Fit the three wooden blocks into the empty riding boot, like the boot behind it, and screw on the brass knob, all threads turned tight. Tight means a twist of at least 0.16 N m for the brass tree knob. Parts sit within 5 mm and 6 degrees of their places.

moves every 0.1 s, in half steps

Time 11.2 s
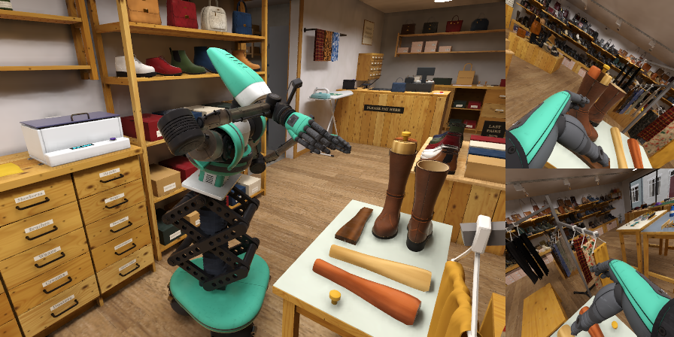C520 R556557451582555486492487401096t515488623i521606624m504606625r487607622l472604602e455544430 L599600576504532405401511499096t515512623i521394624m504394625r487393622l472396602e506638637

hold
R496498499505502498500t500505501i500495501m500495500r500495500l500497502
R492496497514504492500
R491500495525508486500t500504501i500495501m500495500r500495500l500497502
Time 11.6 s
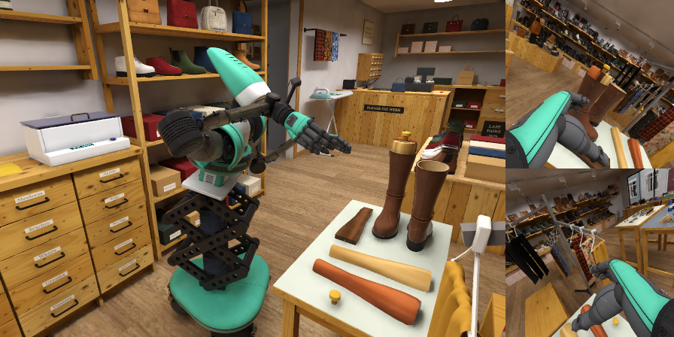C520 R555556451584553488490493401093t515493624i521601625m504602625r488602622l472602604e455545429 L599600576504532405401511499096t515512623i521394624m504394625r487393622l472396602e506638637

R495508492535510481500t500504501m500499500r500497500l500497502
R500516489542512479500t500511502i500495501m500498500
R504520489549514478500t500502500i500499500m500499500
R507522488553514479500t500507501i500497500m500497500
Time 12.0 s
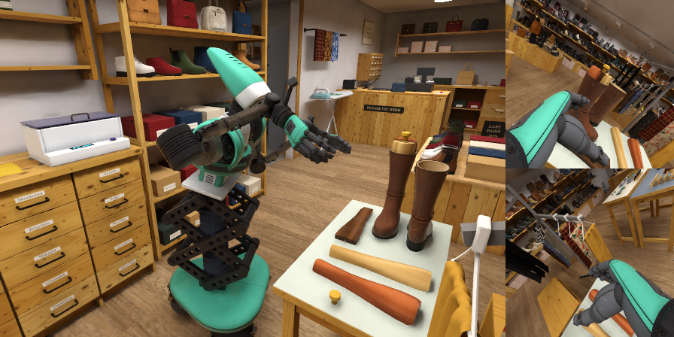C520 R556559450591542494482525405085t515499625i521597626m504600625r488600622l472598606e455553426 L599600576504532405401511499096t515512623i521394624m504394625r487393622l472396602e506638637

R509524486555514478500t500495499i500502499m500499500
R509524486556514480500t500496499m500499500
R509526486556514482500
R509526486555514484500
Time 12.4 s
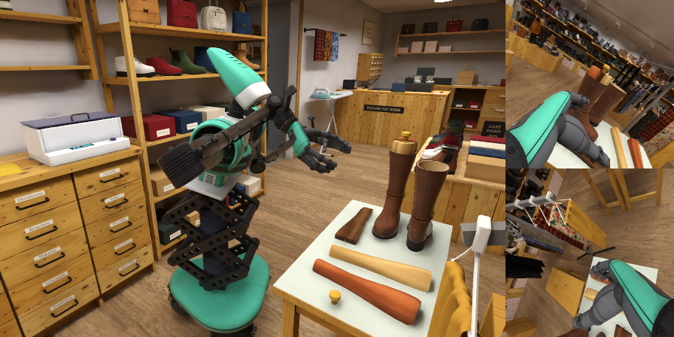C520 R558564447596530499480562424088t515495624i521599625m504599625r488600622l472598606e455565424 L599600576504532405401511499096t515512623i521394624m504394625r487393622l472396602e506638637

R512526485557514485500
R512526485556514487500
R512528485555514489500
R512528485557514491500
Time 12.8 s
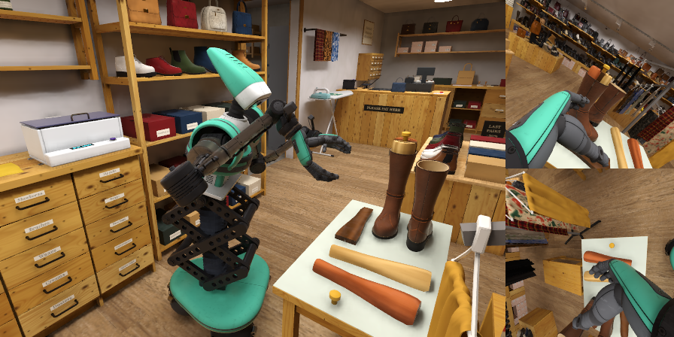C520 R561569444598520500482588456088t515495624i521599625m504599625r488600622l472598606e456577423 L599600576504532405401511499096t515512623i521394624m504394625r487393622l472396602e506638637

R514528484558514492500
R516528485557516496500
R516530485556516497500e500532504
R517530483556516499500
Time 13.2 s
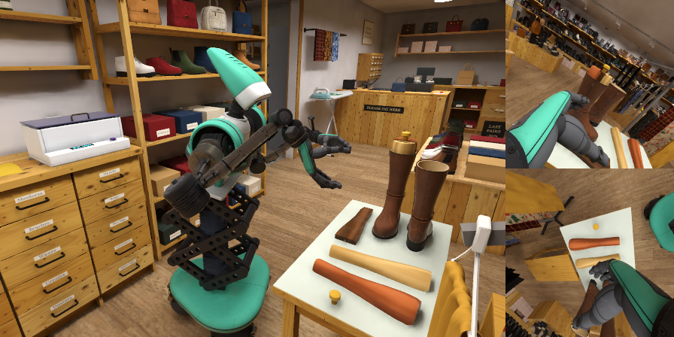C520 R564575441598517496483598497088t515495624i521599625m504599625r488600622l472598606e456586424 L599600576504532405401511499096t515512623i521394624m504394625r487393622l472396602e506638637

R517532483557514502500
R519532484556514504500
R520532482556516506500
R520536482554518509500
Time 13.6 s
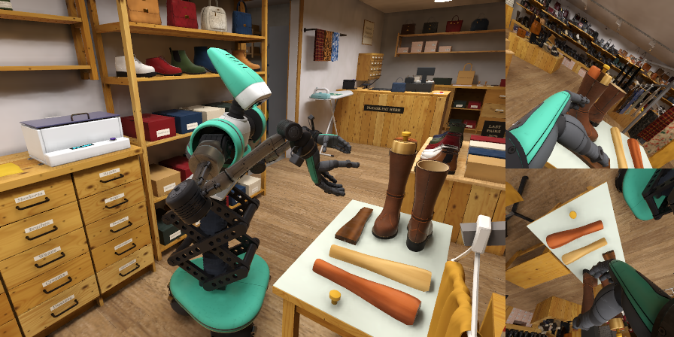C520 R568582437597522493482591537088t515495624i521599625m504599625r488600622l472598606e457591425 L599600576504532405401511499096t515512623i521394624m504394625r487393622l472396602e506638637

R521536482553518511500
R522536480553518513500
R522538480551518517500
R524540481551518519500e514490497
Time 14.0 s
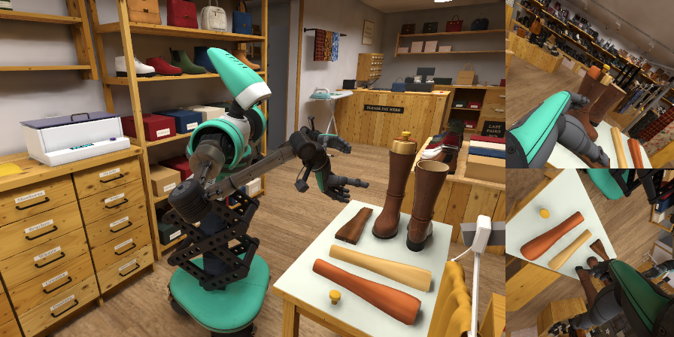C520 R572591434593535491481569570088t515495624i521599625m504599625r488600622l472598606e459590425 L599600576504532405401511499096t515512623i521394624m504394625r487393622l472396602e506638637

R526542482549520522500e522494498
R527544480547522524500e534506500
R525548479545524527500
R526552482543524529500
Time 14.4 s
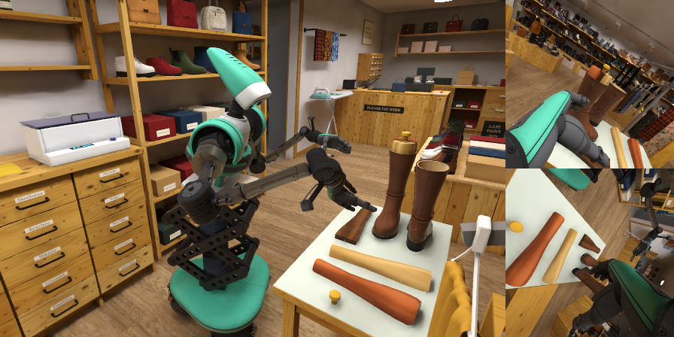C520 R577601430584553492484538591088t515495624i521599625m504599625r488600622l472598606e465591425 L599600576504532405401511499096t515512623i521394624m504394625r487393622l472396602e505638637

R528554483540526530500
R527556484537528533500
R526558486534530534500
R528562489532530535500
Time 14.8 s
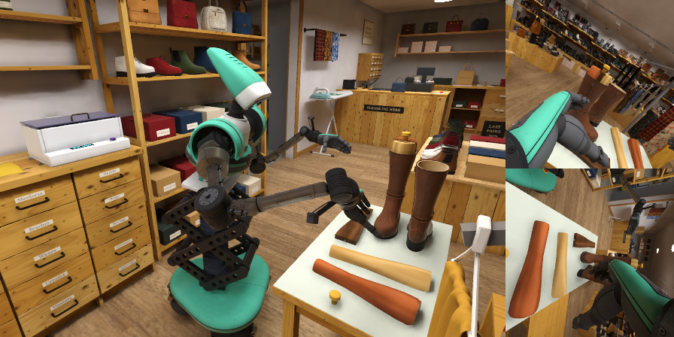C520 R582614427568573493498511599088t515495624i521599625m504599625r488600622l472598606e475596426 L599600576504532405401511499096t515512623i521394624m504394625r487393622l472396602e506638637

R527566491527532536500
R526566493525536537500
R525568495523538536500
R525572496521538535500
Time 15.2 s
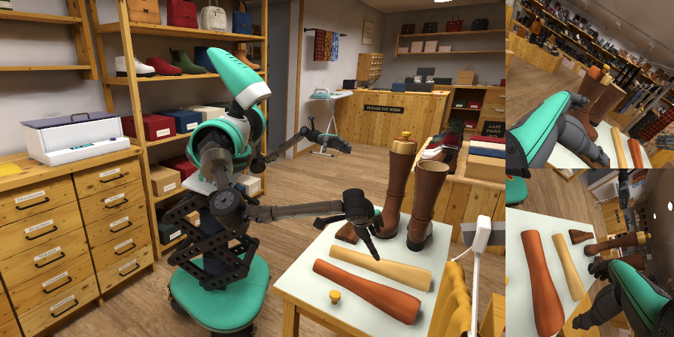C520 R587628426546589494522495598088t515495624i521599625m504599625r488600622l472598606e485599429 L599600576504532405401511499096t515512623i521394624m504394625r487393622l472396602e506638637

R524576498517540536500
R523576500515542535500
R522576504513542535500
R518572504510540531500
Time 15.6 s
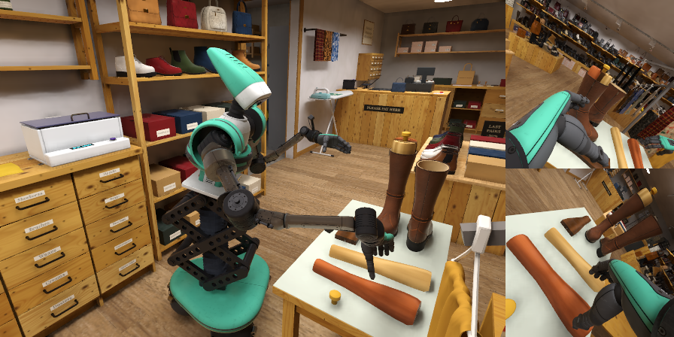C520 R591644426520598494550495587088t515495624i521599625m504599625r488600622l472598606e493602433 L599600576504532405401511499096t515512623i521394624m504394625r487393622l472396602e506638637

R515566506507536526500
R511556506505530521500
R508546507503522514500
R505528504501514509500
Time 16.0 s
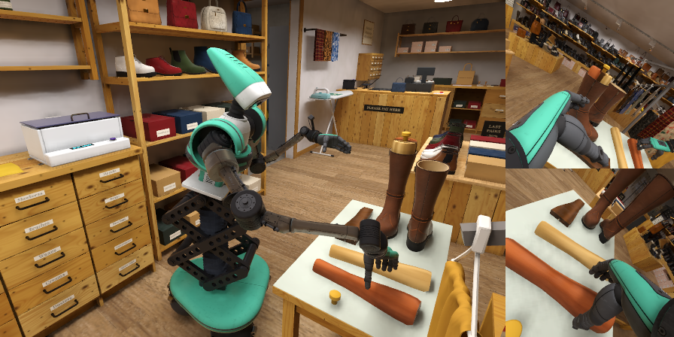C520 R592655427506600496566500575088t515495624i521599625m504599625r488600622l472598606e497604437 L599600576504532405401511499096t515512623i521394624m504394625r487393622l472396602e506638637

R503514503
R502502501500502500500
hold
R498498499
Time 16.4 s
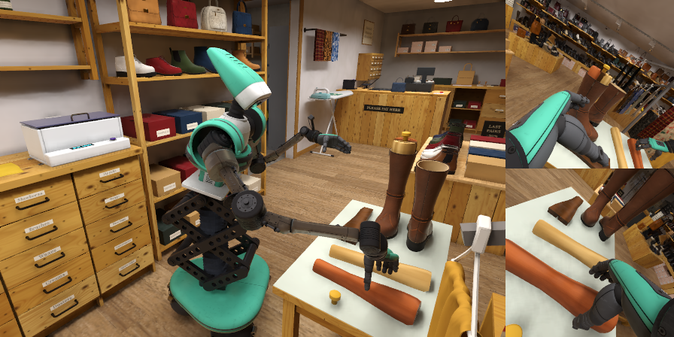C520 R593656427505600496567500574088t515495624i521599625m504599625r488600622l472598606e498605437 L599600576504532405401511499096t515512623i521394624m504394625r487393622l472396602e506638637

R500500500
R503512503
R507530505
R507552505
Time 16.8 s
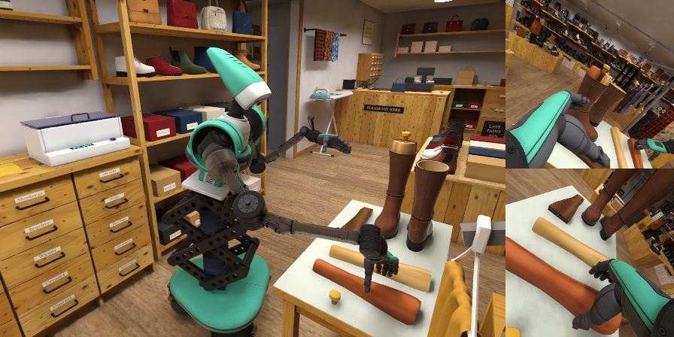C520 R593660428505600496567500574088t515495624i521599625m504599625r488600622l472598606e499605438 L599600576504532405401511499096t515512623i521394624m504394625r487393622l472396602e506638637

R507562505
R505554504
R501538503
R500522500
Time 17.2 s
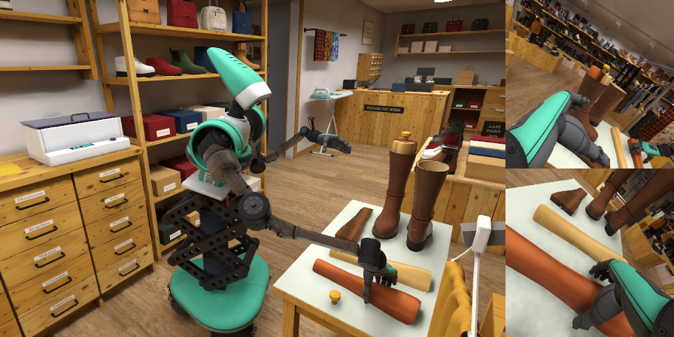C520 R594670428505600496567500574088t515495624i521599625m504599625r488600622l472598606e502608441 L599600576504532405401511499096t515512623i521394624m504394625r487393622l472396602e506638637

R500516500
R500508500
hold
hold
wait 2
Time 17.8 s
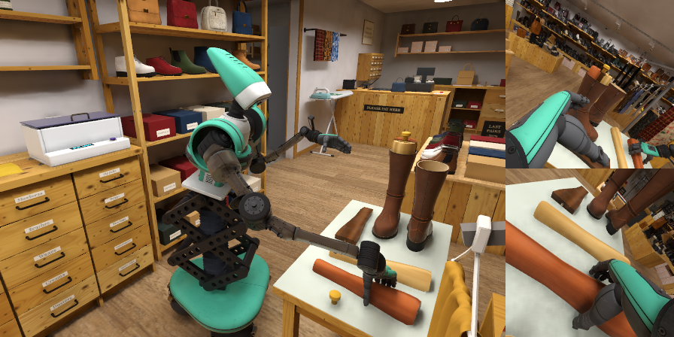C520 R594671428505600495567500574088t515495624i521599625m504599625r488600622l472598606e503608442 L599600576504532405401511499096t515512623i521394624m504394625r487393622l472396602e506638637

Rt500504500i500496500m500497500r500497500l500497501
Rt500509500i500490500m500491500r500491500l500492503
Rt500512500i500487500m500488500r500488500l500488503
Rt500511500i500487500m500488500r500488500l500487501
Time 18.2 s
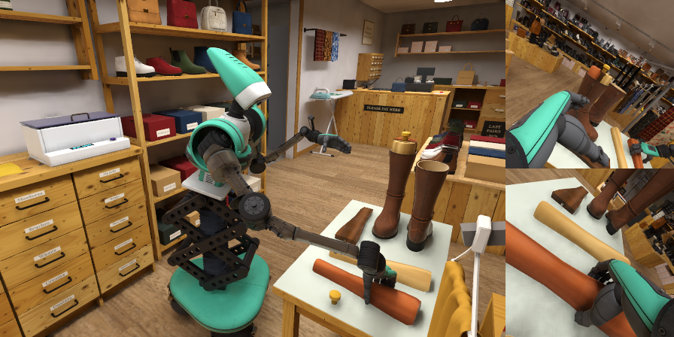C520 R594671428505600495567500574067t515505624i521587625m504588625r488589622l473586610e503608442 L599600576504532405401511499096t515512623i521394624m504394625r487393622l472396602e506638637

Rt500511500i500487500m500488500r500488500l500498500
Rt500501500i500499500m500499500r500501500l500506498
Rt500509500i500499500r500500499l500503499
Rt500517500i500497500m500500499
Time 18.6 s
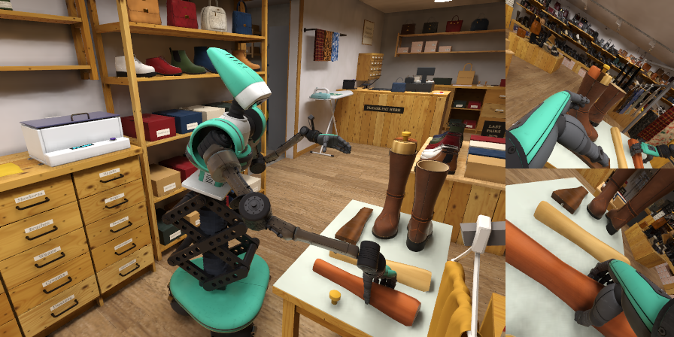C520 R594671428505600495567500574064t516505624i521584625m504586625r487587621l473587609e503608442 L599600576504532405401511499096t515512623i521394624m504394625r487393622l472396602e506638637

R497500501500498500500t500520499i500493500m500497499r500498500
R490498509500492500500i500492500m500495500r500497500l500499500
R479496516501486498500i500490500m500494500l500498500
R466496524501476498500i500489499
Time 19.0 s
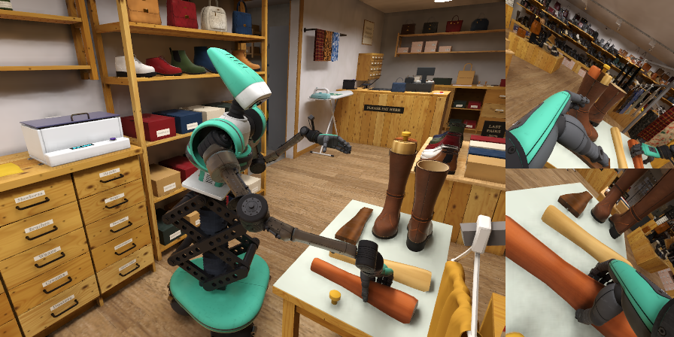C520 R592671430506600496562500578062t516508625i521584626m504586625r487587621l473585609e501609441 L599600576504532405401511499096t515512623i521394624m504394625r487393622l472396602e506638637

R456496526500468500500r500496500
R453496529500464500500t499518499l499499500e473512492
R450498531500464500500
R448500530500464500500
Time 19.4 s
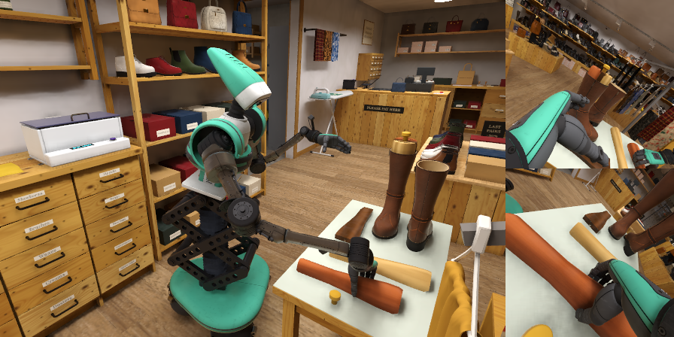C520 R582671436507600497541500591060t516509625i521583625m504585625r487584621l472583609e494611439 L599600576504532405401511499096t515512623i521394624m504394625r487393622l472396602e506638637

R445500527499464502500r501497500l500498500
R446500525499464502500
R447500521500464500500
R446500518500462500500r500498500l500498500
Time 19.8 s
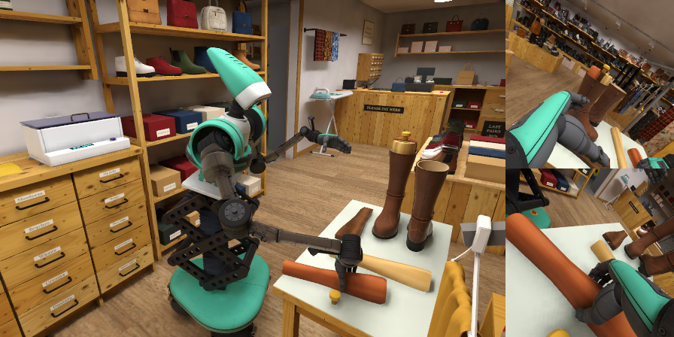C520 R572671441508600499518500598060t515509625i520583625m504584625r488582621l472582609e488611436 L599600576504532405401511499096t515512623i521394624m504394625r487393622l472396602e506638637

R448500515500462500500
R449500511499464502500
R450500509499464502500
R450500507499464502500
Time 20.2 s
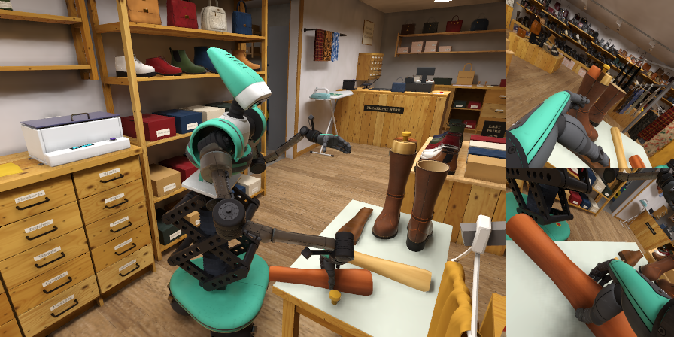C520 R561671444508600500492500600059t516509625i520583625m504584625r488582621l472580609e483610434 L599600576504532405401511499096t515512623i521394624m504394625r487393622l472396602e506638637

R451500505500464500500
R454500504500464500500
R456500505500462500500
R460500504500462500500
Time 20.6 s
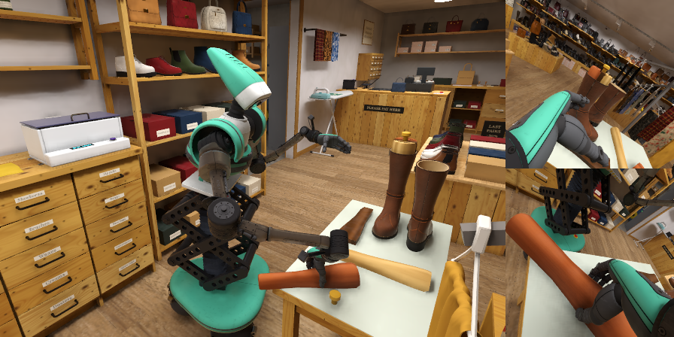C520 R552671445508600502468500595059t516509625i520584625m504584625r488582621l472580609e480609433 L599600576504532405401511499096t515512623i521394624m504394625r487393622l472396602e506638637

R464500506500464500500
R466500506499464502500
R467500507499464502500
R471500509500464500500
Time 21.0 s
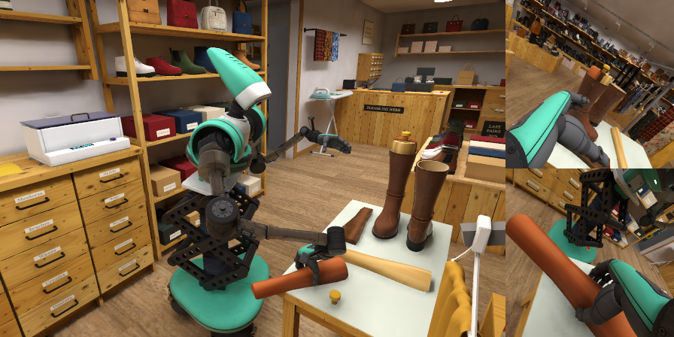C520 R545671446506600504446500584059t516509625i520583625m504584625r488582621l472580609e478608432 L599600576504532405401511499096t515512623i521394624m504394625r487393622l472396602e506638637

R475500510500464500500t498516498i501489499m501497499l500501500
R478500513499464502500
R482500515499464502500r500498500
R487500517500464500500
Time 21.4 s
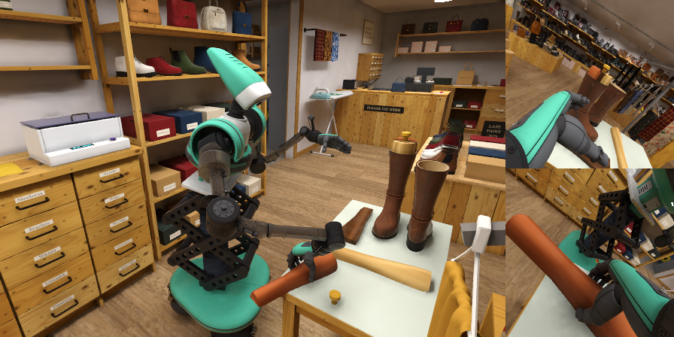C520 R541671449505600505427500568059t516509625i521583625m505583625r488581621l473581609e479607432 L599600576504532405401511499096t515512623i521394624m504394625r487393622l472396602e506638637

R492500516500466500500e513492499
R494500517500472500500e513492499
R497500514500480500500
hold
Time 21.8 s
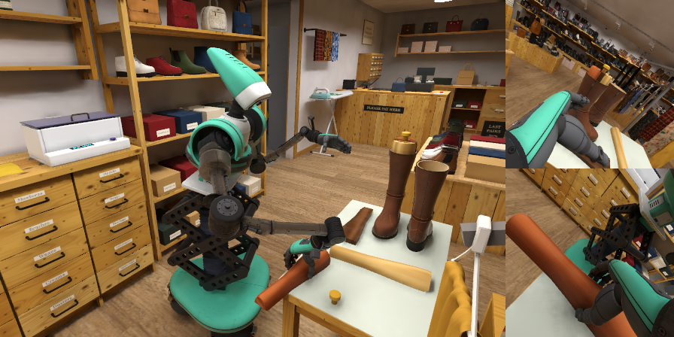C520 R540671452504600506416500554059t516509624i521583625m505583625r488581621l473581609e481607432 L599600576504532405401511499096t515512623i521394624m504394625r487393622l472396602e506638637

hold
R499500502500498500500
hold
hold
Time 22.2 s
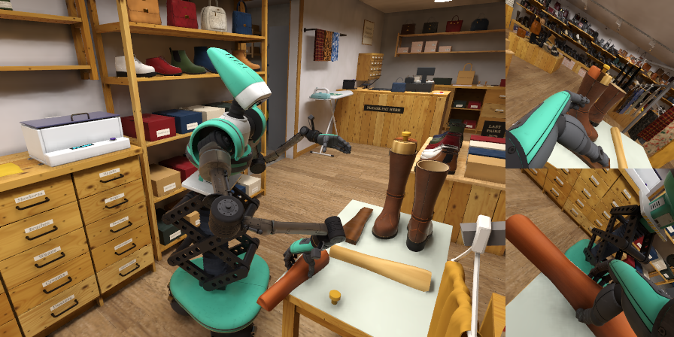C520 R540671452504600506416500554059t515509624i521583625m505583625r488581621l473581609e481607432 L599600576504532405401511499096t515512623i521394624m504394625r487393622l472396602e506638637

R500502504500496500500
R503504510500492500500
R506506517500484500500e518496502
R509508527500474500500e528492504
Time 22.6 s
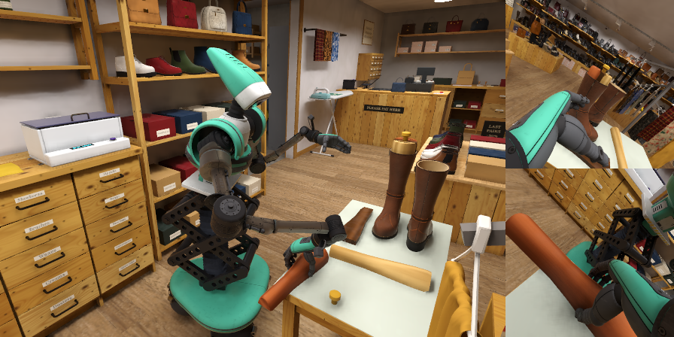C520 R541671454503600506412500547059t517509624i522583625m505583625r488581621l473581609e483607432 L599600576504532405401511499096t515512623i521394624m504394625r487393622l472396602e506638637

R517508536503466499500e538494508
R522508544503464499500t494517498m499498500r500498500l500499500e544498514
R528508551502464501500e553500519
R531508554500464500500e557500525
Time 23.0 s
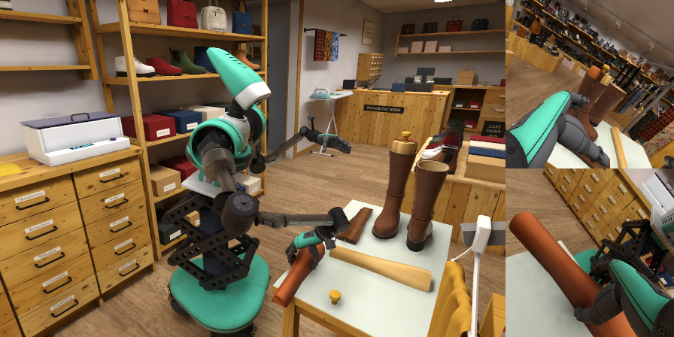C520 R545671462501600507403500525059t519509624i521584625m504583625r488581621l473580609e491605434 L599600576504532405401511499096t515512623i521394624m504394625r487393622l472396602e506638637

R533508555500462500500t492516498e560498529
R535508556503462499500e559494530
R533508550502464501500e557492530
R530508545502464501500t491515499m501497500l500501500e553490528
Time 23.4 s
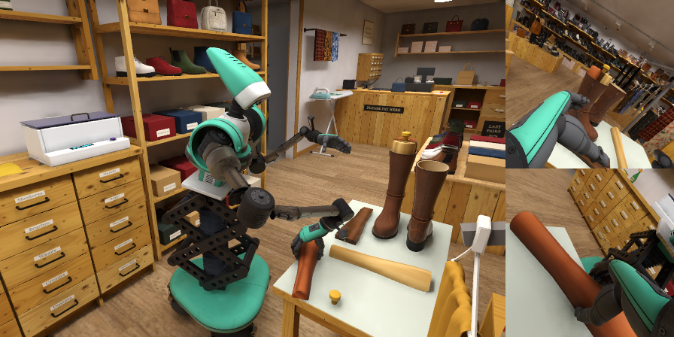C520 R552671472499600507400499501059t518510624i521585625m504584625r488581622l473580609e502604439 L599600576504532405401511499096t515512623i521394624m504394625r487393622l472396602e505638637

R524510539501462498500e548486526
R521508531501462498500e540482523
R516508525501462498500t491516498r501498500l500499500e537480522
R515510518502462501500e534480519
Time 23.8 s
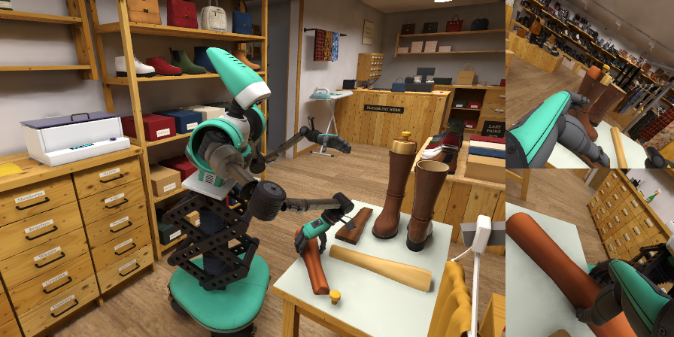C520 R555671477498600507403500476059t515509624i521584625m505584625r488582622l473581609e511600443 L599600576504532405401511499096t515512623i521394624m504394625r487393622l472396602e505637637

R512510513502462501500e529476515
R509508505501464498500e524476511
R508508501501464498500t496515499l500501500e519474507
R506510496501462498500e517472506
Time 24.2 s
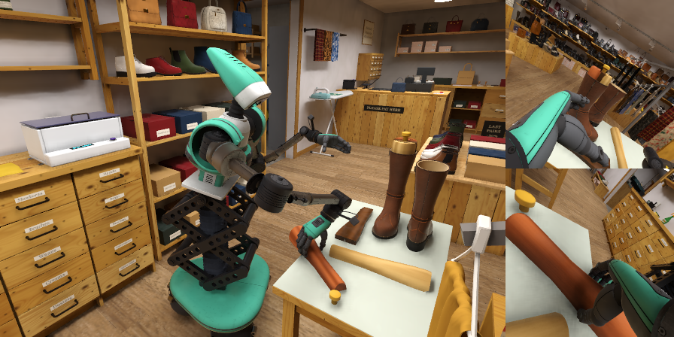C520 R557671478496600506411499454060t513509624i521584625m505584625r488582622l473581609e516595445 L599600576504532405401511499096t515512623i521394624m504394625r487393622l472396602e505637637

R505508491501462498500e516470504
R504508489501462498500t498516499e510474502
R503508486500462500500
R502508482500462500500t499517499m500498500l500499500
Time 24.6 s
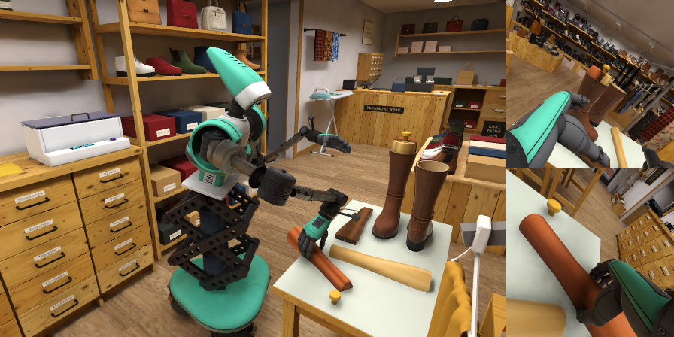C520 R558671476496600506426500433061t513507624i520584625m505583625r488580622l473581609e518589446 L599600576504532405401511499096t515512623i521394624m504394625r487393622l472396602e505637637

R502508477500464500500r499498500
R503508475500464500500
R503508475500462500500
R501508475498462499500
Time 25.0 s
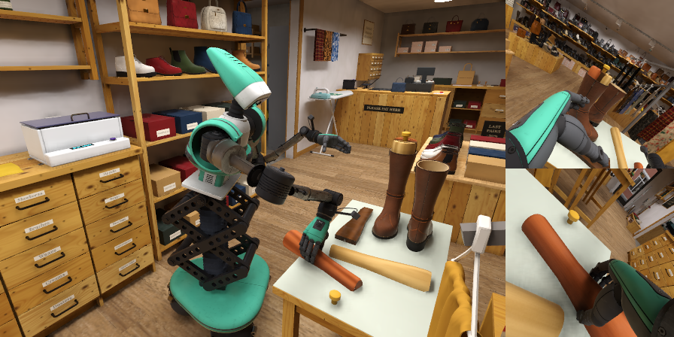C520 R559671471494600505444501417062t513507624i520584625m504583625r487578622l473580609e517588444 L599600576504532405401511499096t515512623i521394624m504394625r487393622l472396602e505637637

R499508478498466499500t501519499i501489500l500501500
R501508481499474502500
R501508485499484502500
hold
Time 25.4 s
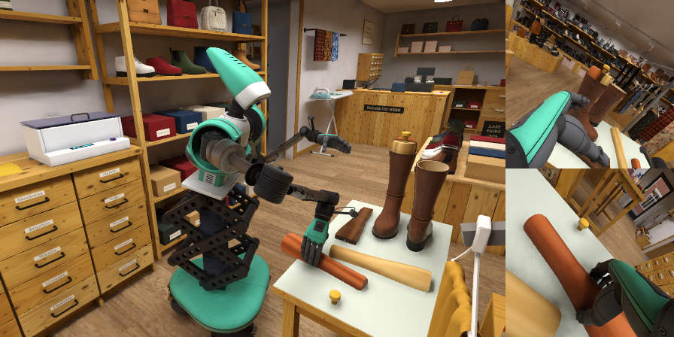C520 R559671469493600503457500410062t514507624i520584625m504583625r487578622l473581609e515586442 L599600576504532405401511499096t515512623i521394624m504394625r487393622l472396602e505637637

hold
hold
hold
R500500500500500500500t502518499m499499500r500499500l500499500
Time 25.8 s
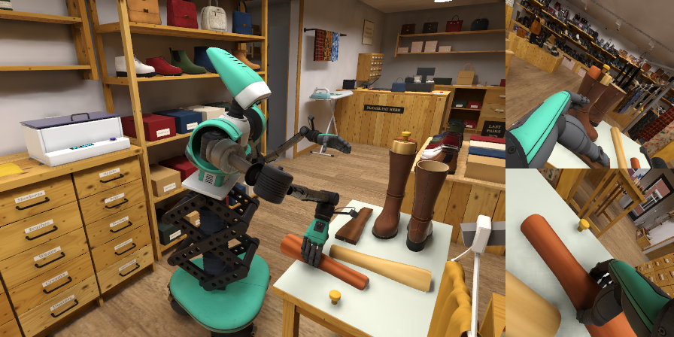C520 R559671468493600503457500410061t513507624i521585625m505583625r487579622l473581609e515586442 L599600576504532405401511499096t515512623i521394624m504394625r487393622l472396602e505637637

hold
hold
Rt502518498i499486499m500497499r500497499l500498500
R500500500
hold
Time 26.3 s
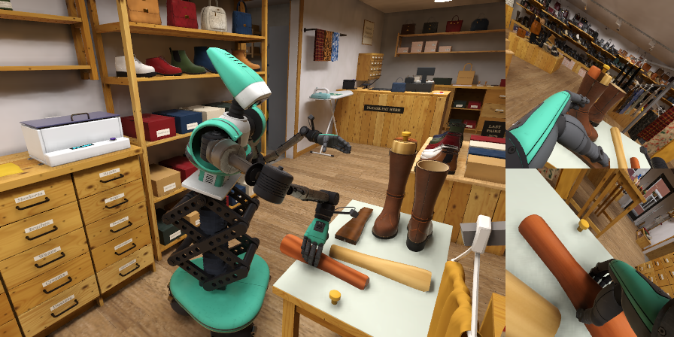C520 R559670469493600503457500410060t514509624i521585625m504583625r487579621l473579609e515586442 L599600576504532405401511499096t515512623i521394624m504394625r487393622l472396602e505637637

hold
hold
Rt501515499i500488499m500498500l500501500
R498504499t500507500i500494500m500499500r500499500
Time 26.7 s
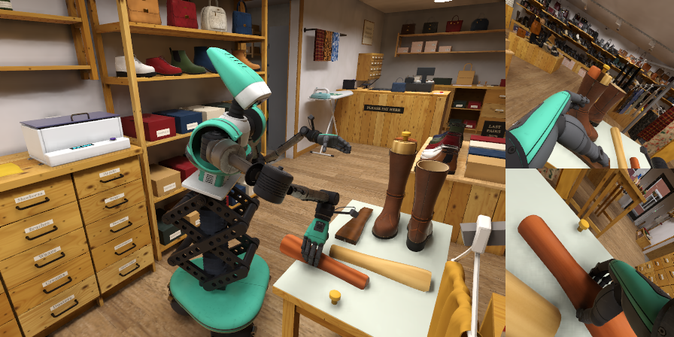C520 R559670469493600503457500410059t515509624i521584625m504583625r487579621l473579609e515586442 L599600576504532405401511499096t515512623i521394624m504394625r487393622l472396602e505637637

R499510497t500499500i500501500m500501500r500501500l500501500
R499512497500498500500t500499500
Rt500499500i500502500m500502500r500502500l500502500
Rt500499500i500502500m500503500r500503500l500503500
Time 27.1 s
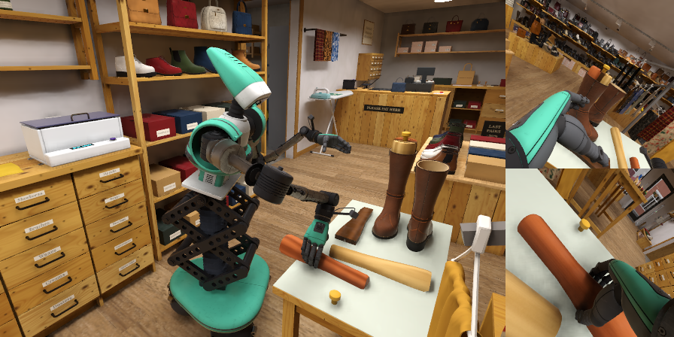C520 R559671468493600503457500410064t515506624i521586625m504584625r487580621l473580609e515586442 L599600576504532405401511499096t515512623i521394624m504394625r487393622l472396602e505637637

Rt500497500i500504500m500504500r500504500l500504500
Rt500491500i500511500m500509500r500514500l500510499
Rt500488500i500515500m500512500r500517500l500514497
Rt500492500i501515499r500512500
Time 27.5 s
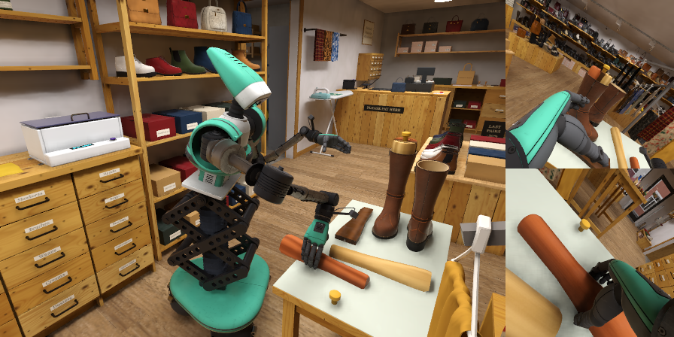C520 R559671468493600503458499409082t515497624i521595626m504594625r487594622l473592608e515586442 L599600576504532405401511499096t515512623i521394624m504394625r487393622l472396602e505637637

Ri501512498
Ri500504499l499503499
Rt500501500i500496501m501504501
Ri500493501l499502499
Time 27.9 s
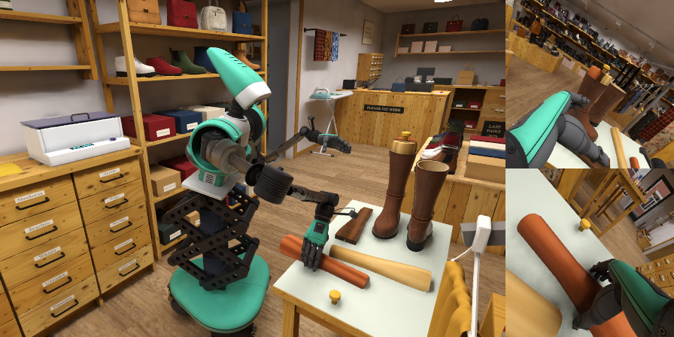C520 R559672468493600503458500409090t515495624i521603625m504596625r487598622l472598606e515586442 L599600576504532405401511499096t515512623i521394624m504394625r487393622l472396602e505637637

R498500499m501504501
R499498497m500504500
R499492497
R500472500
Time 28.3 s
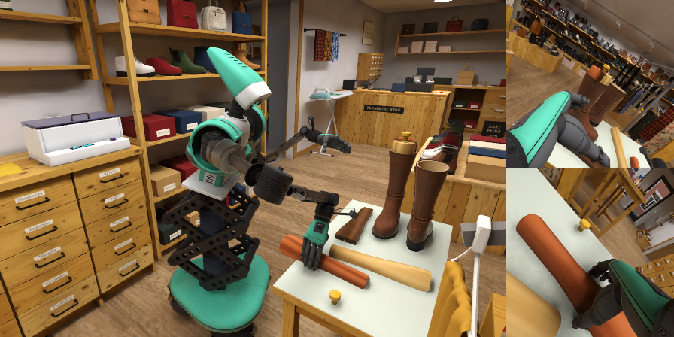C520 R559671468493600503457500409089t515495624i521599625m504600625r487598622l473597606e515586442 L599600576504532405401511499096t515512623i521394624m504394625r487393622l472396602e505637637

R500448500m500499500
R500434500m500498500e493464489
R500436500e498456493
R499456502e501464496
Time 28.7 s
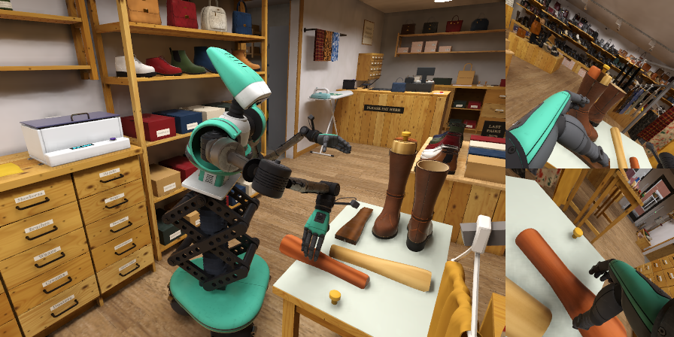C520 R559659468494600503457500410088t515495624i521599625m504599625r487598622l473597606e513579440 L599600576504532405401511499096t515512623i521394624m504394625r487393622l472396602e505637637

R499482502
hold
hold
hold
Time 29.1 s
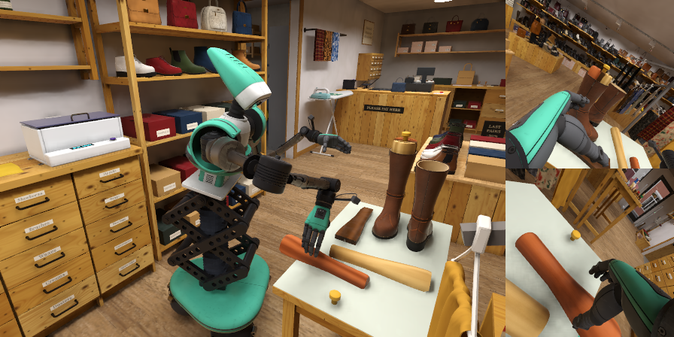C520 R559657468493600503457500410088t515495624i521599625m504599625r487598622l473597606e514577439 L599600576504532405401511499096t515512623i521394624m504394625r487393622l472396602e506638637

R500498500 L497496501
R500486500e494494500 L497484501e497484508
R501468498e489484502 L497468501e494464511
R501452498499500497500e483468506 L497452501499500497500e493444512
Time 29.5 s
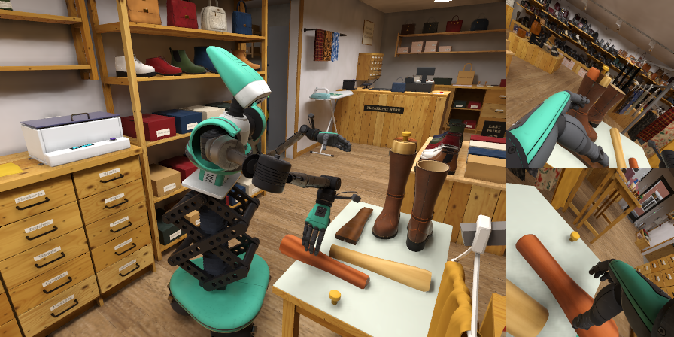C520 R559654468493600503457500410088t515495624i521599625m504599625r487598622l473597606e513576440 L599597576504532405401511499096t515512623i521394624m504394625r487393622l472396602e506634638

R496444499e483462506 L496444500e495438513
R497444501e485460507 L498444499e498440512
R500452500e488460508 L501452498e497444508
R500458500e490460511 L502456501e496446505
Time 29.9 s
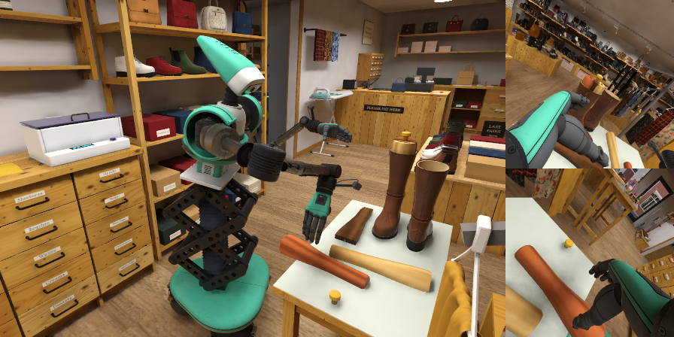C520 R559643468494600503457500410088t515495624i521599625m504599625r487598622l473597606e510568441 L598585576505531405401512499096t515512623i521394624m504394625r487393622l472396602e505622640

R500458500e490458511 L500458500e494448504
R498460499e490460511 L498460499e492448504
R498460499e490460511 L500460500e494448504
R500460500e490460509 L500460500e496448505
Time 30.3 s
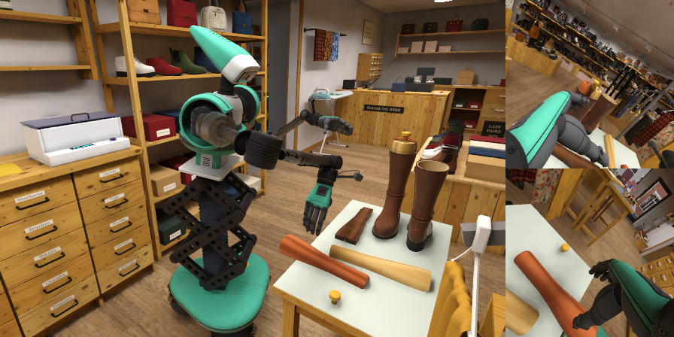C520 R559634468494600502457500410088t515495624i521599625m504599625r487598622l473597606e508559443 L598577576505532405401512499096t515512623i521394624m504394625r487393622l472396602e504612641

R500462500e492464510 L503464499502500501500e496450505
R500470500502500501500e491468512 L503470499e492450504
R498482499e494476511 L502480501e490458503
Re497492508 L500496500499500502500e492478504
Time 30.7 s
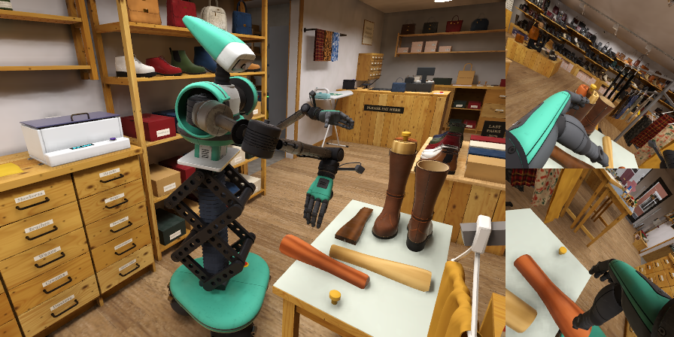C520 R559628468494600503457500410088t515495624i521599625m504599625r487598622l473597606e506553446 L599570576505532405401512499096t515512623i521394624m504394625r487393622l472396602e503602642

R497502501499500502500
hold
hold
hold
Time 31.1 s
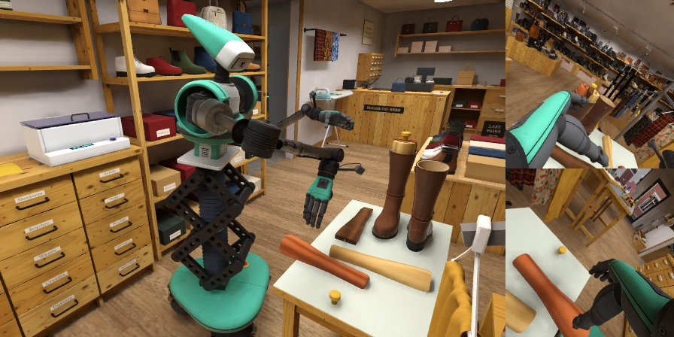C520 R559629468493600503457500410088t515495624i521599625m504599625r487598622l473597606e506553446 L599571576504532405401511499096t515512623i521394624m504394625r487393622l472396602e502601642

R497492501509498499500t500502500i500498500m500498500r500499500l500501500e493486489
R494488504521496501500t500503501i500497501m500499500e487478482
R493488508535494504500t500509501i500494501m500497500e477480475
R492490510542494507500t500501500i500499500m500499500
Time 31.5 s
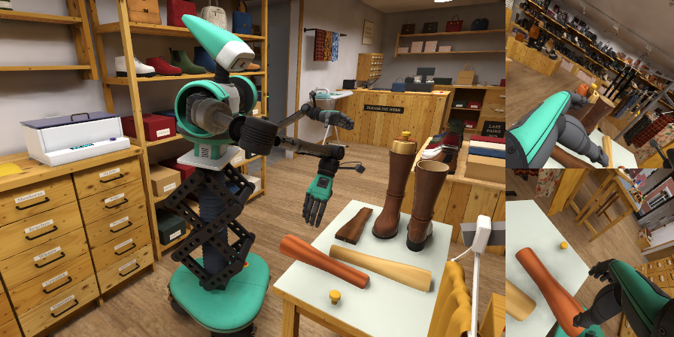C520 R558627470491598516459511409082t515499625i521595626m504597625r487598621l473597606e504550443 L599571576504532405401511499096t515512623i521394624m504394625r487393622l472396602e502601642

R490492515552494509500t500498499m500499500
R490494522559496509500
R487496525561500508500
R483500528559506507500
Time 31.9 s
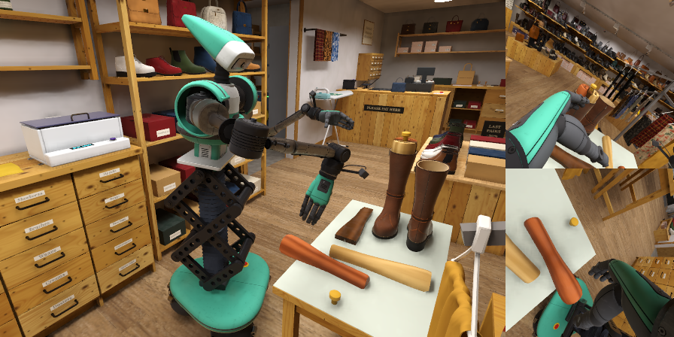C520 R555626475485585551460542419084t515498624i521596625m504597625r487597621l473597606e497551438 L599571576504532405401511499096t515512623i521394624m504394625r487393622l472396602e502601642

R480504531557510506500
R477510532557514506500
R473516533556518504500
R470522536552524502500
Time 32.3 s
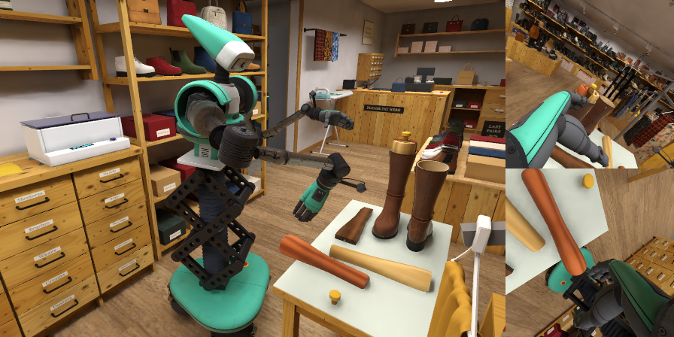C520 R551627483489557581452569446084t515497624i521596625m504597625r487597622l473597606e489557435 L599571576504532405401511499096t515512623i521394624m504394625r487393622l472396602e502601642

R465526536548530498500
R463532537546536498500
R459540536540540496500
R455546535534544495500
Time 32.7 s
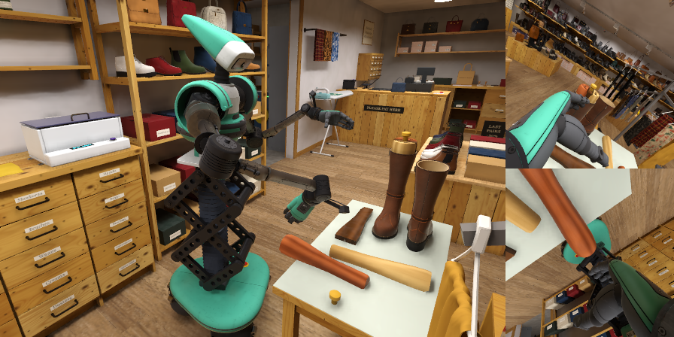C520 R545632492511528595445582483084t515497624i521596625m504596625r487597622l473597606e477562431 L599571576504532405401511499096t515512623i521394624m504394625r487393622l472396602e502601642

R452550531528546493500
R452554531522548493500
R451560529516550491500
R449562528510552489500
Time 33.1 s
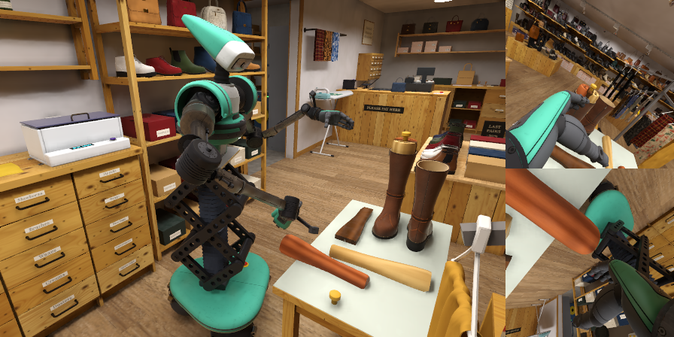C520 R537642498544510589450585515084t515497624i521596625m504596625r487597622l473597606e463564429 L599571576504532405401511499096t515512623i521394624m504394625r487393622l472396602e502601642

R449564522502554488500
R453562519498552489500
R458554510493546489500
R464546506491538490500
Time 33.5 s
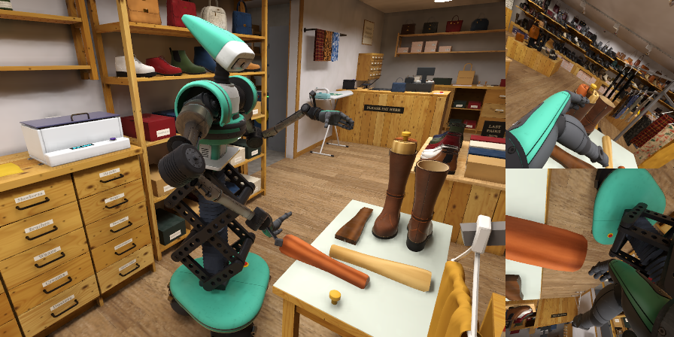C520 R529654501573505569466589530084t515497624i521596625m504596625r487597622l473597606e452568430 L599571576504532405401511499096t515512623i521394624m504394625r487393622l472396602e502601642

R469542503488534491500
R471538502488532491500
R473534498486532491500
R474532495486532491500
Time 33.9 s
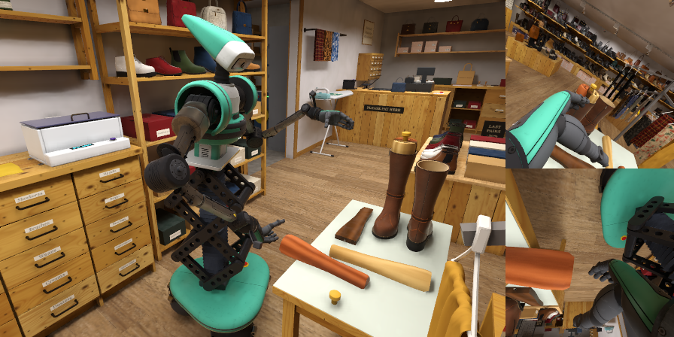C520 R524662501587504550479593529084t515497624i521596625m504596625r487597622l473597606e439576436 L599571576504532405401511499096t515512623i521394624m504394625r487393622l472396602e502601642

R475534487481536489500
R475534476477542487500
R476528468473546488500
R480518463470544489500
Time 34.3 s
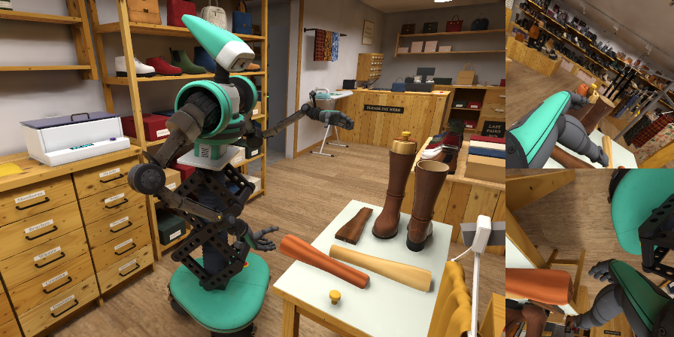C520 R521668496597502524493598519084t515497624i521596625m504596625r487597622l473597606e416587457 L599571576504532405401511499096t515512623i521394624m504394625r487393622l472396602e502601642

R486508463473538492500
R492502465476532495500
R499496468482524496500
R503492475487516495500
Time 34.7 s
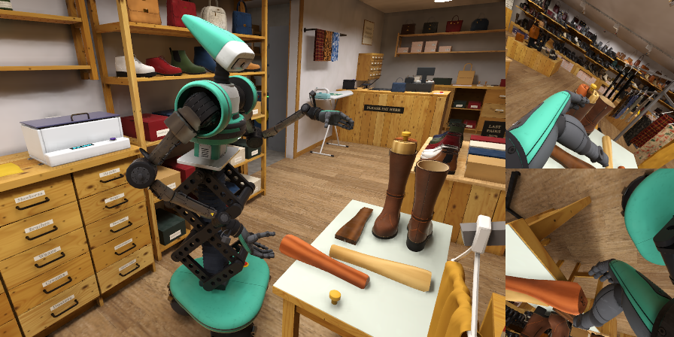C520 R519669488600501501499600503084t515497624i521596625m504596625r487597622l473597606e405591481 L599571576504532405401511499096t515512623i521394624m504394625r487393622l472396602e502601642

R503492486494510498500
R501496496498504499500
hold
hold
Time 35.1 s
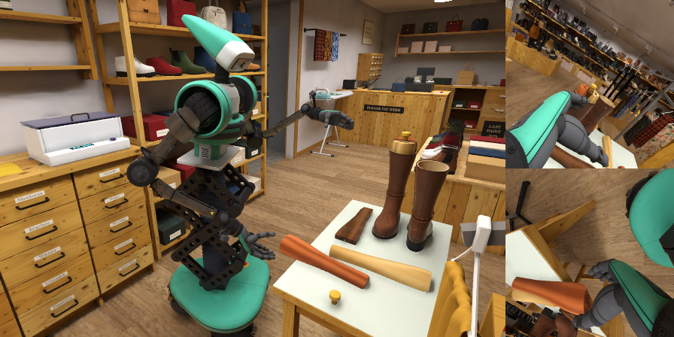C520 R519668486600500497500600500084t515497624i521596625m504596625r487597622l473597606e405591485 L599571576504532405401511499096t515512623i521394624m504394625r487393622l472396602e502601642

hold
hold
R502498501
hold
R502498501
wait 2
R504500501
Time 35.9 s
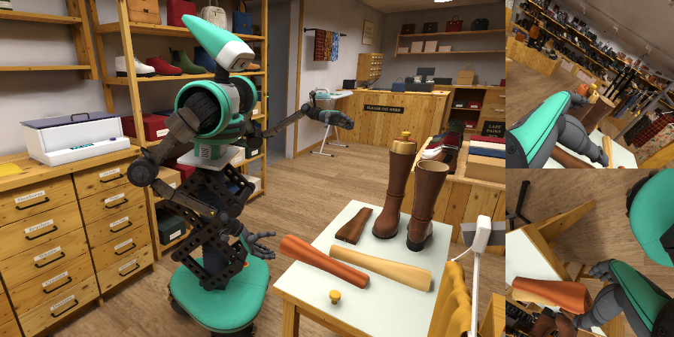C520 R520668486600500497500600500084t515497624i521596625m504596625r487597622l473597606e405591485 L599571576504532405401511499096t515512623i521394624m504394625r487393622l472396602e502601642

R515500506
R532500512
R558498515
R575500517
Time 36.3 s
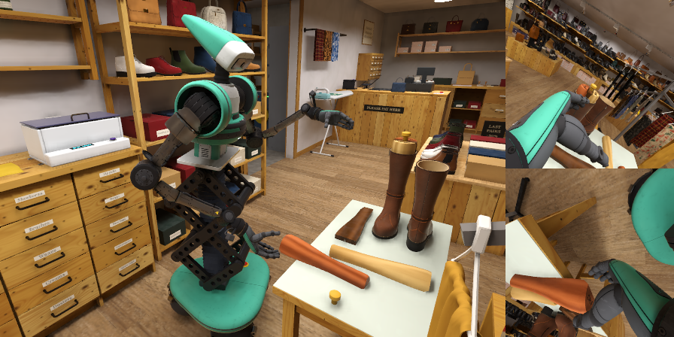C520 R526668488600500498500600500084t515497624i521596625m504597625r487597622l473597606e409595483 L599571576504532405401511499096t515512623i521394624m504394625r487393622l472396602e502601642

R569498510
R547500505
R530500500
R522500499
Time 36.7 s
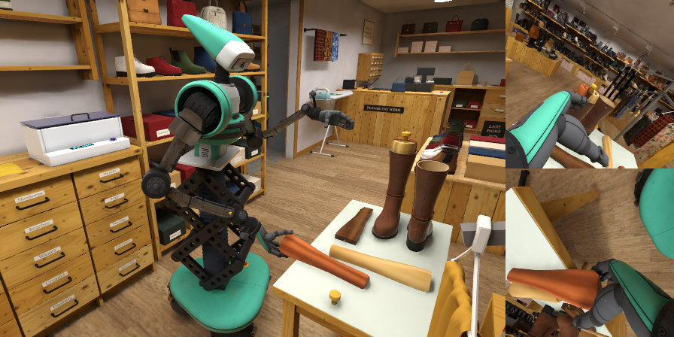C520 R537668489600500498500600500084t515497624i521596625m504596625r487597622l473597606e418600479 L599571576504532405401511499096t515512623i521394624m504394625r487393622l472396602e502601642

hold
hold
hold
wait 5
Rt500506500i500494500m500494500r500494500l500498501
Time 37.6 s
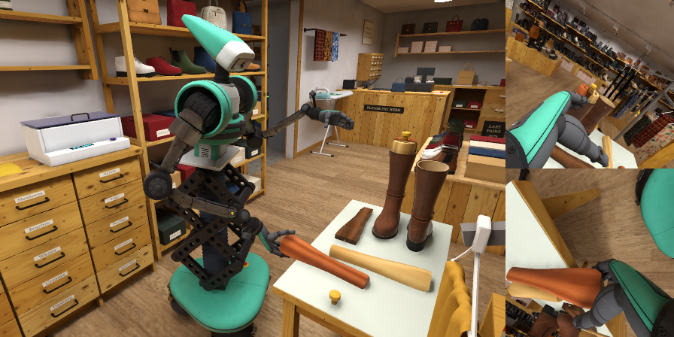C520 R538668489600500498500600500084t515497624i521596625m504596625r487597622l473597606e419601478 L599571576504532405401511499096t515512623i521394624m504394625r487393622l472396602e502601642

Rt500512500i500489500m500489500r500489500l500493503
Rt500512500i500488500m500488500r500488500l500491503
Rt500512500i500488500m500488500r500488500l500489502
Rt500511500i500488500m500488500r500488500l500489501
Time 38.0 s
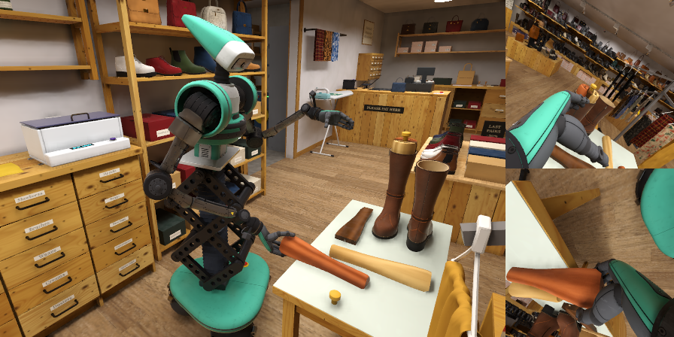C520 R538668489600500498500600500057t515511624i521582625m504583625r487584622l473587609e419601478 L599571576504532405401511499096t515512623i521394624m504394625r487393622l472396602e502601642

Rt500511500i500488500m500488500r500488500l500488500
Rt500504500i500497500m500499500r500499500l500494500
Rt501520497i499492499m500498499r501498500
Rt502535492i499486497m500495498r501496499
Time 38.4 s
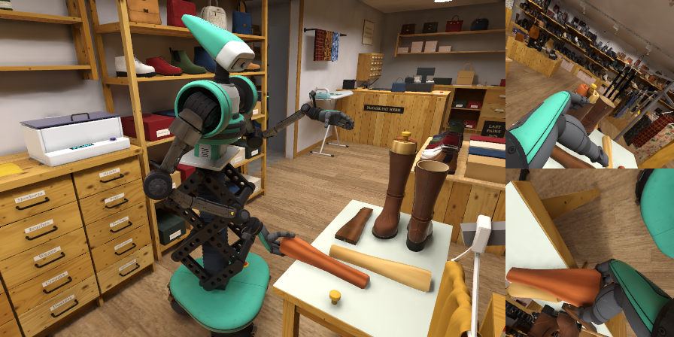C520 R538668489600500498500600500051t515513625i521579626m504580626r487579622l473577609e419601478 L599571576504532405401511499096t515512623i521394624m504394625r487393622l472396602e502601642

Rt503537490i499481496m500490497r501495499
R502492501501500503500t503538489i500477495m500486497l500499500
R506478502504500506500l500497500e504492472
R511462504510502508500e512486455
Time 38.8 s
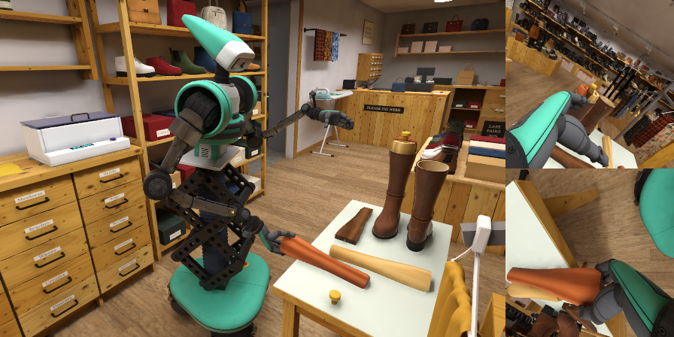C520 R538666489600502498498600501049t515515624i521579626m504579626r488580622l473576609e419600475 L599571576504532405401511499096t515512623i521394624m504394625r487393622l472396602e502602642

R519448507513504511500e520486446
R527434508515508516500
R535422509521512523500
R544412508525514524500
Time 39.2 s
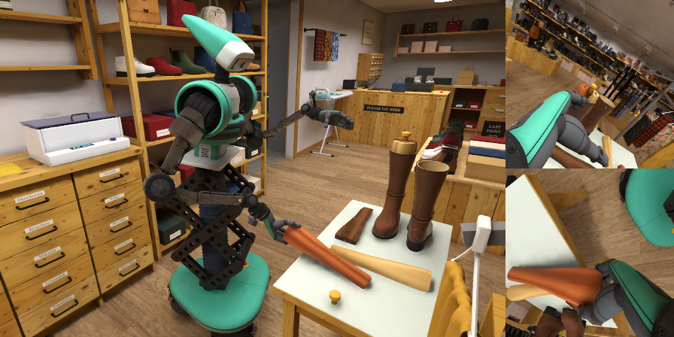C520 R543655490599514493487598512049t516515624i522579626m504579626r488580622l473574609e425597463 L599571576504532405401511499096t515512623i521394624m504394625r487393622l472396602e502601642

R551408506527516525500e566506465
R555408501527516525500e571516481
R559408496530516524500e580520491
R562414489530518522500e587520496
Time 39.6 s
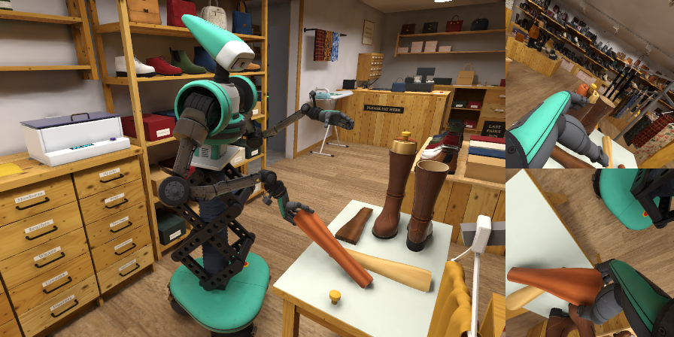C520 R553637490594533487473591532049t515515625i522579626m504579626r488580622l473574609e439600458 L599571576504532405401511499096t515512623i521394624m504394625r487393622l472396602e502601642

R565416481530518522500e593518502
R565422475531518520500e596514506
R565426469531518520500e596506506
R563432463532518518500e593498507
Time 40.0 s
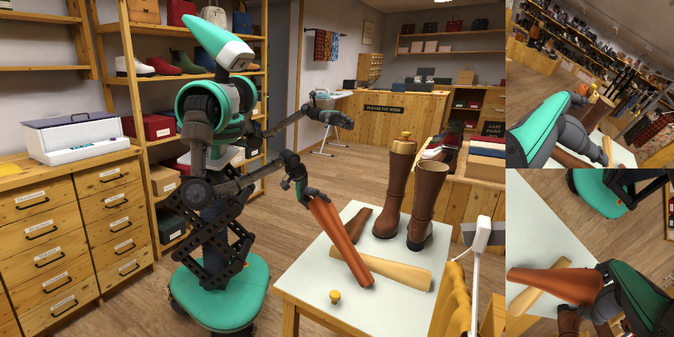C520 R565622485586549485465577554049t515515624i522579626m504579626r488580622l473574609e458602458 L599571576504532405401511499096t515512623i521394624m504394625r487393622l472396602e502601642

R563434457532518516500e590490505
R559440449532520516500e586484504
R558446442532520516500
R555452437533520514500
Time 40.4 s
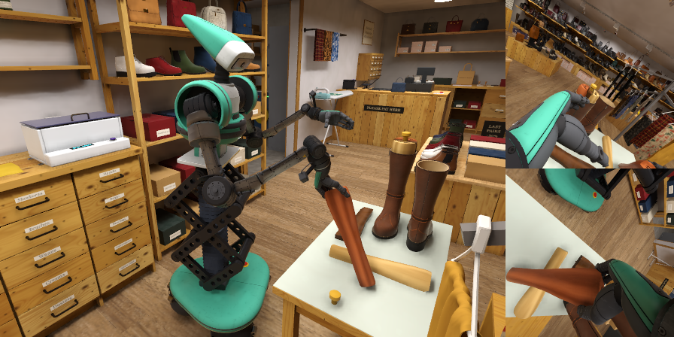C520 R577611475577562487465559573049t515515625i522579626m504579626r488580622l473574609e476599458 L599571576504532405401511499096t515512623i521394624m504394625r487393622l472396602e502601642

R552456434534520512500
R548462428534520511500
R543464424534520511500
R538468420535520509500
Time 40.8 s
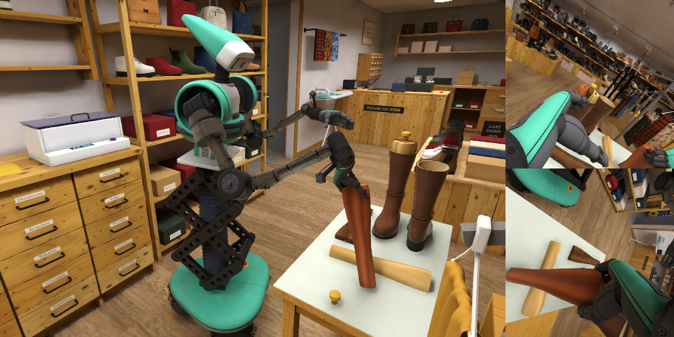C520 R587603460570571492472537589049t515515624i522579626m504579626r488580622l473574609e489592457 L599571576504532405401511499096t515512623i521394624m504394625r487393622l472396602e502601642

R532472418535520509500
R526476418534520506500
R521480420534520506500
R515486425530518505500
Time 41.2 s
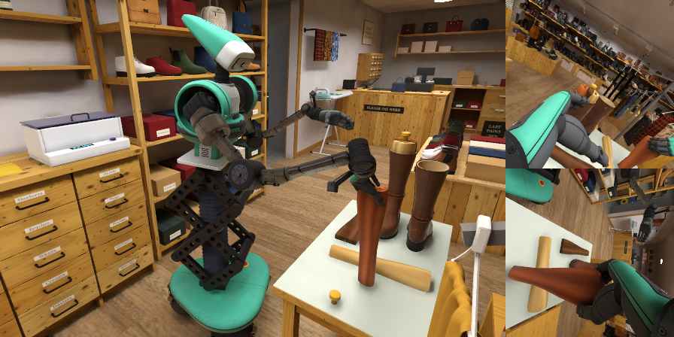C520 R593599444565576502484512598049t517515625i522579626m504579626r488579622l473574609e497582453 L599571576504532405401511499096t515512623i521394624m504394625r487393622l472396602e502601642

R510490433525516503500
R505494451515512501500
R500496477506506500500
hold
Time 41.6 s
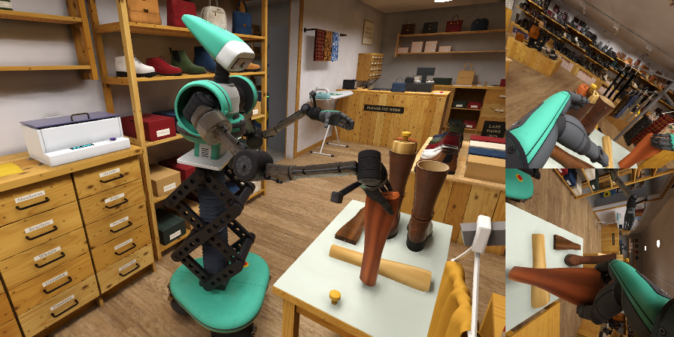C520 R594598434564577506491499600049t517515625i522579626m504579626r488579622l473574609e501574451 L599571576504532405401511499096t515512623i521394624m504394625r487393622l472396602e502601642

hold
hold
R503468503500506500500
R507438505500514500500t500538489m501487497r499495499
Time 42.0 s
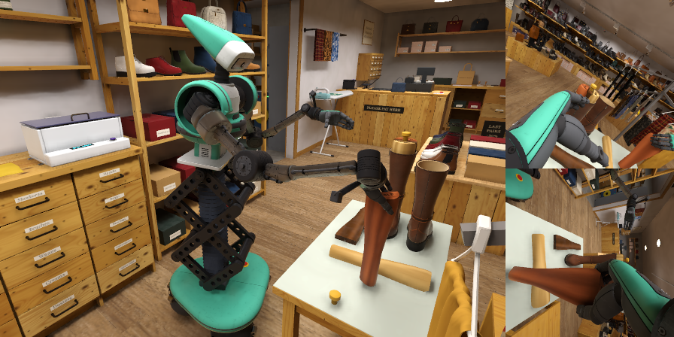C520 R594597434564577505493499600049t517515625i522579626m504579626r488579622l473574609e500575451 L599571576504532405401511499096t515512623i521394624m504394625r487393622l472396602e502601642

R510410508500520500500
R509404510499522502500
R510396512497522501500
R511392517498522499500e521478506
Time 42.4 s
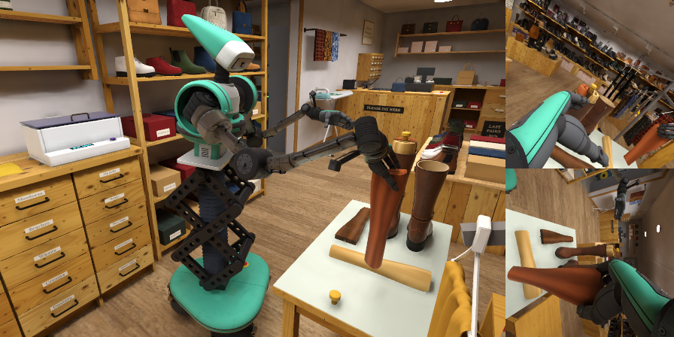C520 R596578435563577495508501600049t516515625i522579626m505579626r487579621l473574609e502573450 L599571576504532405401511499096t515512623i521394624m504394625r487393622l472396602e502601642

R513390518500522500500
R514390520500522500500
R513392522500520500500
R514392525500520500500
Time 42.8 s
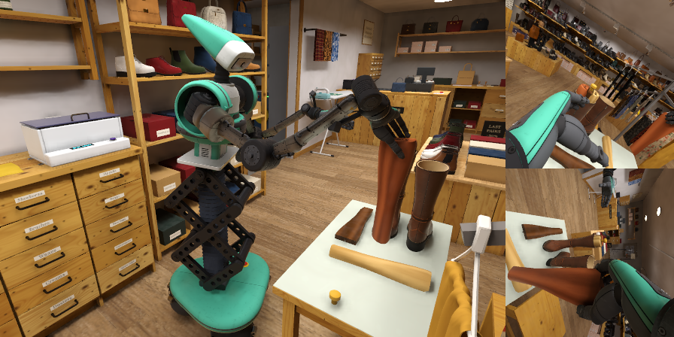C520 R599556439562577484523501597049t516515625i522579626m505579626r487579621l473574609e507565452 L599571576504532405401511499096t515512623i521394624m504394625r487393622l472396602e502601642

R516394527500520500500
R517394528500522500500
R520396533500522500500t499538489r501495500
R523398536501522498500
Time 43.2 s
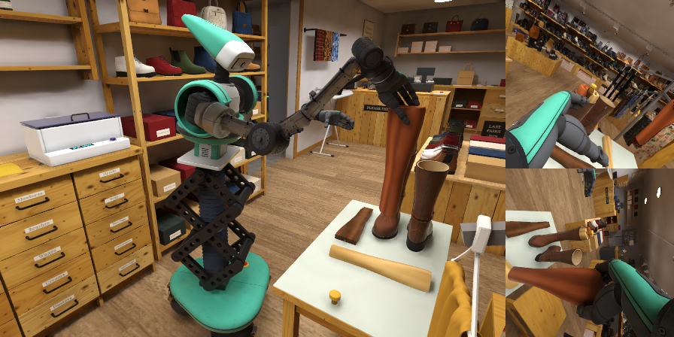C520 R603535444558577475538502593049t516515625i522579626m505579626r487579622l473574609e513553454 L599571576504532405401511499096t515512623i521394624m504394625r487393622l472396602e502601642

R525402541501524498500
R529406547500526500500
R534418551500530500500
R537432554500532500500
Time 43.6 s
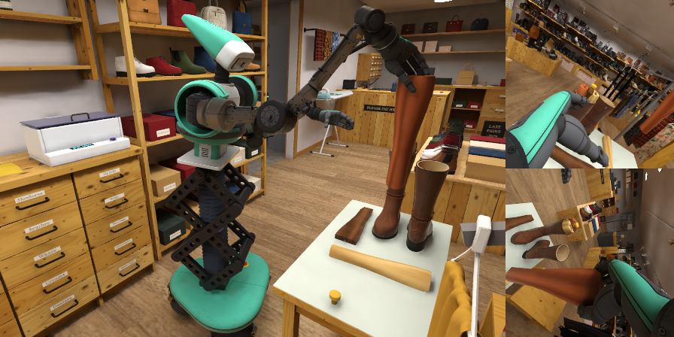C520 R609517452552577464554502584049t515515625i522579626m505579626r487580622l473574609e519539460 L599571576504532405401511499096t515512623i521394624m504394625r487393622l472396602e502601642

R538452553500530500500
R533468549501524498500
R521484529
R508492512501504498500
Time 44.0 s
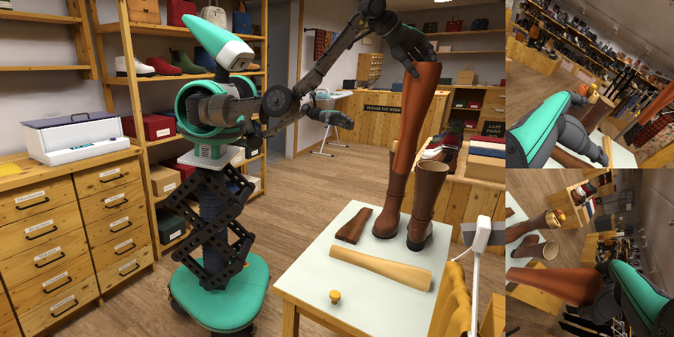C520 R615510461546577456568501573049t515515625i522579626m505579626r487580622l473574609e522531467 L599571576504532405401511499096t515512623i521394624m504394625r487393622l472396602e502601642

hold
Rt502537489m500487496
hold
B502501501
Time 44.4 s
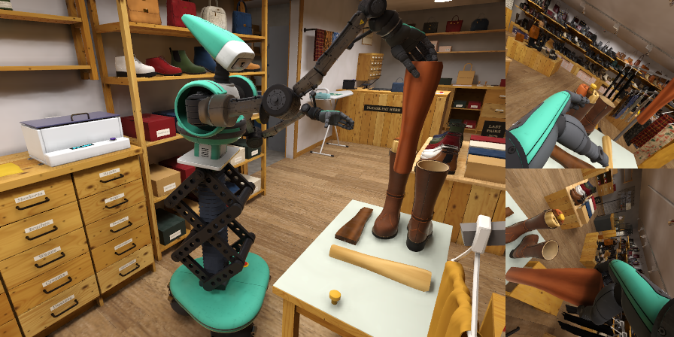C520 R616510461546577456568501573049t515515625i522579626m505579626r487579622l473574609e522531467 L599571576504532405401511499096t515512623i521394624m504394625r487393622l472396602e502601642

B507504505
B516508510
B524512515
B530516518
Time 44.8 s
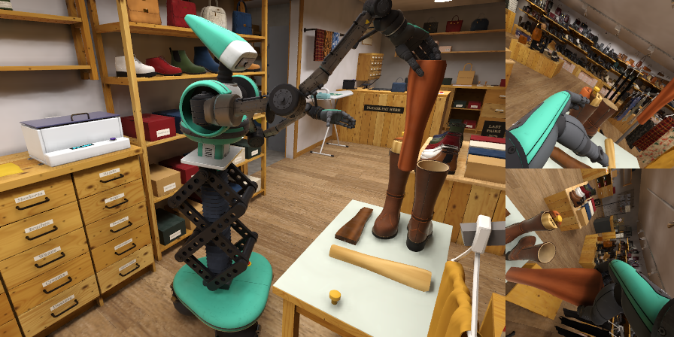C520 R622509465548577457566501575049t515515625i522578626m505579626r487579622l473574609e530531470 L603570580507532406401511497096t515512623i521394624m504394625r487393622l472396602e506601645

B534518521
B536519522
B536518523
B533517521
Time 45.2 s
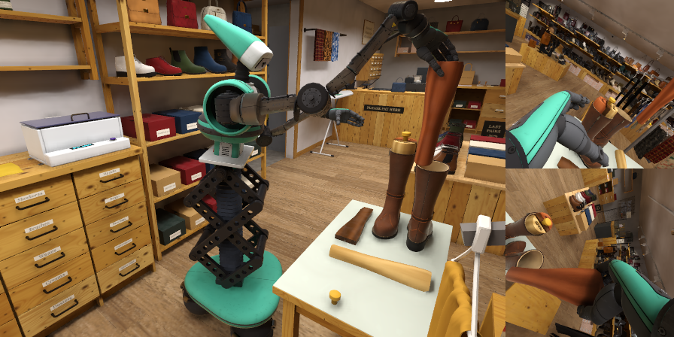C520 R645510480550577460561501579049t515515625i522578626m505579626r487579622l473574609e551531479 L618571593512532406401511491096t515512623i521394624m504394625r487393622l472396602e516601651

B528515518
B521511513
B513507508
hold
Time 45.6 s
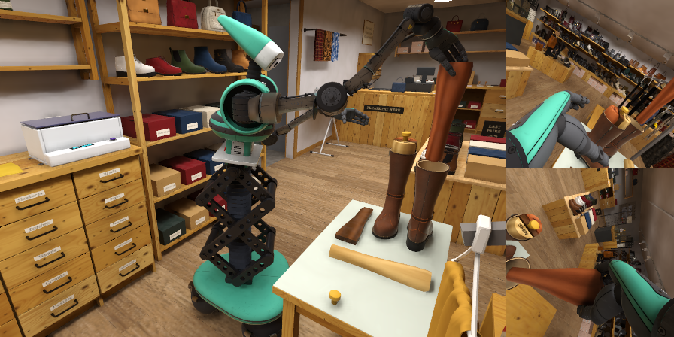C520 R659510491551577462558502581049t515515625i522578626m505579626r487579622l473574609e564531485 L627572603516532407401510487096t515512623i521394624m504394625r487393622l472396602e522601656

hold
hold
hold
R501500503
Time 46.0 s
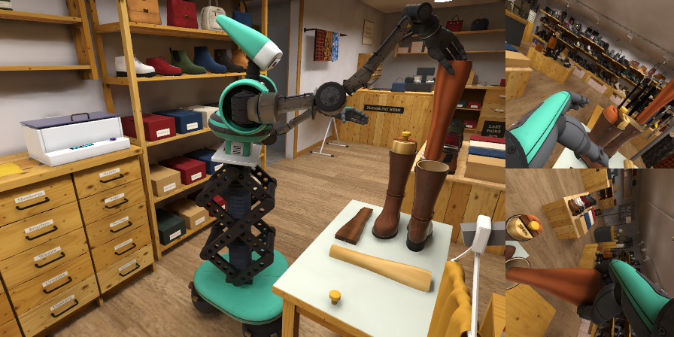C520 R657509490552577462558501581049t515515625i522578626m505579626r487579622l473574609e564531485 L626571602516532407402511487096t515512623i521394624m504394625r487393622l472396602e522601656

hold
hold
hold
R491496497499498497500
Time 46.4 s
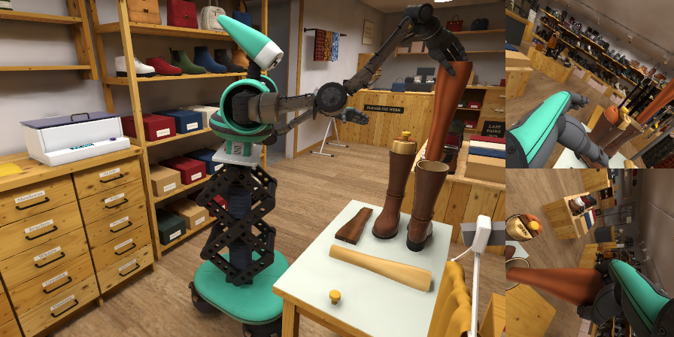C520 R658510490551577462558501581049t515515625i522578626m505579626r487579622l473574609e564531485 L627571602516532407401511487096t515512623i521394624m504394625r487393622l472396602e522601656

R487502495498494495500
R491514495
R497528497
R498542499
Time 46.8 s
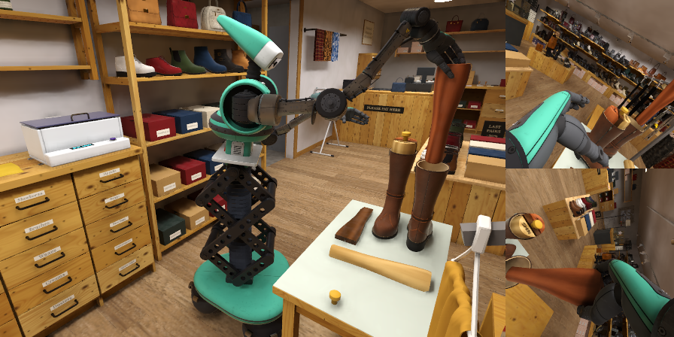C520 R656513489554575463556501583049t515515625i522578626m505579626r487579622l473574609e564536483 L627571602516532407401511487096t515512623i521394624m504394625r487393622l472396602e522601656

R497554501
R496570499
R496580499500502500500
R498586499
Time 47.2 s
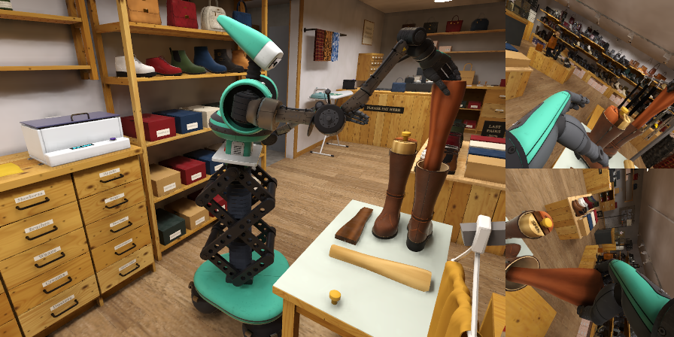C520 R656527489554575463556501583049t515515625i522578626m505579626r487579622l473574609e562549480 L627571602516532407401511487096t515512623i521394624m504394625r487393622l472396602e522601656

R498586499t503538489i498478495r500494499
R496586499
R496586499
R498586499
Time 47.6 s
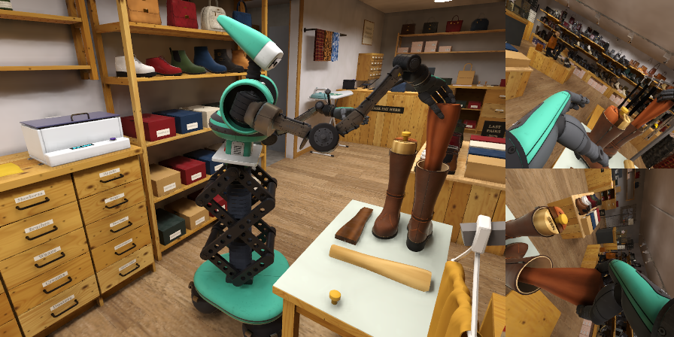C520 R656545489554575463556500583049t517515625i521579626m505579625r487578622l473574609e558563478 L627571602516532407401511487096t515512623i521394624m504394625r487393622l472396602e522601656

R498586499
R496584499498500499500
R496584499t500538489
R496586499
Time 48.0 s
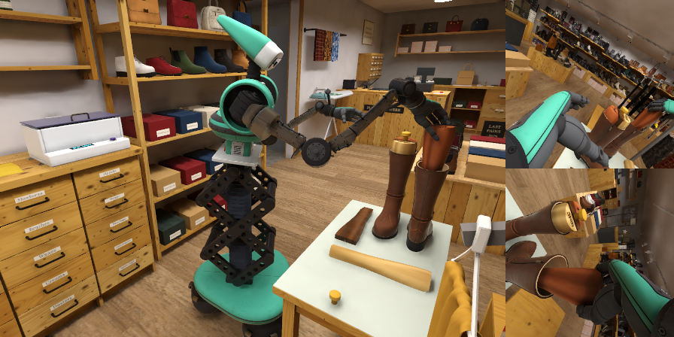C520 R656563489554575462556501583049t517514625i521579626m505578625r487578622l473574609e552575477 L627571602516532407401511487096t515512623i521394624m504394625r487393622l472396602e522601656

R497584497
R495572496
R495556496
R496540499
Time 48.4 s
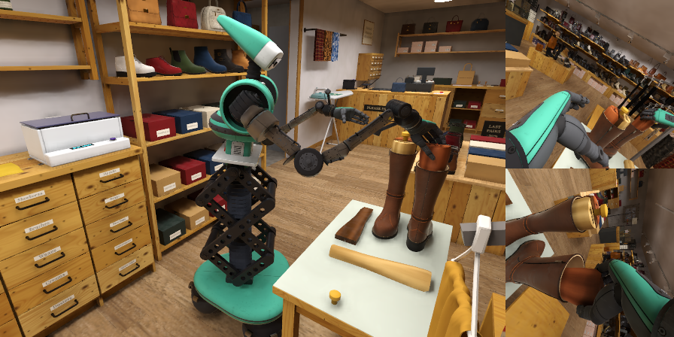C520 R656578489554575463556501583049t517515625i520579626m504579625r487578622l473574609e546583476 L627571602516532407401511487096t515512623i521394624m504394625r487393622l472396602e522601656

R496530499t499538489i500478495
R496516499
hold
hold
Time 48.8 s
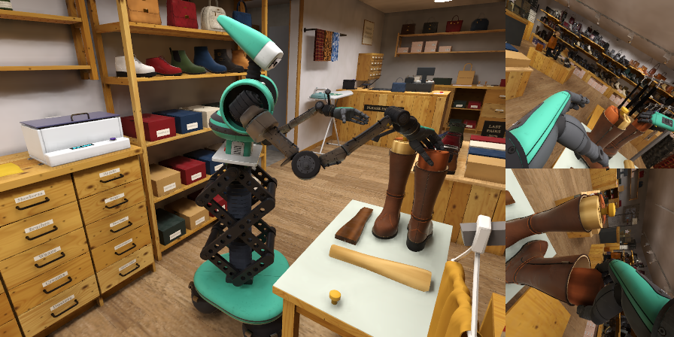C520 R655582489555575463556500583049t516515625i521579626m504579625r487578622l473574609e545585476 L627571603516532407402511487096t515512623i521394624m504394625r487393622l472396602e522601656

R499498497
hold
R498500499
R497502501
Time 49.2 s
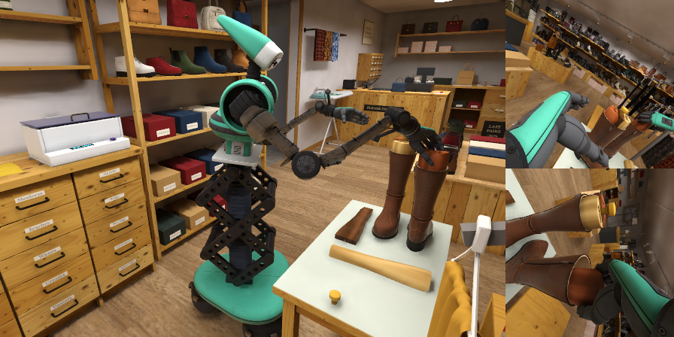C520 R656583489555575463556500583049t516515625i521579626m504579625r487579622l473574609e545585476 L627571602516532407401511487096t515512623i521394624m504394625r487393622l472396602e522601656

R497506503
R497506503499498502500
R497508501
R498508499
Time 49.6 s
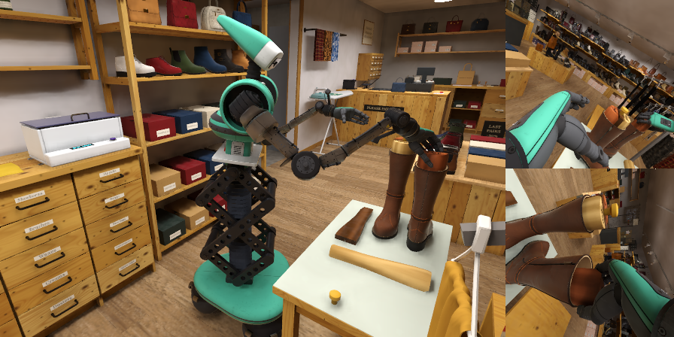C520 R655584489555575463555501584049t515515625i521579626m504579625r487579622l473574609e544585477 L627571602516532407401511487096t515512623i521394624m504394625r487393622l472396602e522601656

R496510499500500500500
R496510499
R498510499
R498508499
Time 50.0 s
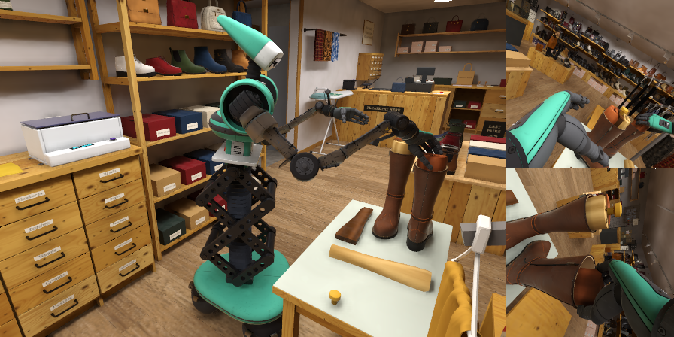C520 R655587489555575463555501584049t515515625i521579626m504579625r487579622l473574609e543586477 L627571602516532407401511487096t515512623i521394624m504394625r487393622l472396602e522601656

R498508499
R498498499500500500500t502537488i499474494m500485497r501495499l499499500
Rt504514495i499486497m500490499r500496500l499493500
Rt504507498i499485496m500492499l500490500
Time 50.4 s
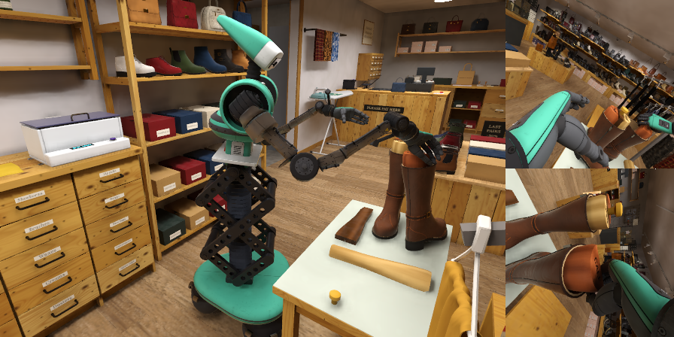C520 R656587489555575463555501584000t514548616i520560623m505561622r488571621l472570609e543586477 L627571602516532407401511487096t515512623i521394624m504394625r487393622l472396602e522601656

Rt504507498i500485496m500494500r500497500l500491500
Rt503511496m500495500r500496499l500493500
Rt503512495i500490497m500495500l500495500
Rt503512495i499490497l500495500
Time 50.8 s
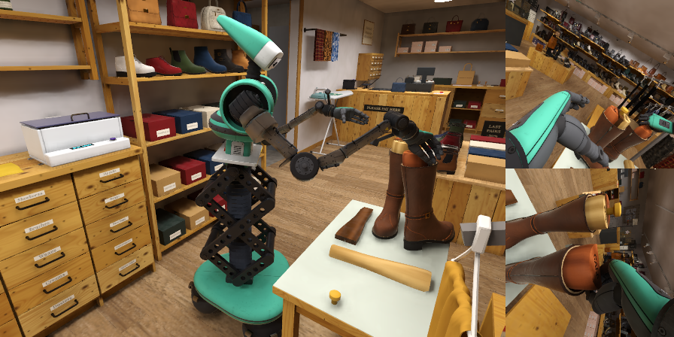C520 R656586489555575463555500583000t515549618i521555623m505556622r488567620l472561610e543586477 L627571603516532407402511487096t515512623i521394624m504394625r487393622l472396602e522601656

R498502499t502506498i499492498m500498500r500499501l500496500
Rt502501501i500494499m500499501r500500501l500496500
R500498500500500500500t502499501i500495499
Rt502501500i500494498r500499500l500497500
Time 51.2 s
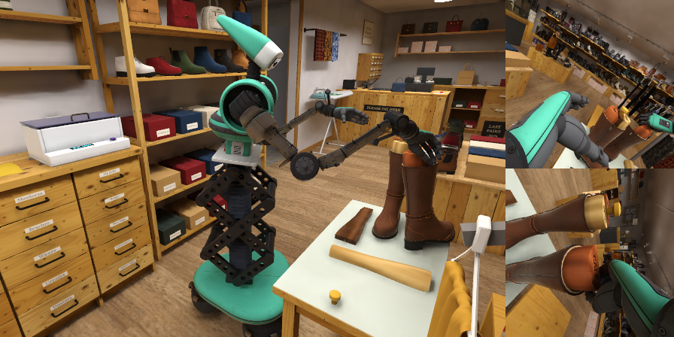C520 R656586489555575463555500583000t514547620i521556624m505555624r488567621l472556610e544586477 L627571602516532407402511487096t515512623i521394624m504394625r487393622l472396602e522601656

Rt502502500i500493498m500498500
hold
Rr500499500
R496504499t501502499i500495498
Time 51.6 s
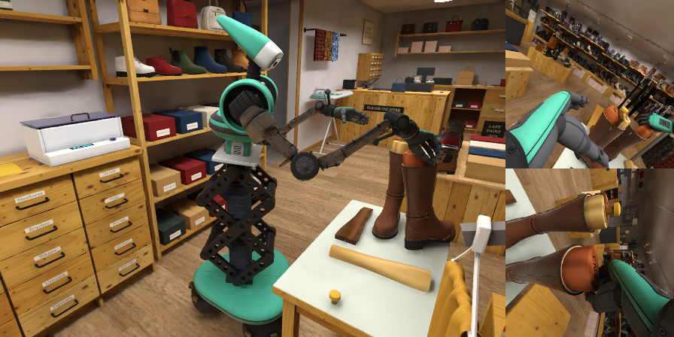C520 R656586489555575463555500583000t514546620i521555624m505554624r488566621l472554610e544586477 L627571602516532407402511487096t515512623i521394624m504394625r487393622l472396602e522601656

R496506499t500501500i500499500m500500499r500501500
R496508499t500499500i500501500m500501500l500501500
R496508499499498502500t500498500i500502500m500502500r500502500l500502500
Rt500497500i500502500m500503500r500503500l500503500
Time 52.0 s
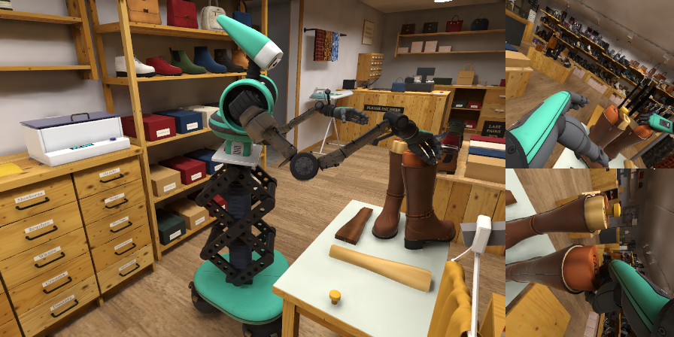C520 R655586490555575464555500584000t514545620i521557625m505556624r488567621l472556610e543586477 L626571603516532407402511487096t515512623i521394624m504394625r487393622l472396602e522601656

R499508497t500497500i500502500m500503500r500503500l500503500
Rt500490502i500508500m500509501r500507500l501507500
Rt500482503i500516500m500514501r500512500l499514500
Rt501476503i500522500m500518501r500514501l498519500
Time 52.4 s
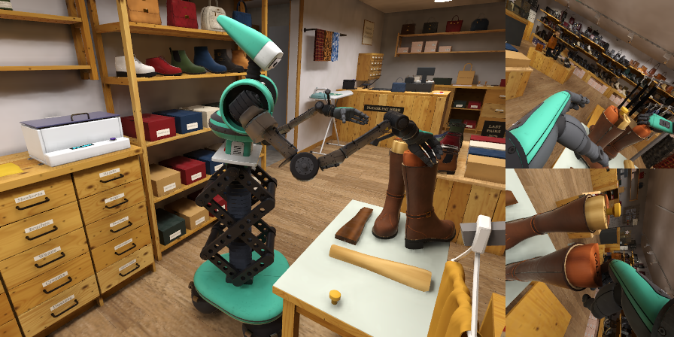C520 R655586489555575464555500584023t514531623i521571625m505568625r488578621l472567610e543586477 L627571602516532407402511487096t515512623i521394624m504394625r487393622l472396602e522601656

Rt501476503i500526499m500518501r500516501l499521500
Rt501477501i501527497m500517500r500516500l500520499
Rt500484500i501521497m499513500r500513499l501513498
Ri501513498r500506499
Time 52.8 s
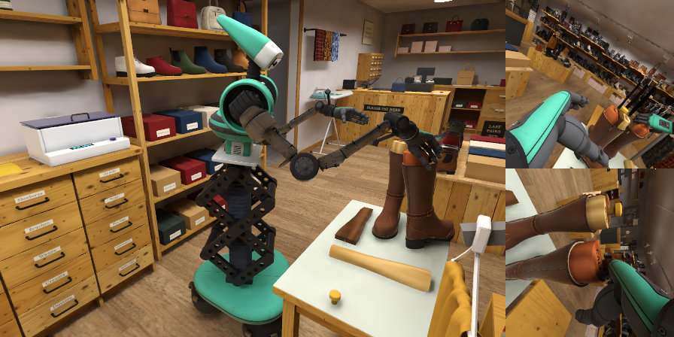C520 R655587489555575464555501584075t515505624i521603622m504588625r487597621l472590609e543586477 L627571602516532407402511487096t515512623i521394624m504394625r487393622l472396602e522601656

Ri501504500r500499500l501502499
Ri501498502m500501500r500497500
Ri500493502r500496500
Ri500491502r500496500
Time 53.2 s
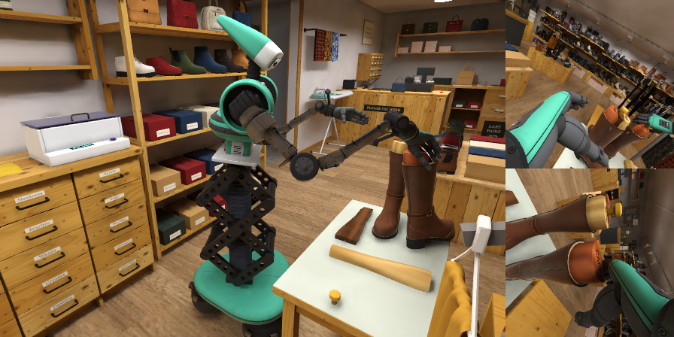C520 R655587489555575464555501584077t515503624i521601623m504590625r488593621l473590609e543586477 L627571602516532407402511487096t515512623i521394624m504394625r487393622l472396602e522601656

Ri500491502
R500500500i501492502
R498498499i501493502
R499494497i501494501
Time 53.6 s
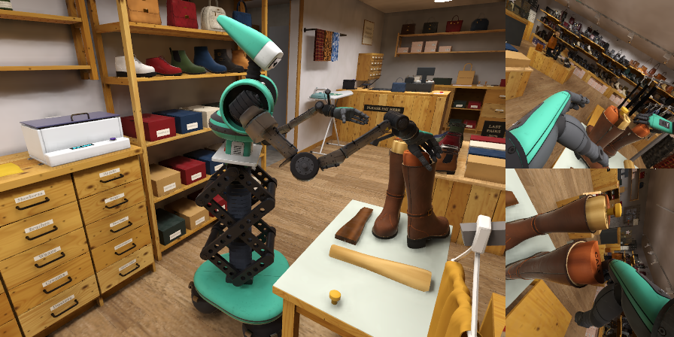C520 R655586490554575464555501584073t515503624i521592625m504590625r488591621l473590609e544586477 L627571603516532407402511487096t515512623i521394624m504394625r487393622l472396602e522601656

R499488497i500495501
R501478498
R500460500i500498500
R499446502
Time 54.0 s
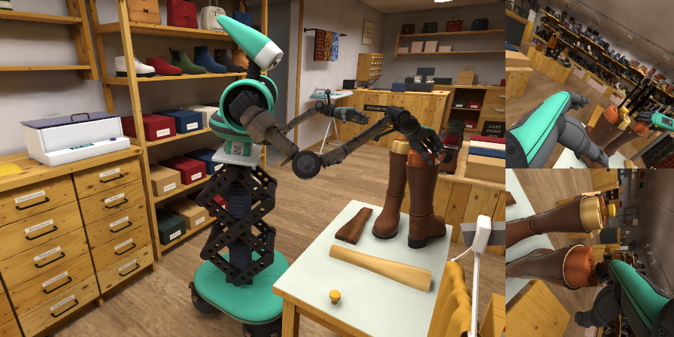C520 R655581489555575463555501584071t515503624i521589626m504590625r488591621l473590609e545584476 L627571602516532407402511487096t515512623i521394624m504394625r487393622l472396602e522601656

R497442501
R497448501i500499500
R498470499
R500490500i500501500
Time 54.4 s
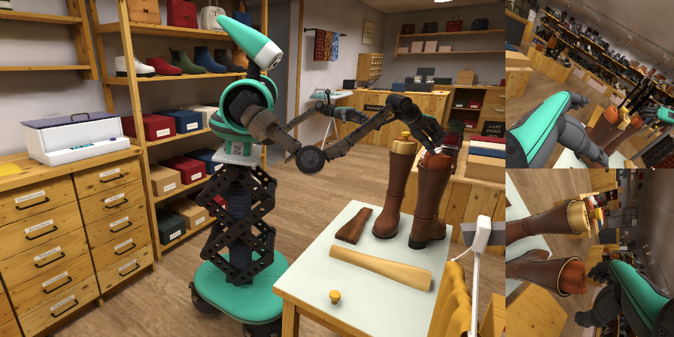C520 R655573489555575463555501584071t515503624i521589626m504590625r488591621l473590609e548580476 L626571602516532407402511487096t515512623i521394624m504394625r487393622l472396602e522601656

hold
hold
Ri500501500
hold
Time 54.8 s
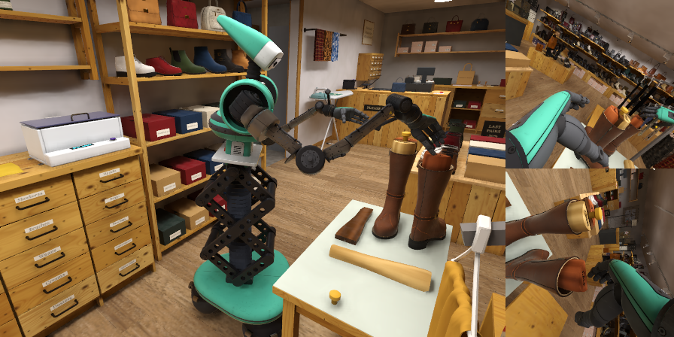C520 R655573489555575463555501584071t515503624i521590626m504590625r488591621l473590609e548580476 L627571602516532407402511487096t515512623i521394624m504394625r487393622l472396602e522601656

hold
hold
hold
hold
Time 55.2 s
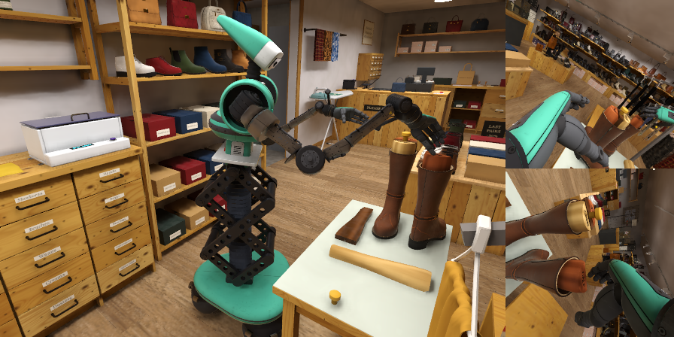C520 R655573489555575463555501584072t515503624i521590626m504590625r488591621l473591609e548580476 L627571602516532407402511487096t515512623i521394624m504394625r487393622l472396602e522601656

hold
hold
hold
hold
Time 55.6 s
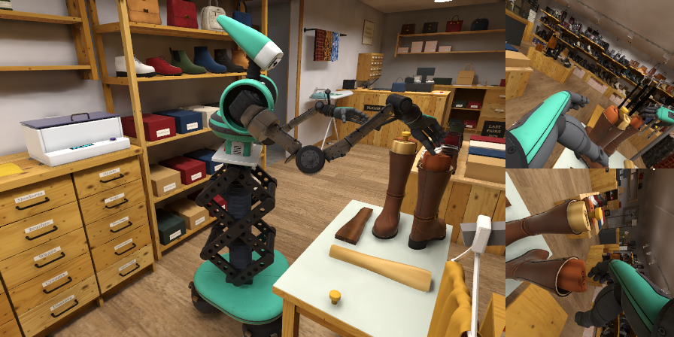C520 R655573489555575463555501584072t515503624i521590626m504590625r488591621l473591609e548580476 L627571602516532407402511487096t515512623i521394624m504394625r487393622l472396602e522601656

hold
hold
hold
hold
hold
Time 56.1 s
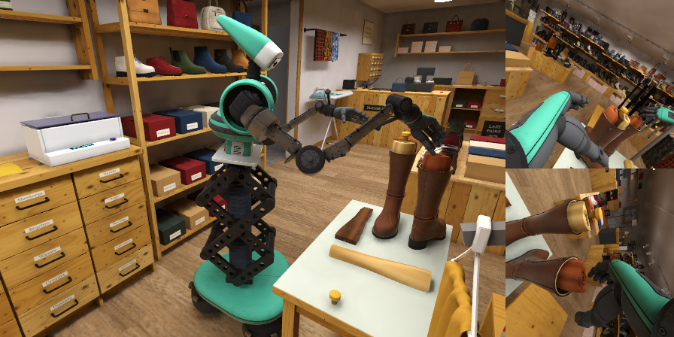C520 R655573489555575463555501584072t515503624i521590626m504590625r488591621l473591609e548580476 L627571602516532407402511487096t515512623i521394624m504394625r487393622l472396602e522601656

hold
hold
R478490496500500494500t500497501i500504500m500504500r500503500l499505498
R455482494502498488500t500492501i500508500m500508500r500508500l500507497
R441488491502496482500t500493500l499507497
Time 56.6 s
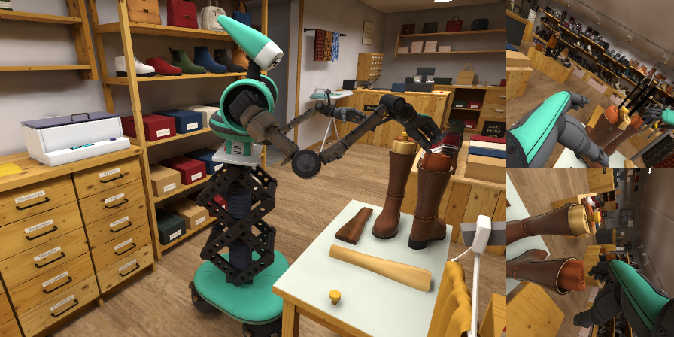C520 R650571489559572465554497584084t515497625i521596626m504596625r487597622l473594607e545583474 L627571602516532407401511487096t515512623i521394624m504394625r487393622l472396602e522601656

R439500486504494478500l499506497
R437522479506492477500
R436538472508492479500m500501500
R436562466507492486500e400554487
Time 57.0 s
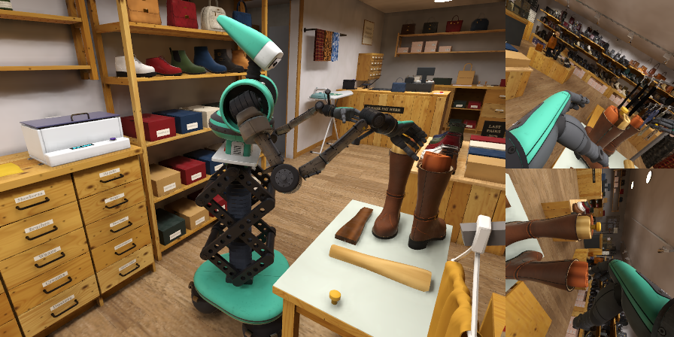C520 R637576485571564471548485587087t515496624i521598626m504598625r487599622l473596607e528594469 L627571602516532407401511487096t515512623i521394624m504394625r487393622l472396602e522601656

R441578459508492495500e405544492
R448594455509492503500e417530495
R457602454508494512500
R462610454509496521500
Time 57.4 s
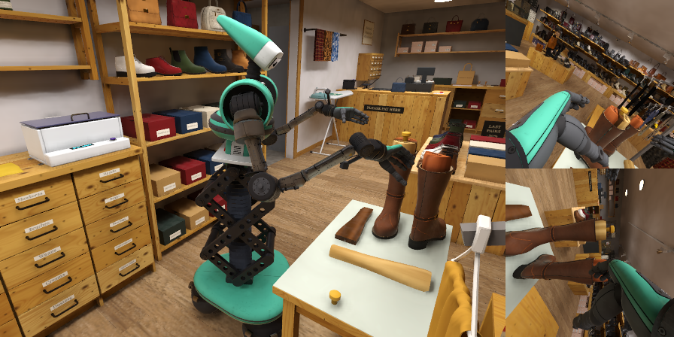C520 R627595477571568479544481588088t515495624i521598626m504598625r487599621l473596607e510600468 L626571602516532407402511487096t515512623i521394624m504394625r487393622l472396602e522601656

R467612456509498527500
R470612459509498533500
R472612460510498538500
R473612462511500540500e510494495
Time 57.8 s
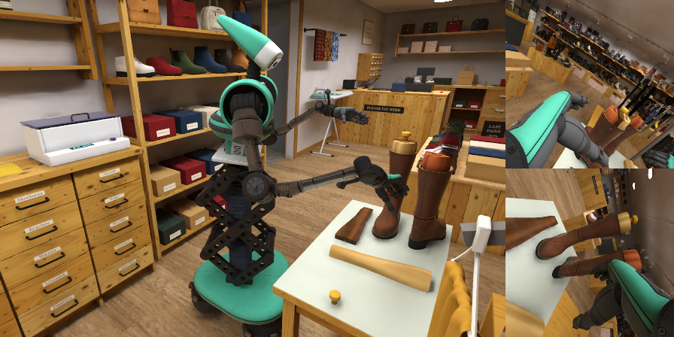C520 R620619469553584486547485587088t515495624i521598626m504598625r487599621l473596607e506600466 L626571602516532407402511487096t515512623i521394624m504394625r487393622l472396602e522601656

R476612466510502542500
R477608470511502547500
R478600473511502547500
R480588478510502542500
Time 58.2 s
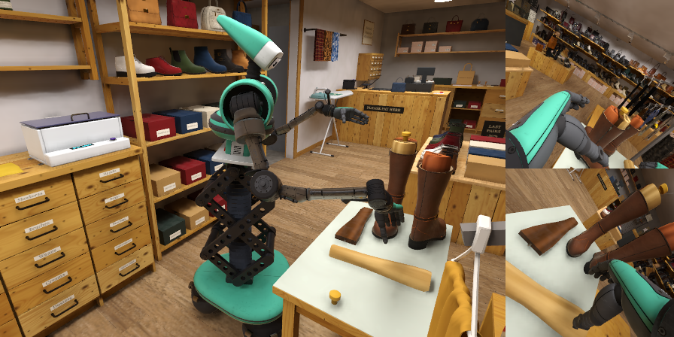C520 R615641463524597493551494586088t515495624i521598626m504598625r487599621l473596607e512598465 L627571602516532407402511487096t515512623i521394624m504394625r487393622l472396602e522601656

R483576483508502535500
R485560488505502527500
R486546491504502518500
R491526495503502510500
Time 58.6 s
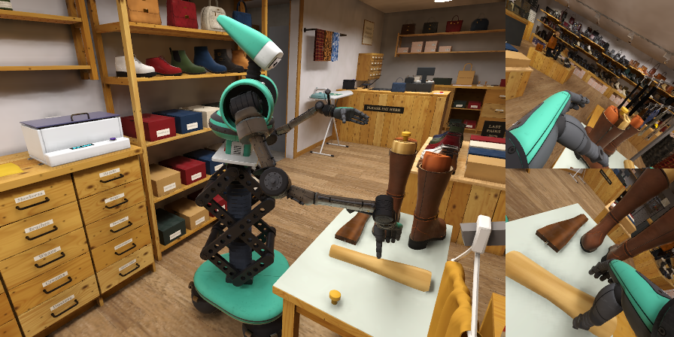C520 R611653460507600497553499585088t515495624i521598626m504598625r487599621l473596607e519595465 L627571602516532407402511487096t515512623i521394624m504394625r487393622l472396602e522601656

R496510499500500504500
hold
hold
hold
hold
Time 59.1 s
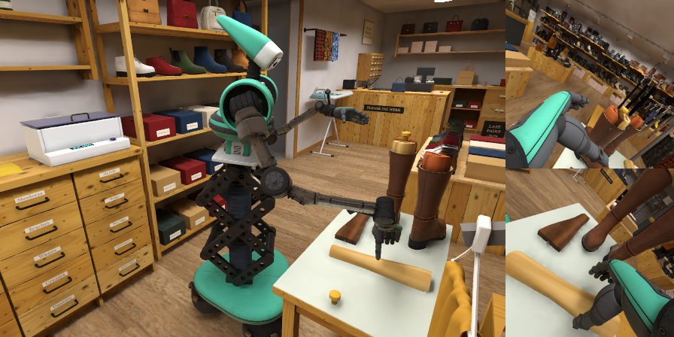C520 R611653461506600496552500585088t515495624i521598626m504598625r487599621l473596607e520595465 L627571602516532407402511487096t515512623i521394624m504394625r487393622l472396602e522601656

R502514501
R504532501
R505558504
R503572503
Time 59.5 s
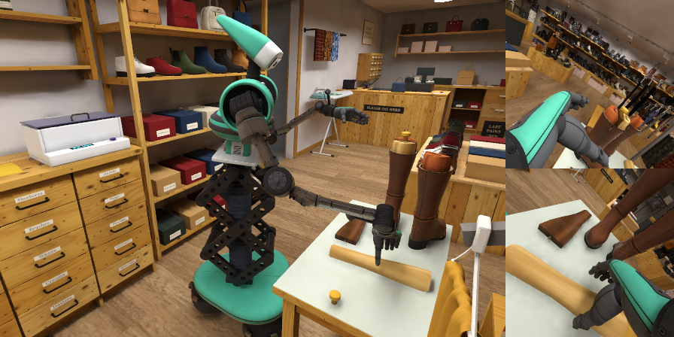C520 R611662461506600496552500585088t515495624i521598626m504598625r487599621l473596607e522595467 L626571602516532407402511487096t515512623i521394624m504394625r487393622l472396602e522601656

R501564503
R500544500
R500526500
R500520500
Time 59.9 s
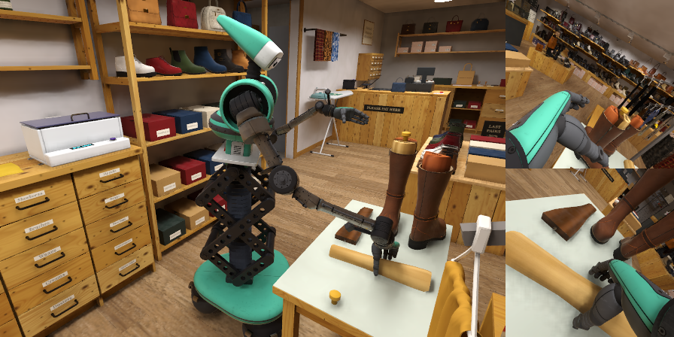C520 R612670461506600496552500585088t515495624i521598626m504598625r487599621l473596607e526595470 L627571602516532407402511487096t515512623i521394624m504394625r487393622l472396602e522601656

R500510500
hold
hold
hold
Rt500506500i500496500m500495500r500494500l500494502
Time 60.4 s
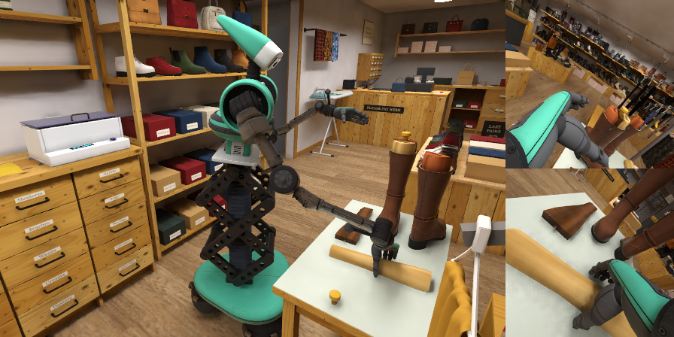C520 R612671461506600496552500585087t515496624i521598626m504598625r487599621l473595607e527595470 L626571602516532407402511487096t515512623i521394624m504394625r487393622l472396602e522601656

Rt500511500i500490500m500489500r500489500l500488503
Rt500512500i500490500m500488500r500488500l499487502
Rt500511500i500490500m500488500r500488500l499492499
Rt500511500i500490500m500488500r500488500
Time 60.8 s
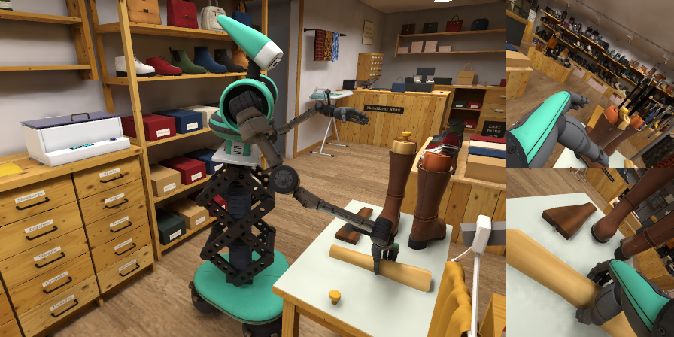C520 R612671461506600496552500585059t515510625i521585626m504583625r488583622l473579610e527595470 L627571602516532407402511487096t515512623i521394624m504394625r487393622l472396602e522601656

Rt500510500i500490500m500493500r500495500l500501499
Rt501500500i500502500m500500499r500499500
R500500500500502500500t500507499i500503499m500499499r500499500
Rt500514498i500499499m500497499r500498500
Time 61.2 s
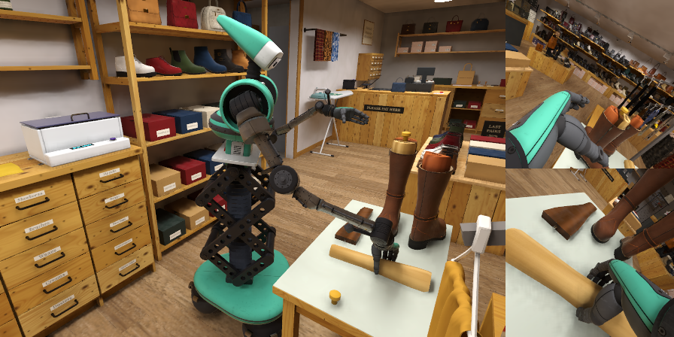C520 R612671461506600496553500585056t515511624i521583625m504582625r487582622l473580609e527595470 L627571602516532407402511487096t515512623i521394624m504394625r487393622l472396602e522601656

Rt501517498i500493499m500495499
R500498496500502500500
R499498491500508500500t500517498i500492500m501491499l500497500
R498496482500518500500r501496499
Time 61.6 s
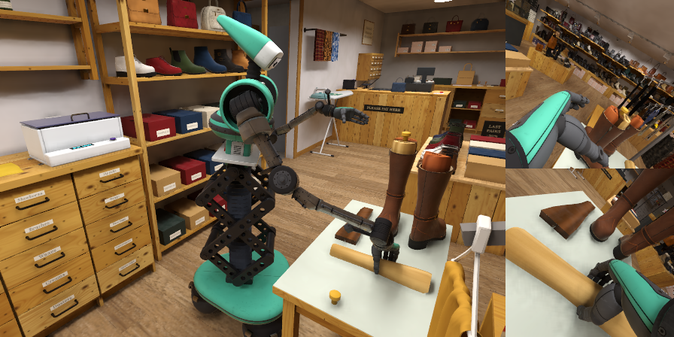C520 R612671460506600496556500583053t516513624i521581625m504582625r487583622l473579609e526595470 L627571602516532407402511487096t515512623i521394624m504394625r487393622l472396602e522601656

R496496477500528500500i499492500l500497500
R495496475500534500500t500517498m500491499
R495496475500536500500r500497500
R495498475500536500500
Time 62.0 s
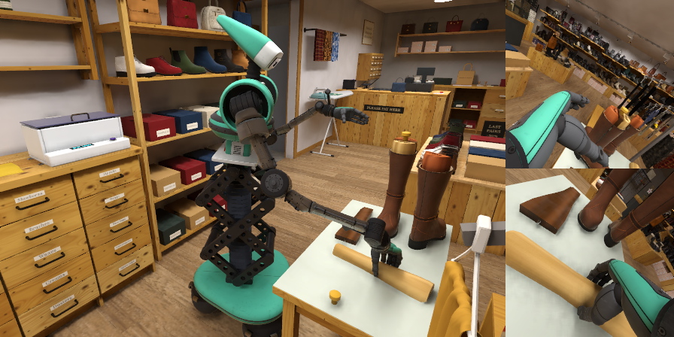C520 R611670455505600495573500568051t514514624i521579626m504581626r488582621l473577609e520598469 L626571602516532407402511487096t515512623i521394624m504394625r487393622l472396602e522601656

R496498475498538499500
R496498475498538499500
R498498478500538500500
R499498480500536500500
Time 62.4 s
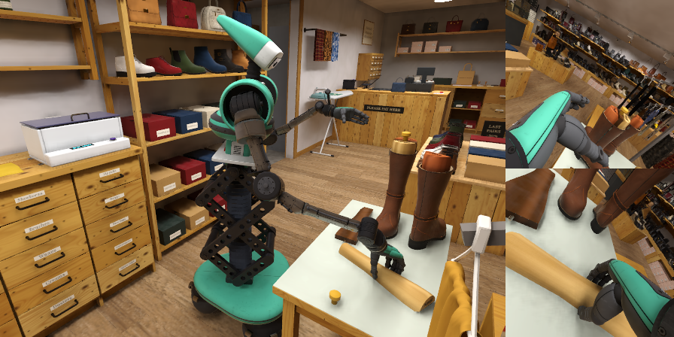C520 R610670451503600494588500547051t513514624i521579626m504581626r488582621l473577609e514600469 L626571602516532407402511487096t515512623i521394624m504394625r487393622l472396602e522601656

R499500485500536500500
R499500487500538500500t503517498
R497500490500538500500
R496500492500538500500
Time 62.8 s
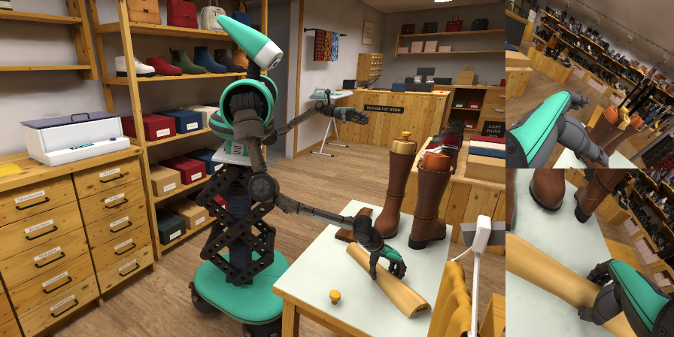C520 R610670448502600493597500523051t513514624i521578626m504581626r488582622l473577609e510602471 L627571602516532407402511487096t515512623i521394624m504394625r487393622l472396602e522601656

R498500493500538500500t505517498i500495499
R499500497500538500500
R499502502500538500500
R499502504500538500500
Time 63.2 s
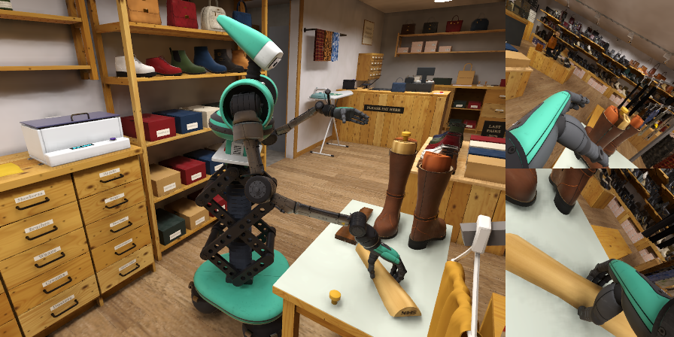C520 R610670448500600493600500497051t513514624i521578625m504581626r488582622l473577609e507605475 L626571602516532407402511487096t515512623i521394624m504394625r487393622l472396602e522601656

R498502506500538500500
R498504510500538500500
R498504512499538502500t506518498
R494504515499538502500
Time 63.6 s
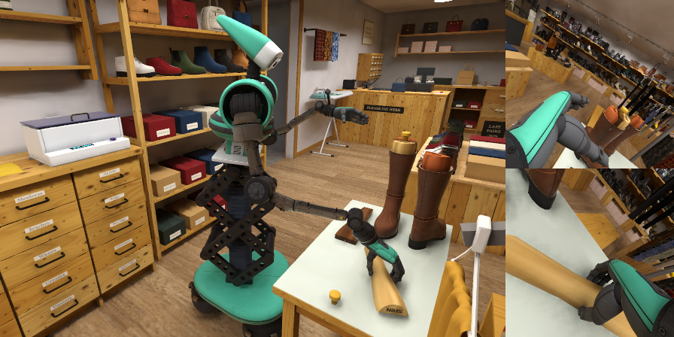C520 R610670449498600493596500472050t513514624i521578625m504581626r488583622l473577609e507608482 L626571602516532407402511487096t515512623i521394624m504394625r487393622l472396602e522601656

R493504519499538502500
R492506521500538500500e503512539
R494506521502538501500t508518497m499492498r499496500e502508529
R492506523502538501500e501506520
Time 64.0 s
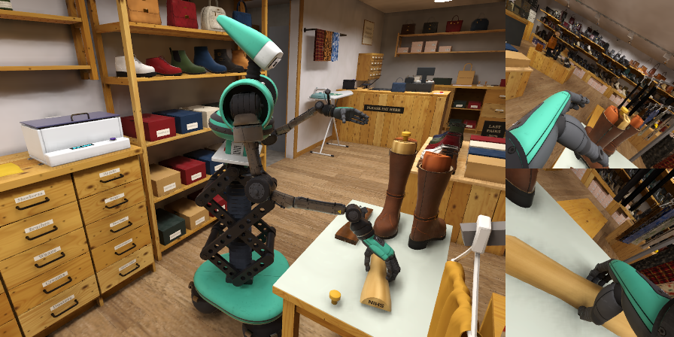C520 R609670453497600494586499449050t513514624i521578625m504581626r488583622l473577609e507611490 L626571602516532407402511487096t515512623i521394624m504394625r487393622l472396602e522601656

R491506524501540503500e502504518
R488506526499540502500e501502515
R488506526502538501500e501502513
R484508526502538501500e500502511
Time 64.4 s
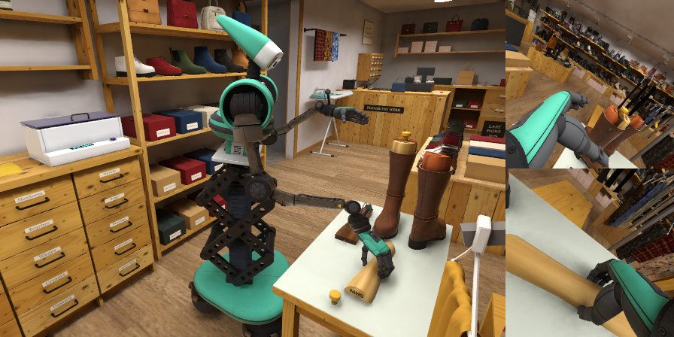C520 R607669457496600495570499429050t515515624i521579625m504581625r487583622l473577609e507611492 L626571602516532407402511487096t515512623i521394624m504394625r487393622l472396602e522601656

R480508527501538503500e501502509
R475508527501540503500e499502508
R471508528502540501500t506516498l499499500e498502506
R466508528502540501500e494502504
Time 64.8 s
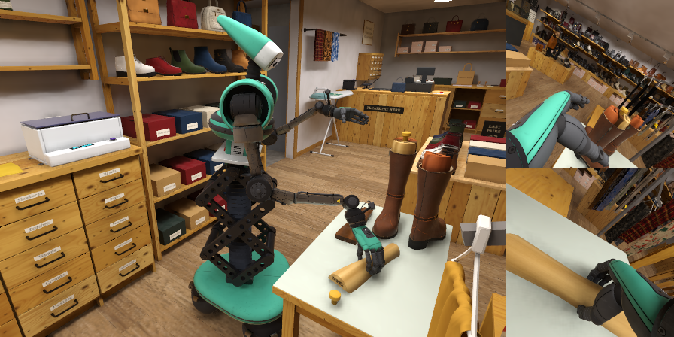C520 R602669462495600496549499413050t516515624i521579625m504581625r487583622l473577609e507612494 L626571603516532407402511487096t515512623i521394624m504394625r487393622l472396602e522601656

R462508527501538503500e495502502
R459508525501538503500e493502502
R454508526501538503500t503516498i500494499l500499500e491502501
R448508526501540503500e487502500
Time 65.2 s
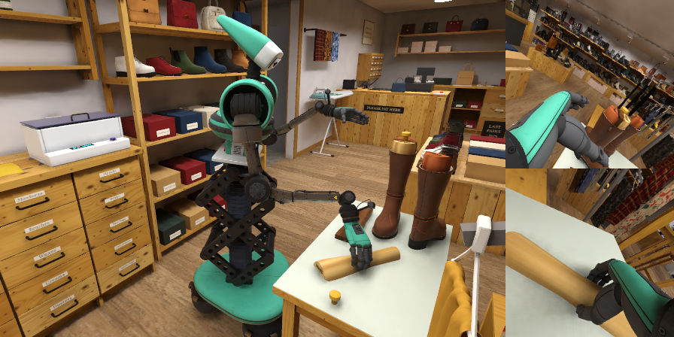C520 R595669467494600497526499403050t517515624i521579625m504581625r487583622l472577609e505612494 L627571602516532407402511487096t515512623i521394624m504394625r487393622l472396602e522601656

R444508524501540503500e485502499
R442508523501538503500t501516498e483500494
R440506525501538503500e481498487
R438506524501538503500t499515498e480500490
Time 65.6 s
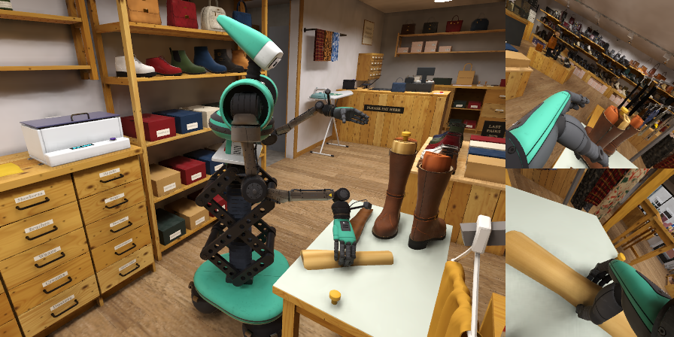C520 R584669472494600499499499400050t518515624i521579625m504581625r487582622l472576609e501612493 L627571602516532407402511487096t515512623i521394624m504394625r487393622l472396602e522601656

R439508522501538503500e480504508
R444508520500534504500
R451506518502526505500
R464506512503516503500t498515498r501496500
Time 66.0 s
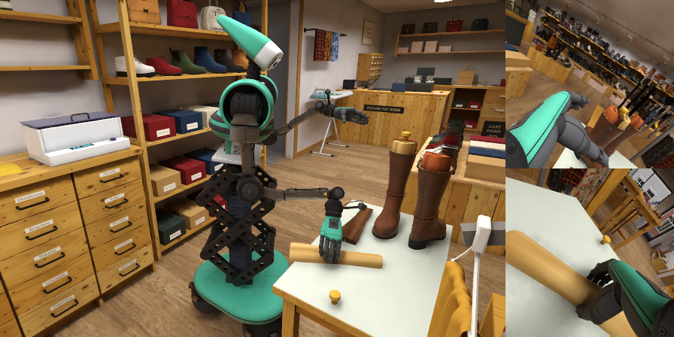C520 R574669475494600501479500402050t518515624i521579625m503581625r487582622l472576609e497613495 L627571603516532407402511487096t515512623i521394624m504394625r487393622l472396602e522601656

R478506507501508503500
hold
Rt496516498
hold
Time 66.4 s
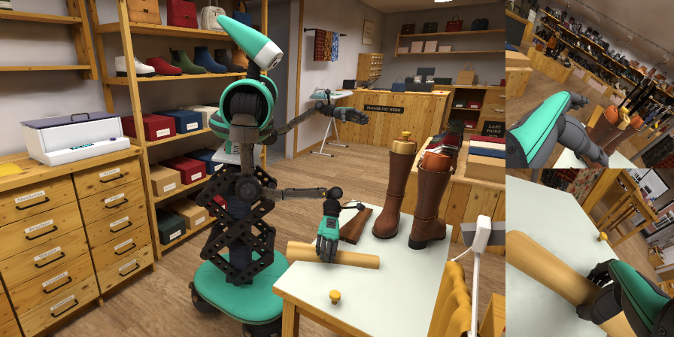C520 R573669475494600501476499403050t517515624i521579625m503581625r488582622l472576609e496613496 L626571602516532407402511487096t515512623i521394624m504394625r487393622l472396602e522601656

R495506502501498503500
R490506505501494503500
R480506508501490503500
R478506509501490503500
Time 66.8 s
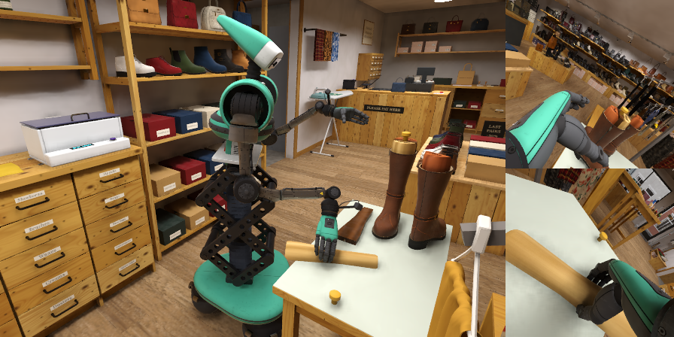C520 R571669476494600501480500402050t517515624i521579625m503581625r488581622l472576609e494613495 L627571602516532407402511487096t515512623i521394624m504394625r487393622l472396602e522601656

R478506509501492503500t495515498i501494500m501492499r500496499
R483506506
hold
Rt494516497
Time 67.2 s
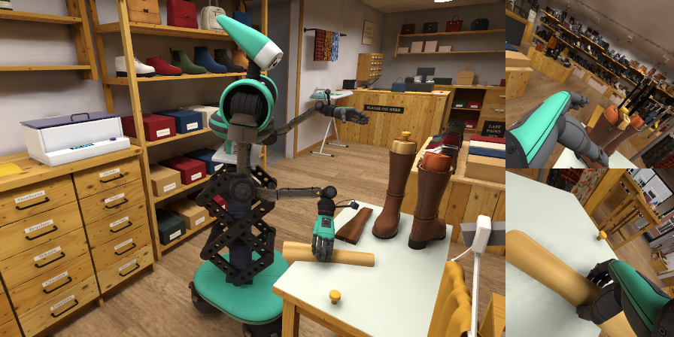C520 R569669477494600501482500402050t517515624i522579625m504581626r488581621l472576609e490613495 L626571602516532407402511487096t515512623i521394624m504394625r487393622l472396602e522601656

hold
hold
R500498500500500500500
hold
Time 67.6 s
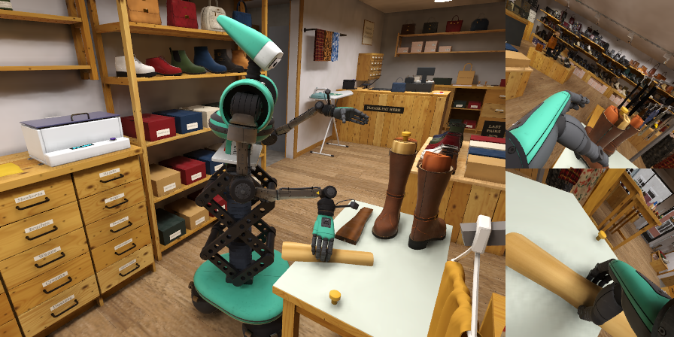C520 R569669477494600501481499402049t513515624i522578625m504580626r487581621l472576609e490613495 L626571602516532407402511487096t515512623i521394624m504394625r487393622l472396602e522601656

hold
hold
R500498500500500500500t500516498
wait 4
R500504500t500508499i500498499m500496499r500498500
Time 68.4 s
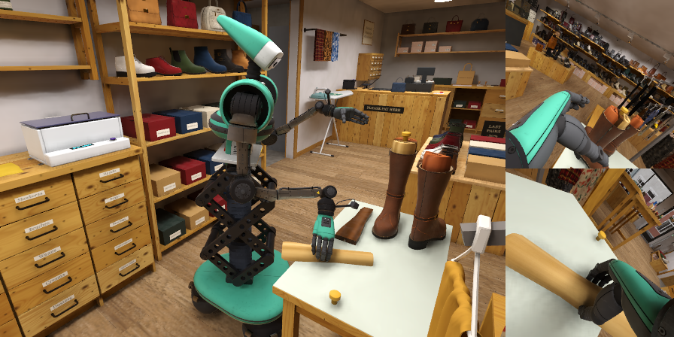C520 R569669477494600500481499402049t513515624i522578625m504580626r487581621l472576609e490613495 L627571602516532407402511487096t515512623i521394624m504394625r487393622l472396602e522601656

R497510501501498503500t500499500i500499500m500499500r500501500
R497510503i500501500m500501500l500501500
R497510503t500499500i500502500m500502500r500502500l500502500
Rt500499500i500502500m500502500r500502500l500503500
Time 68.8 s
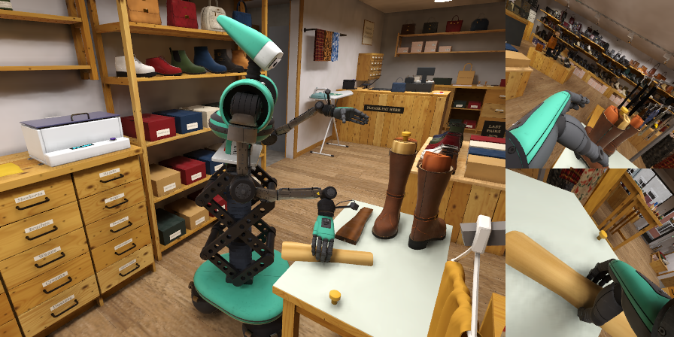C520 R569670477493600501482499402055t513511624i522580625m504582625r487583621l472578609e491613495 L626571602516532407402511487096t515512623i521394624m504394625r487393622l472396602e522601656

Rt500498500i500503500m500503500r500503500l500504500
Rt501492500i500509500m500508500r500508500l500512500
Rt502486500i499513500m500513500r500513500l501513499
Rt501485500i499515500m500514500r500515500l501512497
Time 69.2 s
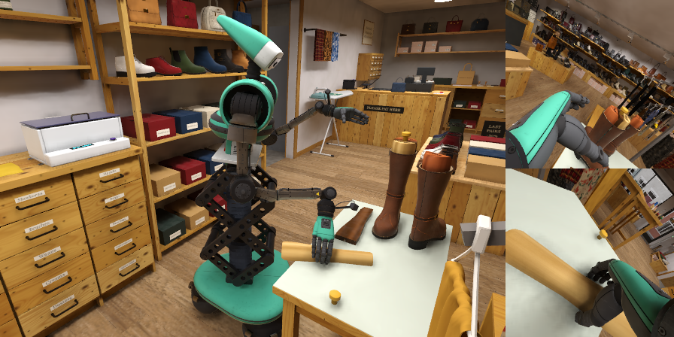C520 R568671477493600501482500402077t514500624i521592625m504593626r487594621l473591608e490613495 L626571602516532407402511487096t515512623i521394624m504394625r487393622l472396602e522601656

Rt501491500m500508500r500508500l500509496
Ri500504500
hold
Rt500501500
hold
R500496500
R500490500
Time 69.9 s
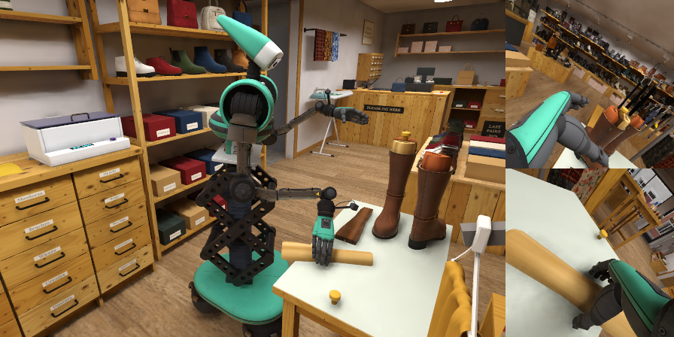C520 R568670477493600501482500402088t515495624i521599625m504598626r487599621l473596607e490613495 L627571602516532407402511487096t515512623i521394624m504394625r487393622l472396602e522601656

R500474500
R500452500
R502438501
R502436501
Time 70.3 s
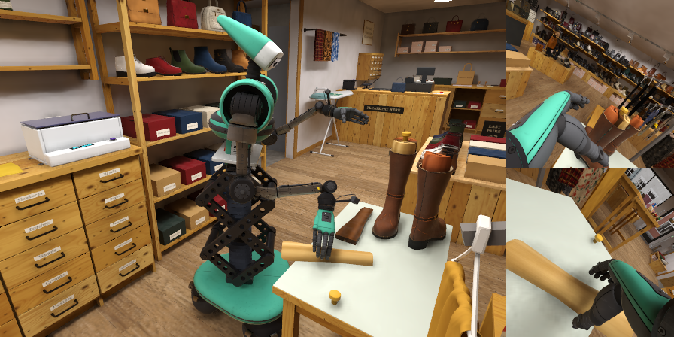C520 R568662477493600501482500402088t515495624i521599625m504598626r487599621l473596607e490613495 L626571602516532407402511487096t515512623i521394624m504394625r487393622l472396602e522601656

R500452500
R500476500500498500500
hold
R500500500
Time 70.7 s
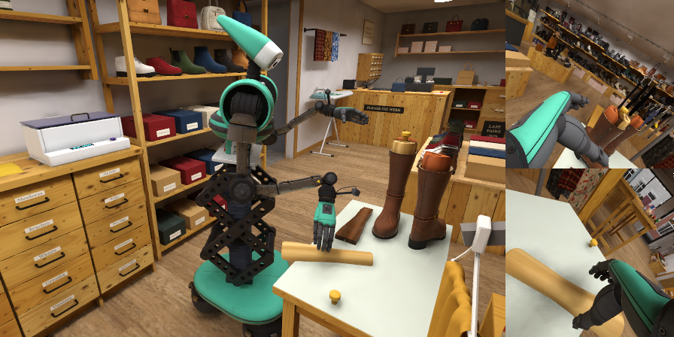C520 R568656477493600501483500402088t515495624i521599625m504598626r487599621l473596607e490613494 L627571602516532407402511487096t515512623i521394624m504394625r487393622l472396602e522601656

hold
Rt500497500i500503500m500503500r500502500l499505498
R500496496501500498500t500492499i500507499m500508500r500506500l499509496
R501494492i500505499l499507497
R502494490500500496500i500503499r500505500l499504498
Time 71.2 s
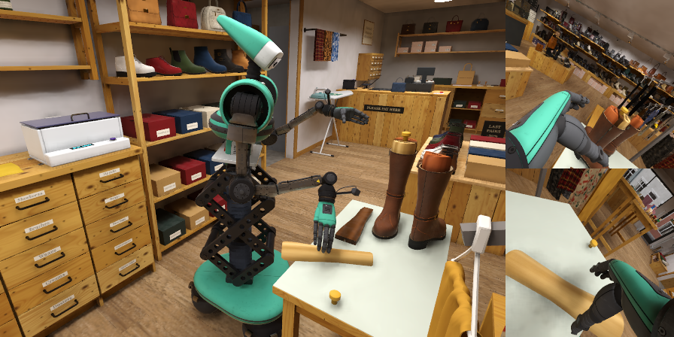C520 R568655476494600501483500402096t515488623i521605624m503606626r487605622l472603603e490613494 L626571602516532407402511487096t515512623i521394624m504394625r487393622l472396602e522601656

R504496489500500496500
R505498487501500496500
R507498486501500496500
R507498488501500496500
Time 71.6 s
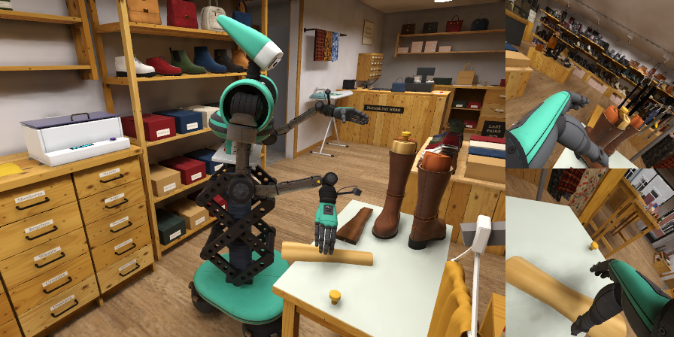C520 R570655473497600502483501402096t515488623i521606624m504606626r487607622l472604603e489612493 L627571602516532407402511487096t515512623i521394624m504394625r487393622l472396602e522601656

R507498488
R505498487
R505498487
R505496487
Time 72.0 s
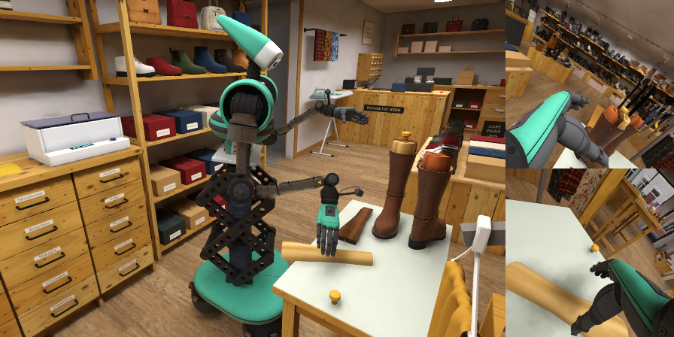C520 R571655471497600502483502402096t515488623i521606624m504606626r487607622l472604603e490612492 L626571602516532407402511487096t515512623i521394624m504394625r487393622l472396602e522601656

R506496485e507498486
R506496485499500502500
R505496487499500504500
R507494488499500504500
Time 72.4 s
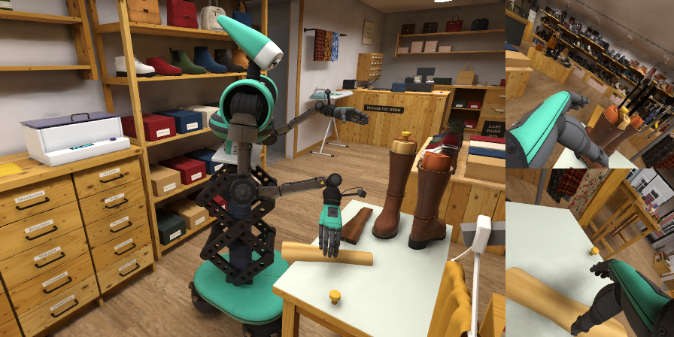C520 R572654468496600501483501402096t515488623i521606624m504606626r487607622l472604603e491612490 L627571602516532407402511487096t515512623i521394624m504394625r487393622l472396602e522601656

R506494489499500504500
R505494491
R505496493499500502500
R502496494499500502500
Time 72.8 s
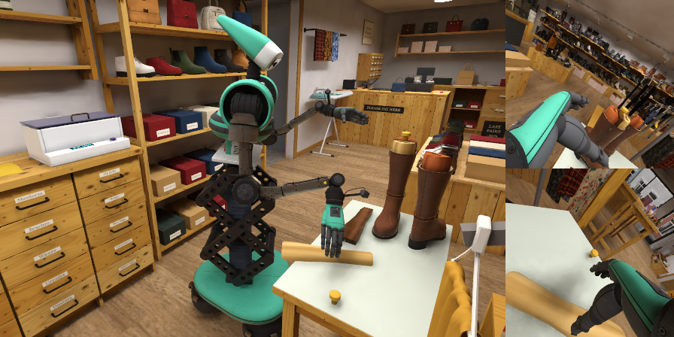C520 R573653466494600501483500402096t515488623i521606624m504606626r487607622l472604603e494612489 L626571602516532407402511487096t515512623i521394624m504394625r487393622l472396602e522601656

hold
hold
R500500500
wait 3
B499500495
B498500487
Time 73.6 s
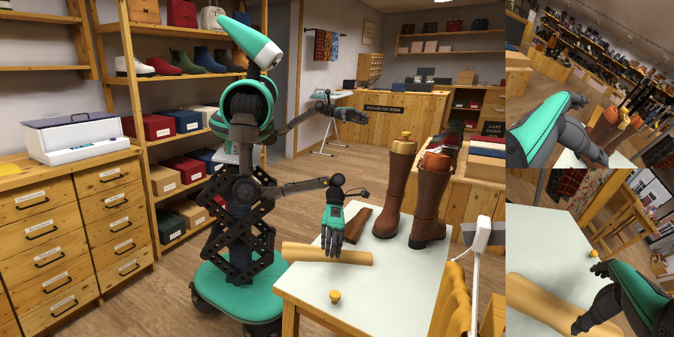C520 R572653466494600501482500402096t515488623i521606624m504606626r487607622l472604603e494612489 L627571602516532407401511487096t515512623i521394624m504394625r487393622l472396602e522601656

B496500476
B494499466
B492499456
B490499448
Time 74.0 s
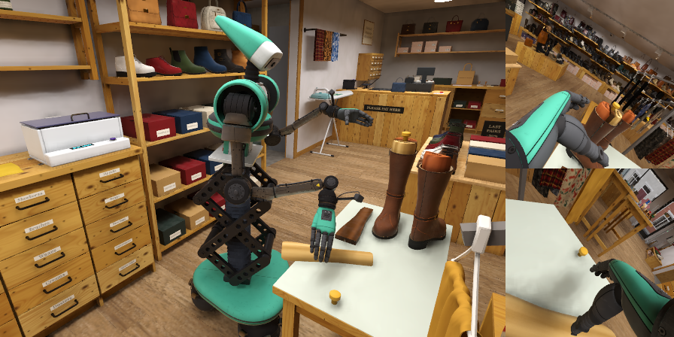C520 R561653459494600501474500404096t515488623i521606624m504606626r487607622l472604603e485612489 L627571590508532406401511496096t515512623i521394624m504394625r487393622l472396602e528601653

B489500440
B488499433
B487499427
B486499422
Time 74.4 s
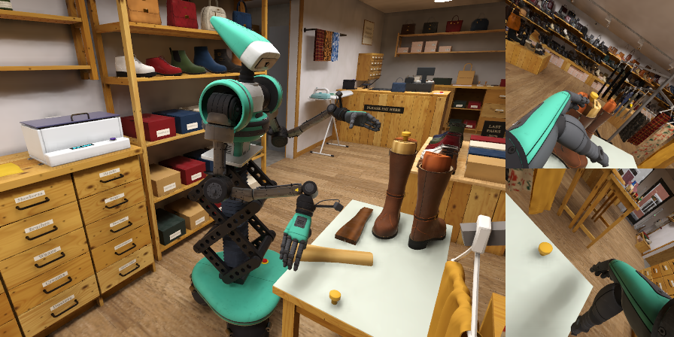C520 R536653448494600502456500410096t515488623i521606624m504606626r487607622l472604603e466612492 L625571565490532406402511514096t515512623i521394624m504394625r487393622l472396602e539601645

B485500417
B485500414
B485500413
B485499414
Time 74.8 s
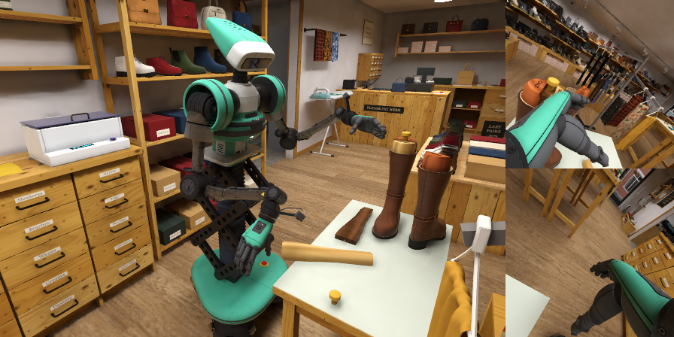C520 R501653442495600504436500423096t515488623i521606624m504606626r487607622l472604603e444612500 L615571534468532411408511537096t515512623i521394624m504394625r487393622l472396602e551601632

B485499415
B485499416
B485500419
B486499424
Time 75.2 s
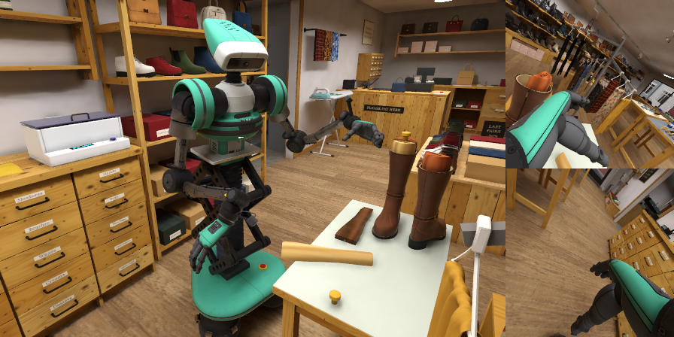C520 R466653443496600505420500440096t515488623i521606624m504606626r487607622l472604602e424612514 L599571506448532421419511558096t515512623i521394624m504394625r487393622l472396602e560601617

B488499431
B489499437
B490500445
B492500453
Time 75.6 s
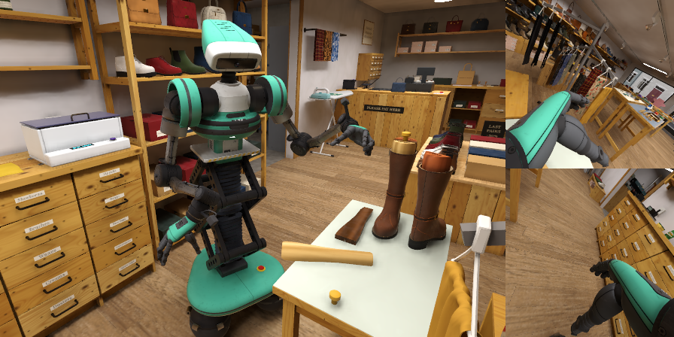C520 R440653450497600506410500456096t515488623i521606624m504606626r487607622l472604602e412612527 L582571488434532432431511571096t515512623i521394624m504394625r487393622l472396602e563601604

B494500463
B495499472
B496499482
hold
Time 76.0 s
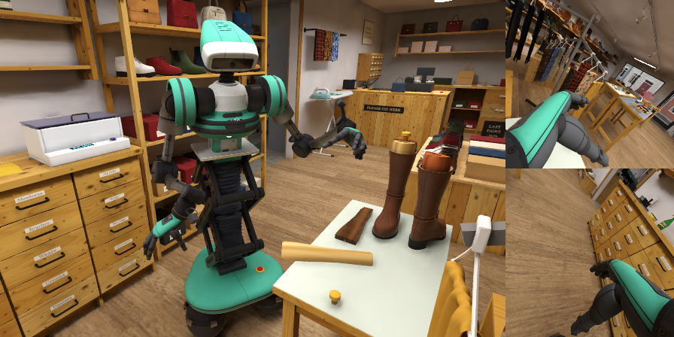C520 R428653455497600506407500463096t515488623i521606624m504606626r487607622l472604602e407612534 L573571480429532437437511577096t515512623i521394624m504394625r487393622l472396602e564601597

hold
hold
hold
hold
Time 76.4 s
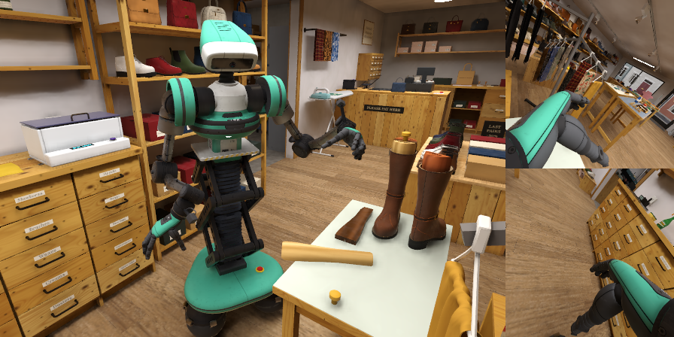C520 R428653455497600506407500464096t515488623i521606624m504606626r487607622l472604602e406612535 L573571480429532438437511577096t515512623i521394624m504394625r487393622l472396602e564601597

hold
hold
hold
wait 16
L493504502505504493500t500497501i500503501m500503500r500503500l500502501
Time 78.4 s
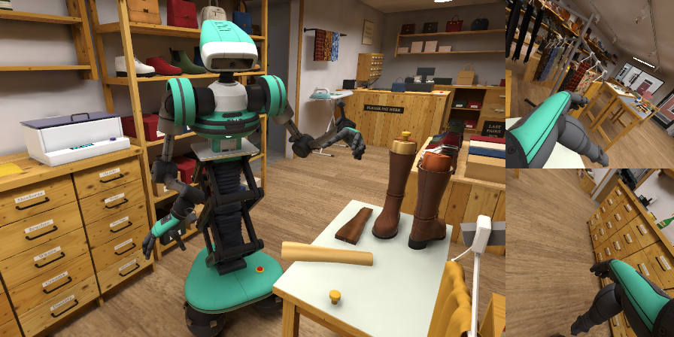C520 R428653455497600506407500464096t515488623i521606624m504606626r487607622l472604602e406612534 L572571480429532438437511577096t515512623i521394624m504394625r487393622l472396602e564601597

L486510503508508484500t500492501i500508501m500509500r500509500l500506503
L480518503513512475500t500488501i500511501m500512500r500512500l500508504
L477528500517518470500t500495501i500506501m500499500r500506500l500504502
L471536498522522463500t500490501i500505500m500502500r500505500l500505502
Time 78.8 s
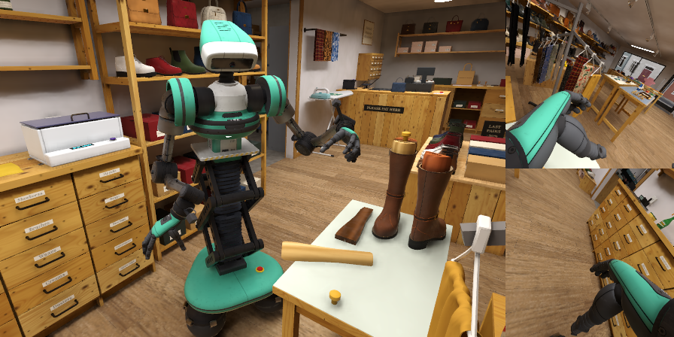C520 R428653455497600506407500464096t515488623i521606624m504606626r487607622l472604602e406612534 L569575481430548447446513583083t515502625i521405626m504403625r488404622l472403606e569598598

L469544497523526460500t500499500i500501500m500503500r500502500
L465548498522530457500t500499499i500502499m500505500r500503500
L462552499522532459500t500500499m500505500
L457554501520532458500t500488501i500506501
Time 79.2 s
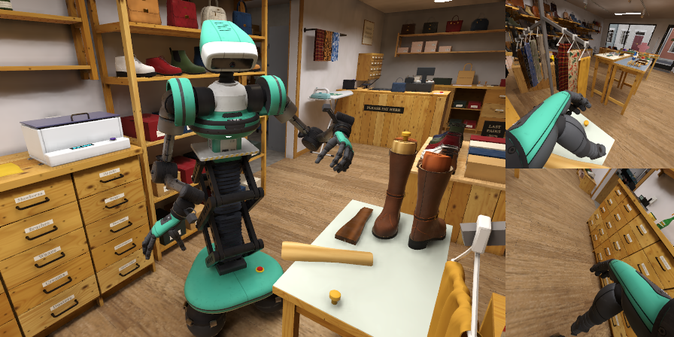C520 R428653455497600506407500464096t515488623i521606624m504606626r487607622l472604602e406612534 L562586482439573470468512594077t515499624i521408625m504406625r488407622l472406607e576592594

L457556501520532458500t500499500i500501500m500502500
L454556502518534458500
L454556502517534459500
L452556502517536459500i500499500
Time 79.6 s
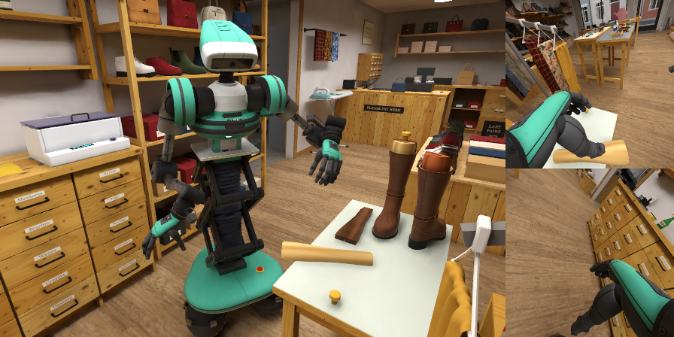C520 R428653455497600506407500464096t515488623i521606624m504606626r487607622l472604602e406612534 L554598483459591492494505600073t515497625i521409625m504408625r488407622l472406607e580588589

L452558502517536459500
L450560503515536459500
L450560503515536461500
L452558503515538461500
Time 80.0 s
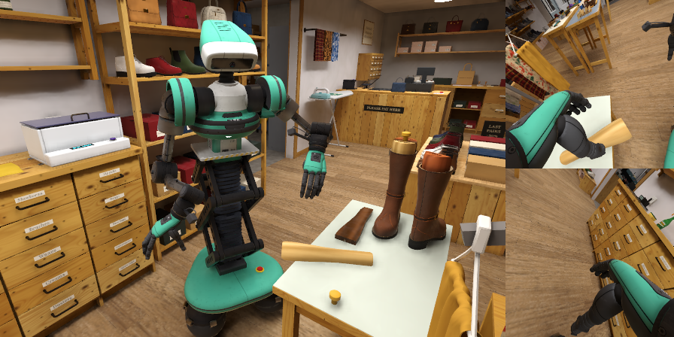C520 R428653455497600506407500464096t515488623i521606624m504606626r487607622l472604602e406612534 L545611485487599510519492598074t515498625i521408626m504408625r488407622l472406607e579587580

L452560503516538461500
L451562505516538461500
L453562506516538461500
L454560504516538461500
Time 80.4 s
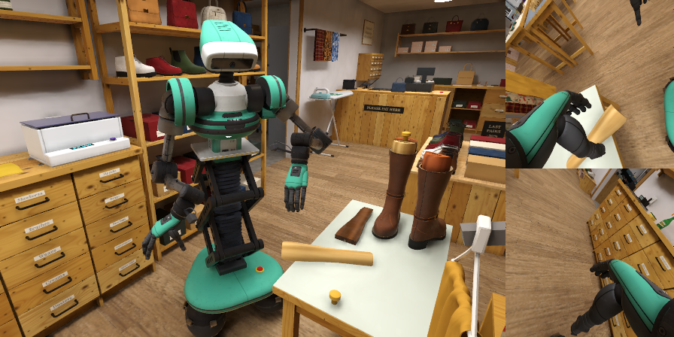C520 R428653455497600506407500464096t515488623i521606624m504606626r487607622l472604602e406612534 L537624486518596521540473588074t515498625i521408626m504408625r488407622l472406607e575589569

L456560505516538461500
L456560505516540463500
L457560506516540463500
L459560506516540463500
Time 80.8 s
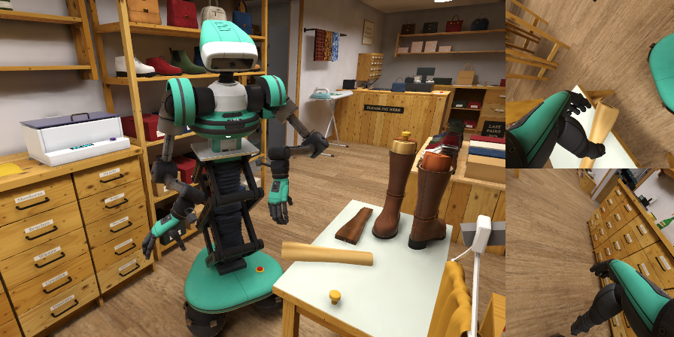C520 R428653455497600506407500464096t515488623i521606624m504606626r487607622l472604602e406612534 L529636487549584522552452570074t515498625i521408626m504408625r488407622l472406607e568590559

L464558506516538461500
L466558506516538461500
L466556505516538463500
L470556506516538463500
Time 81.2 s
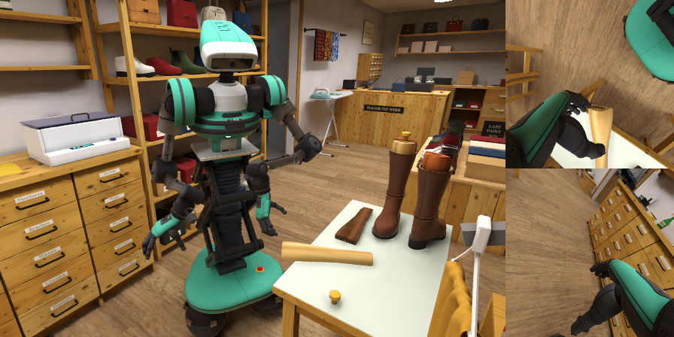C520 R428653455497600506407500464096t515488623i521606624m504606626r487607622l472604602e406612534 L523647489574565514552430549074t515498625i521408626m504408625r488407622l472406607e559591550

L475554505516538463500
L479552505516538461500
L482550504518538462500
L487548501518536462500
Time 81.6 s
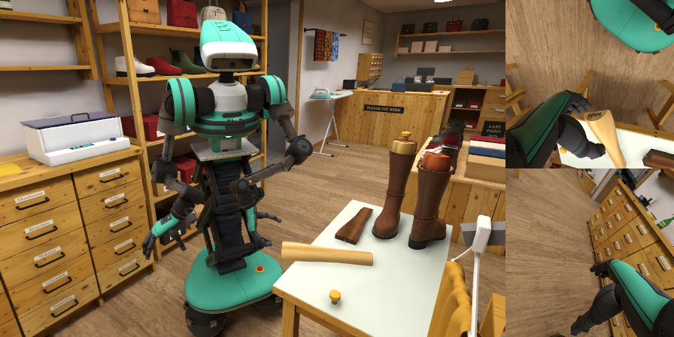C520 R428653455497600506407500464096t515488623i521606624m504606626r487607622l472604602e406612534 L519657489591542498541413526074t515498624i521408626m504408625r488407622l472406607e548592543

L491544501516536461500
L496540500515536461500
L498536499515536461500
L503530499515530465500e450518507
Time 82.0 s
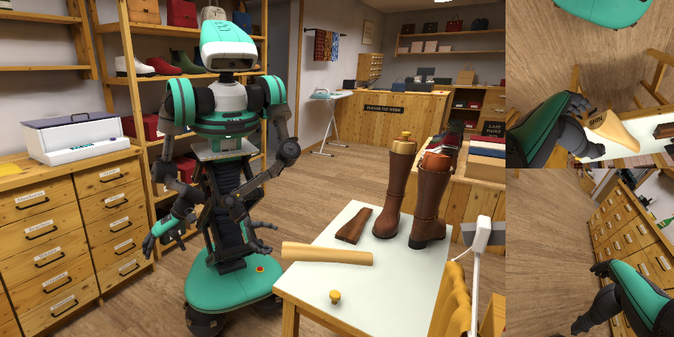C520 R428653455497600506407500464096t515488623i521606624m504606626r487607622l472604602e406612534 L519665488596516477518402509074t515498625i521408626m504408625r488407622l472406607e536594540

L505524498513526471500e460522517
L507520498508520477500e470518517
L507514498504514482500e481512510
L504508500503508491500e492506505
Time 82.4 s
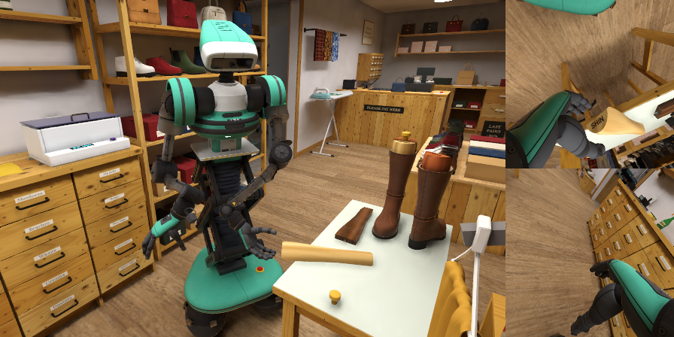C520 R428653455497600506407500464096t515488623i521606624m504606626r487607622l472604602e406612534 L520668487593501463501400501074t515498624i521408626m504408625r488407622l472406607e529597543

hold
hold
hold
hold
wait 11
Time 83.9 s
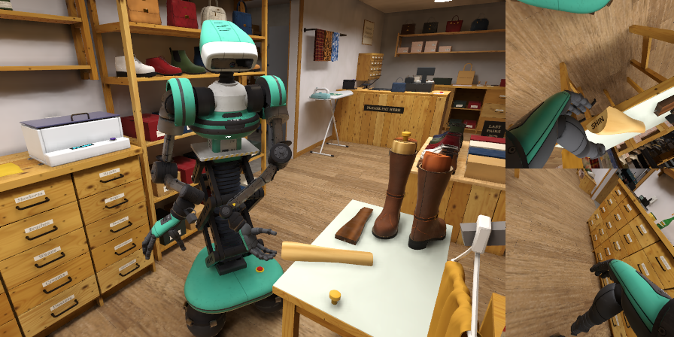C520 R428653455497600506407500464096t515488623i521606624m504606626r487607622l472604602e406612534 L520669487592500462500400500074t515498625i521408626m504408625r488407622l472406607e529598543

L511502498
L523506496500498500500e509506510
L540510489e516510519
L550510486499498502500e520512520
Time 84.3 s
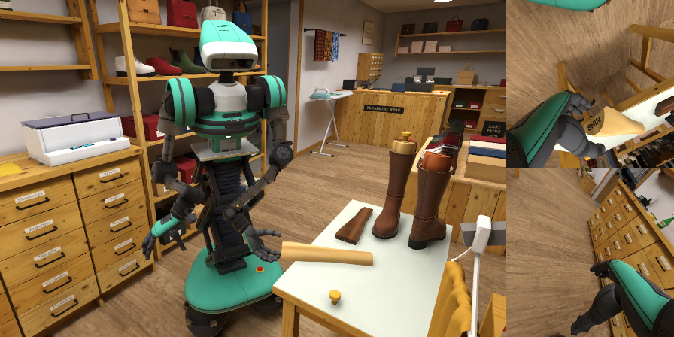C520 R428653455497600506407500464096t515488623i521606624m504606626r487607622l472604602e406612534 L526670486593500463500400500074t515498625i521408626m504408625r488407622l472406607e530599545

L548506486e522506515
L534502489
L520500492
L514498492
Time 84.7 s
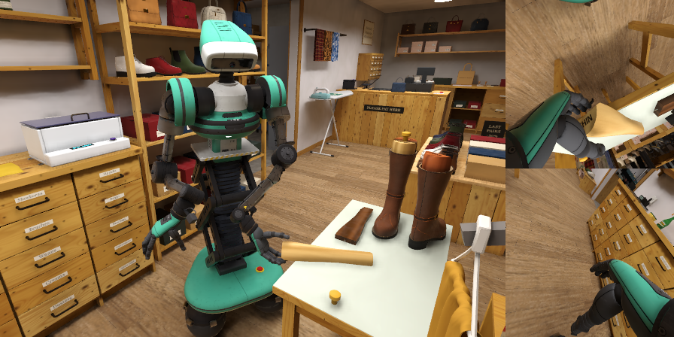C520 R428653455497600506407500464096t515488623i521606624m504606626r487607622l472604602e406612535 L532671483593500463500400500074t515498625i521408626m504408625r488407622l472406607e534599547

hold
L504500500
hold
hold
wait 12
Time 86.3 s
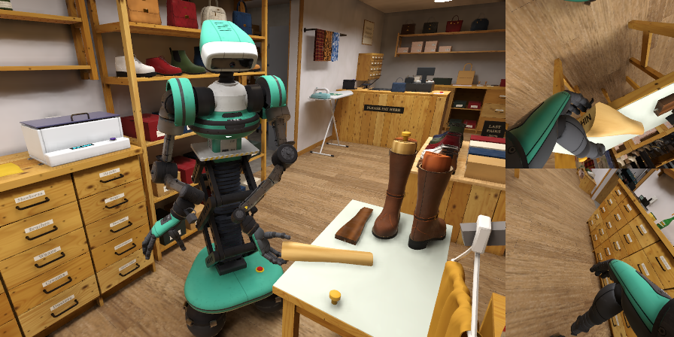C520 R428653455497600506407500464096t515488623i521606624m504606626r487607622l472604602e406612534 L533671483593500463500400500074t515498624i521408626m504408625r488407622l472406607e534599546

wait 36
Lt500495500i500504500m500505500r500505500l501511502
Lt500490500i500510500m500511500r500511500l501517502
Lt500489500i500511500m500512500r500512500l500516501
Lt500489500i500511500m500512500r500512500l500513500
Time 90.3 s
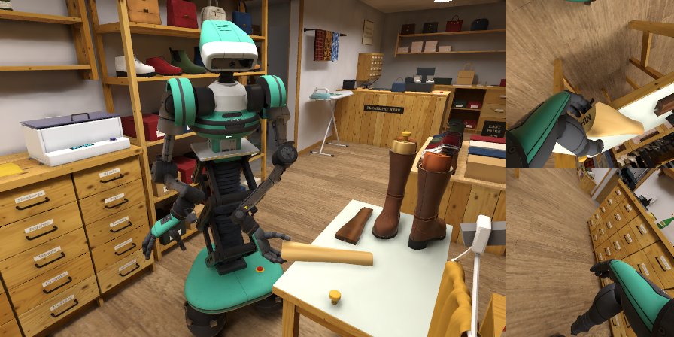C520 R428653455497600506407500464096t515488623i521606624m504606626r487607622l472604602e406612534 L533671483593500463500400500056t515489625i521417626m504418625r488417622l473422609e534599546

Lt500490500i500512500m500512500r500512500l500511500
Lt500490500i500512500m500512500r500512500l500505500
Lt500494500i500509500m500499500r500499500l500504500
Lt500488498i500504499m500501499r500502499l500497500
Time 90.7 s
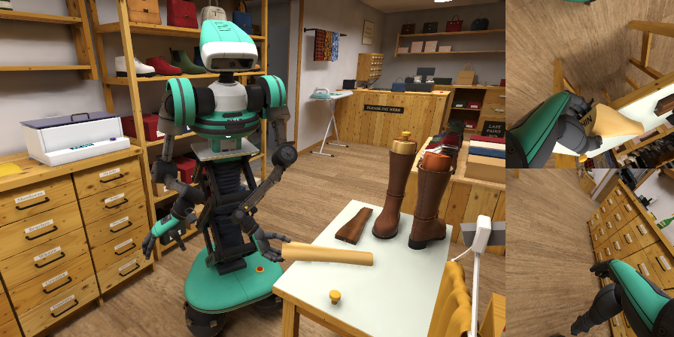C520 R428653455497600506407500464096t515488623i521606624m504606626r487607622l472604602e406612534 L533671483593500463500400500041t515484625i521428626m504427626r487427622l473432609e534599547

Lt502474493i500510497m500505497r500504499l500497500
Lt503464488i499519494m500511496
L500492500t502466489
L500478500500500504500t502464488i499523494m501514497r501506499l500503500
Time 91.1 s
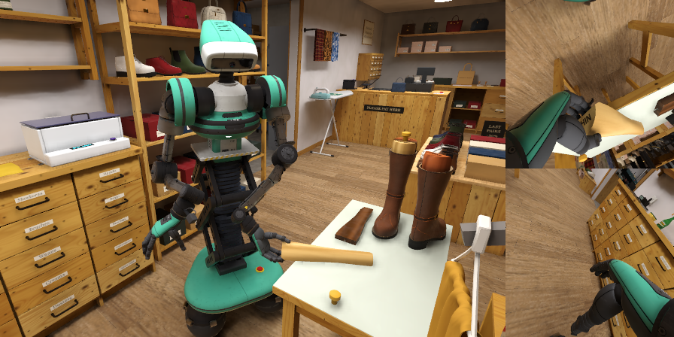C520 R428653455497600506407500464096t515488623i521606624m504606626r487607622l472604602e406612534 L533670483593500463500400500039t516480624i521426626m504426625r487426622l473429609e535599546

L501460496500500511500
L505446493502500518500
L512430490502498522500i500522494
L518416487504494529500
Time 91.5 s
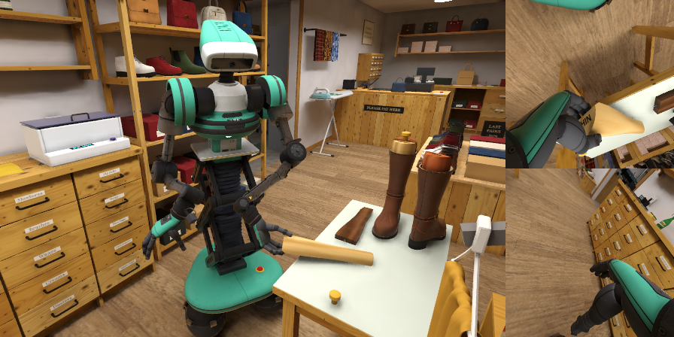C520 R428653455497600506407500464096t515488623i521606624m504606626r487607622l472604602e406612534 L534661482592512463512401498038t516480625i521427626m504426626r488426622l473432609e545597547

L524402481504492536500
L530396477505492538500
L535396475505492538500
L541400475503492537500
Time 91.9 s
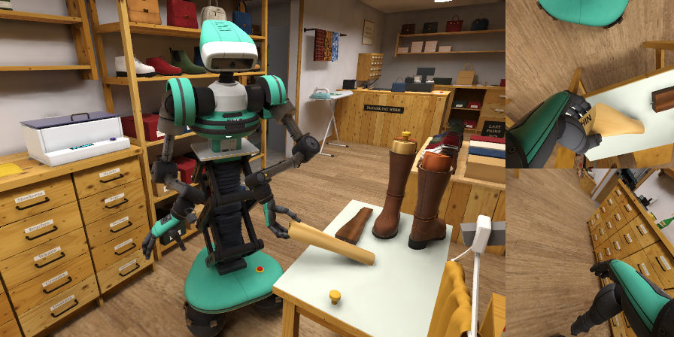C520 R428653455497600506407500464096t515488623i521606624m504606626r487607622l472604602e406612535 L539642478587537469538407496038t516480625i522427626m505426626r488426622l473432609e559591549

L548404475503490537500
L554406475503490539500
L558412477503490539500
L561418478501490539500
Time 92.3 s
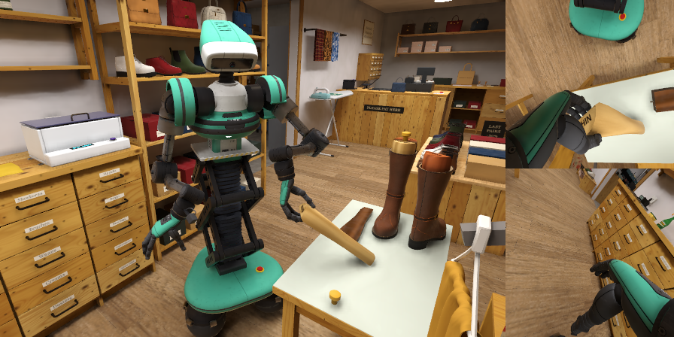C520 R428653455497600506407500464096t515488623i521606624m504606626r487607622l472604602e406612535 L549624473576561475562422497038t516480625i522427626m505426626r488426622l473432609e568584550

L567424480501488539500
L573430482499488538500
L576436485499488538500
L578442491497488537500
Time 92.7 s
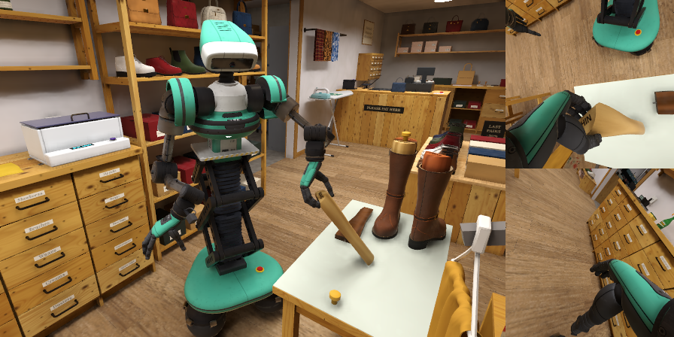C520 R428653455497600506407500464096t515488623i521606624m504606626r487607622l472604602e406612535 L562611469558579481581441503038t516480625i522427626m505426626r488426622l473432609e573579551

L581446494497488537500
L584452497497488537500
L585458501496488539500
L587464507494488538500
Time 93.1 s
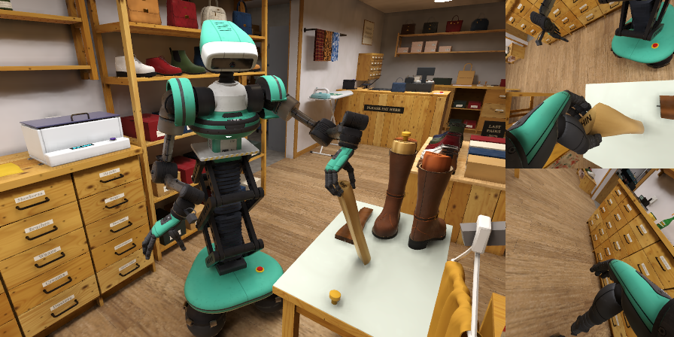C520 R428653455497600506407500464096t515488623i521606624m504606626r487607622l472604602e406612535 L579602468536592483593466511038t516480625i522427626m505427626r488426622l473432609e577573552

L586468510493488536500
L582474513493488536500
L575480515494488534500
L567488516494490528500
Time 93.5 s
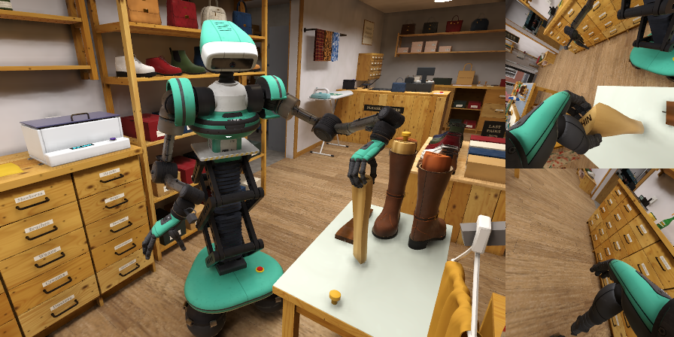C520 R428653455497600506407500464096t515488623i521606624m504606626r487607622l472604602e406612535 L595597470512597481598492521038t516480625i522427626m505427626r488426622l473432609e580568552

L549492512496494518500
L525496507
hold
hold
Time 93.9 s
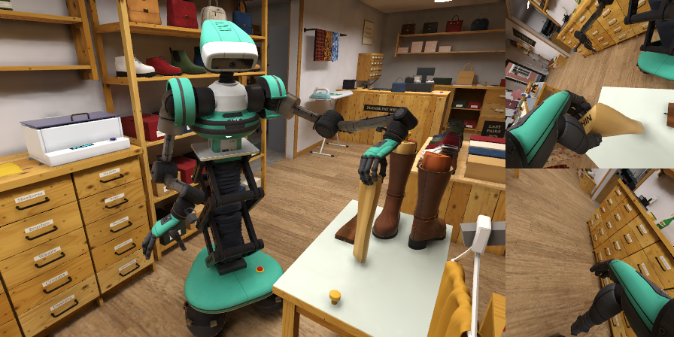C520 R428653455497600506407500464096t515488623i521606624m504606626r487607622l472604602e406612535 L601596471505598480597500523038t516481625i522427626m505427626r488426622l473432609e581565551

Lt500463487i499521494m500513496r500506499
hold
hold
hold
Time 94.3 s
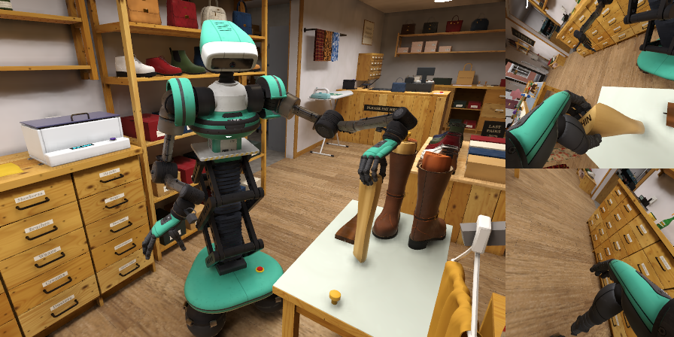C520 R428653455497600506407500464096t515488623i521606624m504606626r487607622l472604602e406612534 L601596471505598480597500523038t516481625i522427626m504427626r487426622l473432609e581565551

hold
hold
hold
hold
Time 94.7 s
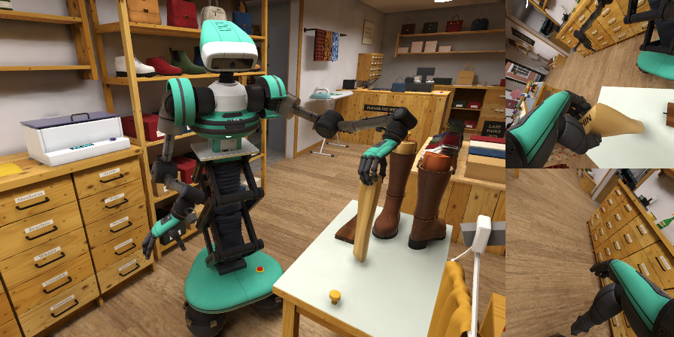C520 R428653455497600506407500464096t515488623i521606624m504606626r487607622l472604602e406612534 L601596471505598480597500523038t516481625i521427626m504427626r487426622l473432609e581565551

hold
hold
hold
hold
L498464499500492500500
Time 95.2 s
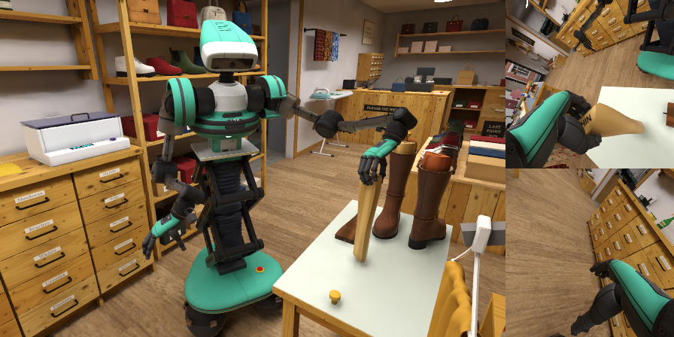C520 R428653455497600506407500464096t515488623i521606624m504606626r487607622l472604602e406612534 L601596471505598480597500523038t516481625i521427626m504427626r487426622l473432609e581565551

L499432497500486500500
L499404497498480499500
L498398499498476499500e514472507
L500388500498472499500
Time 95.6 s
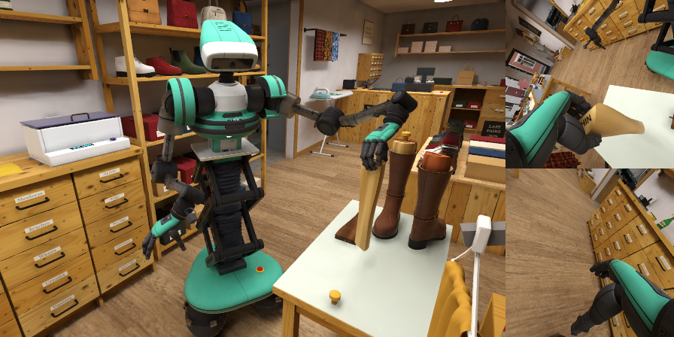C520 R428653455497600506407500464096t515488623i521606624m504606626r487607622l472604602e406612534 L601580470508598480593500536038t516481625i521427626m504427626r487426622l473432609e583561552

L502386501500472500500
L500384500498472499500
L500382500498472499500
L499382502498472499500
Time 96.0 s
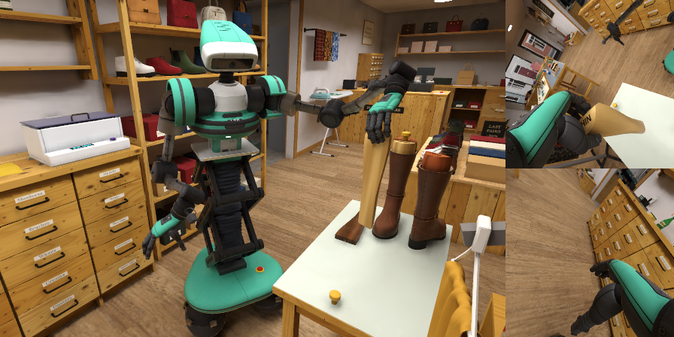C520 R428653455497600506407500464096t515488623i521606624m504606626r487607622l472604602e406612534 L601557470512597481584500554038t516481625i521427626m504427626r487426622l473432609e584552550

L500382504500472500500
L500382504500470500500
L502382505499470497500
L503384510499468497500
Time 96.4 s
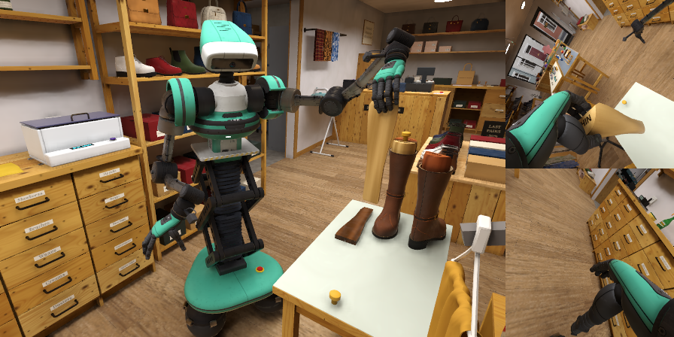C520 R428653455497600506407500464096t515488623i521606624m504606626r487607622l472604602e406612534 L602534471516597484572500570038t516481625i521427626m504427626r487426622l473432609e583539547

L504386512500466500500
L506388513500464500500
L507392515500462500500
L508404520499460497500
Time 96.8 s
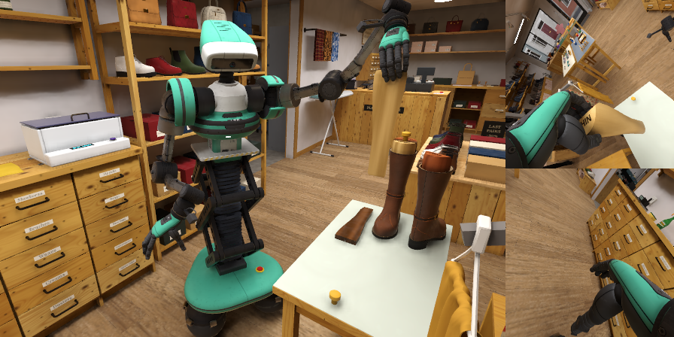C520 R428653455497600506407500464096t515488623i521606624m504606626r487607622l472604602e406612534 L604512473519598489552499585038t516481625i521427626m504427626r487426622l473432609e580522546

L509416522499460497500
L511434523498460499500
L513450524500460500500
L513470524500466500500
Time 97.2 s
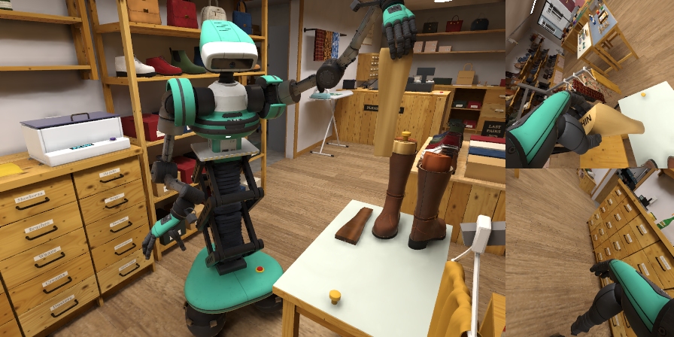C520 R428653455497600506407500464096t515488623i521606624m504606626r487607622l472604602e406612534 L606498478522597495526499597038t516481625i521427626m504427626r487426622l473432609e577513548

L509482521500476500500
L506492513498486499500
hold
L497496501501500498500
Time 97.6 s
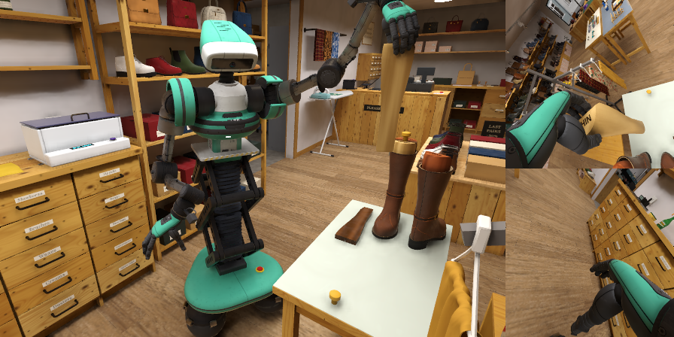C520 R428653455497600506407500464096t515488623i521606624m504606626r487607622l472604602e406612534 L608496481522597497514500599038t516481625i521427626m504427626r487426622l473432609e578513549

L497496501r501507498
hold
hold
hold
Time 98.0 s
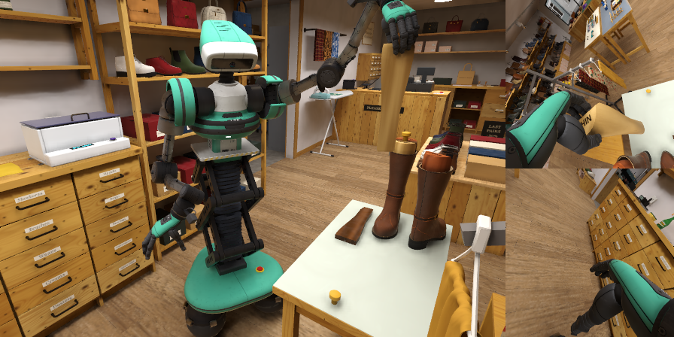C520 R428653455497600506407500464096t515488623i521606624m504606626r487607622l472604602e406612534 L608496481523597497515499599038t516481625i521427626m504427626r488426622l473432609e578513549

B499502499
B497505497
B494509494
B491512491
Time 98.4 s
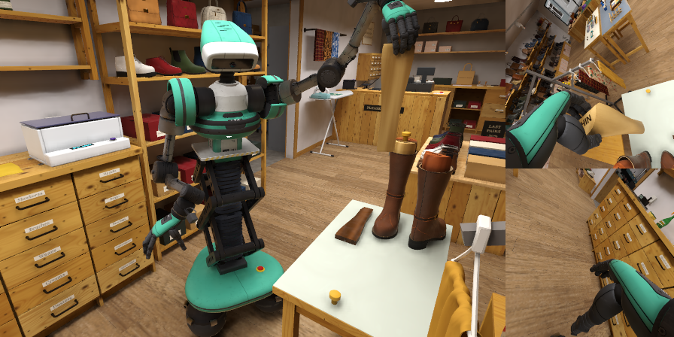C520 R428653457497600506407500464096t515488623i521606624m504606626r487607622l472604602e407612537 L608496481523597497516499599038t516481625i521427626m504427626r488426622l473432609e579513550

B489516489
B487520487
B485523485
B482526483
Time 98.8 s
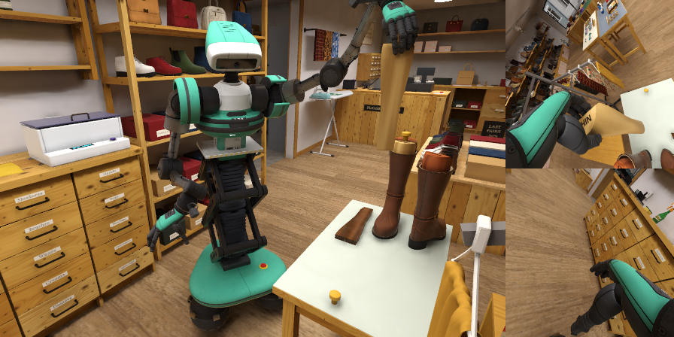C520 R429653467498600506405500468096t515488623i521606624m504606626r487607622l472604602e411612547 L609496484523597497519499598038t516481625i521427626m504427626r488426622l473432609e582513554

B480529481
B478532478
B477534476
B476537475
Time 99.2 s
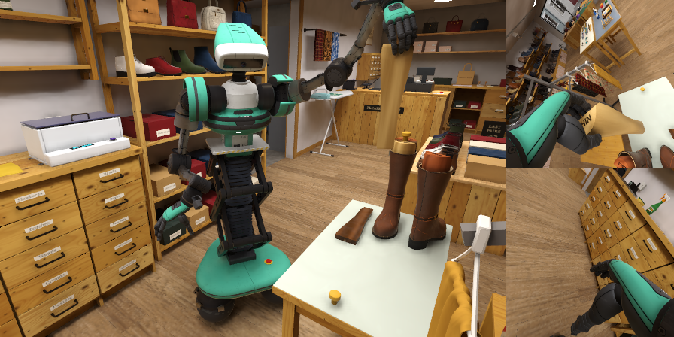C520 R430653482498600506404500474096t515488623i521606624m504606626r487607622l472604602e417612563 L612496489523597495525499597038t516481625i521427626m504427626r488426622l473432609e589513560

B474540474
B472542472
B471544471
B470546470
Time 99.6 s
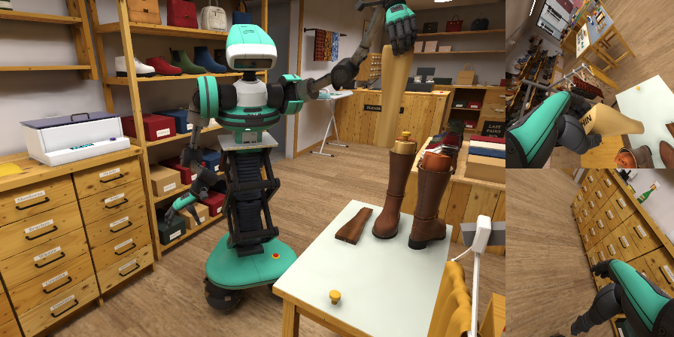C520 R434653502498600506402500481096t515488623i521606624m504606626r487607622l472604602e427612584 L615496495522597493532499595038t516481625i521427626m504427626r488426622l473432609e598513567

B469547469
B469548468
B469549467
B468550467
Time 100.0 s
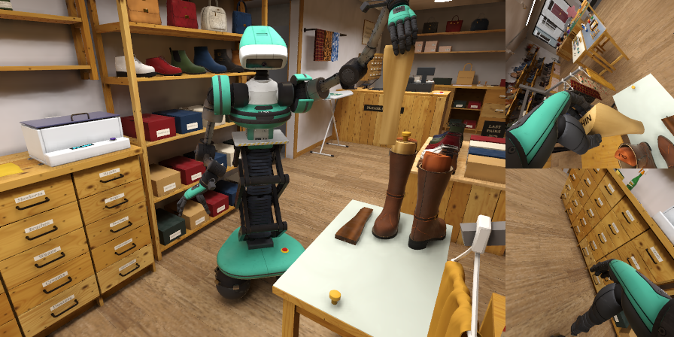C520 R440653525499600506401500490096t515488623i521606624m504606626r487607622l472604602e441612607 L620496501521597491541499591038t516481625i521427626m504427626r488426622l473432609e610513575

B467550467
B467550467
B467550467
B468549467
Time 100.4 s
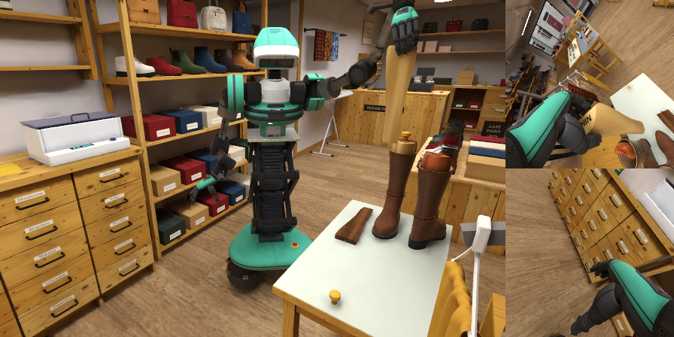C520 R449653549500600506400500499096t515488623i521606624m504606626r487607622l472604602e457612630 L626496508521597489549499587038t516481625i521427626m504427626r488426622l473432609e622513582

B468548468
B469547468
L498498499 B470547469
B471545470
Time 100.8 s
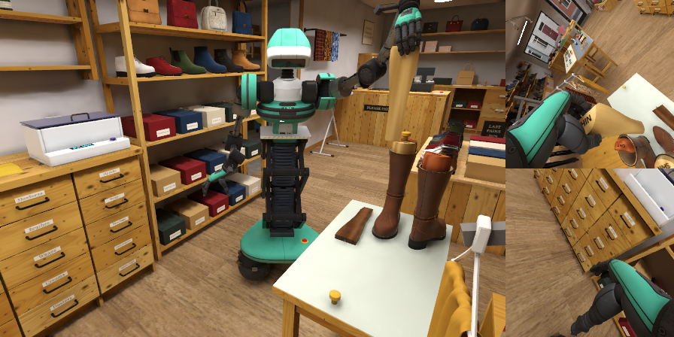C520 R459653570500600506400500508096t515488623i521606624m504606626r487607622l472604602e475612650 L632496513519597488557499582038t516481625i521427626m504427626r488426622l473432609e635513588

B471543471
B473541473
B474539474
B476536476
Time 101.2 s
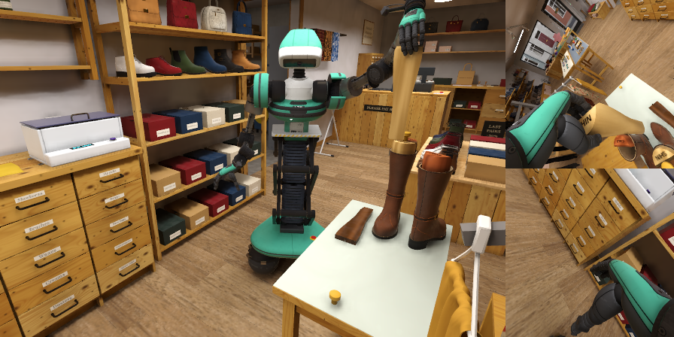C520 R470653588501600506401500516096t515488623i521606624m504606626r487607622l472604602e492612667 L638496518518597486563499578038t516481625i521427626m504427626r488426622l473432609e646513592

B477533477
B480531480
B482528482
B484525484
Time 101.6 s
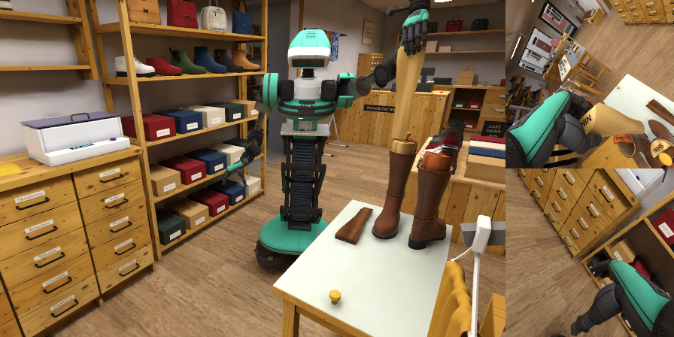C520 R479653600501600506402500522096t515488623i521606624m504606626r487607622l472604602e505612678 L642496521518597485568499574038t516481625i521427626m504427626r488426622l473432609e655513594

B485521485
B488518488
B490514490
B493511493
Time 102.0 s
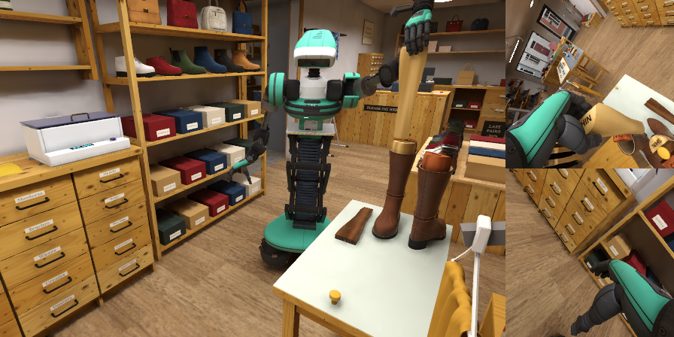C520 R485653608501600506403500525096t515488623i521606624m504606626r487607622l472604602e514612685 L645496523517597484570499571038t516481625i521427626m504427626r488426622l473432609e661513595

B495507495
B498504498
B499505497
B500513494
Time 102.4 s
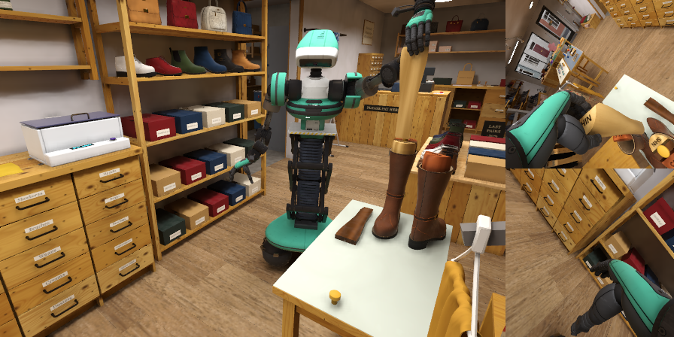C520 R486653610501600506404500526096t515488623i521606624m504606626r487607622l472604602e516612686 L646496523517597484571499571038t516481625i521427626m504427626r488426622l473432609e662513595

B501525488
B501537484
B502547479
B502554477
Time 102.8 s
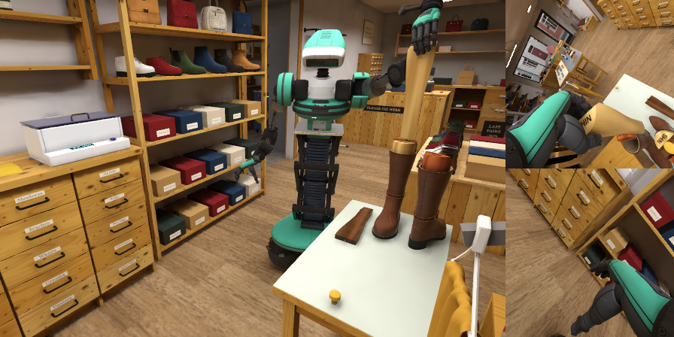C520 R496653611502600506405500531096t515488623i521606624m504606626r487607622l472604602e529612686 L651496517516597484574499567038t516481625i521427626m504427626r488426622l473432609e671513589

B503557474
B502557474
B502555474
B502550477
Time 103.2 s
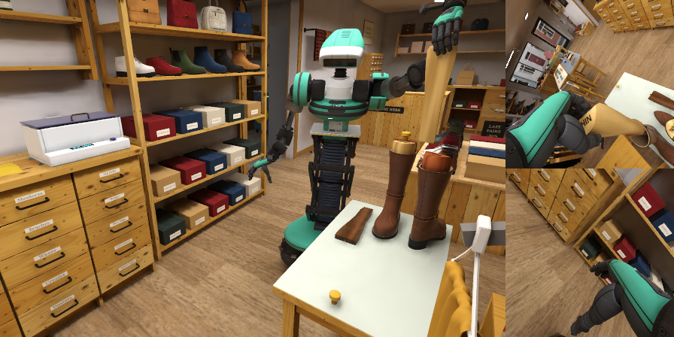C520 R514653612502600506407500537096t515488623i521606624m504606626r487607622l472604602e552612685 L662496507515597483579499562038t516481625i521427626m504427626r488426622l473432609e687513578

B502543481
B501532486
B500521491
Lt500463487m500514495r501505499
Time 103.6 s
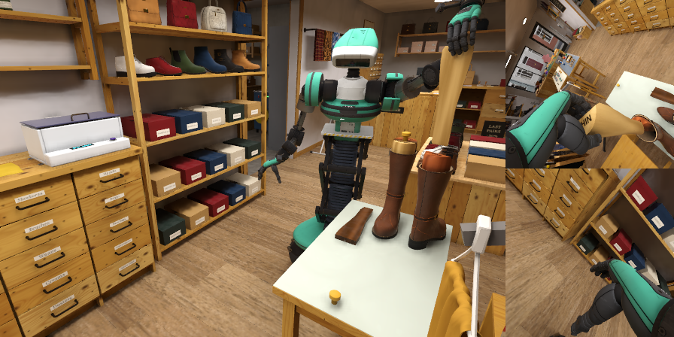C520 R525653612502600506409499541096t515488623i521606624m504606626r487607622l472604602e566612683 L669497500514597482581499558038t516481625i521427626m504427626r488426622l473432609e696513570

hold
hold
hold
hold
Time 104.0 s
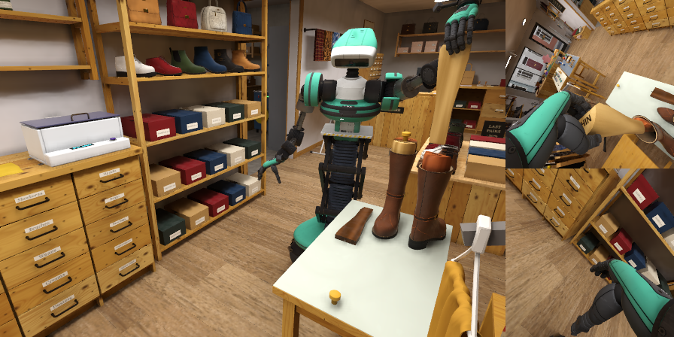C520 R524653612503600506409500542096t515488623i521606624m504606626r487607622l472604602e566612683 L667496501514597482581499558038t515481625i521427626m504427626r488426622l473432609e696513570

hold
hold
hold
hold
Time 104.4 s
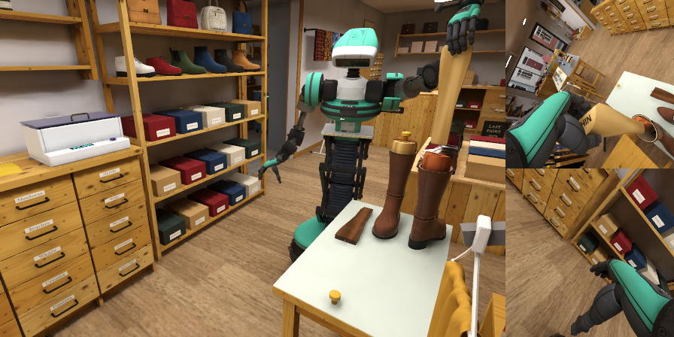C520 R525653612502600506409500541096t515488623i521606624m504606626r487607622l472604602e566612683 L668496501514597482581499558038t515481625i521427626m504427626r488426622l473432609e696513570

hold
hold
hold
hold
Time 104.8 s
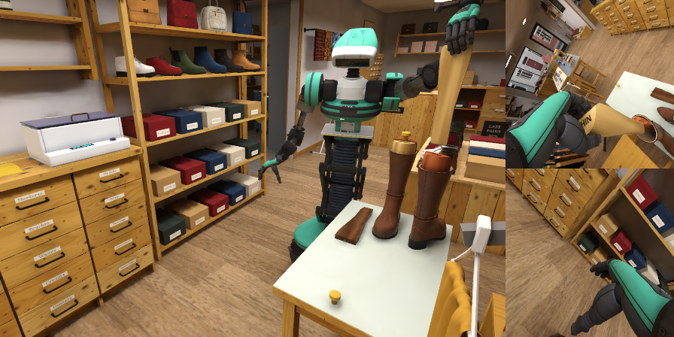C520 R525653612502600506409500541096t515488623i521606624m504606626r487607622l472604602e566612683 L668496501514597482581499558038t515481625i521427626m504427626r488426622l473432609e696513570

hold
hold
hold
hold
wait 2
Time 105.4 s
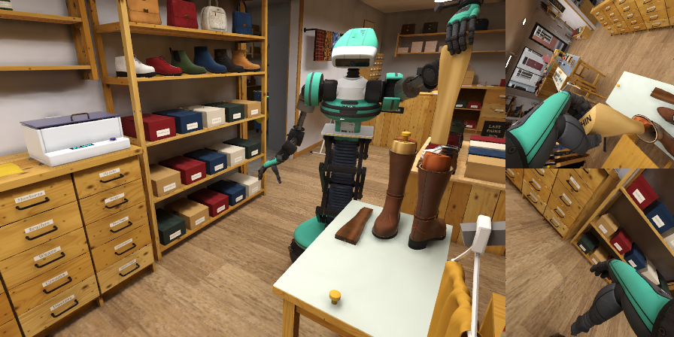C520 R525653612502600506409500541096t515488623i521606624m504606626r487607622l472604602e566612683 L668496501514597482581499558038t515481625i521427626m504427626r488426622l473432609e696513570

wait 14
Lt502463487r499505499
hold
hold
hold
hold
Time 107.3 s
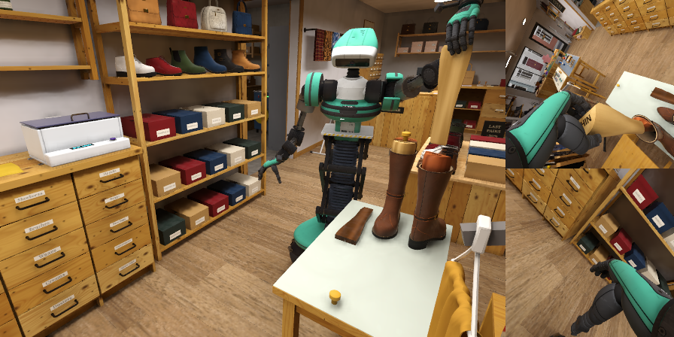C520 R525653612502600506409500541096t515488623i521606624m504606626r487607622l472604602e566612683 L668496501514597482581499558038t516481625i521427626m504427626r487426622l473432609e696513570

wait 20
L509500503
L518502504500502500500
L524502505
L526502505501502503500t500463487i498520495r501506499
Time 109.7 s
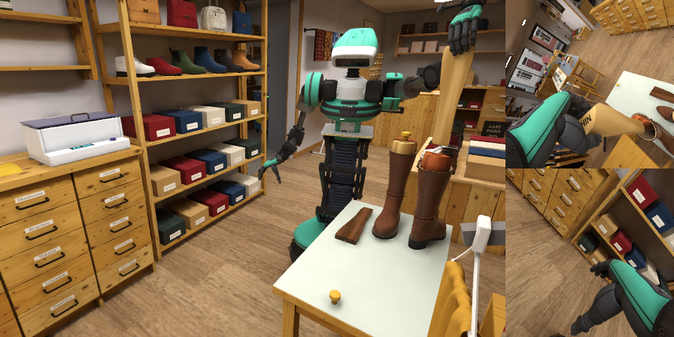C520 R525653612502600506409500541096t515488623i521606624m504606626r487607622l472604602e566612683 L671497501514597482582499558038t516481625i521427626m504427626r487426622l473432609e698514570

L523502506501502503500
L521502506
L513500505
L506500502
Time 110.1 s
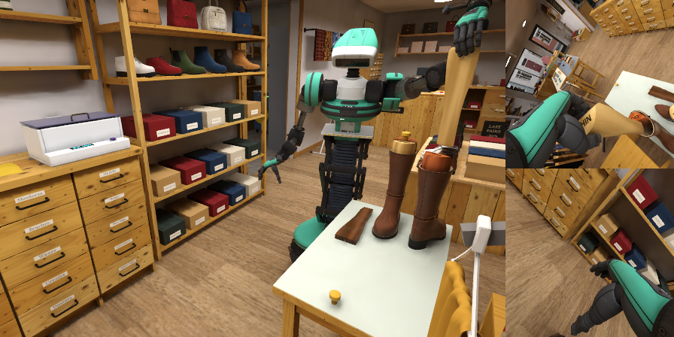C520 R525653612502600506409500541096t515488623i521606624m504606626r487607622l472604602e566612683 L675498502513598482582500557038t515481625i519427626m503427626r488427622l473432609e701516570

L499510502
L500526500
L500546500
L501560498e536556494
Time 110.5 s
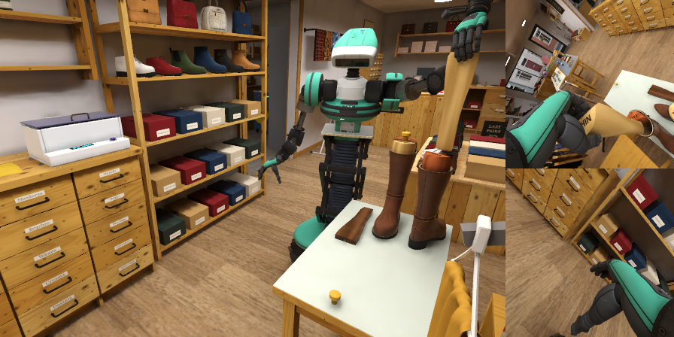C520 R525653612502600506409500541096t515488623i521606624m504606626r487607622l472604602e566612683 L675503502513598482582500557038t515481625i519427626m503427626r488427622l473432609e703522568

L498578499e548566498
L496590499
L494594498
L494596498
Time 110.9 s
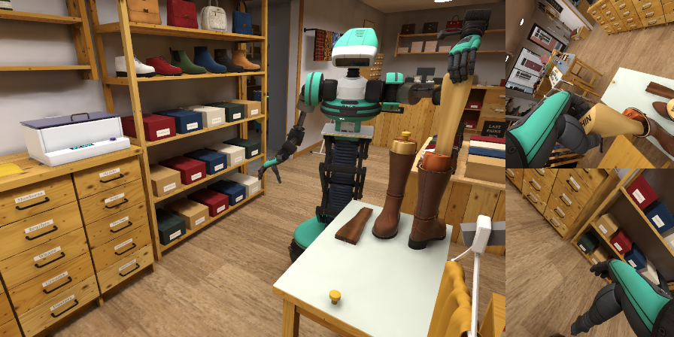C520 R525653612502600506409500542096t515488623i521606624m504606626r487607622l472604602e566612683 L674521501513597482582500557038t515481625i519427626m503427626r488427622l473432609e712536568

L494594498
L497596497502502501500
L497594497
L498596499
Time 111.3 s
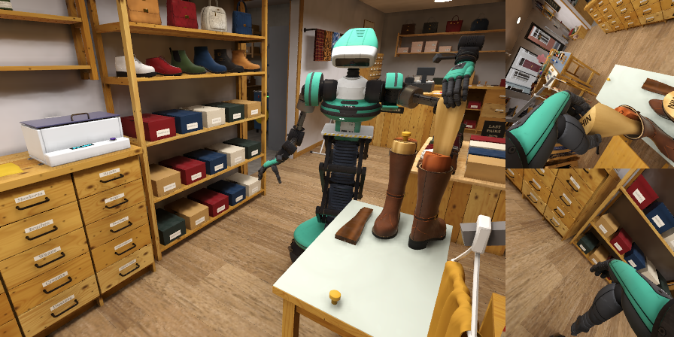C520 R525653612502600506409500541096t515488623i521606624m504606626r487607622l472604602e566612683 L674541500513598482583499556038t515481625i519427626m503427626r488427622l473432609e718550571

L499594502
L499596502
L500594500
L502592501
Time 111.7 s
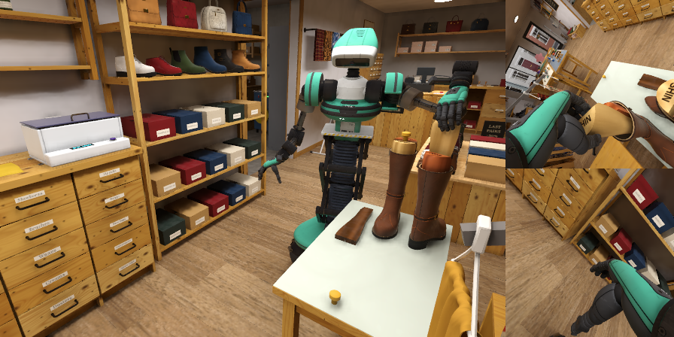C520 R525653612502600506409500541096t515488623i521606624m504606626r487607622l472604602e566612683 L673561501513598482583499556038t515481625i519427626m503427626r488427622l473432609e725560577

L501578503
L501564503
L501544503
L503530503
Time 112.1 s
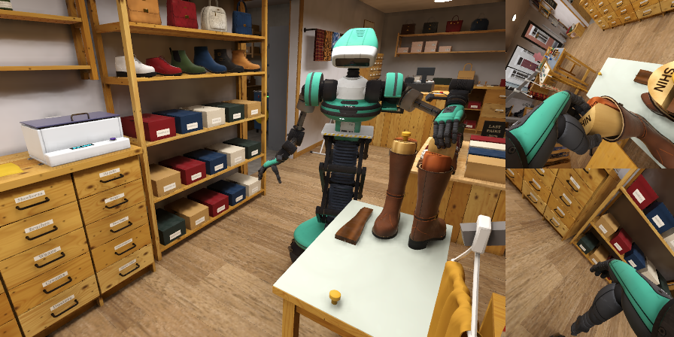C520 R525653612502600506409500541096t515488623i521606624m504606626r487607622l472604602e566612683 L674575501513598482583499556038t515481625i519427626m503427626r488427622l473432609e729566582

L503514503t499463487i501520494m502514495
hold
hold
hold
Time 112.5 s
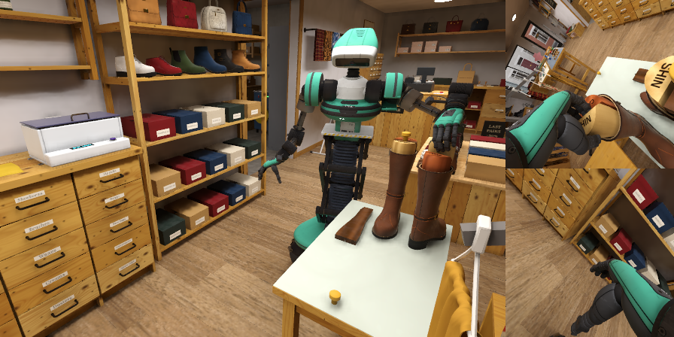C520 R525653612502600506409500541096t515488623i521606624m504606626r487607622l472604602e566612683 L674577501513598482583499556038t514481625i521428625m505427626r488426622l473432609e729567583

hold
Lt501463487i499519495m500513496
L499496502
hold
hold
hold
Lt502462487r500506499
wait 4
L500496500499498502500
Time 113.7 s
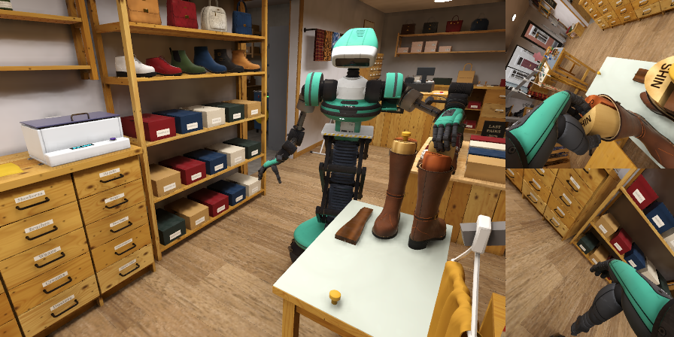C520 R525653612502600506409500541096t515488623i521606624m504606626r487607622l472604602e566612683 L674577501513598482583499556038t514481624i521428625m505427626r488426622l473432609e729567583

hold
L499496502500500500500
hold
Lt503462487
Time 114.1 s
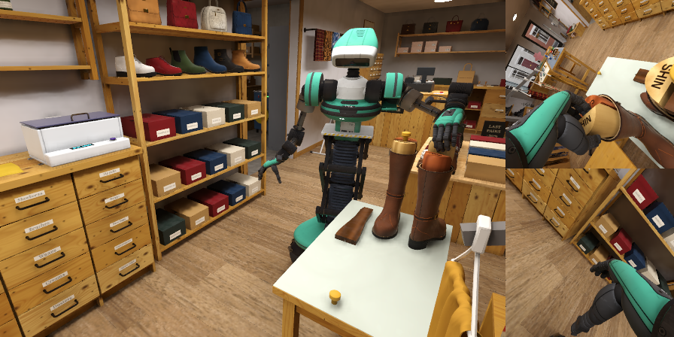C520 R525653612502600506409500541096t515488623i521606624m504606626r487607622l472604602e566612683 L674577501513598482582499557038t514481624i521428625m505427626r488426622l473432609e729567583

hold
hold
L496498499499498502500
L493498495499496504500
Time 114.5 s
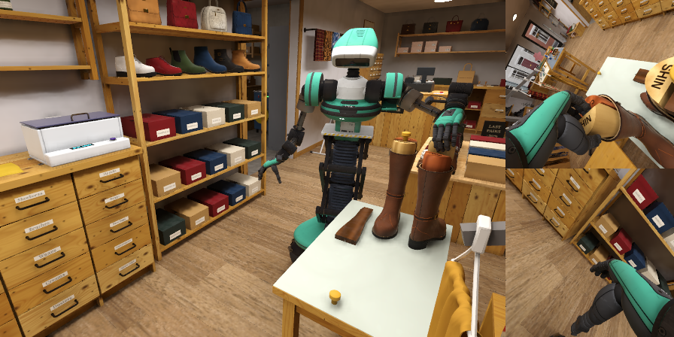C520 R525653612502600506409500541096t515488623i521606624m504606626r487607622l472604602e566612683 L674577501513598482582500557038t515481625i521428625m505427626r488426622l473432609e729567583

L490498492499496504500
L490498492497496503500
L490498492497496503500
L489498494497496503500
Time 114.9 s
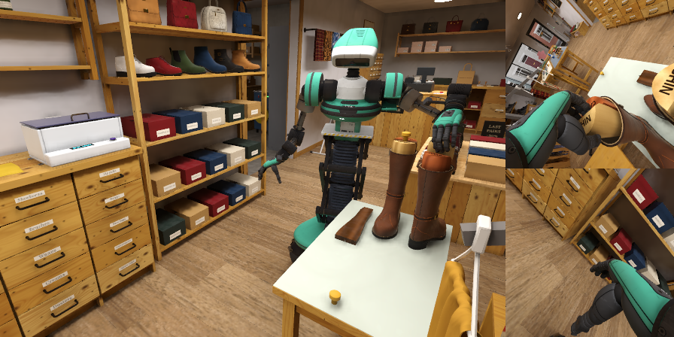C520 R525653612502600506409500541096t515488623i521606624m504606626r487607622l472604602e566612683 L672577499511598482581502559038t515481624i521428626m505427626r488426622l473432609e728568582

L489496494
L491494495
L498494499
L507496505500500500500t504463487r499507498
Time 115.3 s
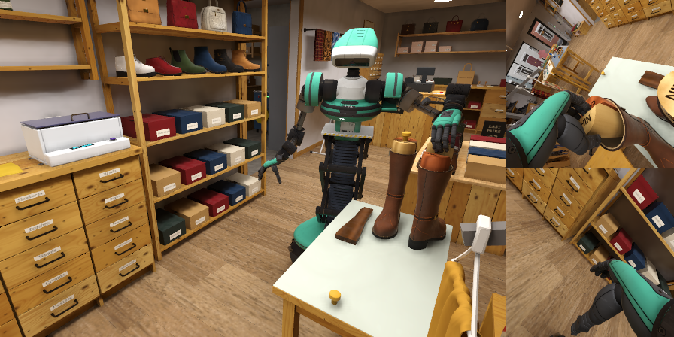C520 R525653612502600506409500541096t515488623i521606624m504606626r487607622l472604602e566612683 L671577498511598482580502560038t514481624i521428626m505427626r488426622l473432609e727568581

L511498510
L513496511500500500500
L513496511500500500500
L512496509501500498500
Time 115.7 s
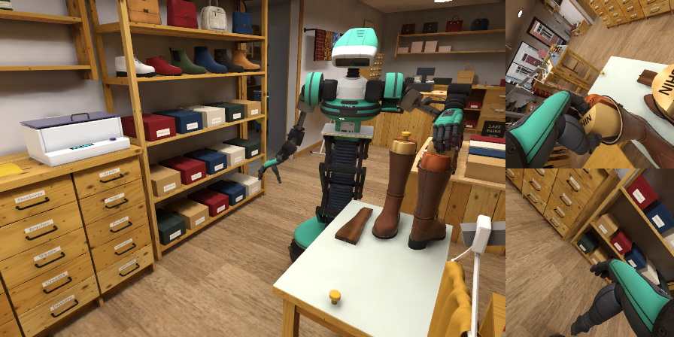C520 R525653612502600506409500541096t515488623i521606624m504606626r487607622l472604602e566612683 L673577500512598482580501560038t517481624i520427626m505427626r487427621l473432609e729567583

L508498507
hold
hold
hold
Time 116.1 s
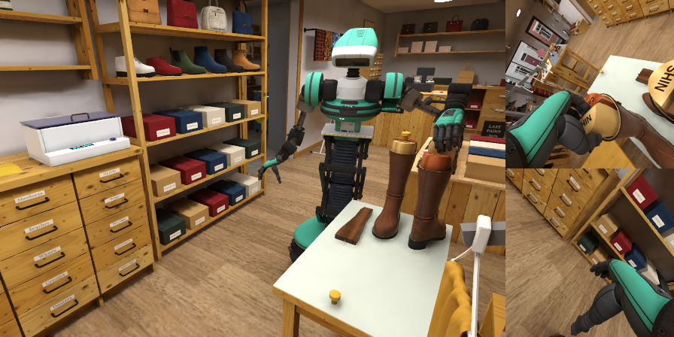C520 R525653612502600506409500541096t515488623i521606624m504606626r487607622l472604602e566612683 L674577501513598483580500560038t517481624i520427626m505427626r487427621l473432609e730567583

Lt500463487i500520495r501505499
hold
hold
hold
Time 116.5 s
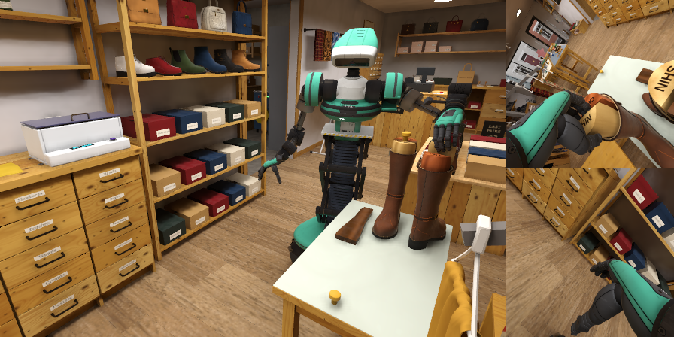C520 R525653612502600506409500541096t515488623i521606624m504606626r487607622l472604602e566612683 L674577501513598483580500560038t516481624i521427626m505427626r487427622l473432609e730567583

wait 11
Lt499463487m500513495
hold
hold
hold
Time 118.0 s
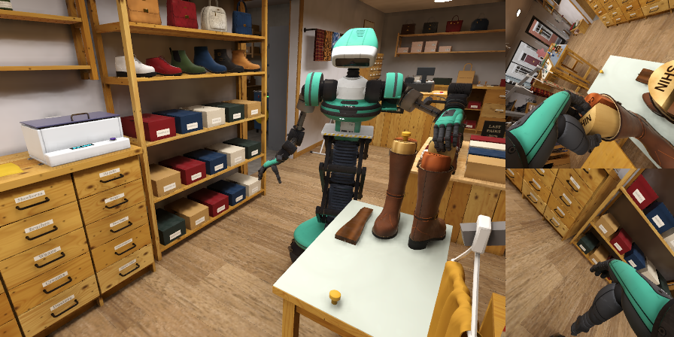C520 R525653612502600506409500541096t515488623i521606624m504606626r487607622l472604602e566612683 L674577501513598483580500560038t515481624i521427626m505427625r487427622l473432609e730567583

L500496500501500498500
hold
hold
hold
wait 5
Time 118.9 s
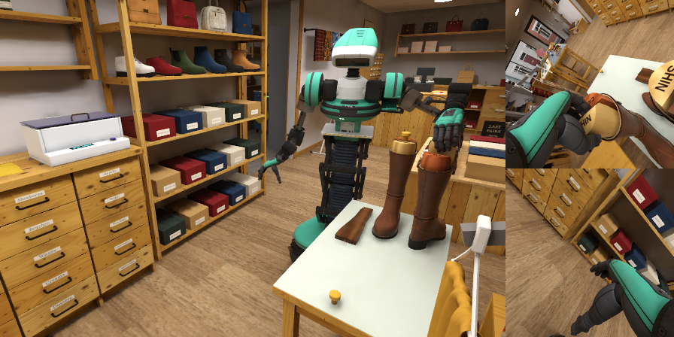C520 R525653612502600506409500541096t515488623i521606624m504606626r487607622l472604602e566612683 L674577501513598483580500560038t515481624i521427626m505427625r487427622l473432609e729567583

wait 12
L499498502
L499500502500502500500
L500504500
L502506501499504502500
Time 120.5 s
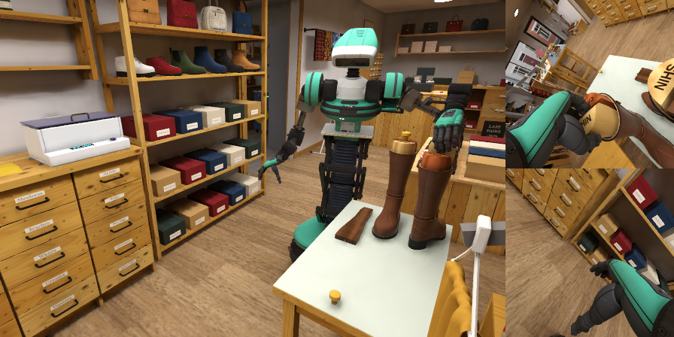C520 R525653612502600506409500541096t515488623i521606624m504606626r487607622l472604602e566612683 L674578501513598483581499559038t515481624i521427626m505427625r487427622l473432609e729567583

L500506500499504502500
L500504500
L499506502
L499508502
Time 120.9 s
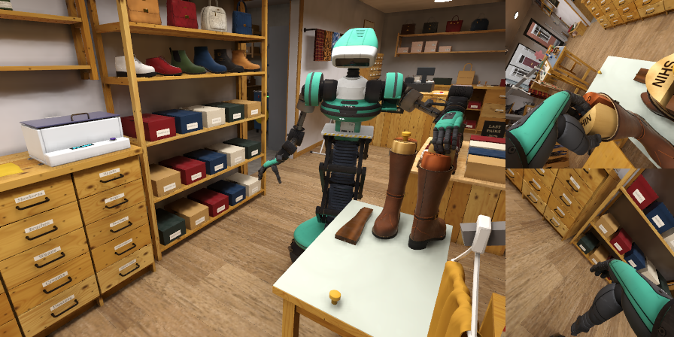C520 R525653612502600506409500541096t515488623i521606624m504606626r487607622l472604602e566612683 L674580501512598483582500558038t515481624i521427626m505427625r487427622l473432609e730568584

L499506502
L500506500
L499506502
L499506502
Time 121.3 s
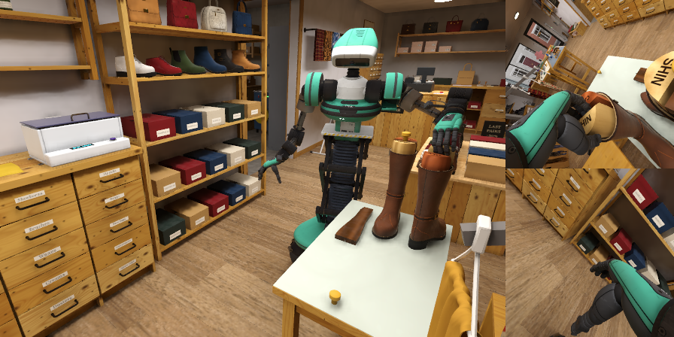C520 R525653612502600506409500541096t515488623i521606624m504606626r487607622l472604602e566612683 L674581501512598482581501558038t515481624i521427626m504427625r487427622l473432609e730568584

L499510502
L500498500
hold
hold
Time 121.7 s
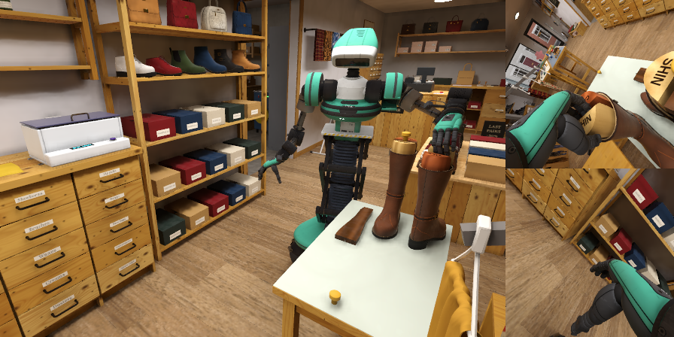C520 R525653612502600506409500541096t515488623i521606624m504606626r487607622l472604602e566612683 L674581501512598482581501558038t515481624i521427626m504427625r487427622l473432609e730568584

hold
hold
hold
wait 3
L502490501
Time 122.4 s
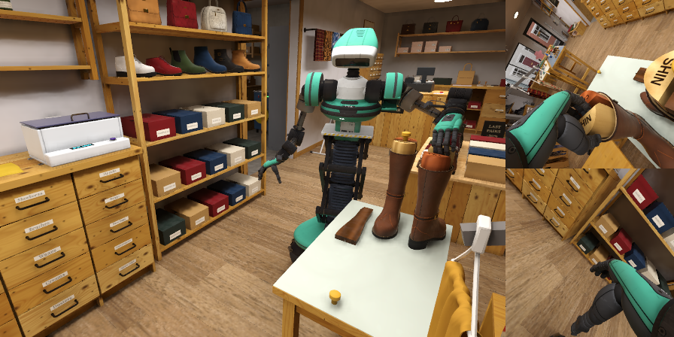C520 R525653612502600506409500541096t515488623i521606624m504606626r487607622l472604602e566612683 L674581501512598483581500558038t515481624i521427626m504427625r487427622l473432609e730568584

L500484500
L499482502
L497482501
L499482502
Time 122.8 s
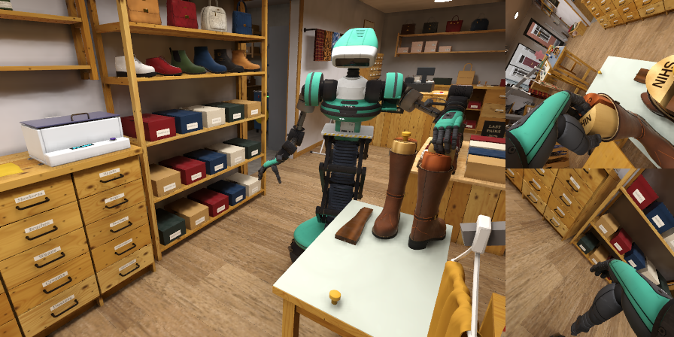C520 R525653612502600506409500541096t515488623i521606624m504606626r487607622l472604602e566612683 L674579501512598483581500558038t515481624i521427626m504427625r487426622l473432609e730568584

L498484499500502500500
L494490498499502502500
L489494494497500503500
L488498491496500505500
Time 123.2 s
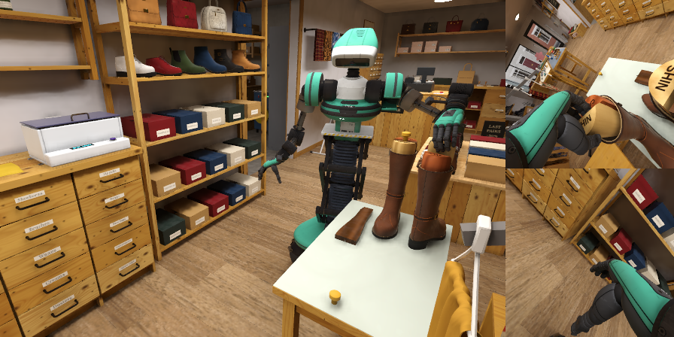C520 R525653612502600506409500541096t515488623i521606624m504606626r487607622l472604602e566612683 L673577500511598482582501557038t515481624i521427626m504427625r487426622l473432609e728567583

L486498491
L488498493
L491496497t502463487m500513496
L499494502498500499500l500502500
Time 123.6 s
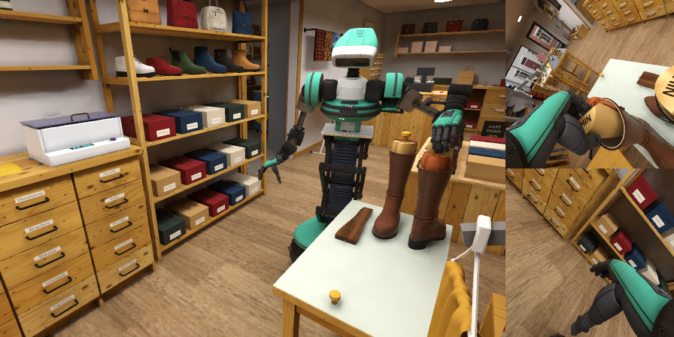C520 R525653612502600506409500541096t515488623i521606624m504606626r487607622l472604602e566612683 L671577498510598482582502557038t514481624i521428626m504427625r487426622l473432609e727568581

L508494507
L514496509500500500500
L514496509
L511498510501500498500
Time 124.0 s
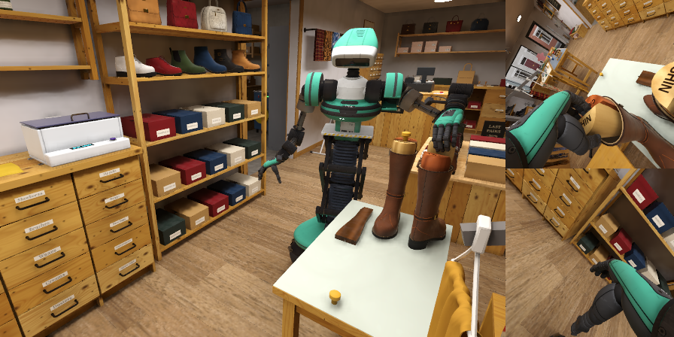C520 R525653612502600506409500541096t515488623i521606624m504606626r487607622l472604602e566612683 L673577500511598482582502557038t515481624i521428626m504427625r487426622l472433609e728567583

L511498510501500496500
hold
hold
hold
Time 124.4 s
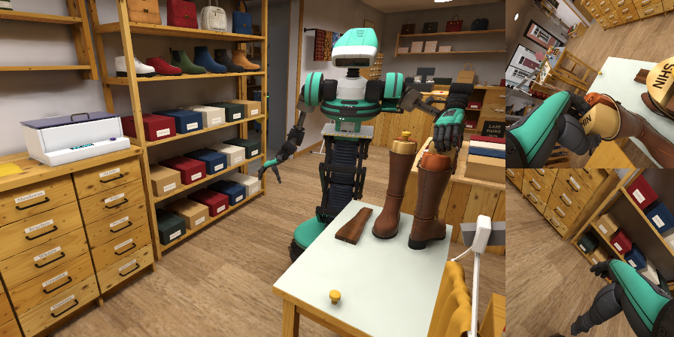C520 R525653612502600506409500541096t515488623i521606624m504606626r487607622l472604602e566612683 L674577501512598482582500557038t515481624i521428626m504427625r487426622l472433609e729567583

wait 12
L499500502500498500500
L499504502
L499506502
L500504500
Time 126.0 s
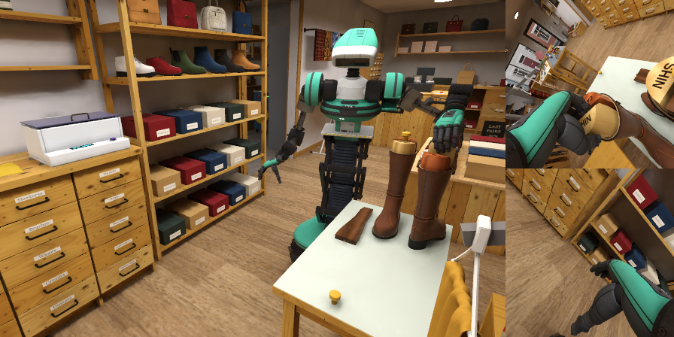C520 R525653612502600506409500541096t515488623i521606624m504606626r487607622l472604602e566612683 L674578501512598483581500558038t515481624i521428626m504427625r487426622l472433609e730567584

L500506500
L499508502
L499508502
L499506502
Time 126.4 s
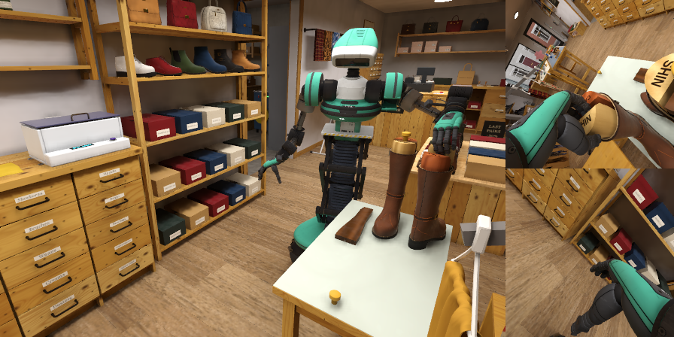C520 R525653612502600506409500541096t515488623i521606624m504606626r487607622l472604602e566612683 L674580501512598482581500558038t515481624i521428626m504427625r487426622l472433609e730568584

L500506500
L500506500
L500506500
L499508502
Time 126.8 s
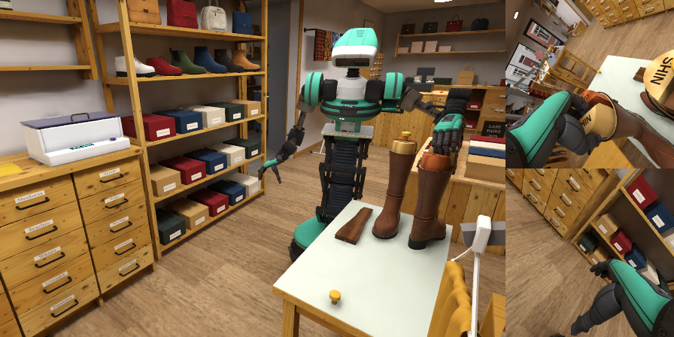C520 R525653612502600506409500541096t515488623i521606624m504606626r487607622l472604602e566612683 L674582501512598482581500558038t515481624i521428626m504427625r487426622l472433609e730569585

L499508502
L499506502
L499506502
L499506502
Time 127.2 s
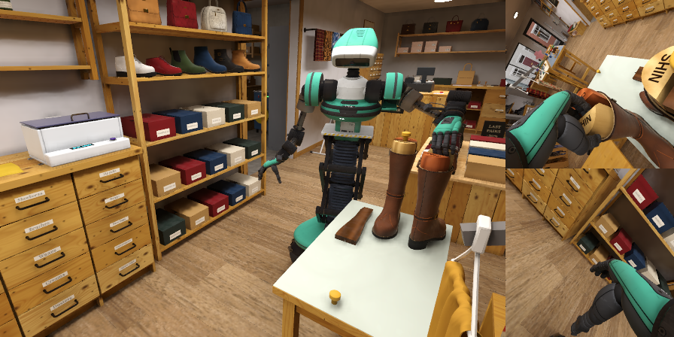C520 R525653612502600506409500541096t515488623i521606624m504606626r487607622l472604602e566612683 L674584501512598482581500558038t515481624i521428626m504427625r487426622l472433609e730569585

L500508500
L500508500
L499510502
L497510501
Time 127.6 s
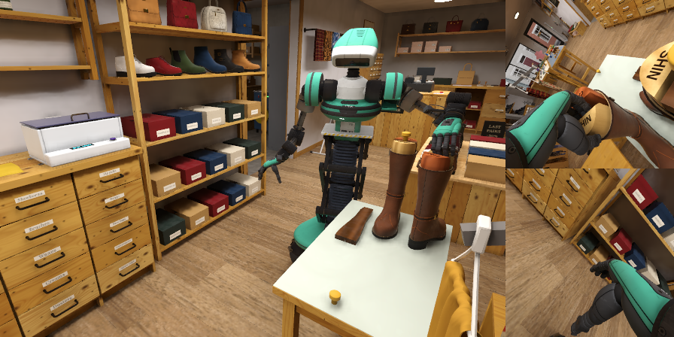C520 R525653612502600506409500541096t515488623i521606624m504606626r487607622l472604602e566612683 L674585501512598482581501558038t515481624i521428626m504427625r487427622l472433609e731570586

L498496499t503463487i500520494m500512496
hold
hold
hold
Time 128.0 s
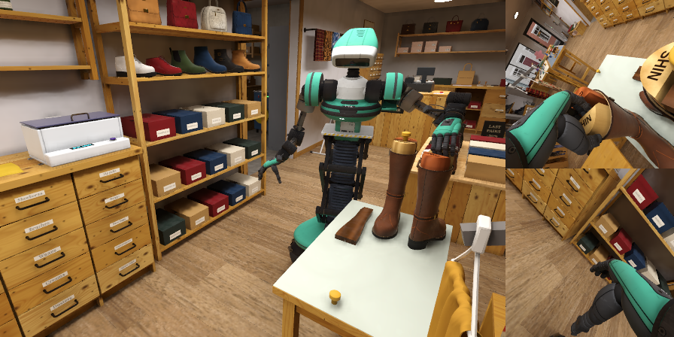C520 R525653612502600506409500541096t515488623i521606624m504606626r487607622l472604602e566612683 L674585501512598482581500558038t516481624i521428626m504427625r487427622l473433609e731570586

hold
hold
hold
hold
Lt500463488m500511497
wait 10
L500500500t499478495i500511497m500506498r501503499
Lt500498500i500501500m500501500r500501500
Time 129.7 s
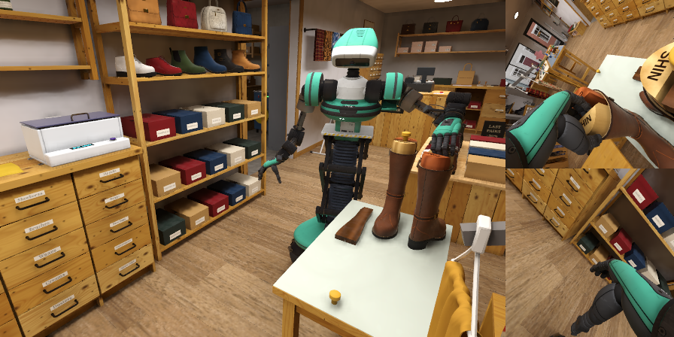C520 R525653612502600506409500541096t515488623i521606624m504606626r487607622l472604602e566612683 L674585501512598482581501558039t516482625i521427625m503427626r488427621l473433609e731570586

Lt500501500i500499500m500499500r500499500l500499500
Lt500501500i500498500m500498500r500498500l500498500
Lt500501500i500498500m500497500r500497500l500497500
Lt500502500i500498500m500496500r500497500l500496500
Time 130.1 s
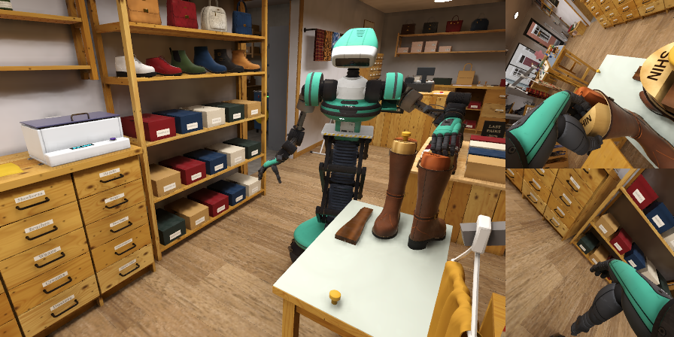C520 R525653612502600506409500541096t515488623i521606624m504606626r487607622l472604602e566612683 L674585501512598482581500558043t517484625i521425626m503426626r487425622l473431609e731570586

Lt499505499i500495500m500491500r500494500l500489500
Lt499503500m500491500r500496500l500488500
Lt499500500i500498500m501490500r500498500
Ll500497500
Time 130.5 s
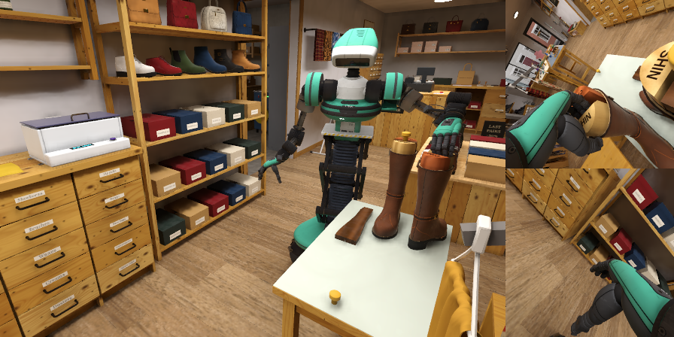C520 R525653612502600506409500541096t515488623i521606624m504606626r487607622l472604602e566612683 L675585501512598482581500558051t516487625i521420626m504422625r487420622l473419609e731570586

Lm501492500
hold
Lm500493500
L497496501t500499500i499501500
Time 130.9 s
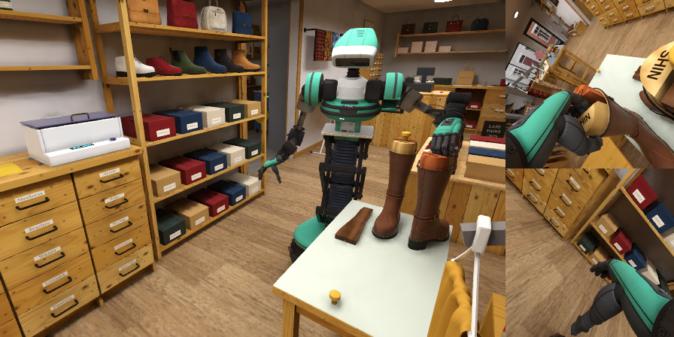C520 R525653612502600506409500541096t515488623i521606624m504606626r487607622l472604602e566612683 L675585501512598482581500558051t515486625i521420626m504420625r487420622l473419609e731570586

L497492501
L496486500i500502500
L496476500
L497458501i501500500
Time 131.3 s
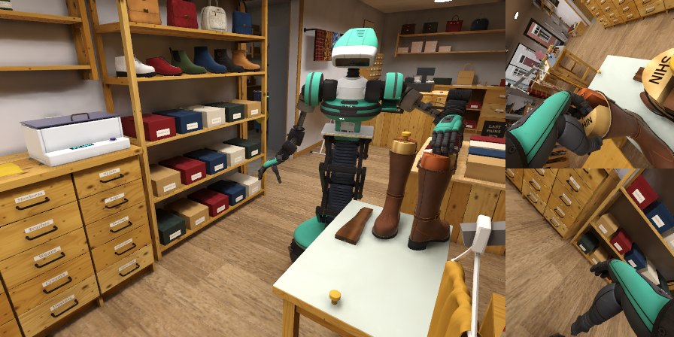C520 R525653612502600506409500542096t515488623i521606624m504606626r487607622l472604602e566612683 L674582501512598482581500558052t516485625i521422626m504415625r487420622l473419609e730569585

L500446500m500499501
L500442500m500505501
L500454500m500507500
L502474501
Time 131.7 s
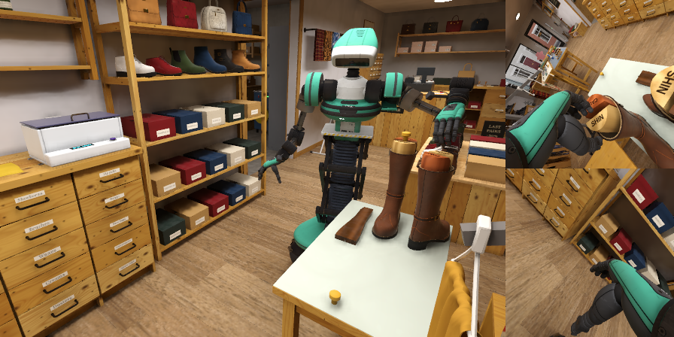C520 R525653612502600506409500542096t515488623i521606624m504606626r487607622l472604602e566612683 L674572501512598482581500558050t516485625i522421626m504420626r487420622l473419609e728565582

hold
hold
L500500500
hold
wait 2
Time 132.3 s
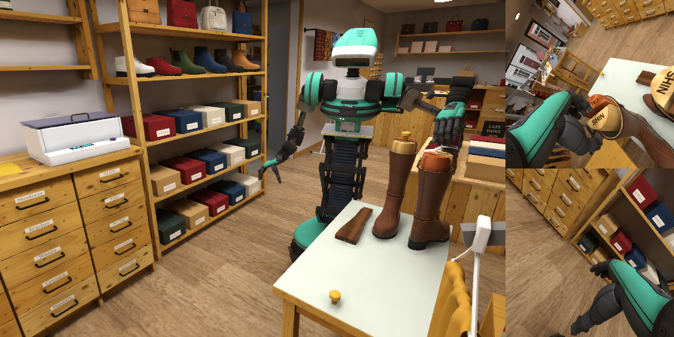C520 R525653612502600506409500541096t515488623i521606624m504606626r487607622l472604602e566612683 L674571501512598482581500558049t516485625i522421626m504421625r487420622l473419609e728565581

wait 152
Lt499501500i499498500m500502499
Lt499508501i498490501m500515493r500510497l500503500
Lt500518500i496482500m501528477r501527485l503520496
Lt500523499i495481499m502530460r502538460l506537480
Lt500519498i496484497m501518459r502526454l505536459
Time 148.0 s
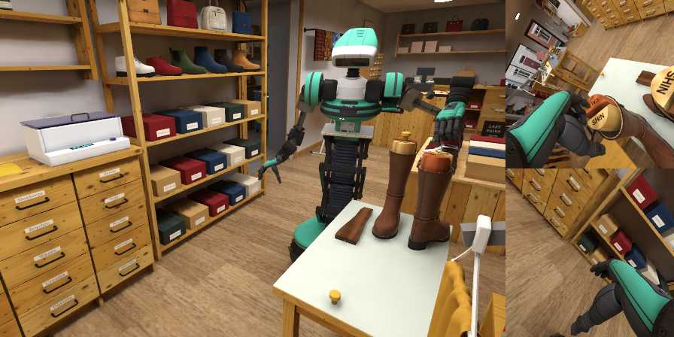C520 R525653612502600506409500541096t515488623i521606624m504606626r487607622l472604602e566612683 L674571501512598482581500558061t515502625i518403626m505450600r489450602l477442603e728565581

Lm500506476r501510465l502520460
Lm501501491
Lm500500497
Lr500500498l501500498
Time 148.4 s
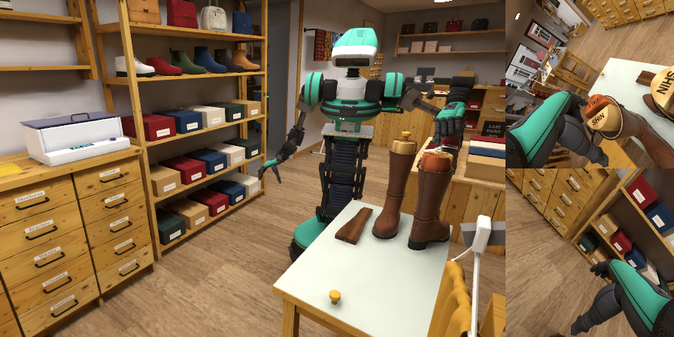C520 R525653612502600506409500541096t515488623i521606624m504606626r487607622l472604602e566612683 L674571501512598482581500558071t515512623i515396624m506456575r490460567l479462563e728565581

Lm500500499l501500498
R500496500e507498498 L500494500
R500484500e526492493 L499482502l500500498e497486501
R500466500e543478488 L499464502e495470502
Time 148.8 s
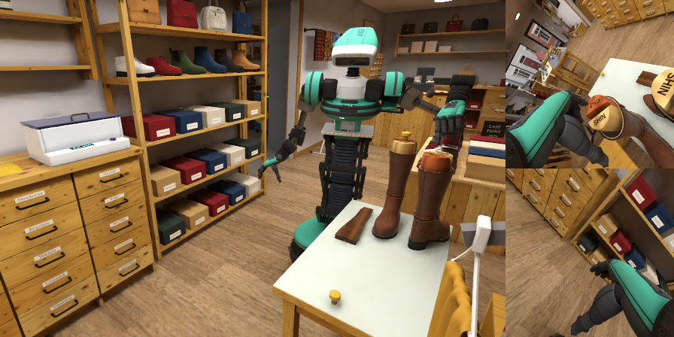C520 R524651612502600506409500541096t515488623i521606624m504606626r487607622l472604602e568611682 L674569501512598482581500558071t515512623i515396624m506456574r490460566l479462561e728564581

R502452501e550466486 L501448503e490458503
R501442503e548458486 L501440503l500499499e489452500
R501450503e541456487 L499448502e492454504
R499458502e534456489 L498456499e494456504
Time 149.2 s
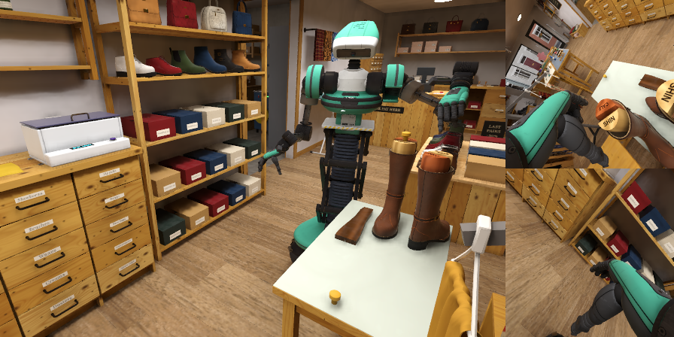C520 R525640612503600506409500541096t515488623i521606624m504606626r487607622l472604602e577604679 L674558501512598482581500558071t515513623i515396624m506456574r490460566l478461560e726555582

R499462502e529456490 L499462497e494458504
R499462502e529456490 L501462498e494460504
R502462501e535454487 L500462500e494460504
R502470501e538452484 L500470500e495462507
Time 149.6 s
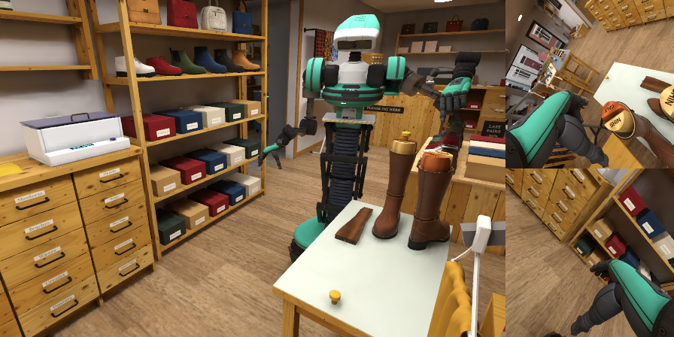C520 R525632612503600506409500541096t515488623i521606624m504606626r487607622l472604602e584595676 L674550501512598483581500558071t515513623i515396624m506456574r490460566l478461560e725546582

Re536466483 Le498476506
R501498503
hold
L498498499
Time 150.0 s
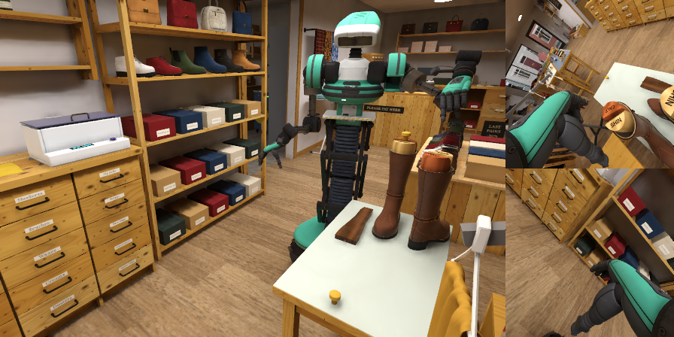C520 R525631612502600506409500541096t515488623i521606624m504606626r487607622l472604602e588590675 L674550501512598483581500558071t515513623i515396624m506456574r490460566l478461560e724543583

hold
hold
hold
hold
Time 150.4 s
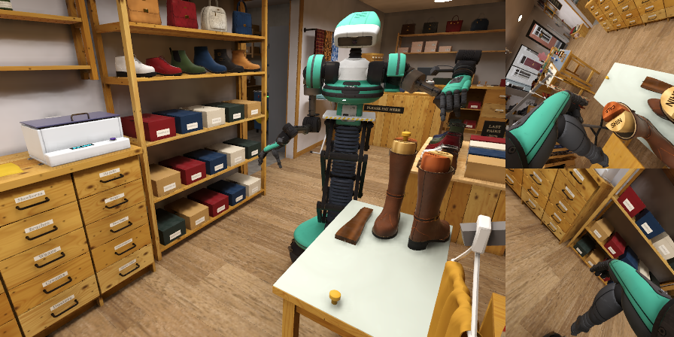C520 R525631612502600506409500541096t515488623i521606624m504606626r487607622l472604602e588590675 L674549501512598482581500558071t515513623i515396624m506456574r490460566l478461560e724543583

B500497502
B501488505
B503475510
B505461515
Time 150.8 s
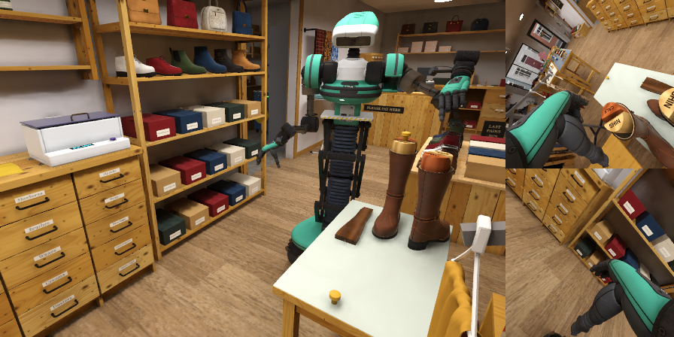C520 R521630611501600506408499540096t515488623i521606624m504606626r487607622l472604602e584590675 L673550503512598483580501560071t515513623i515396624m506456574r490460566l478461560e721543586

R489504502501500498500 B506451519
B507443522
B508439525
B508437526
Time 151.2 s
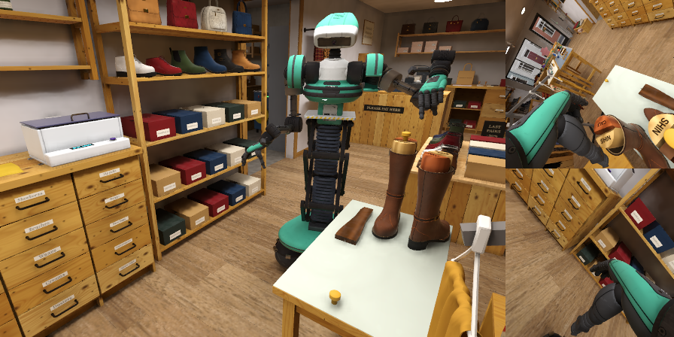C520 R500631609502600506406500534096t515488623i521606624m504606626r487607622l472604602e562590677 L658549511514598483576500565071t515513623i515396624m506456574r490460566l478461560e704543596

B508439525
B507443523
B506450520
B505459517
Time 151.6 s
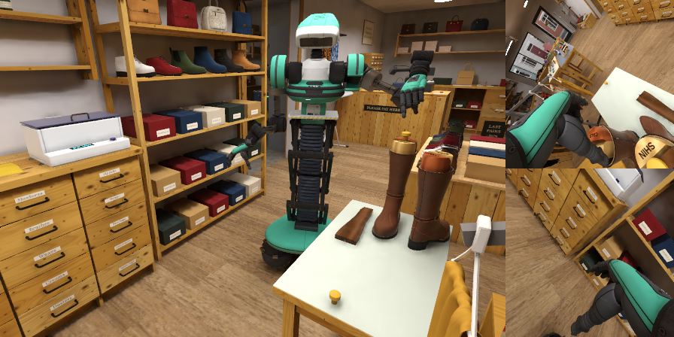C520 R482631606502600506404500528096t515488623i521606624m504606626r487607622l472604602e538590677 L646549518515598484572500569071t515513623i515396624m506456574r490460566l478461560e686543606

B504471512
B502484507
B502493503
B506492504
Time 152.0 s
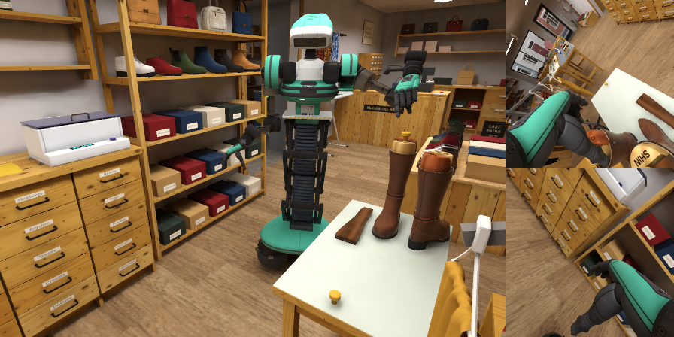C520 R477631604501600506403500526096t515488623i521606624m504606626r487607622l472604602e530590676 L643549519515598485571500571071t515513623i515396624m506456574r490460566l478461560e679543609

B514483509
B522472514
B529463519
B534457522
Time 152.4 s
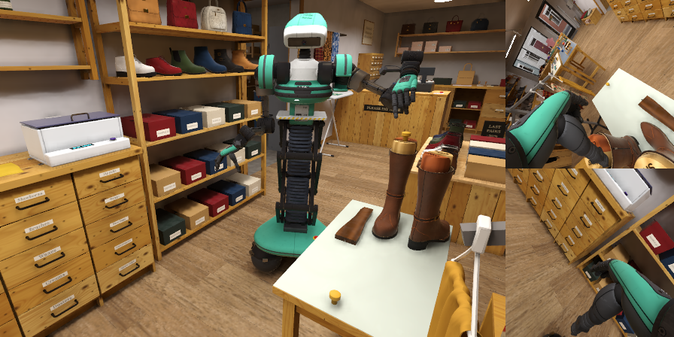C520 R467631593501600506402499522096t515488623i521606624m504606626r487607622l472604602e519590669 L637549515515598485568500574071t515513623i515396624m506456574r490460566l478461560e671543607

B539452525
B542449527
B543447528
B543448528
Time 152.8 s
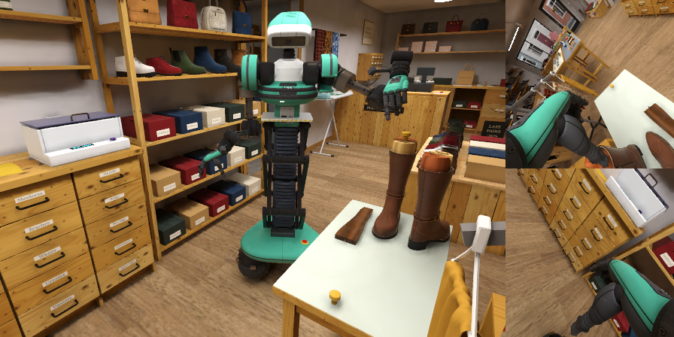C520 R450631572500600507401499514096t515488623i521606624m504606626r487607622l472604602e497590652 L625549507517598487562500579071t515513623i515396624m506456574r490460566l478461560e653543601

B542449527
B539453525
R504498501 B534458522
B528465519
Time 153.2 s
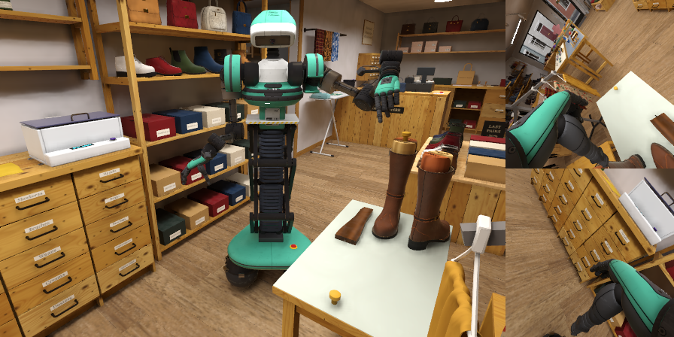C520 R436631552500600507400500507096t515488623i521606624m504606626r487607622l472604602e477590634 L615549499518598488556500583071t515513623i515396624m506456574r490460566l478461560e636543594

B521473515
B514482510
B507491504
B505497502
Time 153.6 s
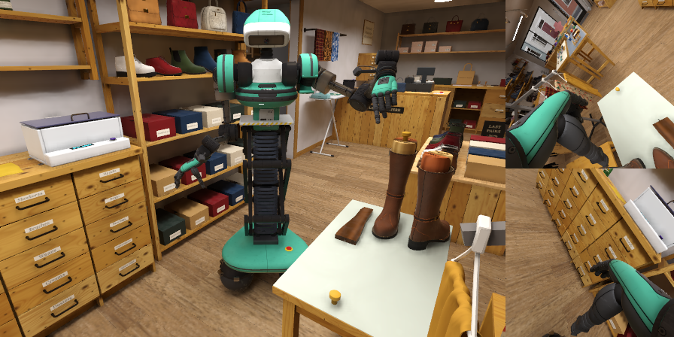C520 R432631544500600507400500505096t515488623i521606624m504606626r487607622l472604602e469590626 L612549496518598488554500584071t515513623i515396624m506456574r490460566l478461560e629543591

B508498504
B516495509
B524491513
B531489516
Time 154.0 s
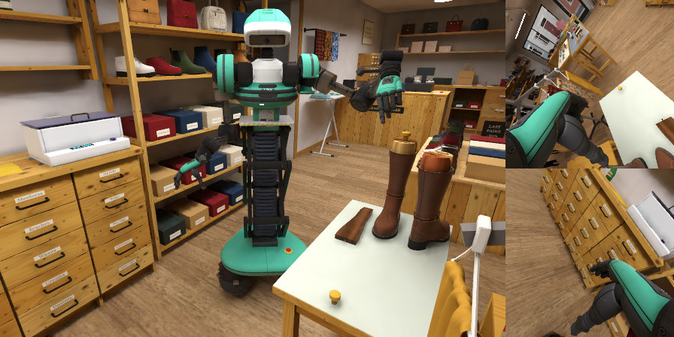C520 R433630536500600506400499502096t515488623i521606624m504606626r487607622l472604602e467590620 L614549493518598488552501585071t515513623i515396624m506456574r490460566l478461560e628543588

B536487518
B540487520
B542486521
B542486522
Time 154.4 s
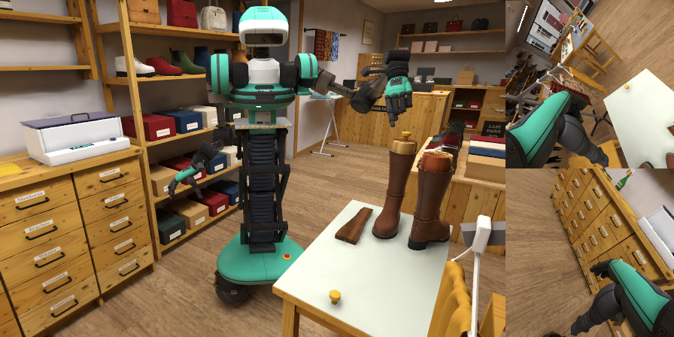C520 R434631514499600506400500497096t515488623i521606624m504606626r487607622l472604602e463590601 L617549481519598490547500588071t515513623i515396624m506456574r490460566l478461560e626543578

B542486522
B540487521
B537488519
B532489517
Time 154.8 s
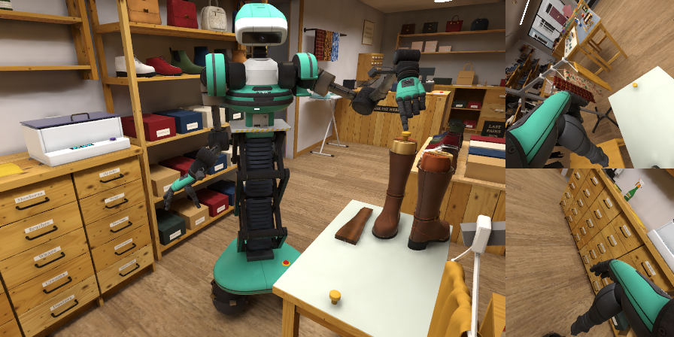C520 R436631493499600507400500491096t515488623i521606624m504606626r487607622l472604602e460590581 L620549470519598491542500591071t515513623i515396624m506456574r490460566l478461560e624543568

B527491514
B520493510
B512496506
hold
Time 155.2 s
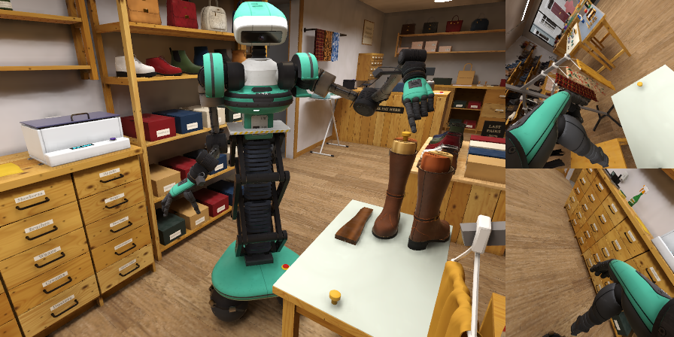C520 R437631484499600507401500488096t515488623i521606624m504606626r487607622l472604602e459590571 L622549466520598492540500592071t515513623i515396624m506456574r490460566l478461560e623543563

hold
hold
hold
hold
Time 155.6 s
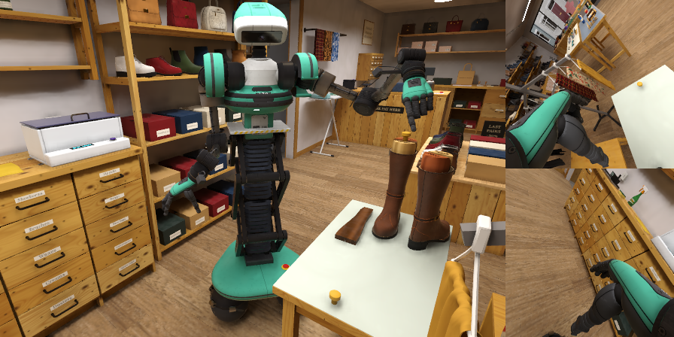C520 R437631485499600506401500488096t515488623i521606624m504606626r487607622l472604602e459590571 L623549467520598491540500592071t515513623i515396624m506456574r490460566l478461560e623543563

hold
hold
hold
hold
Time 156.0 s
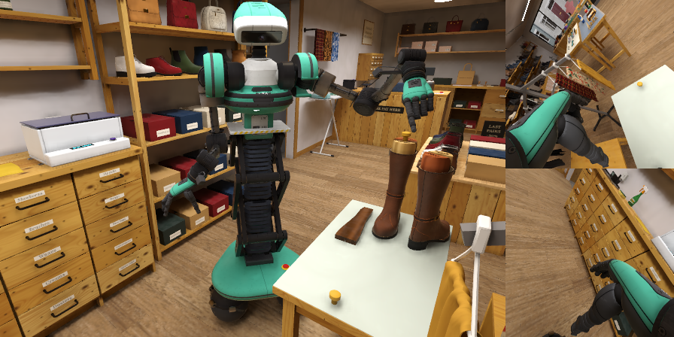C520 R437631484499600506401500488096t515488623i521606624m504606626r487607622l472604602e459590571 L623549466520598491540500592071t515513623i515396624m506456574r490460566l478461560e623543563

hold
hold
hold
hold
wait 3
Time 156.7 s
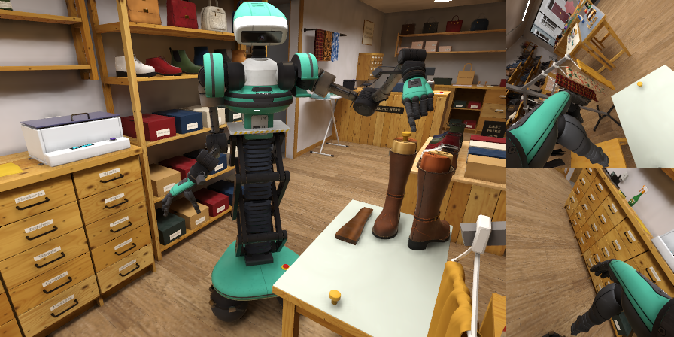C520 R437631484499600506401500488096t515488623i521606624m504606626r487607622l472604602e459590571 L623549466520598491540500592071t515513623i515396624m506456574r490460566l478461560e623543563

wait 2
L493510508500496500500
L486526516501490498500
L479544522503482497500
L475560521504476495500
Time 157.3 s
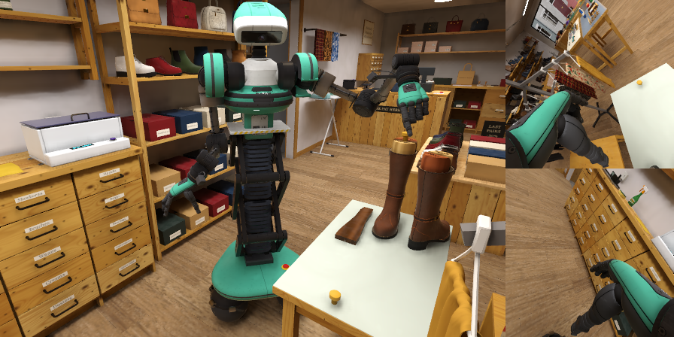C520 R437631484499600506401500488096t515488623i521606624m504606626r487607622l472604602e459590571 L620554469521597493534499594071t515513623i515396624m506456574r490460566l478461560e624546567

L470578523506470496500
L466592528507466494500
L463604531505464493500
L460612532503462492500
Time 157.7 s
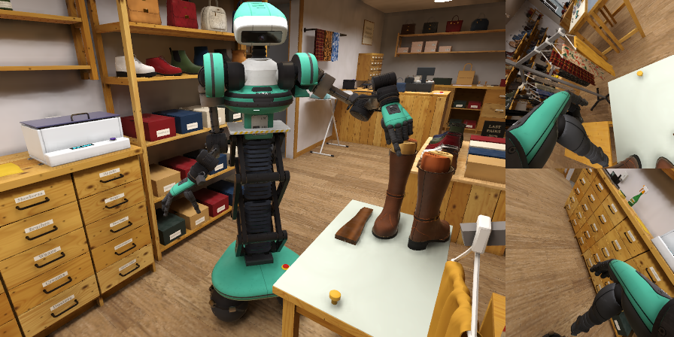C520 R437631484499600507401500488096t515488623i521606624m504606626r487607622l472604602e459590571 L614572475526596502511495599071t515513623i515396624m506456574r490460566l478461560e623552574

L460618534503460492500
L460618534503460492500
L462620535503460492500
L462622533503458492500
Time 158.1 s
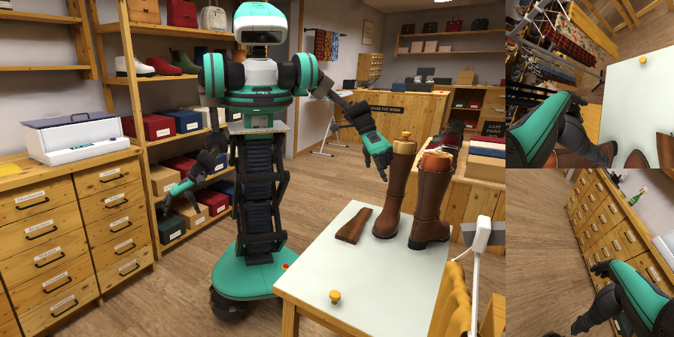C520 R437631484499600506401500488096t515488623i521606624m504606626r487607622l472604602e459590571 L606596483529595512483493598071t515513623i515396624m506456574r490460566l478461560e619562579

L464624534501458492500
L467624532501458492500
L470624534498456493500
L474622531498454493500
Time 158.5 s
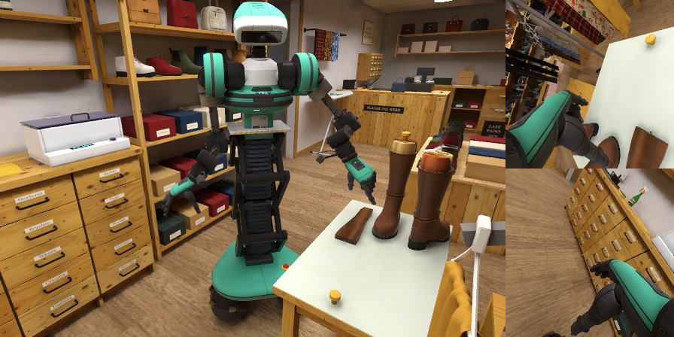C520 R437631484499600506401500488096t515488623i521606624m504606626r487607622l472604602e459590571 L600621490529593521455494589071t515513623i515396624m506456574r490460566l478461560e608573580

L476618530498454493500
L480612527498456493500e438536483
L483600522498460493500e443528481
L489586519498464495500e448522479
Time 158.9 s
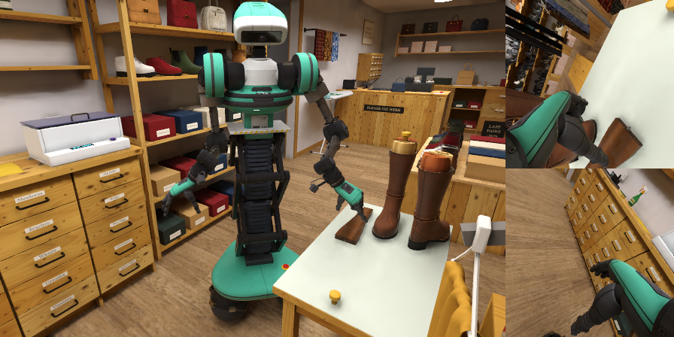C520 R437631484499600506401500488096t515488623i521606624m504606626r487607622l472604602e459590571 L596644496526592528429498571071t515513623i515396624m506456574r490460566l478461560e596580578

L493570514500472496500
L496552511499480497500
L498528506
hold
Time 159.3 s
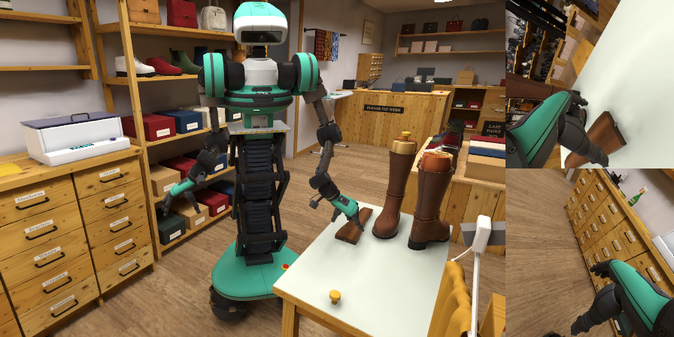C520 R437631484499600506401500488096t515488623i521606624m504606626r487607622l472604602e459590571 L595655499523592531420500559071t515513623i515396624m506456574r490460566l478461560e589583575

L500500500
hold
L500500500
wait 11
L500514504
L502532507
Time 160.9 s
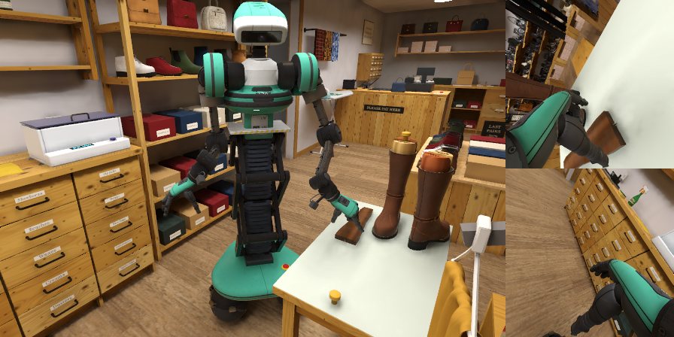C520 R437631484499600506401500488096t515488623i521606624m504606626r487607622l472604602e459590571 L595656499523592531420500560071t515513623i515396624m506456574r490460566l478461560e589583575

L504554512
L508566514
L506560513
L504542508
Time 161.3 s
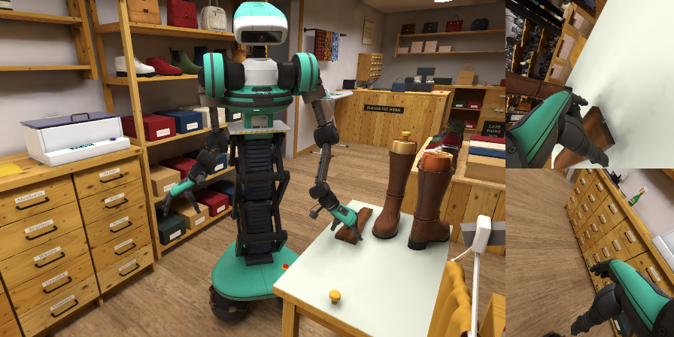C520 R437631484499600506401500488096t515488623i521606624m504606626r487607622l472604602e459590571 L596668502523592532420500560071t515513623i515396624m506456574r490460566l478461560e585584574

L502526505
L501518503
L501510503
hold
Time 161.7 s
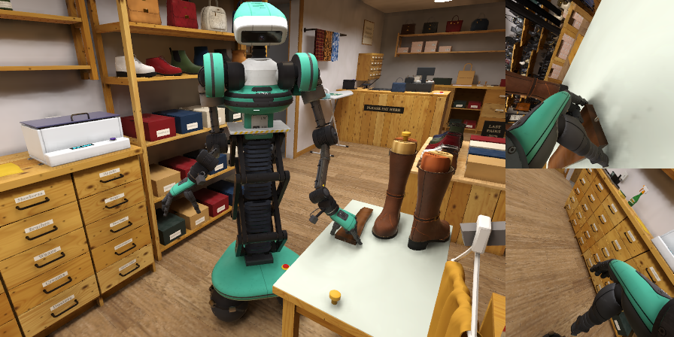C520 R437631484499600506401500488096t515488623i521606624m504606626r487607622l472604602e459590571 L596672502523592531420500560071t515513623i515396624m506456574r490460566l478461560e584584573

hold
hold
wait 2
L501500498
hold
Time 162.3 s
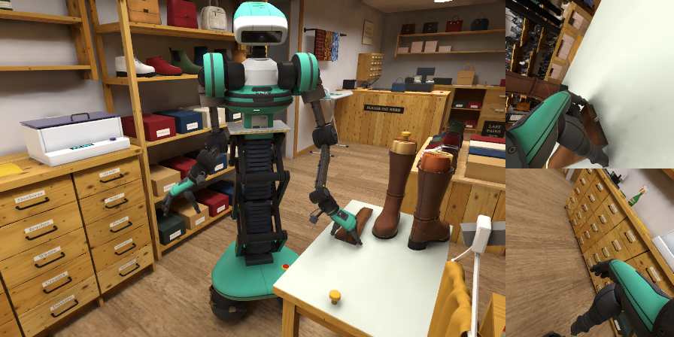C520 R437631484499600506401500488096t515488623i521606624m504606626r487607622l472604602e459590571 L596673502523592531420500560071t515513623i515396624m506456574r490460566l478461560e584584573

hold
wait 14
Lt500492502i499504501
Lt500486502i499509501
Lt500485501i500512500
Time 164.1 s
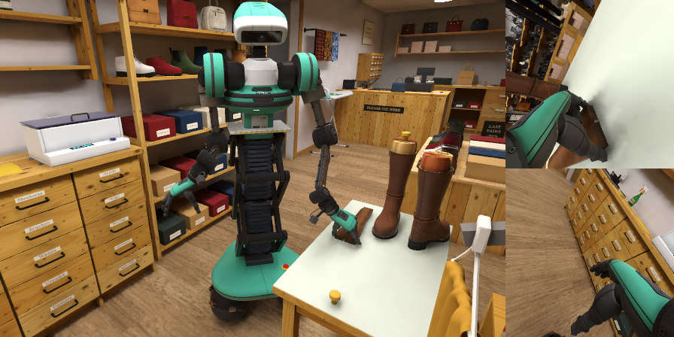C520 R437631484499600506401500488096t515488623i521606624m504606626r487607622l472604602e459590571 L596673502523592531420500560061t515506624i514402626m506456574r490460566l478461560e583584573

Lt500498501i501500500
Lt500488503i501511502m500500498r500499498l501500498
Lt500475503i501522503m500500497r500500497l501500497
L500496500t501468501i501530502m500500497
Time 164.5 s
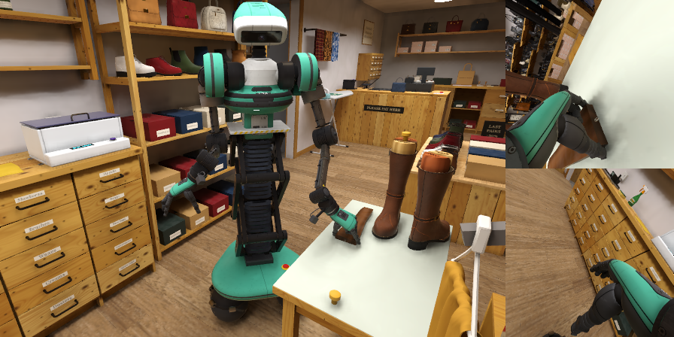C520 R437631484499600506401500488096t515488623i521606624m504606626r487607622l472604602e459590571 L596672502523592531420500560058t515503625i515404626m506456572r490460564l479461558e584584573

L500484504m500500497r500500497l501500497
L502466507i502530501m500500497r500500497
L502448507503500499500i502529501m500500497r500500497l501500498
L500432506503502499500m500500497r500500497l500500498
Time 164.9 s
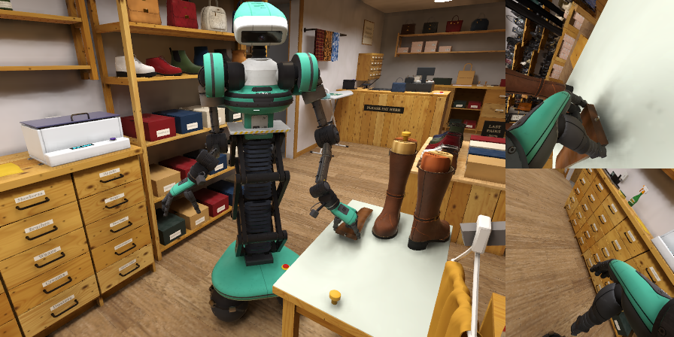C520 R437631484499600507401500488096t515488623i521606624m504606626r487607622l472604602e459590571 L597665503524592532420500560055t515501626i516406627m506456568r490461561l479461555e587584577

L498416510503502499500e540490525
L497402514503504499500m500500497r500499497l500499498
L498394518503506499500
L497388520500506500500t500470500m500500497l500499498
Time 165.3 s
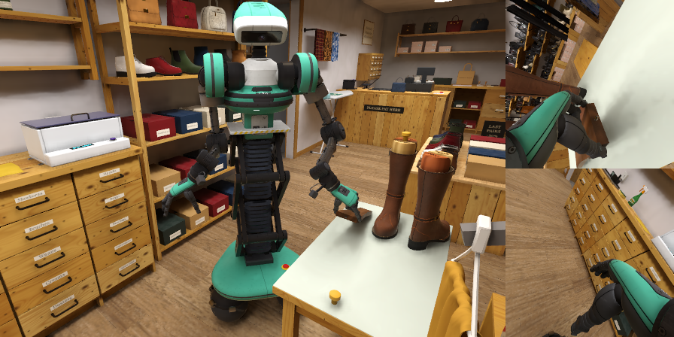C520 R437631484499600507401500488096t515488623i521606624m504606626r487607622l472604602e459590571 L596645506525592531422500562055t516501626i516406627m506456565r490460558l479460552e595582583

L499386525499508502500
L501386526497508503500m500499498r500499499l500499499
L504390529495510507500e550470533
L506396530492510510500e553466541
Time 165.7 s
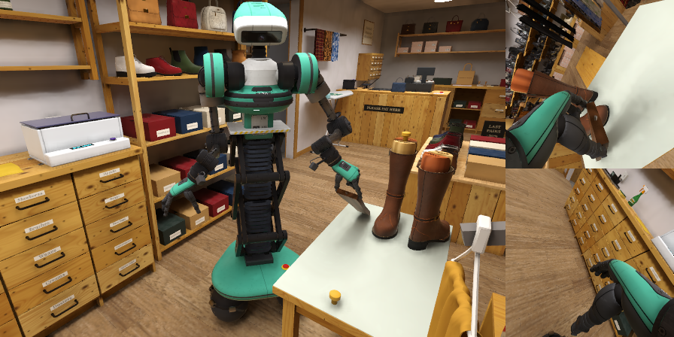C520 R437631484499600507401500488096t515488623i521606624m504606626r487607622l472604602e459590571 L596623511524594526426500567056t516501625i516406627m506455562r490459557l478459551e604578590

L512404532486512516500r500499499e555458554
L517416530480512520500e555450570
L522428527476512523500
L523438525475512527500r499498499l500499500
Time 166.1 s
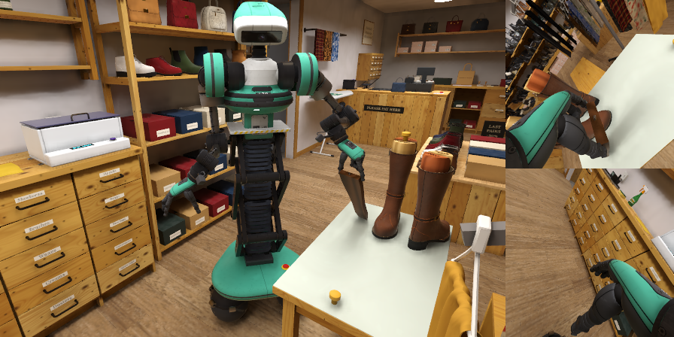C520 R437631484499600507401500488096t515488623i521606624m504606626r487607622l472604602e459590571 L599607516511599510432500574056t516501625i516406627m506455562r490458556l478459551e615567603

L524448522475512527500
L526454516475512527500
L532460512475510527500
L535466509477512528500
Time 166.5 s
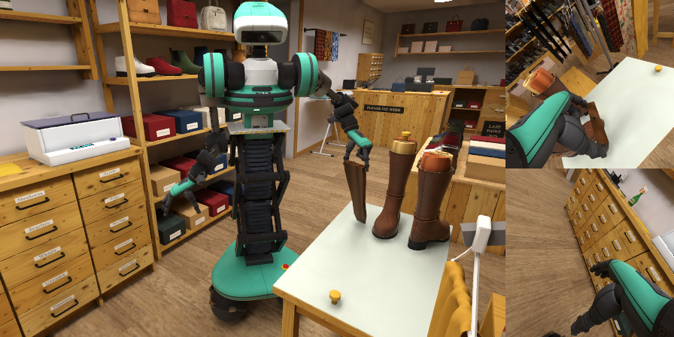C520 R437631484499600507401500488096t515488623i521606624m504606626r487607622l472604602e459590571 L603598518490599493439500579056t516501625i516406627m506455562r490457556l478458551e619556621

L538474508477512528500
L539480504479512528500
L536486501483510523500
L529490498487508517500
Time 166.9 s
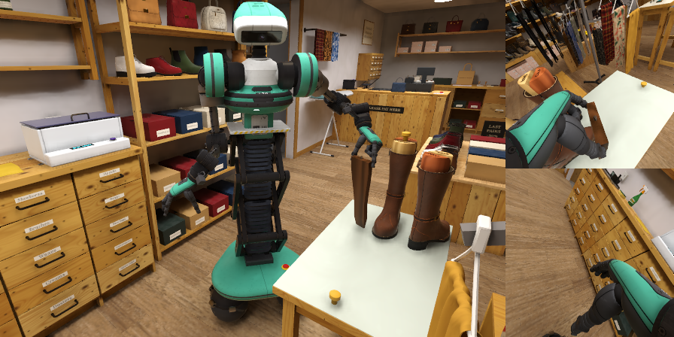C520 R437631484499600506401500488096t515488623i521606624m504606626r487607622l472604602e459590571 L610595518471594482446500584056t515501625i516406627m506455562r490457556l478458551e613555633

L515494499493504508500
hold
L500498500
Lt503471500i500528501
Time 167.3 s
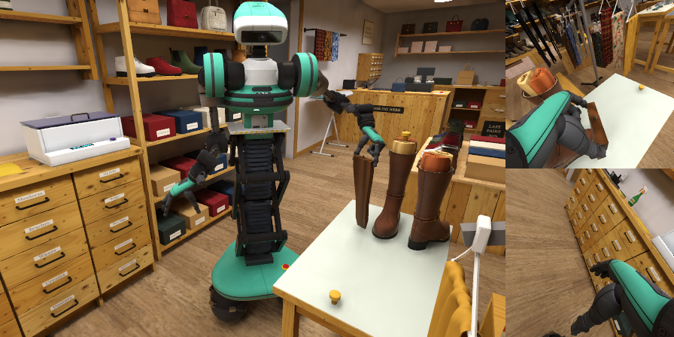C520 R437631484499600506401500488096t515488623i521606624m504606626r487607622l472604602e459590571 L611594518468593480447500585056t514501625i516406627m506455562r490457556l478458551e613554634

L500498500
hold
hold
hold
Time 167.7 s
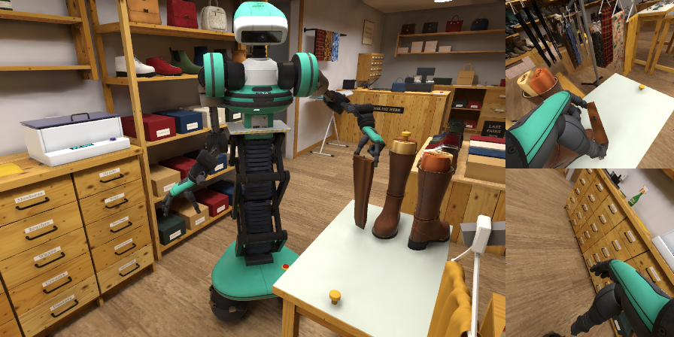C520 R437631484499600506401500488096t515488623i521606624m504606626r487607622l472604602e459590571 L611594518468593480447500585055t515500625i514405627m506455562r490457556l478458551e613554634

hold
hold
hold
hold
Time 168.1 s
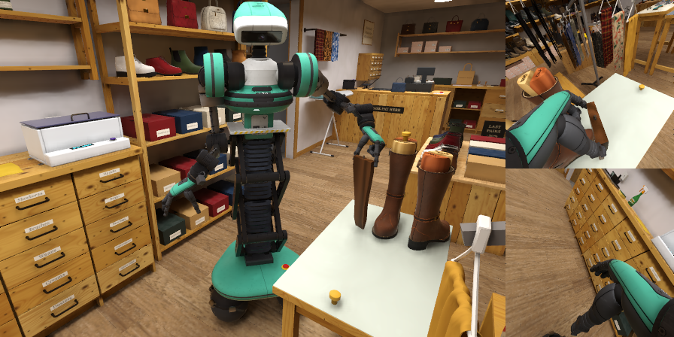C520 R437631484499600506401500488096t515488623i521606624m504606626r487607622l472604602e459590571 L611594518468593480447500585055t515500625i514405627m506455562r490457556l478458551e613554634

hold
hold
hold
hold
Lt500473500i502530501
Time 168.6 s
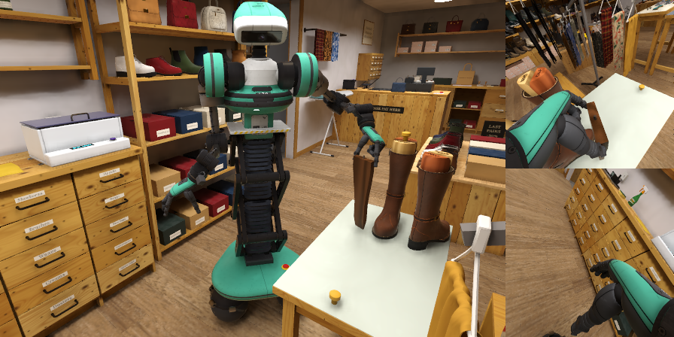C520 R437631484499600506401500488096t515488623i521606624m504606626r487607622l472604602e459590571 L611594518468593480447500585055t515500625i514405627m506455562r490457556l478458551e613554634

hold
hold
hold
hold
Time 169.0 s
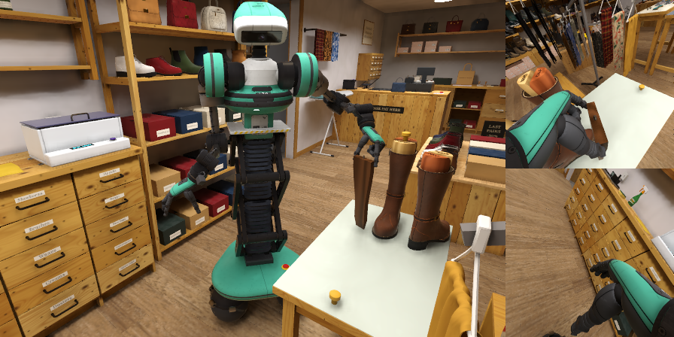C520 R437631484499600506401500488096t515488623i521606624m504606626r487607622l472604602e459590571 L611594518468593480447500585055t514500625i514405627m506455562r490457556l478458551e613554634

hold
hold
hold
hold
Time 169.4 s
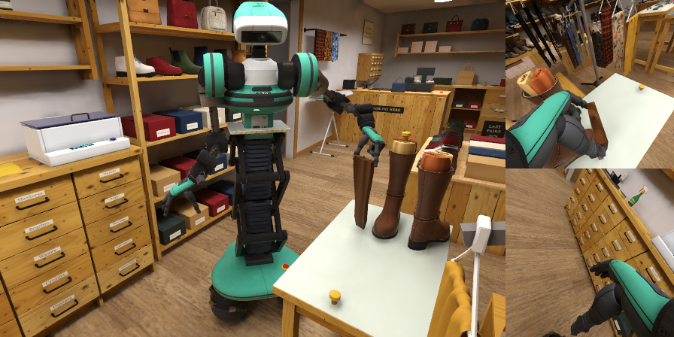C520 R437631484499600506401500488096t515488623i521606624m504606626r487607622l472604602e459590571 L611594518468593480447500585055t514500625i514405627m506455562r490457556l478458551e613554634

hold
hold
hold
hold
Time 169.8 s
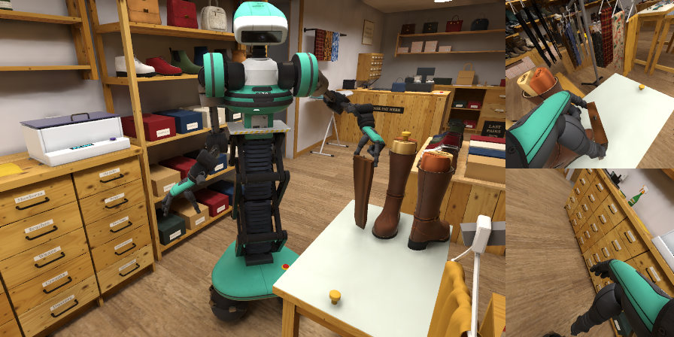C520 R437631484499600506401500488096t515488623i521606624m504606626r487607622l472604602e459590571 L611594518468593480447500585055t514500625i514405627m506455562r490457556l478458551e613554634

hold
hold
hold
hold
hold
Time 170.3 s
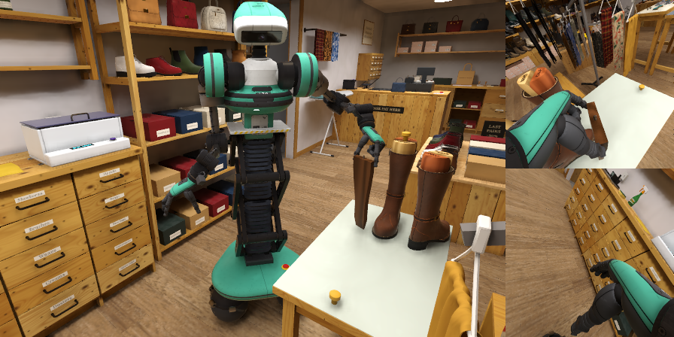C520 R437631484499600506401500488096t515488623i521606624m504606626r487607622l472604602e459590571 L611594518468593480447500585055t514500625i514405627m506455562r490457556l478458551e613554634

hold
hold
hold
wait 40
L504466501t501469499i503534500
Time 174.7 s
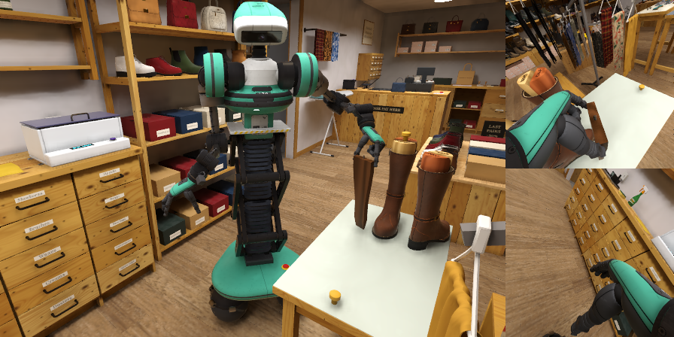C520 R437631484499600506401500488096t515488623i521606624m504606626r487607622l472604602e459590571 L611594518468593480447500585055t514500625i514405627m506455562r490457556l478458551e613554634

L509434505499498502500t501466499i503537499
L515408506t502465499i503538499
L517404506498500506500
L520394503495500507500
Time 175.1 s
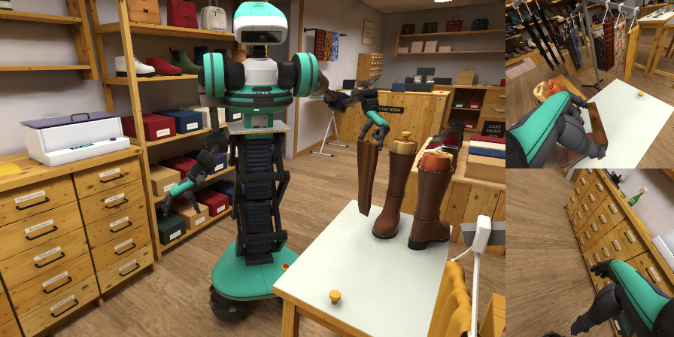C520 R437631484499600506401500488096t515488623i521606624m504606626r487607622l472604602e459590571 L614576519466592479446500584055t514500625i516406627m506455562r490457556l478458551e614553633

L525390503497500509500t503464499
L527388502497500509500e531482473
L529388498497500509500
L531390497497500508500
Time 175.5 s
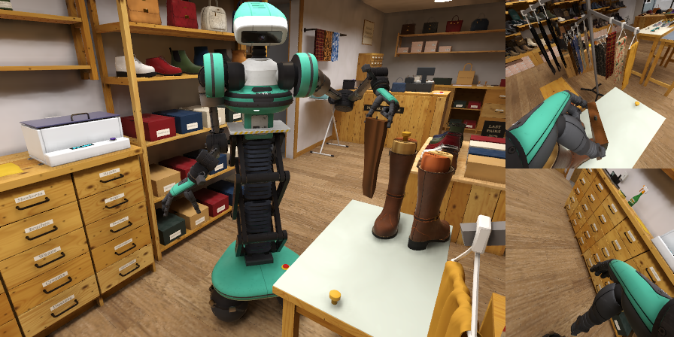C520 R437631484499600506401500488096t515488623i521606624m504606626r487607622l472604602e459590571 L619554518460589476446498584055t514500625i516406627m506455562r490457556l478458551e619550628

L534390494495500507500
L539392493
L541392492499498504500
L545394489
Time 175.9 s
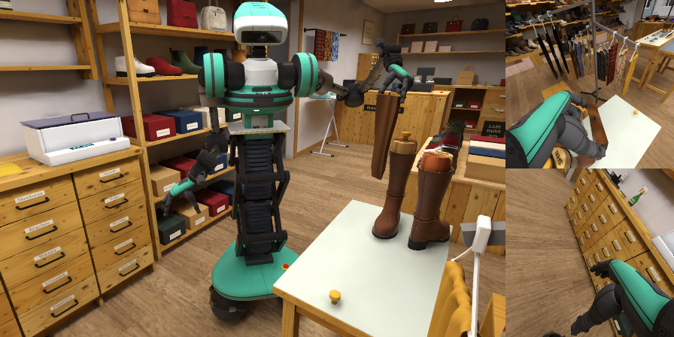C520 R437631484499600506401500488096t515488623i521606624m504606626r487607622l472604602e459590571 L627532517458587475445498584055t514500625i516406627m506455562r490457556l478458551e627543619

L548398486500498500500
L553400483t504464499i501537499
L558404481
L564410477
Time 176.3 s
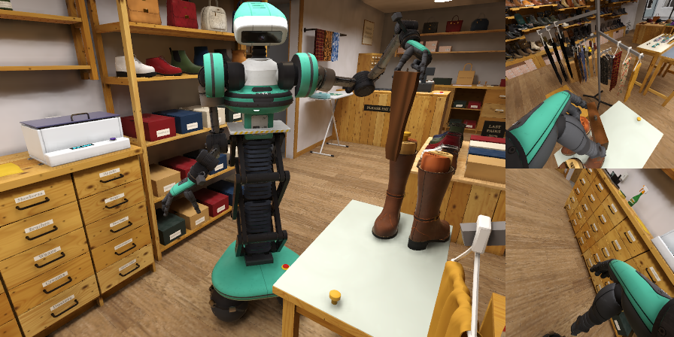C520 R437631484499600506401500488096t515488623i521606624m504606626r487607622l472604602e459590571 L638512513458587475445498583055t515500625i514406627m506455562r490457556l478458551e634528610

L572418473500498500500
L579428470
L585440465
L588456464498496499500
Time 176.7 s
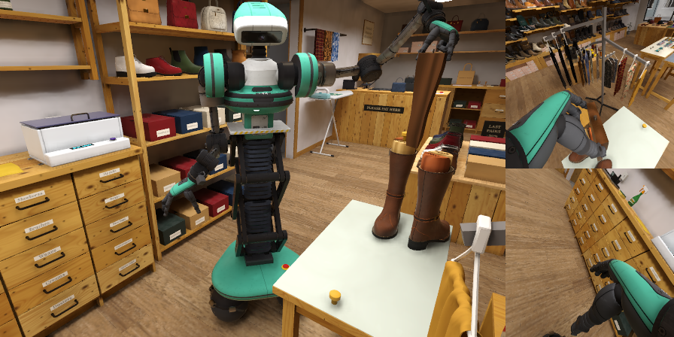C520 R437631484499600506401500488096t515488623i521606624m504606626r487607622l472604602e459590571 L654498506458587475445497583055t515500625i514406627m506455562r490457556l478458551e635511601

L588470464
L583486467e492448446
L571496471e490460447
L543504482
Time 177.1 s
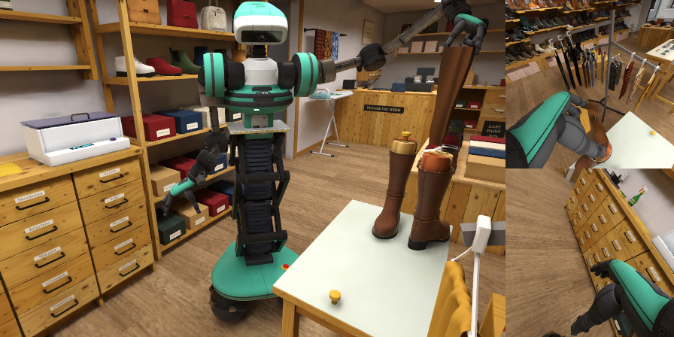C520 R437631484499600506401499488096t515488623i521606624m504606626r487607622l472604602e459590571 L669496499458587474444498583055t515500625i514406627m506455562r490457556l478458551e633499591

hold
hold
hold
hold
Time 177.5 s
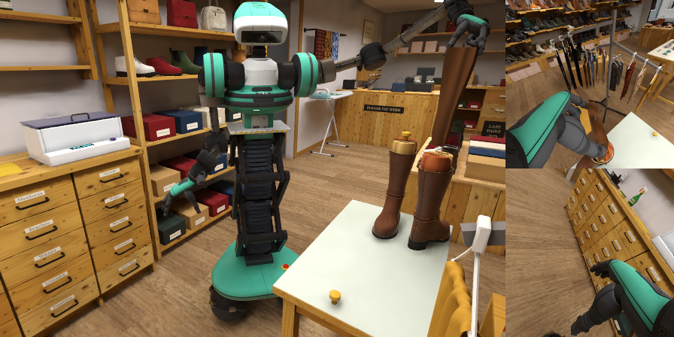C520 R437631484499600506401500488096t515488623i521606624m504606626r487607622l472604602e459590571 L670496499458587473443498582055t515500625i514406627m506455562r490457556l478458551e633498589

hold
hold
hold
hold
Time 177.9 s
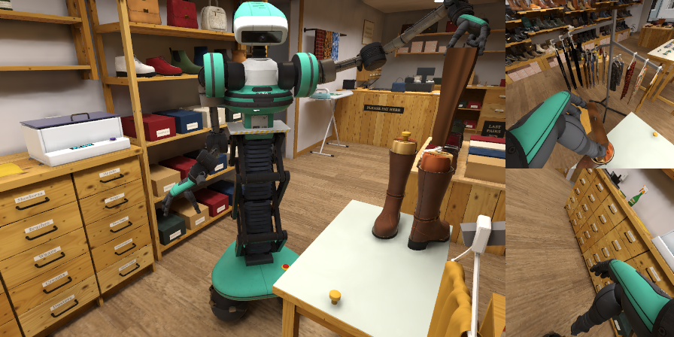C520 R437631484499600507401500488096t515488623i521606624m504606626r487607622l472604602e459590571 L670496498458587473443498582055t515500625i514406627m506455562r490457556l478458551e633498589

Lt501464498
hold
hold
hold
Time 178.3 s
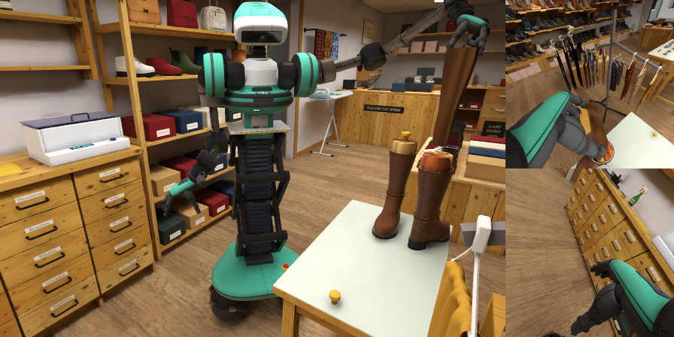C520 R437631484499600506401500488096t515488623i521606624m504606626r487607622l472604602e459590571 L670496498458587473443498582055t514500625i514405627m506455562r490457556l478458551e633498590

hold
hold
hold
hold
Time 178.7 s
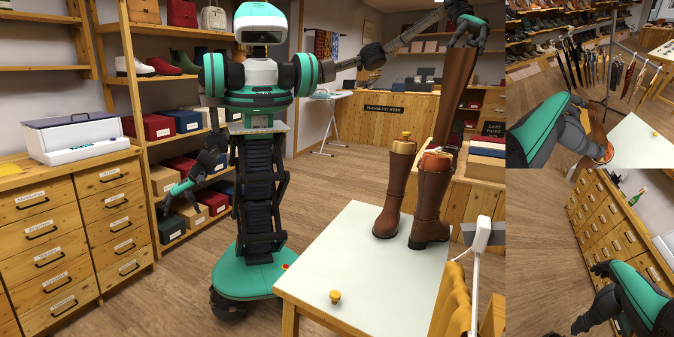C520 R437631484499600506401500488096t515488623i521606624m504606626r487607622l472604602e459590571 L670496498458587473443498582055t514500625i514405627m506455562r490457556l478458551e633498590

hold
hold
hold
hold
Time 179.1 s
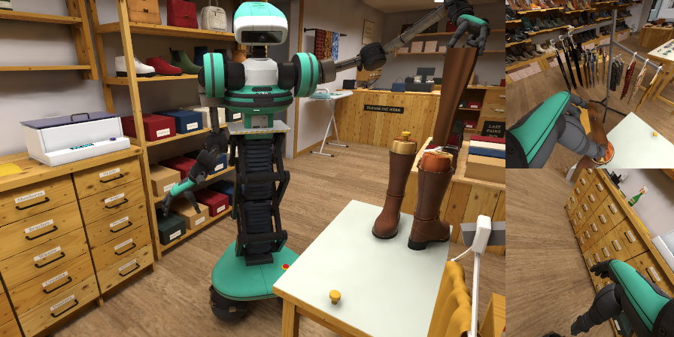C520 R437631484499600506401500488096t515488623i521606624m504606626r487607622l472604602e459590571 L670496498458587473443498582055t514500625i514405627m506455562r490457556l478458551e633498590

hold
hold
hold
hold
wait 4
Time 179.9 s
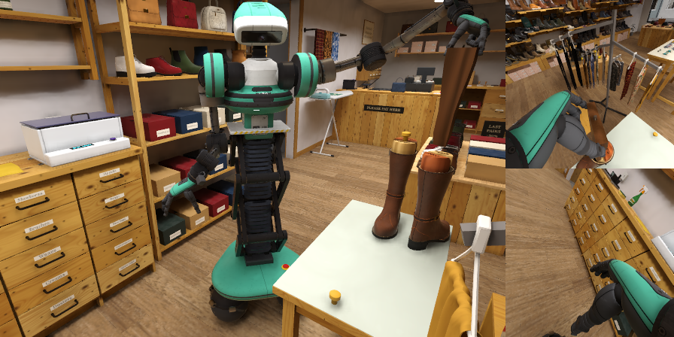C520 R437631484499600506401500488096t515488623i521606624m504606626r487607622l472604602e459590571 L670496498458587473443498582055t514500625i514405627m506455562r490457556l478458551e633498590

hold
hold
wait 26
L496498494
L493500489497500501500
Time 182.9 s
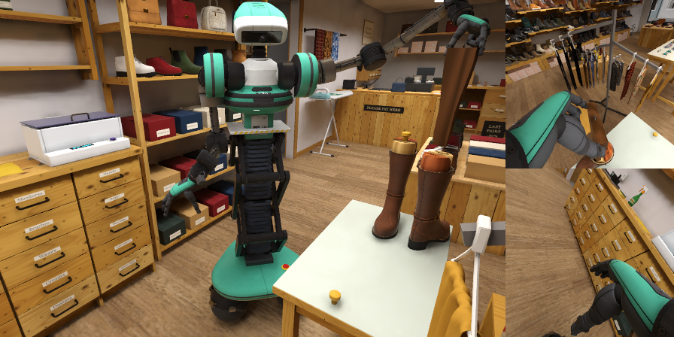C520 R437631484499600506401500488096t515488623i521606624m504606626r487607622l472604602e459590571 L670496498458587473443498582055t514500625i514405627m506455562r490457556l478458551e633498589

L490500486
L492500488496502500500
L490498486496502500500
L492500488
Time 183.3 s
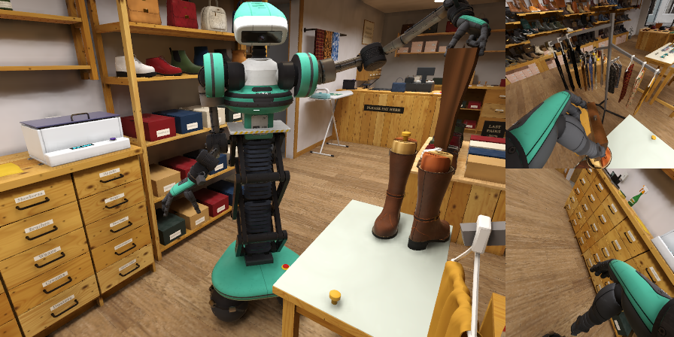C520 R437631484499600506401500488096t515488623i521606624m504606626r487607622l472604602e459590571 L668497495457586471444500583055t514500625i514405627m506455562r490457556l478458551e633498589

L493510491497500501500
L497518497
L499516502
hold
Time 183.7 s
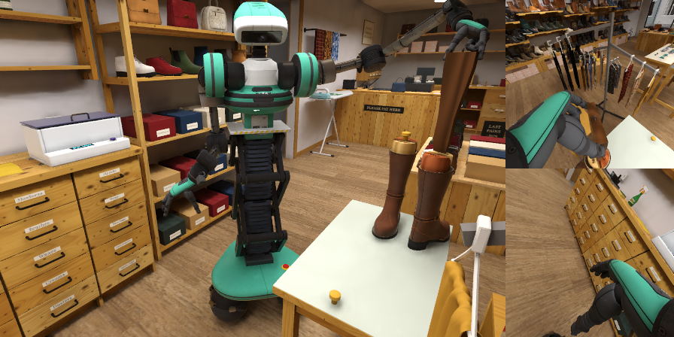C520 R437631484499600507401500488096t515488623i521606624m504606626r487607622l472604602e459590571 L667500494457585470444500583055t514500625i514405627m506455562r490457556l478458551e634500590

L499498502
hold
hold
hold
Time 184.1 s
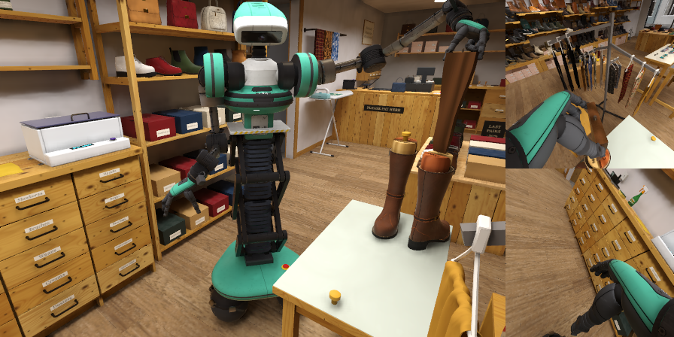C520 R437631484499600506401500488096t515488623i521606624m504606626r487607622l472604602e459590571 L667500494457585470444501583055t514500625i514405627m506455562r490457556l478458551e634500590

Lt503465499i503538499
hold
hold
hold
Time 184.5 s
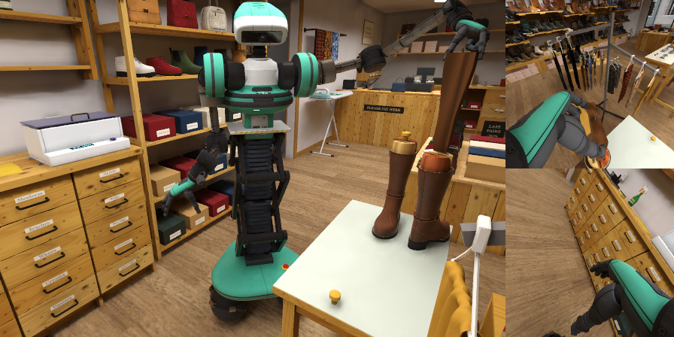C520 R437631484499600506401500488096t515488623i521606624m504606626r487607622l472604602e459590571 L668500494457585470444500583055t514500625i514405627m506455562r490457556l478458551e634500590

hold
hold
hold
hold
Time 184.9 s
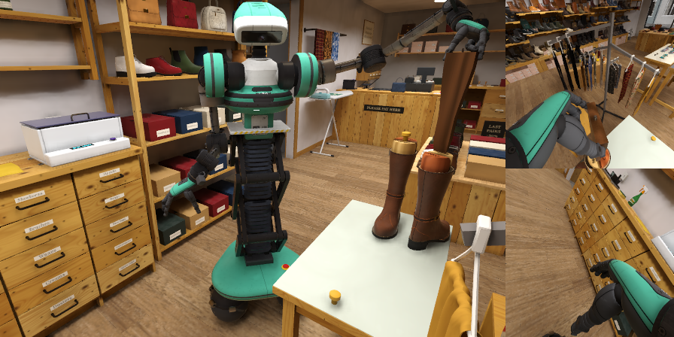C520 R437631484499600506401500488096t515488623i521606624m504606626r487607622l472604602e459590571 L667500494457585470444500583055t514500625i514405627m506455562r490457556l478458551e634500590

hold
hold
hold
hold
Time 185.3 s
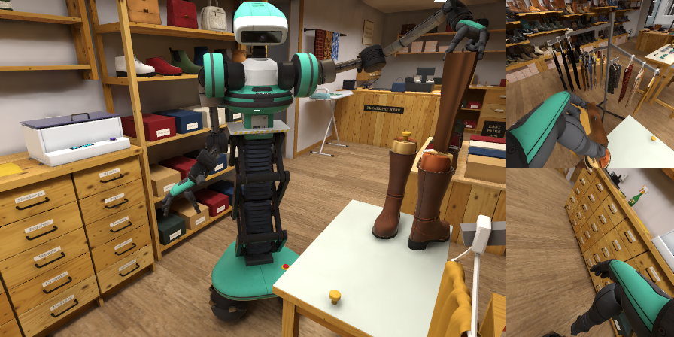C520 R437631484499600506401500488096t515488623i521606624m504606626r487607622l472604602e459590571 L667500494457585470444500583055t514500625i514405627m506455562r490457556l478458551e634500590

hold
hold
hold
hold
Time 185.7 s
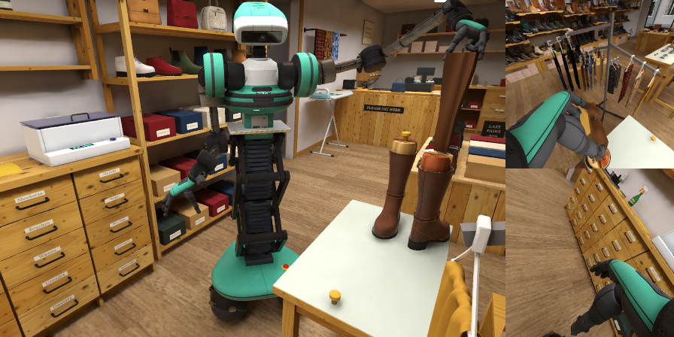C520 R437631484499600506401500488096t515488623i521606624m504606626r487607622l472604602e459590571 L667500494457585470444500583055t514500625i514405627m506455562r490457556l478458551e634500590

hold
hold
hold
hold
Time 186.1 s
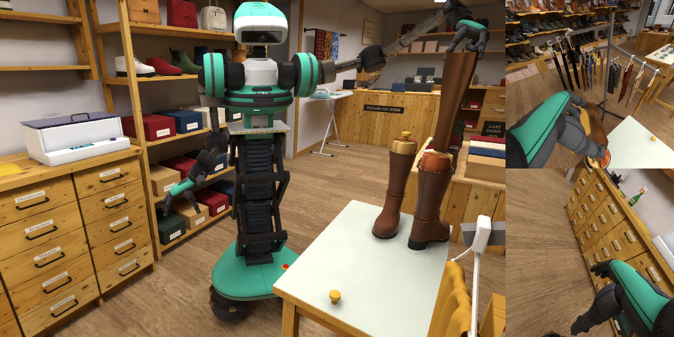C520 R437631484499600506401500488096t515488623i521606624m504606626r487607622l472604602e459590571 L667500494457585470444500583055t514500625i514405627m506455562r490457556l478458551e634500590

hold
hold
hold
hold
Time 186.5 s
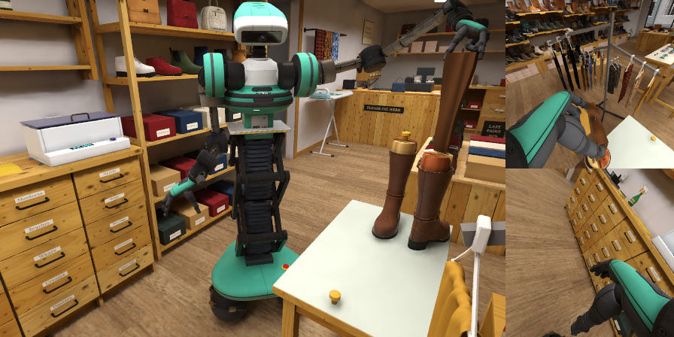C520 R437631484499600506401500488096t515488623i521606624m504606626r487607622l472604602e459590571 L667500494457585470444500583055t514500625i514405627m506455562r490457556l478458551e634500590

hold
hold
hold
hold
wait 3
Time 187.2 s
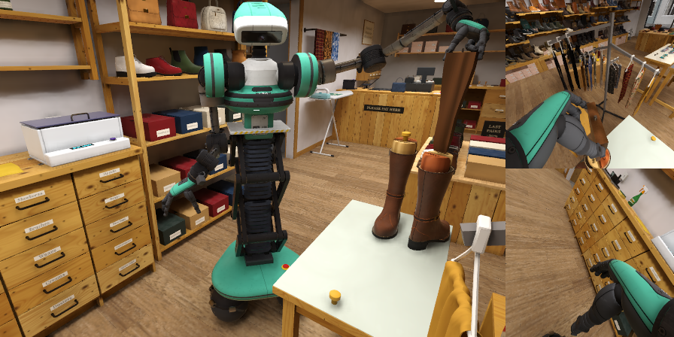C520 R437631484499600506401500488096t515488623i521606624m504606626r487607622l472604602e459590571 L667500494457585470444500583055t514500625i514405627m506455562r490457556l478458551e634500590

hold
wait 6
L502500501499502502500
L502506501
L502512501
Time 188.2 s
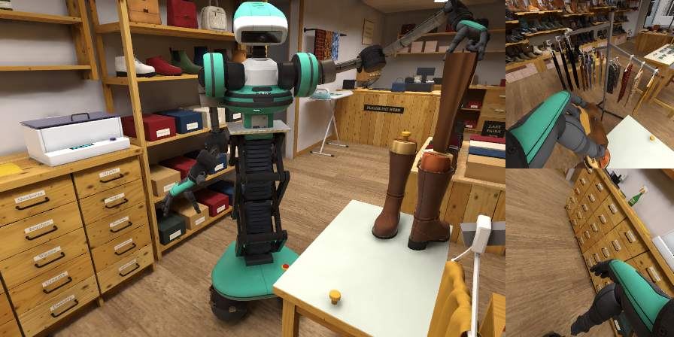C520 R437631484499600506401500488096t515488623i521606624m504606626r487607622l472604602e459590571 L668500494456585471445500583055t514500625i514405627m506455562r490457556l478458551e634500590

L500518500
L502522501
L501526503
L501530503
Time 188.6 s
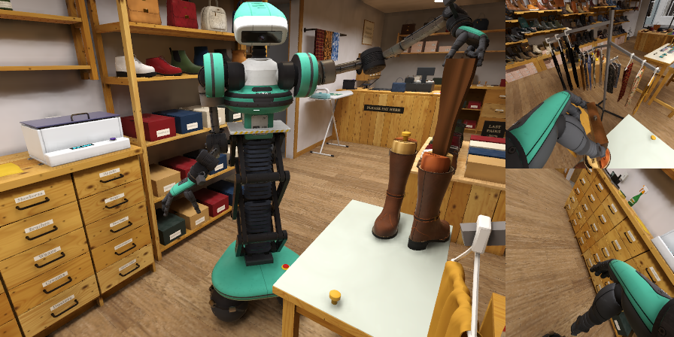C520 R437631484499600507401500488096t515488623i521606624m504606626r487607622l472604602e459590571 L668505494456585471445500583055t514500625i514405627m506455562r490457556l478458551e634503592

L503534503
L504540501
L502546501
L502554501
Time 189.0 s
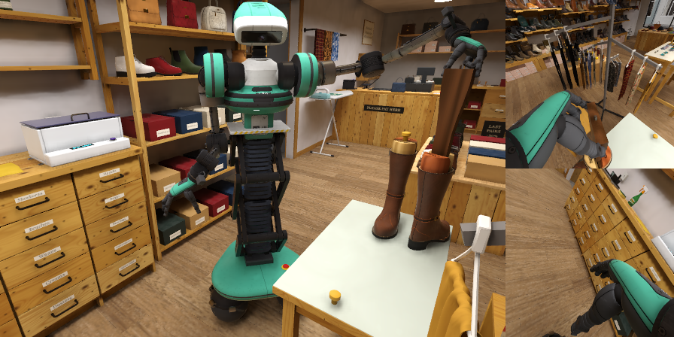C520 R437631484499600506401500488096t515488623i521606624m504606626r487607622l472604602e459590571 L669514494456585471445500583055t514500625i514405627m506455562r490457556l478458551e635507595

L499560502
L499568502499500502500
L499576502
L500580500500500500500
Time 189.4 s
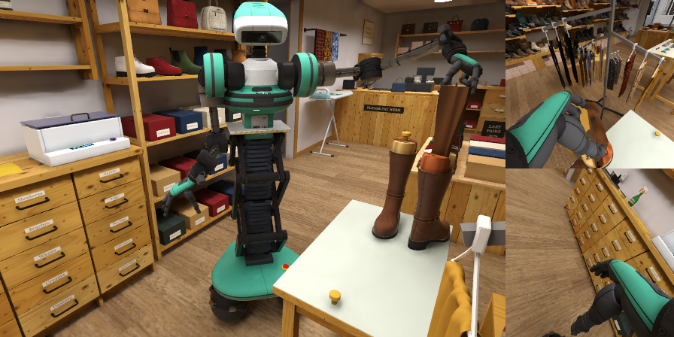C520 R437631484499600506401500488096t515488623i521606624m504606626r487607622l472604602e459590571 L669528494456585471445500583055t514500625i514405627m506455562r490457556l478458551e636513599

L498580499501500496500
L498580499504500495500
L498578499504500495500
L498580499505498493500
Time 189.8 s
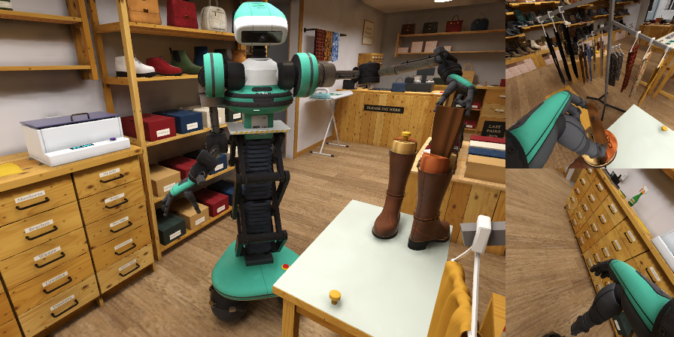C520 R437631484499600506401500488096t515488623i521606624m504606626r487607622l472604602e459590571 L669544494458586472445500583055t514500625i514406627m506455562r490457556l478458551e636517601

L498580499505500493500
L498580499505500491500
L500586500508500490500
L500590500508498490500
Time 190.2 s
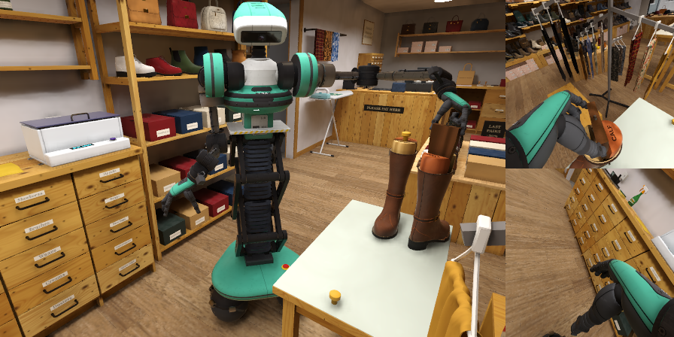C520 R437631484499600506401500488096t515488623i521606624m504606626r487607622l472604602e459590571 L669560494463590475445500583055t516500626i515406627m506455562r490457556l478458551e636519602

L500586500507498492500
L498570499505500493500t501471494i503525495
L497554497t502464486i505529486
L497538497t501478492i503517492l500500499
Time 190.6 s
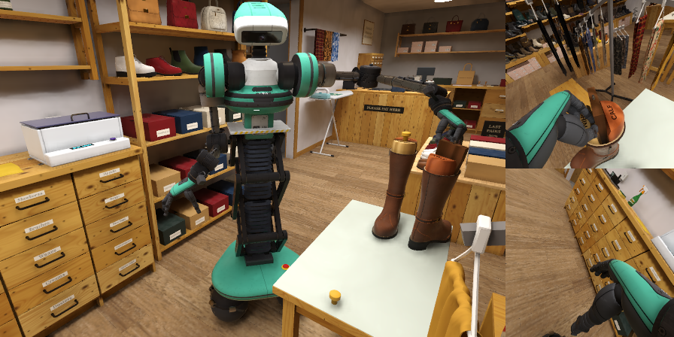C520 R437631484499600506401499488096t515488623i521606624m504606626r487607622l472604602e459590571 L669576495467592479445500583000t516459622i517449623m506455562r490457556l478458551e636519601

L498528499t499509502i499490502
L500516500t499526503i498474503
L500508500t499519503i497478503m500501512r501503510l501503509
Lt498510501i498491501
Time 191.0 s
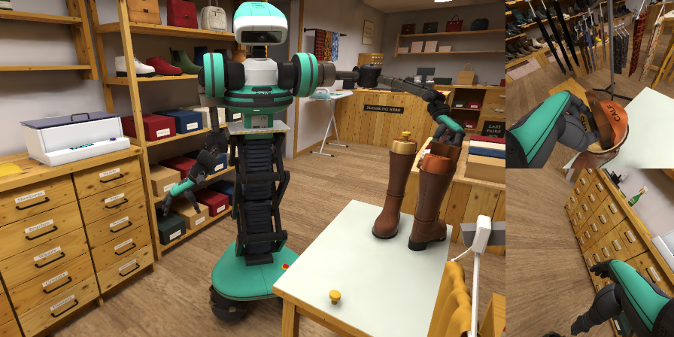C520 R437631484499600506401500488096t515488623i521606624m504606626r487607622l472604602e459590571 L669580495468592479445500583020t515477625i515429625m506456565r490458558l478459552e636519600

Lt499506500i499494500r500502508
Lt499511500i499488500
Lt500519499i500480499m500500501
L500500500t500524498i500475498
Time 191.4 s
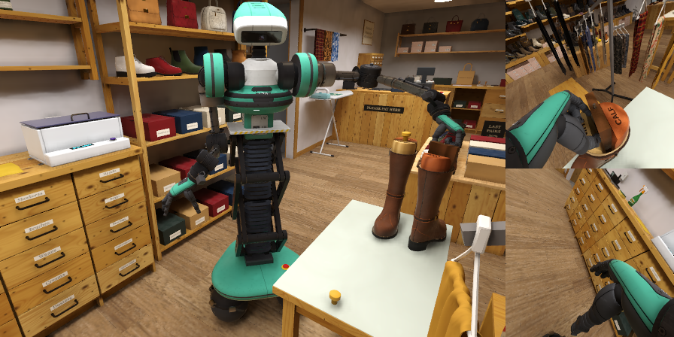C520 R437631484499600506401500488096t515488623i521606624m504606626r487607622l472604602e459590571 L669579495468592478444500583026t515481624i514425625m506456574r490460566l478461559e636519600

Lt501525498i501475498
Lt501522498i501481498
Lt501512498i501498500
Lt500506499i500509502
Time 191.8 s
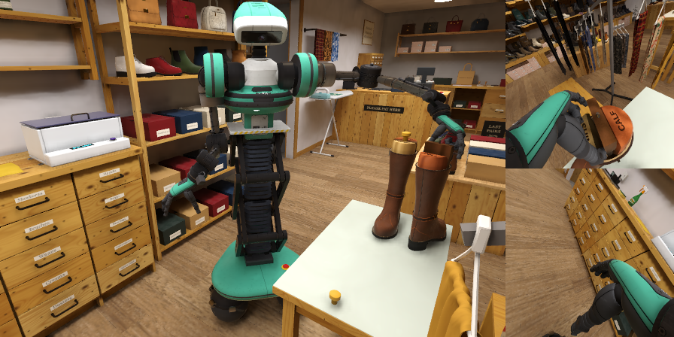C520 R437631484499600507401500488096t515488623i521606624m504606626r487607622l472604602e459590571 L669580494468592479445500583062t515505622i515400623m506456574r490460566l478461559e636519600

Lt500501500i499511502
Lt499492502
Lt499489502i500504500
Lt500490502i501503501
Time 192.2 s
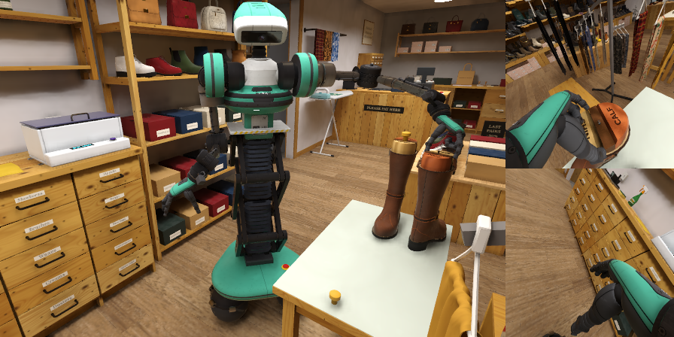C520 R437631484499600506401500488096t515488623i521606624m504606626r487607622l472604602e459590571 L669580495468592479445500583054t515502623i515410625m506456574r490460566l478461559e636519600

Li501506501
Lt501488501i501515500m500500498r500500498l501500498
Lt501480501i501523499m500500497r500500497
Lt501477499i502524498m500500497r500500497l501500497
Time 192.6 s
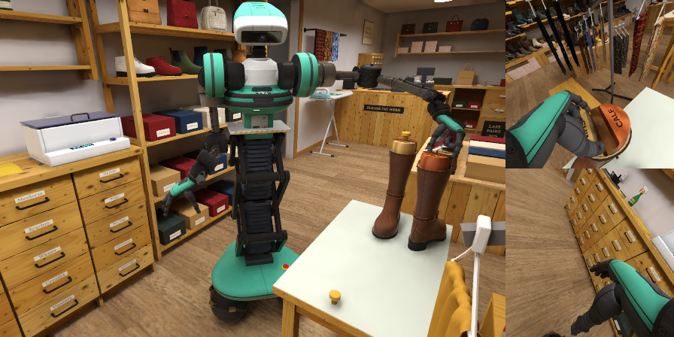C520 R437631484499600506401500488096t515488623i521606624m504606626r487607622l472604602e459590571 L669579495467592478445500583039t515492625i516419626m506456573r490460564l479461558e636519600

Lt500488500i500511499m500500497r500500497
Lt500488498i500512498m500500497r500500497l501500498
L500502500t500493499i500508499m500500497r500500497l500500498
Lt500496499i500506499m500500497r500500497l500500498
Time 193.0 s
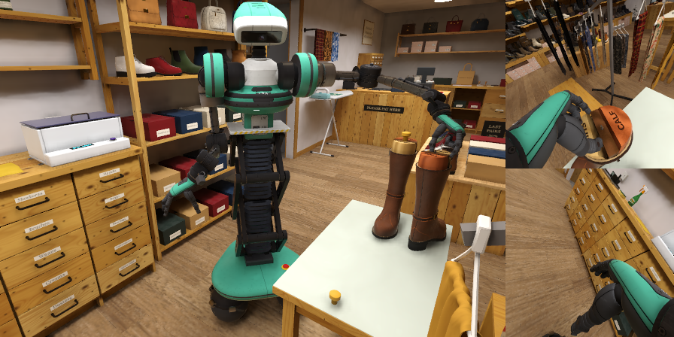C520 R437631484499600506401500488096t515488623i521606624m504606626r487607622l472604602e459590571 L669579494467592479445500583033t515488625i515422625m506456568r490460560l479461555e636519600

Lt500497500i500504500m500500497r500499498l500499498
Lt500499500i500503500
Li500502500m500500501r500499501l500499501
Lt500501500i500502500m500500503r500499502l500500502
Li500501500m500500503r500500503l500501503
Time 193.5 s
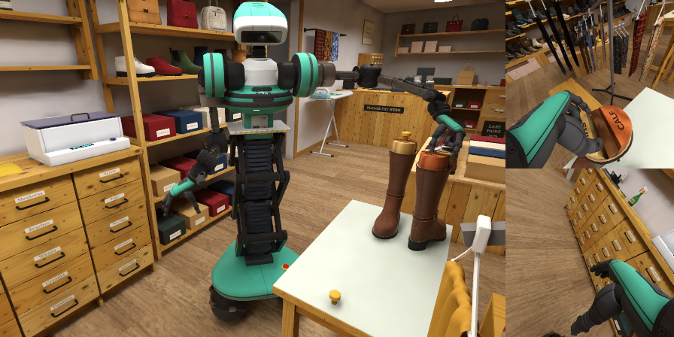C520 R437631484499600506401500488096t515488623i521606624m504606626r487607622l472604602e459590571 L669579494468592478445500583034t515488624i515421626m506456568r490459560l478460555e636519600

Lt500502500m500500503r500500503
Ll501501502
Lm500500502r500500502
Li500501500m500500502l500500501
Ll500500501
Lt500502500r500500501
Lm500500501
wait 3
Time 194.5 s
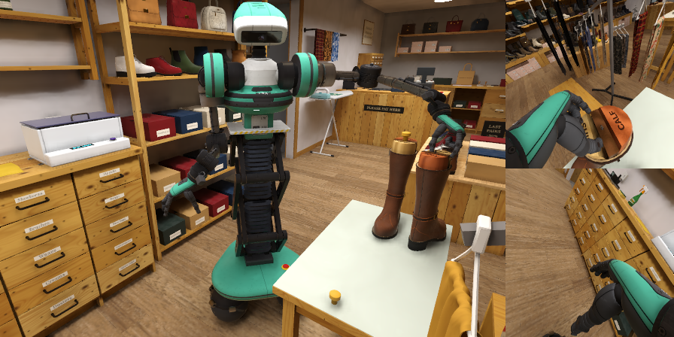C520 R437631484499600506401500488096t515488623i521606624m504606626r487607622l472604602e459590571 L669579494468592478445500583034t515488624i515420626m506457573r490459564l479461558e636519600

hold
L499500502t500503500i500499500l500500501
L499498502t500510501i500492501m500500501r500500501
L500490500t500518500i500481500
L500482500t500519500i500480499m500500501r500500501l500500501
L500468500t499518497i500484497
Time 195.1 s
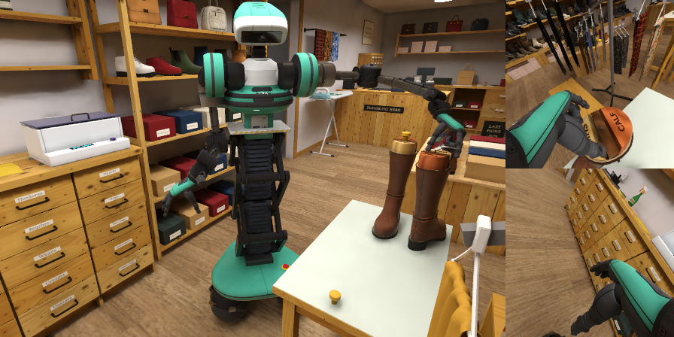C520 R437631484499600506401500488096t515488623i521606624m504606626r487607622l472604602e459590571 L669578494468592479444500583059t515504625i515402626m506457574r490459565l478461559e636519601

L497458501t500509498
L498456499
L500462500
L500478500
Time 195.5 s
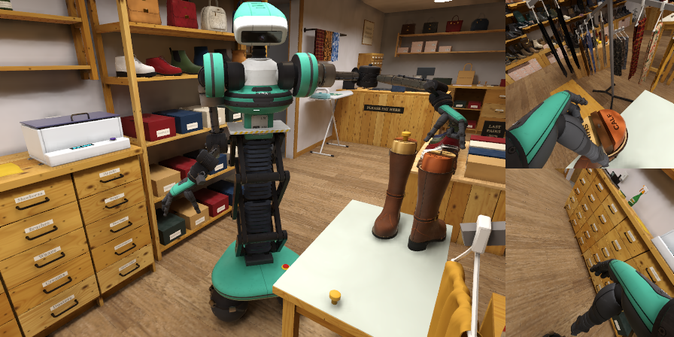C520 R437631484499600506401500488096t515488623i521606624m504606626r487607622l472604602e459590571 L669570495468592478444500583072t515513623i515395624m506457574r490459566l478461560e636519602

hold
hold
hold
hold
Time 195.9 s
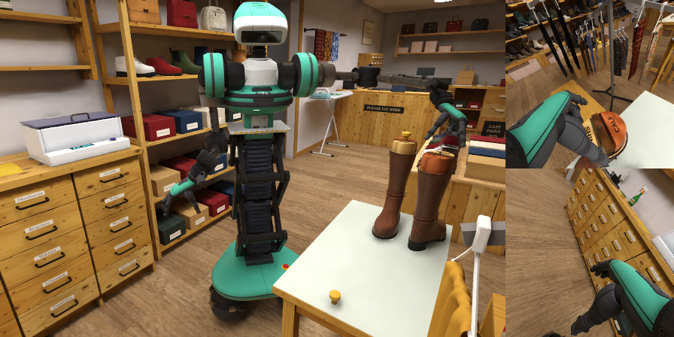C520 R437631484499600506401500488096t515488623i521606624m504606626r487607622l472604602e459590571 L669569495468592479445500583072t515513623i515395624m506457574r490459566l478461560e636519602

hold
hold
hold
hold
L500498500
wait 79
Li501500500m500500503
Li503500500m499498518
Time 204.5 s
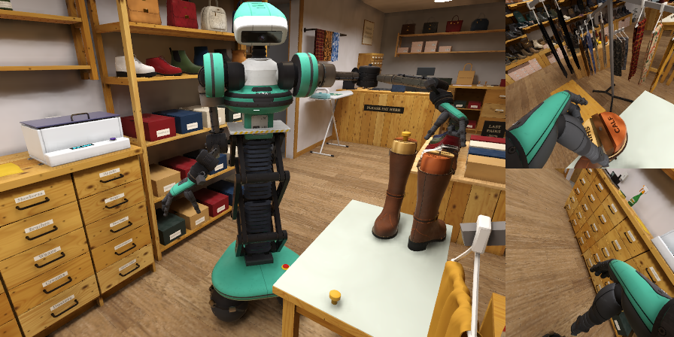C520 R437631484499600506401500488096t515488623i521606624m504606626r487607622l472604602e459590571 L669569494468592479445500583072t515513623i516395624m506457575r490459566l478461560e636519602

Li506499500m498478540
Li507499500m500455543
Lm501447530
Lm502461511
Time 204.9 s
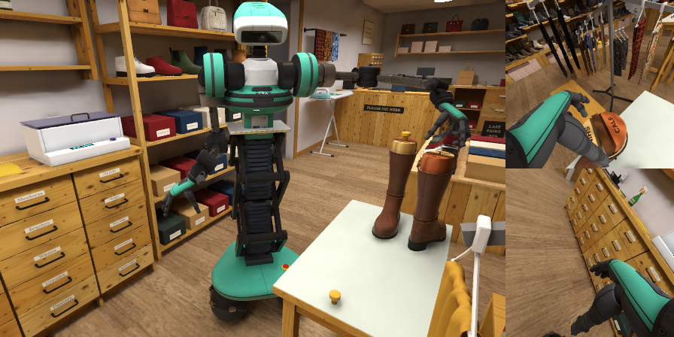C520 R437631484499600506401500488096t515488623i521606624m504606626r487607622l472604602e459590571 L669569494468592479445500583093t515513623i523394624m505415624r490459566l478461560e636519602

Lm501478501
hold
hold
Lm500499500
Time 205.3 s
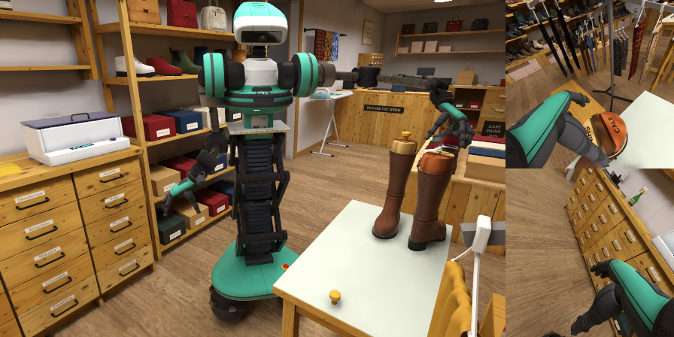C520 R437631484499600506401500488096t515488623i521606624m504606626r487607622l472604602e459590571 L669569494468592479445500583096t515513623i523394624m506394625r490459566l478461560e636519602

B501498501
B505493503
B511486506
B518478509
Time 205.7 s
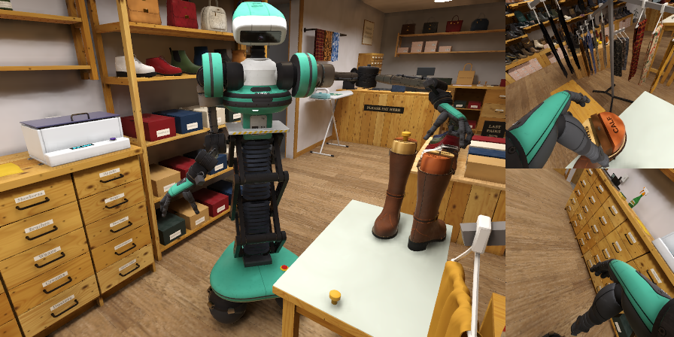C520 R436630481498600506401499487096t515488623i521606624m504606626r487607622l472604602e457590568 L668569494467592478444500583096t515513623i523394624m506393625r490459566l478461560e633519601

B524471511
B529464514
B534458517
B538452519
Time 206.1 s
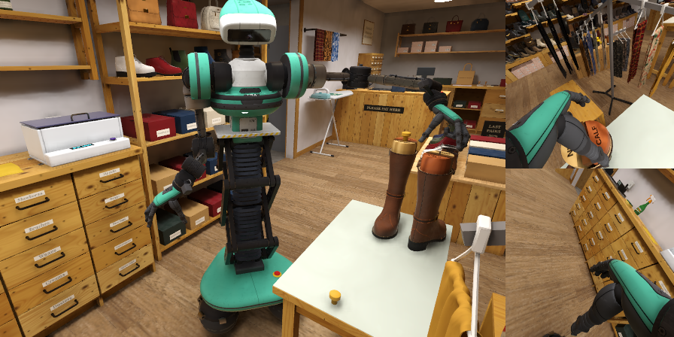C520 R427631463498600506401499483096t515488623i521606624m504606626r487607622l472604602e447590553 L658569485469592477440500580096t515513623i523394624m506393625r490459566l478461560e621519592

B541449521
B543446522
B546444523
B547442523
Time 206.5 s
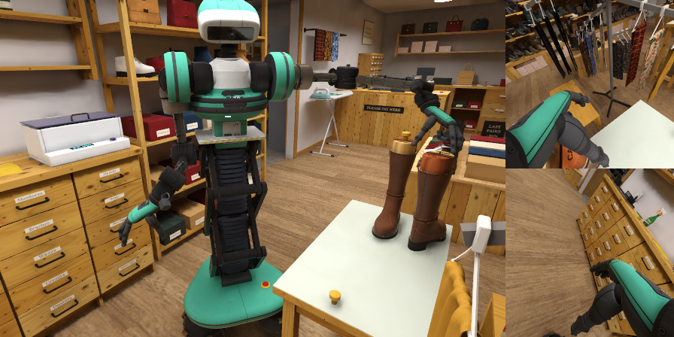C520 R417631436498600506403500477096t515488623i521606624m504606626r487607622l472604602e431590528 L646568473470592475435500576096t515513623i523394624m506393625r490459566l478461560e603519578

B547442523
B545444523
B544446522
B541449521
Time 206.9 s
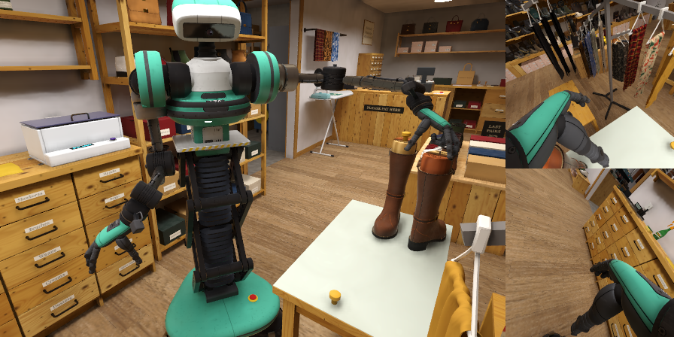C520 R408631408498600506404500471096t515488623i521606624m504606626r487607622l472604602e416590500 L634568460472592473431500572096t515513623i523394624m506393625r490459566l478461560e584519562

B538453519
B533459517
B529464514
B523471512
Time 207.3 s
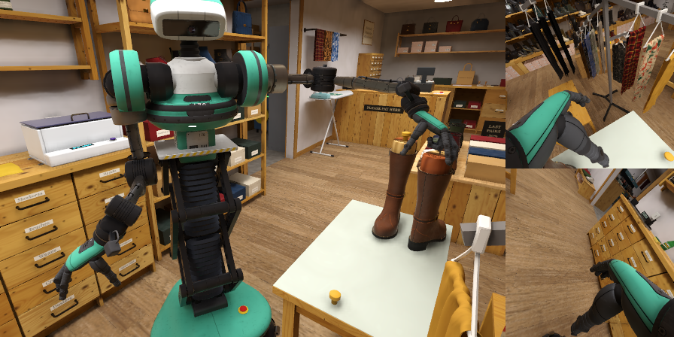C520 R403631388497600506406500466096t515488623i521606624m504606626r487607622l472604602e406590479 L626569449473592472427500569096t515513623i523394624m506393625r490459566l478461560e571519549

B517478509
B511486506
B505493502
hold
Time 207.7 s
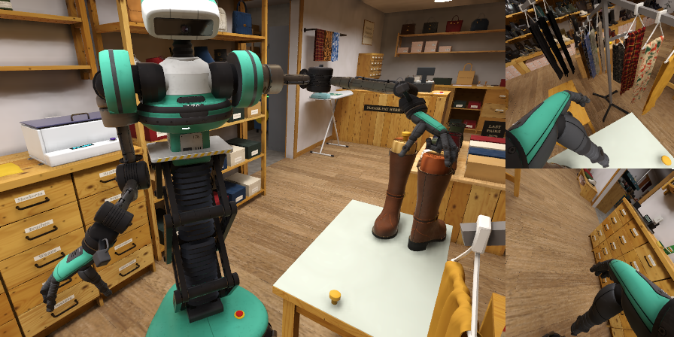C520 R401631382497600506406500465096t515488623i521606624m504606626r487607622l472604602e402590471 L624569446474592472426500568096t515513623i523394624m506393625r490459566l478461560e566519543

hold
hold
hold
hold
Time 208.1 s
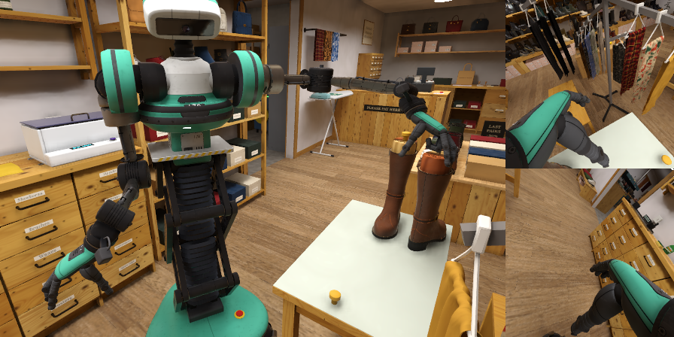C520 R401631382497600506406500465096t515488623i521606624m504606626r487607622l472604602e402590471 L624569447474592471426500568096t515513623i523394624m506393625r490459566l478461560e566519544

hold
hold
hold
hold
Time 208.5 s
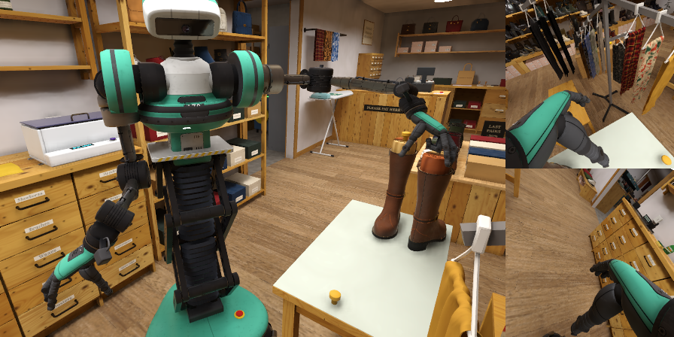C520 R401631382497600506406500465096t515488623i521606624m504606626r487607622l472604602e402590471 L624569447474592471426500568096t515513623i523394624m506393625r490459566l478461560e566519543

hold
hold
hold
hold
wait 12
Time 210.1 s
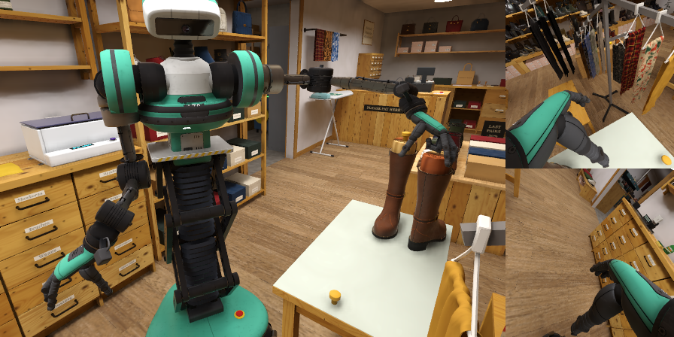C520 R401631382497600506406500465096t515488623i521606624m504606626r487607622l472604602e402590471 L624569447474592471426500568096t515513623i523394624m506393625r490459566l478461560e566519543

L480504501497504497500t500496501i500508501m500504500
L458510504493506491500t500491502i500513502m500509500
L439520503488510485500t500487501i500515501m500512500
L431530502485512482500t500488500i500512500m500512500
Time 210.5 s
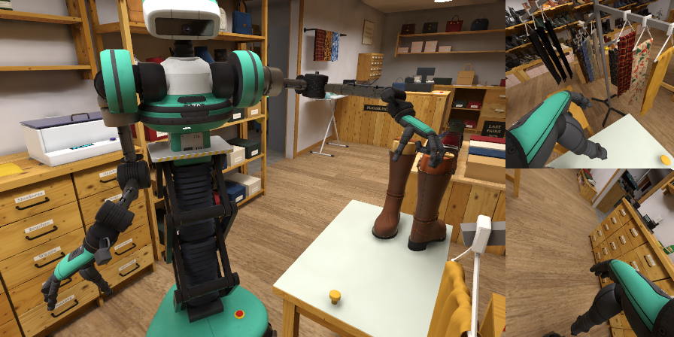C520 R401631382497600506406500465096t515488623i521606624m504606626r487607622l472604602e402590471 L616571447479592467430509571079t516501625i523409626m506404625r490459566l478461560e563526550

L420544496484514479500t500491500i500510500m500512500
L414556490485516477500t499492500i500504500m500511500e457560546
L411568482487516476500t500495500i500503500m500505500
L411576476491514478500t500496500m500503500
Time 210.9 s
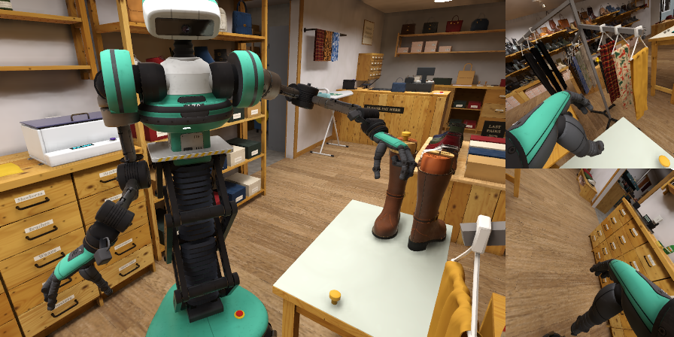C520 R401631382497600506406500465096t515488623i521606624m504606626r487607622l472604602e402590471 L599583445490591460441527576061t515492625i523416625m506415625r490459566l478461560e556537559

L415584471497514480500t500497500
L421588465500514483500t500495500i500503500m500504500l501500499
L427592460504514484500t500499500i500501500m500501500l501500500
L432596458509512486500t500496500i500502500m500502500
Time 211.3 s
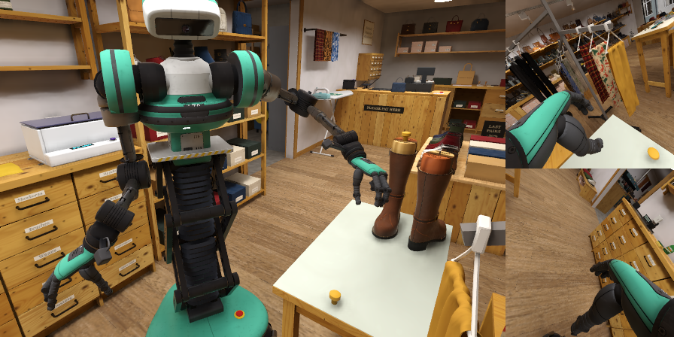C520 R401631382497600506406500465096t515488623i521606624m504606626r487607622l472604602e402590471 L583602439497592461452533582056t515489625i523418625m506418625r490459566l479461559e554544558

L438598456515512488500t500501500i500499500m500499500e484580456
L440600454518512492500t500501500
L445602454522514493500
L451604454524514494500
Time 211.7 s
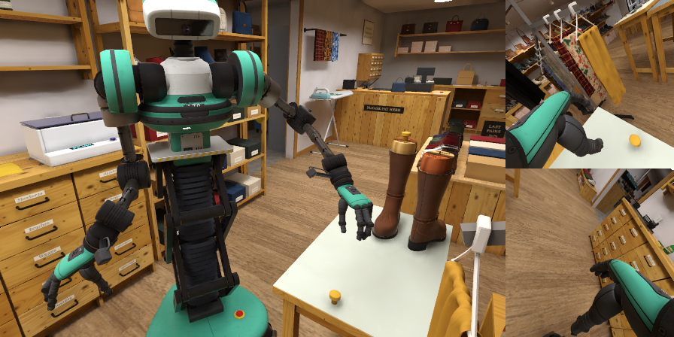C520 R401631382497600506406500465096t515488623i521606624m504606626r487607622l472604602e402590471 L572623430500597474462524589056t515489625i523418625m506417625r490459566l479461560e551559547

L457604454527514495500
L460602458527512497500
L467590462526512499500
L473580469522510499500
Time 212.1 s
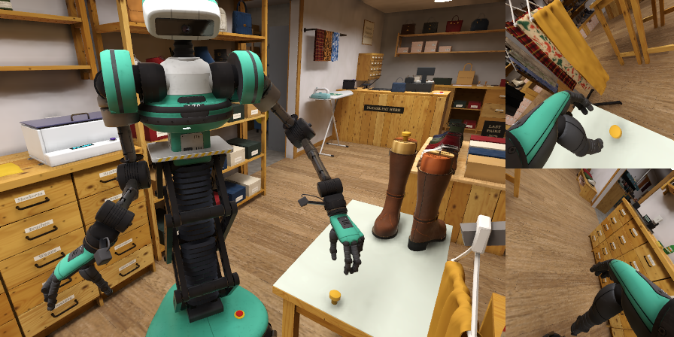C520 R401631382497600506406500465096t515488623i521606624m504606626r487607622l472604602e402590471 L564643423500600492470507595057t515489625i523418625m506417625r490459566l479461560e547569531

L480564473517508500500
L484552479513506500500
L492528488
L497510497
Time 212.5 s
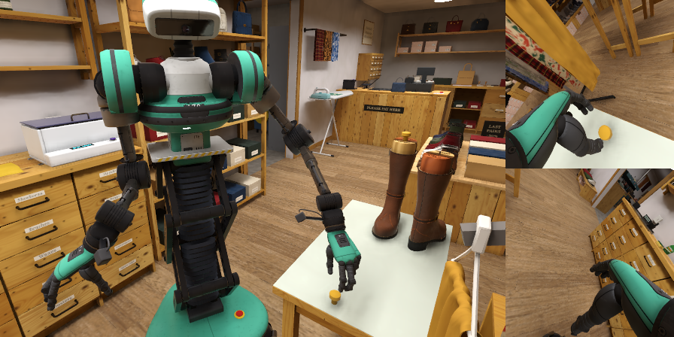C520 R401631382497600506406500465096t515488623i521606624m504606626r487607622l472604602e402590471 L562652420500600500473500596057t515489625i523418625m506417625r490459566l479461560e545573521

L501500503500500500500
hold
hold
hold
hold
hold
L500500500
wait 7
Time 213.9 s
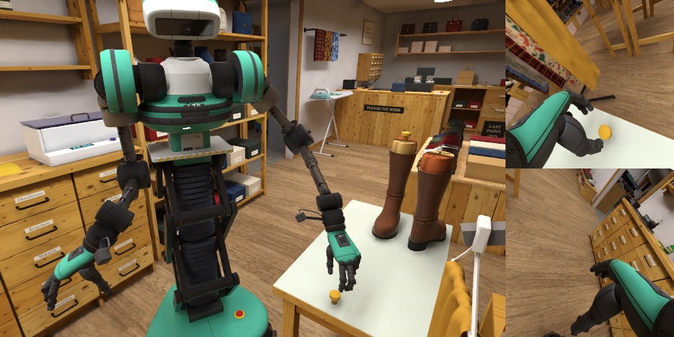C520 R401631382497600506406500465096t515488623i521606624m504606626r487607622l472604602e402590471 L562652420500600500473500596057t515489625i523418625m506417625r490459566l479461560e544573521

L501512503
L504528506
L504550508
L504562508
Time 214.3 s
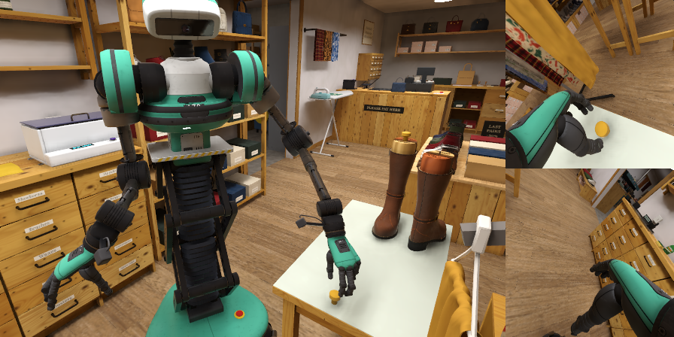C520 R401631382497600506406500465096t515488623i521606624m504606626r487607622l472604602e402590471 L562659421500600500473500596057t515489625i523417625m506417625r490459566l479461560e543574520

L500556504
L502540501
L500526500
L500516500
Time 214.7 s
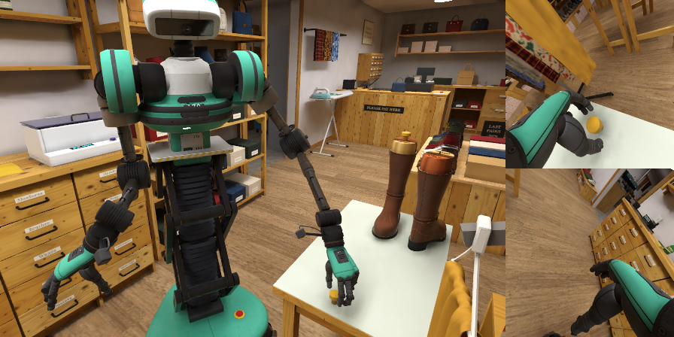C520 R401631382497600506406500465096t515488623i521606624m504606626r487607622l472604602e402590471 L563667422500600500473500596057t515489625i523417625m506417625r490459566l479461560e541576516

L500508500
hold
hold
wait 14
Lt500495500i500505500m500505500
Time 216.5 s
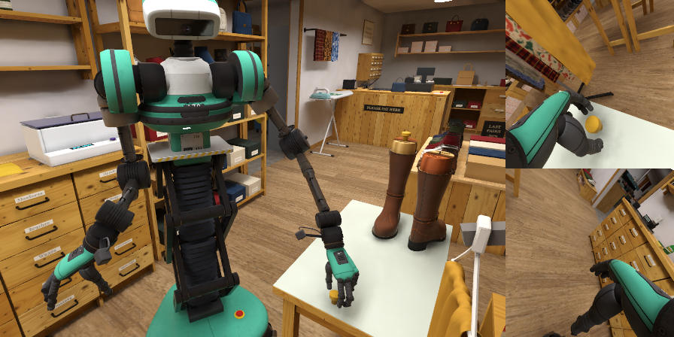C520 R401631382497600506406500465096t515488623i521606624m504606626r487607622l472604602e402590471 L563668422500600500473500596056t515489625i523418625m506417625r490459566l479461560e540577515

Lt500490500i500510500m500511500
Lt500489500i500512500m500512500
Lt500489500i500512500m500512500
Lt500490500i500505500m500505500
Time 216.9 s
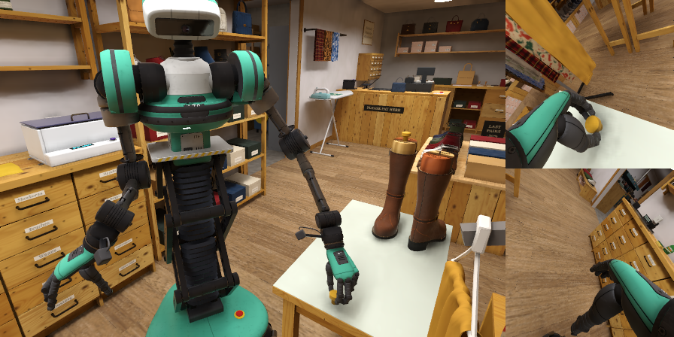C520 R401631382497600506406500465096t515488623i521606624m504606626r487607622l472604602e402590471 L563668422500600500473500596030t515477625i523432626m506432626r490459566l479461560e540577515

Lt500496500i500505500m500505500
Lt500496499i500503499m500502499
Lt501491497i499507498m500506497r500500497l500500498
Lt502484495i499508497m500508496l500500497
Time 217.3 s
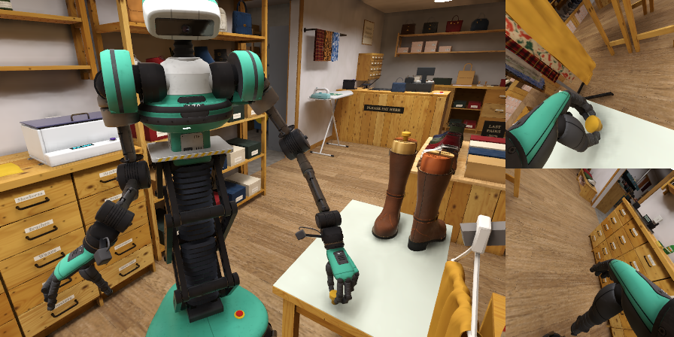C520 R401631382497600506406500465096t515488623i521606624m504606626r487607622l472604602e402590471 L563668422500600500473500596027t515476624i523433625m506434625r491459564l479461558e540577515

hold
L500494500t501483496i499509498m500508498r499500497l501500497
L500488500
L500478500r500500497l501499498
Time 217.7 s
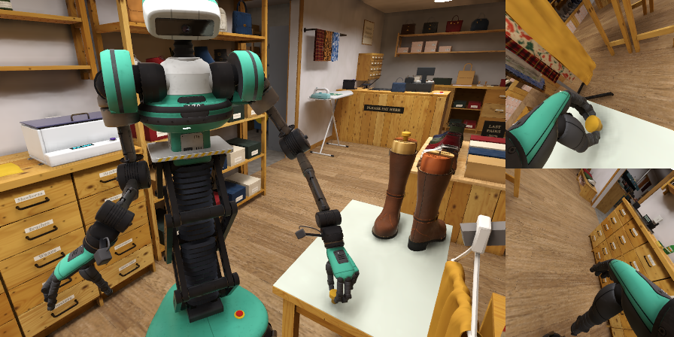C520 R401631382497600506406500465096t515488623i521606624m504606626r487607622l472604602e402590471 L563666422500600500473500596026t515475624i524434625m507434625r490459561l479461555e540577516

L500470500r500499497l500500498
L502466501
L499472502r500499497l500500498
L499482502
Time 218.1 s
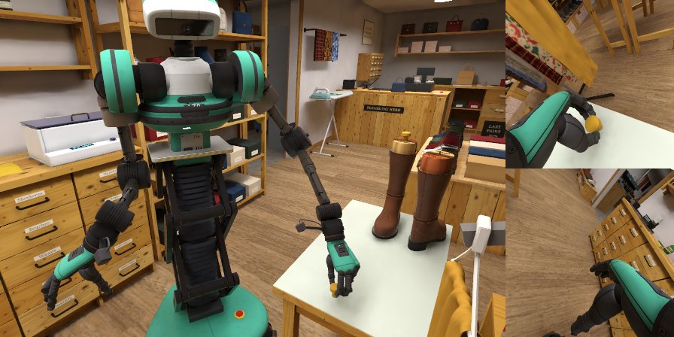C520 R401631382497600506406500465096t515488623i521606624m504606626r487607622l472604602e402590471 L563661422500600500473500596026t515475624i524434625m507434625r490458557l479460553e542575519

L500490500
Lt502483495r499499499l500499499
hold
hold
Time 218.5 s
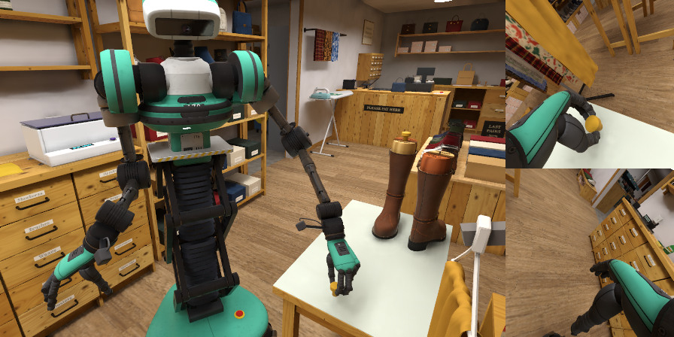C520 R401631382497600506406500465096t515488623i521606624m504606626r487607622l472604602e402590471 L563660422500600500473500596026t515475624i524434625m507434625r490458556l478459551e542575519

hold
Lt502483496m499508497r500499499l500499499
hold
hold
hold
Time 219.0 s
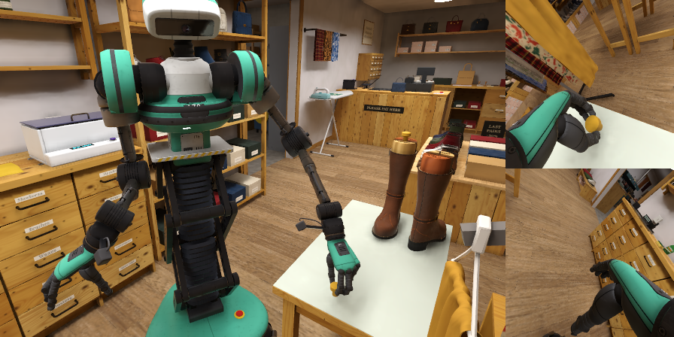C520 R401631382497600506406500465096t515488623i521606624m504606626r487607622l472604602e402590471 L563660422500600500473500596026t515475624i524434625m506434625r490457556l478458550e542575519

hold
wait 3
L503478497500490500500
L507456494500480500500
L510436491500470500500
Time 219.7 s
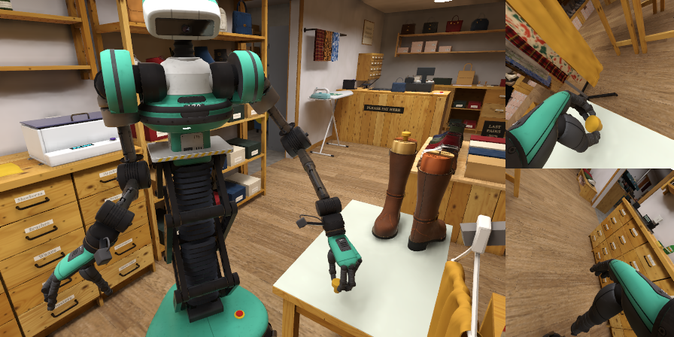C520 R401631382497600506406500465096t515488623i521606624m504606626r487607622l472604602e402590471 L563655421500600500465500594026t515475624i524434625m506434625r490457555l478458550e542575520

L514428492500464500500
L521418491500460500500
L526416493500460500500
L531412490500462500500
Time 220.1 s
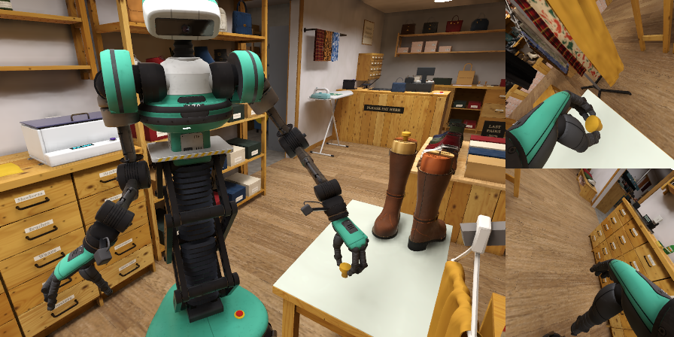C520 R401631382497600506406500465096t515488623i521606624m504606626r487607622l472604602e402590471 L568639419500600499441500580026t515475624i524434625m506434625r490457555l478458550e540577522

L535412492502462501500
L540408491502460501500
L543408493500460500500
L546408491500460500500
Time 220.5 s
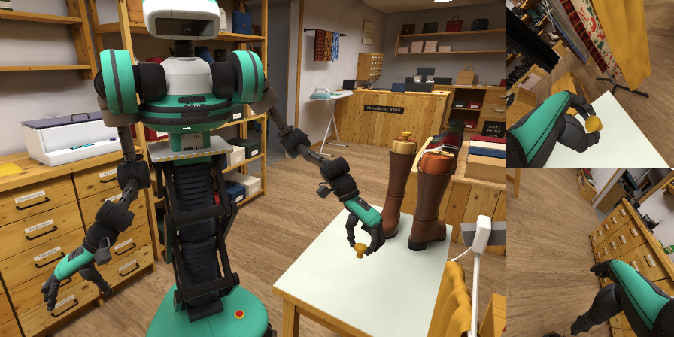C520 R401631382497600506406500465096t515488623i521606624m504606626r487607622l472604602e402590471 L576620417500600499421500561026t515475624i524434625m506434625r490457555l478458550e541576517

L548410492502462501500
L550410493503462499500
L551412493501462498500
L553414496500460500500e519470447
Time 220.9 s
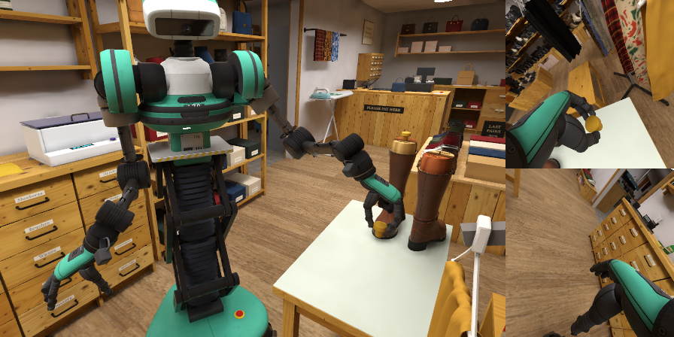C520 R401631382497600506406500465096t515488623i521606624m504606626r487607622l472604602e402590471 L586602415500600500407500537026t515475624i524434625m506434625r490457555l478458550e543573507

L555416497500460500500
L554418499502462501500
L552422498502462501500
L549426499500460500500
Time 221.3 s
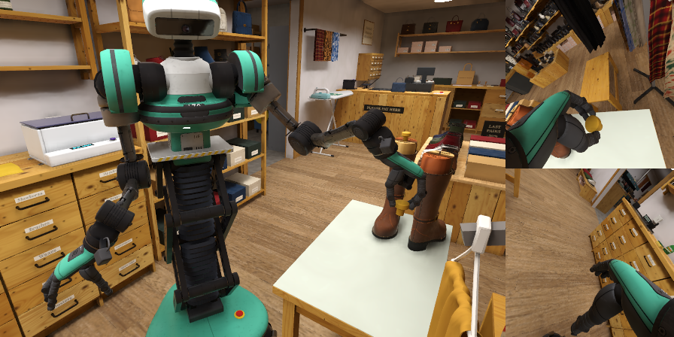C520 R401631382497600506406500465096t515488623i521606624m504606626r487607622l472604602e402590471 L597586415499600500401499510026t515475624i524434625m506434625r490457555l478458550e547566496

L549430499501460498500
L549434501501462498500
L548438503500462500500
L544446503500460500500
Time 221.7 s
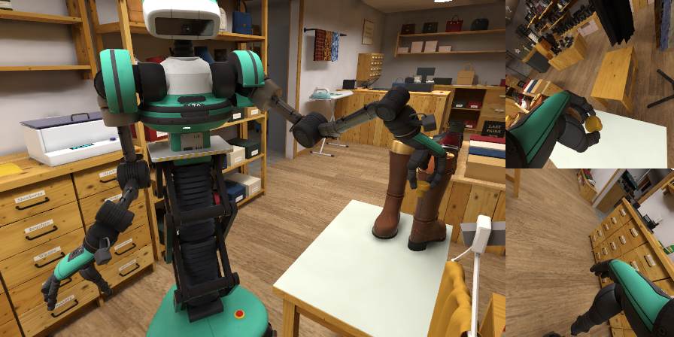C520 R401631382497600506406500465096t515488623i521606624m504606626r487607622l472604602e402590471 L607574415499600500402499482026t515475624i524434625m506434625r490457555l478458550e549556484

L541452505500460500500
L536458507501460498500
L531464509501460498500
L526472510501462498500
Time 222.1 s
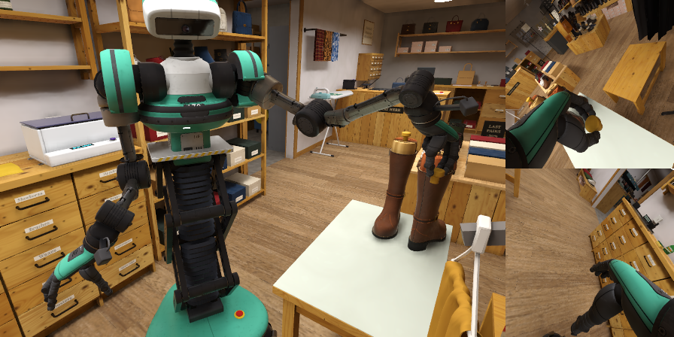C520 R401631382497600506406500465096t515488623i521606624m504606626r487607622l472604602e402590471 L614566416500600500411500455026t515475624i524434625m506434625r490457555l478458550e549544475

L522480510500462500500
L514486507500468500500t501484495i499510497
L510490508500476500500
L504494506501488498500
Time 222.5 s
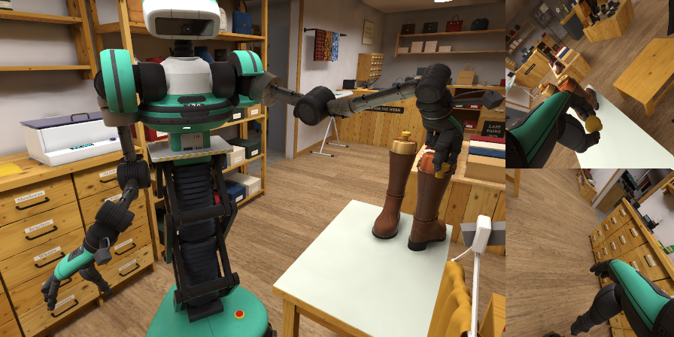C520 R401631382497600506406500465096t515488623i521606624m504606626r487607622l472604602e402590471 L617564418500600500422500438026t515475624i524434625m506435625r490457555l478458550e548534470

hold
hold
L500500500500500500500
hold
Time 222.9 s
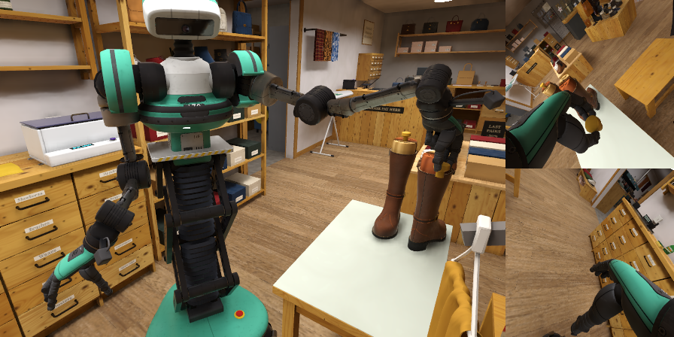C520 R401631382497600506406500465096t515488623i521606624m504606626r487607622l472604602e402590471 L618564418500600500422501437026t515475624i524434625m506435625r490457555l478458550e548534470

L500498500
hold
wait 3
B499502500
B497507502
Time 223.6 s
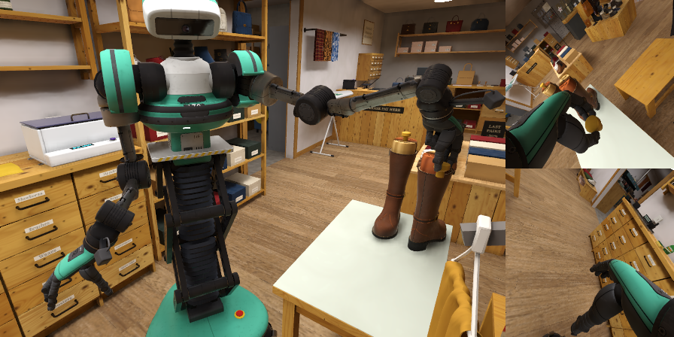C520 R402631382497600506406500465096t515488623i521606624m504606626r487607622l472604602e403590471 L618564418500600500422501438026t515475624i524434625m506435625r490457555l478458550e548534470

B493514503
B490521505
B487527507
B484532509
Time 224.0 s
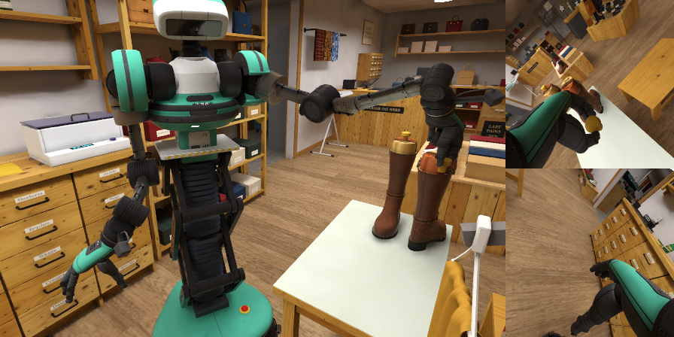C520 R410631389497600506407500464096t515488623i521606624m504606626r487607622l472604602e408590477 L626564429501600501423501436026t515475624i524434625m506435625r490457555l478458550e554534477

B482537509
B480541510
B479544511
B477546512
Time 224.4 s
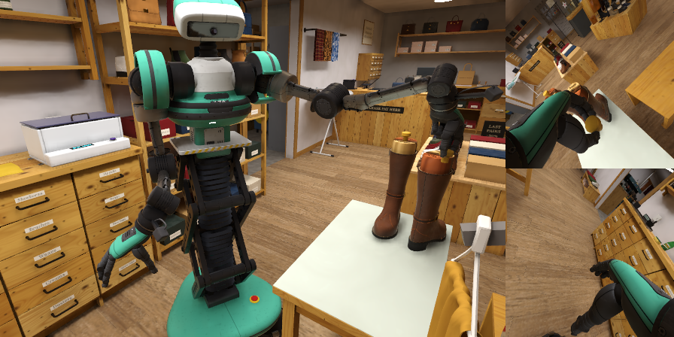C520 R425631402497600506408500461096t515488623i521606624m504606626r487607622l472604602e421590490 L640564448500600500425501434026t515475624i524434625m506435625r490457555l478458550e566534494

B477547511
B476547511
B477546511
B478545512
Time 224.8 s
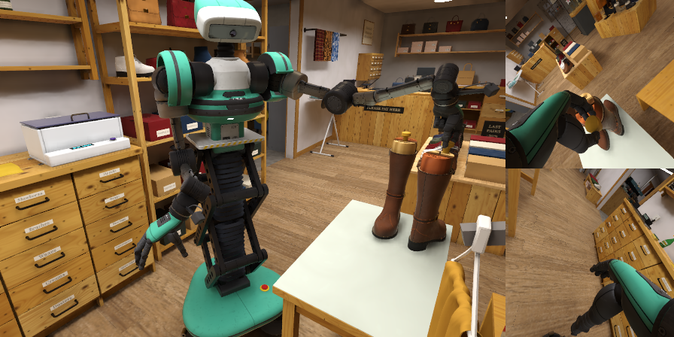C520 R442631419497600506409499458096t515488623i521606624m504606626r487607622l472604602e435590506 L655564471500600500427500432026t515475624i524434625m506435625r490457555l478458550e580534515

B480542511
B482537509
B484532508
B487527507
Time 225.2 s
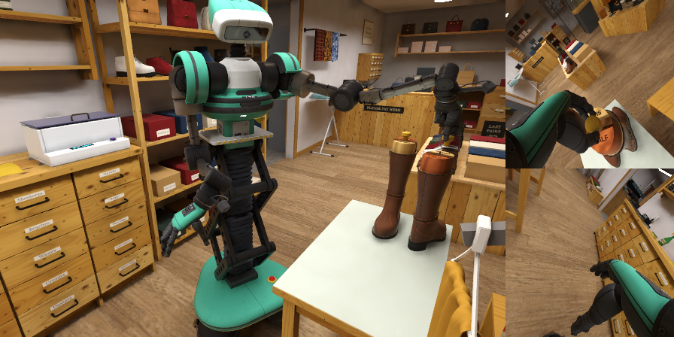C520 R455631431496600506410499456096t515488623i521606624m504606626r487607622l472604602e446590518 L667564490500600500429500430026t515475624i524434625m506435625r490457555l478458550e591534532

B490521506
B493514503
B496508502
hold
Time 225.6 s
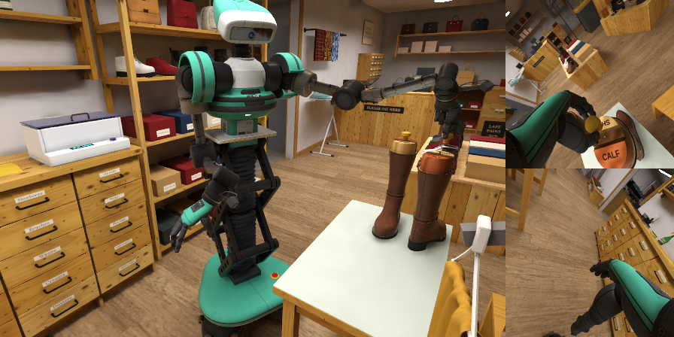C520 R460631436496600505411499455096t515488623i521606624m504606626r487607622l472604602e450590524 L670564496500600500429500429026t515475624i524434625m506435625r490457555l478458550e595534539

hold
Lt502483496i498510497m501507497
hold
hold
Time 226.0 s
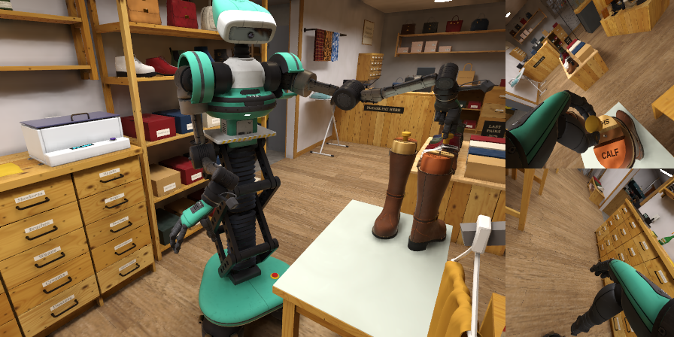C520 R459631435497600506411500455096t515488623i521606624m504606626r487607622l472604602e450590524 L670564495500600500429501429026t515476624i524434625m507435625r490457555l478458550e595534539

hold
hold
hold
hold
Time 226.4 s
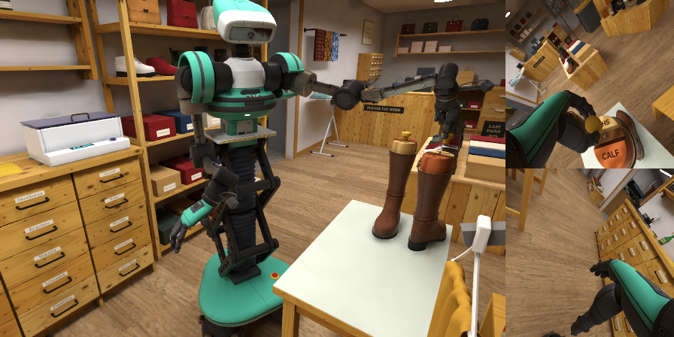C520 R459631435497600506411500455096t515488623i521606624m504606626r487607622l472604602e450590524 L670564496500600500429501429026t515476624i524434625m507435625r490457555l478458550e595534539

hold
hold
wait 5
Lt503483496i498510497m499507498
hold
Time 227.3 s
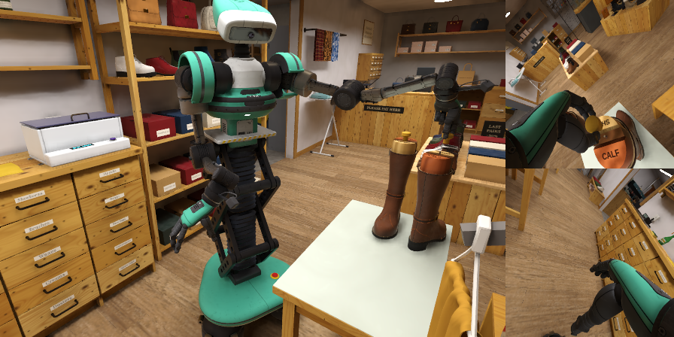C520 R459631435497600506411500455096t515488623i521606624m504606626r487607622l472604602e450590524 L670564496500600500429501429026t516476624i524434625m507435625r490457555l478458550e595534539

hold
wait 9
Lt501483496
hold
hold
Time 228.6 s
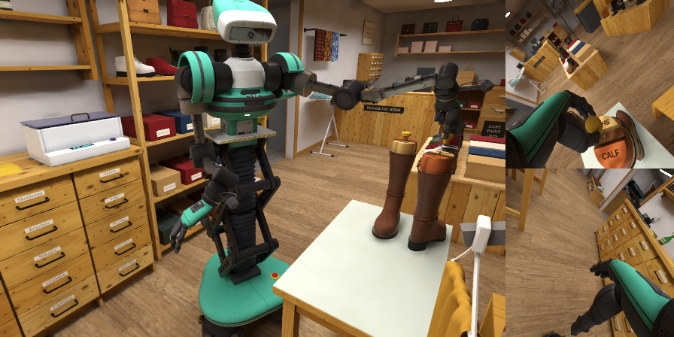C520 R459631435497600506411500455096t515488623i521606624m504606626r487607622l472604602e450590524 L670564496500600500429501429026t516476624i523434625m506435625r490457555l478458550e595534539

hold
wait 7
Lt500483496
hold
hold
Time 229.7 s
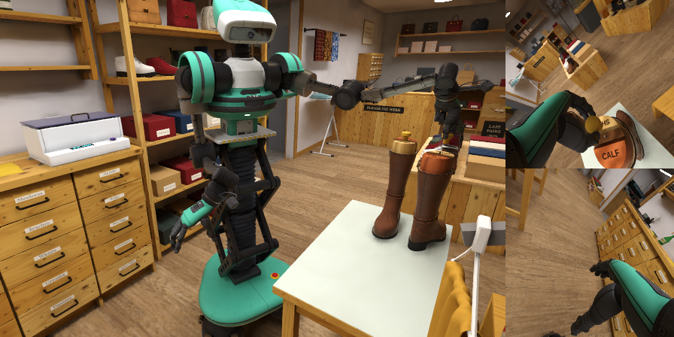C520 R459631435497600506411500455096t515488623i521606624m504606626r487607622l472604602e450590524 L670564496500600500429501429026t515476624i523434625m506435625r490457555l478458550e595534539

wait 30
Lt502483496m500507497
hold
hold
hold
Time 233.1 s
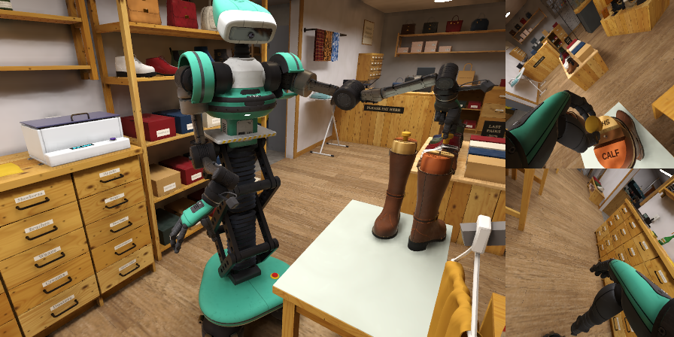C520 R459631435497600506411500455096t515488623i521606624m504606626r487607622l472604602e450590524 L670564496500600500429501429026t515476624i523434625m506435625r490457555l478458550e595534539

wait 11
L492506499
L484514496
L480518497
L480516497
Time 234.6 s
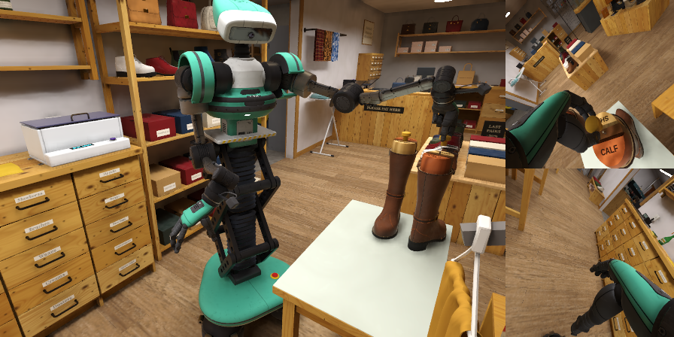C520 R459631435497600506411500455096t515488623i521606624m504606626r487607622l472604602e450590524 L668566495500600500429501429026t515476624i523434625m506435625r490457555l478458550e595537540

L488510498
hold
hold
hold
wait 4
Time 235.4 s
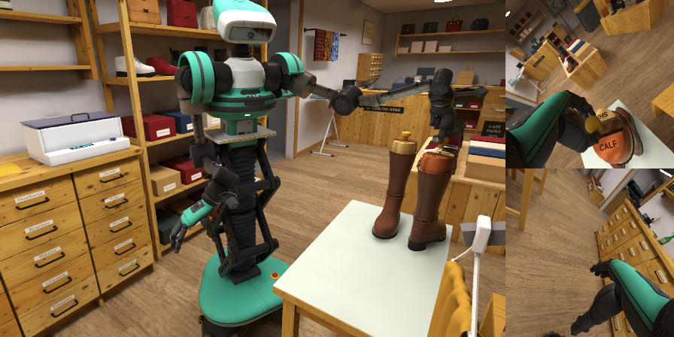C520 R459631435497600506411500455096t515488623i521606624m504606626r487607622l472604602e450590524 L666568495500600500429501429026t515476624i523434625m506435625r490457555l478458550e594539540

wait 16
L498502499
L499506497
L499508497
L500506500
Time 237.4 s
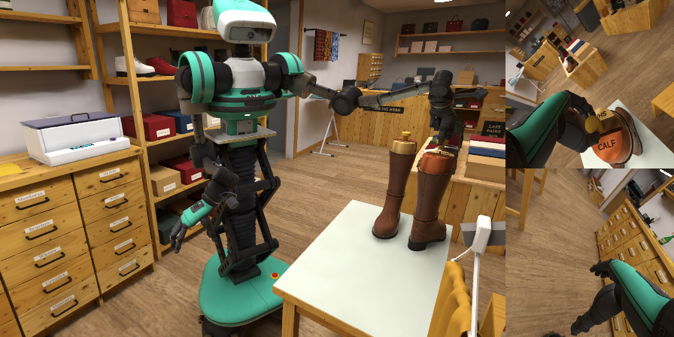C520 R459631435497600506411500455096t515488623i521606624m504606626r487607622l472604602e450590524 L666569494500600500429501429026t515476624i523434625m506435625r490457555l478458550e594539540

L499506502
L499506502
L500508500
L500508500
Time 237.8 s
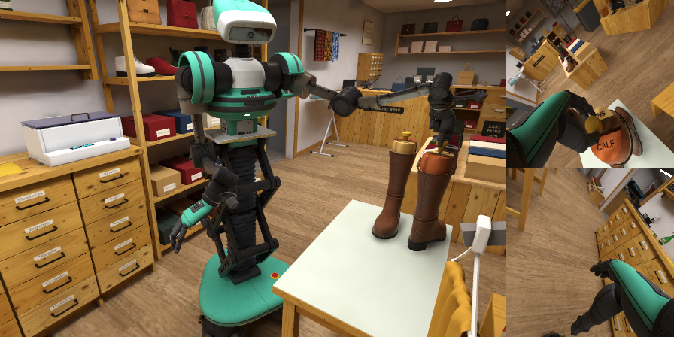C520 R459631435497600506411500455096t515488623i521606624m504606626r487607622l472604602e450590524 L666571495500600500429501429026t515476624i523434625m506435625r490457555l478458550e594540540

L500508500
L498506499
L498506499
L500506500
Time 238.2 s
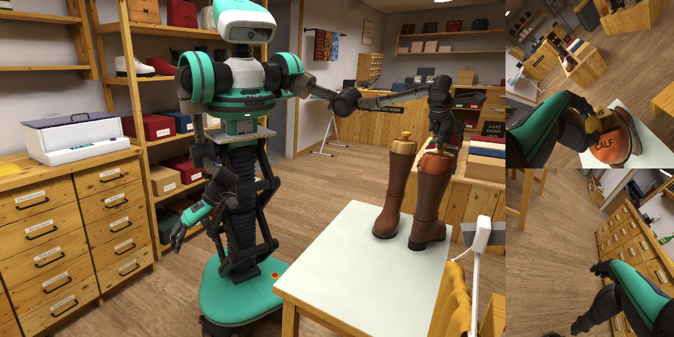C520 R459631435497600506411500455096t515488623i521606624m504606626r487607622l472604602e450590524 L666573494500600500429501429026t515476624i523434625m506435625r490457555l478458550e594541540

L500506500
L500506500
hold
L500498500
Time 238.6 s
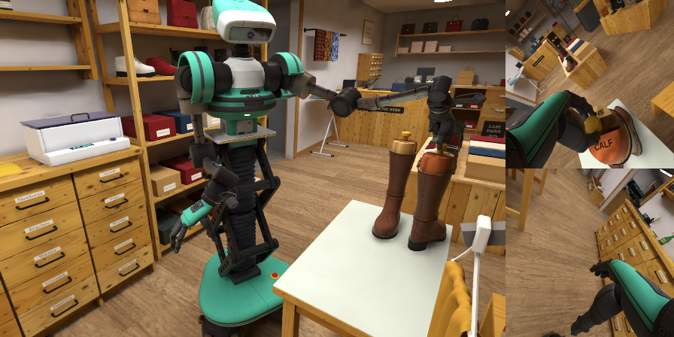C520 R459631436497600506411500455096t515488623i521606624m504606626r487607622l472604602e450590524 L666573495501600500429501429026t515476624i523434625m506435625r490457555l478458550e594541540

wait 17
Lt503482496i499509498
hold
hold
hold
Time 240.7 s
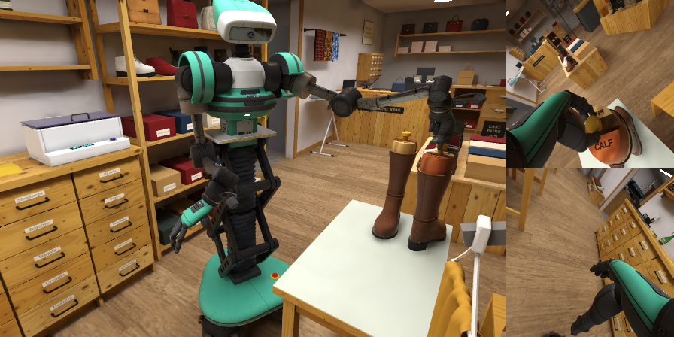C520 R459631435497600506411500455096t515488623i521606624m504606626r487607622l472604602e450590524 L666573494500600500429501429026t516475624i524434625m507435625r490457555l478458550e594541540

hold
hold
L499498502500512500500t502484496
L500500500500528500500
L500500500500564500500t501486496i499509497m500506498
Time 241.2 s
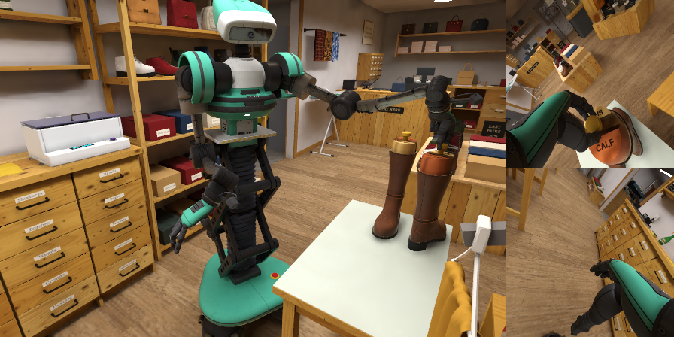C520 R459631435497600506411500455096t515488623i521606624m504606626r487607622l472604602e450590524 L666573494501600500421501439026t517476625i524434625m506435625r490457555l478458550e594544542

L500502500500598500500t500486497i499508498
L499502502500618500500t500487497m500505498
L499502502500622500500
L500502500500624500500e518522594
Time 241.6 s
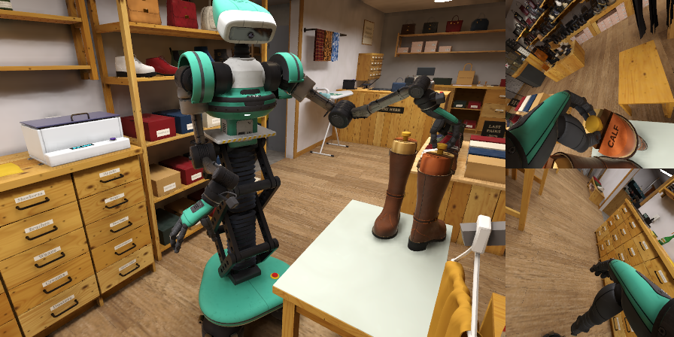C520 R459631436497600506411500455096t515488623i521606624m504606626r487607622l472604602e450590524 L666573494501600501401500515026t517476624i524434625m507435625r490457555l478458550e597556560

L499502497498624499500t499487497
L499502497497624501500
L498502499497622501500
L500502500500622500500
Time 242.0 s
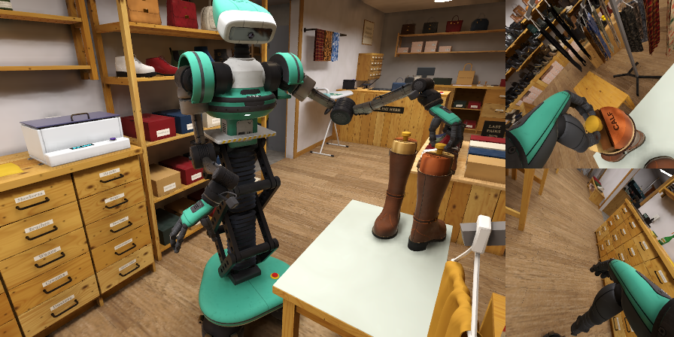C520 R459631436497600506411500455096t515488623i521606624m504606626r487607622l472604602e450590524 L666573494501600500447500585026t516476624i524434625m507435625r490457555l478458550e601555572

L501500498498618499500
L501500498497600501500
L499500497497578501500
L498500499500566500500
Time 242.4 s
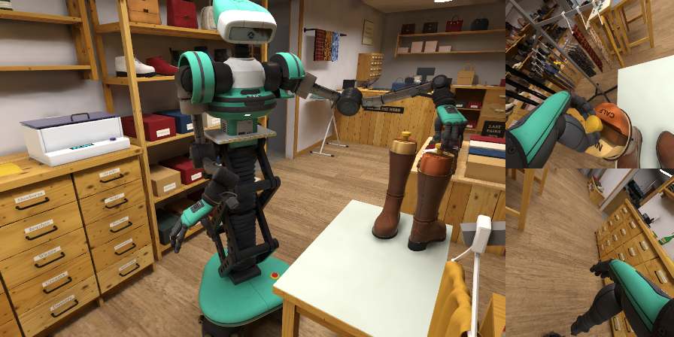C520 R459631435497600506411500455096t515488623i521606624m504606626r487607622l472604602e450590524 L666573494500600499509501600026t516476624i524434625m507435625r490457555l478458550e605543565

L498500499500558500500
L498498499500536500500
hold
L501498503501502498500
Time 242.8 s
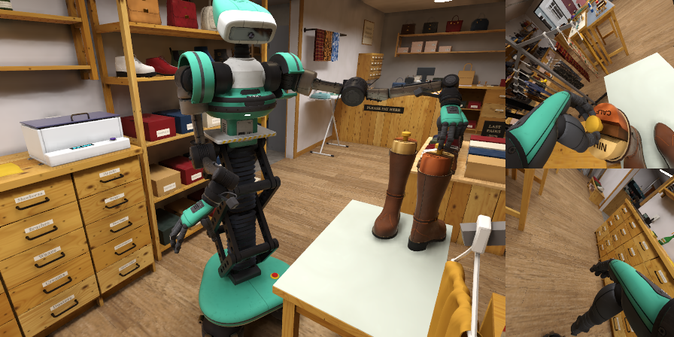C520 R459631435497600506411500455096t515488623i521606624m504606626r487607622l472604602e450590524 L666573494499600500530501595026t516476624i524434625m507435625r490457555l478458550e606532557

hold
hold
hold
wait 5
L498500499
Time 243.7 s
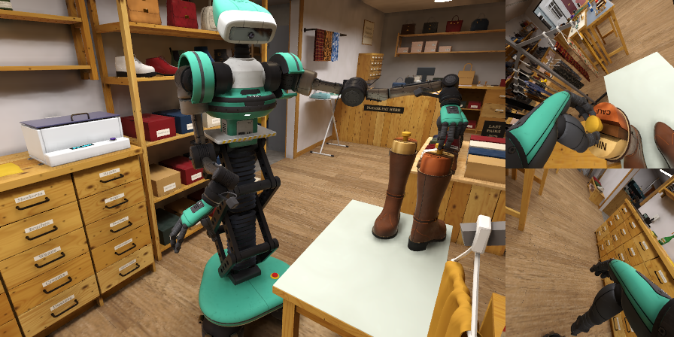C520 R459631435497600506411500455096t515488623i521606624m504606626r487607622l472604602e450590524 L666573494500600500530500595026t515476624i524434625m507435625r490457555l478458550e606532557

hold
hold
Lm500504499
hold
L500498500
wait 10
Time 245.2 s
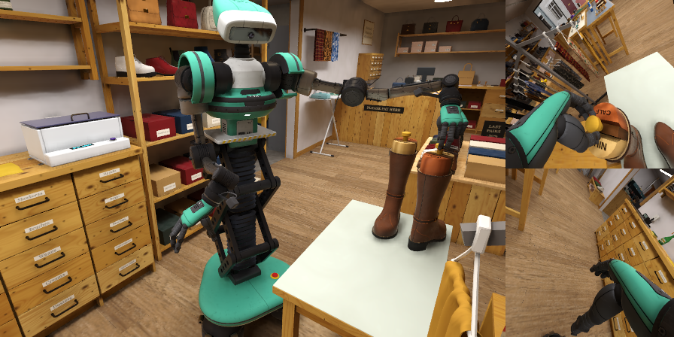C520 R459631435497600506411500455096t515488623i521606624m504606626r487607622l472604602e450590524 L666573494500600500530500595026t515476624i524434625m507434625r490457555l478458550e606532557

L500500500500492500500t501494499i499504499m500502499
L500500500500482500500t500501500i500499500m500499500
L499502502500456500500
L499502502499434502500t500501500i500498500m500498500
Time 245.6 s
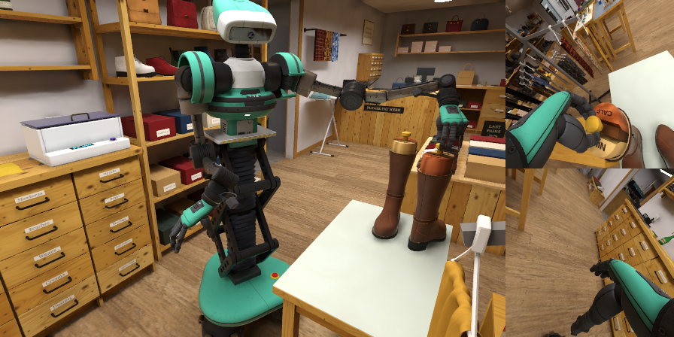C520 R459631435497600506411500455096t515488623i521606624m504606626r487607622l472604602e450590524 L666573494500600500516500599029t515478625i524433626m507433625r490457555l478458550e605539561

L499502504499416502500t501502500i500498500m500498500
L499500502499404502500t501503500i500497500m500497500
L498500499500394500500t500504500i500495500m500495500r500501502l500501501
L496500499500390500500t500501500r500502506l501502505e479540516
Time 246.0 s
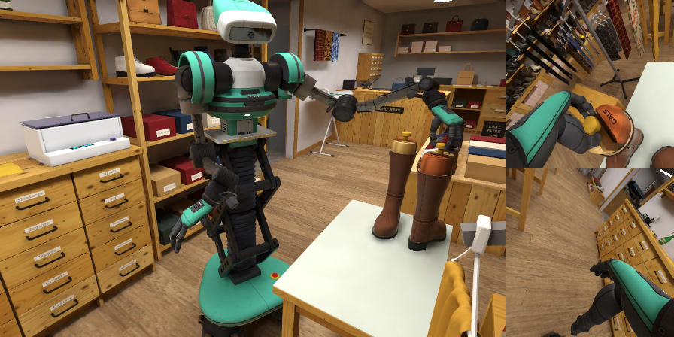C520 R459631436497600506411500455096t515488623i521606624m504606626r487607622l472604602e450590524 L666573494500600500454500589036t515480624i524429626m507429625r490457556l478459551e602552573

L498500499500390500500r500502505l501501504
L499498497499390502500t500499500r500503504l501501506
L501498498499388502500r500502504
L501498498500388500500l500501504
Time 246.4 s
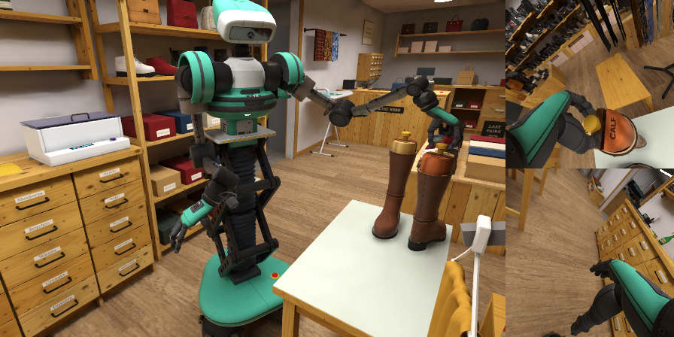C520 R459631436497600506411500455096t515488623i521606624m504606626r487607622l472604602e450590524 L666573494500600499405500532038t515480624i524427626m507426625r490461563l479461557e599556568

L500498500502388501500l500500502
L498498499504390501500r500499501
L499498497503394503500r500499501
L499498497502404501500r500499501
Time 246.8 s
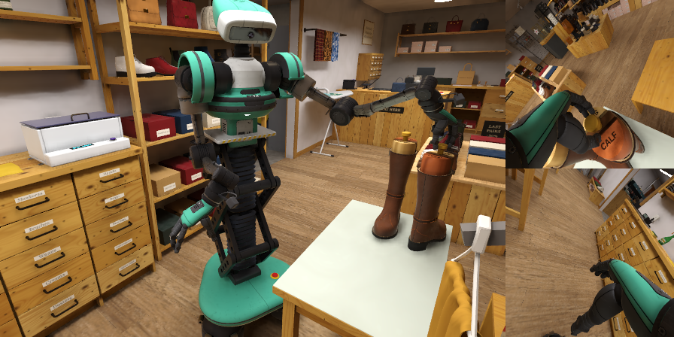C520 R459631435497600506411499455096t515488623i521606624m504606626r487607622l472604602e450590524 L666573494500600500410500457038t515480625i524427626m507426625r490460565l478461559e595550550

L498496499502414501500
L497496501502436501500r500500501
L497496501502468501500
hold
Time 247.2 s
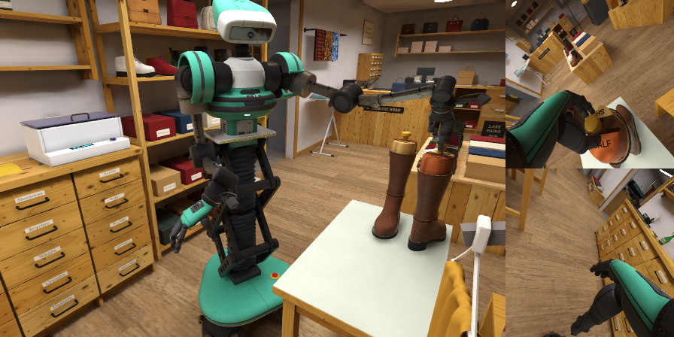C520 R459631435497600506411500455096t515488623i521606624m504606626r487607622l472604602e450590524 L666573494500600500437500422038t515480625i524427626m507426625r490460566l478461559e593536537

L500500500500500500500
hold
hold
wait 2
Lt500496500i500505500m499504500
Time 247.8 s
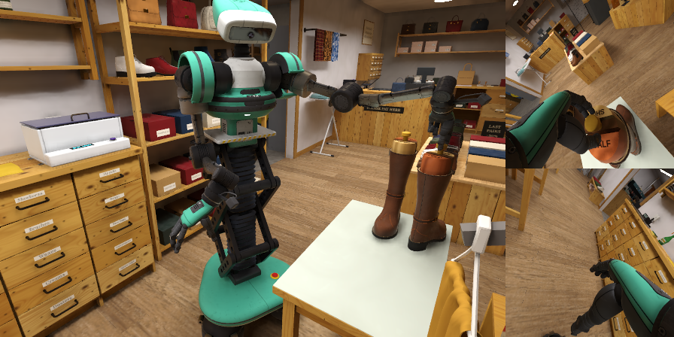C520 R459631435497600506411500455096t515488623i521606624m504606626r487607622l472604602e450590524 L666573494500600500437500422038t515480625i524427626m507426625r490460566l478461559e593536537

L499500502500504500500t500490500i500510500m499510500
L499500502500514500500t500488500i500512500m500512500
L499500502500528500500t500496499i499502499m500501499
L500502500500556500500t500491497i499502498m500501498r500499498l501500498
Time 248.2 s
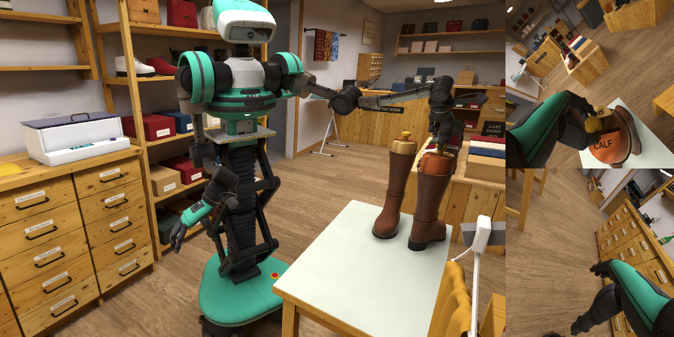C520 R459631435497600506411500455096t515488623i521606624m504606626r487607622l472604602e450590524 L666573494500600500430500429028t516476625i524433626m506433626r490460566l478461559e593540540

L500502500500584500500t500486496i499504498m500502498r500500497
L501500503500602500500t500488497i499506498m500504498r500500497l501499497e519570599
L499500502500608500500t500488497i499508498m500506498r500500497
L499500502500610500500r500500497l501500498
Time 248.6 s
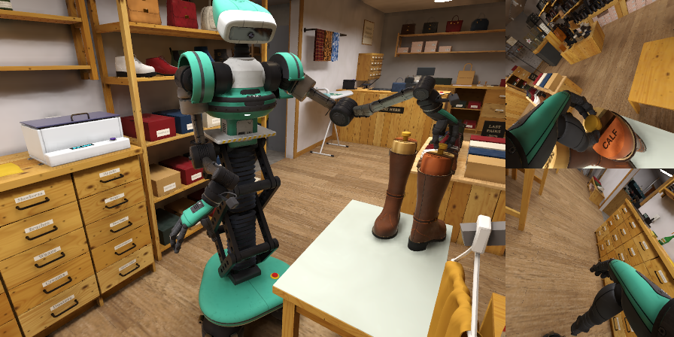C520 R459631436497600506411500455096t515488623i521606624m504606626r487607622l472604602e450590524 L666573494500600501401500486027t516474624i524432625m506432625r490460562l479460556e597554557

L500500500498610499500r500500497l500500498
L500500500498608499500
L500500500498608499500r500499497l500500498
L502500501499608502500
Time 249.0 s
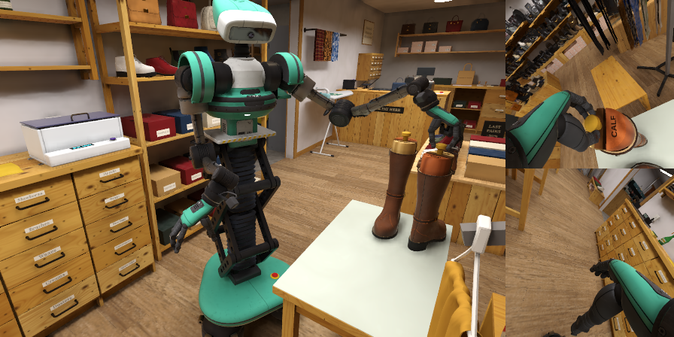C520 R459631436497600506411500455096t515488623i521606624m504606626r487607622l472604602e450590524 L666573494501600501418500558026t516474624i524432625m506432625r490460559l479460554e600556571

L502500501499608502500r500499498l500499498
L501500498497610501500
L501500498498608499500r500499498l500499498
L501500498498594499500
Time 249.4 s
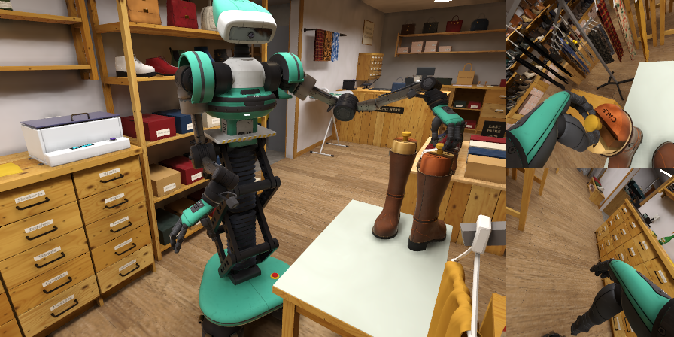C520 R459631436497600506411500455096t515488623i521606624m504606626r487607622l472604602e450590524 L666573494500600501480499598026t516474624i524432625m506432625r490459557l478459552e604549569

L501498498498576499500
L501498498498566499500t499488497r499498499l500499500
L501498498500552500500
L498498499500528500500
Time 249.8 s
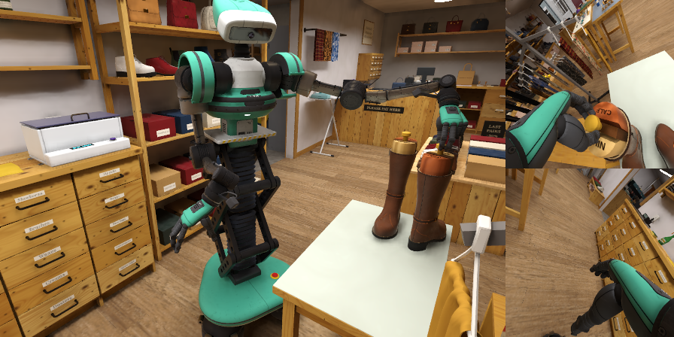C520 R459631436497600506411499455096t515488623i521606624m504606626r487607622l472604602e450590524 L666573494500600500527500596026t515474624i524432625m506432625r490457556l478458551e606534558

hold
hold
hold
hold
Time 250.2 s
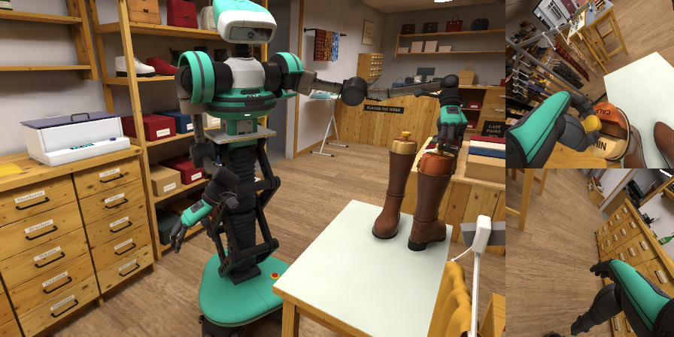C520 R459631436497600506411500455096t515488623i521606624m504606626r487607622l472604602e450590524 L666573494500600500531500595026t515474624i524432625m506432625r490457556l478458551e606532557

hold
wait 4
Lt502488497
hold
hold
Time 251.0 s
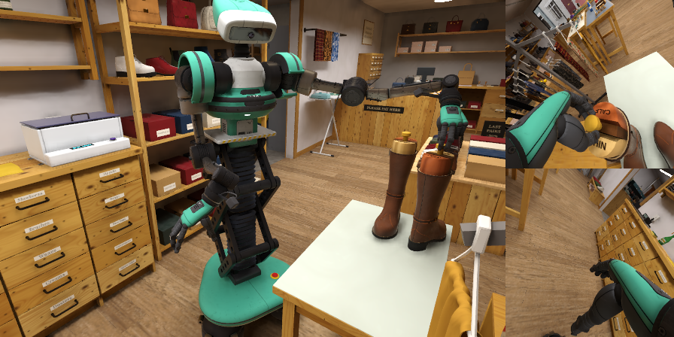C520 R459631435497600506411500455096t515488623i521606624m504606626r487607622l472604602e450590524 L666573494500600500531500595026t515474624i524432625m506432625r490457556l478458551e606532557

hold
hold
hold
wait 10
L500498500500492500500t501492498i499504499m500504499
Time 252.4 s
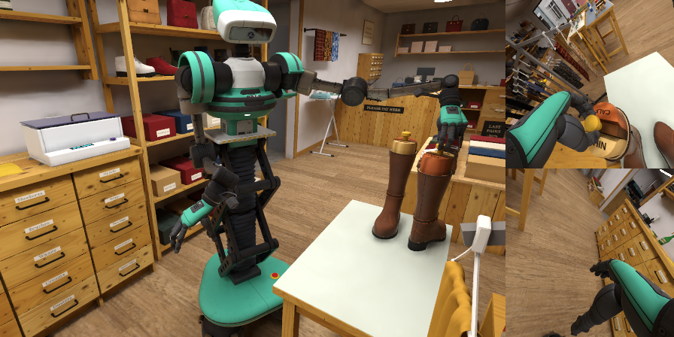C520 R459631435497600506411500455096t515488623i521606624m504606626r487607622l472604602e450590524 L666573494500600500531500595026t515474624i524432625m506432625r490457556l478458551e606532557

L500500500500480500500t500498500i500501500m500501500
L502500501500456500500t500501500i500499500m500499500
L499500502500434500500t500501500i500498500m500498500
L499502502500416500500t501501500i500498500m500498500
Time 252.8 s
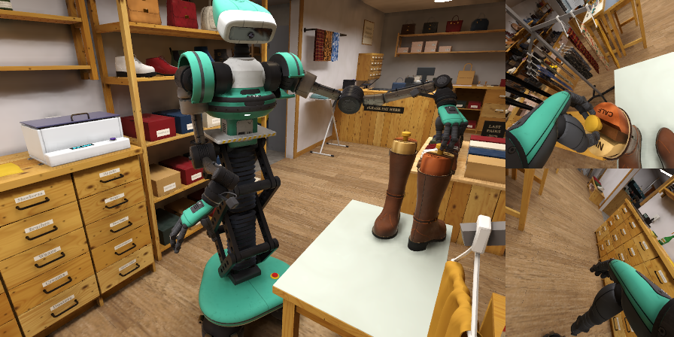C520 R459631435497600506411500455096t515488623i521606624m504606626r487607622l472604602e450590524 L667573494500600501503499600030t514476624i524431625m506431625r490457556l478458551e605543565

L497502501499404502500t501502500i500498500m500497500
L498498499499394502500t501503500i500497500m500497500
L498498499500390500500t500503500r500501501l500501501
L499498497500390500500r500501502l500500503
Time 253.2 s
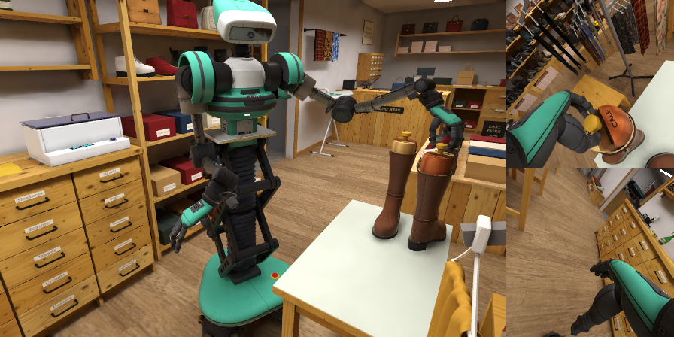C520 R459631436497600506411500455096t515488623i521606624m504606626r487607622l472604602e450590524 L666573494500600501438499578036t515479624i524428625m506427625r490457556l478458551e602553574

L499498497500390500500m500499500r500502506l500501504
L499498497500388500500t500501500i499499500r500501504l501502506
L501498498500388500500r500501506l501503504
L501498498500388500500r500501505l501500502
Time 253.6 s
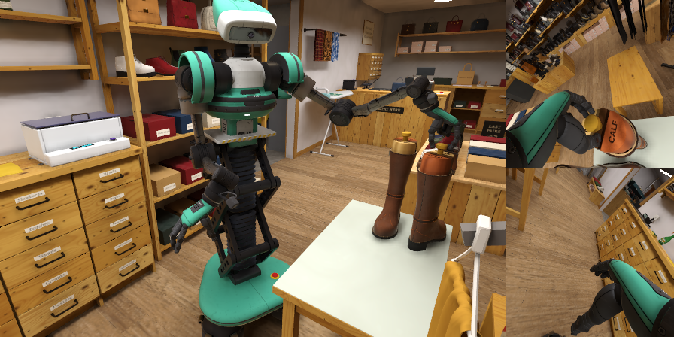C520 R459631436497600506411500455096t515488623i521606624m504606626r487607622l472604602e450590524 L666573494500600500401500513038t515480624i524427625m506426625r490459562l478460557e599555565

L499496497501388503500r500501503l501500502
L498496499501394503500r500500502
L496496499502406501500
L498498499502418501500
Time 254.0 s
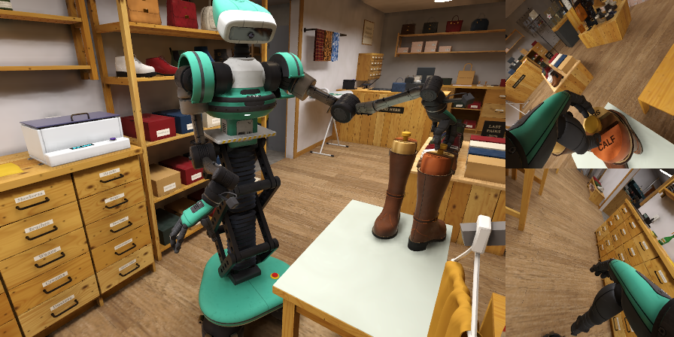C520 R459631435497600506411500455096t515488623i521606624m504606626r487607622l472604602e450590524 L667573494500600499418500443038t515480624i523426625m506426625r490460566l479460559e595546546

L498496499502436501500
L498496499502466501500
hold
hold
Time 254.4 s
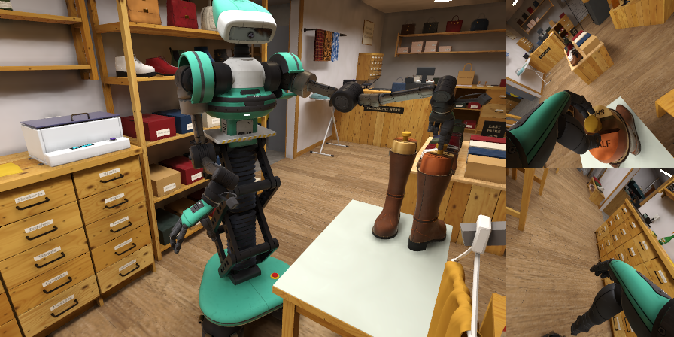C520 R459631435497600506411500455096t515488623i521606624m504606626r487607622l472604602e450590524 L666573494500600500437500422038t515480624i523426625m506426625r490460566l479460559e593535537

hold
hold
hold
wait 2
Lt500497500i500502500m500503500
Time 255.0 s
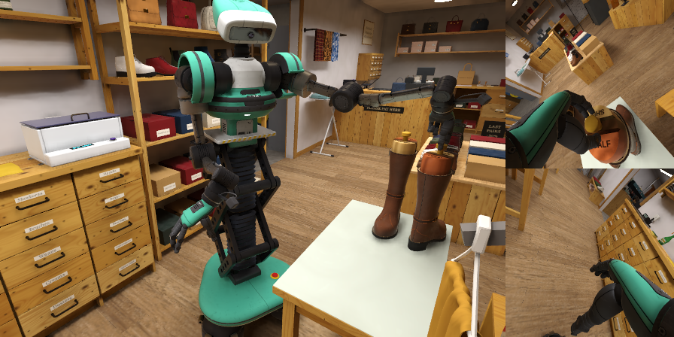C520 R459631435497600506411500455096t515488623i521606624m504606626r487607622l472604602e450590524 L666573494500600500437500422038t515480624i523426625m506427625r490460566l479460559e593535537

L499500502500502500500t500492500i500508500m500508500
L500500500500512500500t500488500i500512500m500512500
L500500500500528500500t500498500i500503500m500502500
L500502500500558500500t500495498i500499499m500500498r500500499
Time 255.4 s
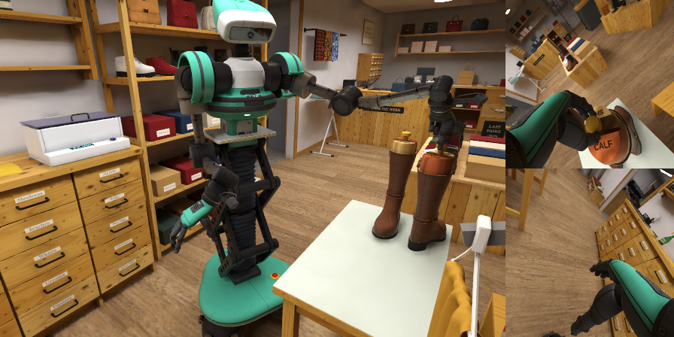C520 R459631435497600506411500455096t515488623i521606624m504606626r487607622l472604602e450590524 L666573494500600500427500431028t516476625i524432626m506432626r490460566l479460559e594539540

L499502502500586500500t500489497i499501499m500502498r500500497l500500497
L499502502500602500500t500488497i499504499m500504498
L499500502500606500500t500490498r500500497e519550599
L500502500500608500500t499489497i500507498m500507498r500500497l501499498
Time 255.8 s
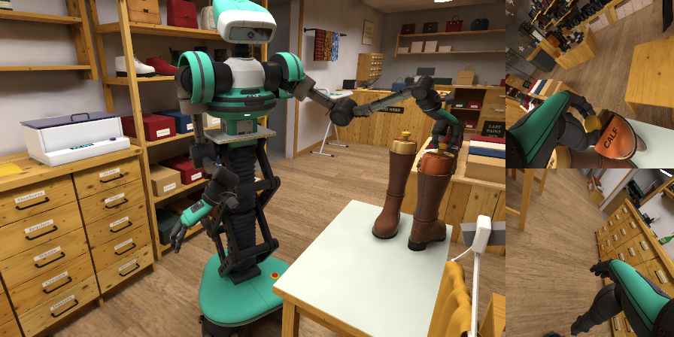C520 R459631436497600506411500455096t515488623i521606624m504606626r487607622l472604602e450590524 L666573494500600501400500495027t516473624i523431625m506431625r490460562l478460556e597553557

L500502500500610500500l501499498
L500502500497610501500r500500497l501499498
L500502500497608501500i499506499l500500498
L502502501498608499500r500499497l500500498
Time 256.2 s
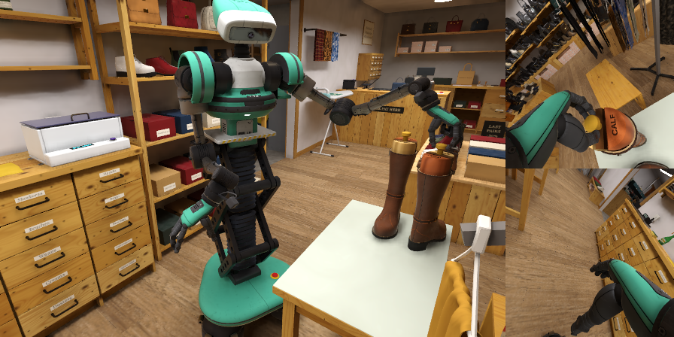C520 R459631436497600506411500455096t515488623i521606624m504606626r487607622l472604602e450590524 L666573494500600501424500565026t516474624i524432625m506432625r490460559l479459553e600555571

L502502501498608499500
L502500501499610502500r500499498l500499498
L501500498499608502500
L501500498497594501500
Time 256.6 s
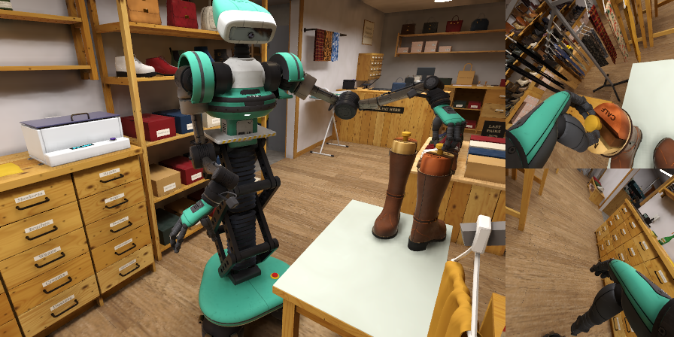C520 R459631436497600506411500455096t515488623i521606624m504606626r487607622l472604602e450590524 L666573494500600501489499599026t516474624i524432625m506432625r490459557l478458551e604548570

L501500498498576499500r500499499
L501500498499566497500
L500498500501552498500
L498498499500528500500
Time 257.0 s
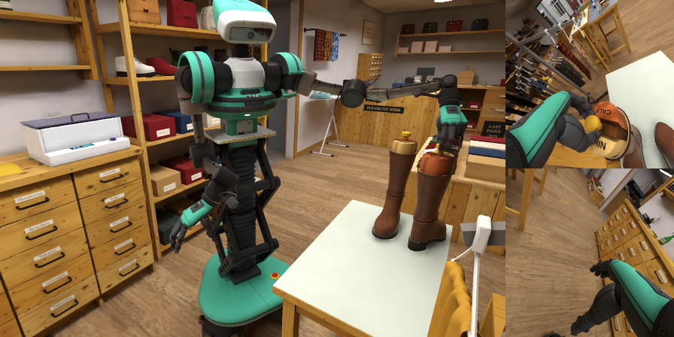C520 R459631436497600506411500455096t515488623i521606624m504606626r487607622l472604602e450590524 L666573494500600500530500596027t516474624i524432625m506432625r490458556l478458551e606534558

hold
hold
hold
hold
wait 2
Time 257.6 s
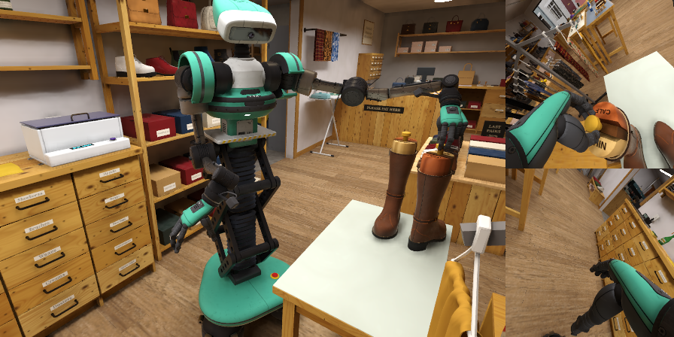C520 R459631436497600506411500455096t515488623i521606624m504606626r487607622l472604602e450590524 L666573494500600500530500595027t516474624i524432625m506432625r490458556l478458551e606532557

hold
hold
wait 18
L500500500500492500500t499493498i500503499m500503499
L500500500500480500500t500499500i500501500m500501500
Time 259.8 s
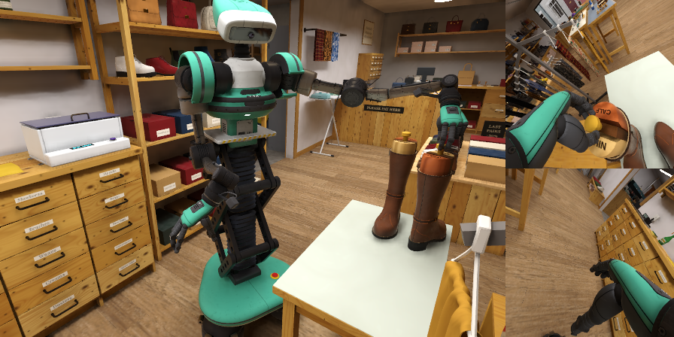C520 R459631435497600506411500455096t515488623i521606624m504606626r487607622l472604602e450590524 L666573494500600500527500596027t515474624i524432625m506432625r490458556l478458551e606533558

L500500500500456500500t500501500i500499500m500499500
L499500502500434500500t501501500i500498500m500499500
L499502504500418500500t501501500i500497500m500498500e482578560
L497502501499404502500t501502500i500497500m500497500
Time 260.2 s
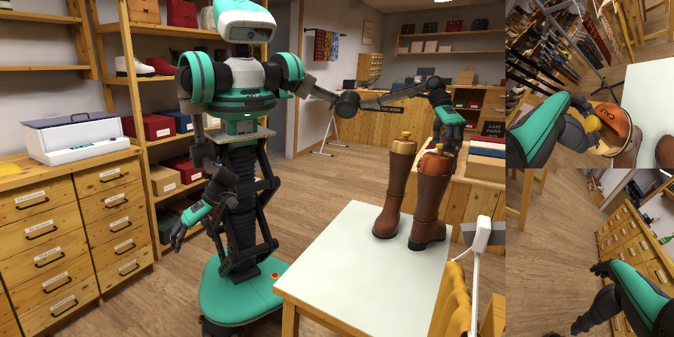C520 R459631436497600506411500455096t515488623i521606624m504606626r487607622l472604602e450590524 L666573494501600501480499598032t515476624i524429625m506430625r490458556l478458551e604547568

L498500499499394502500t500503500m500497500
L498498499499390502500t500502500i500498500r500501501l500501501
L499498497500390500500t500502500m500498500r500503503l500501504
L499500497500390500500r500501506l500501503
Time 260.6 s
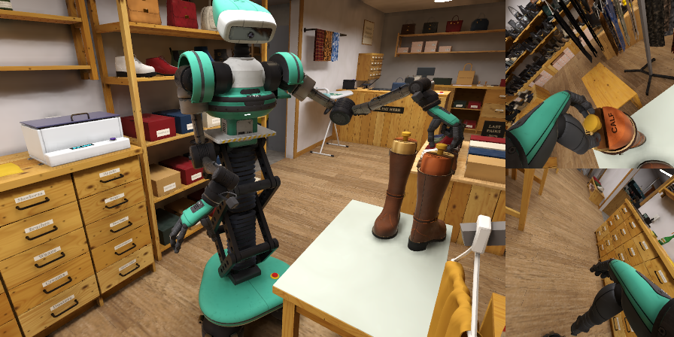C520 R459631436497600506411500455096t515488623i521606624m504606626r487607622l472604602e450590524 L666574494500600501418500557037t515479624i524427625m506427625r490460559l478460554e601555573

L499498497500388500500r500500505l501501505
L499498497500388500500r500501503
L499498497502388501500r500500502l501501504
L498498499501388503500r500500502l500500502
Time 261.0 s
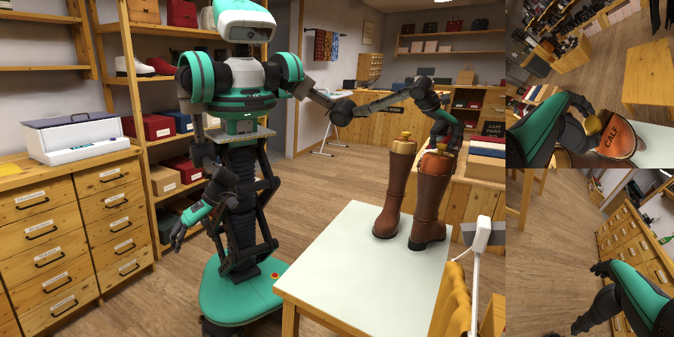C520 R459631436497600506411500455096t515488623i521606624m504606626r487607622l472604602e450590524 L666573494500600500401500484038t515479624i524427625m506426625r490460563l479461558e597554560

L498496499501394503500r500500502l500500502
L498496499502406501500r500500502
L499496497502416501500
L498498499502436501500
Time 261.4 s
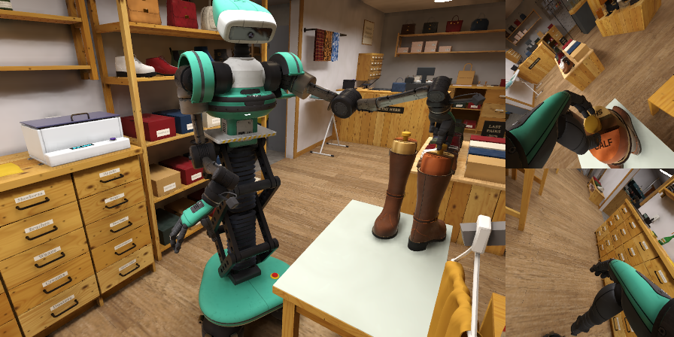C520 R459631435497600506411499455096t515488623i521606624m504606626r487607622l472604602e450590524 L666573494500600499431499428038t515479624i524427625m506426625r490460566l479461560e594542542

L497498501502466501500
L497498501
hold
hold
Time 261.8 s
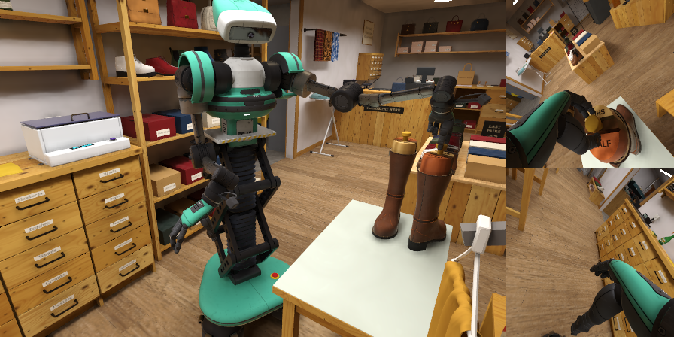C520 R459631436497600506411500455096t515488623i521606624m504606626r487607622l472604602e450590524 L666573494500600500438500422038t515479624i524427625m506426625r490460566l479461560e593535537

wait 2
L500500500
Lt500498500i500503500m500503500
L500500500500502500500t500492500i500509500m500509500
L500500500500504500500t500489500i500512500m500512500
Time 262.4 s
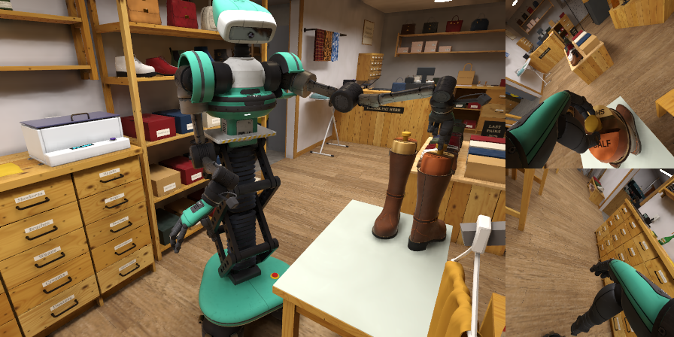C520 R459631435497600506411500455096t515488623i521606624m504606626r487607622l472604602e450590524 L666573494500600500437500423029t515476624i524432626m506432626r490460566l479461560e593536537

L500500500500514500500t500490500i500505500m500505500
L500500500500530500500t500498499i499501499m500500499
L502502501500560500500t501492498i499503499m500502498r500499498l500500498
L502502501500588500500t501488496i498507498m500506497r500500497
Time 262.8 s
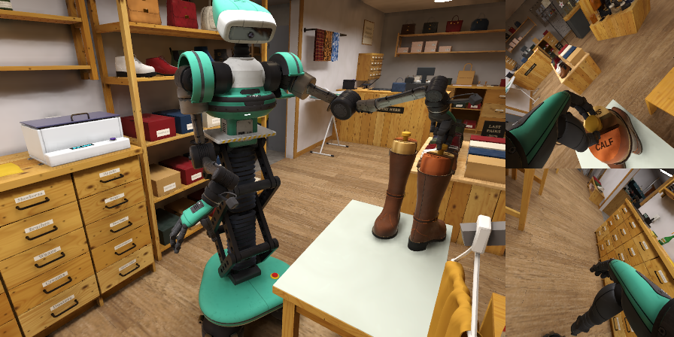C520 R459631435497600506411500455096t515488623i521606624m504606626r487607622l472604602e450590524 L666573494500600501417500444027t516475624i524432626m506433625r490459564l479461559e594544543

L499502502500604500500t500488497l501500497e518572601
L499502502500608500500t500487497i499509498m500507498r500500497
L499502502500608500500r500500497l501499498
L500502500498608499500t499487497r500500497l500500498
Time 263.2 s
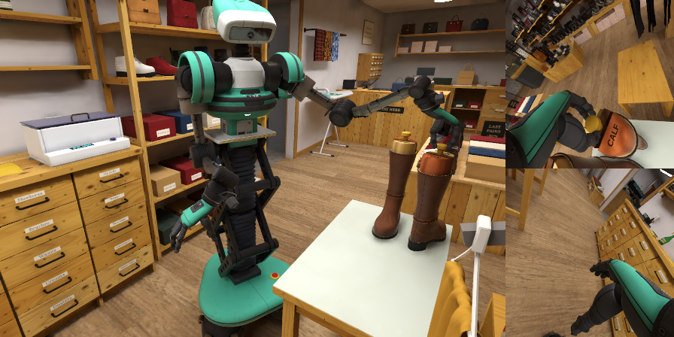C520 R459631436497600506411500455096t515488623i521606624m504606626r487607622l472604602e450590524 L666573494500600501401500516026t516475624i524433626m506434625r491460561l479460556e598555562

L500502500498610499500i499508498r500500497l500500498
L500502500500610500500
L500502500499610502500r499499497l500499498
L500502500499608502500
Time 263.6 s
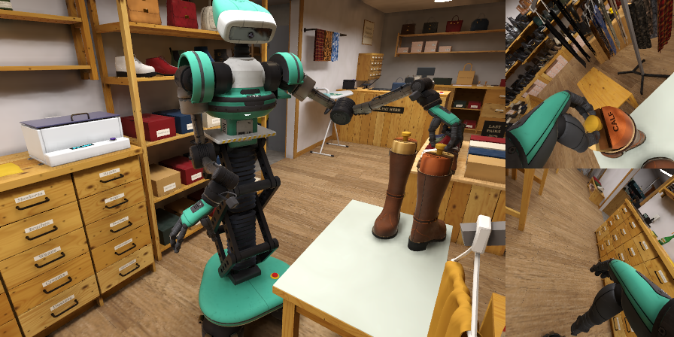C520 R459631436497600506411500455096t515488623i521606624m504606626r487607622l472604602e450590524 L666573494500600501439499580026t515475624i524433626m506434625r490459558l479460553e601555572

L502502501497608501500
L503502499497606501500r500499499l500499498
L501500498497592501500
L501500498498576499500
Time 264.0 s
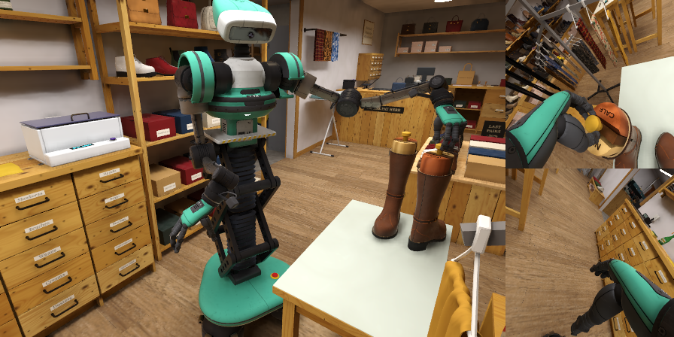C520 R459631436497600506411500455096t515488623i521606624m504606626r487607622l472604602e450590524 L666573494500600500503500600026t515475624i524433626m506434625r490458556l478458551e605545566

L501500498501566498500r500498499
L500500500501550498500
L498500499500526500500
hold
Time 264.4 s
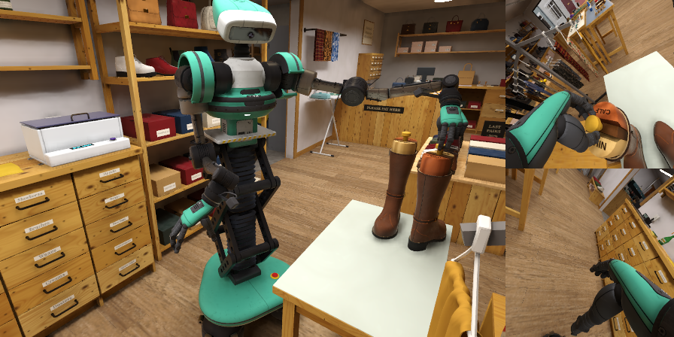C520 R459631435497600506411500455096t515488623i521606624m504606626r487607622l472604602e450590524 L666573494500600500531500595026t515475624i524433626m506434625r490457556l478458551e606532557

hold
hold
hold
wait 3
L500500500500492500500t500493499i499504499m500503499
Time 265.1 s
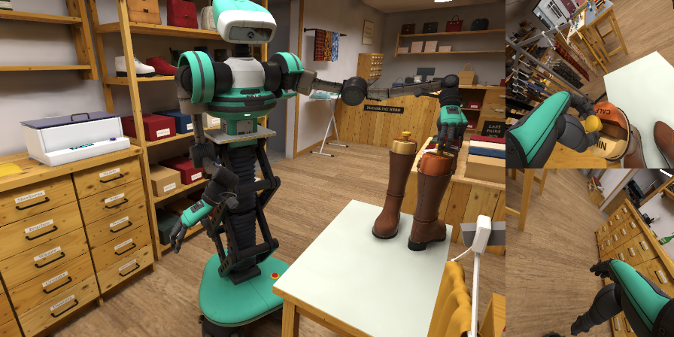C520 R459631435497600506411500455096t515488623i521606624m504606626r487607622l472604602e450590524 L666573494500600500531500595026t515475624i524433626m506434625r490457556l478458551e606532557

L500500500500480500500t500499500i500501500m500501500
L501502503500456500500t500501500i500499500m500499500
L499502502500434500500t501501500i500498500m500498500
L499502502499416502500t501501500i500497500m500498500
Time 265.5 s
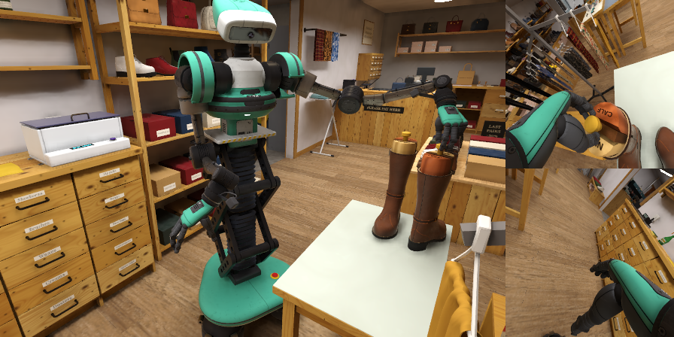C520 R459631435497600506411500455096t515488623i521606624m504606626r487607622l472604602e450590524 L666574494501600501503499600030t514477624i524432626m507432626r490457556l478458551e605543565

L498500499497404501500t501502500i500497500m500498500
L500500500498394499500t500504500i500495500m500495500r500501502l500501501
L498500499500390500500t500502500m500496500r500502506l501502505
L498498499499388502500t500501500r500501504l500501504
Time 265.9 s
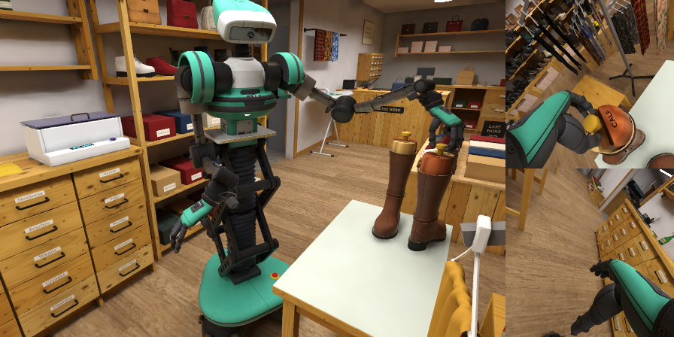C520 R459631436497600506411500455096t515488623i521606624m504606626r487607622l472604602e450590524 L666574494500600501438500578038t515480624i524427626m507427626r490458558l478460553e602553574

L499498497499388502500i499500500r500503504l500501503
L501498498500390500500r500502504l500500502
L501498498502390501500
L501498498502388501500l501500502
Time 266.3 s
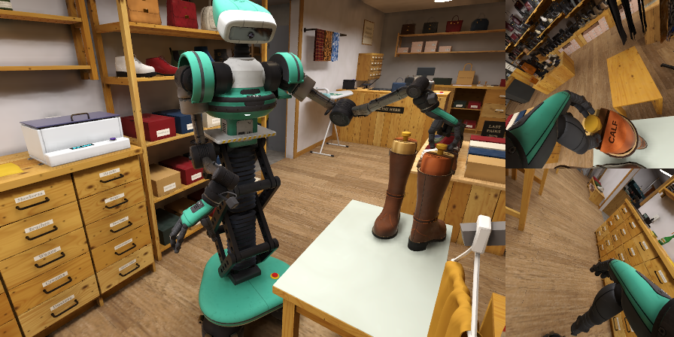C520 R459631436497600506411500455096t515488623i521606624m504606626r487607622l472604602e450590524 L666574494500600500401500513038t515480624i523427626m507426626r490461564l478460557e599555565

L499498497502388501500r500500502
L499496497502394501500l500500502
L499496497502406501500r500499501
L498496499502416501500r500499501
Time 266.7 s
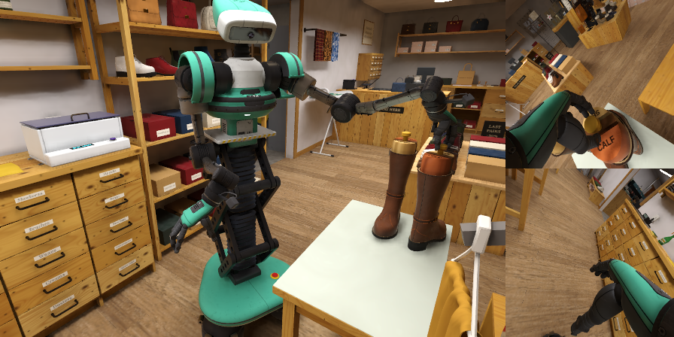C520 R459631435497600506411500455096t515488623i521606624m504606626r487607622l472604602e450590524 L667574494500600499417500444038t515480624i523427626m507426626r490460566l478460559e595546546

L497498501502436501500
L497498501502466501500l501501501
hold
hold
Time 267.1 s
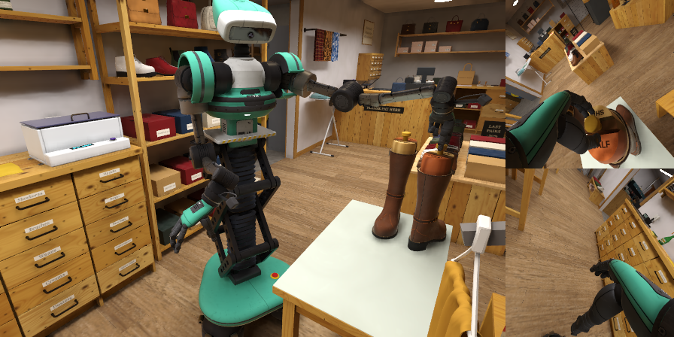C520 R459631435497600506411500455096t515488623i521606624m504606626r487607622l472604602e450590524 L666574494500600500437500422038t515480624i523427626m507426626r490460566l479461560e593535537

L500498500
hold
hold
hold
Lt500496500i500505500m500505500
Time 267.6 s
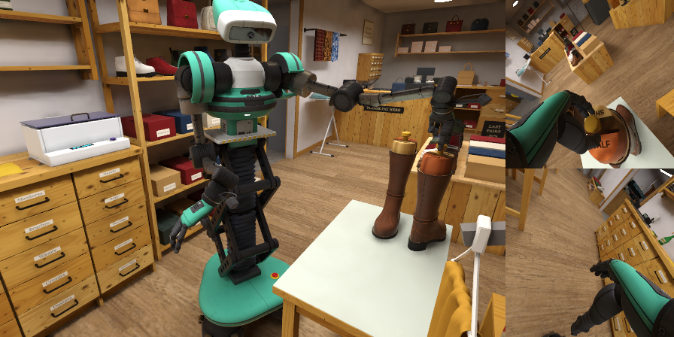C520 R459631435497600506411500455096t515488623i521606624m504606626r487607622l472604602e450590524 L666573494500600501437500422038t515480624i523427626m507426626r490460566l479461560e593535537

L500500500500504500500t500490500i500511500m500510500
L500500500500514500500t500488500i500512500m500512500
L499500502500528500500t500497499i500501499m500501499r500500499l500500499
L499502502500554500500t501492497i499501498m499501497r500500497l500500498
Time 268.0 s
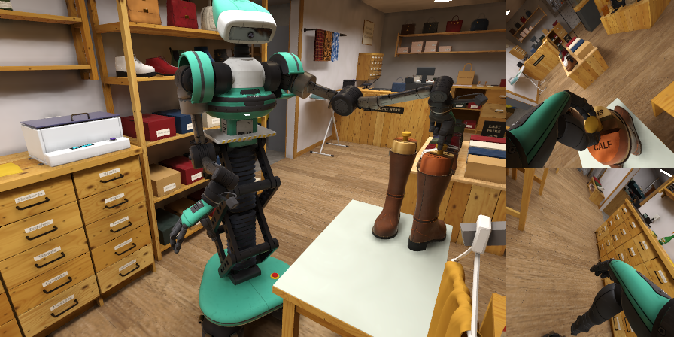C520 R459631435497600506411500455096t515488623i521606624m504606626r487607622l472604602e450590524 L666573494500600501427500432028t515476625i524433626m507432626r490460566l479461559e594539540

L500502500500580500500t501486496i499503498m499503497l500500497
L499500502500598500500t500488497i499506498r500500497l501500497
L499500502500606500500i499508498m500506498r500500497e520552601
L499500502498608499500r500500497l501499497
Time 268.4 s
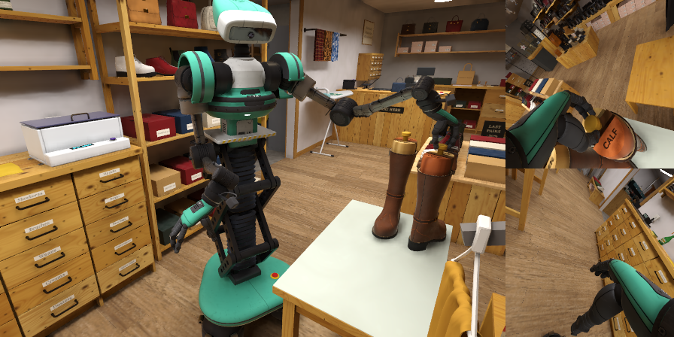C520 R459631436497600506411500455096t515488623i521606624m504606626r487607622l472604602e450590524 L666573494500600501400500493027t516474624i523432625m506432625r491460562l479461556e597553557

L499500502498610499500r500500497
L500500500500610500500r500500497l500500498
L500500500500610500500t499489498r499500497l500500498
L500500500497608501500
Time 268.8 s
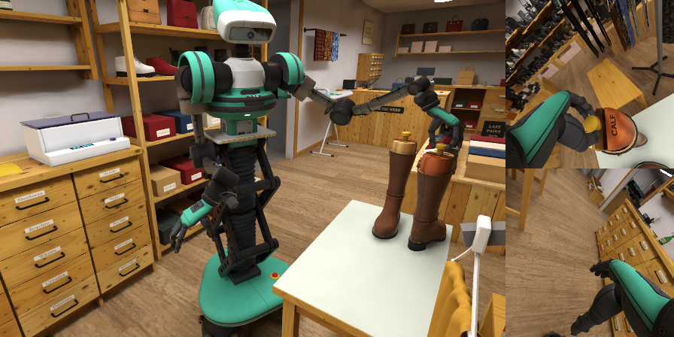C520 R459631436497600506411500455096t515488623i521606624m504606626r487607622l472604602e450590524 L666573494501600502423500564027t516474624i523432625m506432625r490460558l479460553e601555572

L502500501497608501500
L502498501497608501500i500507499m500505499r500499499l500499499
L503498499497608501500
L501498498498596499500
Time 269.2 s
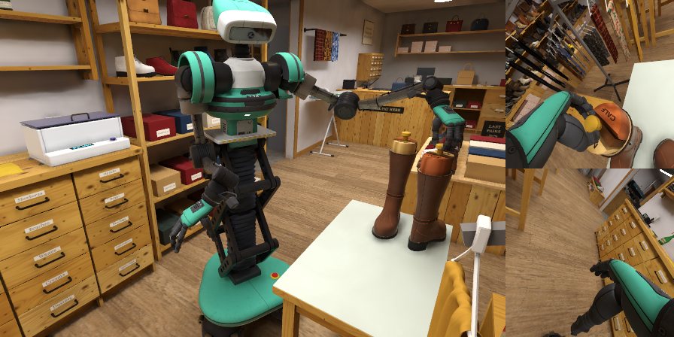C520 R459631436497600506411500455096t515488623i521606624m504606626r487607622l472604602e450590524 L666573494500600500487500599027t515474624i524433626m506432625r490459557l479459552e604548571

L501498498498578499500t499488497r500499499l500499499
L501498498500568500500
L500498500500554500500
L498496499r500498499
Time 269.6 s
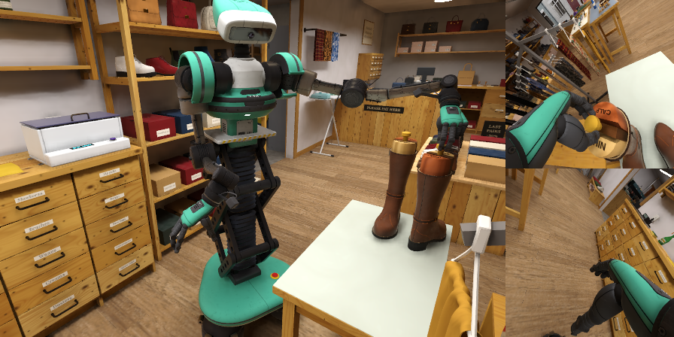C520 R459631435497600506411500455096t515488623i521606624m504606626r487607622l472604602e450590524 L666573494500600500529500596027t515474624i524433626m506432625r490458556l478459551e606534558

L500498500501508498500
L500498500
hold
hold
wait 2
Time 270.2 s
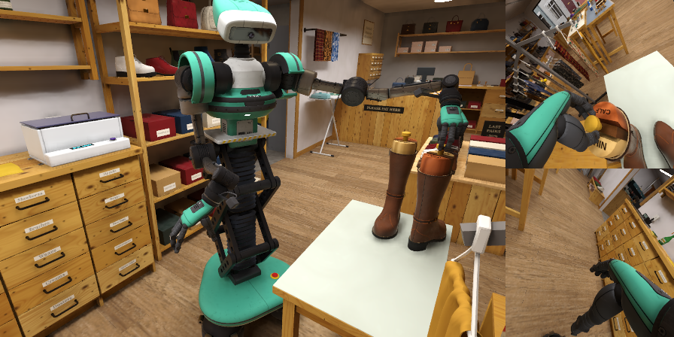C520 R459631435497600506411500455096t515488623i521606624m504606626r487607622l472604602e450590524 L666573494500600500530500595027t515474624i524433626m506432625r490457556l478458551e606532557

Lt500489497
L499498502500492500500t500495499i499503499m500503499
L499498502500482500500t500501500i500499500m500499500
L499500502500458500500
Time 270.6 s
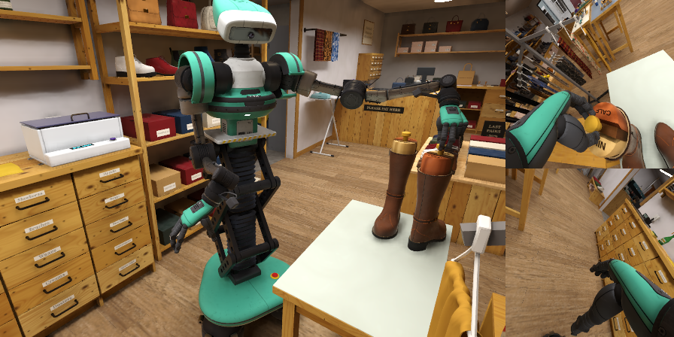C520 R459631435497600506411500455096t515488623i521606624m504606626r487607622l472604602e450590524 L666573494501600501522499598029t514476624i524432626m506431626r490457556l478458551e606535559

L497500501497434501500t500501500i500498500m500498500e487584557
L497500501497416501500t500502500i500498500m500498500
L499500502499404502500t501503500i500497500m500496500
L498500499499394502500t501503500i500495500r500501502l500501501
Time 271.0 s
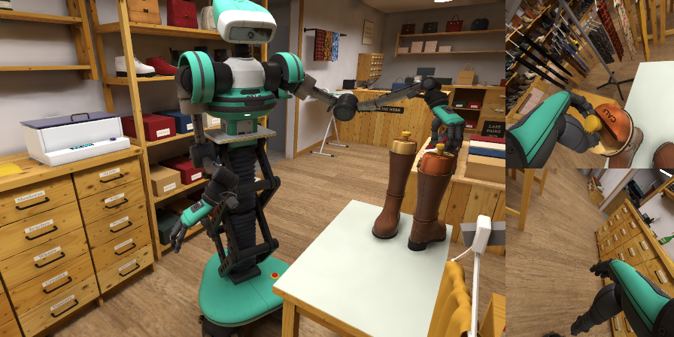C520 R459631436497600506411500455096t515488623i521606624m504606626r487607622l472604602e450590524 L666573495500600501463500593035t515478624i524429626m506428626r490457556l478459551e603550571

L498500499499390502500i500497500r500502506l500502505
L498498499500390500500r500501505l500501504
L498498499500390500500t500501500r500501503l500500504
L499498497500388500500r500502504l501501504
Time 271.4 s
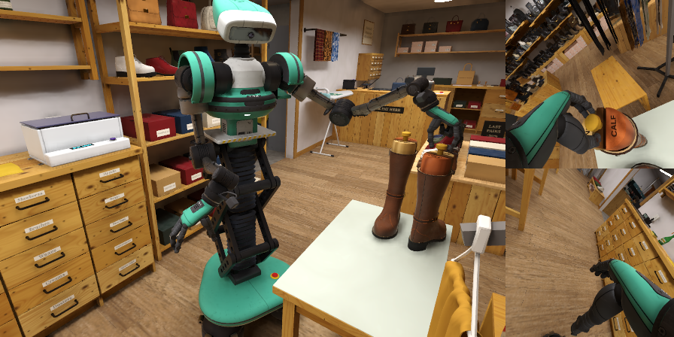C520 R459631436497600506411500455096t515488623i521606624m504606626r487607622l472604602e450590524 L666573495500600500409501541038t515480624i524426626m506427626r490459561l478460556e600556571

L499498497500388500500l501501504
L499498497502388501500
L499498497501388503500r500500502
L497498497501394503500
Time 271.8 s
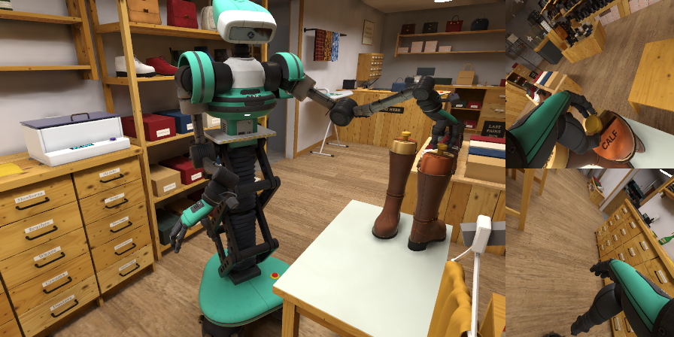C520 R459631435497600506411499455096t515488623i521606624m504606626r487607622l472604602e450590524 L666573494500600499406500465038t515480624i524426626m506427626r491461565l479461559e597553555

L496498499502406501500r500499501
L498496499502416501500
L498496499502436501500
L497496501502466501500
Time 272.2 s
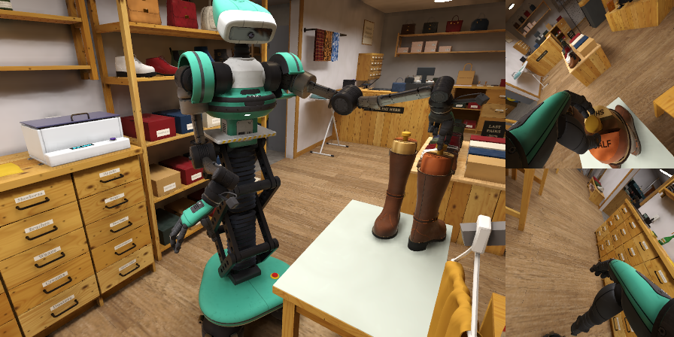C520 R459631435497600506411500455096t515488623i521606624m504606626r487607622l472604602e450590524 L666573494500600500436500423038t515480624i524426626m506427626r491460566l479461559e593538539

hold
hold
L500500500
hold
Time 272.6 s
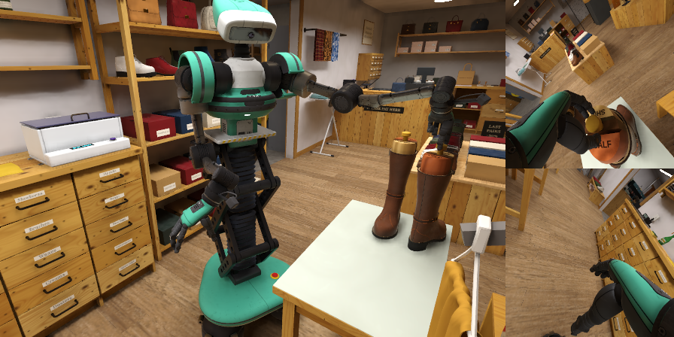C520 R459631436497600506411500455096t515488623i521606624m504606626r487607622l472604602e450590524 L666573495500600500437500422038t515480624i524426626m506427626r491460566l479461559e593536537

hold
hold
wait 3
L500498500500502500500t500494500i500507500m500506500
L500498500500504500500t500489500i500512500m500512500
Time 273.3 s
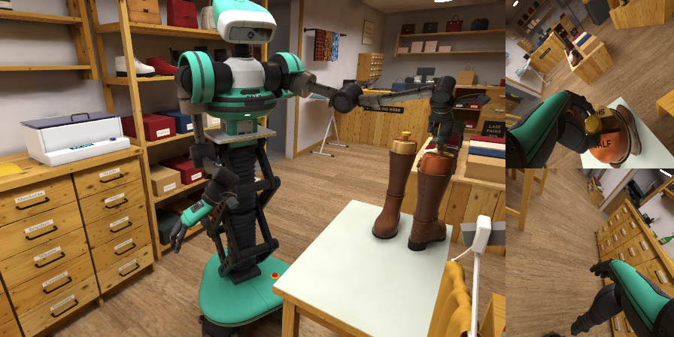C520 R459631435497600506411500455096t515488623i521606624m504606626r487607622l472604602e450590524 L666573494500600500437500423031t515477624i524430626m506430626r491460566l479461559e593536537

L500500500500512500500t500488500i500509500m500511500
L499500502500528500500t500496499i499502499m500500499
L499504502500558500500t501491497i498503498m500500498r499500498l500500498
L500504500500586500500t501487496i498506498m500503497r500500497l501500497
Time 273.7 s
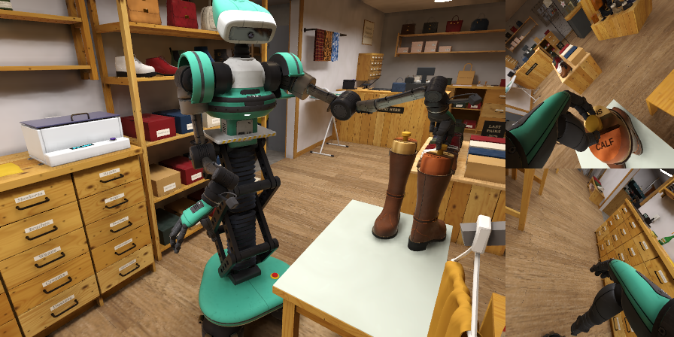C520 R459631435497600506411500455096t515488623i521606624m504606626r487607622l472604602e450590524 L666573494500600500418501443027t516474624i524431626m506433625r490460565l479461558e594544543

L500502500500602500500i499507498r500500497e519568599
L499502502500608500500t500488497i499509498m500506498r500500497l501499497
L499502502500608500500r500500497
L500502500500608500500r500500497l500500498
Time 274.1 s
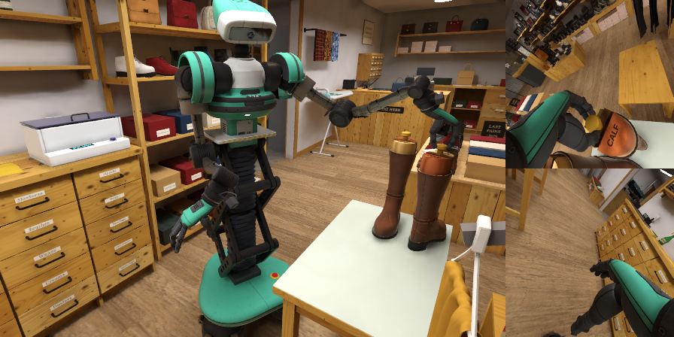C520 R459631436497600506411500455096t515488623i521606624m504606626r487607622l472604602e450590524 L666573494501600501401500513026t516474624i524432626m506433625r490460561l479460555e598555562

L501504498500610500500m500505499r500500497l500500498
L501504498498610499500
L500502500497610501500t499488497r500499498l500499498
L500504500497610501500
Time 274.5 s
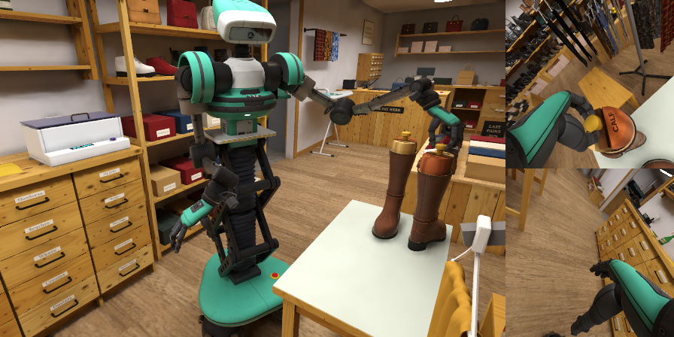C520 R459631436497600506411500455096t515488623i521606624m504606626r487607622l472604602e450590524 L666573494501600501438500578026t515474624i524432626m506433625r491459558l479460552e601555573

L503502499499610502500
L503502499500606500500r499499499l500499499
L501502498498592499500
L501502498498576499500
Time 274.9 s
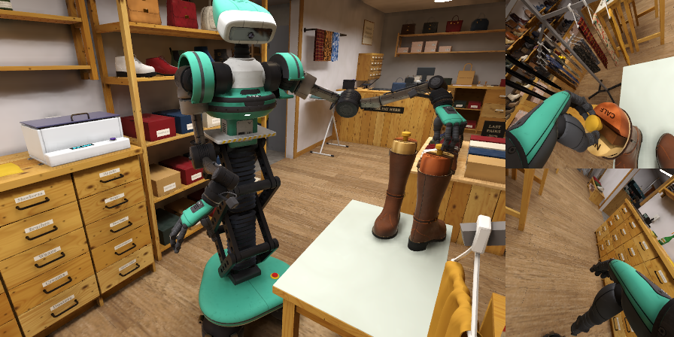C520 R459631435497600506411500455096t515488623i521606624m504606626r487607622l472604602e450590524 L666573494501600500501500600026t515474624i523432626m506433625r490459557l478458551e605546567

L501502498500566500500r500499499
L501500498500552500500
L498500499500528500500
hold
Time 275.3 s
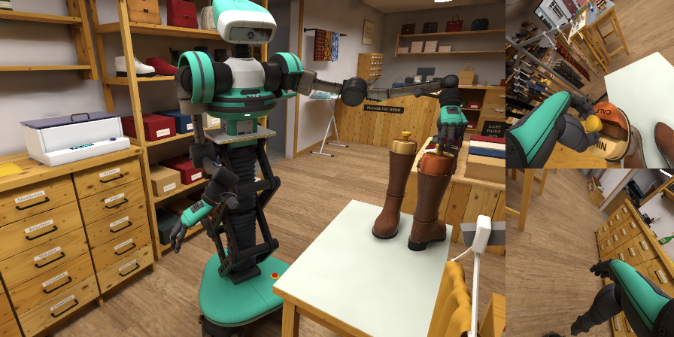C520 R459631435497600506411500455096t515488623i521606624m504606626r487607622l472604602e450590524 L666573494500600500530500595026t514474624i523432626m506434625r490458556l478458551e606532557

hold
L500500500500500500500
hold
hold
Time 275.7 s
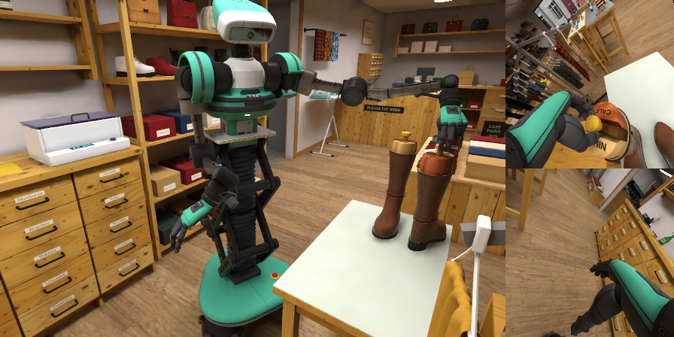C520 R459631436497600506411500455096t515488623i521606624m504606626r487607622l472604602e450590524 L666573494500600500530500595026t515474624i523432626m506434625r490458556l478458551e606532557

L500502500500492500500t500489498i500506499m500504499r500499500
L500502500500480500500t500495499i500503499m500502499
L502502501500456500500t500501500i500499500m500499500r500501500
L499504502500434500500m500499500r500501500e487582557
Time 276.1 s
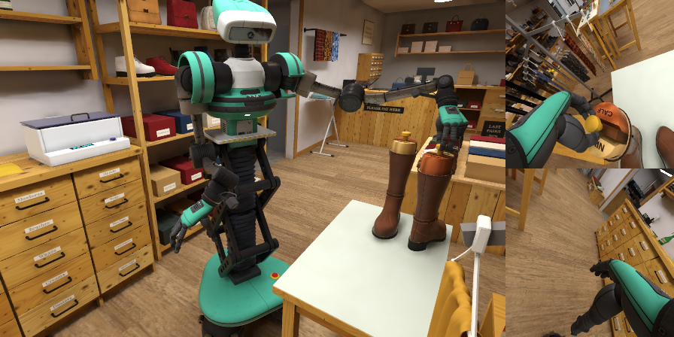C520 R459631435497600506411500455096t515488623i521606624m504606626r487607622l472604602e450590524 L666573494500600500510500599029t513476624i524432626m506432625r490458556l478458551e606539561

L499504502499416502500t501501500i499498500m500498500
L499502502499402502500t501502500i500497500m500498500
L499500502500394500500t501504500i500496500m500496500
L498498499500390500500
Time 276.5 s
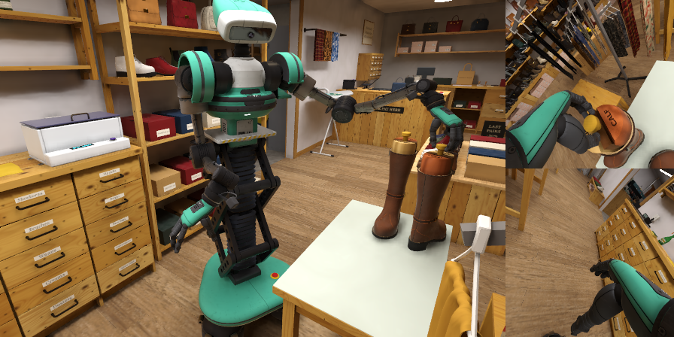C520 R459631436497600506411500455096t515488623i521606624m504606626r487607622l472604602e450590524 L666574494500600500445500584035t514479624i524428626m506429625r490458556l478458551e602553572

L498498499500390500500t500502500i500498500m500497500r500501502l500501502
L499500497499390502500r500501506l501503503
L501500498499388502500l500502505
L501500498500388500500t501500500l500501503
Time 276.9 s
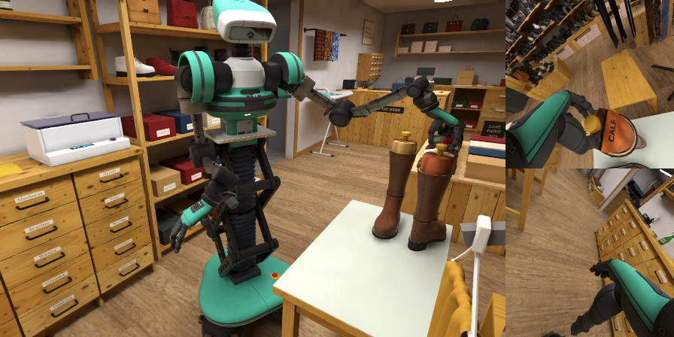C520 R459631436497600506411500455096t515488623i521606624m504606626r487607622l472604602e450590524 L666574494500600499402500522038t514480624i524426626m506427625r490459562l478461555e599556568

L500498500502388501500r500500502l500500502
L498498499502390501500r500500502l501500502
L498498499501394503500r500500502
L498498499501406503500r500500502l500500502
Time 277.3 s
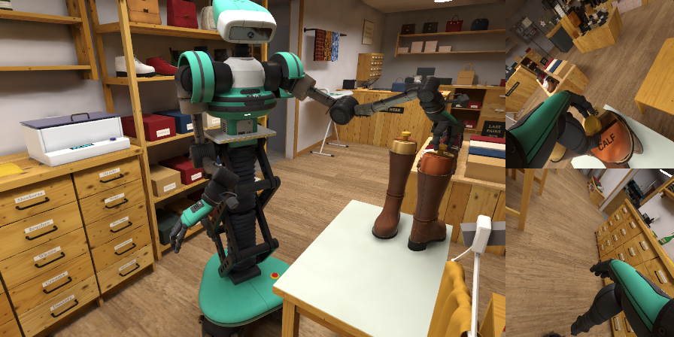C520 R459631435497600506411500455096t515488623i521606624m504606626r487607622l472604602e450590524 L667574494500600499414500450038t515480624i524426626m506427625r490459564l479461558e595550550

L499498497501418503500r500500502l500500502
L498498499504436501500
L497496501502466501500
hold
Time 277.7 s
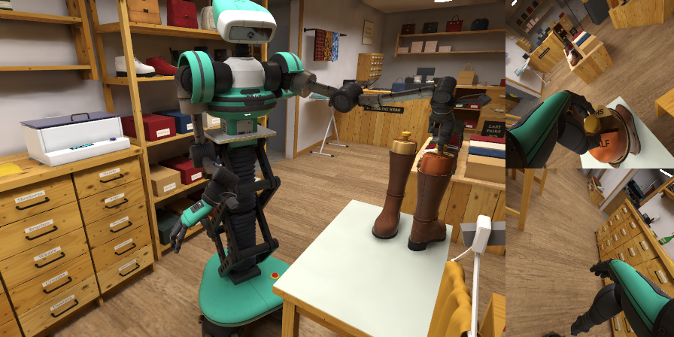C520 R459631435497600506411500455096t515488623i521606624m504606626r487607622l472604602e450590524 L666574494500600500437500422038t515480624i524426626m506427625r490459566l479461559e593536537

L499500502500498500500
hold
hold
hold
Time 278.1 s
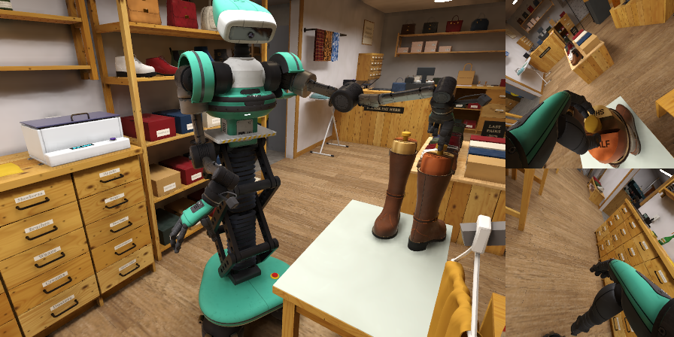C520 R459631436497600506411500455096t515488623i521606624m504606626r487607622l472604602e450590524 L666574494500600500438500422038t515480624i524426626m506427625r490459566l479461559e593535537

hold
hold
L500500500500502500500t500498500i500503500m500502500
L500500500500504500500t500493500i500509500m500508500
L500500500500514500500t500489500i500512500m500512500
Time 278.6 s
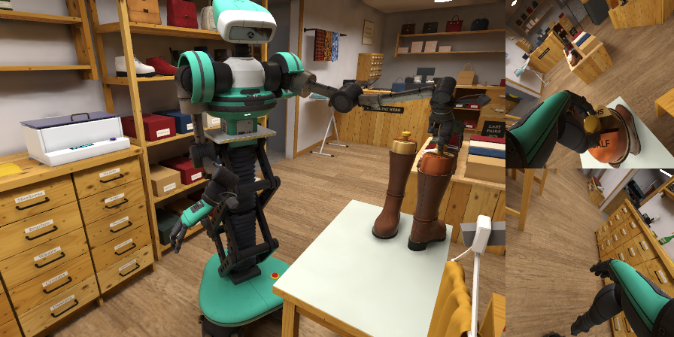C520 R459631435497600506411500455096t515488623i521606624m504606626r487607622l472604602e450590524 L666574494500600500436500423029t515476624i524432626m506432626r490459566l479461559e593536537

L499500502500528500500t500489500i500506500m500505500
L501500503500556500500t500498499i500502499m500500499
L499502502500582500500t500493498i499504498m500502498r500500498l500500499
L499502502500598500500t500488496i499507497m500506497r500500497l501500497
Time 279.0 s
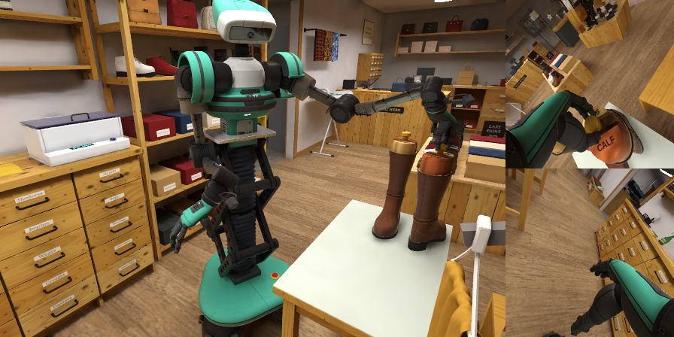C520 R459631435497600506411500455096t515488623i521606624m504606626r487607622l472604602e450590524 L666574494500600500410500457027t516476624i524433626m506433625r490459565l479461559e595548547

L499502502500604500500t500487497i499507498e518554596
L500500500500608500500t500487497i499508498m500506498r500500497l501499497
L500500500498610499500r500500497
L500500500498610499500l500500498
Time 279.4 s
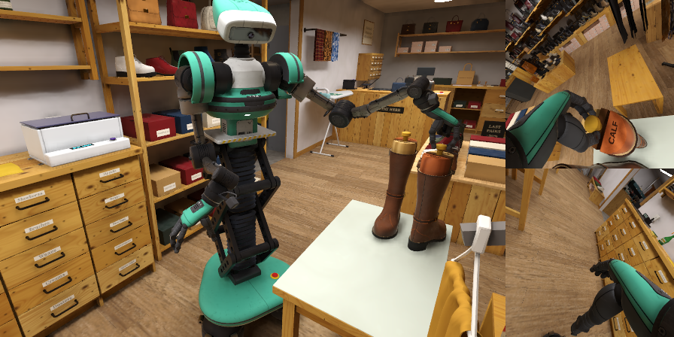C520 R459631436497600506411500455096t515488623i521606624m504606626r487607622l472604602e450590524 L666574494500600501405500531026t516475624i524433625m506433625r490459561l479460555e598556565

L502500501498608499500r500500497l500500498
L502500501498608499500
L502500501497610501500r500499497l500499498
L500500500497610501500
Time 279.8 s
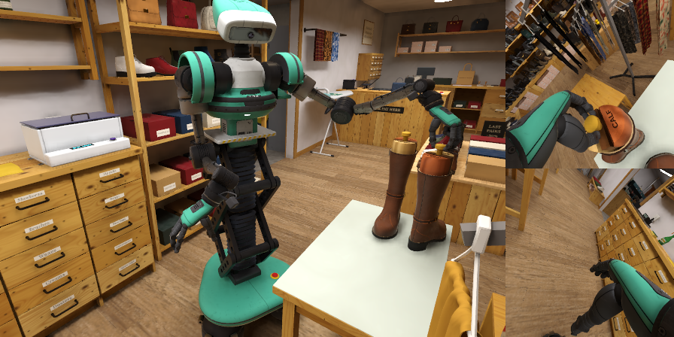C520 R459631436497600506411500455096t515488623i521606624m504606626r487607622l472604602e450590524 L666574494500600501452499588026t516475624i524433625m506433625r490459558l479460553e601554572

L503500499498608499500
L501500498498594499500r499499498l500499499
L501498498498578499500
L501498498500568500500
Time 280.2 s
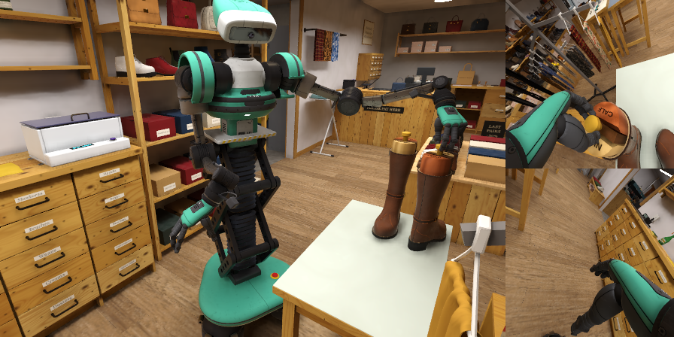C520 R459631435497600506411500455096t515488623i521606624m504606626r487607622l472604602e450590524 L666574494500600500512500599027t516475624i524433625m506433625r490458556l478459551e605543564

L500498500500554500500
L498498499500530500500
hold
hold
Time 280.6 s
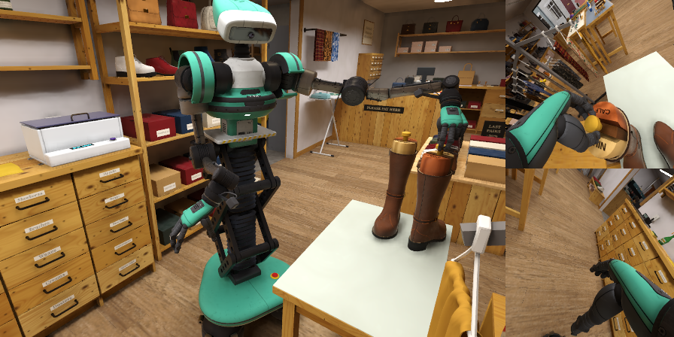C520 R459631435497600506411500455096t515488623i521606624m504606626r487607622l472604602e450590524 L666574494500600500531500595027t516475624i524433625m506433625r490458556l478459551e606531556

hold
hold
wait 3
L499498502498492499500t500491498i499505499m500504499r500499500
L499498502500480500500t500498500i500501500m500501500r500499500
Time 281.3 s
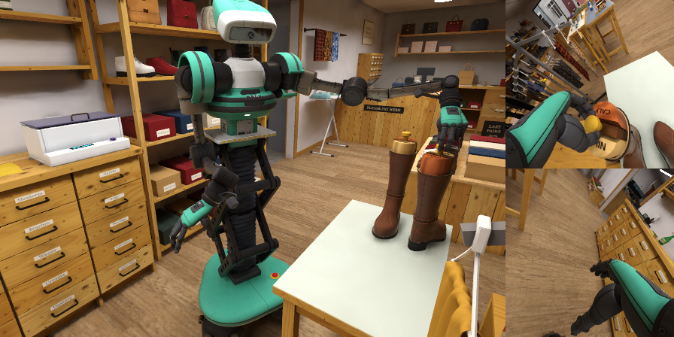C520 R459631435497600506411500455096t515488623i521606624m504606626r487607622l472604602e450590524 L666574494500600500529500596027t515475624i524433625m506433625r490458556l478459551e606533557

L499500502500456500500t500501500i500499500m500499500r500501500
L500500500499434502500t501501500i500499500m500499500r500501500
L499500502499418502500t501502500i500498500m500498500
L497500501500404500500t501502500i500497500m500497500
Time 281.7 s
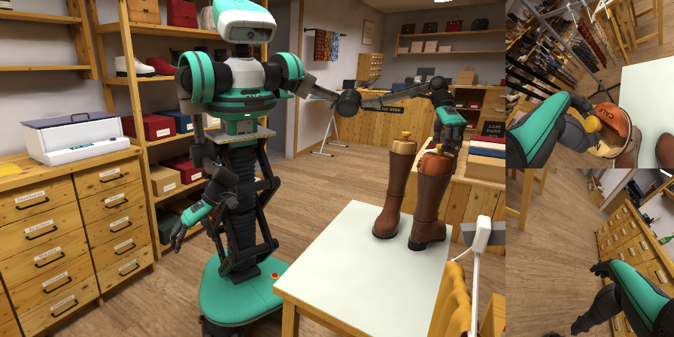C520 R459631436497600506411500455096t515488623i521606624m504606626r487607622l472604602e450590524 L666574494500600501488499599031t515477624i524432626m506431626r490458556l478459551e604547568

L498500499500394500500t500504500i500496500m500496500
L498498499498390499500t500502500
L499498497497390501500i500497500r500500501l500501501
L499498497499388502500r500502503l500501504
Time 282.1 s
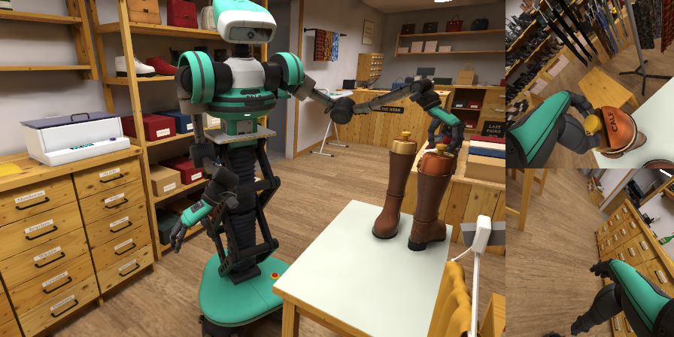C520 R459631436497600506411500455096t515488623i521606624m504606626r487607622l472604602e450590524 L666574494500600500424500565038t515480624i524427626m506427626r490458557l478459552e601555574

L499498497499388502500m500499500r500501506l500501503
L501496498502388501500i499500500r500501504l501501506
L499498497502390501500l501501504
L499496497502390501500r500500502l501501504
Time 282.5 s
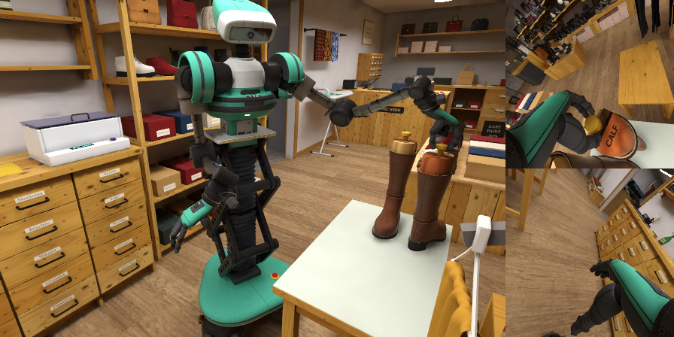C520 R459631436497600506411500455096t515488623i521606624m504606626r487607622l472604602e450590524 L667574494500600499400500493038t516480624i524426626m506426626r490460562l479461558e598554560

L498498499502394501500r500500502
L498496499502406501500r500500502
L499498497502416501500r500500502
L498496499502436501500r500500502
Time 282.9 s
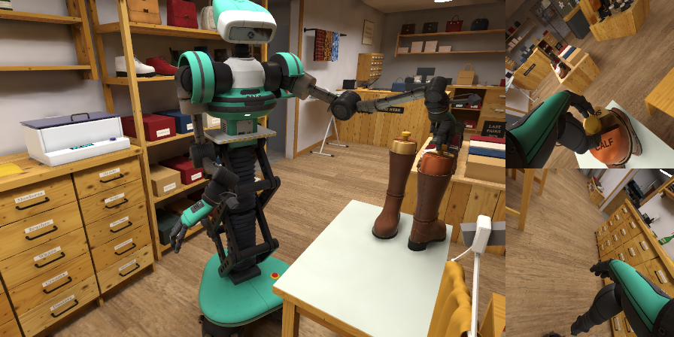C520 R459631435497600506411500455096t515488623i521606624m504606626r487607622l472604602e450590524 L667574494501600500426500433038t516480624i523427626m506426626r490460564l479461560e594542542

L496496499502466501500t499500500
L497498501
hold
hold
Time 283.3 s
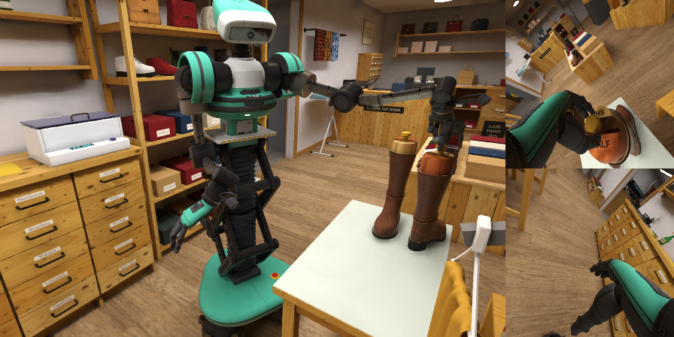C520 R459631435497600506411500455096t515488623i521606624m504606626r487607622l472604602e450590524 L666573494500600500437501422038t515480624i523427626m506426626r490460566l479461560e593536537

hold
hold
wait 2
Lt500499500i500502500m500502500
L500500500500502500500t500493500i500508500m500508500
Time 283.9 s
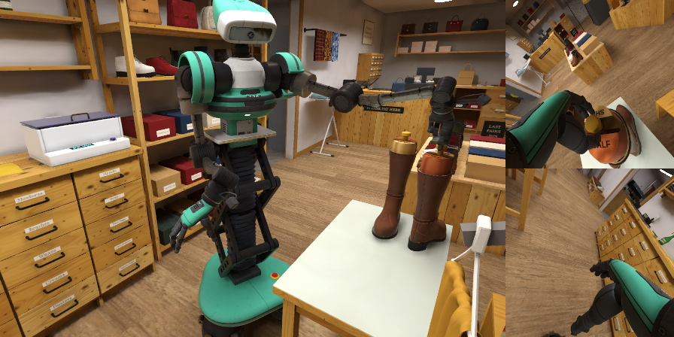C520 R459631435497600506411500455096t515488623i521606624m504606626r487607622l472604602e450590524 L666573494500600500437501422036t515479624i523428626m506428626r490460566l479461560e593536537

L500500500500512500500t500488500i500512500m500513500
L500500500500528500500t500489500i500506500m500506500
L500500500500556500500t500498499i500502499m500501499
L500502500500582500500t501492497i499504498m500503497r500500499l500500499
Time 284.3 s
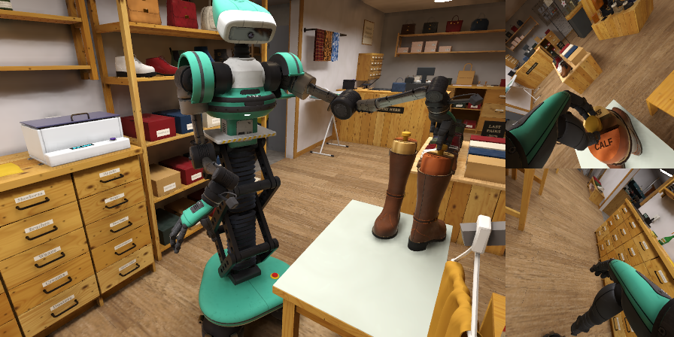C520 R459631435497600506411500455096t515488623i521606624m504606626r487607622l472604602e450590524 L666573494500600500418501442028t515476625i524433626m506433626r490460566l479461560e594543543

L499504502500598500500t501488496i499507498m500506497r500500497l500500497
L499502502500606500500t500486496i499507498l501500497
L499502502500608500500m500506498r500500497e518536596
L498502499500610500500t500487497r500500497l501499497
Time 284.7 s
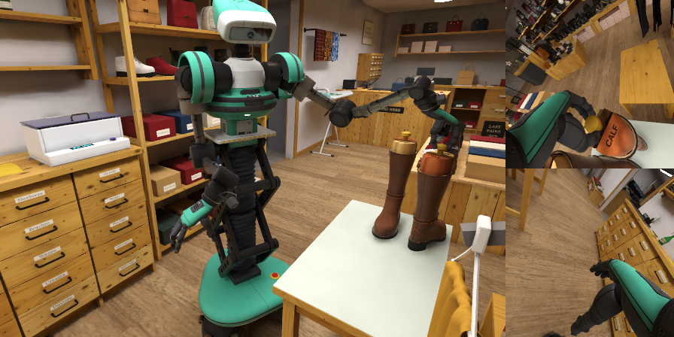C520 R459631436497600506411500455096t515488623i521606624m504606626r487607622l472604602e450590524 L666574494501600501401500512026t516475624i524433625m506434625r490460562l479461557e598555561

L500502500500610500500
L500502500497610501500i499508498r500500497l500500498
L500502500497608501500t499487497r500499497l500500498
L500502500498608499500
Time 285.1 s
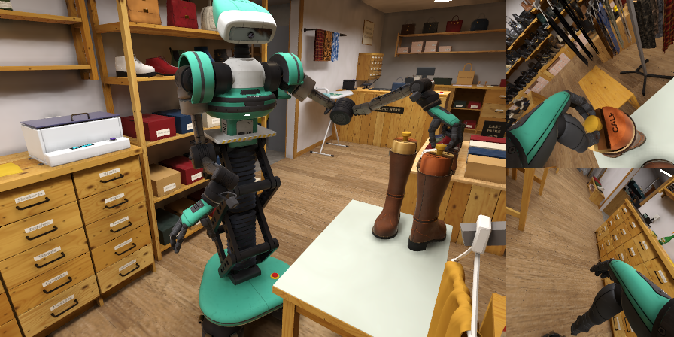C520 R459631436497600506411500455096t515488623i521606624m504606626r487607622l472604602e450590524 L666574494501600501436500577026t515475624i524433625m506434625r490460558l479460553e601555573

L501502498498610499500
L503502499499608502500r499499498l500499498
L501500498499596502500
L501500498498578499500
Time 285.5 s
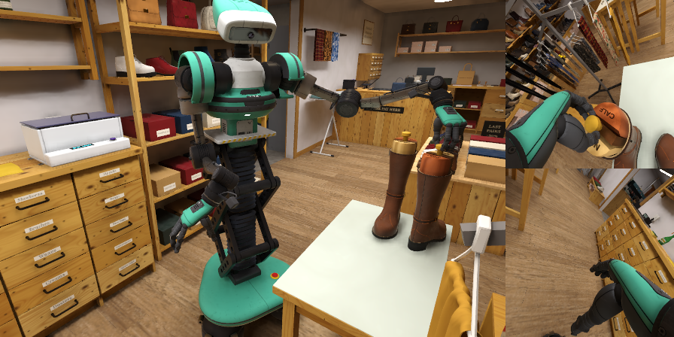C520 R459631436497600506411500455096t515488623i521606624m504606626r487607622l472604602e450590524 L666574494500600500501500600026t515475624i524433625m506434625r490459556l478459551e605546567

L501500498498568499500r500498499l500499499
L500500500500554500500
L498500499501530498500
hold
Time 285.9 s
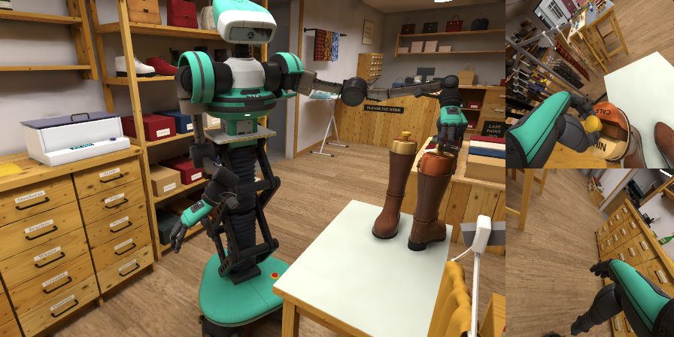C520 R459631435497600506411500455096t515488623i521606624m504606626r487607622l472604602e450590524 L666574494500600500531500595026t515475624i524433625m506434625r490457556l478459551e606532557

hold
hold
hold
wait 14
L500500500499492502500t500488497i499506498m500505498
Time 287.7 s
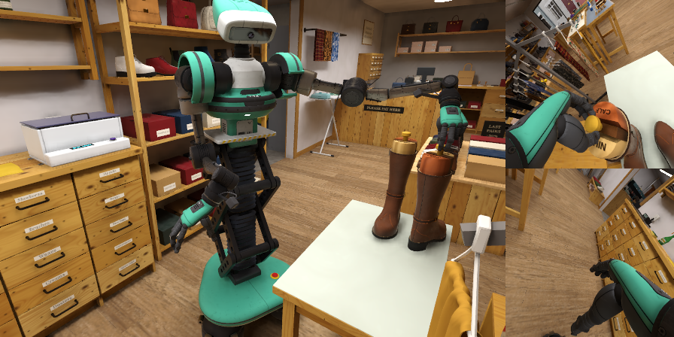C520 R459631436497600506411500455096t515488623i521606624m504606626r487607622l472604602e450590524 L666574494501600500530500595026t515475624i524433625m506433625r490457556l478459551e606533557

L500500500499480502500t500495499i500503499m500502499
L502502501500456500500t501500500i500499500m500499500
L499502502500434500500t501501500i500499500e487582557
L499502504499418502500t501502500i500498500m500499500
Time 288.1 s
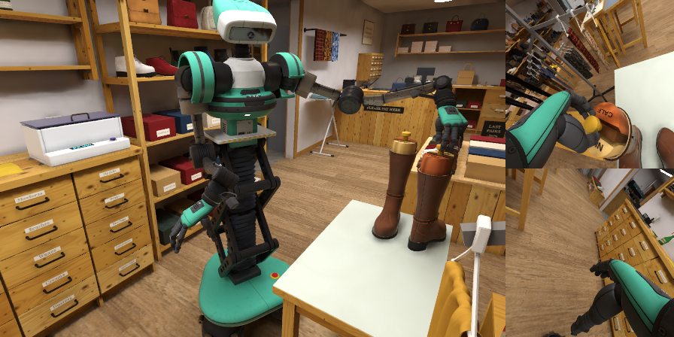C520 R459631435497600506411500455096t515488623i521606624m504606626r487607622l472604602e450590524 L666574494501600500503500600029t514477624i524432625m506432625r490457556l478459551e605544565

L499500502499404502500t501502500i500498500m500498500
L500500500500394500500t501504500i500496500m500496500
L498500499500390500500t500502500m500496500
L498500499499388502500i500496500m500497500r500501502l500501501
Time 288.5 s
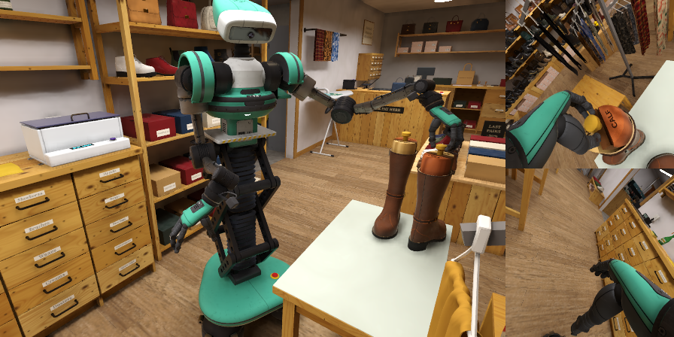C520 R459631436497600506411500455096t515488623i521606624m504606626r487607622l472604602e450590524 L666574494500600501438500578036t515480624i524428625m506428625r490457556l478459551e601554573

L499500497499388502500r500502504l500501503
L501498498500388500500r500501503l501502506
L501498498500390500500r500501506
L501498498502390501500
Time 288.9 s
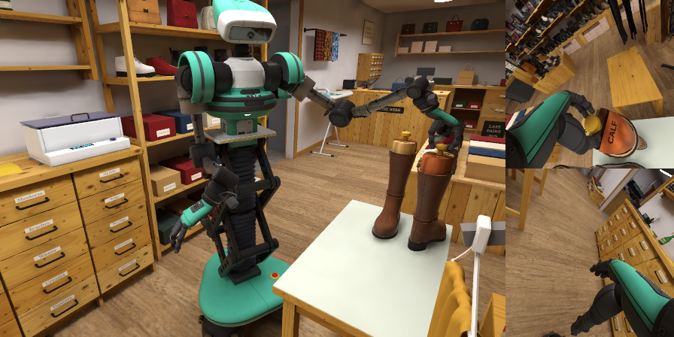C520 R459631436497600506411500455096t515488623i521606624m504606626r487607622l472604602e450590524 L666574494500600499401500513038t515480624i524426625m506427625r490459561l478461556e598556564

L499498497502388501500r500501505l500500502
L498496499502394501500r500500502l500500502
L498496499502406501500r500500502
L500496500501416503500l501500502
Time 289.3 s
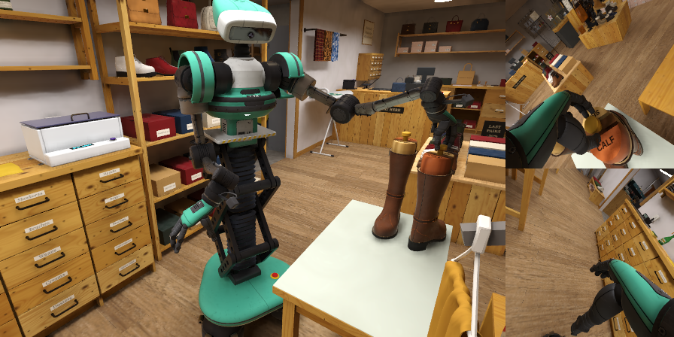C520 R459631435497600506411500455096t515488623i521606624m504606626r487607622l472604602e450590524 L667574494501600499417500444038t515480624i524426625m506427625r490460565l478461558e595547546

L498498499502436501500
L496498499502466501500
hold
hold
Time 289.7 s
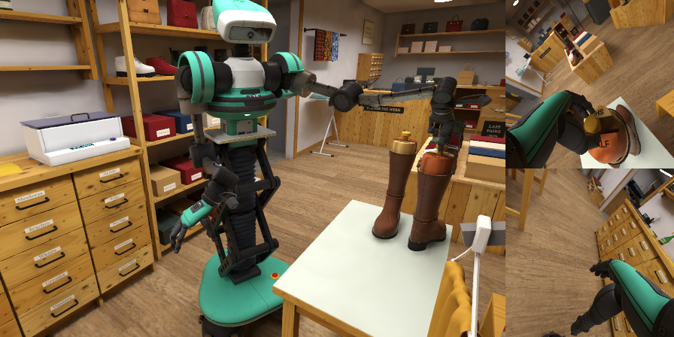C520 R459631435497600506411500455096t515488623i521606624m504606626r487607622l472604602e450590524 L666574494500600500438500422038t515480624i524426625m506427625r490460566l479461560e593535537

hold
hold
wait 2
Lt500495500i499506500m500506500
L499500502500504500500t500489500i499511500m500512500
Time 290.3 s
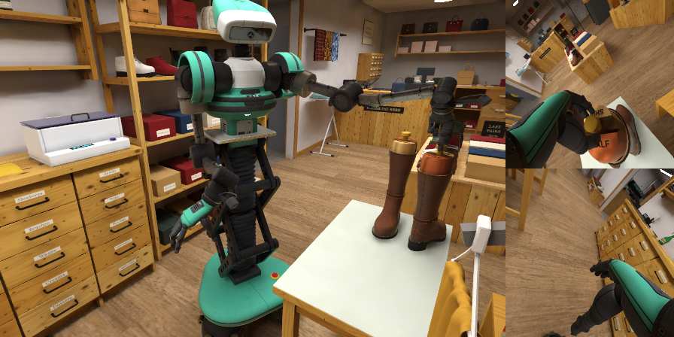C520 R459631435497600506411500455096t515488623i521606624m504606626r487607622l472604602e450590524 L666574494500600500437500422036t515479624i524427625m506428626r490460566l479461560e593535537

L499500502500514500500t500489500i500512500m500511500e498530510
L499500502500528500500t500499500i500499500m500500499
L500502500500554500500t501493498i499499499m500500498r500500498l500500498
L502504501500580500500t501488496i499502498m500503497r500500497
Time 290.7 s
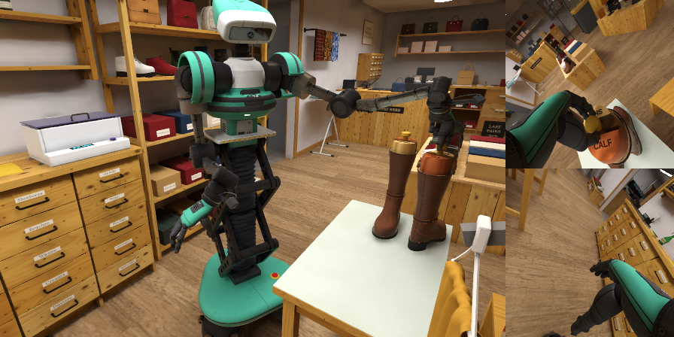C520 R459631435497600506411500455096t515488623i521606624m504606626r487607622l472604602e450590524 L666574494500600500423500436028t516475625i524431626m506432626r490460565l479461559e593544542

L501502503500600500500t500489497i499505498m500505498r500500497l501500497
L499502502498606499500t499489497i500508498m500508498r500500497
L499500502498608499500r500500497l501499497
L499500502500610500500r500500497
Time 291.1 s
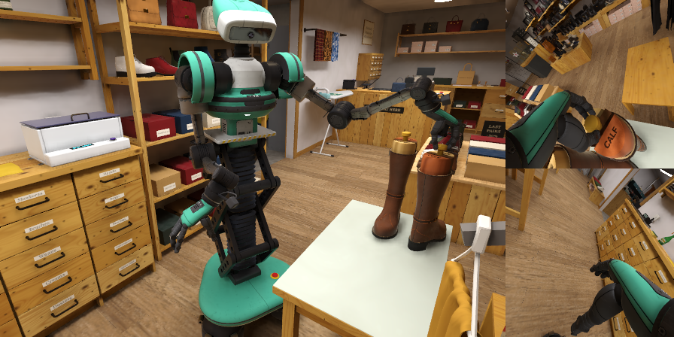C520 R459631436497600506411500455096t515488623i521606624m504606626r487607622l472604602e450590524 L666574494500600500400500502026t516474624i524432625m506433625r490460562l479461556e595557559

L500502500500610500500i499506499r500500497l500500498
L500502500498608499500t498488497m500506498r500499497l500500498
L500502500497608501500
L502500501497610501500r500499498l500499498
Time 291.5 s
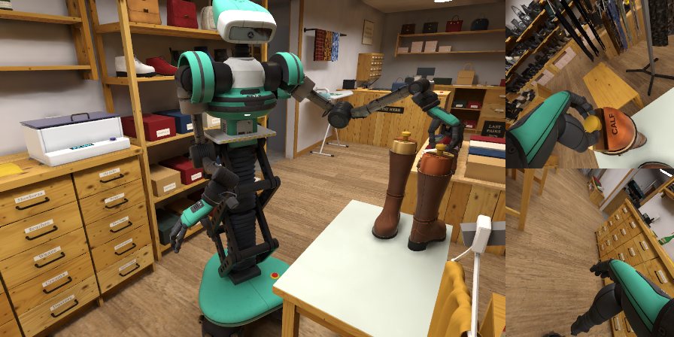C520 R459631436497600506411500455096t515488623i521606624m504606626r487607622l472604602e450590524 L666574494501600501429500570026t516474624i524433625m506433625r490459558l479460553e599557570

L502500501497610501500
L502500501498608499500
L500500500498594499500r499499499l500499499
L501498498500576500500
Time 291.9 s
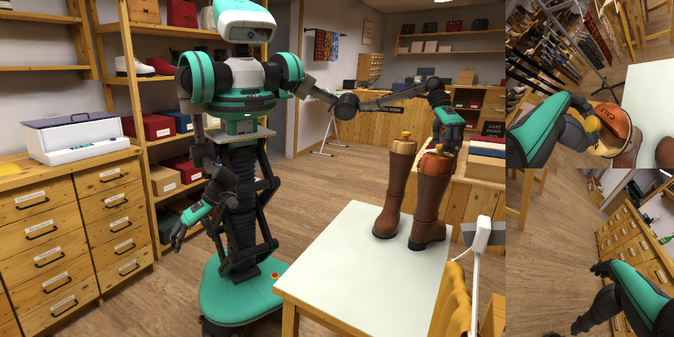C520 R459631436497600506411500455096t515488623i521606624m504606626r487607622l472604602e450590524 L666574494500600500494500600026t515474624i524433625m506433625r490458557l479459552e603547566

L501498498500566500500
L500498500500554500500
L498498499498532499500
hold
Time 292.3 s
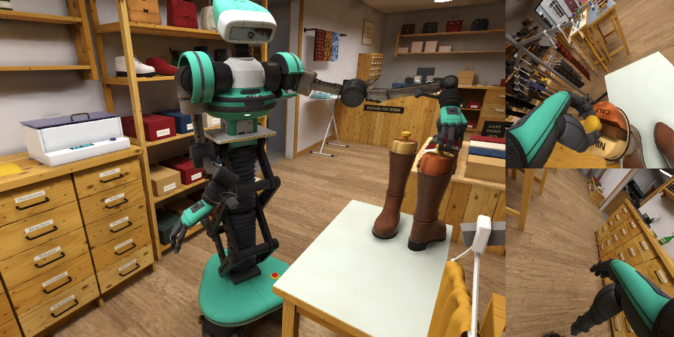C520 R459631435497600506411500455096t515488623i521606624m504606626r487607622l472604602e450590524 L666574494500600500530500595026t515474624i524433625m506433625r490458556l478458551e605533557

hold
hold
hold
L500498500
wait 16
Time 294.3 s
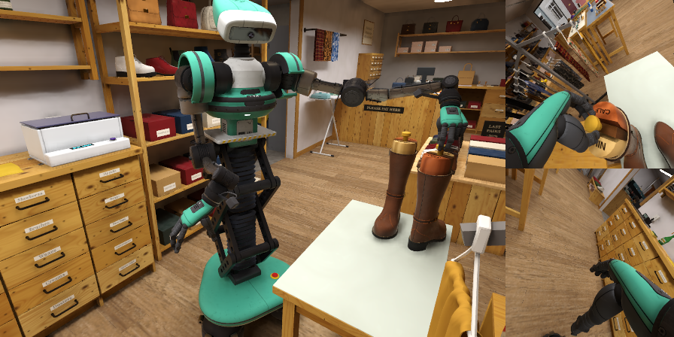C520 R459631435497600506411500455096t515488623i521606624m504606626r487607622l472604602e450590524 L666574494500600499530501595026t515474624i524433625m506433625r490458556l478458551e605533556

L500498500500492500500t499493499i499503500m500504499
L500500500500480500500t500499500i500501500m500501500
L499500502502456501500t500501500i500499500m500499500
L499500502501434503500t501501500i500498500m500498500
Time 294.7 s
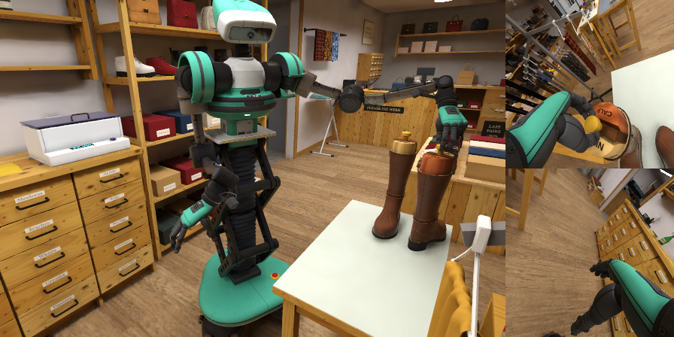C520 R459631435497600506411500455096t515488623i521606624m504606626r487607622l472604602e450590524 L666574494500600501510499600030t514476624i524432625m506431626r490458556l478458551e605540561

L499502502499418502500t501501500i500497500m500498500
L499502502500404500500t501502500i500497500m500497500
L500500500500394500500t500503500i500497500m500497500
L499498497499390502500t500502500
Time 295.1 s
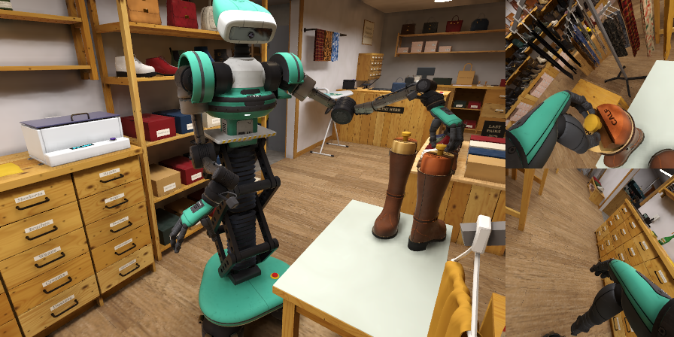C520 R459631436497600506411500455096t515488623i521606624m504606626r487607622l472604602e450590524 L667574495500600500445500584035t515478624i524428626m506428626r490458556l478458551e601554571

L497498497499390502500m500498500r500502503l500501503
L499498497500388500500t500501500i500499500r500502506
L501498498500388500500r500500505l501502506
L501498498500388500500r500500503
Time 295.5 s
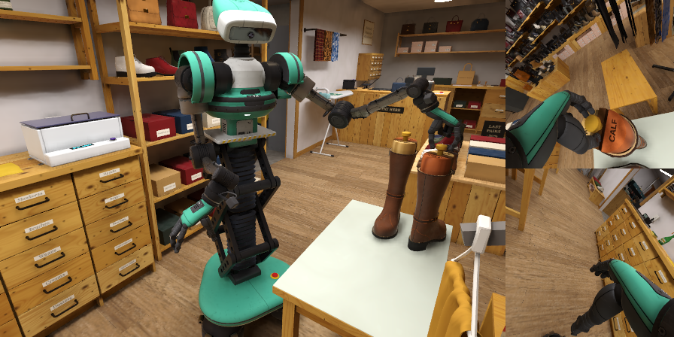C520 R459631436497600506411500455096t515488623i521606624m504606626r487607622l472604602e450590524 L667574494500600499402500522038t515479624i524427626m506426626r490459562l479460556e598557567

L499498497501390503500r500500502l500500503
L499498497501390503500r500500502l500500502
L499496497502394501500r500500502
L499496497502406501500r500500502
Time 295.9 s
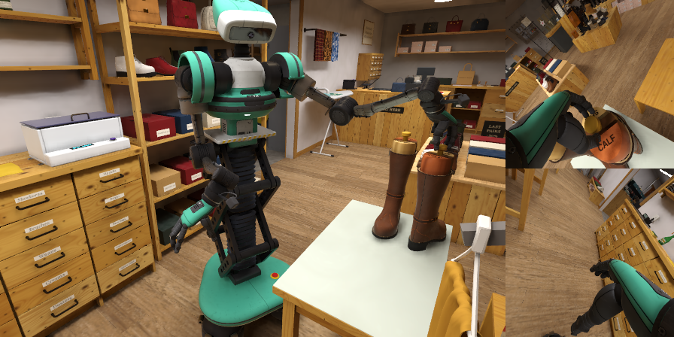C520 R459631435497600506411499455096t515488623i521606624m504606626r487607622l472604602e450590524 L667574494500600499414500450038t515479624i524427626m506426626r490460564l478461559e595551549

L499496497502416501500r500500502l501500501
L498498499502436501500
L497496501502466501500
L497498501
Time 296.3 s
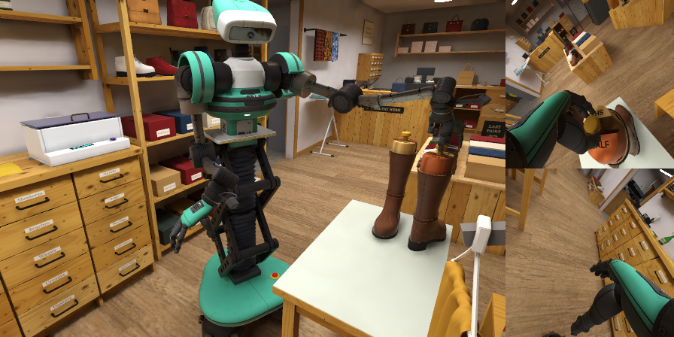C520 R459631435497600506411500455096t515488623i521606624m504606626r487607622l472604602e450590524 L667574494500600500437500422038t515479624i524427626m506426626r490460566l479461560e593537537

hold
hold
hold
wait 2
Lt500498500i500503500m500503500
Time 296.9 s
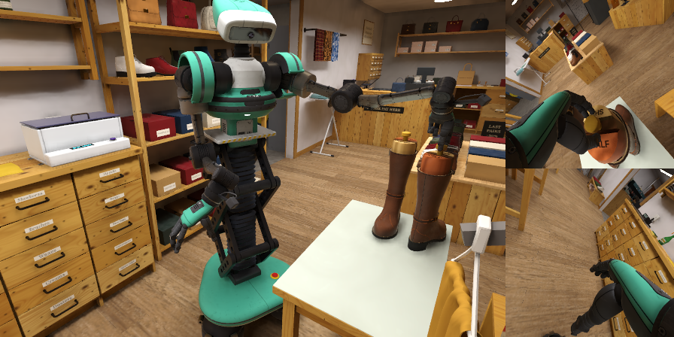C520 R459631435497600506411500455096t515488623i521606624m504606626r487607622l472604602e450590524 L666574494500600500437500422038t515479624i524427626m506426626r490460566l479461560e592536537

L499498502500504500500t500493500i500509500m500509500
L499500502500512500500t500489500i500512500m500512500
L500500500500524500500t500490500i500506499m500506499
L500502500500542500500t500495499i499503499
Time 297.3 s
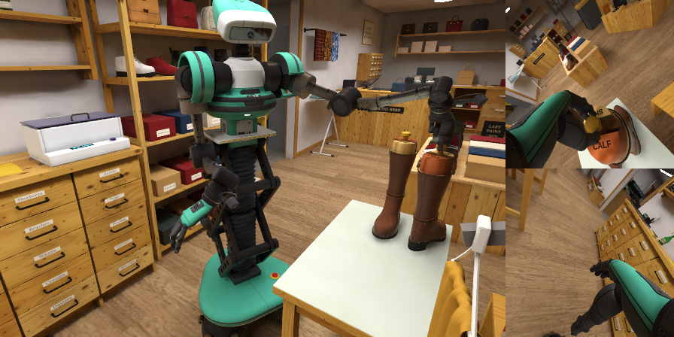C520 R459631435497600506411500455096t515488623i521606624m504606626r487607622l472604602e450590524 L666574494500600500429500430027t515476625i524434626m506433626r490460566l479461560e593540539

L500502500500556500500t501483495i498507497m500507496r500500498l500500498
L499502502500562500500t502473490i498513496m500513494r500500497
L501502503500562500500t503471489i498515495m500514494r500500497l500500497
L501500503500554500500t502470489i498517495m499515494r500500497
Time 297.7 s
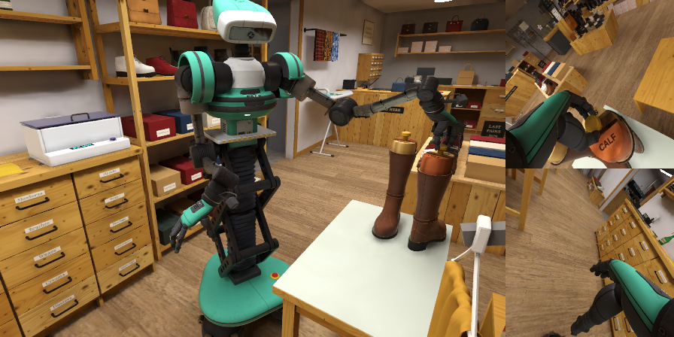C520 R459631436497600506411500455096t515488623i521606624m504606626r487607622l472604602e450590524 L666574494500600500406500466025t516474624i524434625m506434625r490460563l479461557e594551549

L500500500500544500500r500500497l501499498
L498500499500538500500r500500497l501499498
L500500500500536500500m500515494r500500497l500499498e508512535
L500500500500536500500
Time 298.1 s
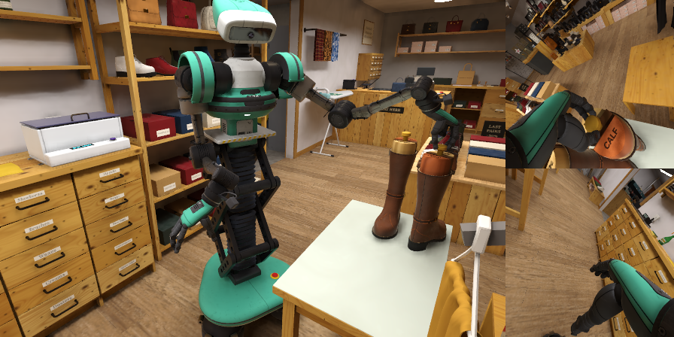C520 R459631435497600506411500455096t515488623i521606624m504606626r487607622l472604602e450590524 L666574494500600500400500492025t516474624i525434626m505434625r490460559l479459554e596555556

L502502501500536500500r500499497l500500498
L500502500498538499500
L499502502498538499500l500499498
L500502500500536500500
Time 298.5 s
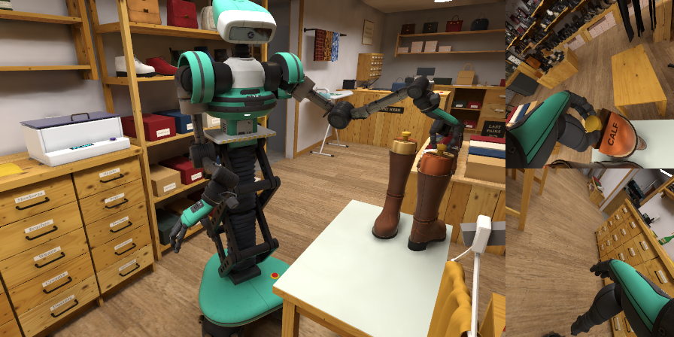C520 R459631436497600506411500455096t515488623i521606624m504606626r487607622l472604602e450590524 L666574494500600500402500518025t517474624i525434626m506435625r490459557l478459552e597557563

L502502501500536500500r500499499l500499499
L500502500500538500500
L500502500500538500500
L500502500500538500500t497470489m500513494r499499499
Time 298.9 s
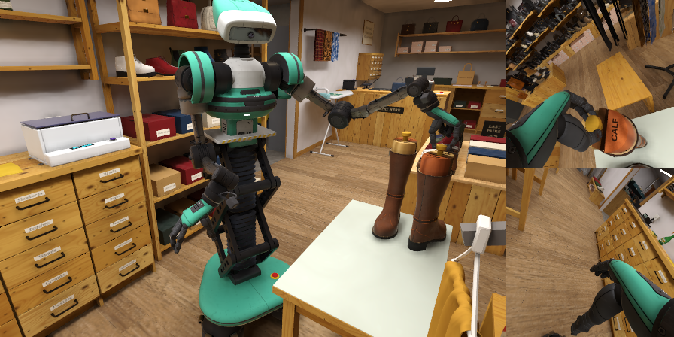C520 R459631436497600506411500455096t515488623i521606624m504606626r487607622l472604602e450590524 L666574494500600500409500543024t519474624i524434626m505436625r490458556l478458551e598558567

L500502500500536500500
L500500500500528500500
L500500500500520500500t495471489m500512495
L500500500500494500500
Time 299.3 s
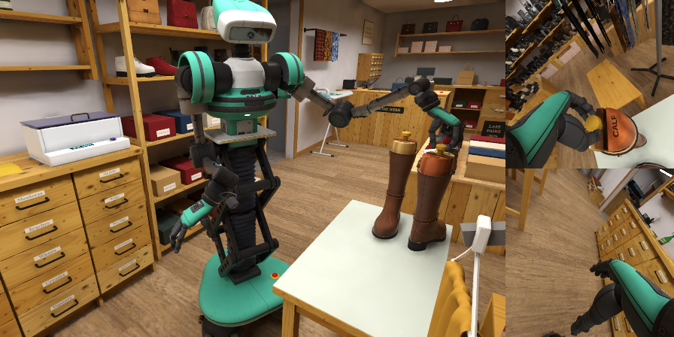C520 R459631436497600506411500455096t515488623i521606624m504606626r487607622l472604602e450590524 L667574494500600500418500557024t520474624i524433626m505436625r489457556l478458551e599557569

hold
Lt494471489
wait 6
Lt494471489
hold
hold
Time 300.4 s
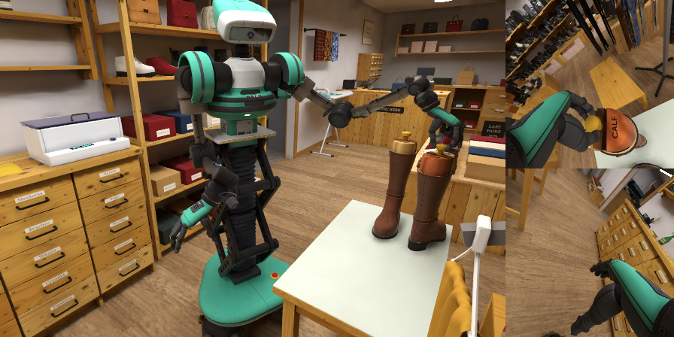C520 R459631435497600506411500455096t515488623i521606624m504606626r487607622l472604602e450590524 L667574494500600500414500552024t517474624i524434626m505435625r489457556l478458551e598558569

hold
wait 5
Lt493471489m501513495
hold
hold
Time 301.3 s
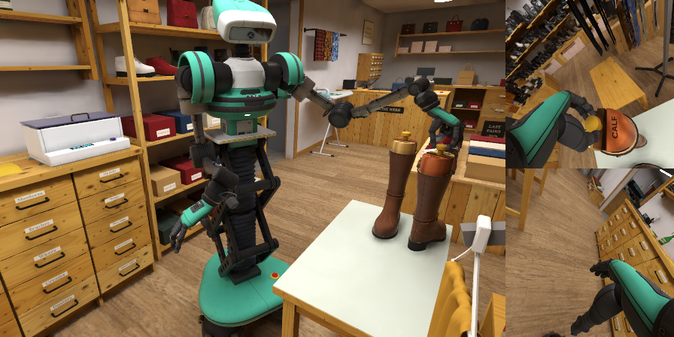C520 R459631436497600506411500455096t515488623i521606624m504606626r487607622l472604602e450590524 L667574494500600500414500551025t516474624i524434626m506434626r489457556l478458551e598558569

hold
hold
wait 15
L500500500500504500500
L500500500500508500500
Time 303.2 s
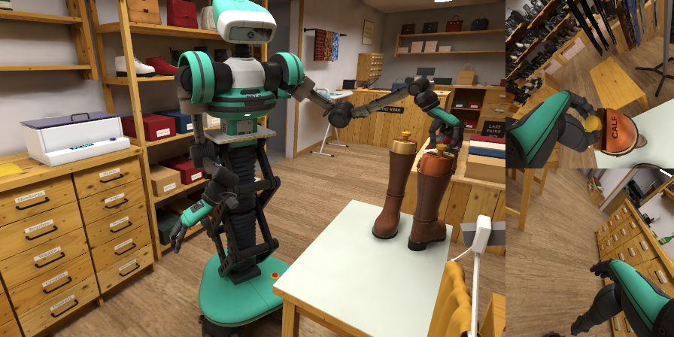C520 R459631436497600506411500455096t515488623i521606624m504606626r487607622l472604602e450590524 L667574494500600500414500552025t516474624i524434626m506434626r489457556l478458551e598558569

L500500500500512500500t493470488i497518494m500514494
L500500500500518500500
L500500500500522500500
L500500500500522500500
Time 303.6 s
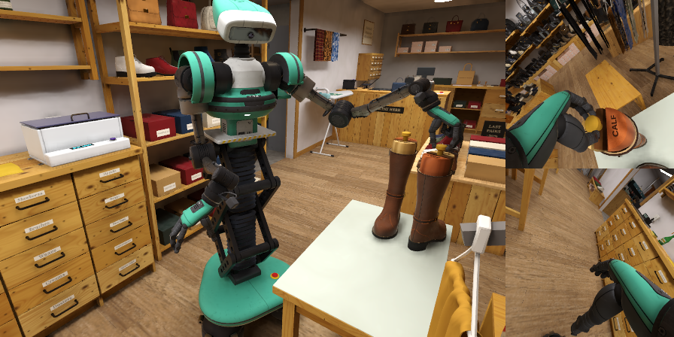C520 R459631435497600506411500455096t515488623i521606624m504606626r487607622l472604602e450590524 L667574494500600500420500560025t515474624i524434626m506434626r489457556l478458551e599557570

L500500500500522500500
L500500500500522500500
L500500500500496500500
hold
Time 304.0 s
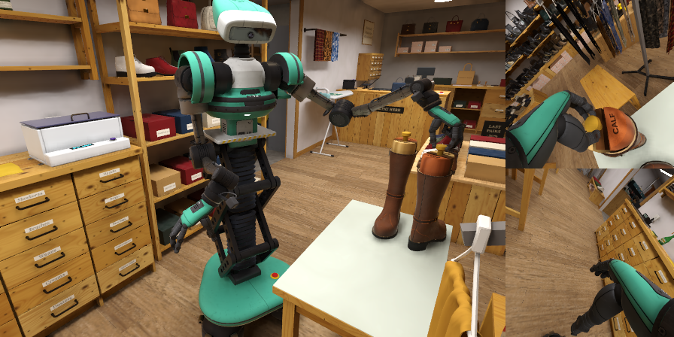C520 R459631436497600506411500455096t515488623i521606624m504606626r487607622l472604602e450590524 L667574494500600500425500566024t516474624i524434626m506434626r489457556l478458551e599557570

hold
hold
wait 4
L502500501500504500500
L502500501500506500500
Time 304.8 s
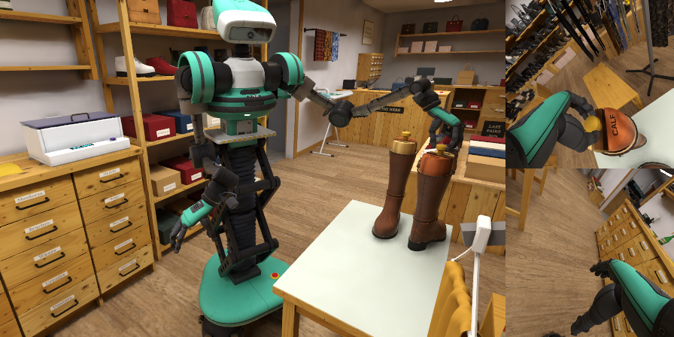C520 R459631435497600506411500455096t515488623i521606624m504606626r487607622l472604602e450590524 L666574494500600500423500564024t515474624i524435626m506434626r489457556l478458551e599557570

L502500501500512500500
L502500501500518500500
L500500500500498500500
L500500500500492500500
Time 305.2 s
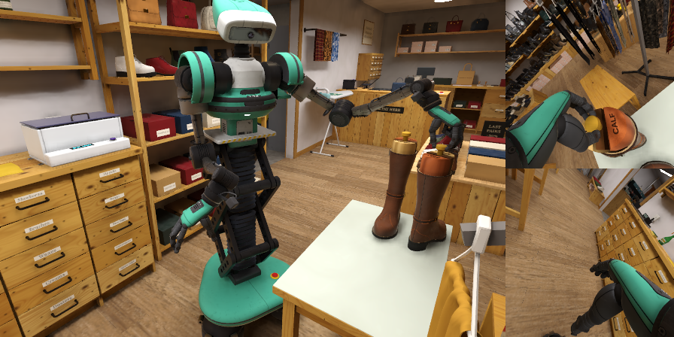C520 R459631436497600506411500455096t515488623i521606624m504606626r487607622l472604602e450590524 L667574494500600500426500567024t516474624i524434626m506434626r489457556l478458551e599557570

Lt491470488i497517494
hold
hold
hold
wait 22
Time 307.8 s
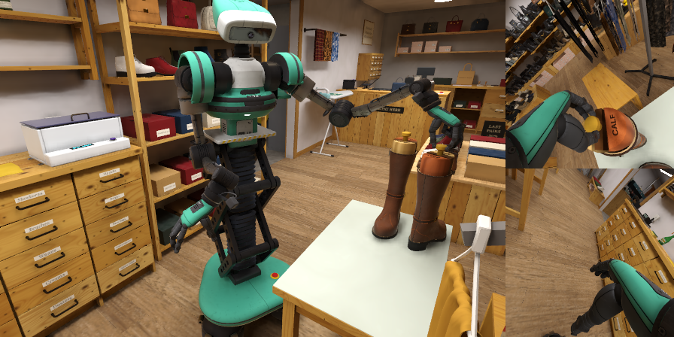C520 R459631435497600506411500455096t515488623i521606624m504606626r487607622l472604602e450590524 L666574494500600500424500565024t515474624i524435626m506434626r489457556l478458551e599557570

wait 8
L502500501500504500500
L502500501500508500500
L500500500500510500500
L500500500500512500500
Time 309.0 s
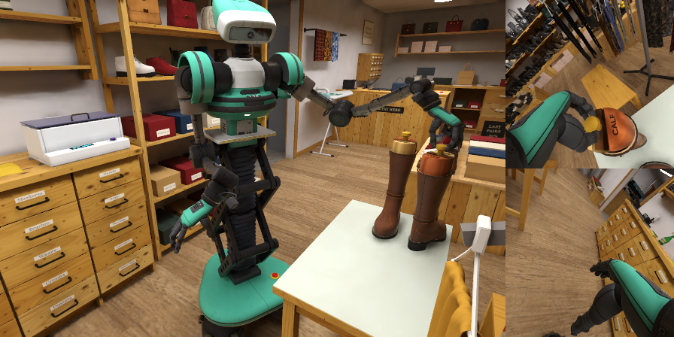C520 R459631435497600506411500455096t515488623i521606624m504606626r487607622l472604602e450590524 L666574494500600500426500567024t515474624i523435625m506434626r489457556l478458551e599557570

L500500500500500500500
hold
Lt491470488m501514495
hold
hold
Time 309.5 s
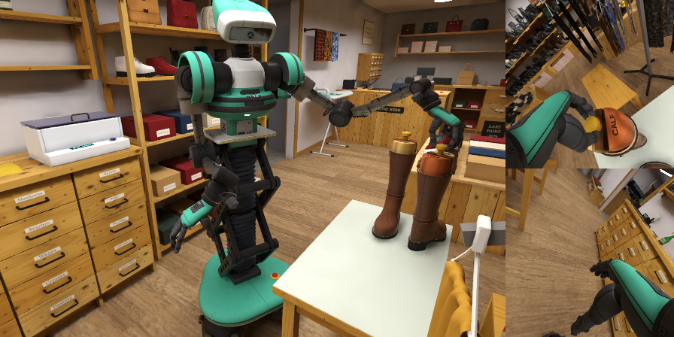C520 R459631435497600506411500455096t515488623i521606624m504606626r487607622l472604602e450590524 L666574494500600500425500566025t515474624i523435625m507434626r489457556l478458551e599557570

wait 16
Li498516495
hold
hold
hold
hold
hold
hold
hold
hold
hold
hold
hold
hold
hold
hold
L500500500500496500500
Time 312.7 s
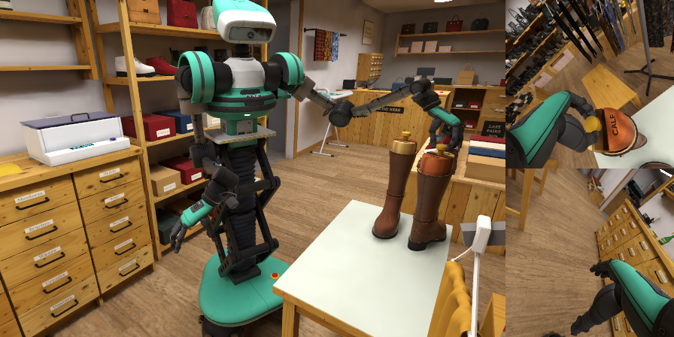C520 R459631436497600506411500455096t515488623i521606624m504606626r487607622l472604602e450590524 L666574494501600500425500566025t515474624i524435626m507434626r489457556l478458551e599557570

L500500500500490500500
L500500500500486500500
L502500501500488500500
L502500501500492500500
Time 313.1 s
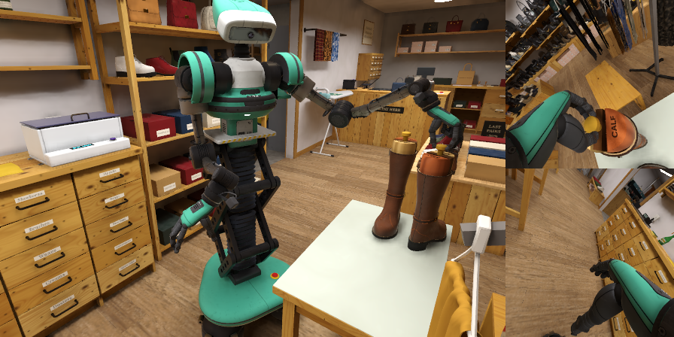C520 R459631435497600506411500455096t515488623i521606624m504606626r487607622l472604602e450590524 L666574494501600500419501559025t512474624i524435625m507433626r489457556l478458551e599557570

Lt495470488i498514495m499515494
hold
Lt497469488
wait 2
L501500503499496502500
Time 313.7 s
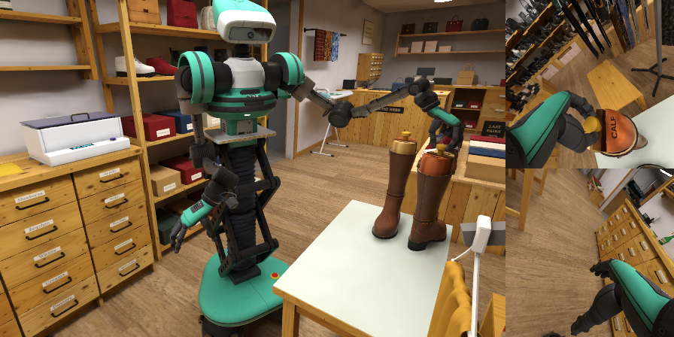C520 R459631435497600506411500455096t515488623i521606624m504606626r487607622l472604602e450590524 L666574494501600500418501557024t512474624i524436625m506433626r489457556l478458551e599557569

L501500503499490502500t498469489
L502500501500488500500
L500500500502488501500
Lt501469489
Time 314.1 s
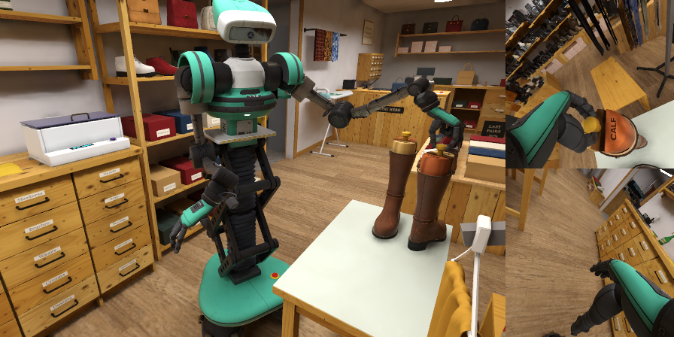C520 R459631435497600506411500455096t515488623i521606624m504606626r487607622l472604602e450590524 L666574494500600500413500549024t509474624i524436625m507433626r489457556l478458551e598558568

hold
L502500501500500500500
Lt504469489m499516494
hold
L499500502
hold
L499500502500498500500t505469488m500517493
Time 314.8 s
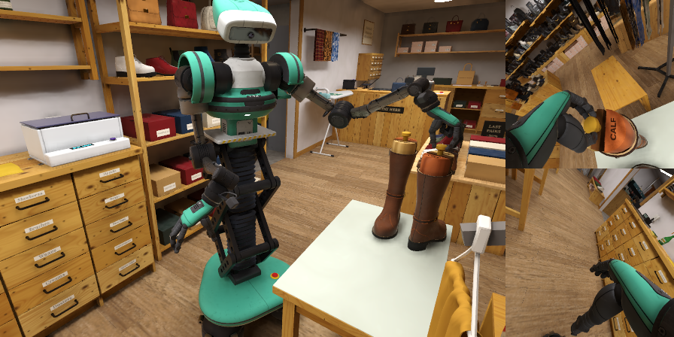C520 R459631435497600506411500455096t515488623i521606624m504606626r487607622l472604602e450590524 L666574494501600500413500549024t510474624i525436625m506433626r489457556l478458551e598558568

L500500500500494500500
L500500500500494500500
L498500499500494500500t506469488
hold
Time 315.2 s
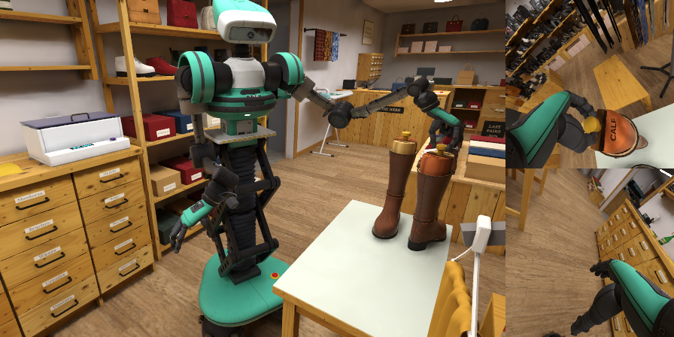C520 R459631435497600506411500455096t515488623i521606624m504606626r487607622l472604602e450590524 L666574494501600500411501545024t510474624i525436625m507433626r489457556l478458551e598558568

Lt507469489i497514495m498517493
L500500500
Lt508468488
hold
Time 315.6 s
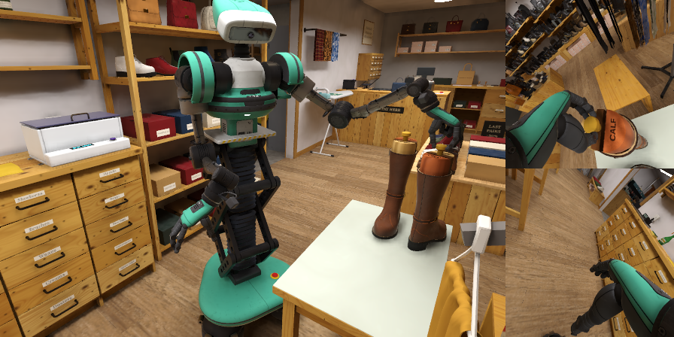C520 R459631435497600506411500455096t515488623i521606624m504606626r487607622l472604602e450590524 L666574494501600500411501545024t511474624i525436625m506433626r489457556l478458551e598558568

hold
hold
hold
Lt508468488
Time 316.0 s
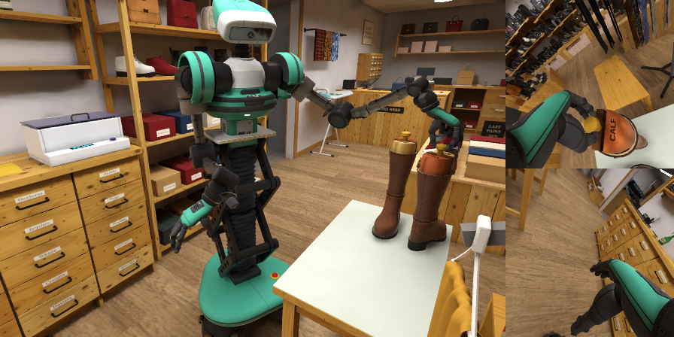C520 R459631435497600506411500455096t515488623i521606624m504606626r487607622l472604602e450590524 L666574494501600500411501545024t512474624i525436625m506433626r489457556l478458551e598558568

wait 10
Lt508468488
hold
hold
hold
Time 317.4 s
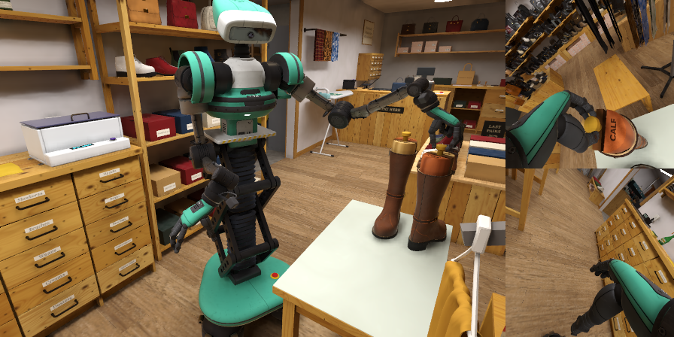C520 R459631435497600506411500455096t515488623i521606624m504606626r487607622l472604602e450590524 L666574494501600500411501545025t514474624i525436625m506434626r489457556l478458551e598558568

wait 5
Lt509467488i496515495
hold
hold
hold
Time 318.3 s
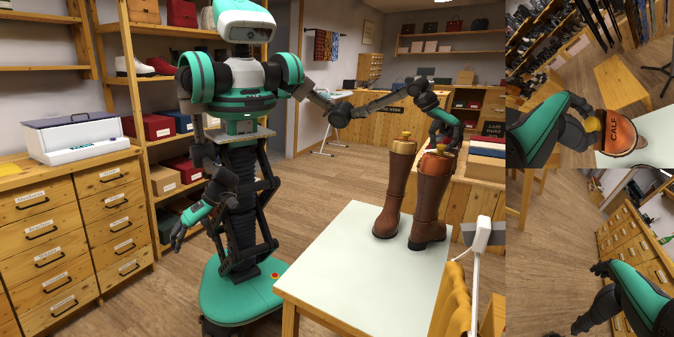C520 R459631436497600506411500455096t515488623i521606624m504606626r487607622l472604602e450590524 L666574494501600500411501545025t515474624i523435626m506434626r489457556l478458551e598558568

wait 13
Lt507468488
hold
hold
hold
hold
hold
hold
hold
hold
hold
hold
hold
Lt506468488i498516495
hold
hold
hold
hold
hold
hold
hold
hold
hold
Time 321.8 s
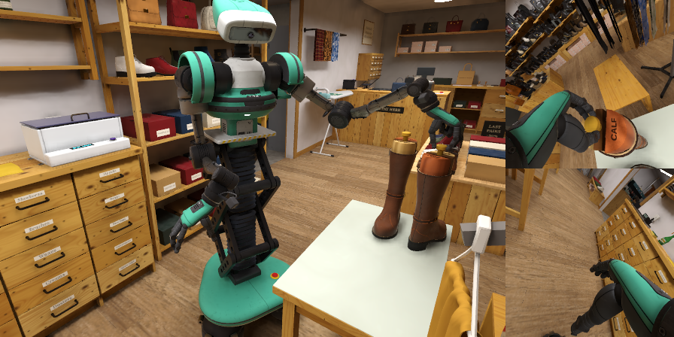C520 R459631436497600506411500455096t515488623i521606624m504606626r487607622l472604602e450590524 L666574494501600500411501545025t515474624i524435626m506434626r489457556l478458551e598558568

hold
hold
hold
hold
hold
hold
hold
hold
Lt505468488
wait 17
Lt504468488m500515494
Lt503473491i498514496m500513495
Lt501488497i499506498m500506498
Lt500501500i500499500m499500500
Lt500501500m500499500
Lt500501500i500498500m500498500
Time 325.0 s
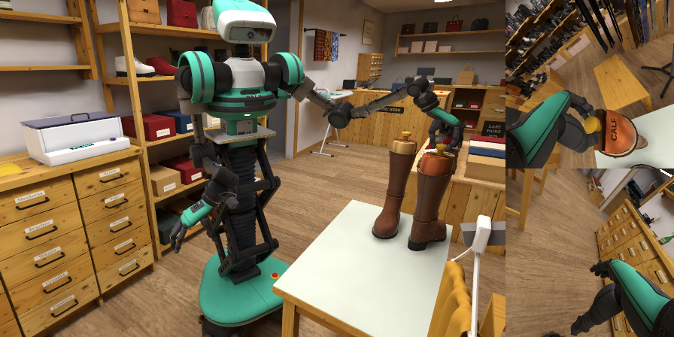C520 R459631435497600506411500455096t515488623i521606624m504606626r487607622l472604602e450590524 L666574494501600500411501545029t515477624i524433626m505432626r489457556l478458551e598558568

Lt500501500i500498500m500498500
Lt501504500i499495500m500496500r500500501
Lt501508500i499490500m500491500r500501502l500501501
L500500500t500512500i500487500m501487500r500502506l501503504
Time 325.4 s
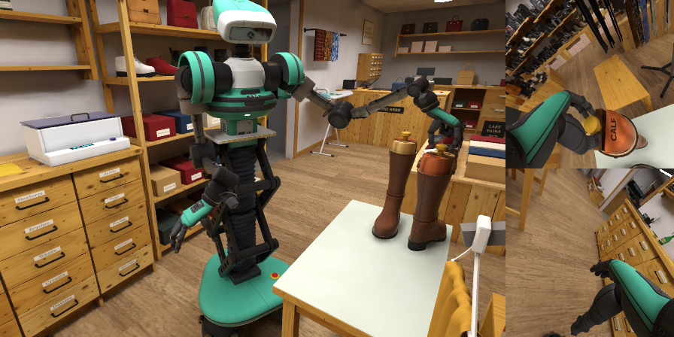C520 R459631435497600506411500455096t515488623i521606624m504606626r487607622l472604602e450590524 L666574494501600500411500545042t515482624i523425626m506425626r490458557l478459552e598558568

Lt500514500i500485500m501485500r500501504l501502506
Lt500516500i500484499m500484499r500501506
Lt500516500i500483499m500483499r500501505l500500504
Lt500516499i500483499m500483499l500500502
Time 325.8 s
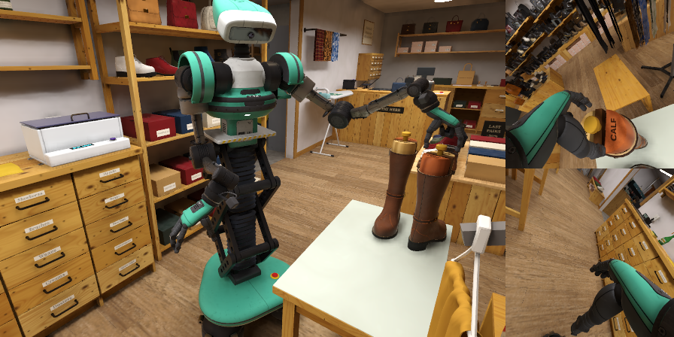C520 R459631435497600506411500455096t515488623i521606624m504606626r487607622l472604602e450590524 L666574494501600500411500545084t515502625i524404625m506403625r490460565l478461558e598558568

Lt500513498i500487499m500487500
Li500494499m500493500l501500501
hold
Lt500501500
hold
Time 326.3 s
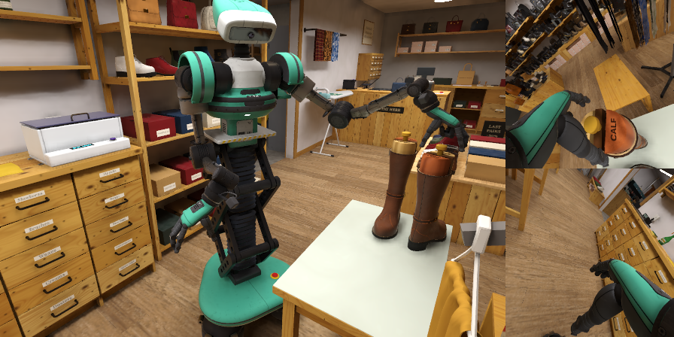C520 R459631435497600506411500455096t515488623i521606624m504606626r487607622l472604602e450590524 L666574494501600500411500545096t515513623i524394624m506394625r490460566l479461560e598558568

hold
hold
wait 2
L500498500
L500492500
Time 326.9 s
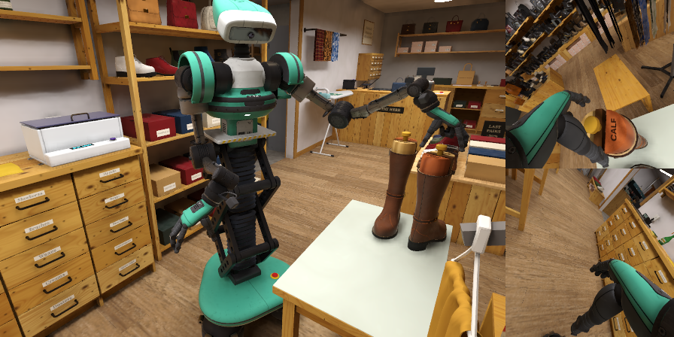C520 R459631435497600506411500455096t515488623i521606624m504606626r487607622l472604602e450590524 L666574494501600500411501545096t515512623i524394624m506394625r490460566l479461560e598558567

L500486500
L499474502
L497460501
L497440503
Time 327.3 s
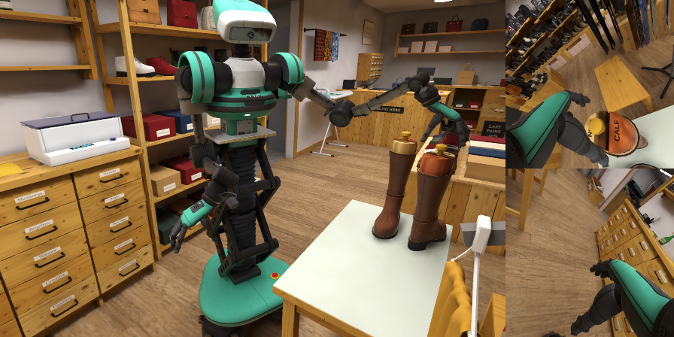C520 R459631436497600506411500455096t515488623i521606624m504606626r487607622l472604602e450590524 L666568494501600500411501545096t515512623i524394624m506394625r490460566l479461560e599556567

L494426504
L491416507
L486416508
L483430511
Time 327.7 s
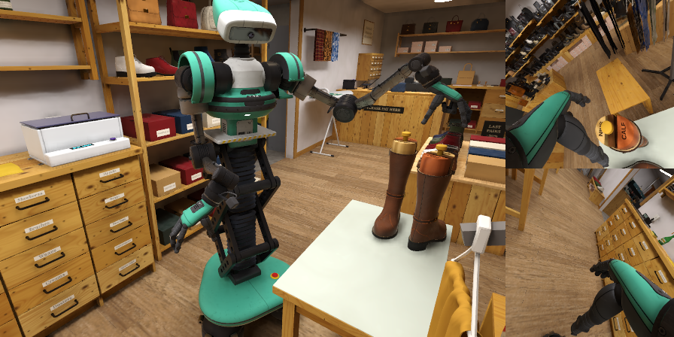C520 R459631435497600506411500455096t515488623i521606624m504606626r487607622l472604602e450590524 L664551495501600500411501545096t515512623i524394624m506394625r490460566l479461560e601550564

L482448513
L488470510
hold
hold
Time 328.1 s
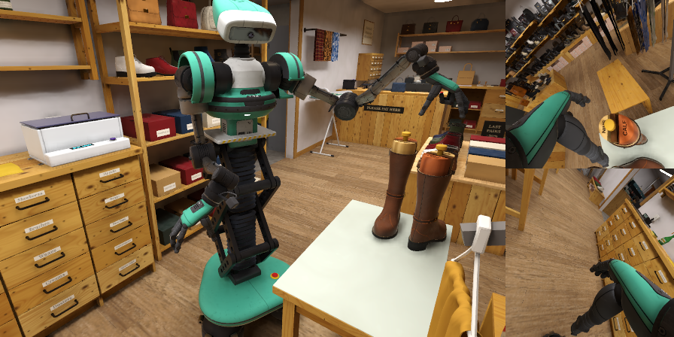C520 R459631436497600506411500455096t515488623i521606624m504606626r487607622l472604602e450590524 L662546497501600500411501545096t515512623i524394624m506394625r490460566l479461560e602548564

hold
hold
hold
hold
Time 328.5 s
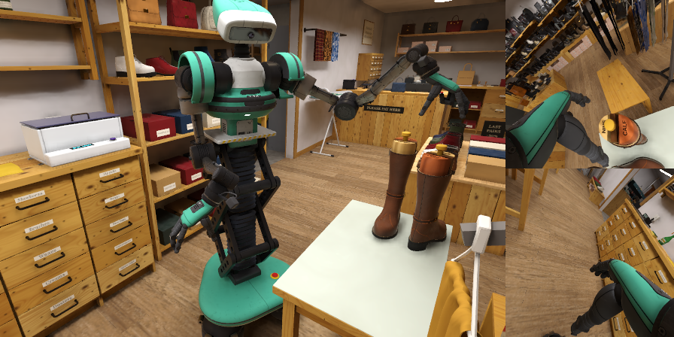C520 R459631435497600506411500455096t515488623i521606624m504606626r487607622l472604602e450590524 L662546497501600500411500545096t515512623i524394624m506394625r490460566l479461560e602548564

hold
hold
hold
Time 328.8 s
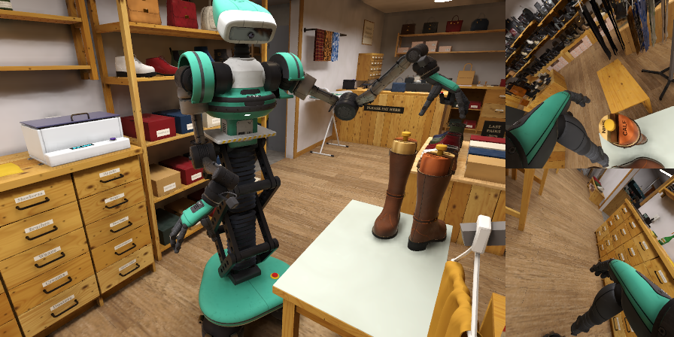C520 R459631435497600506411500455096t515488623i521606624m504606626r487607622l472604602e450590524 L662546497501600500411500545096t515512623i524394624m506394625r490460566l479461560e602548564

hold
hold
hold
hold
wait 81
done
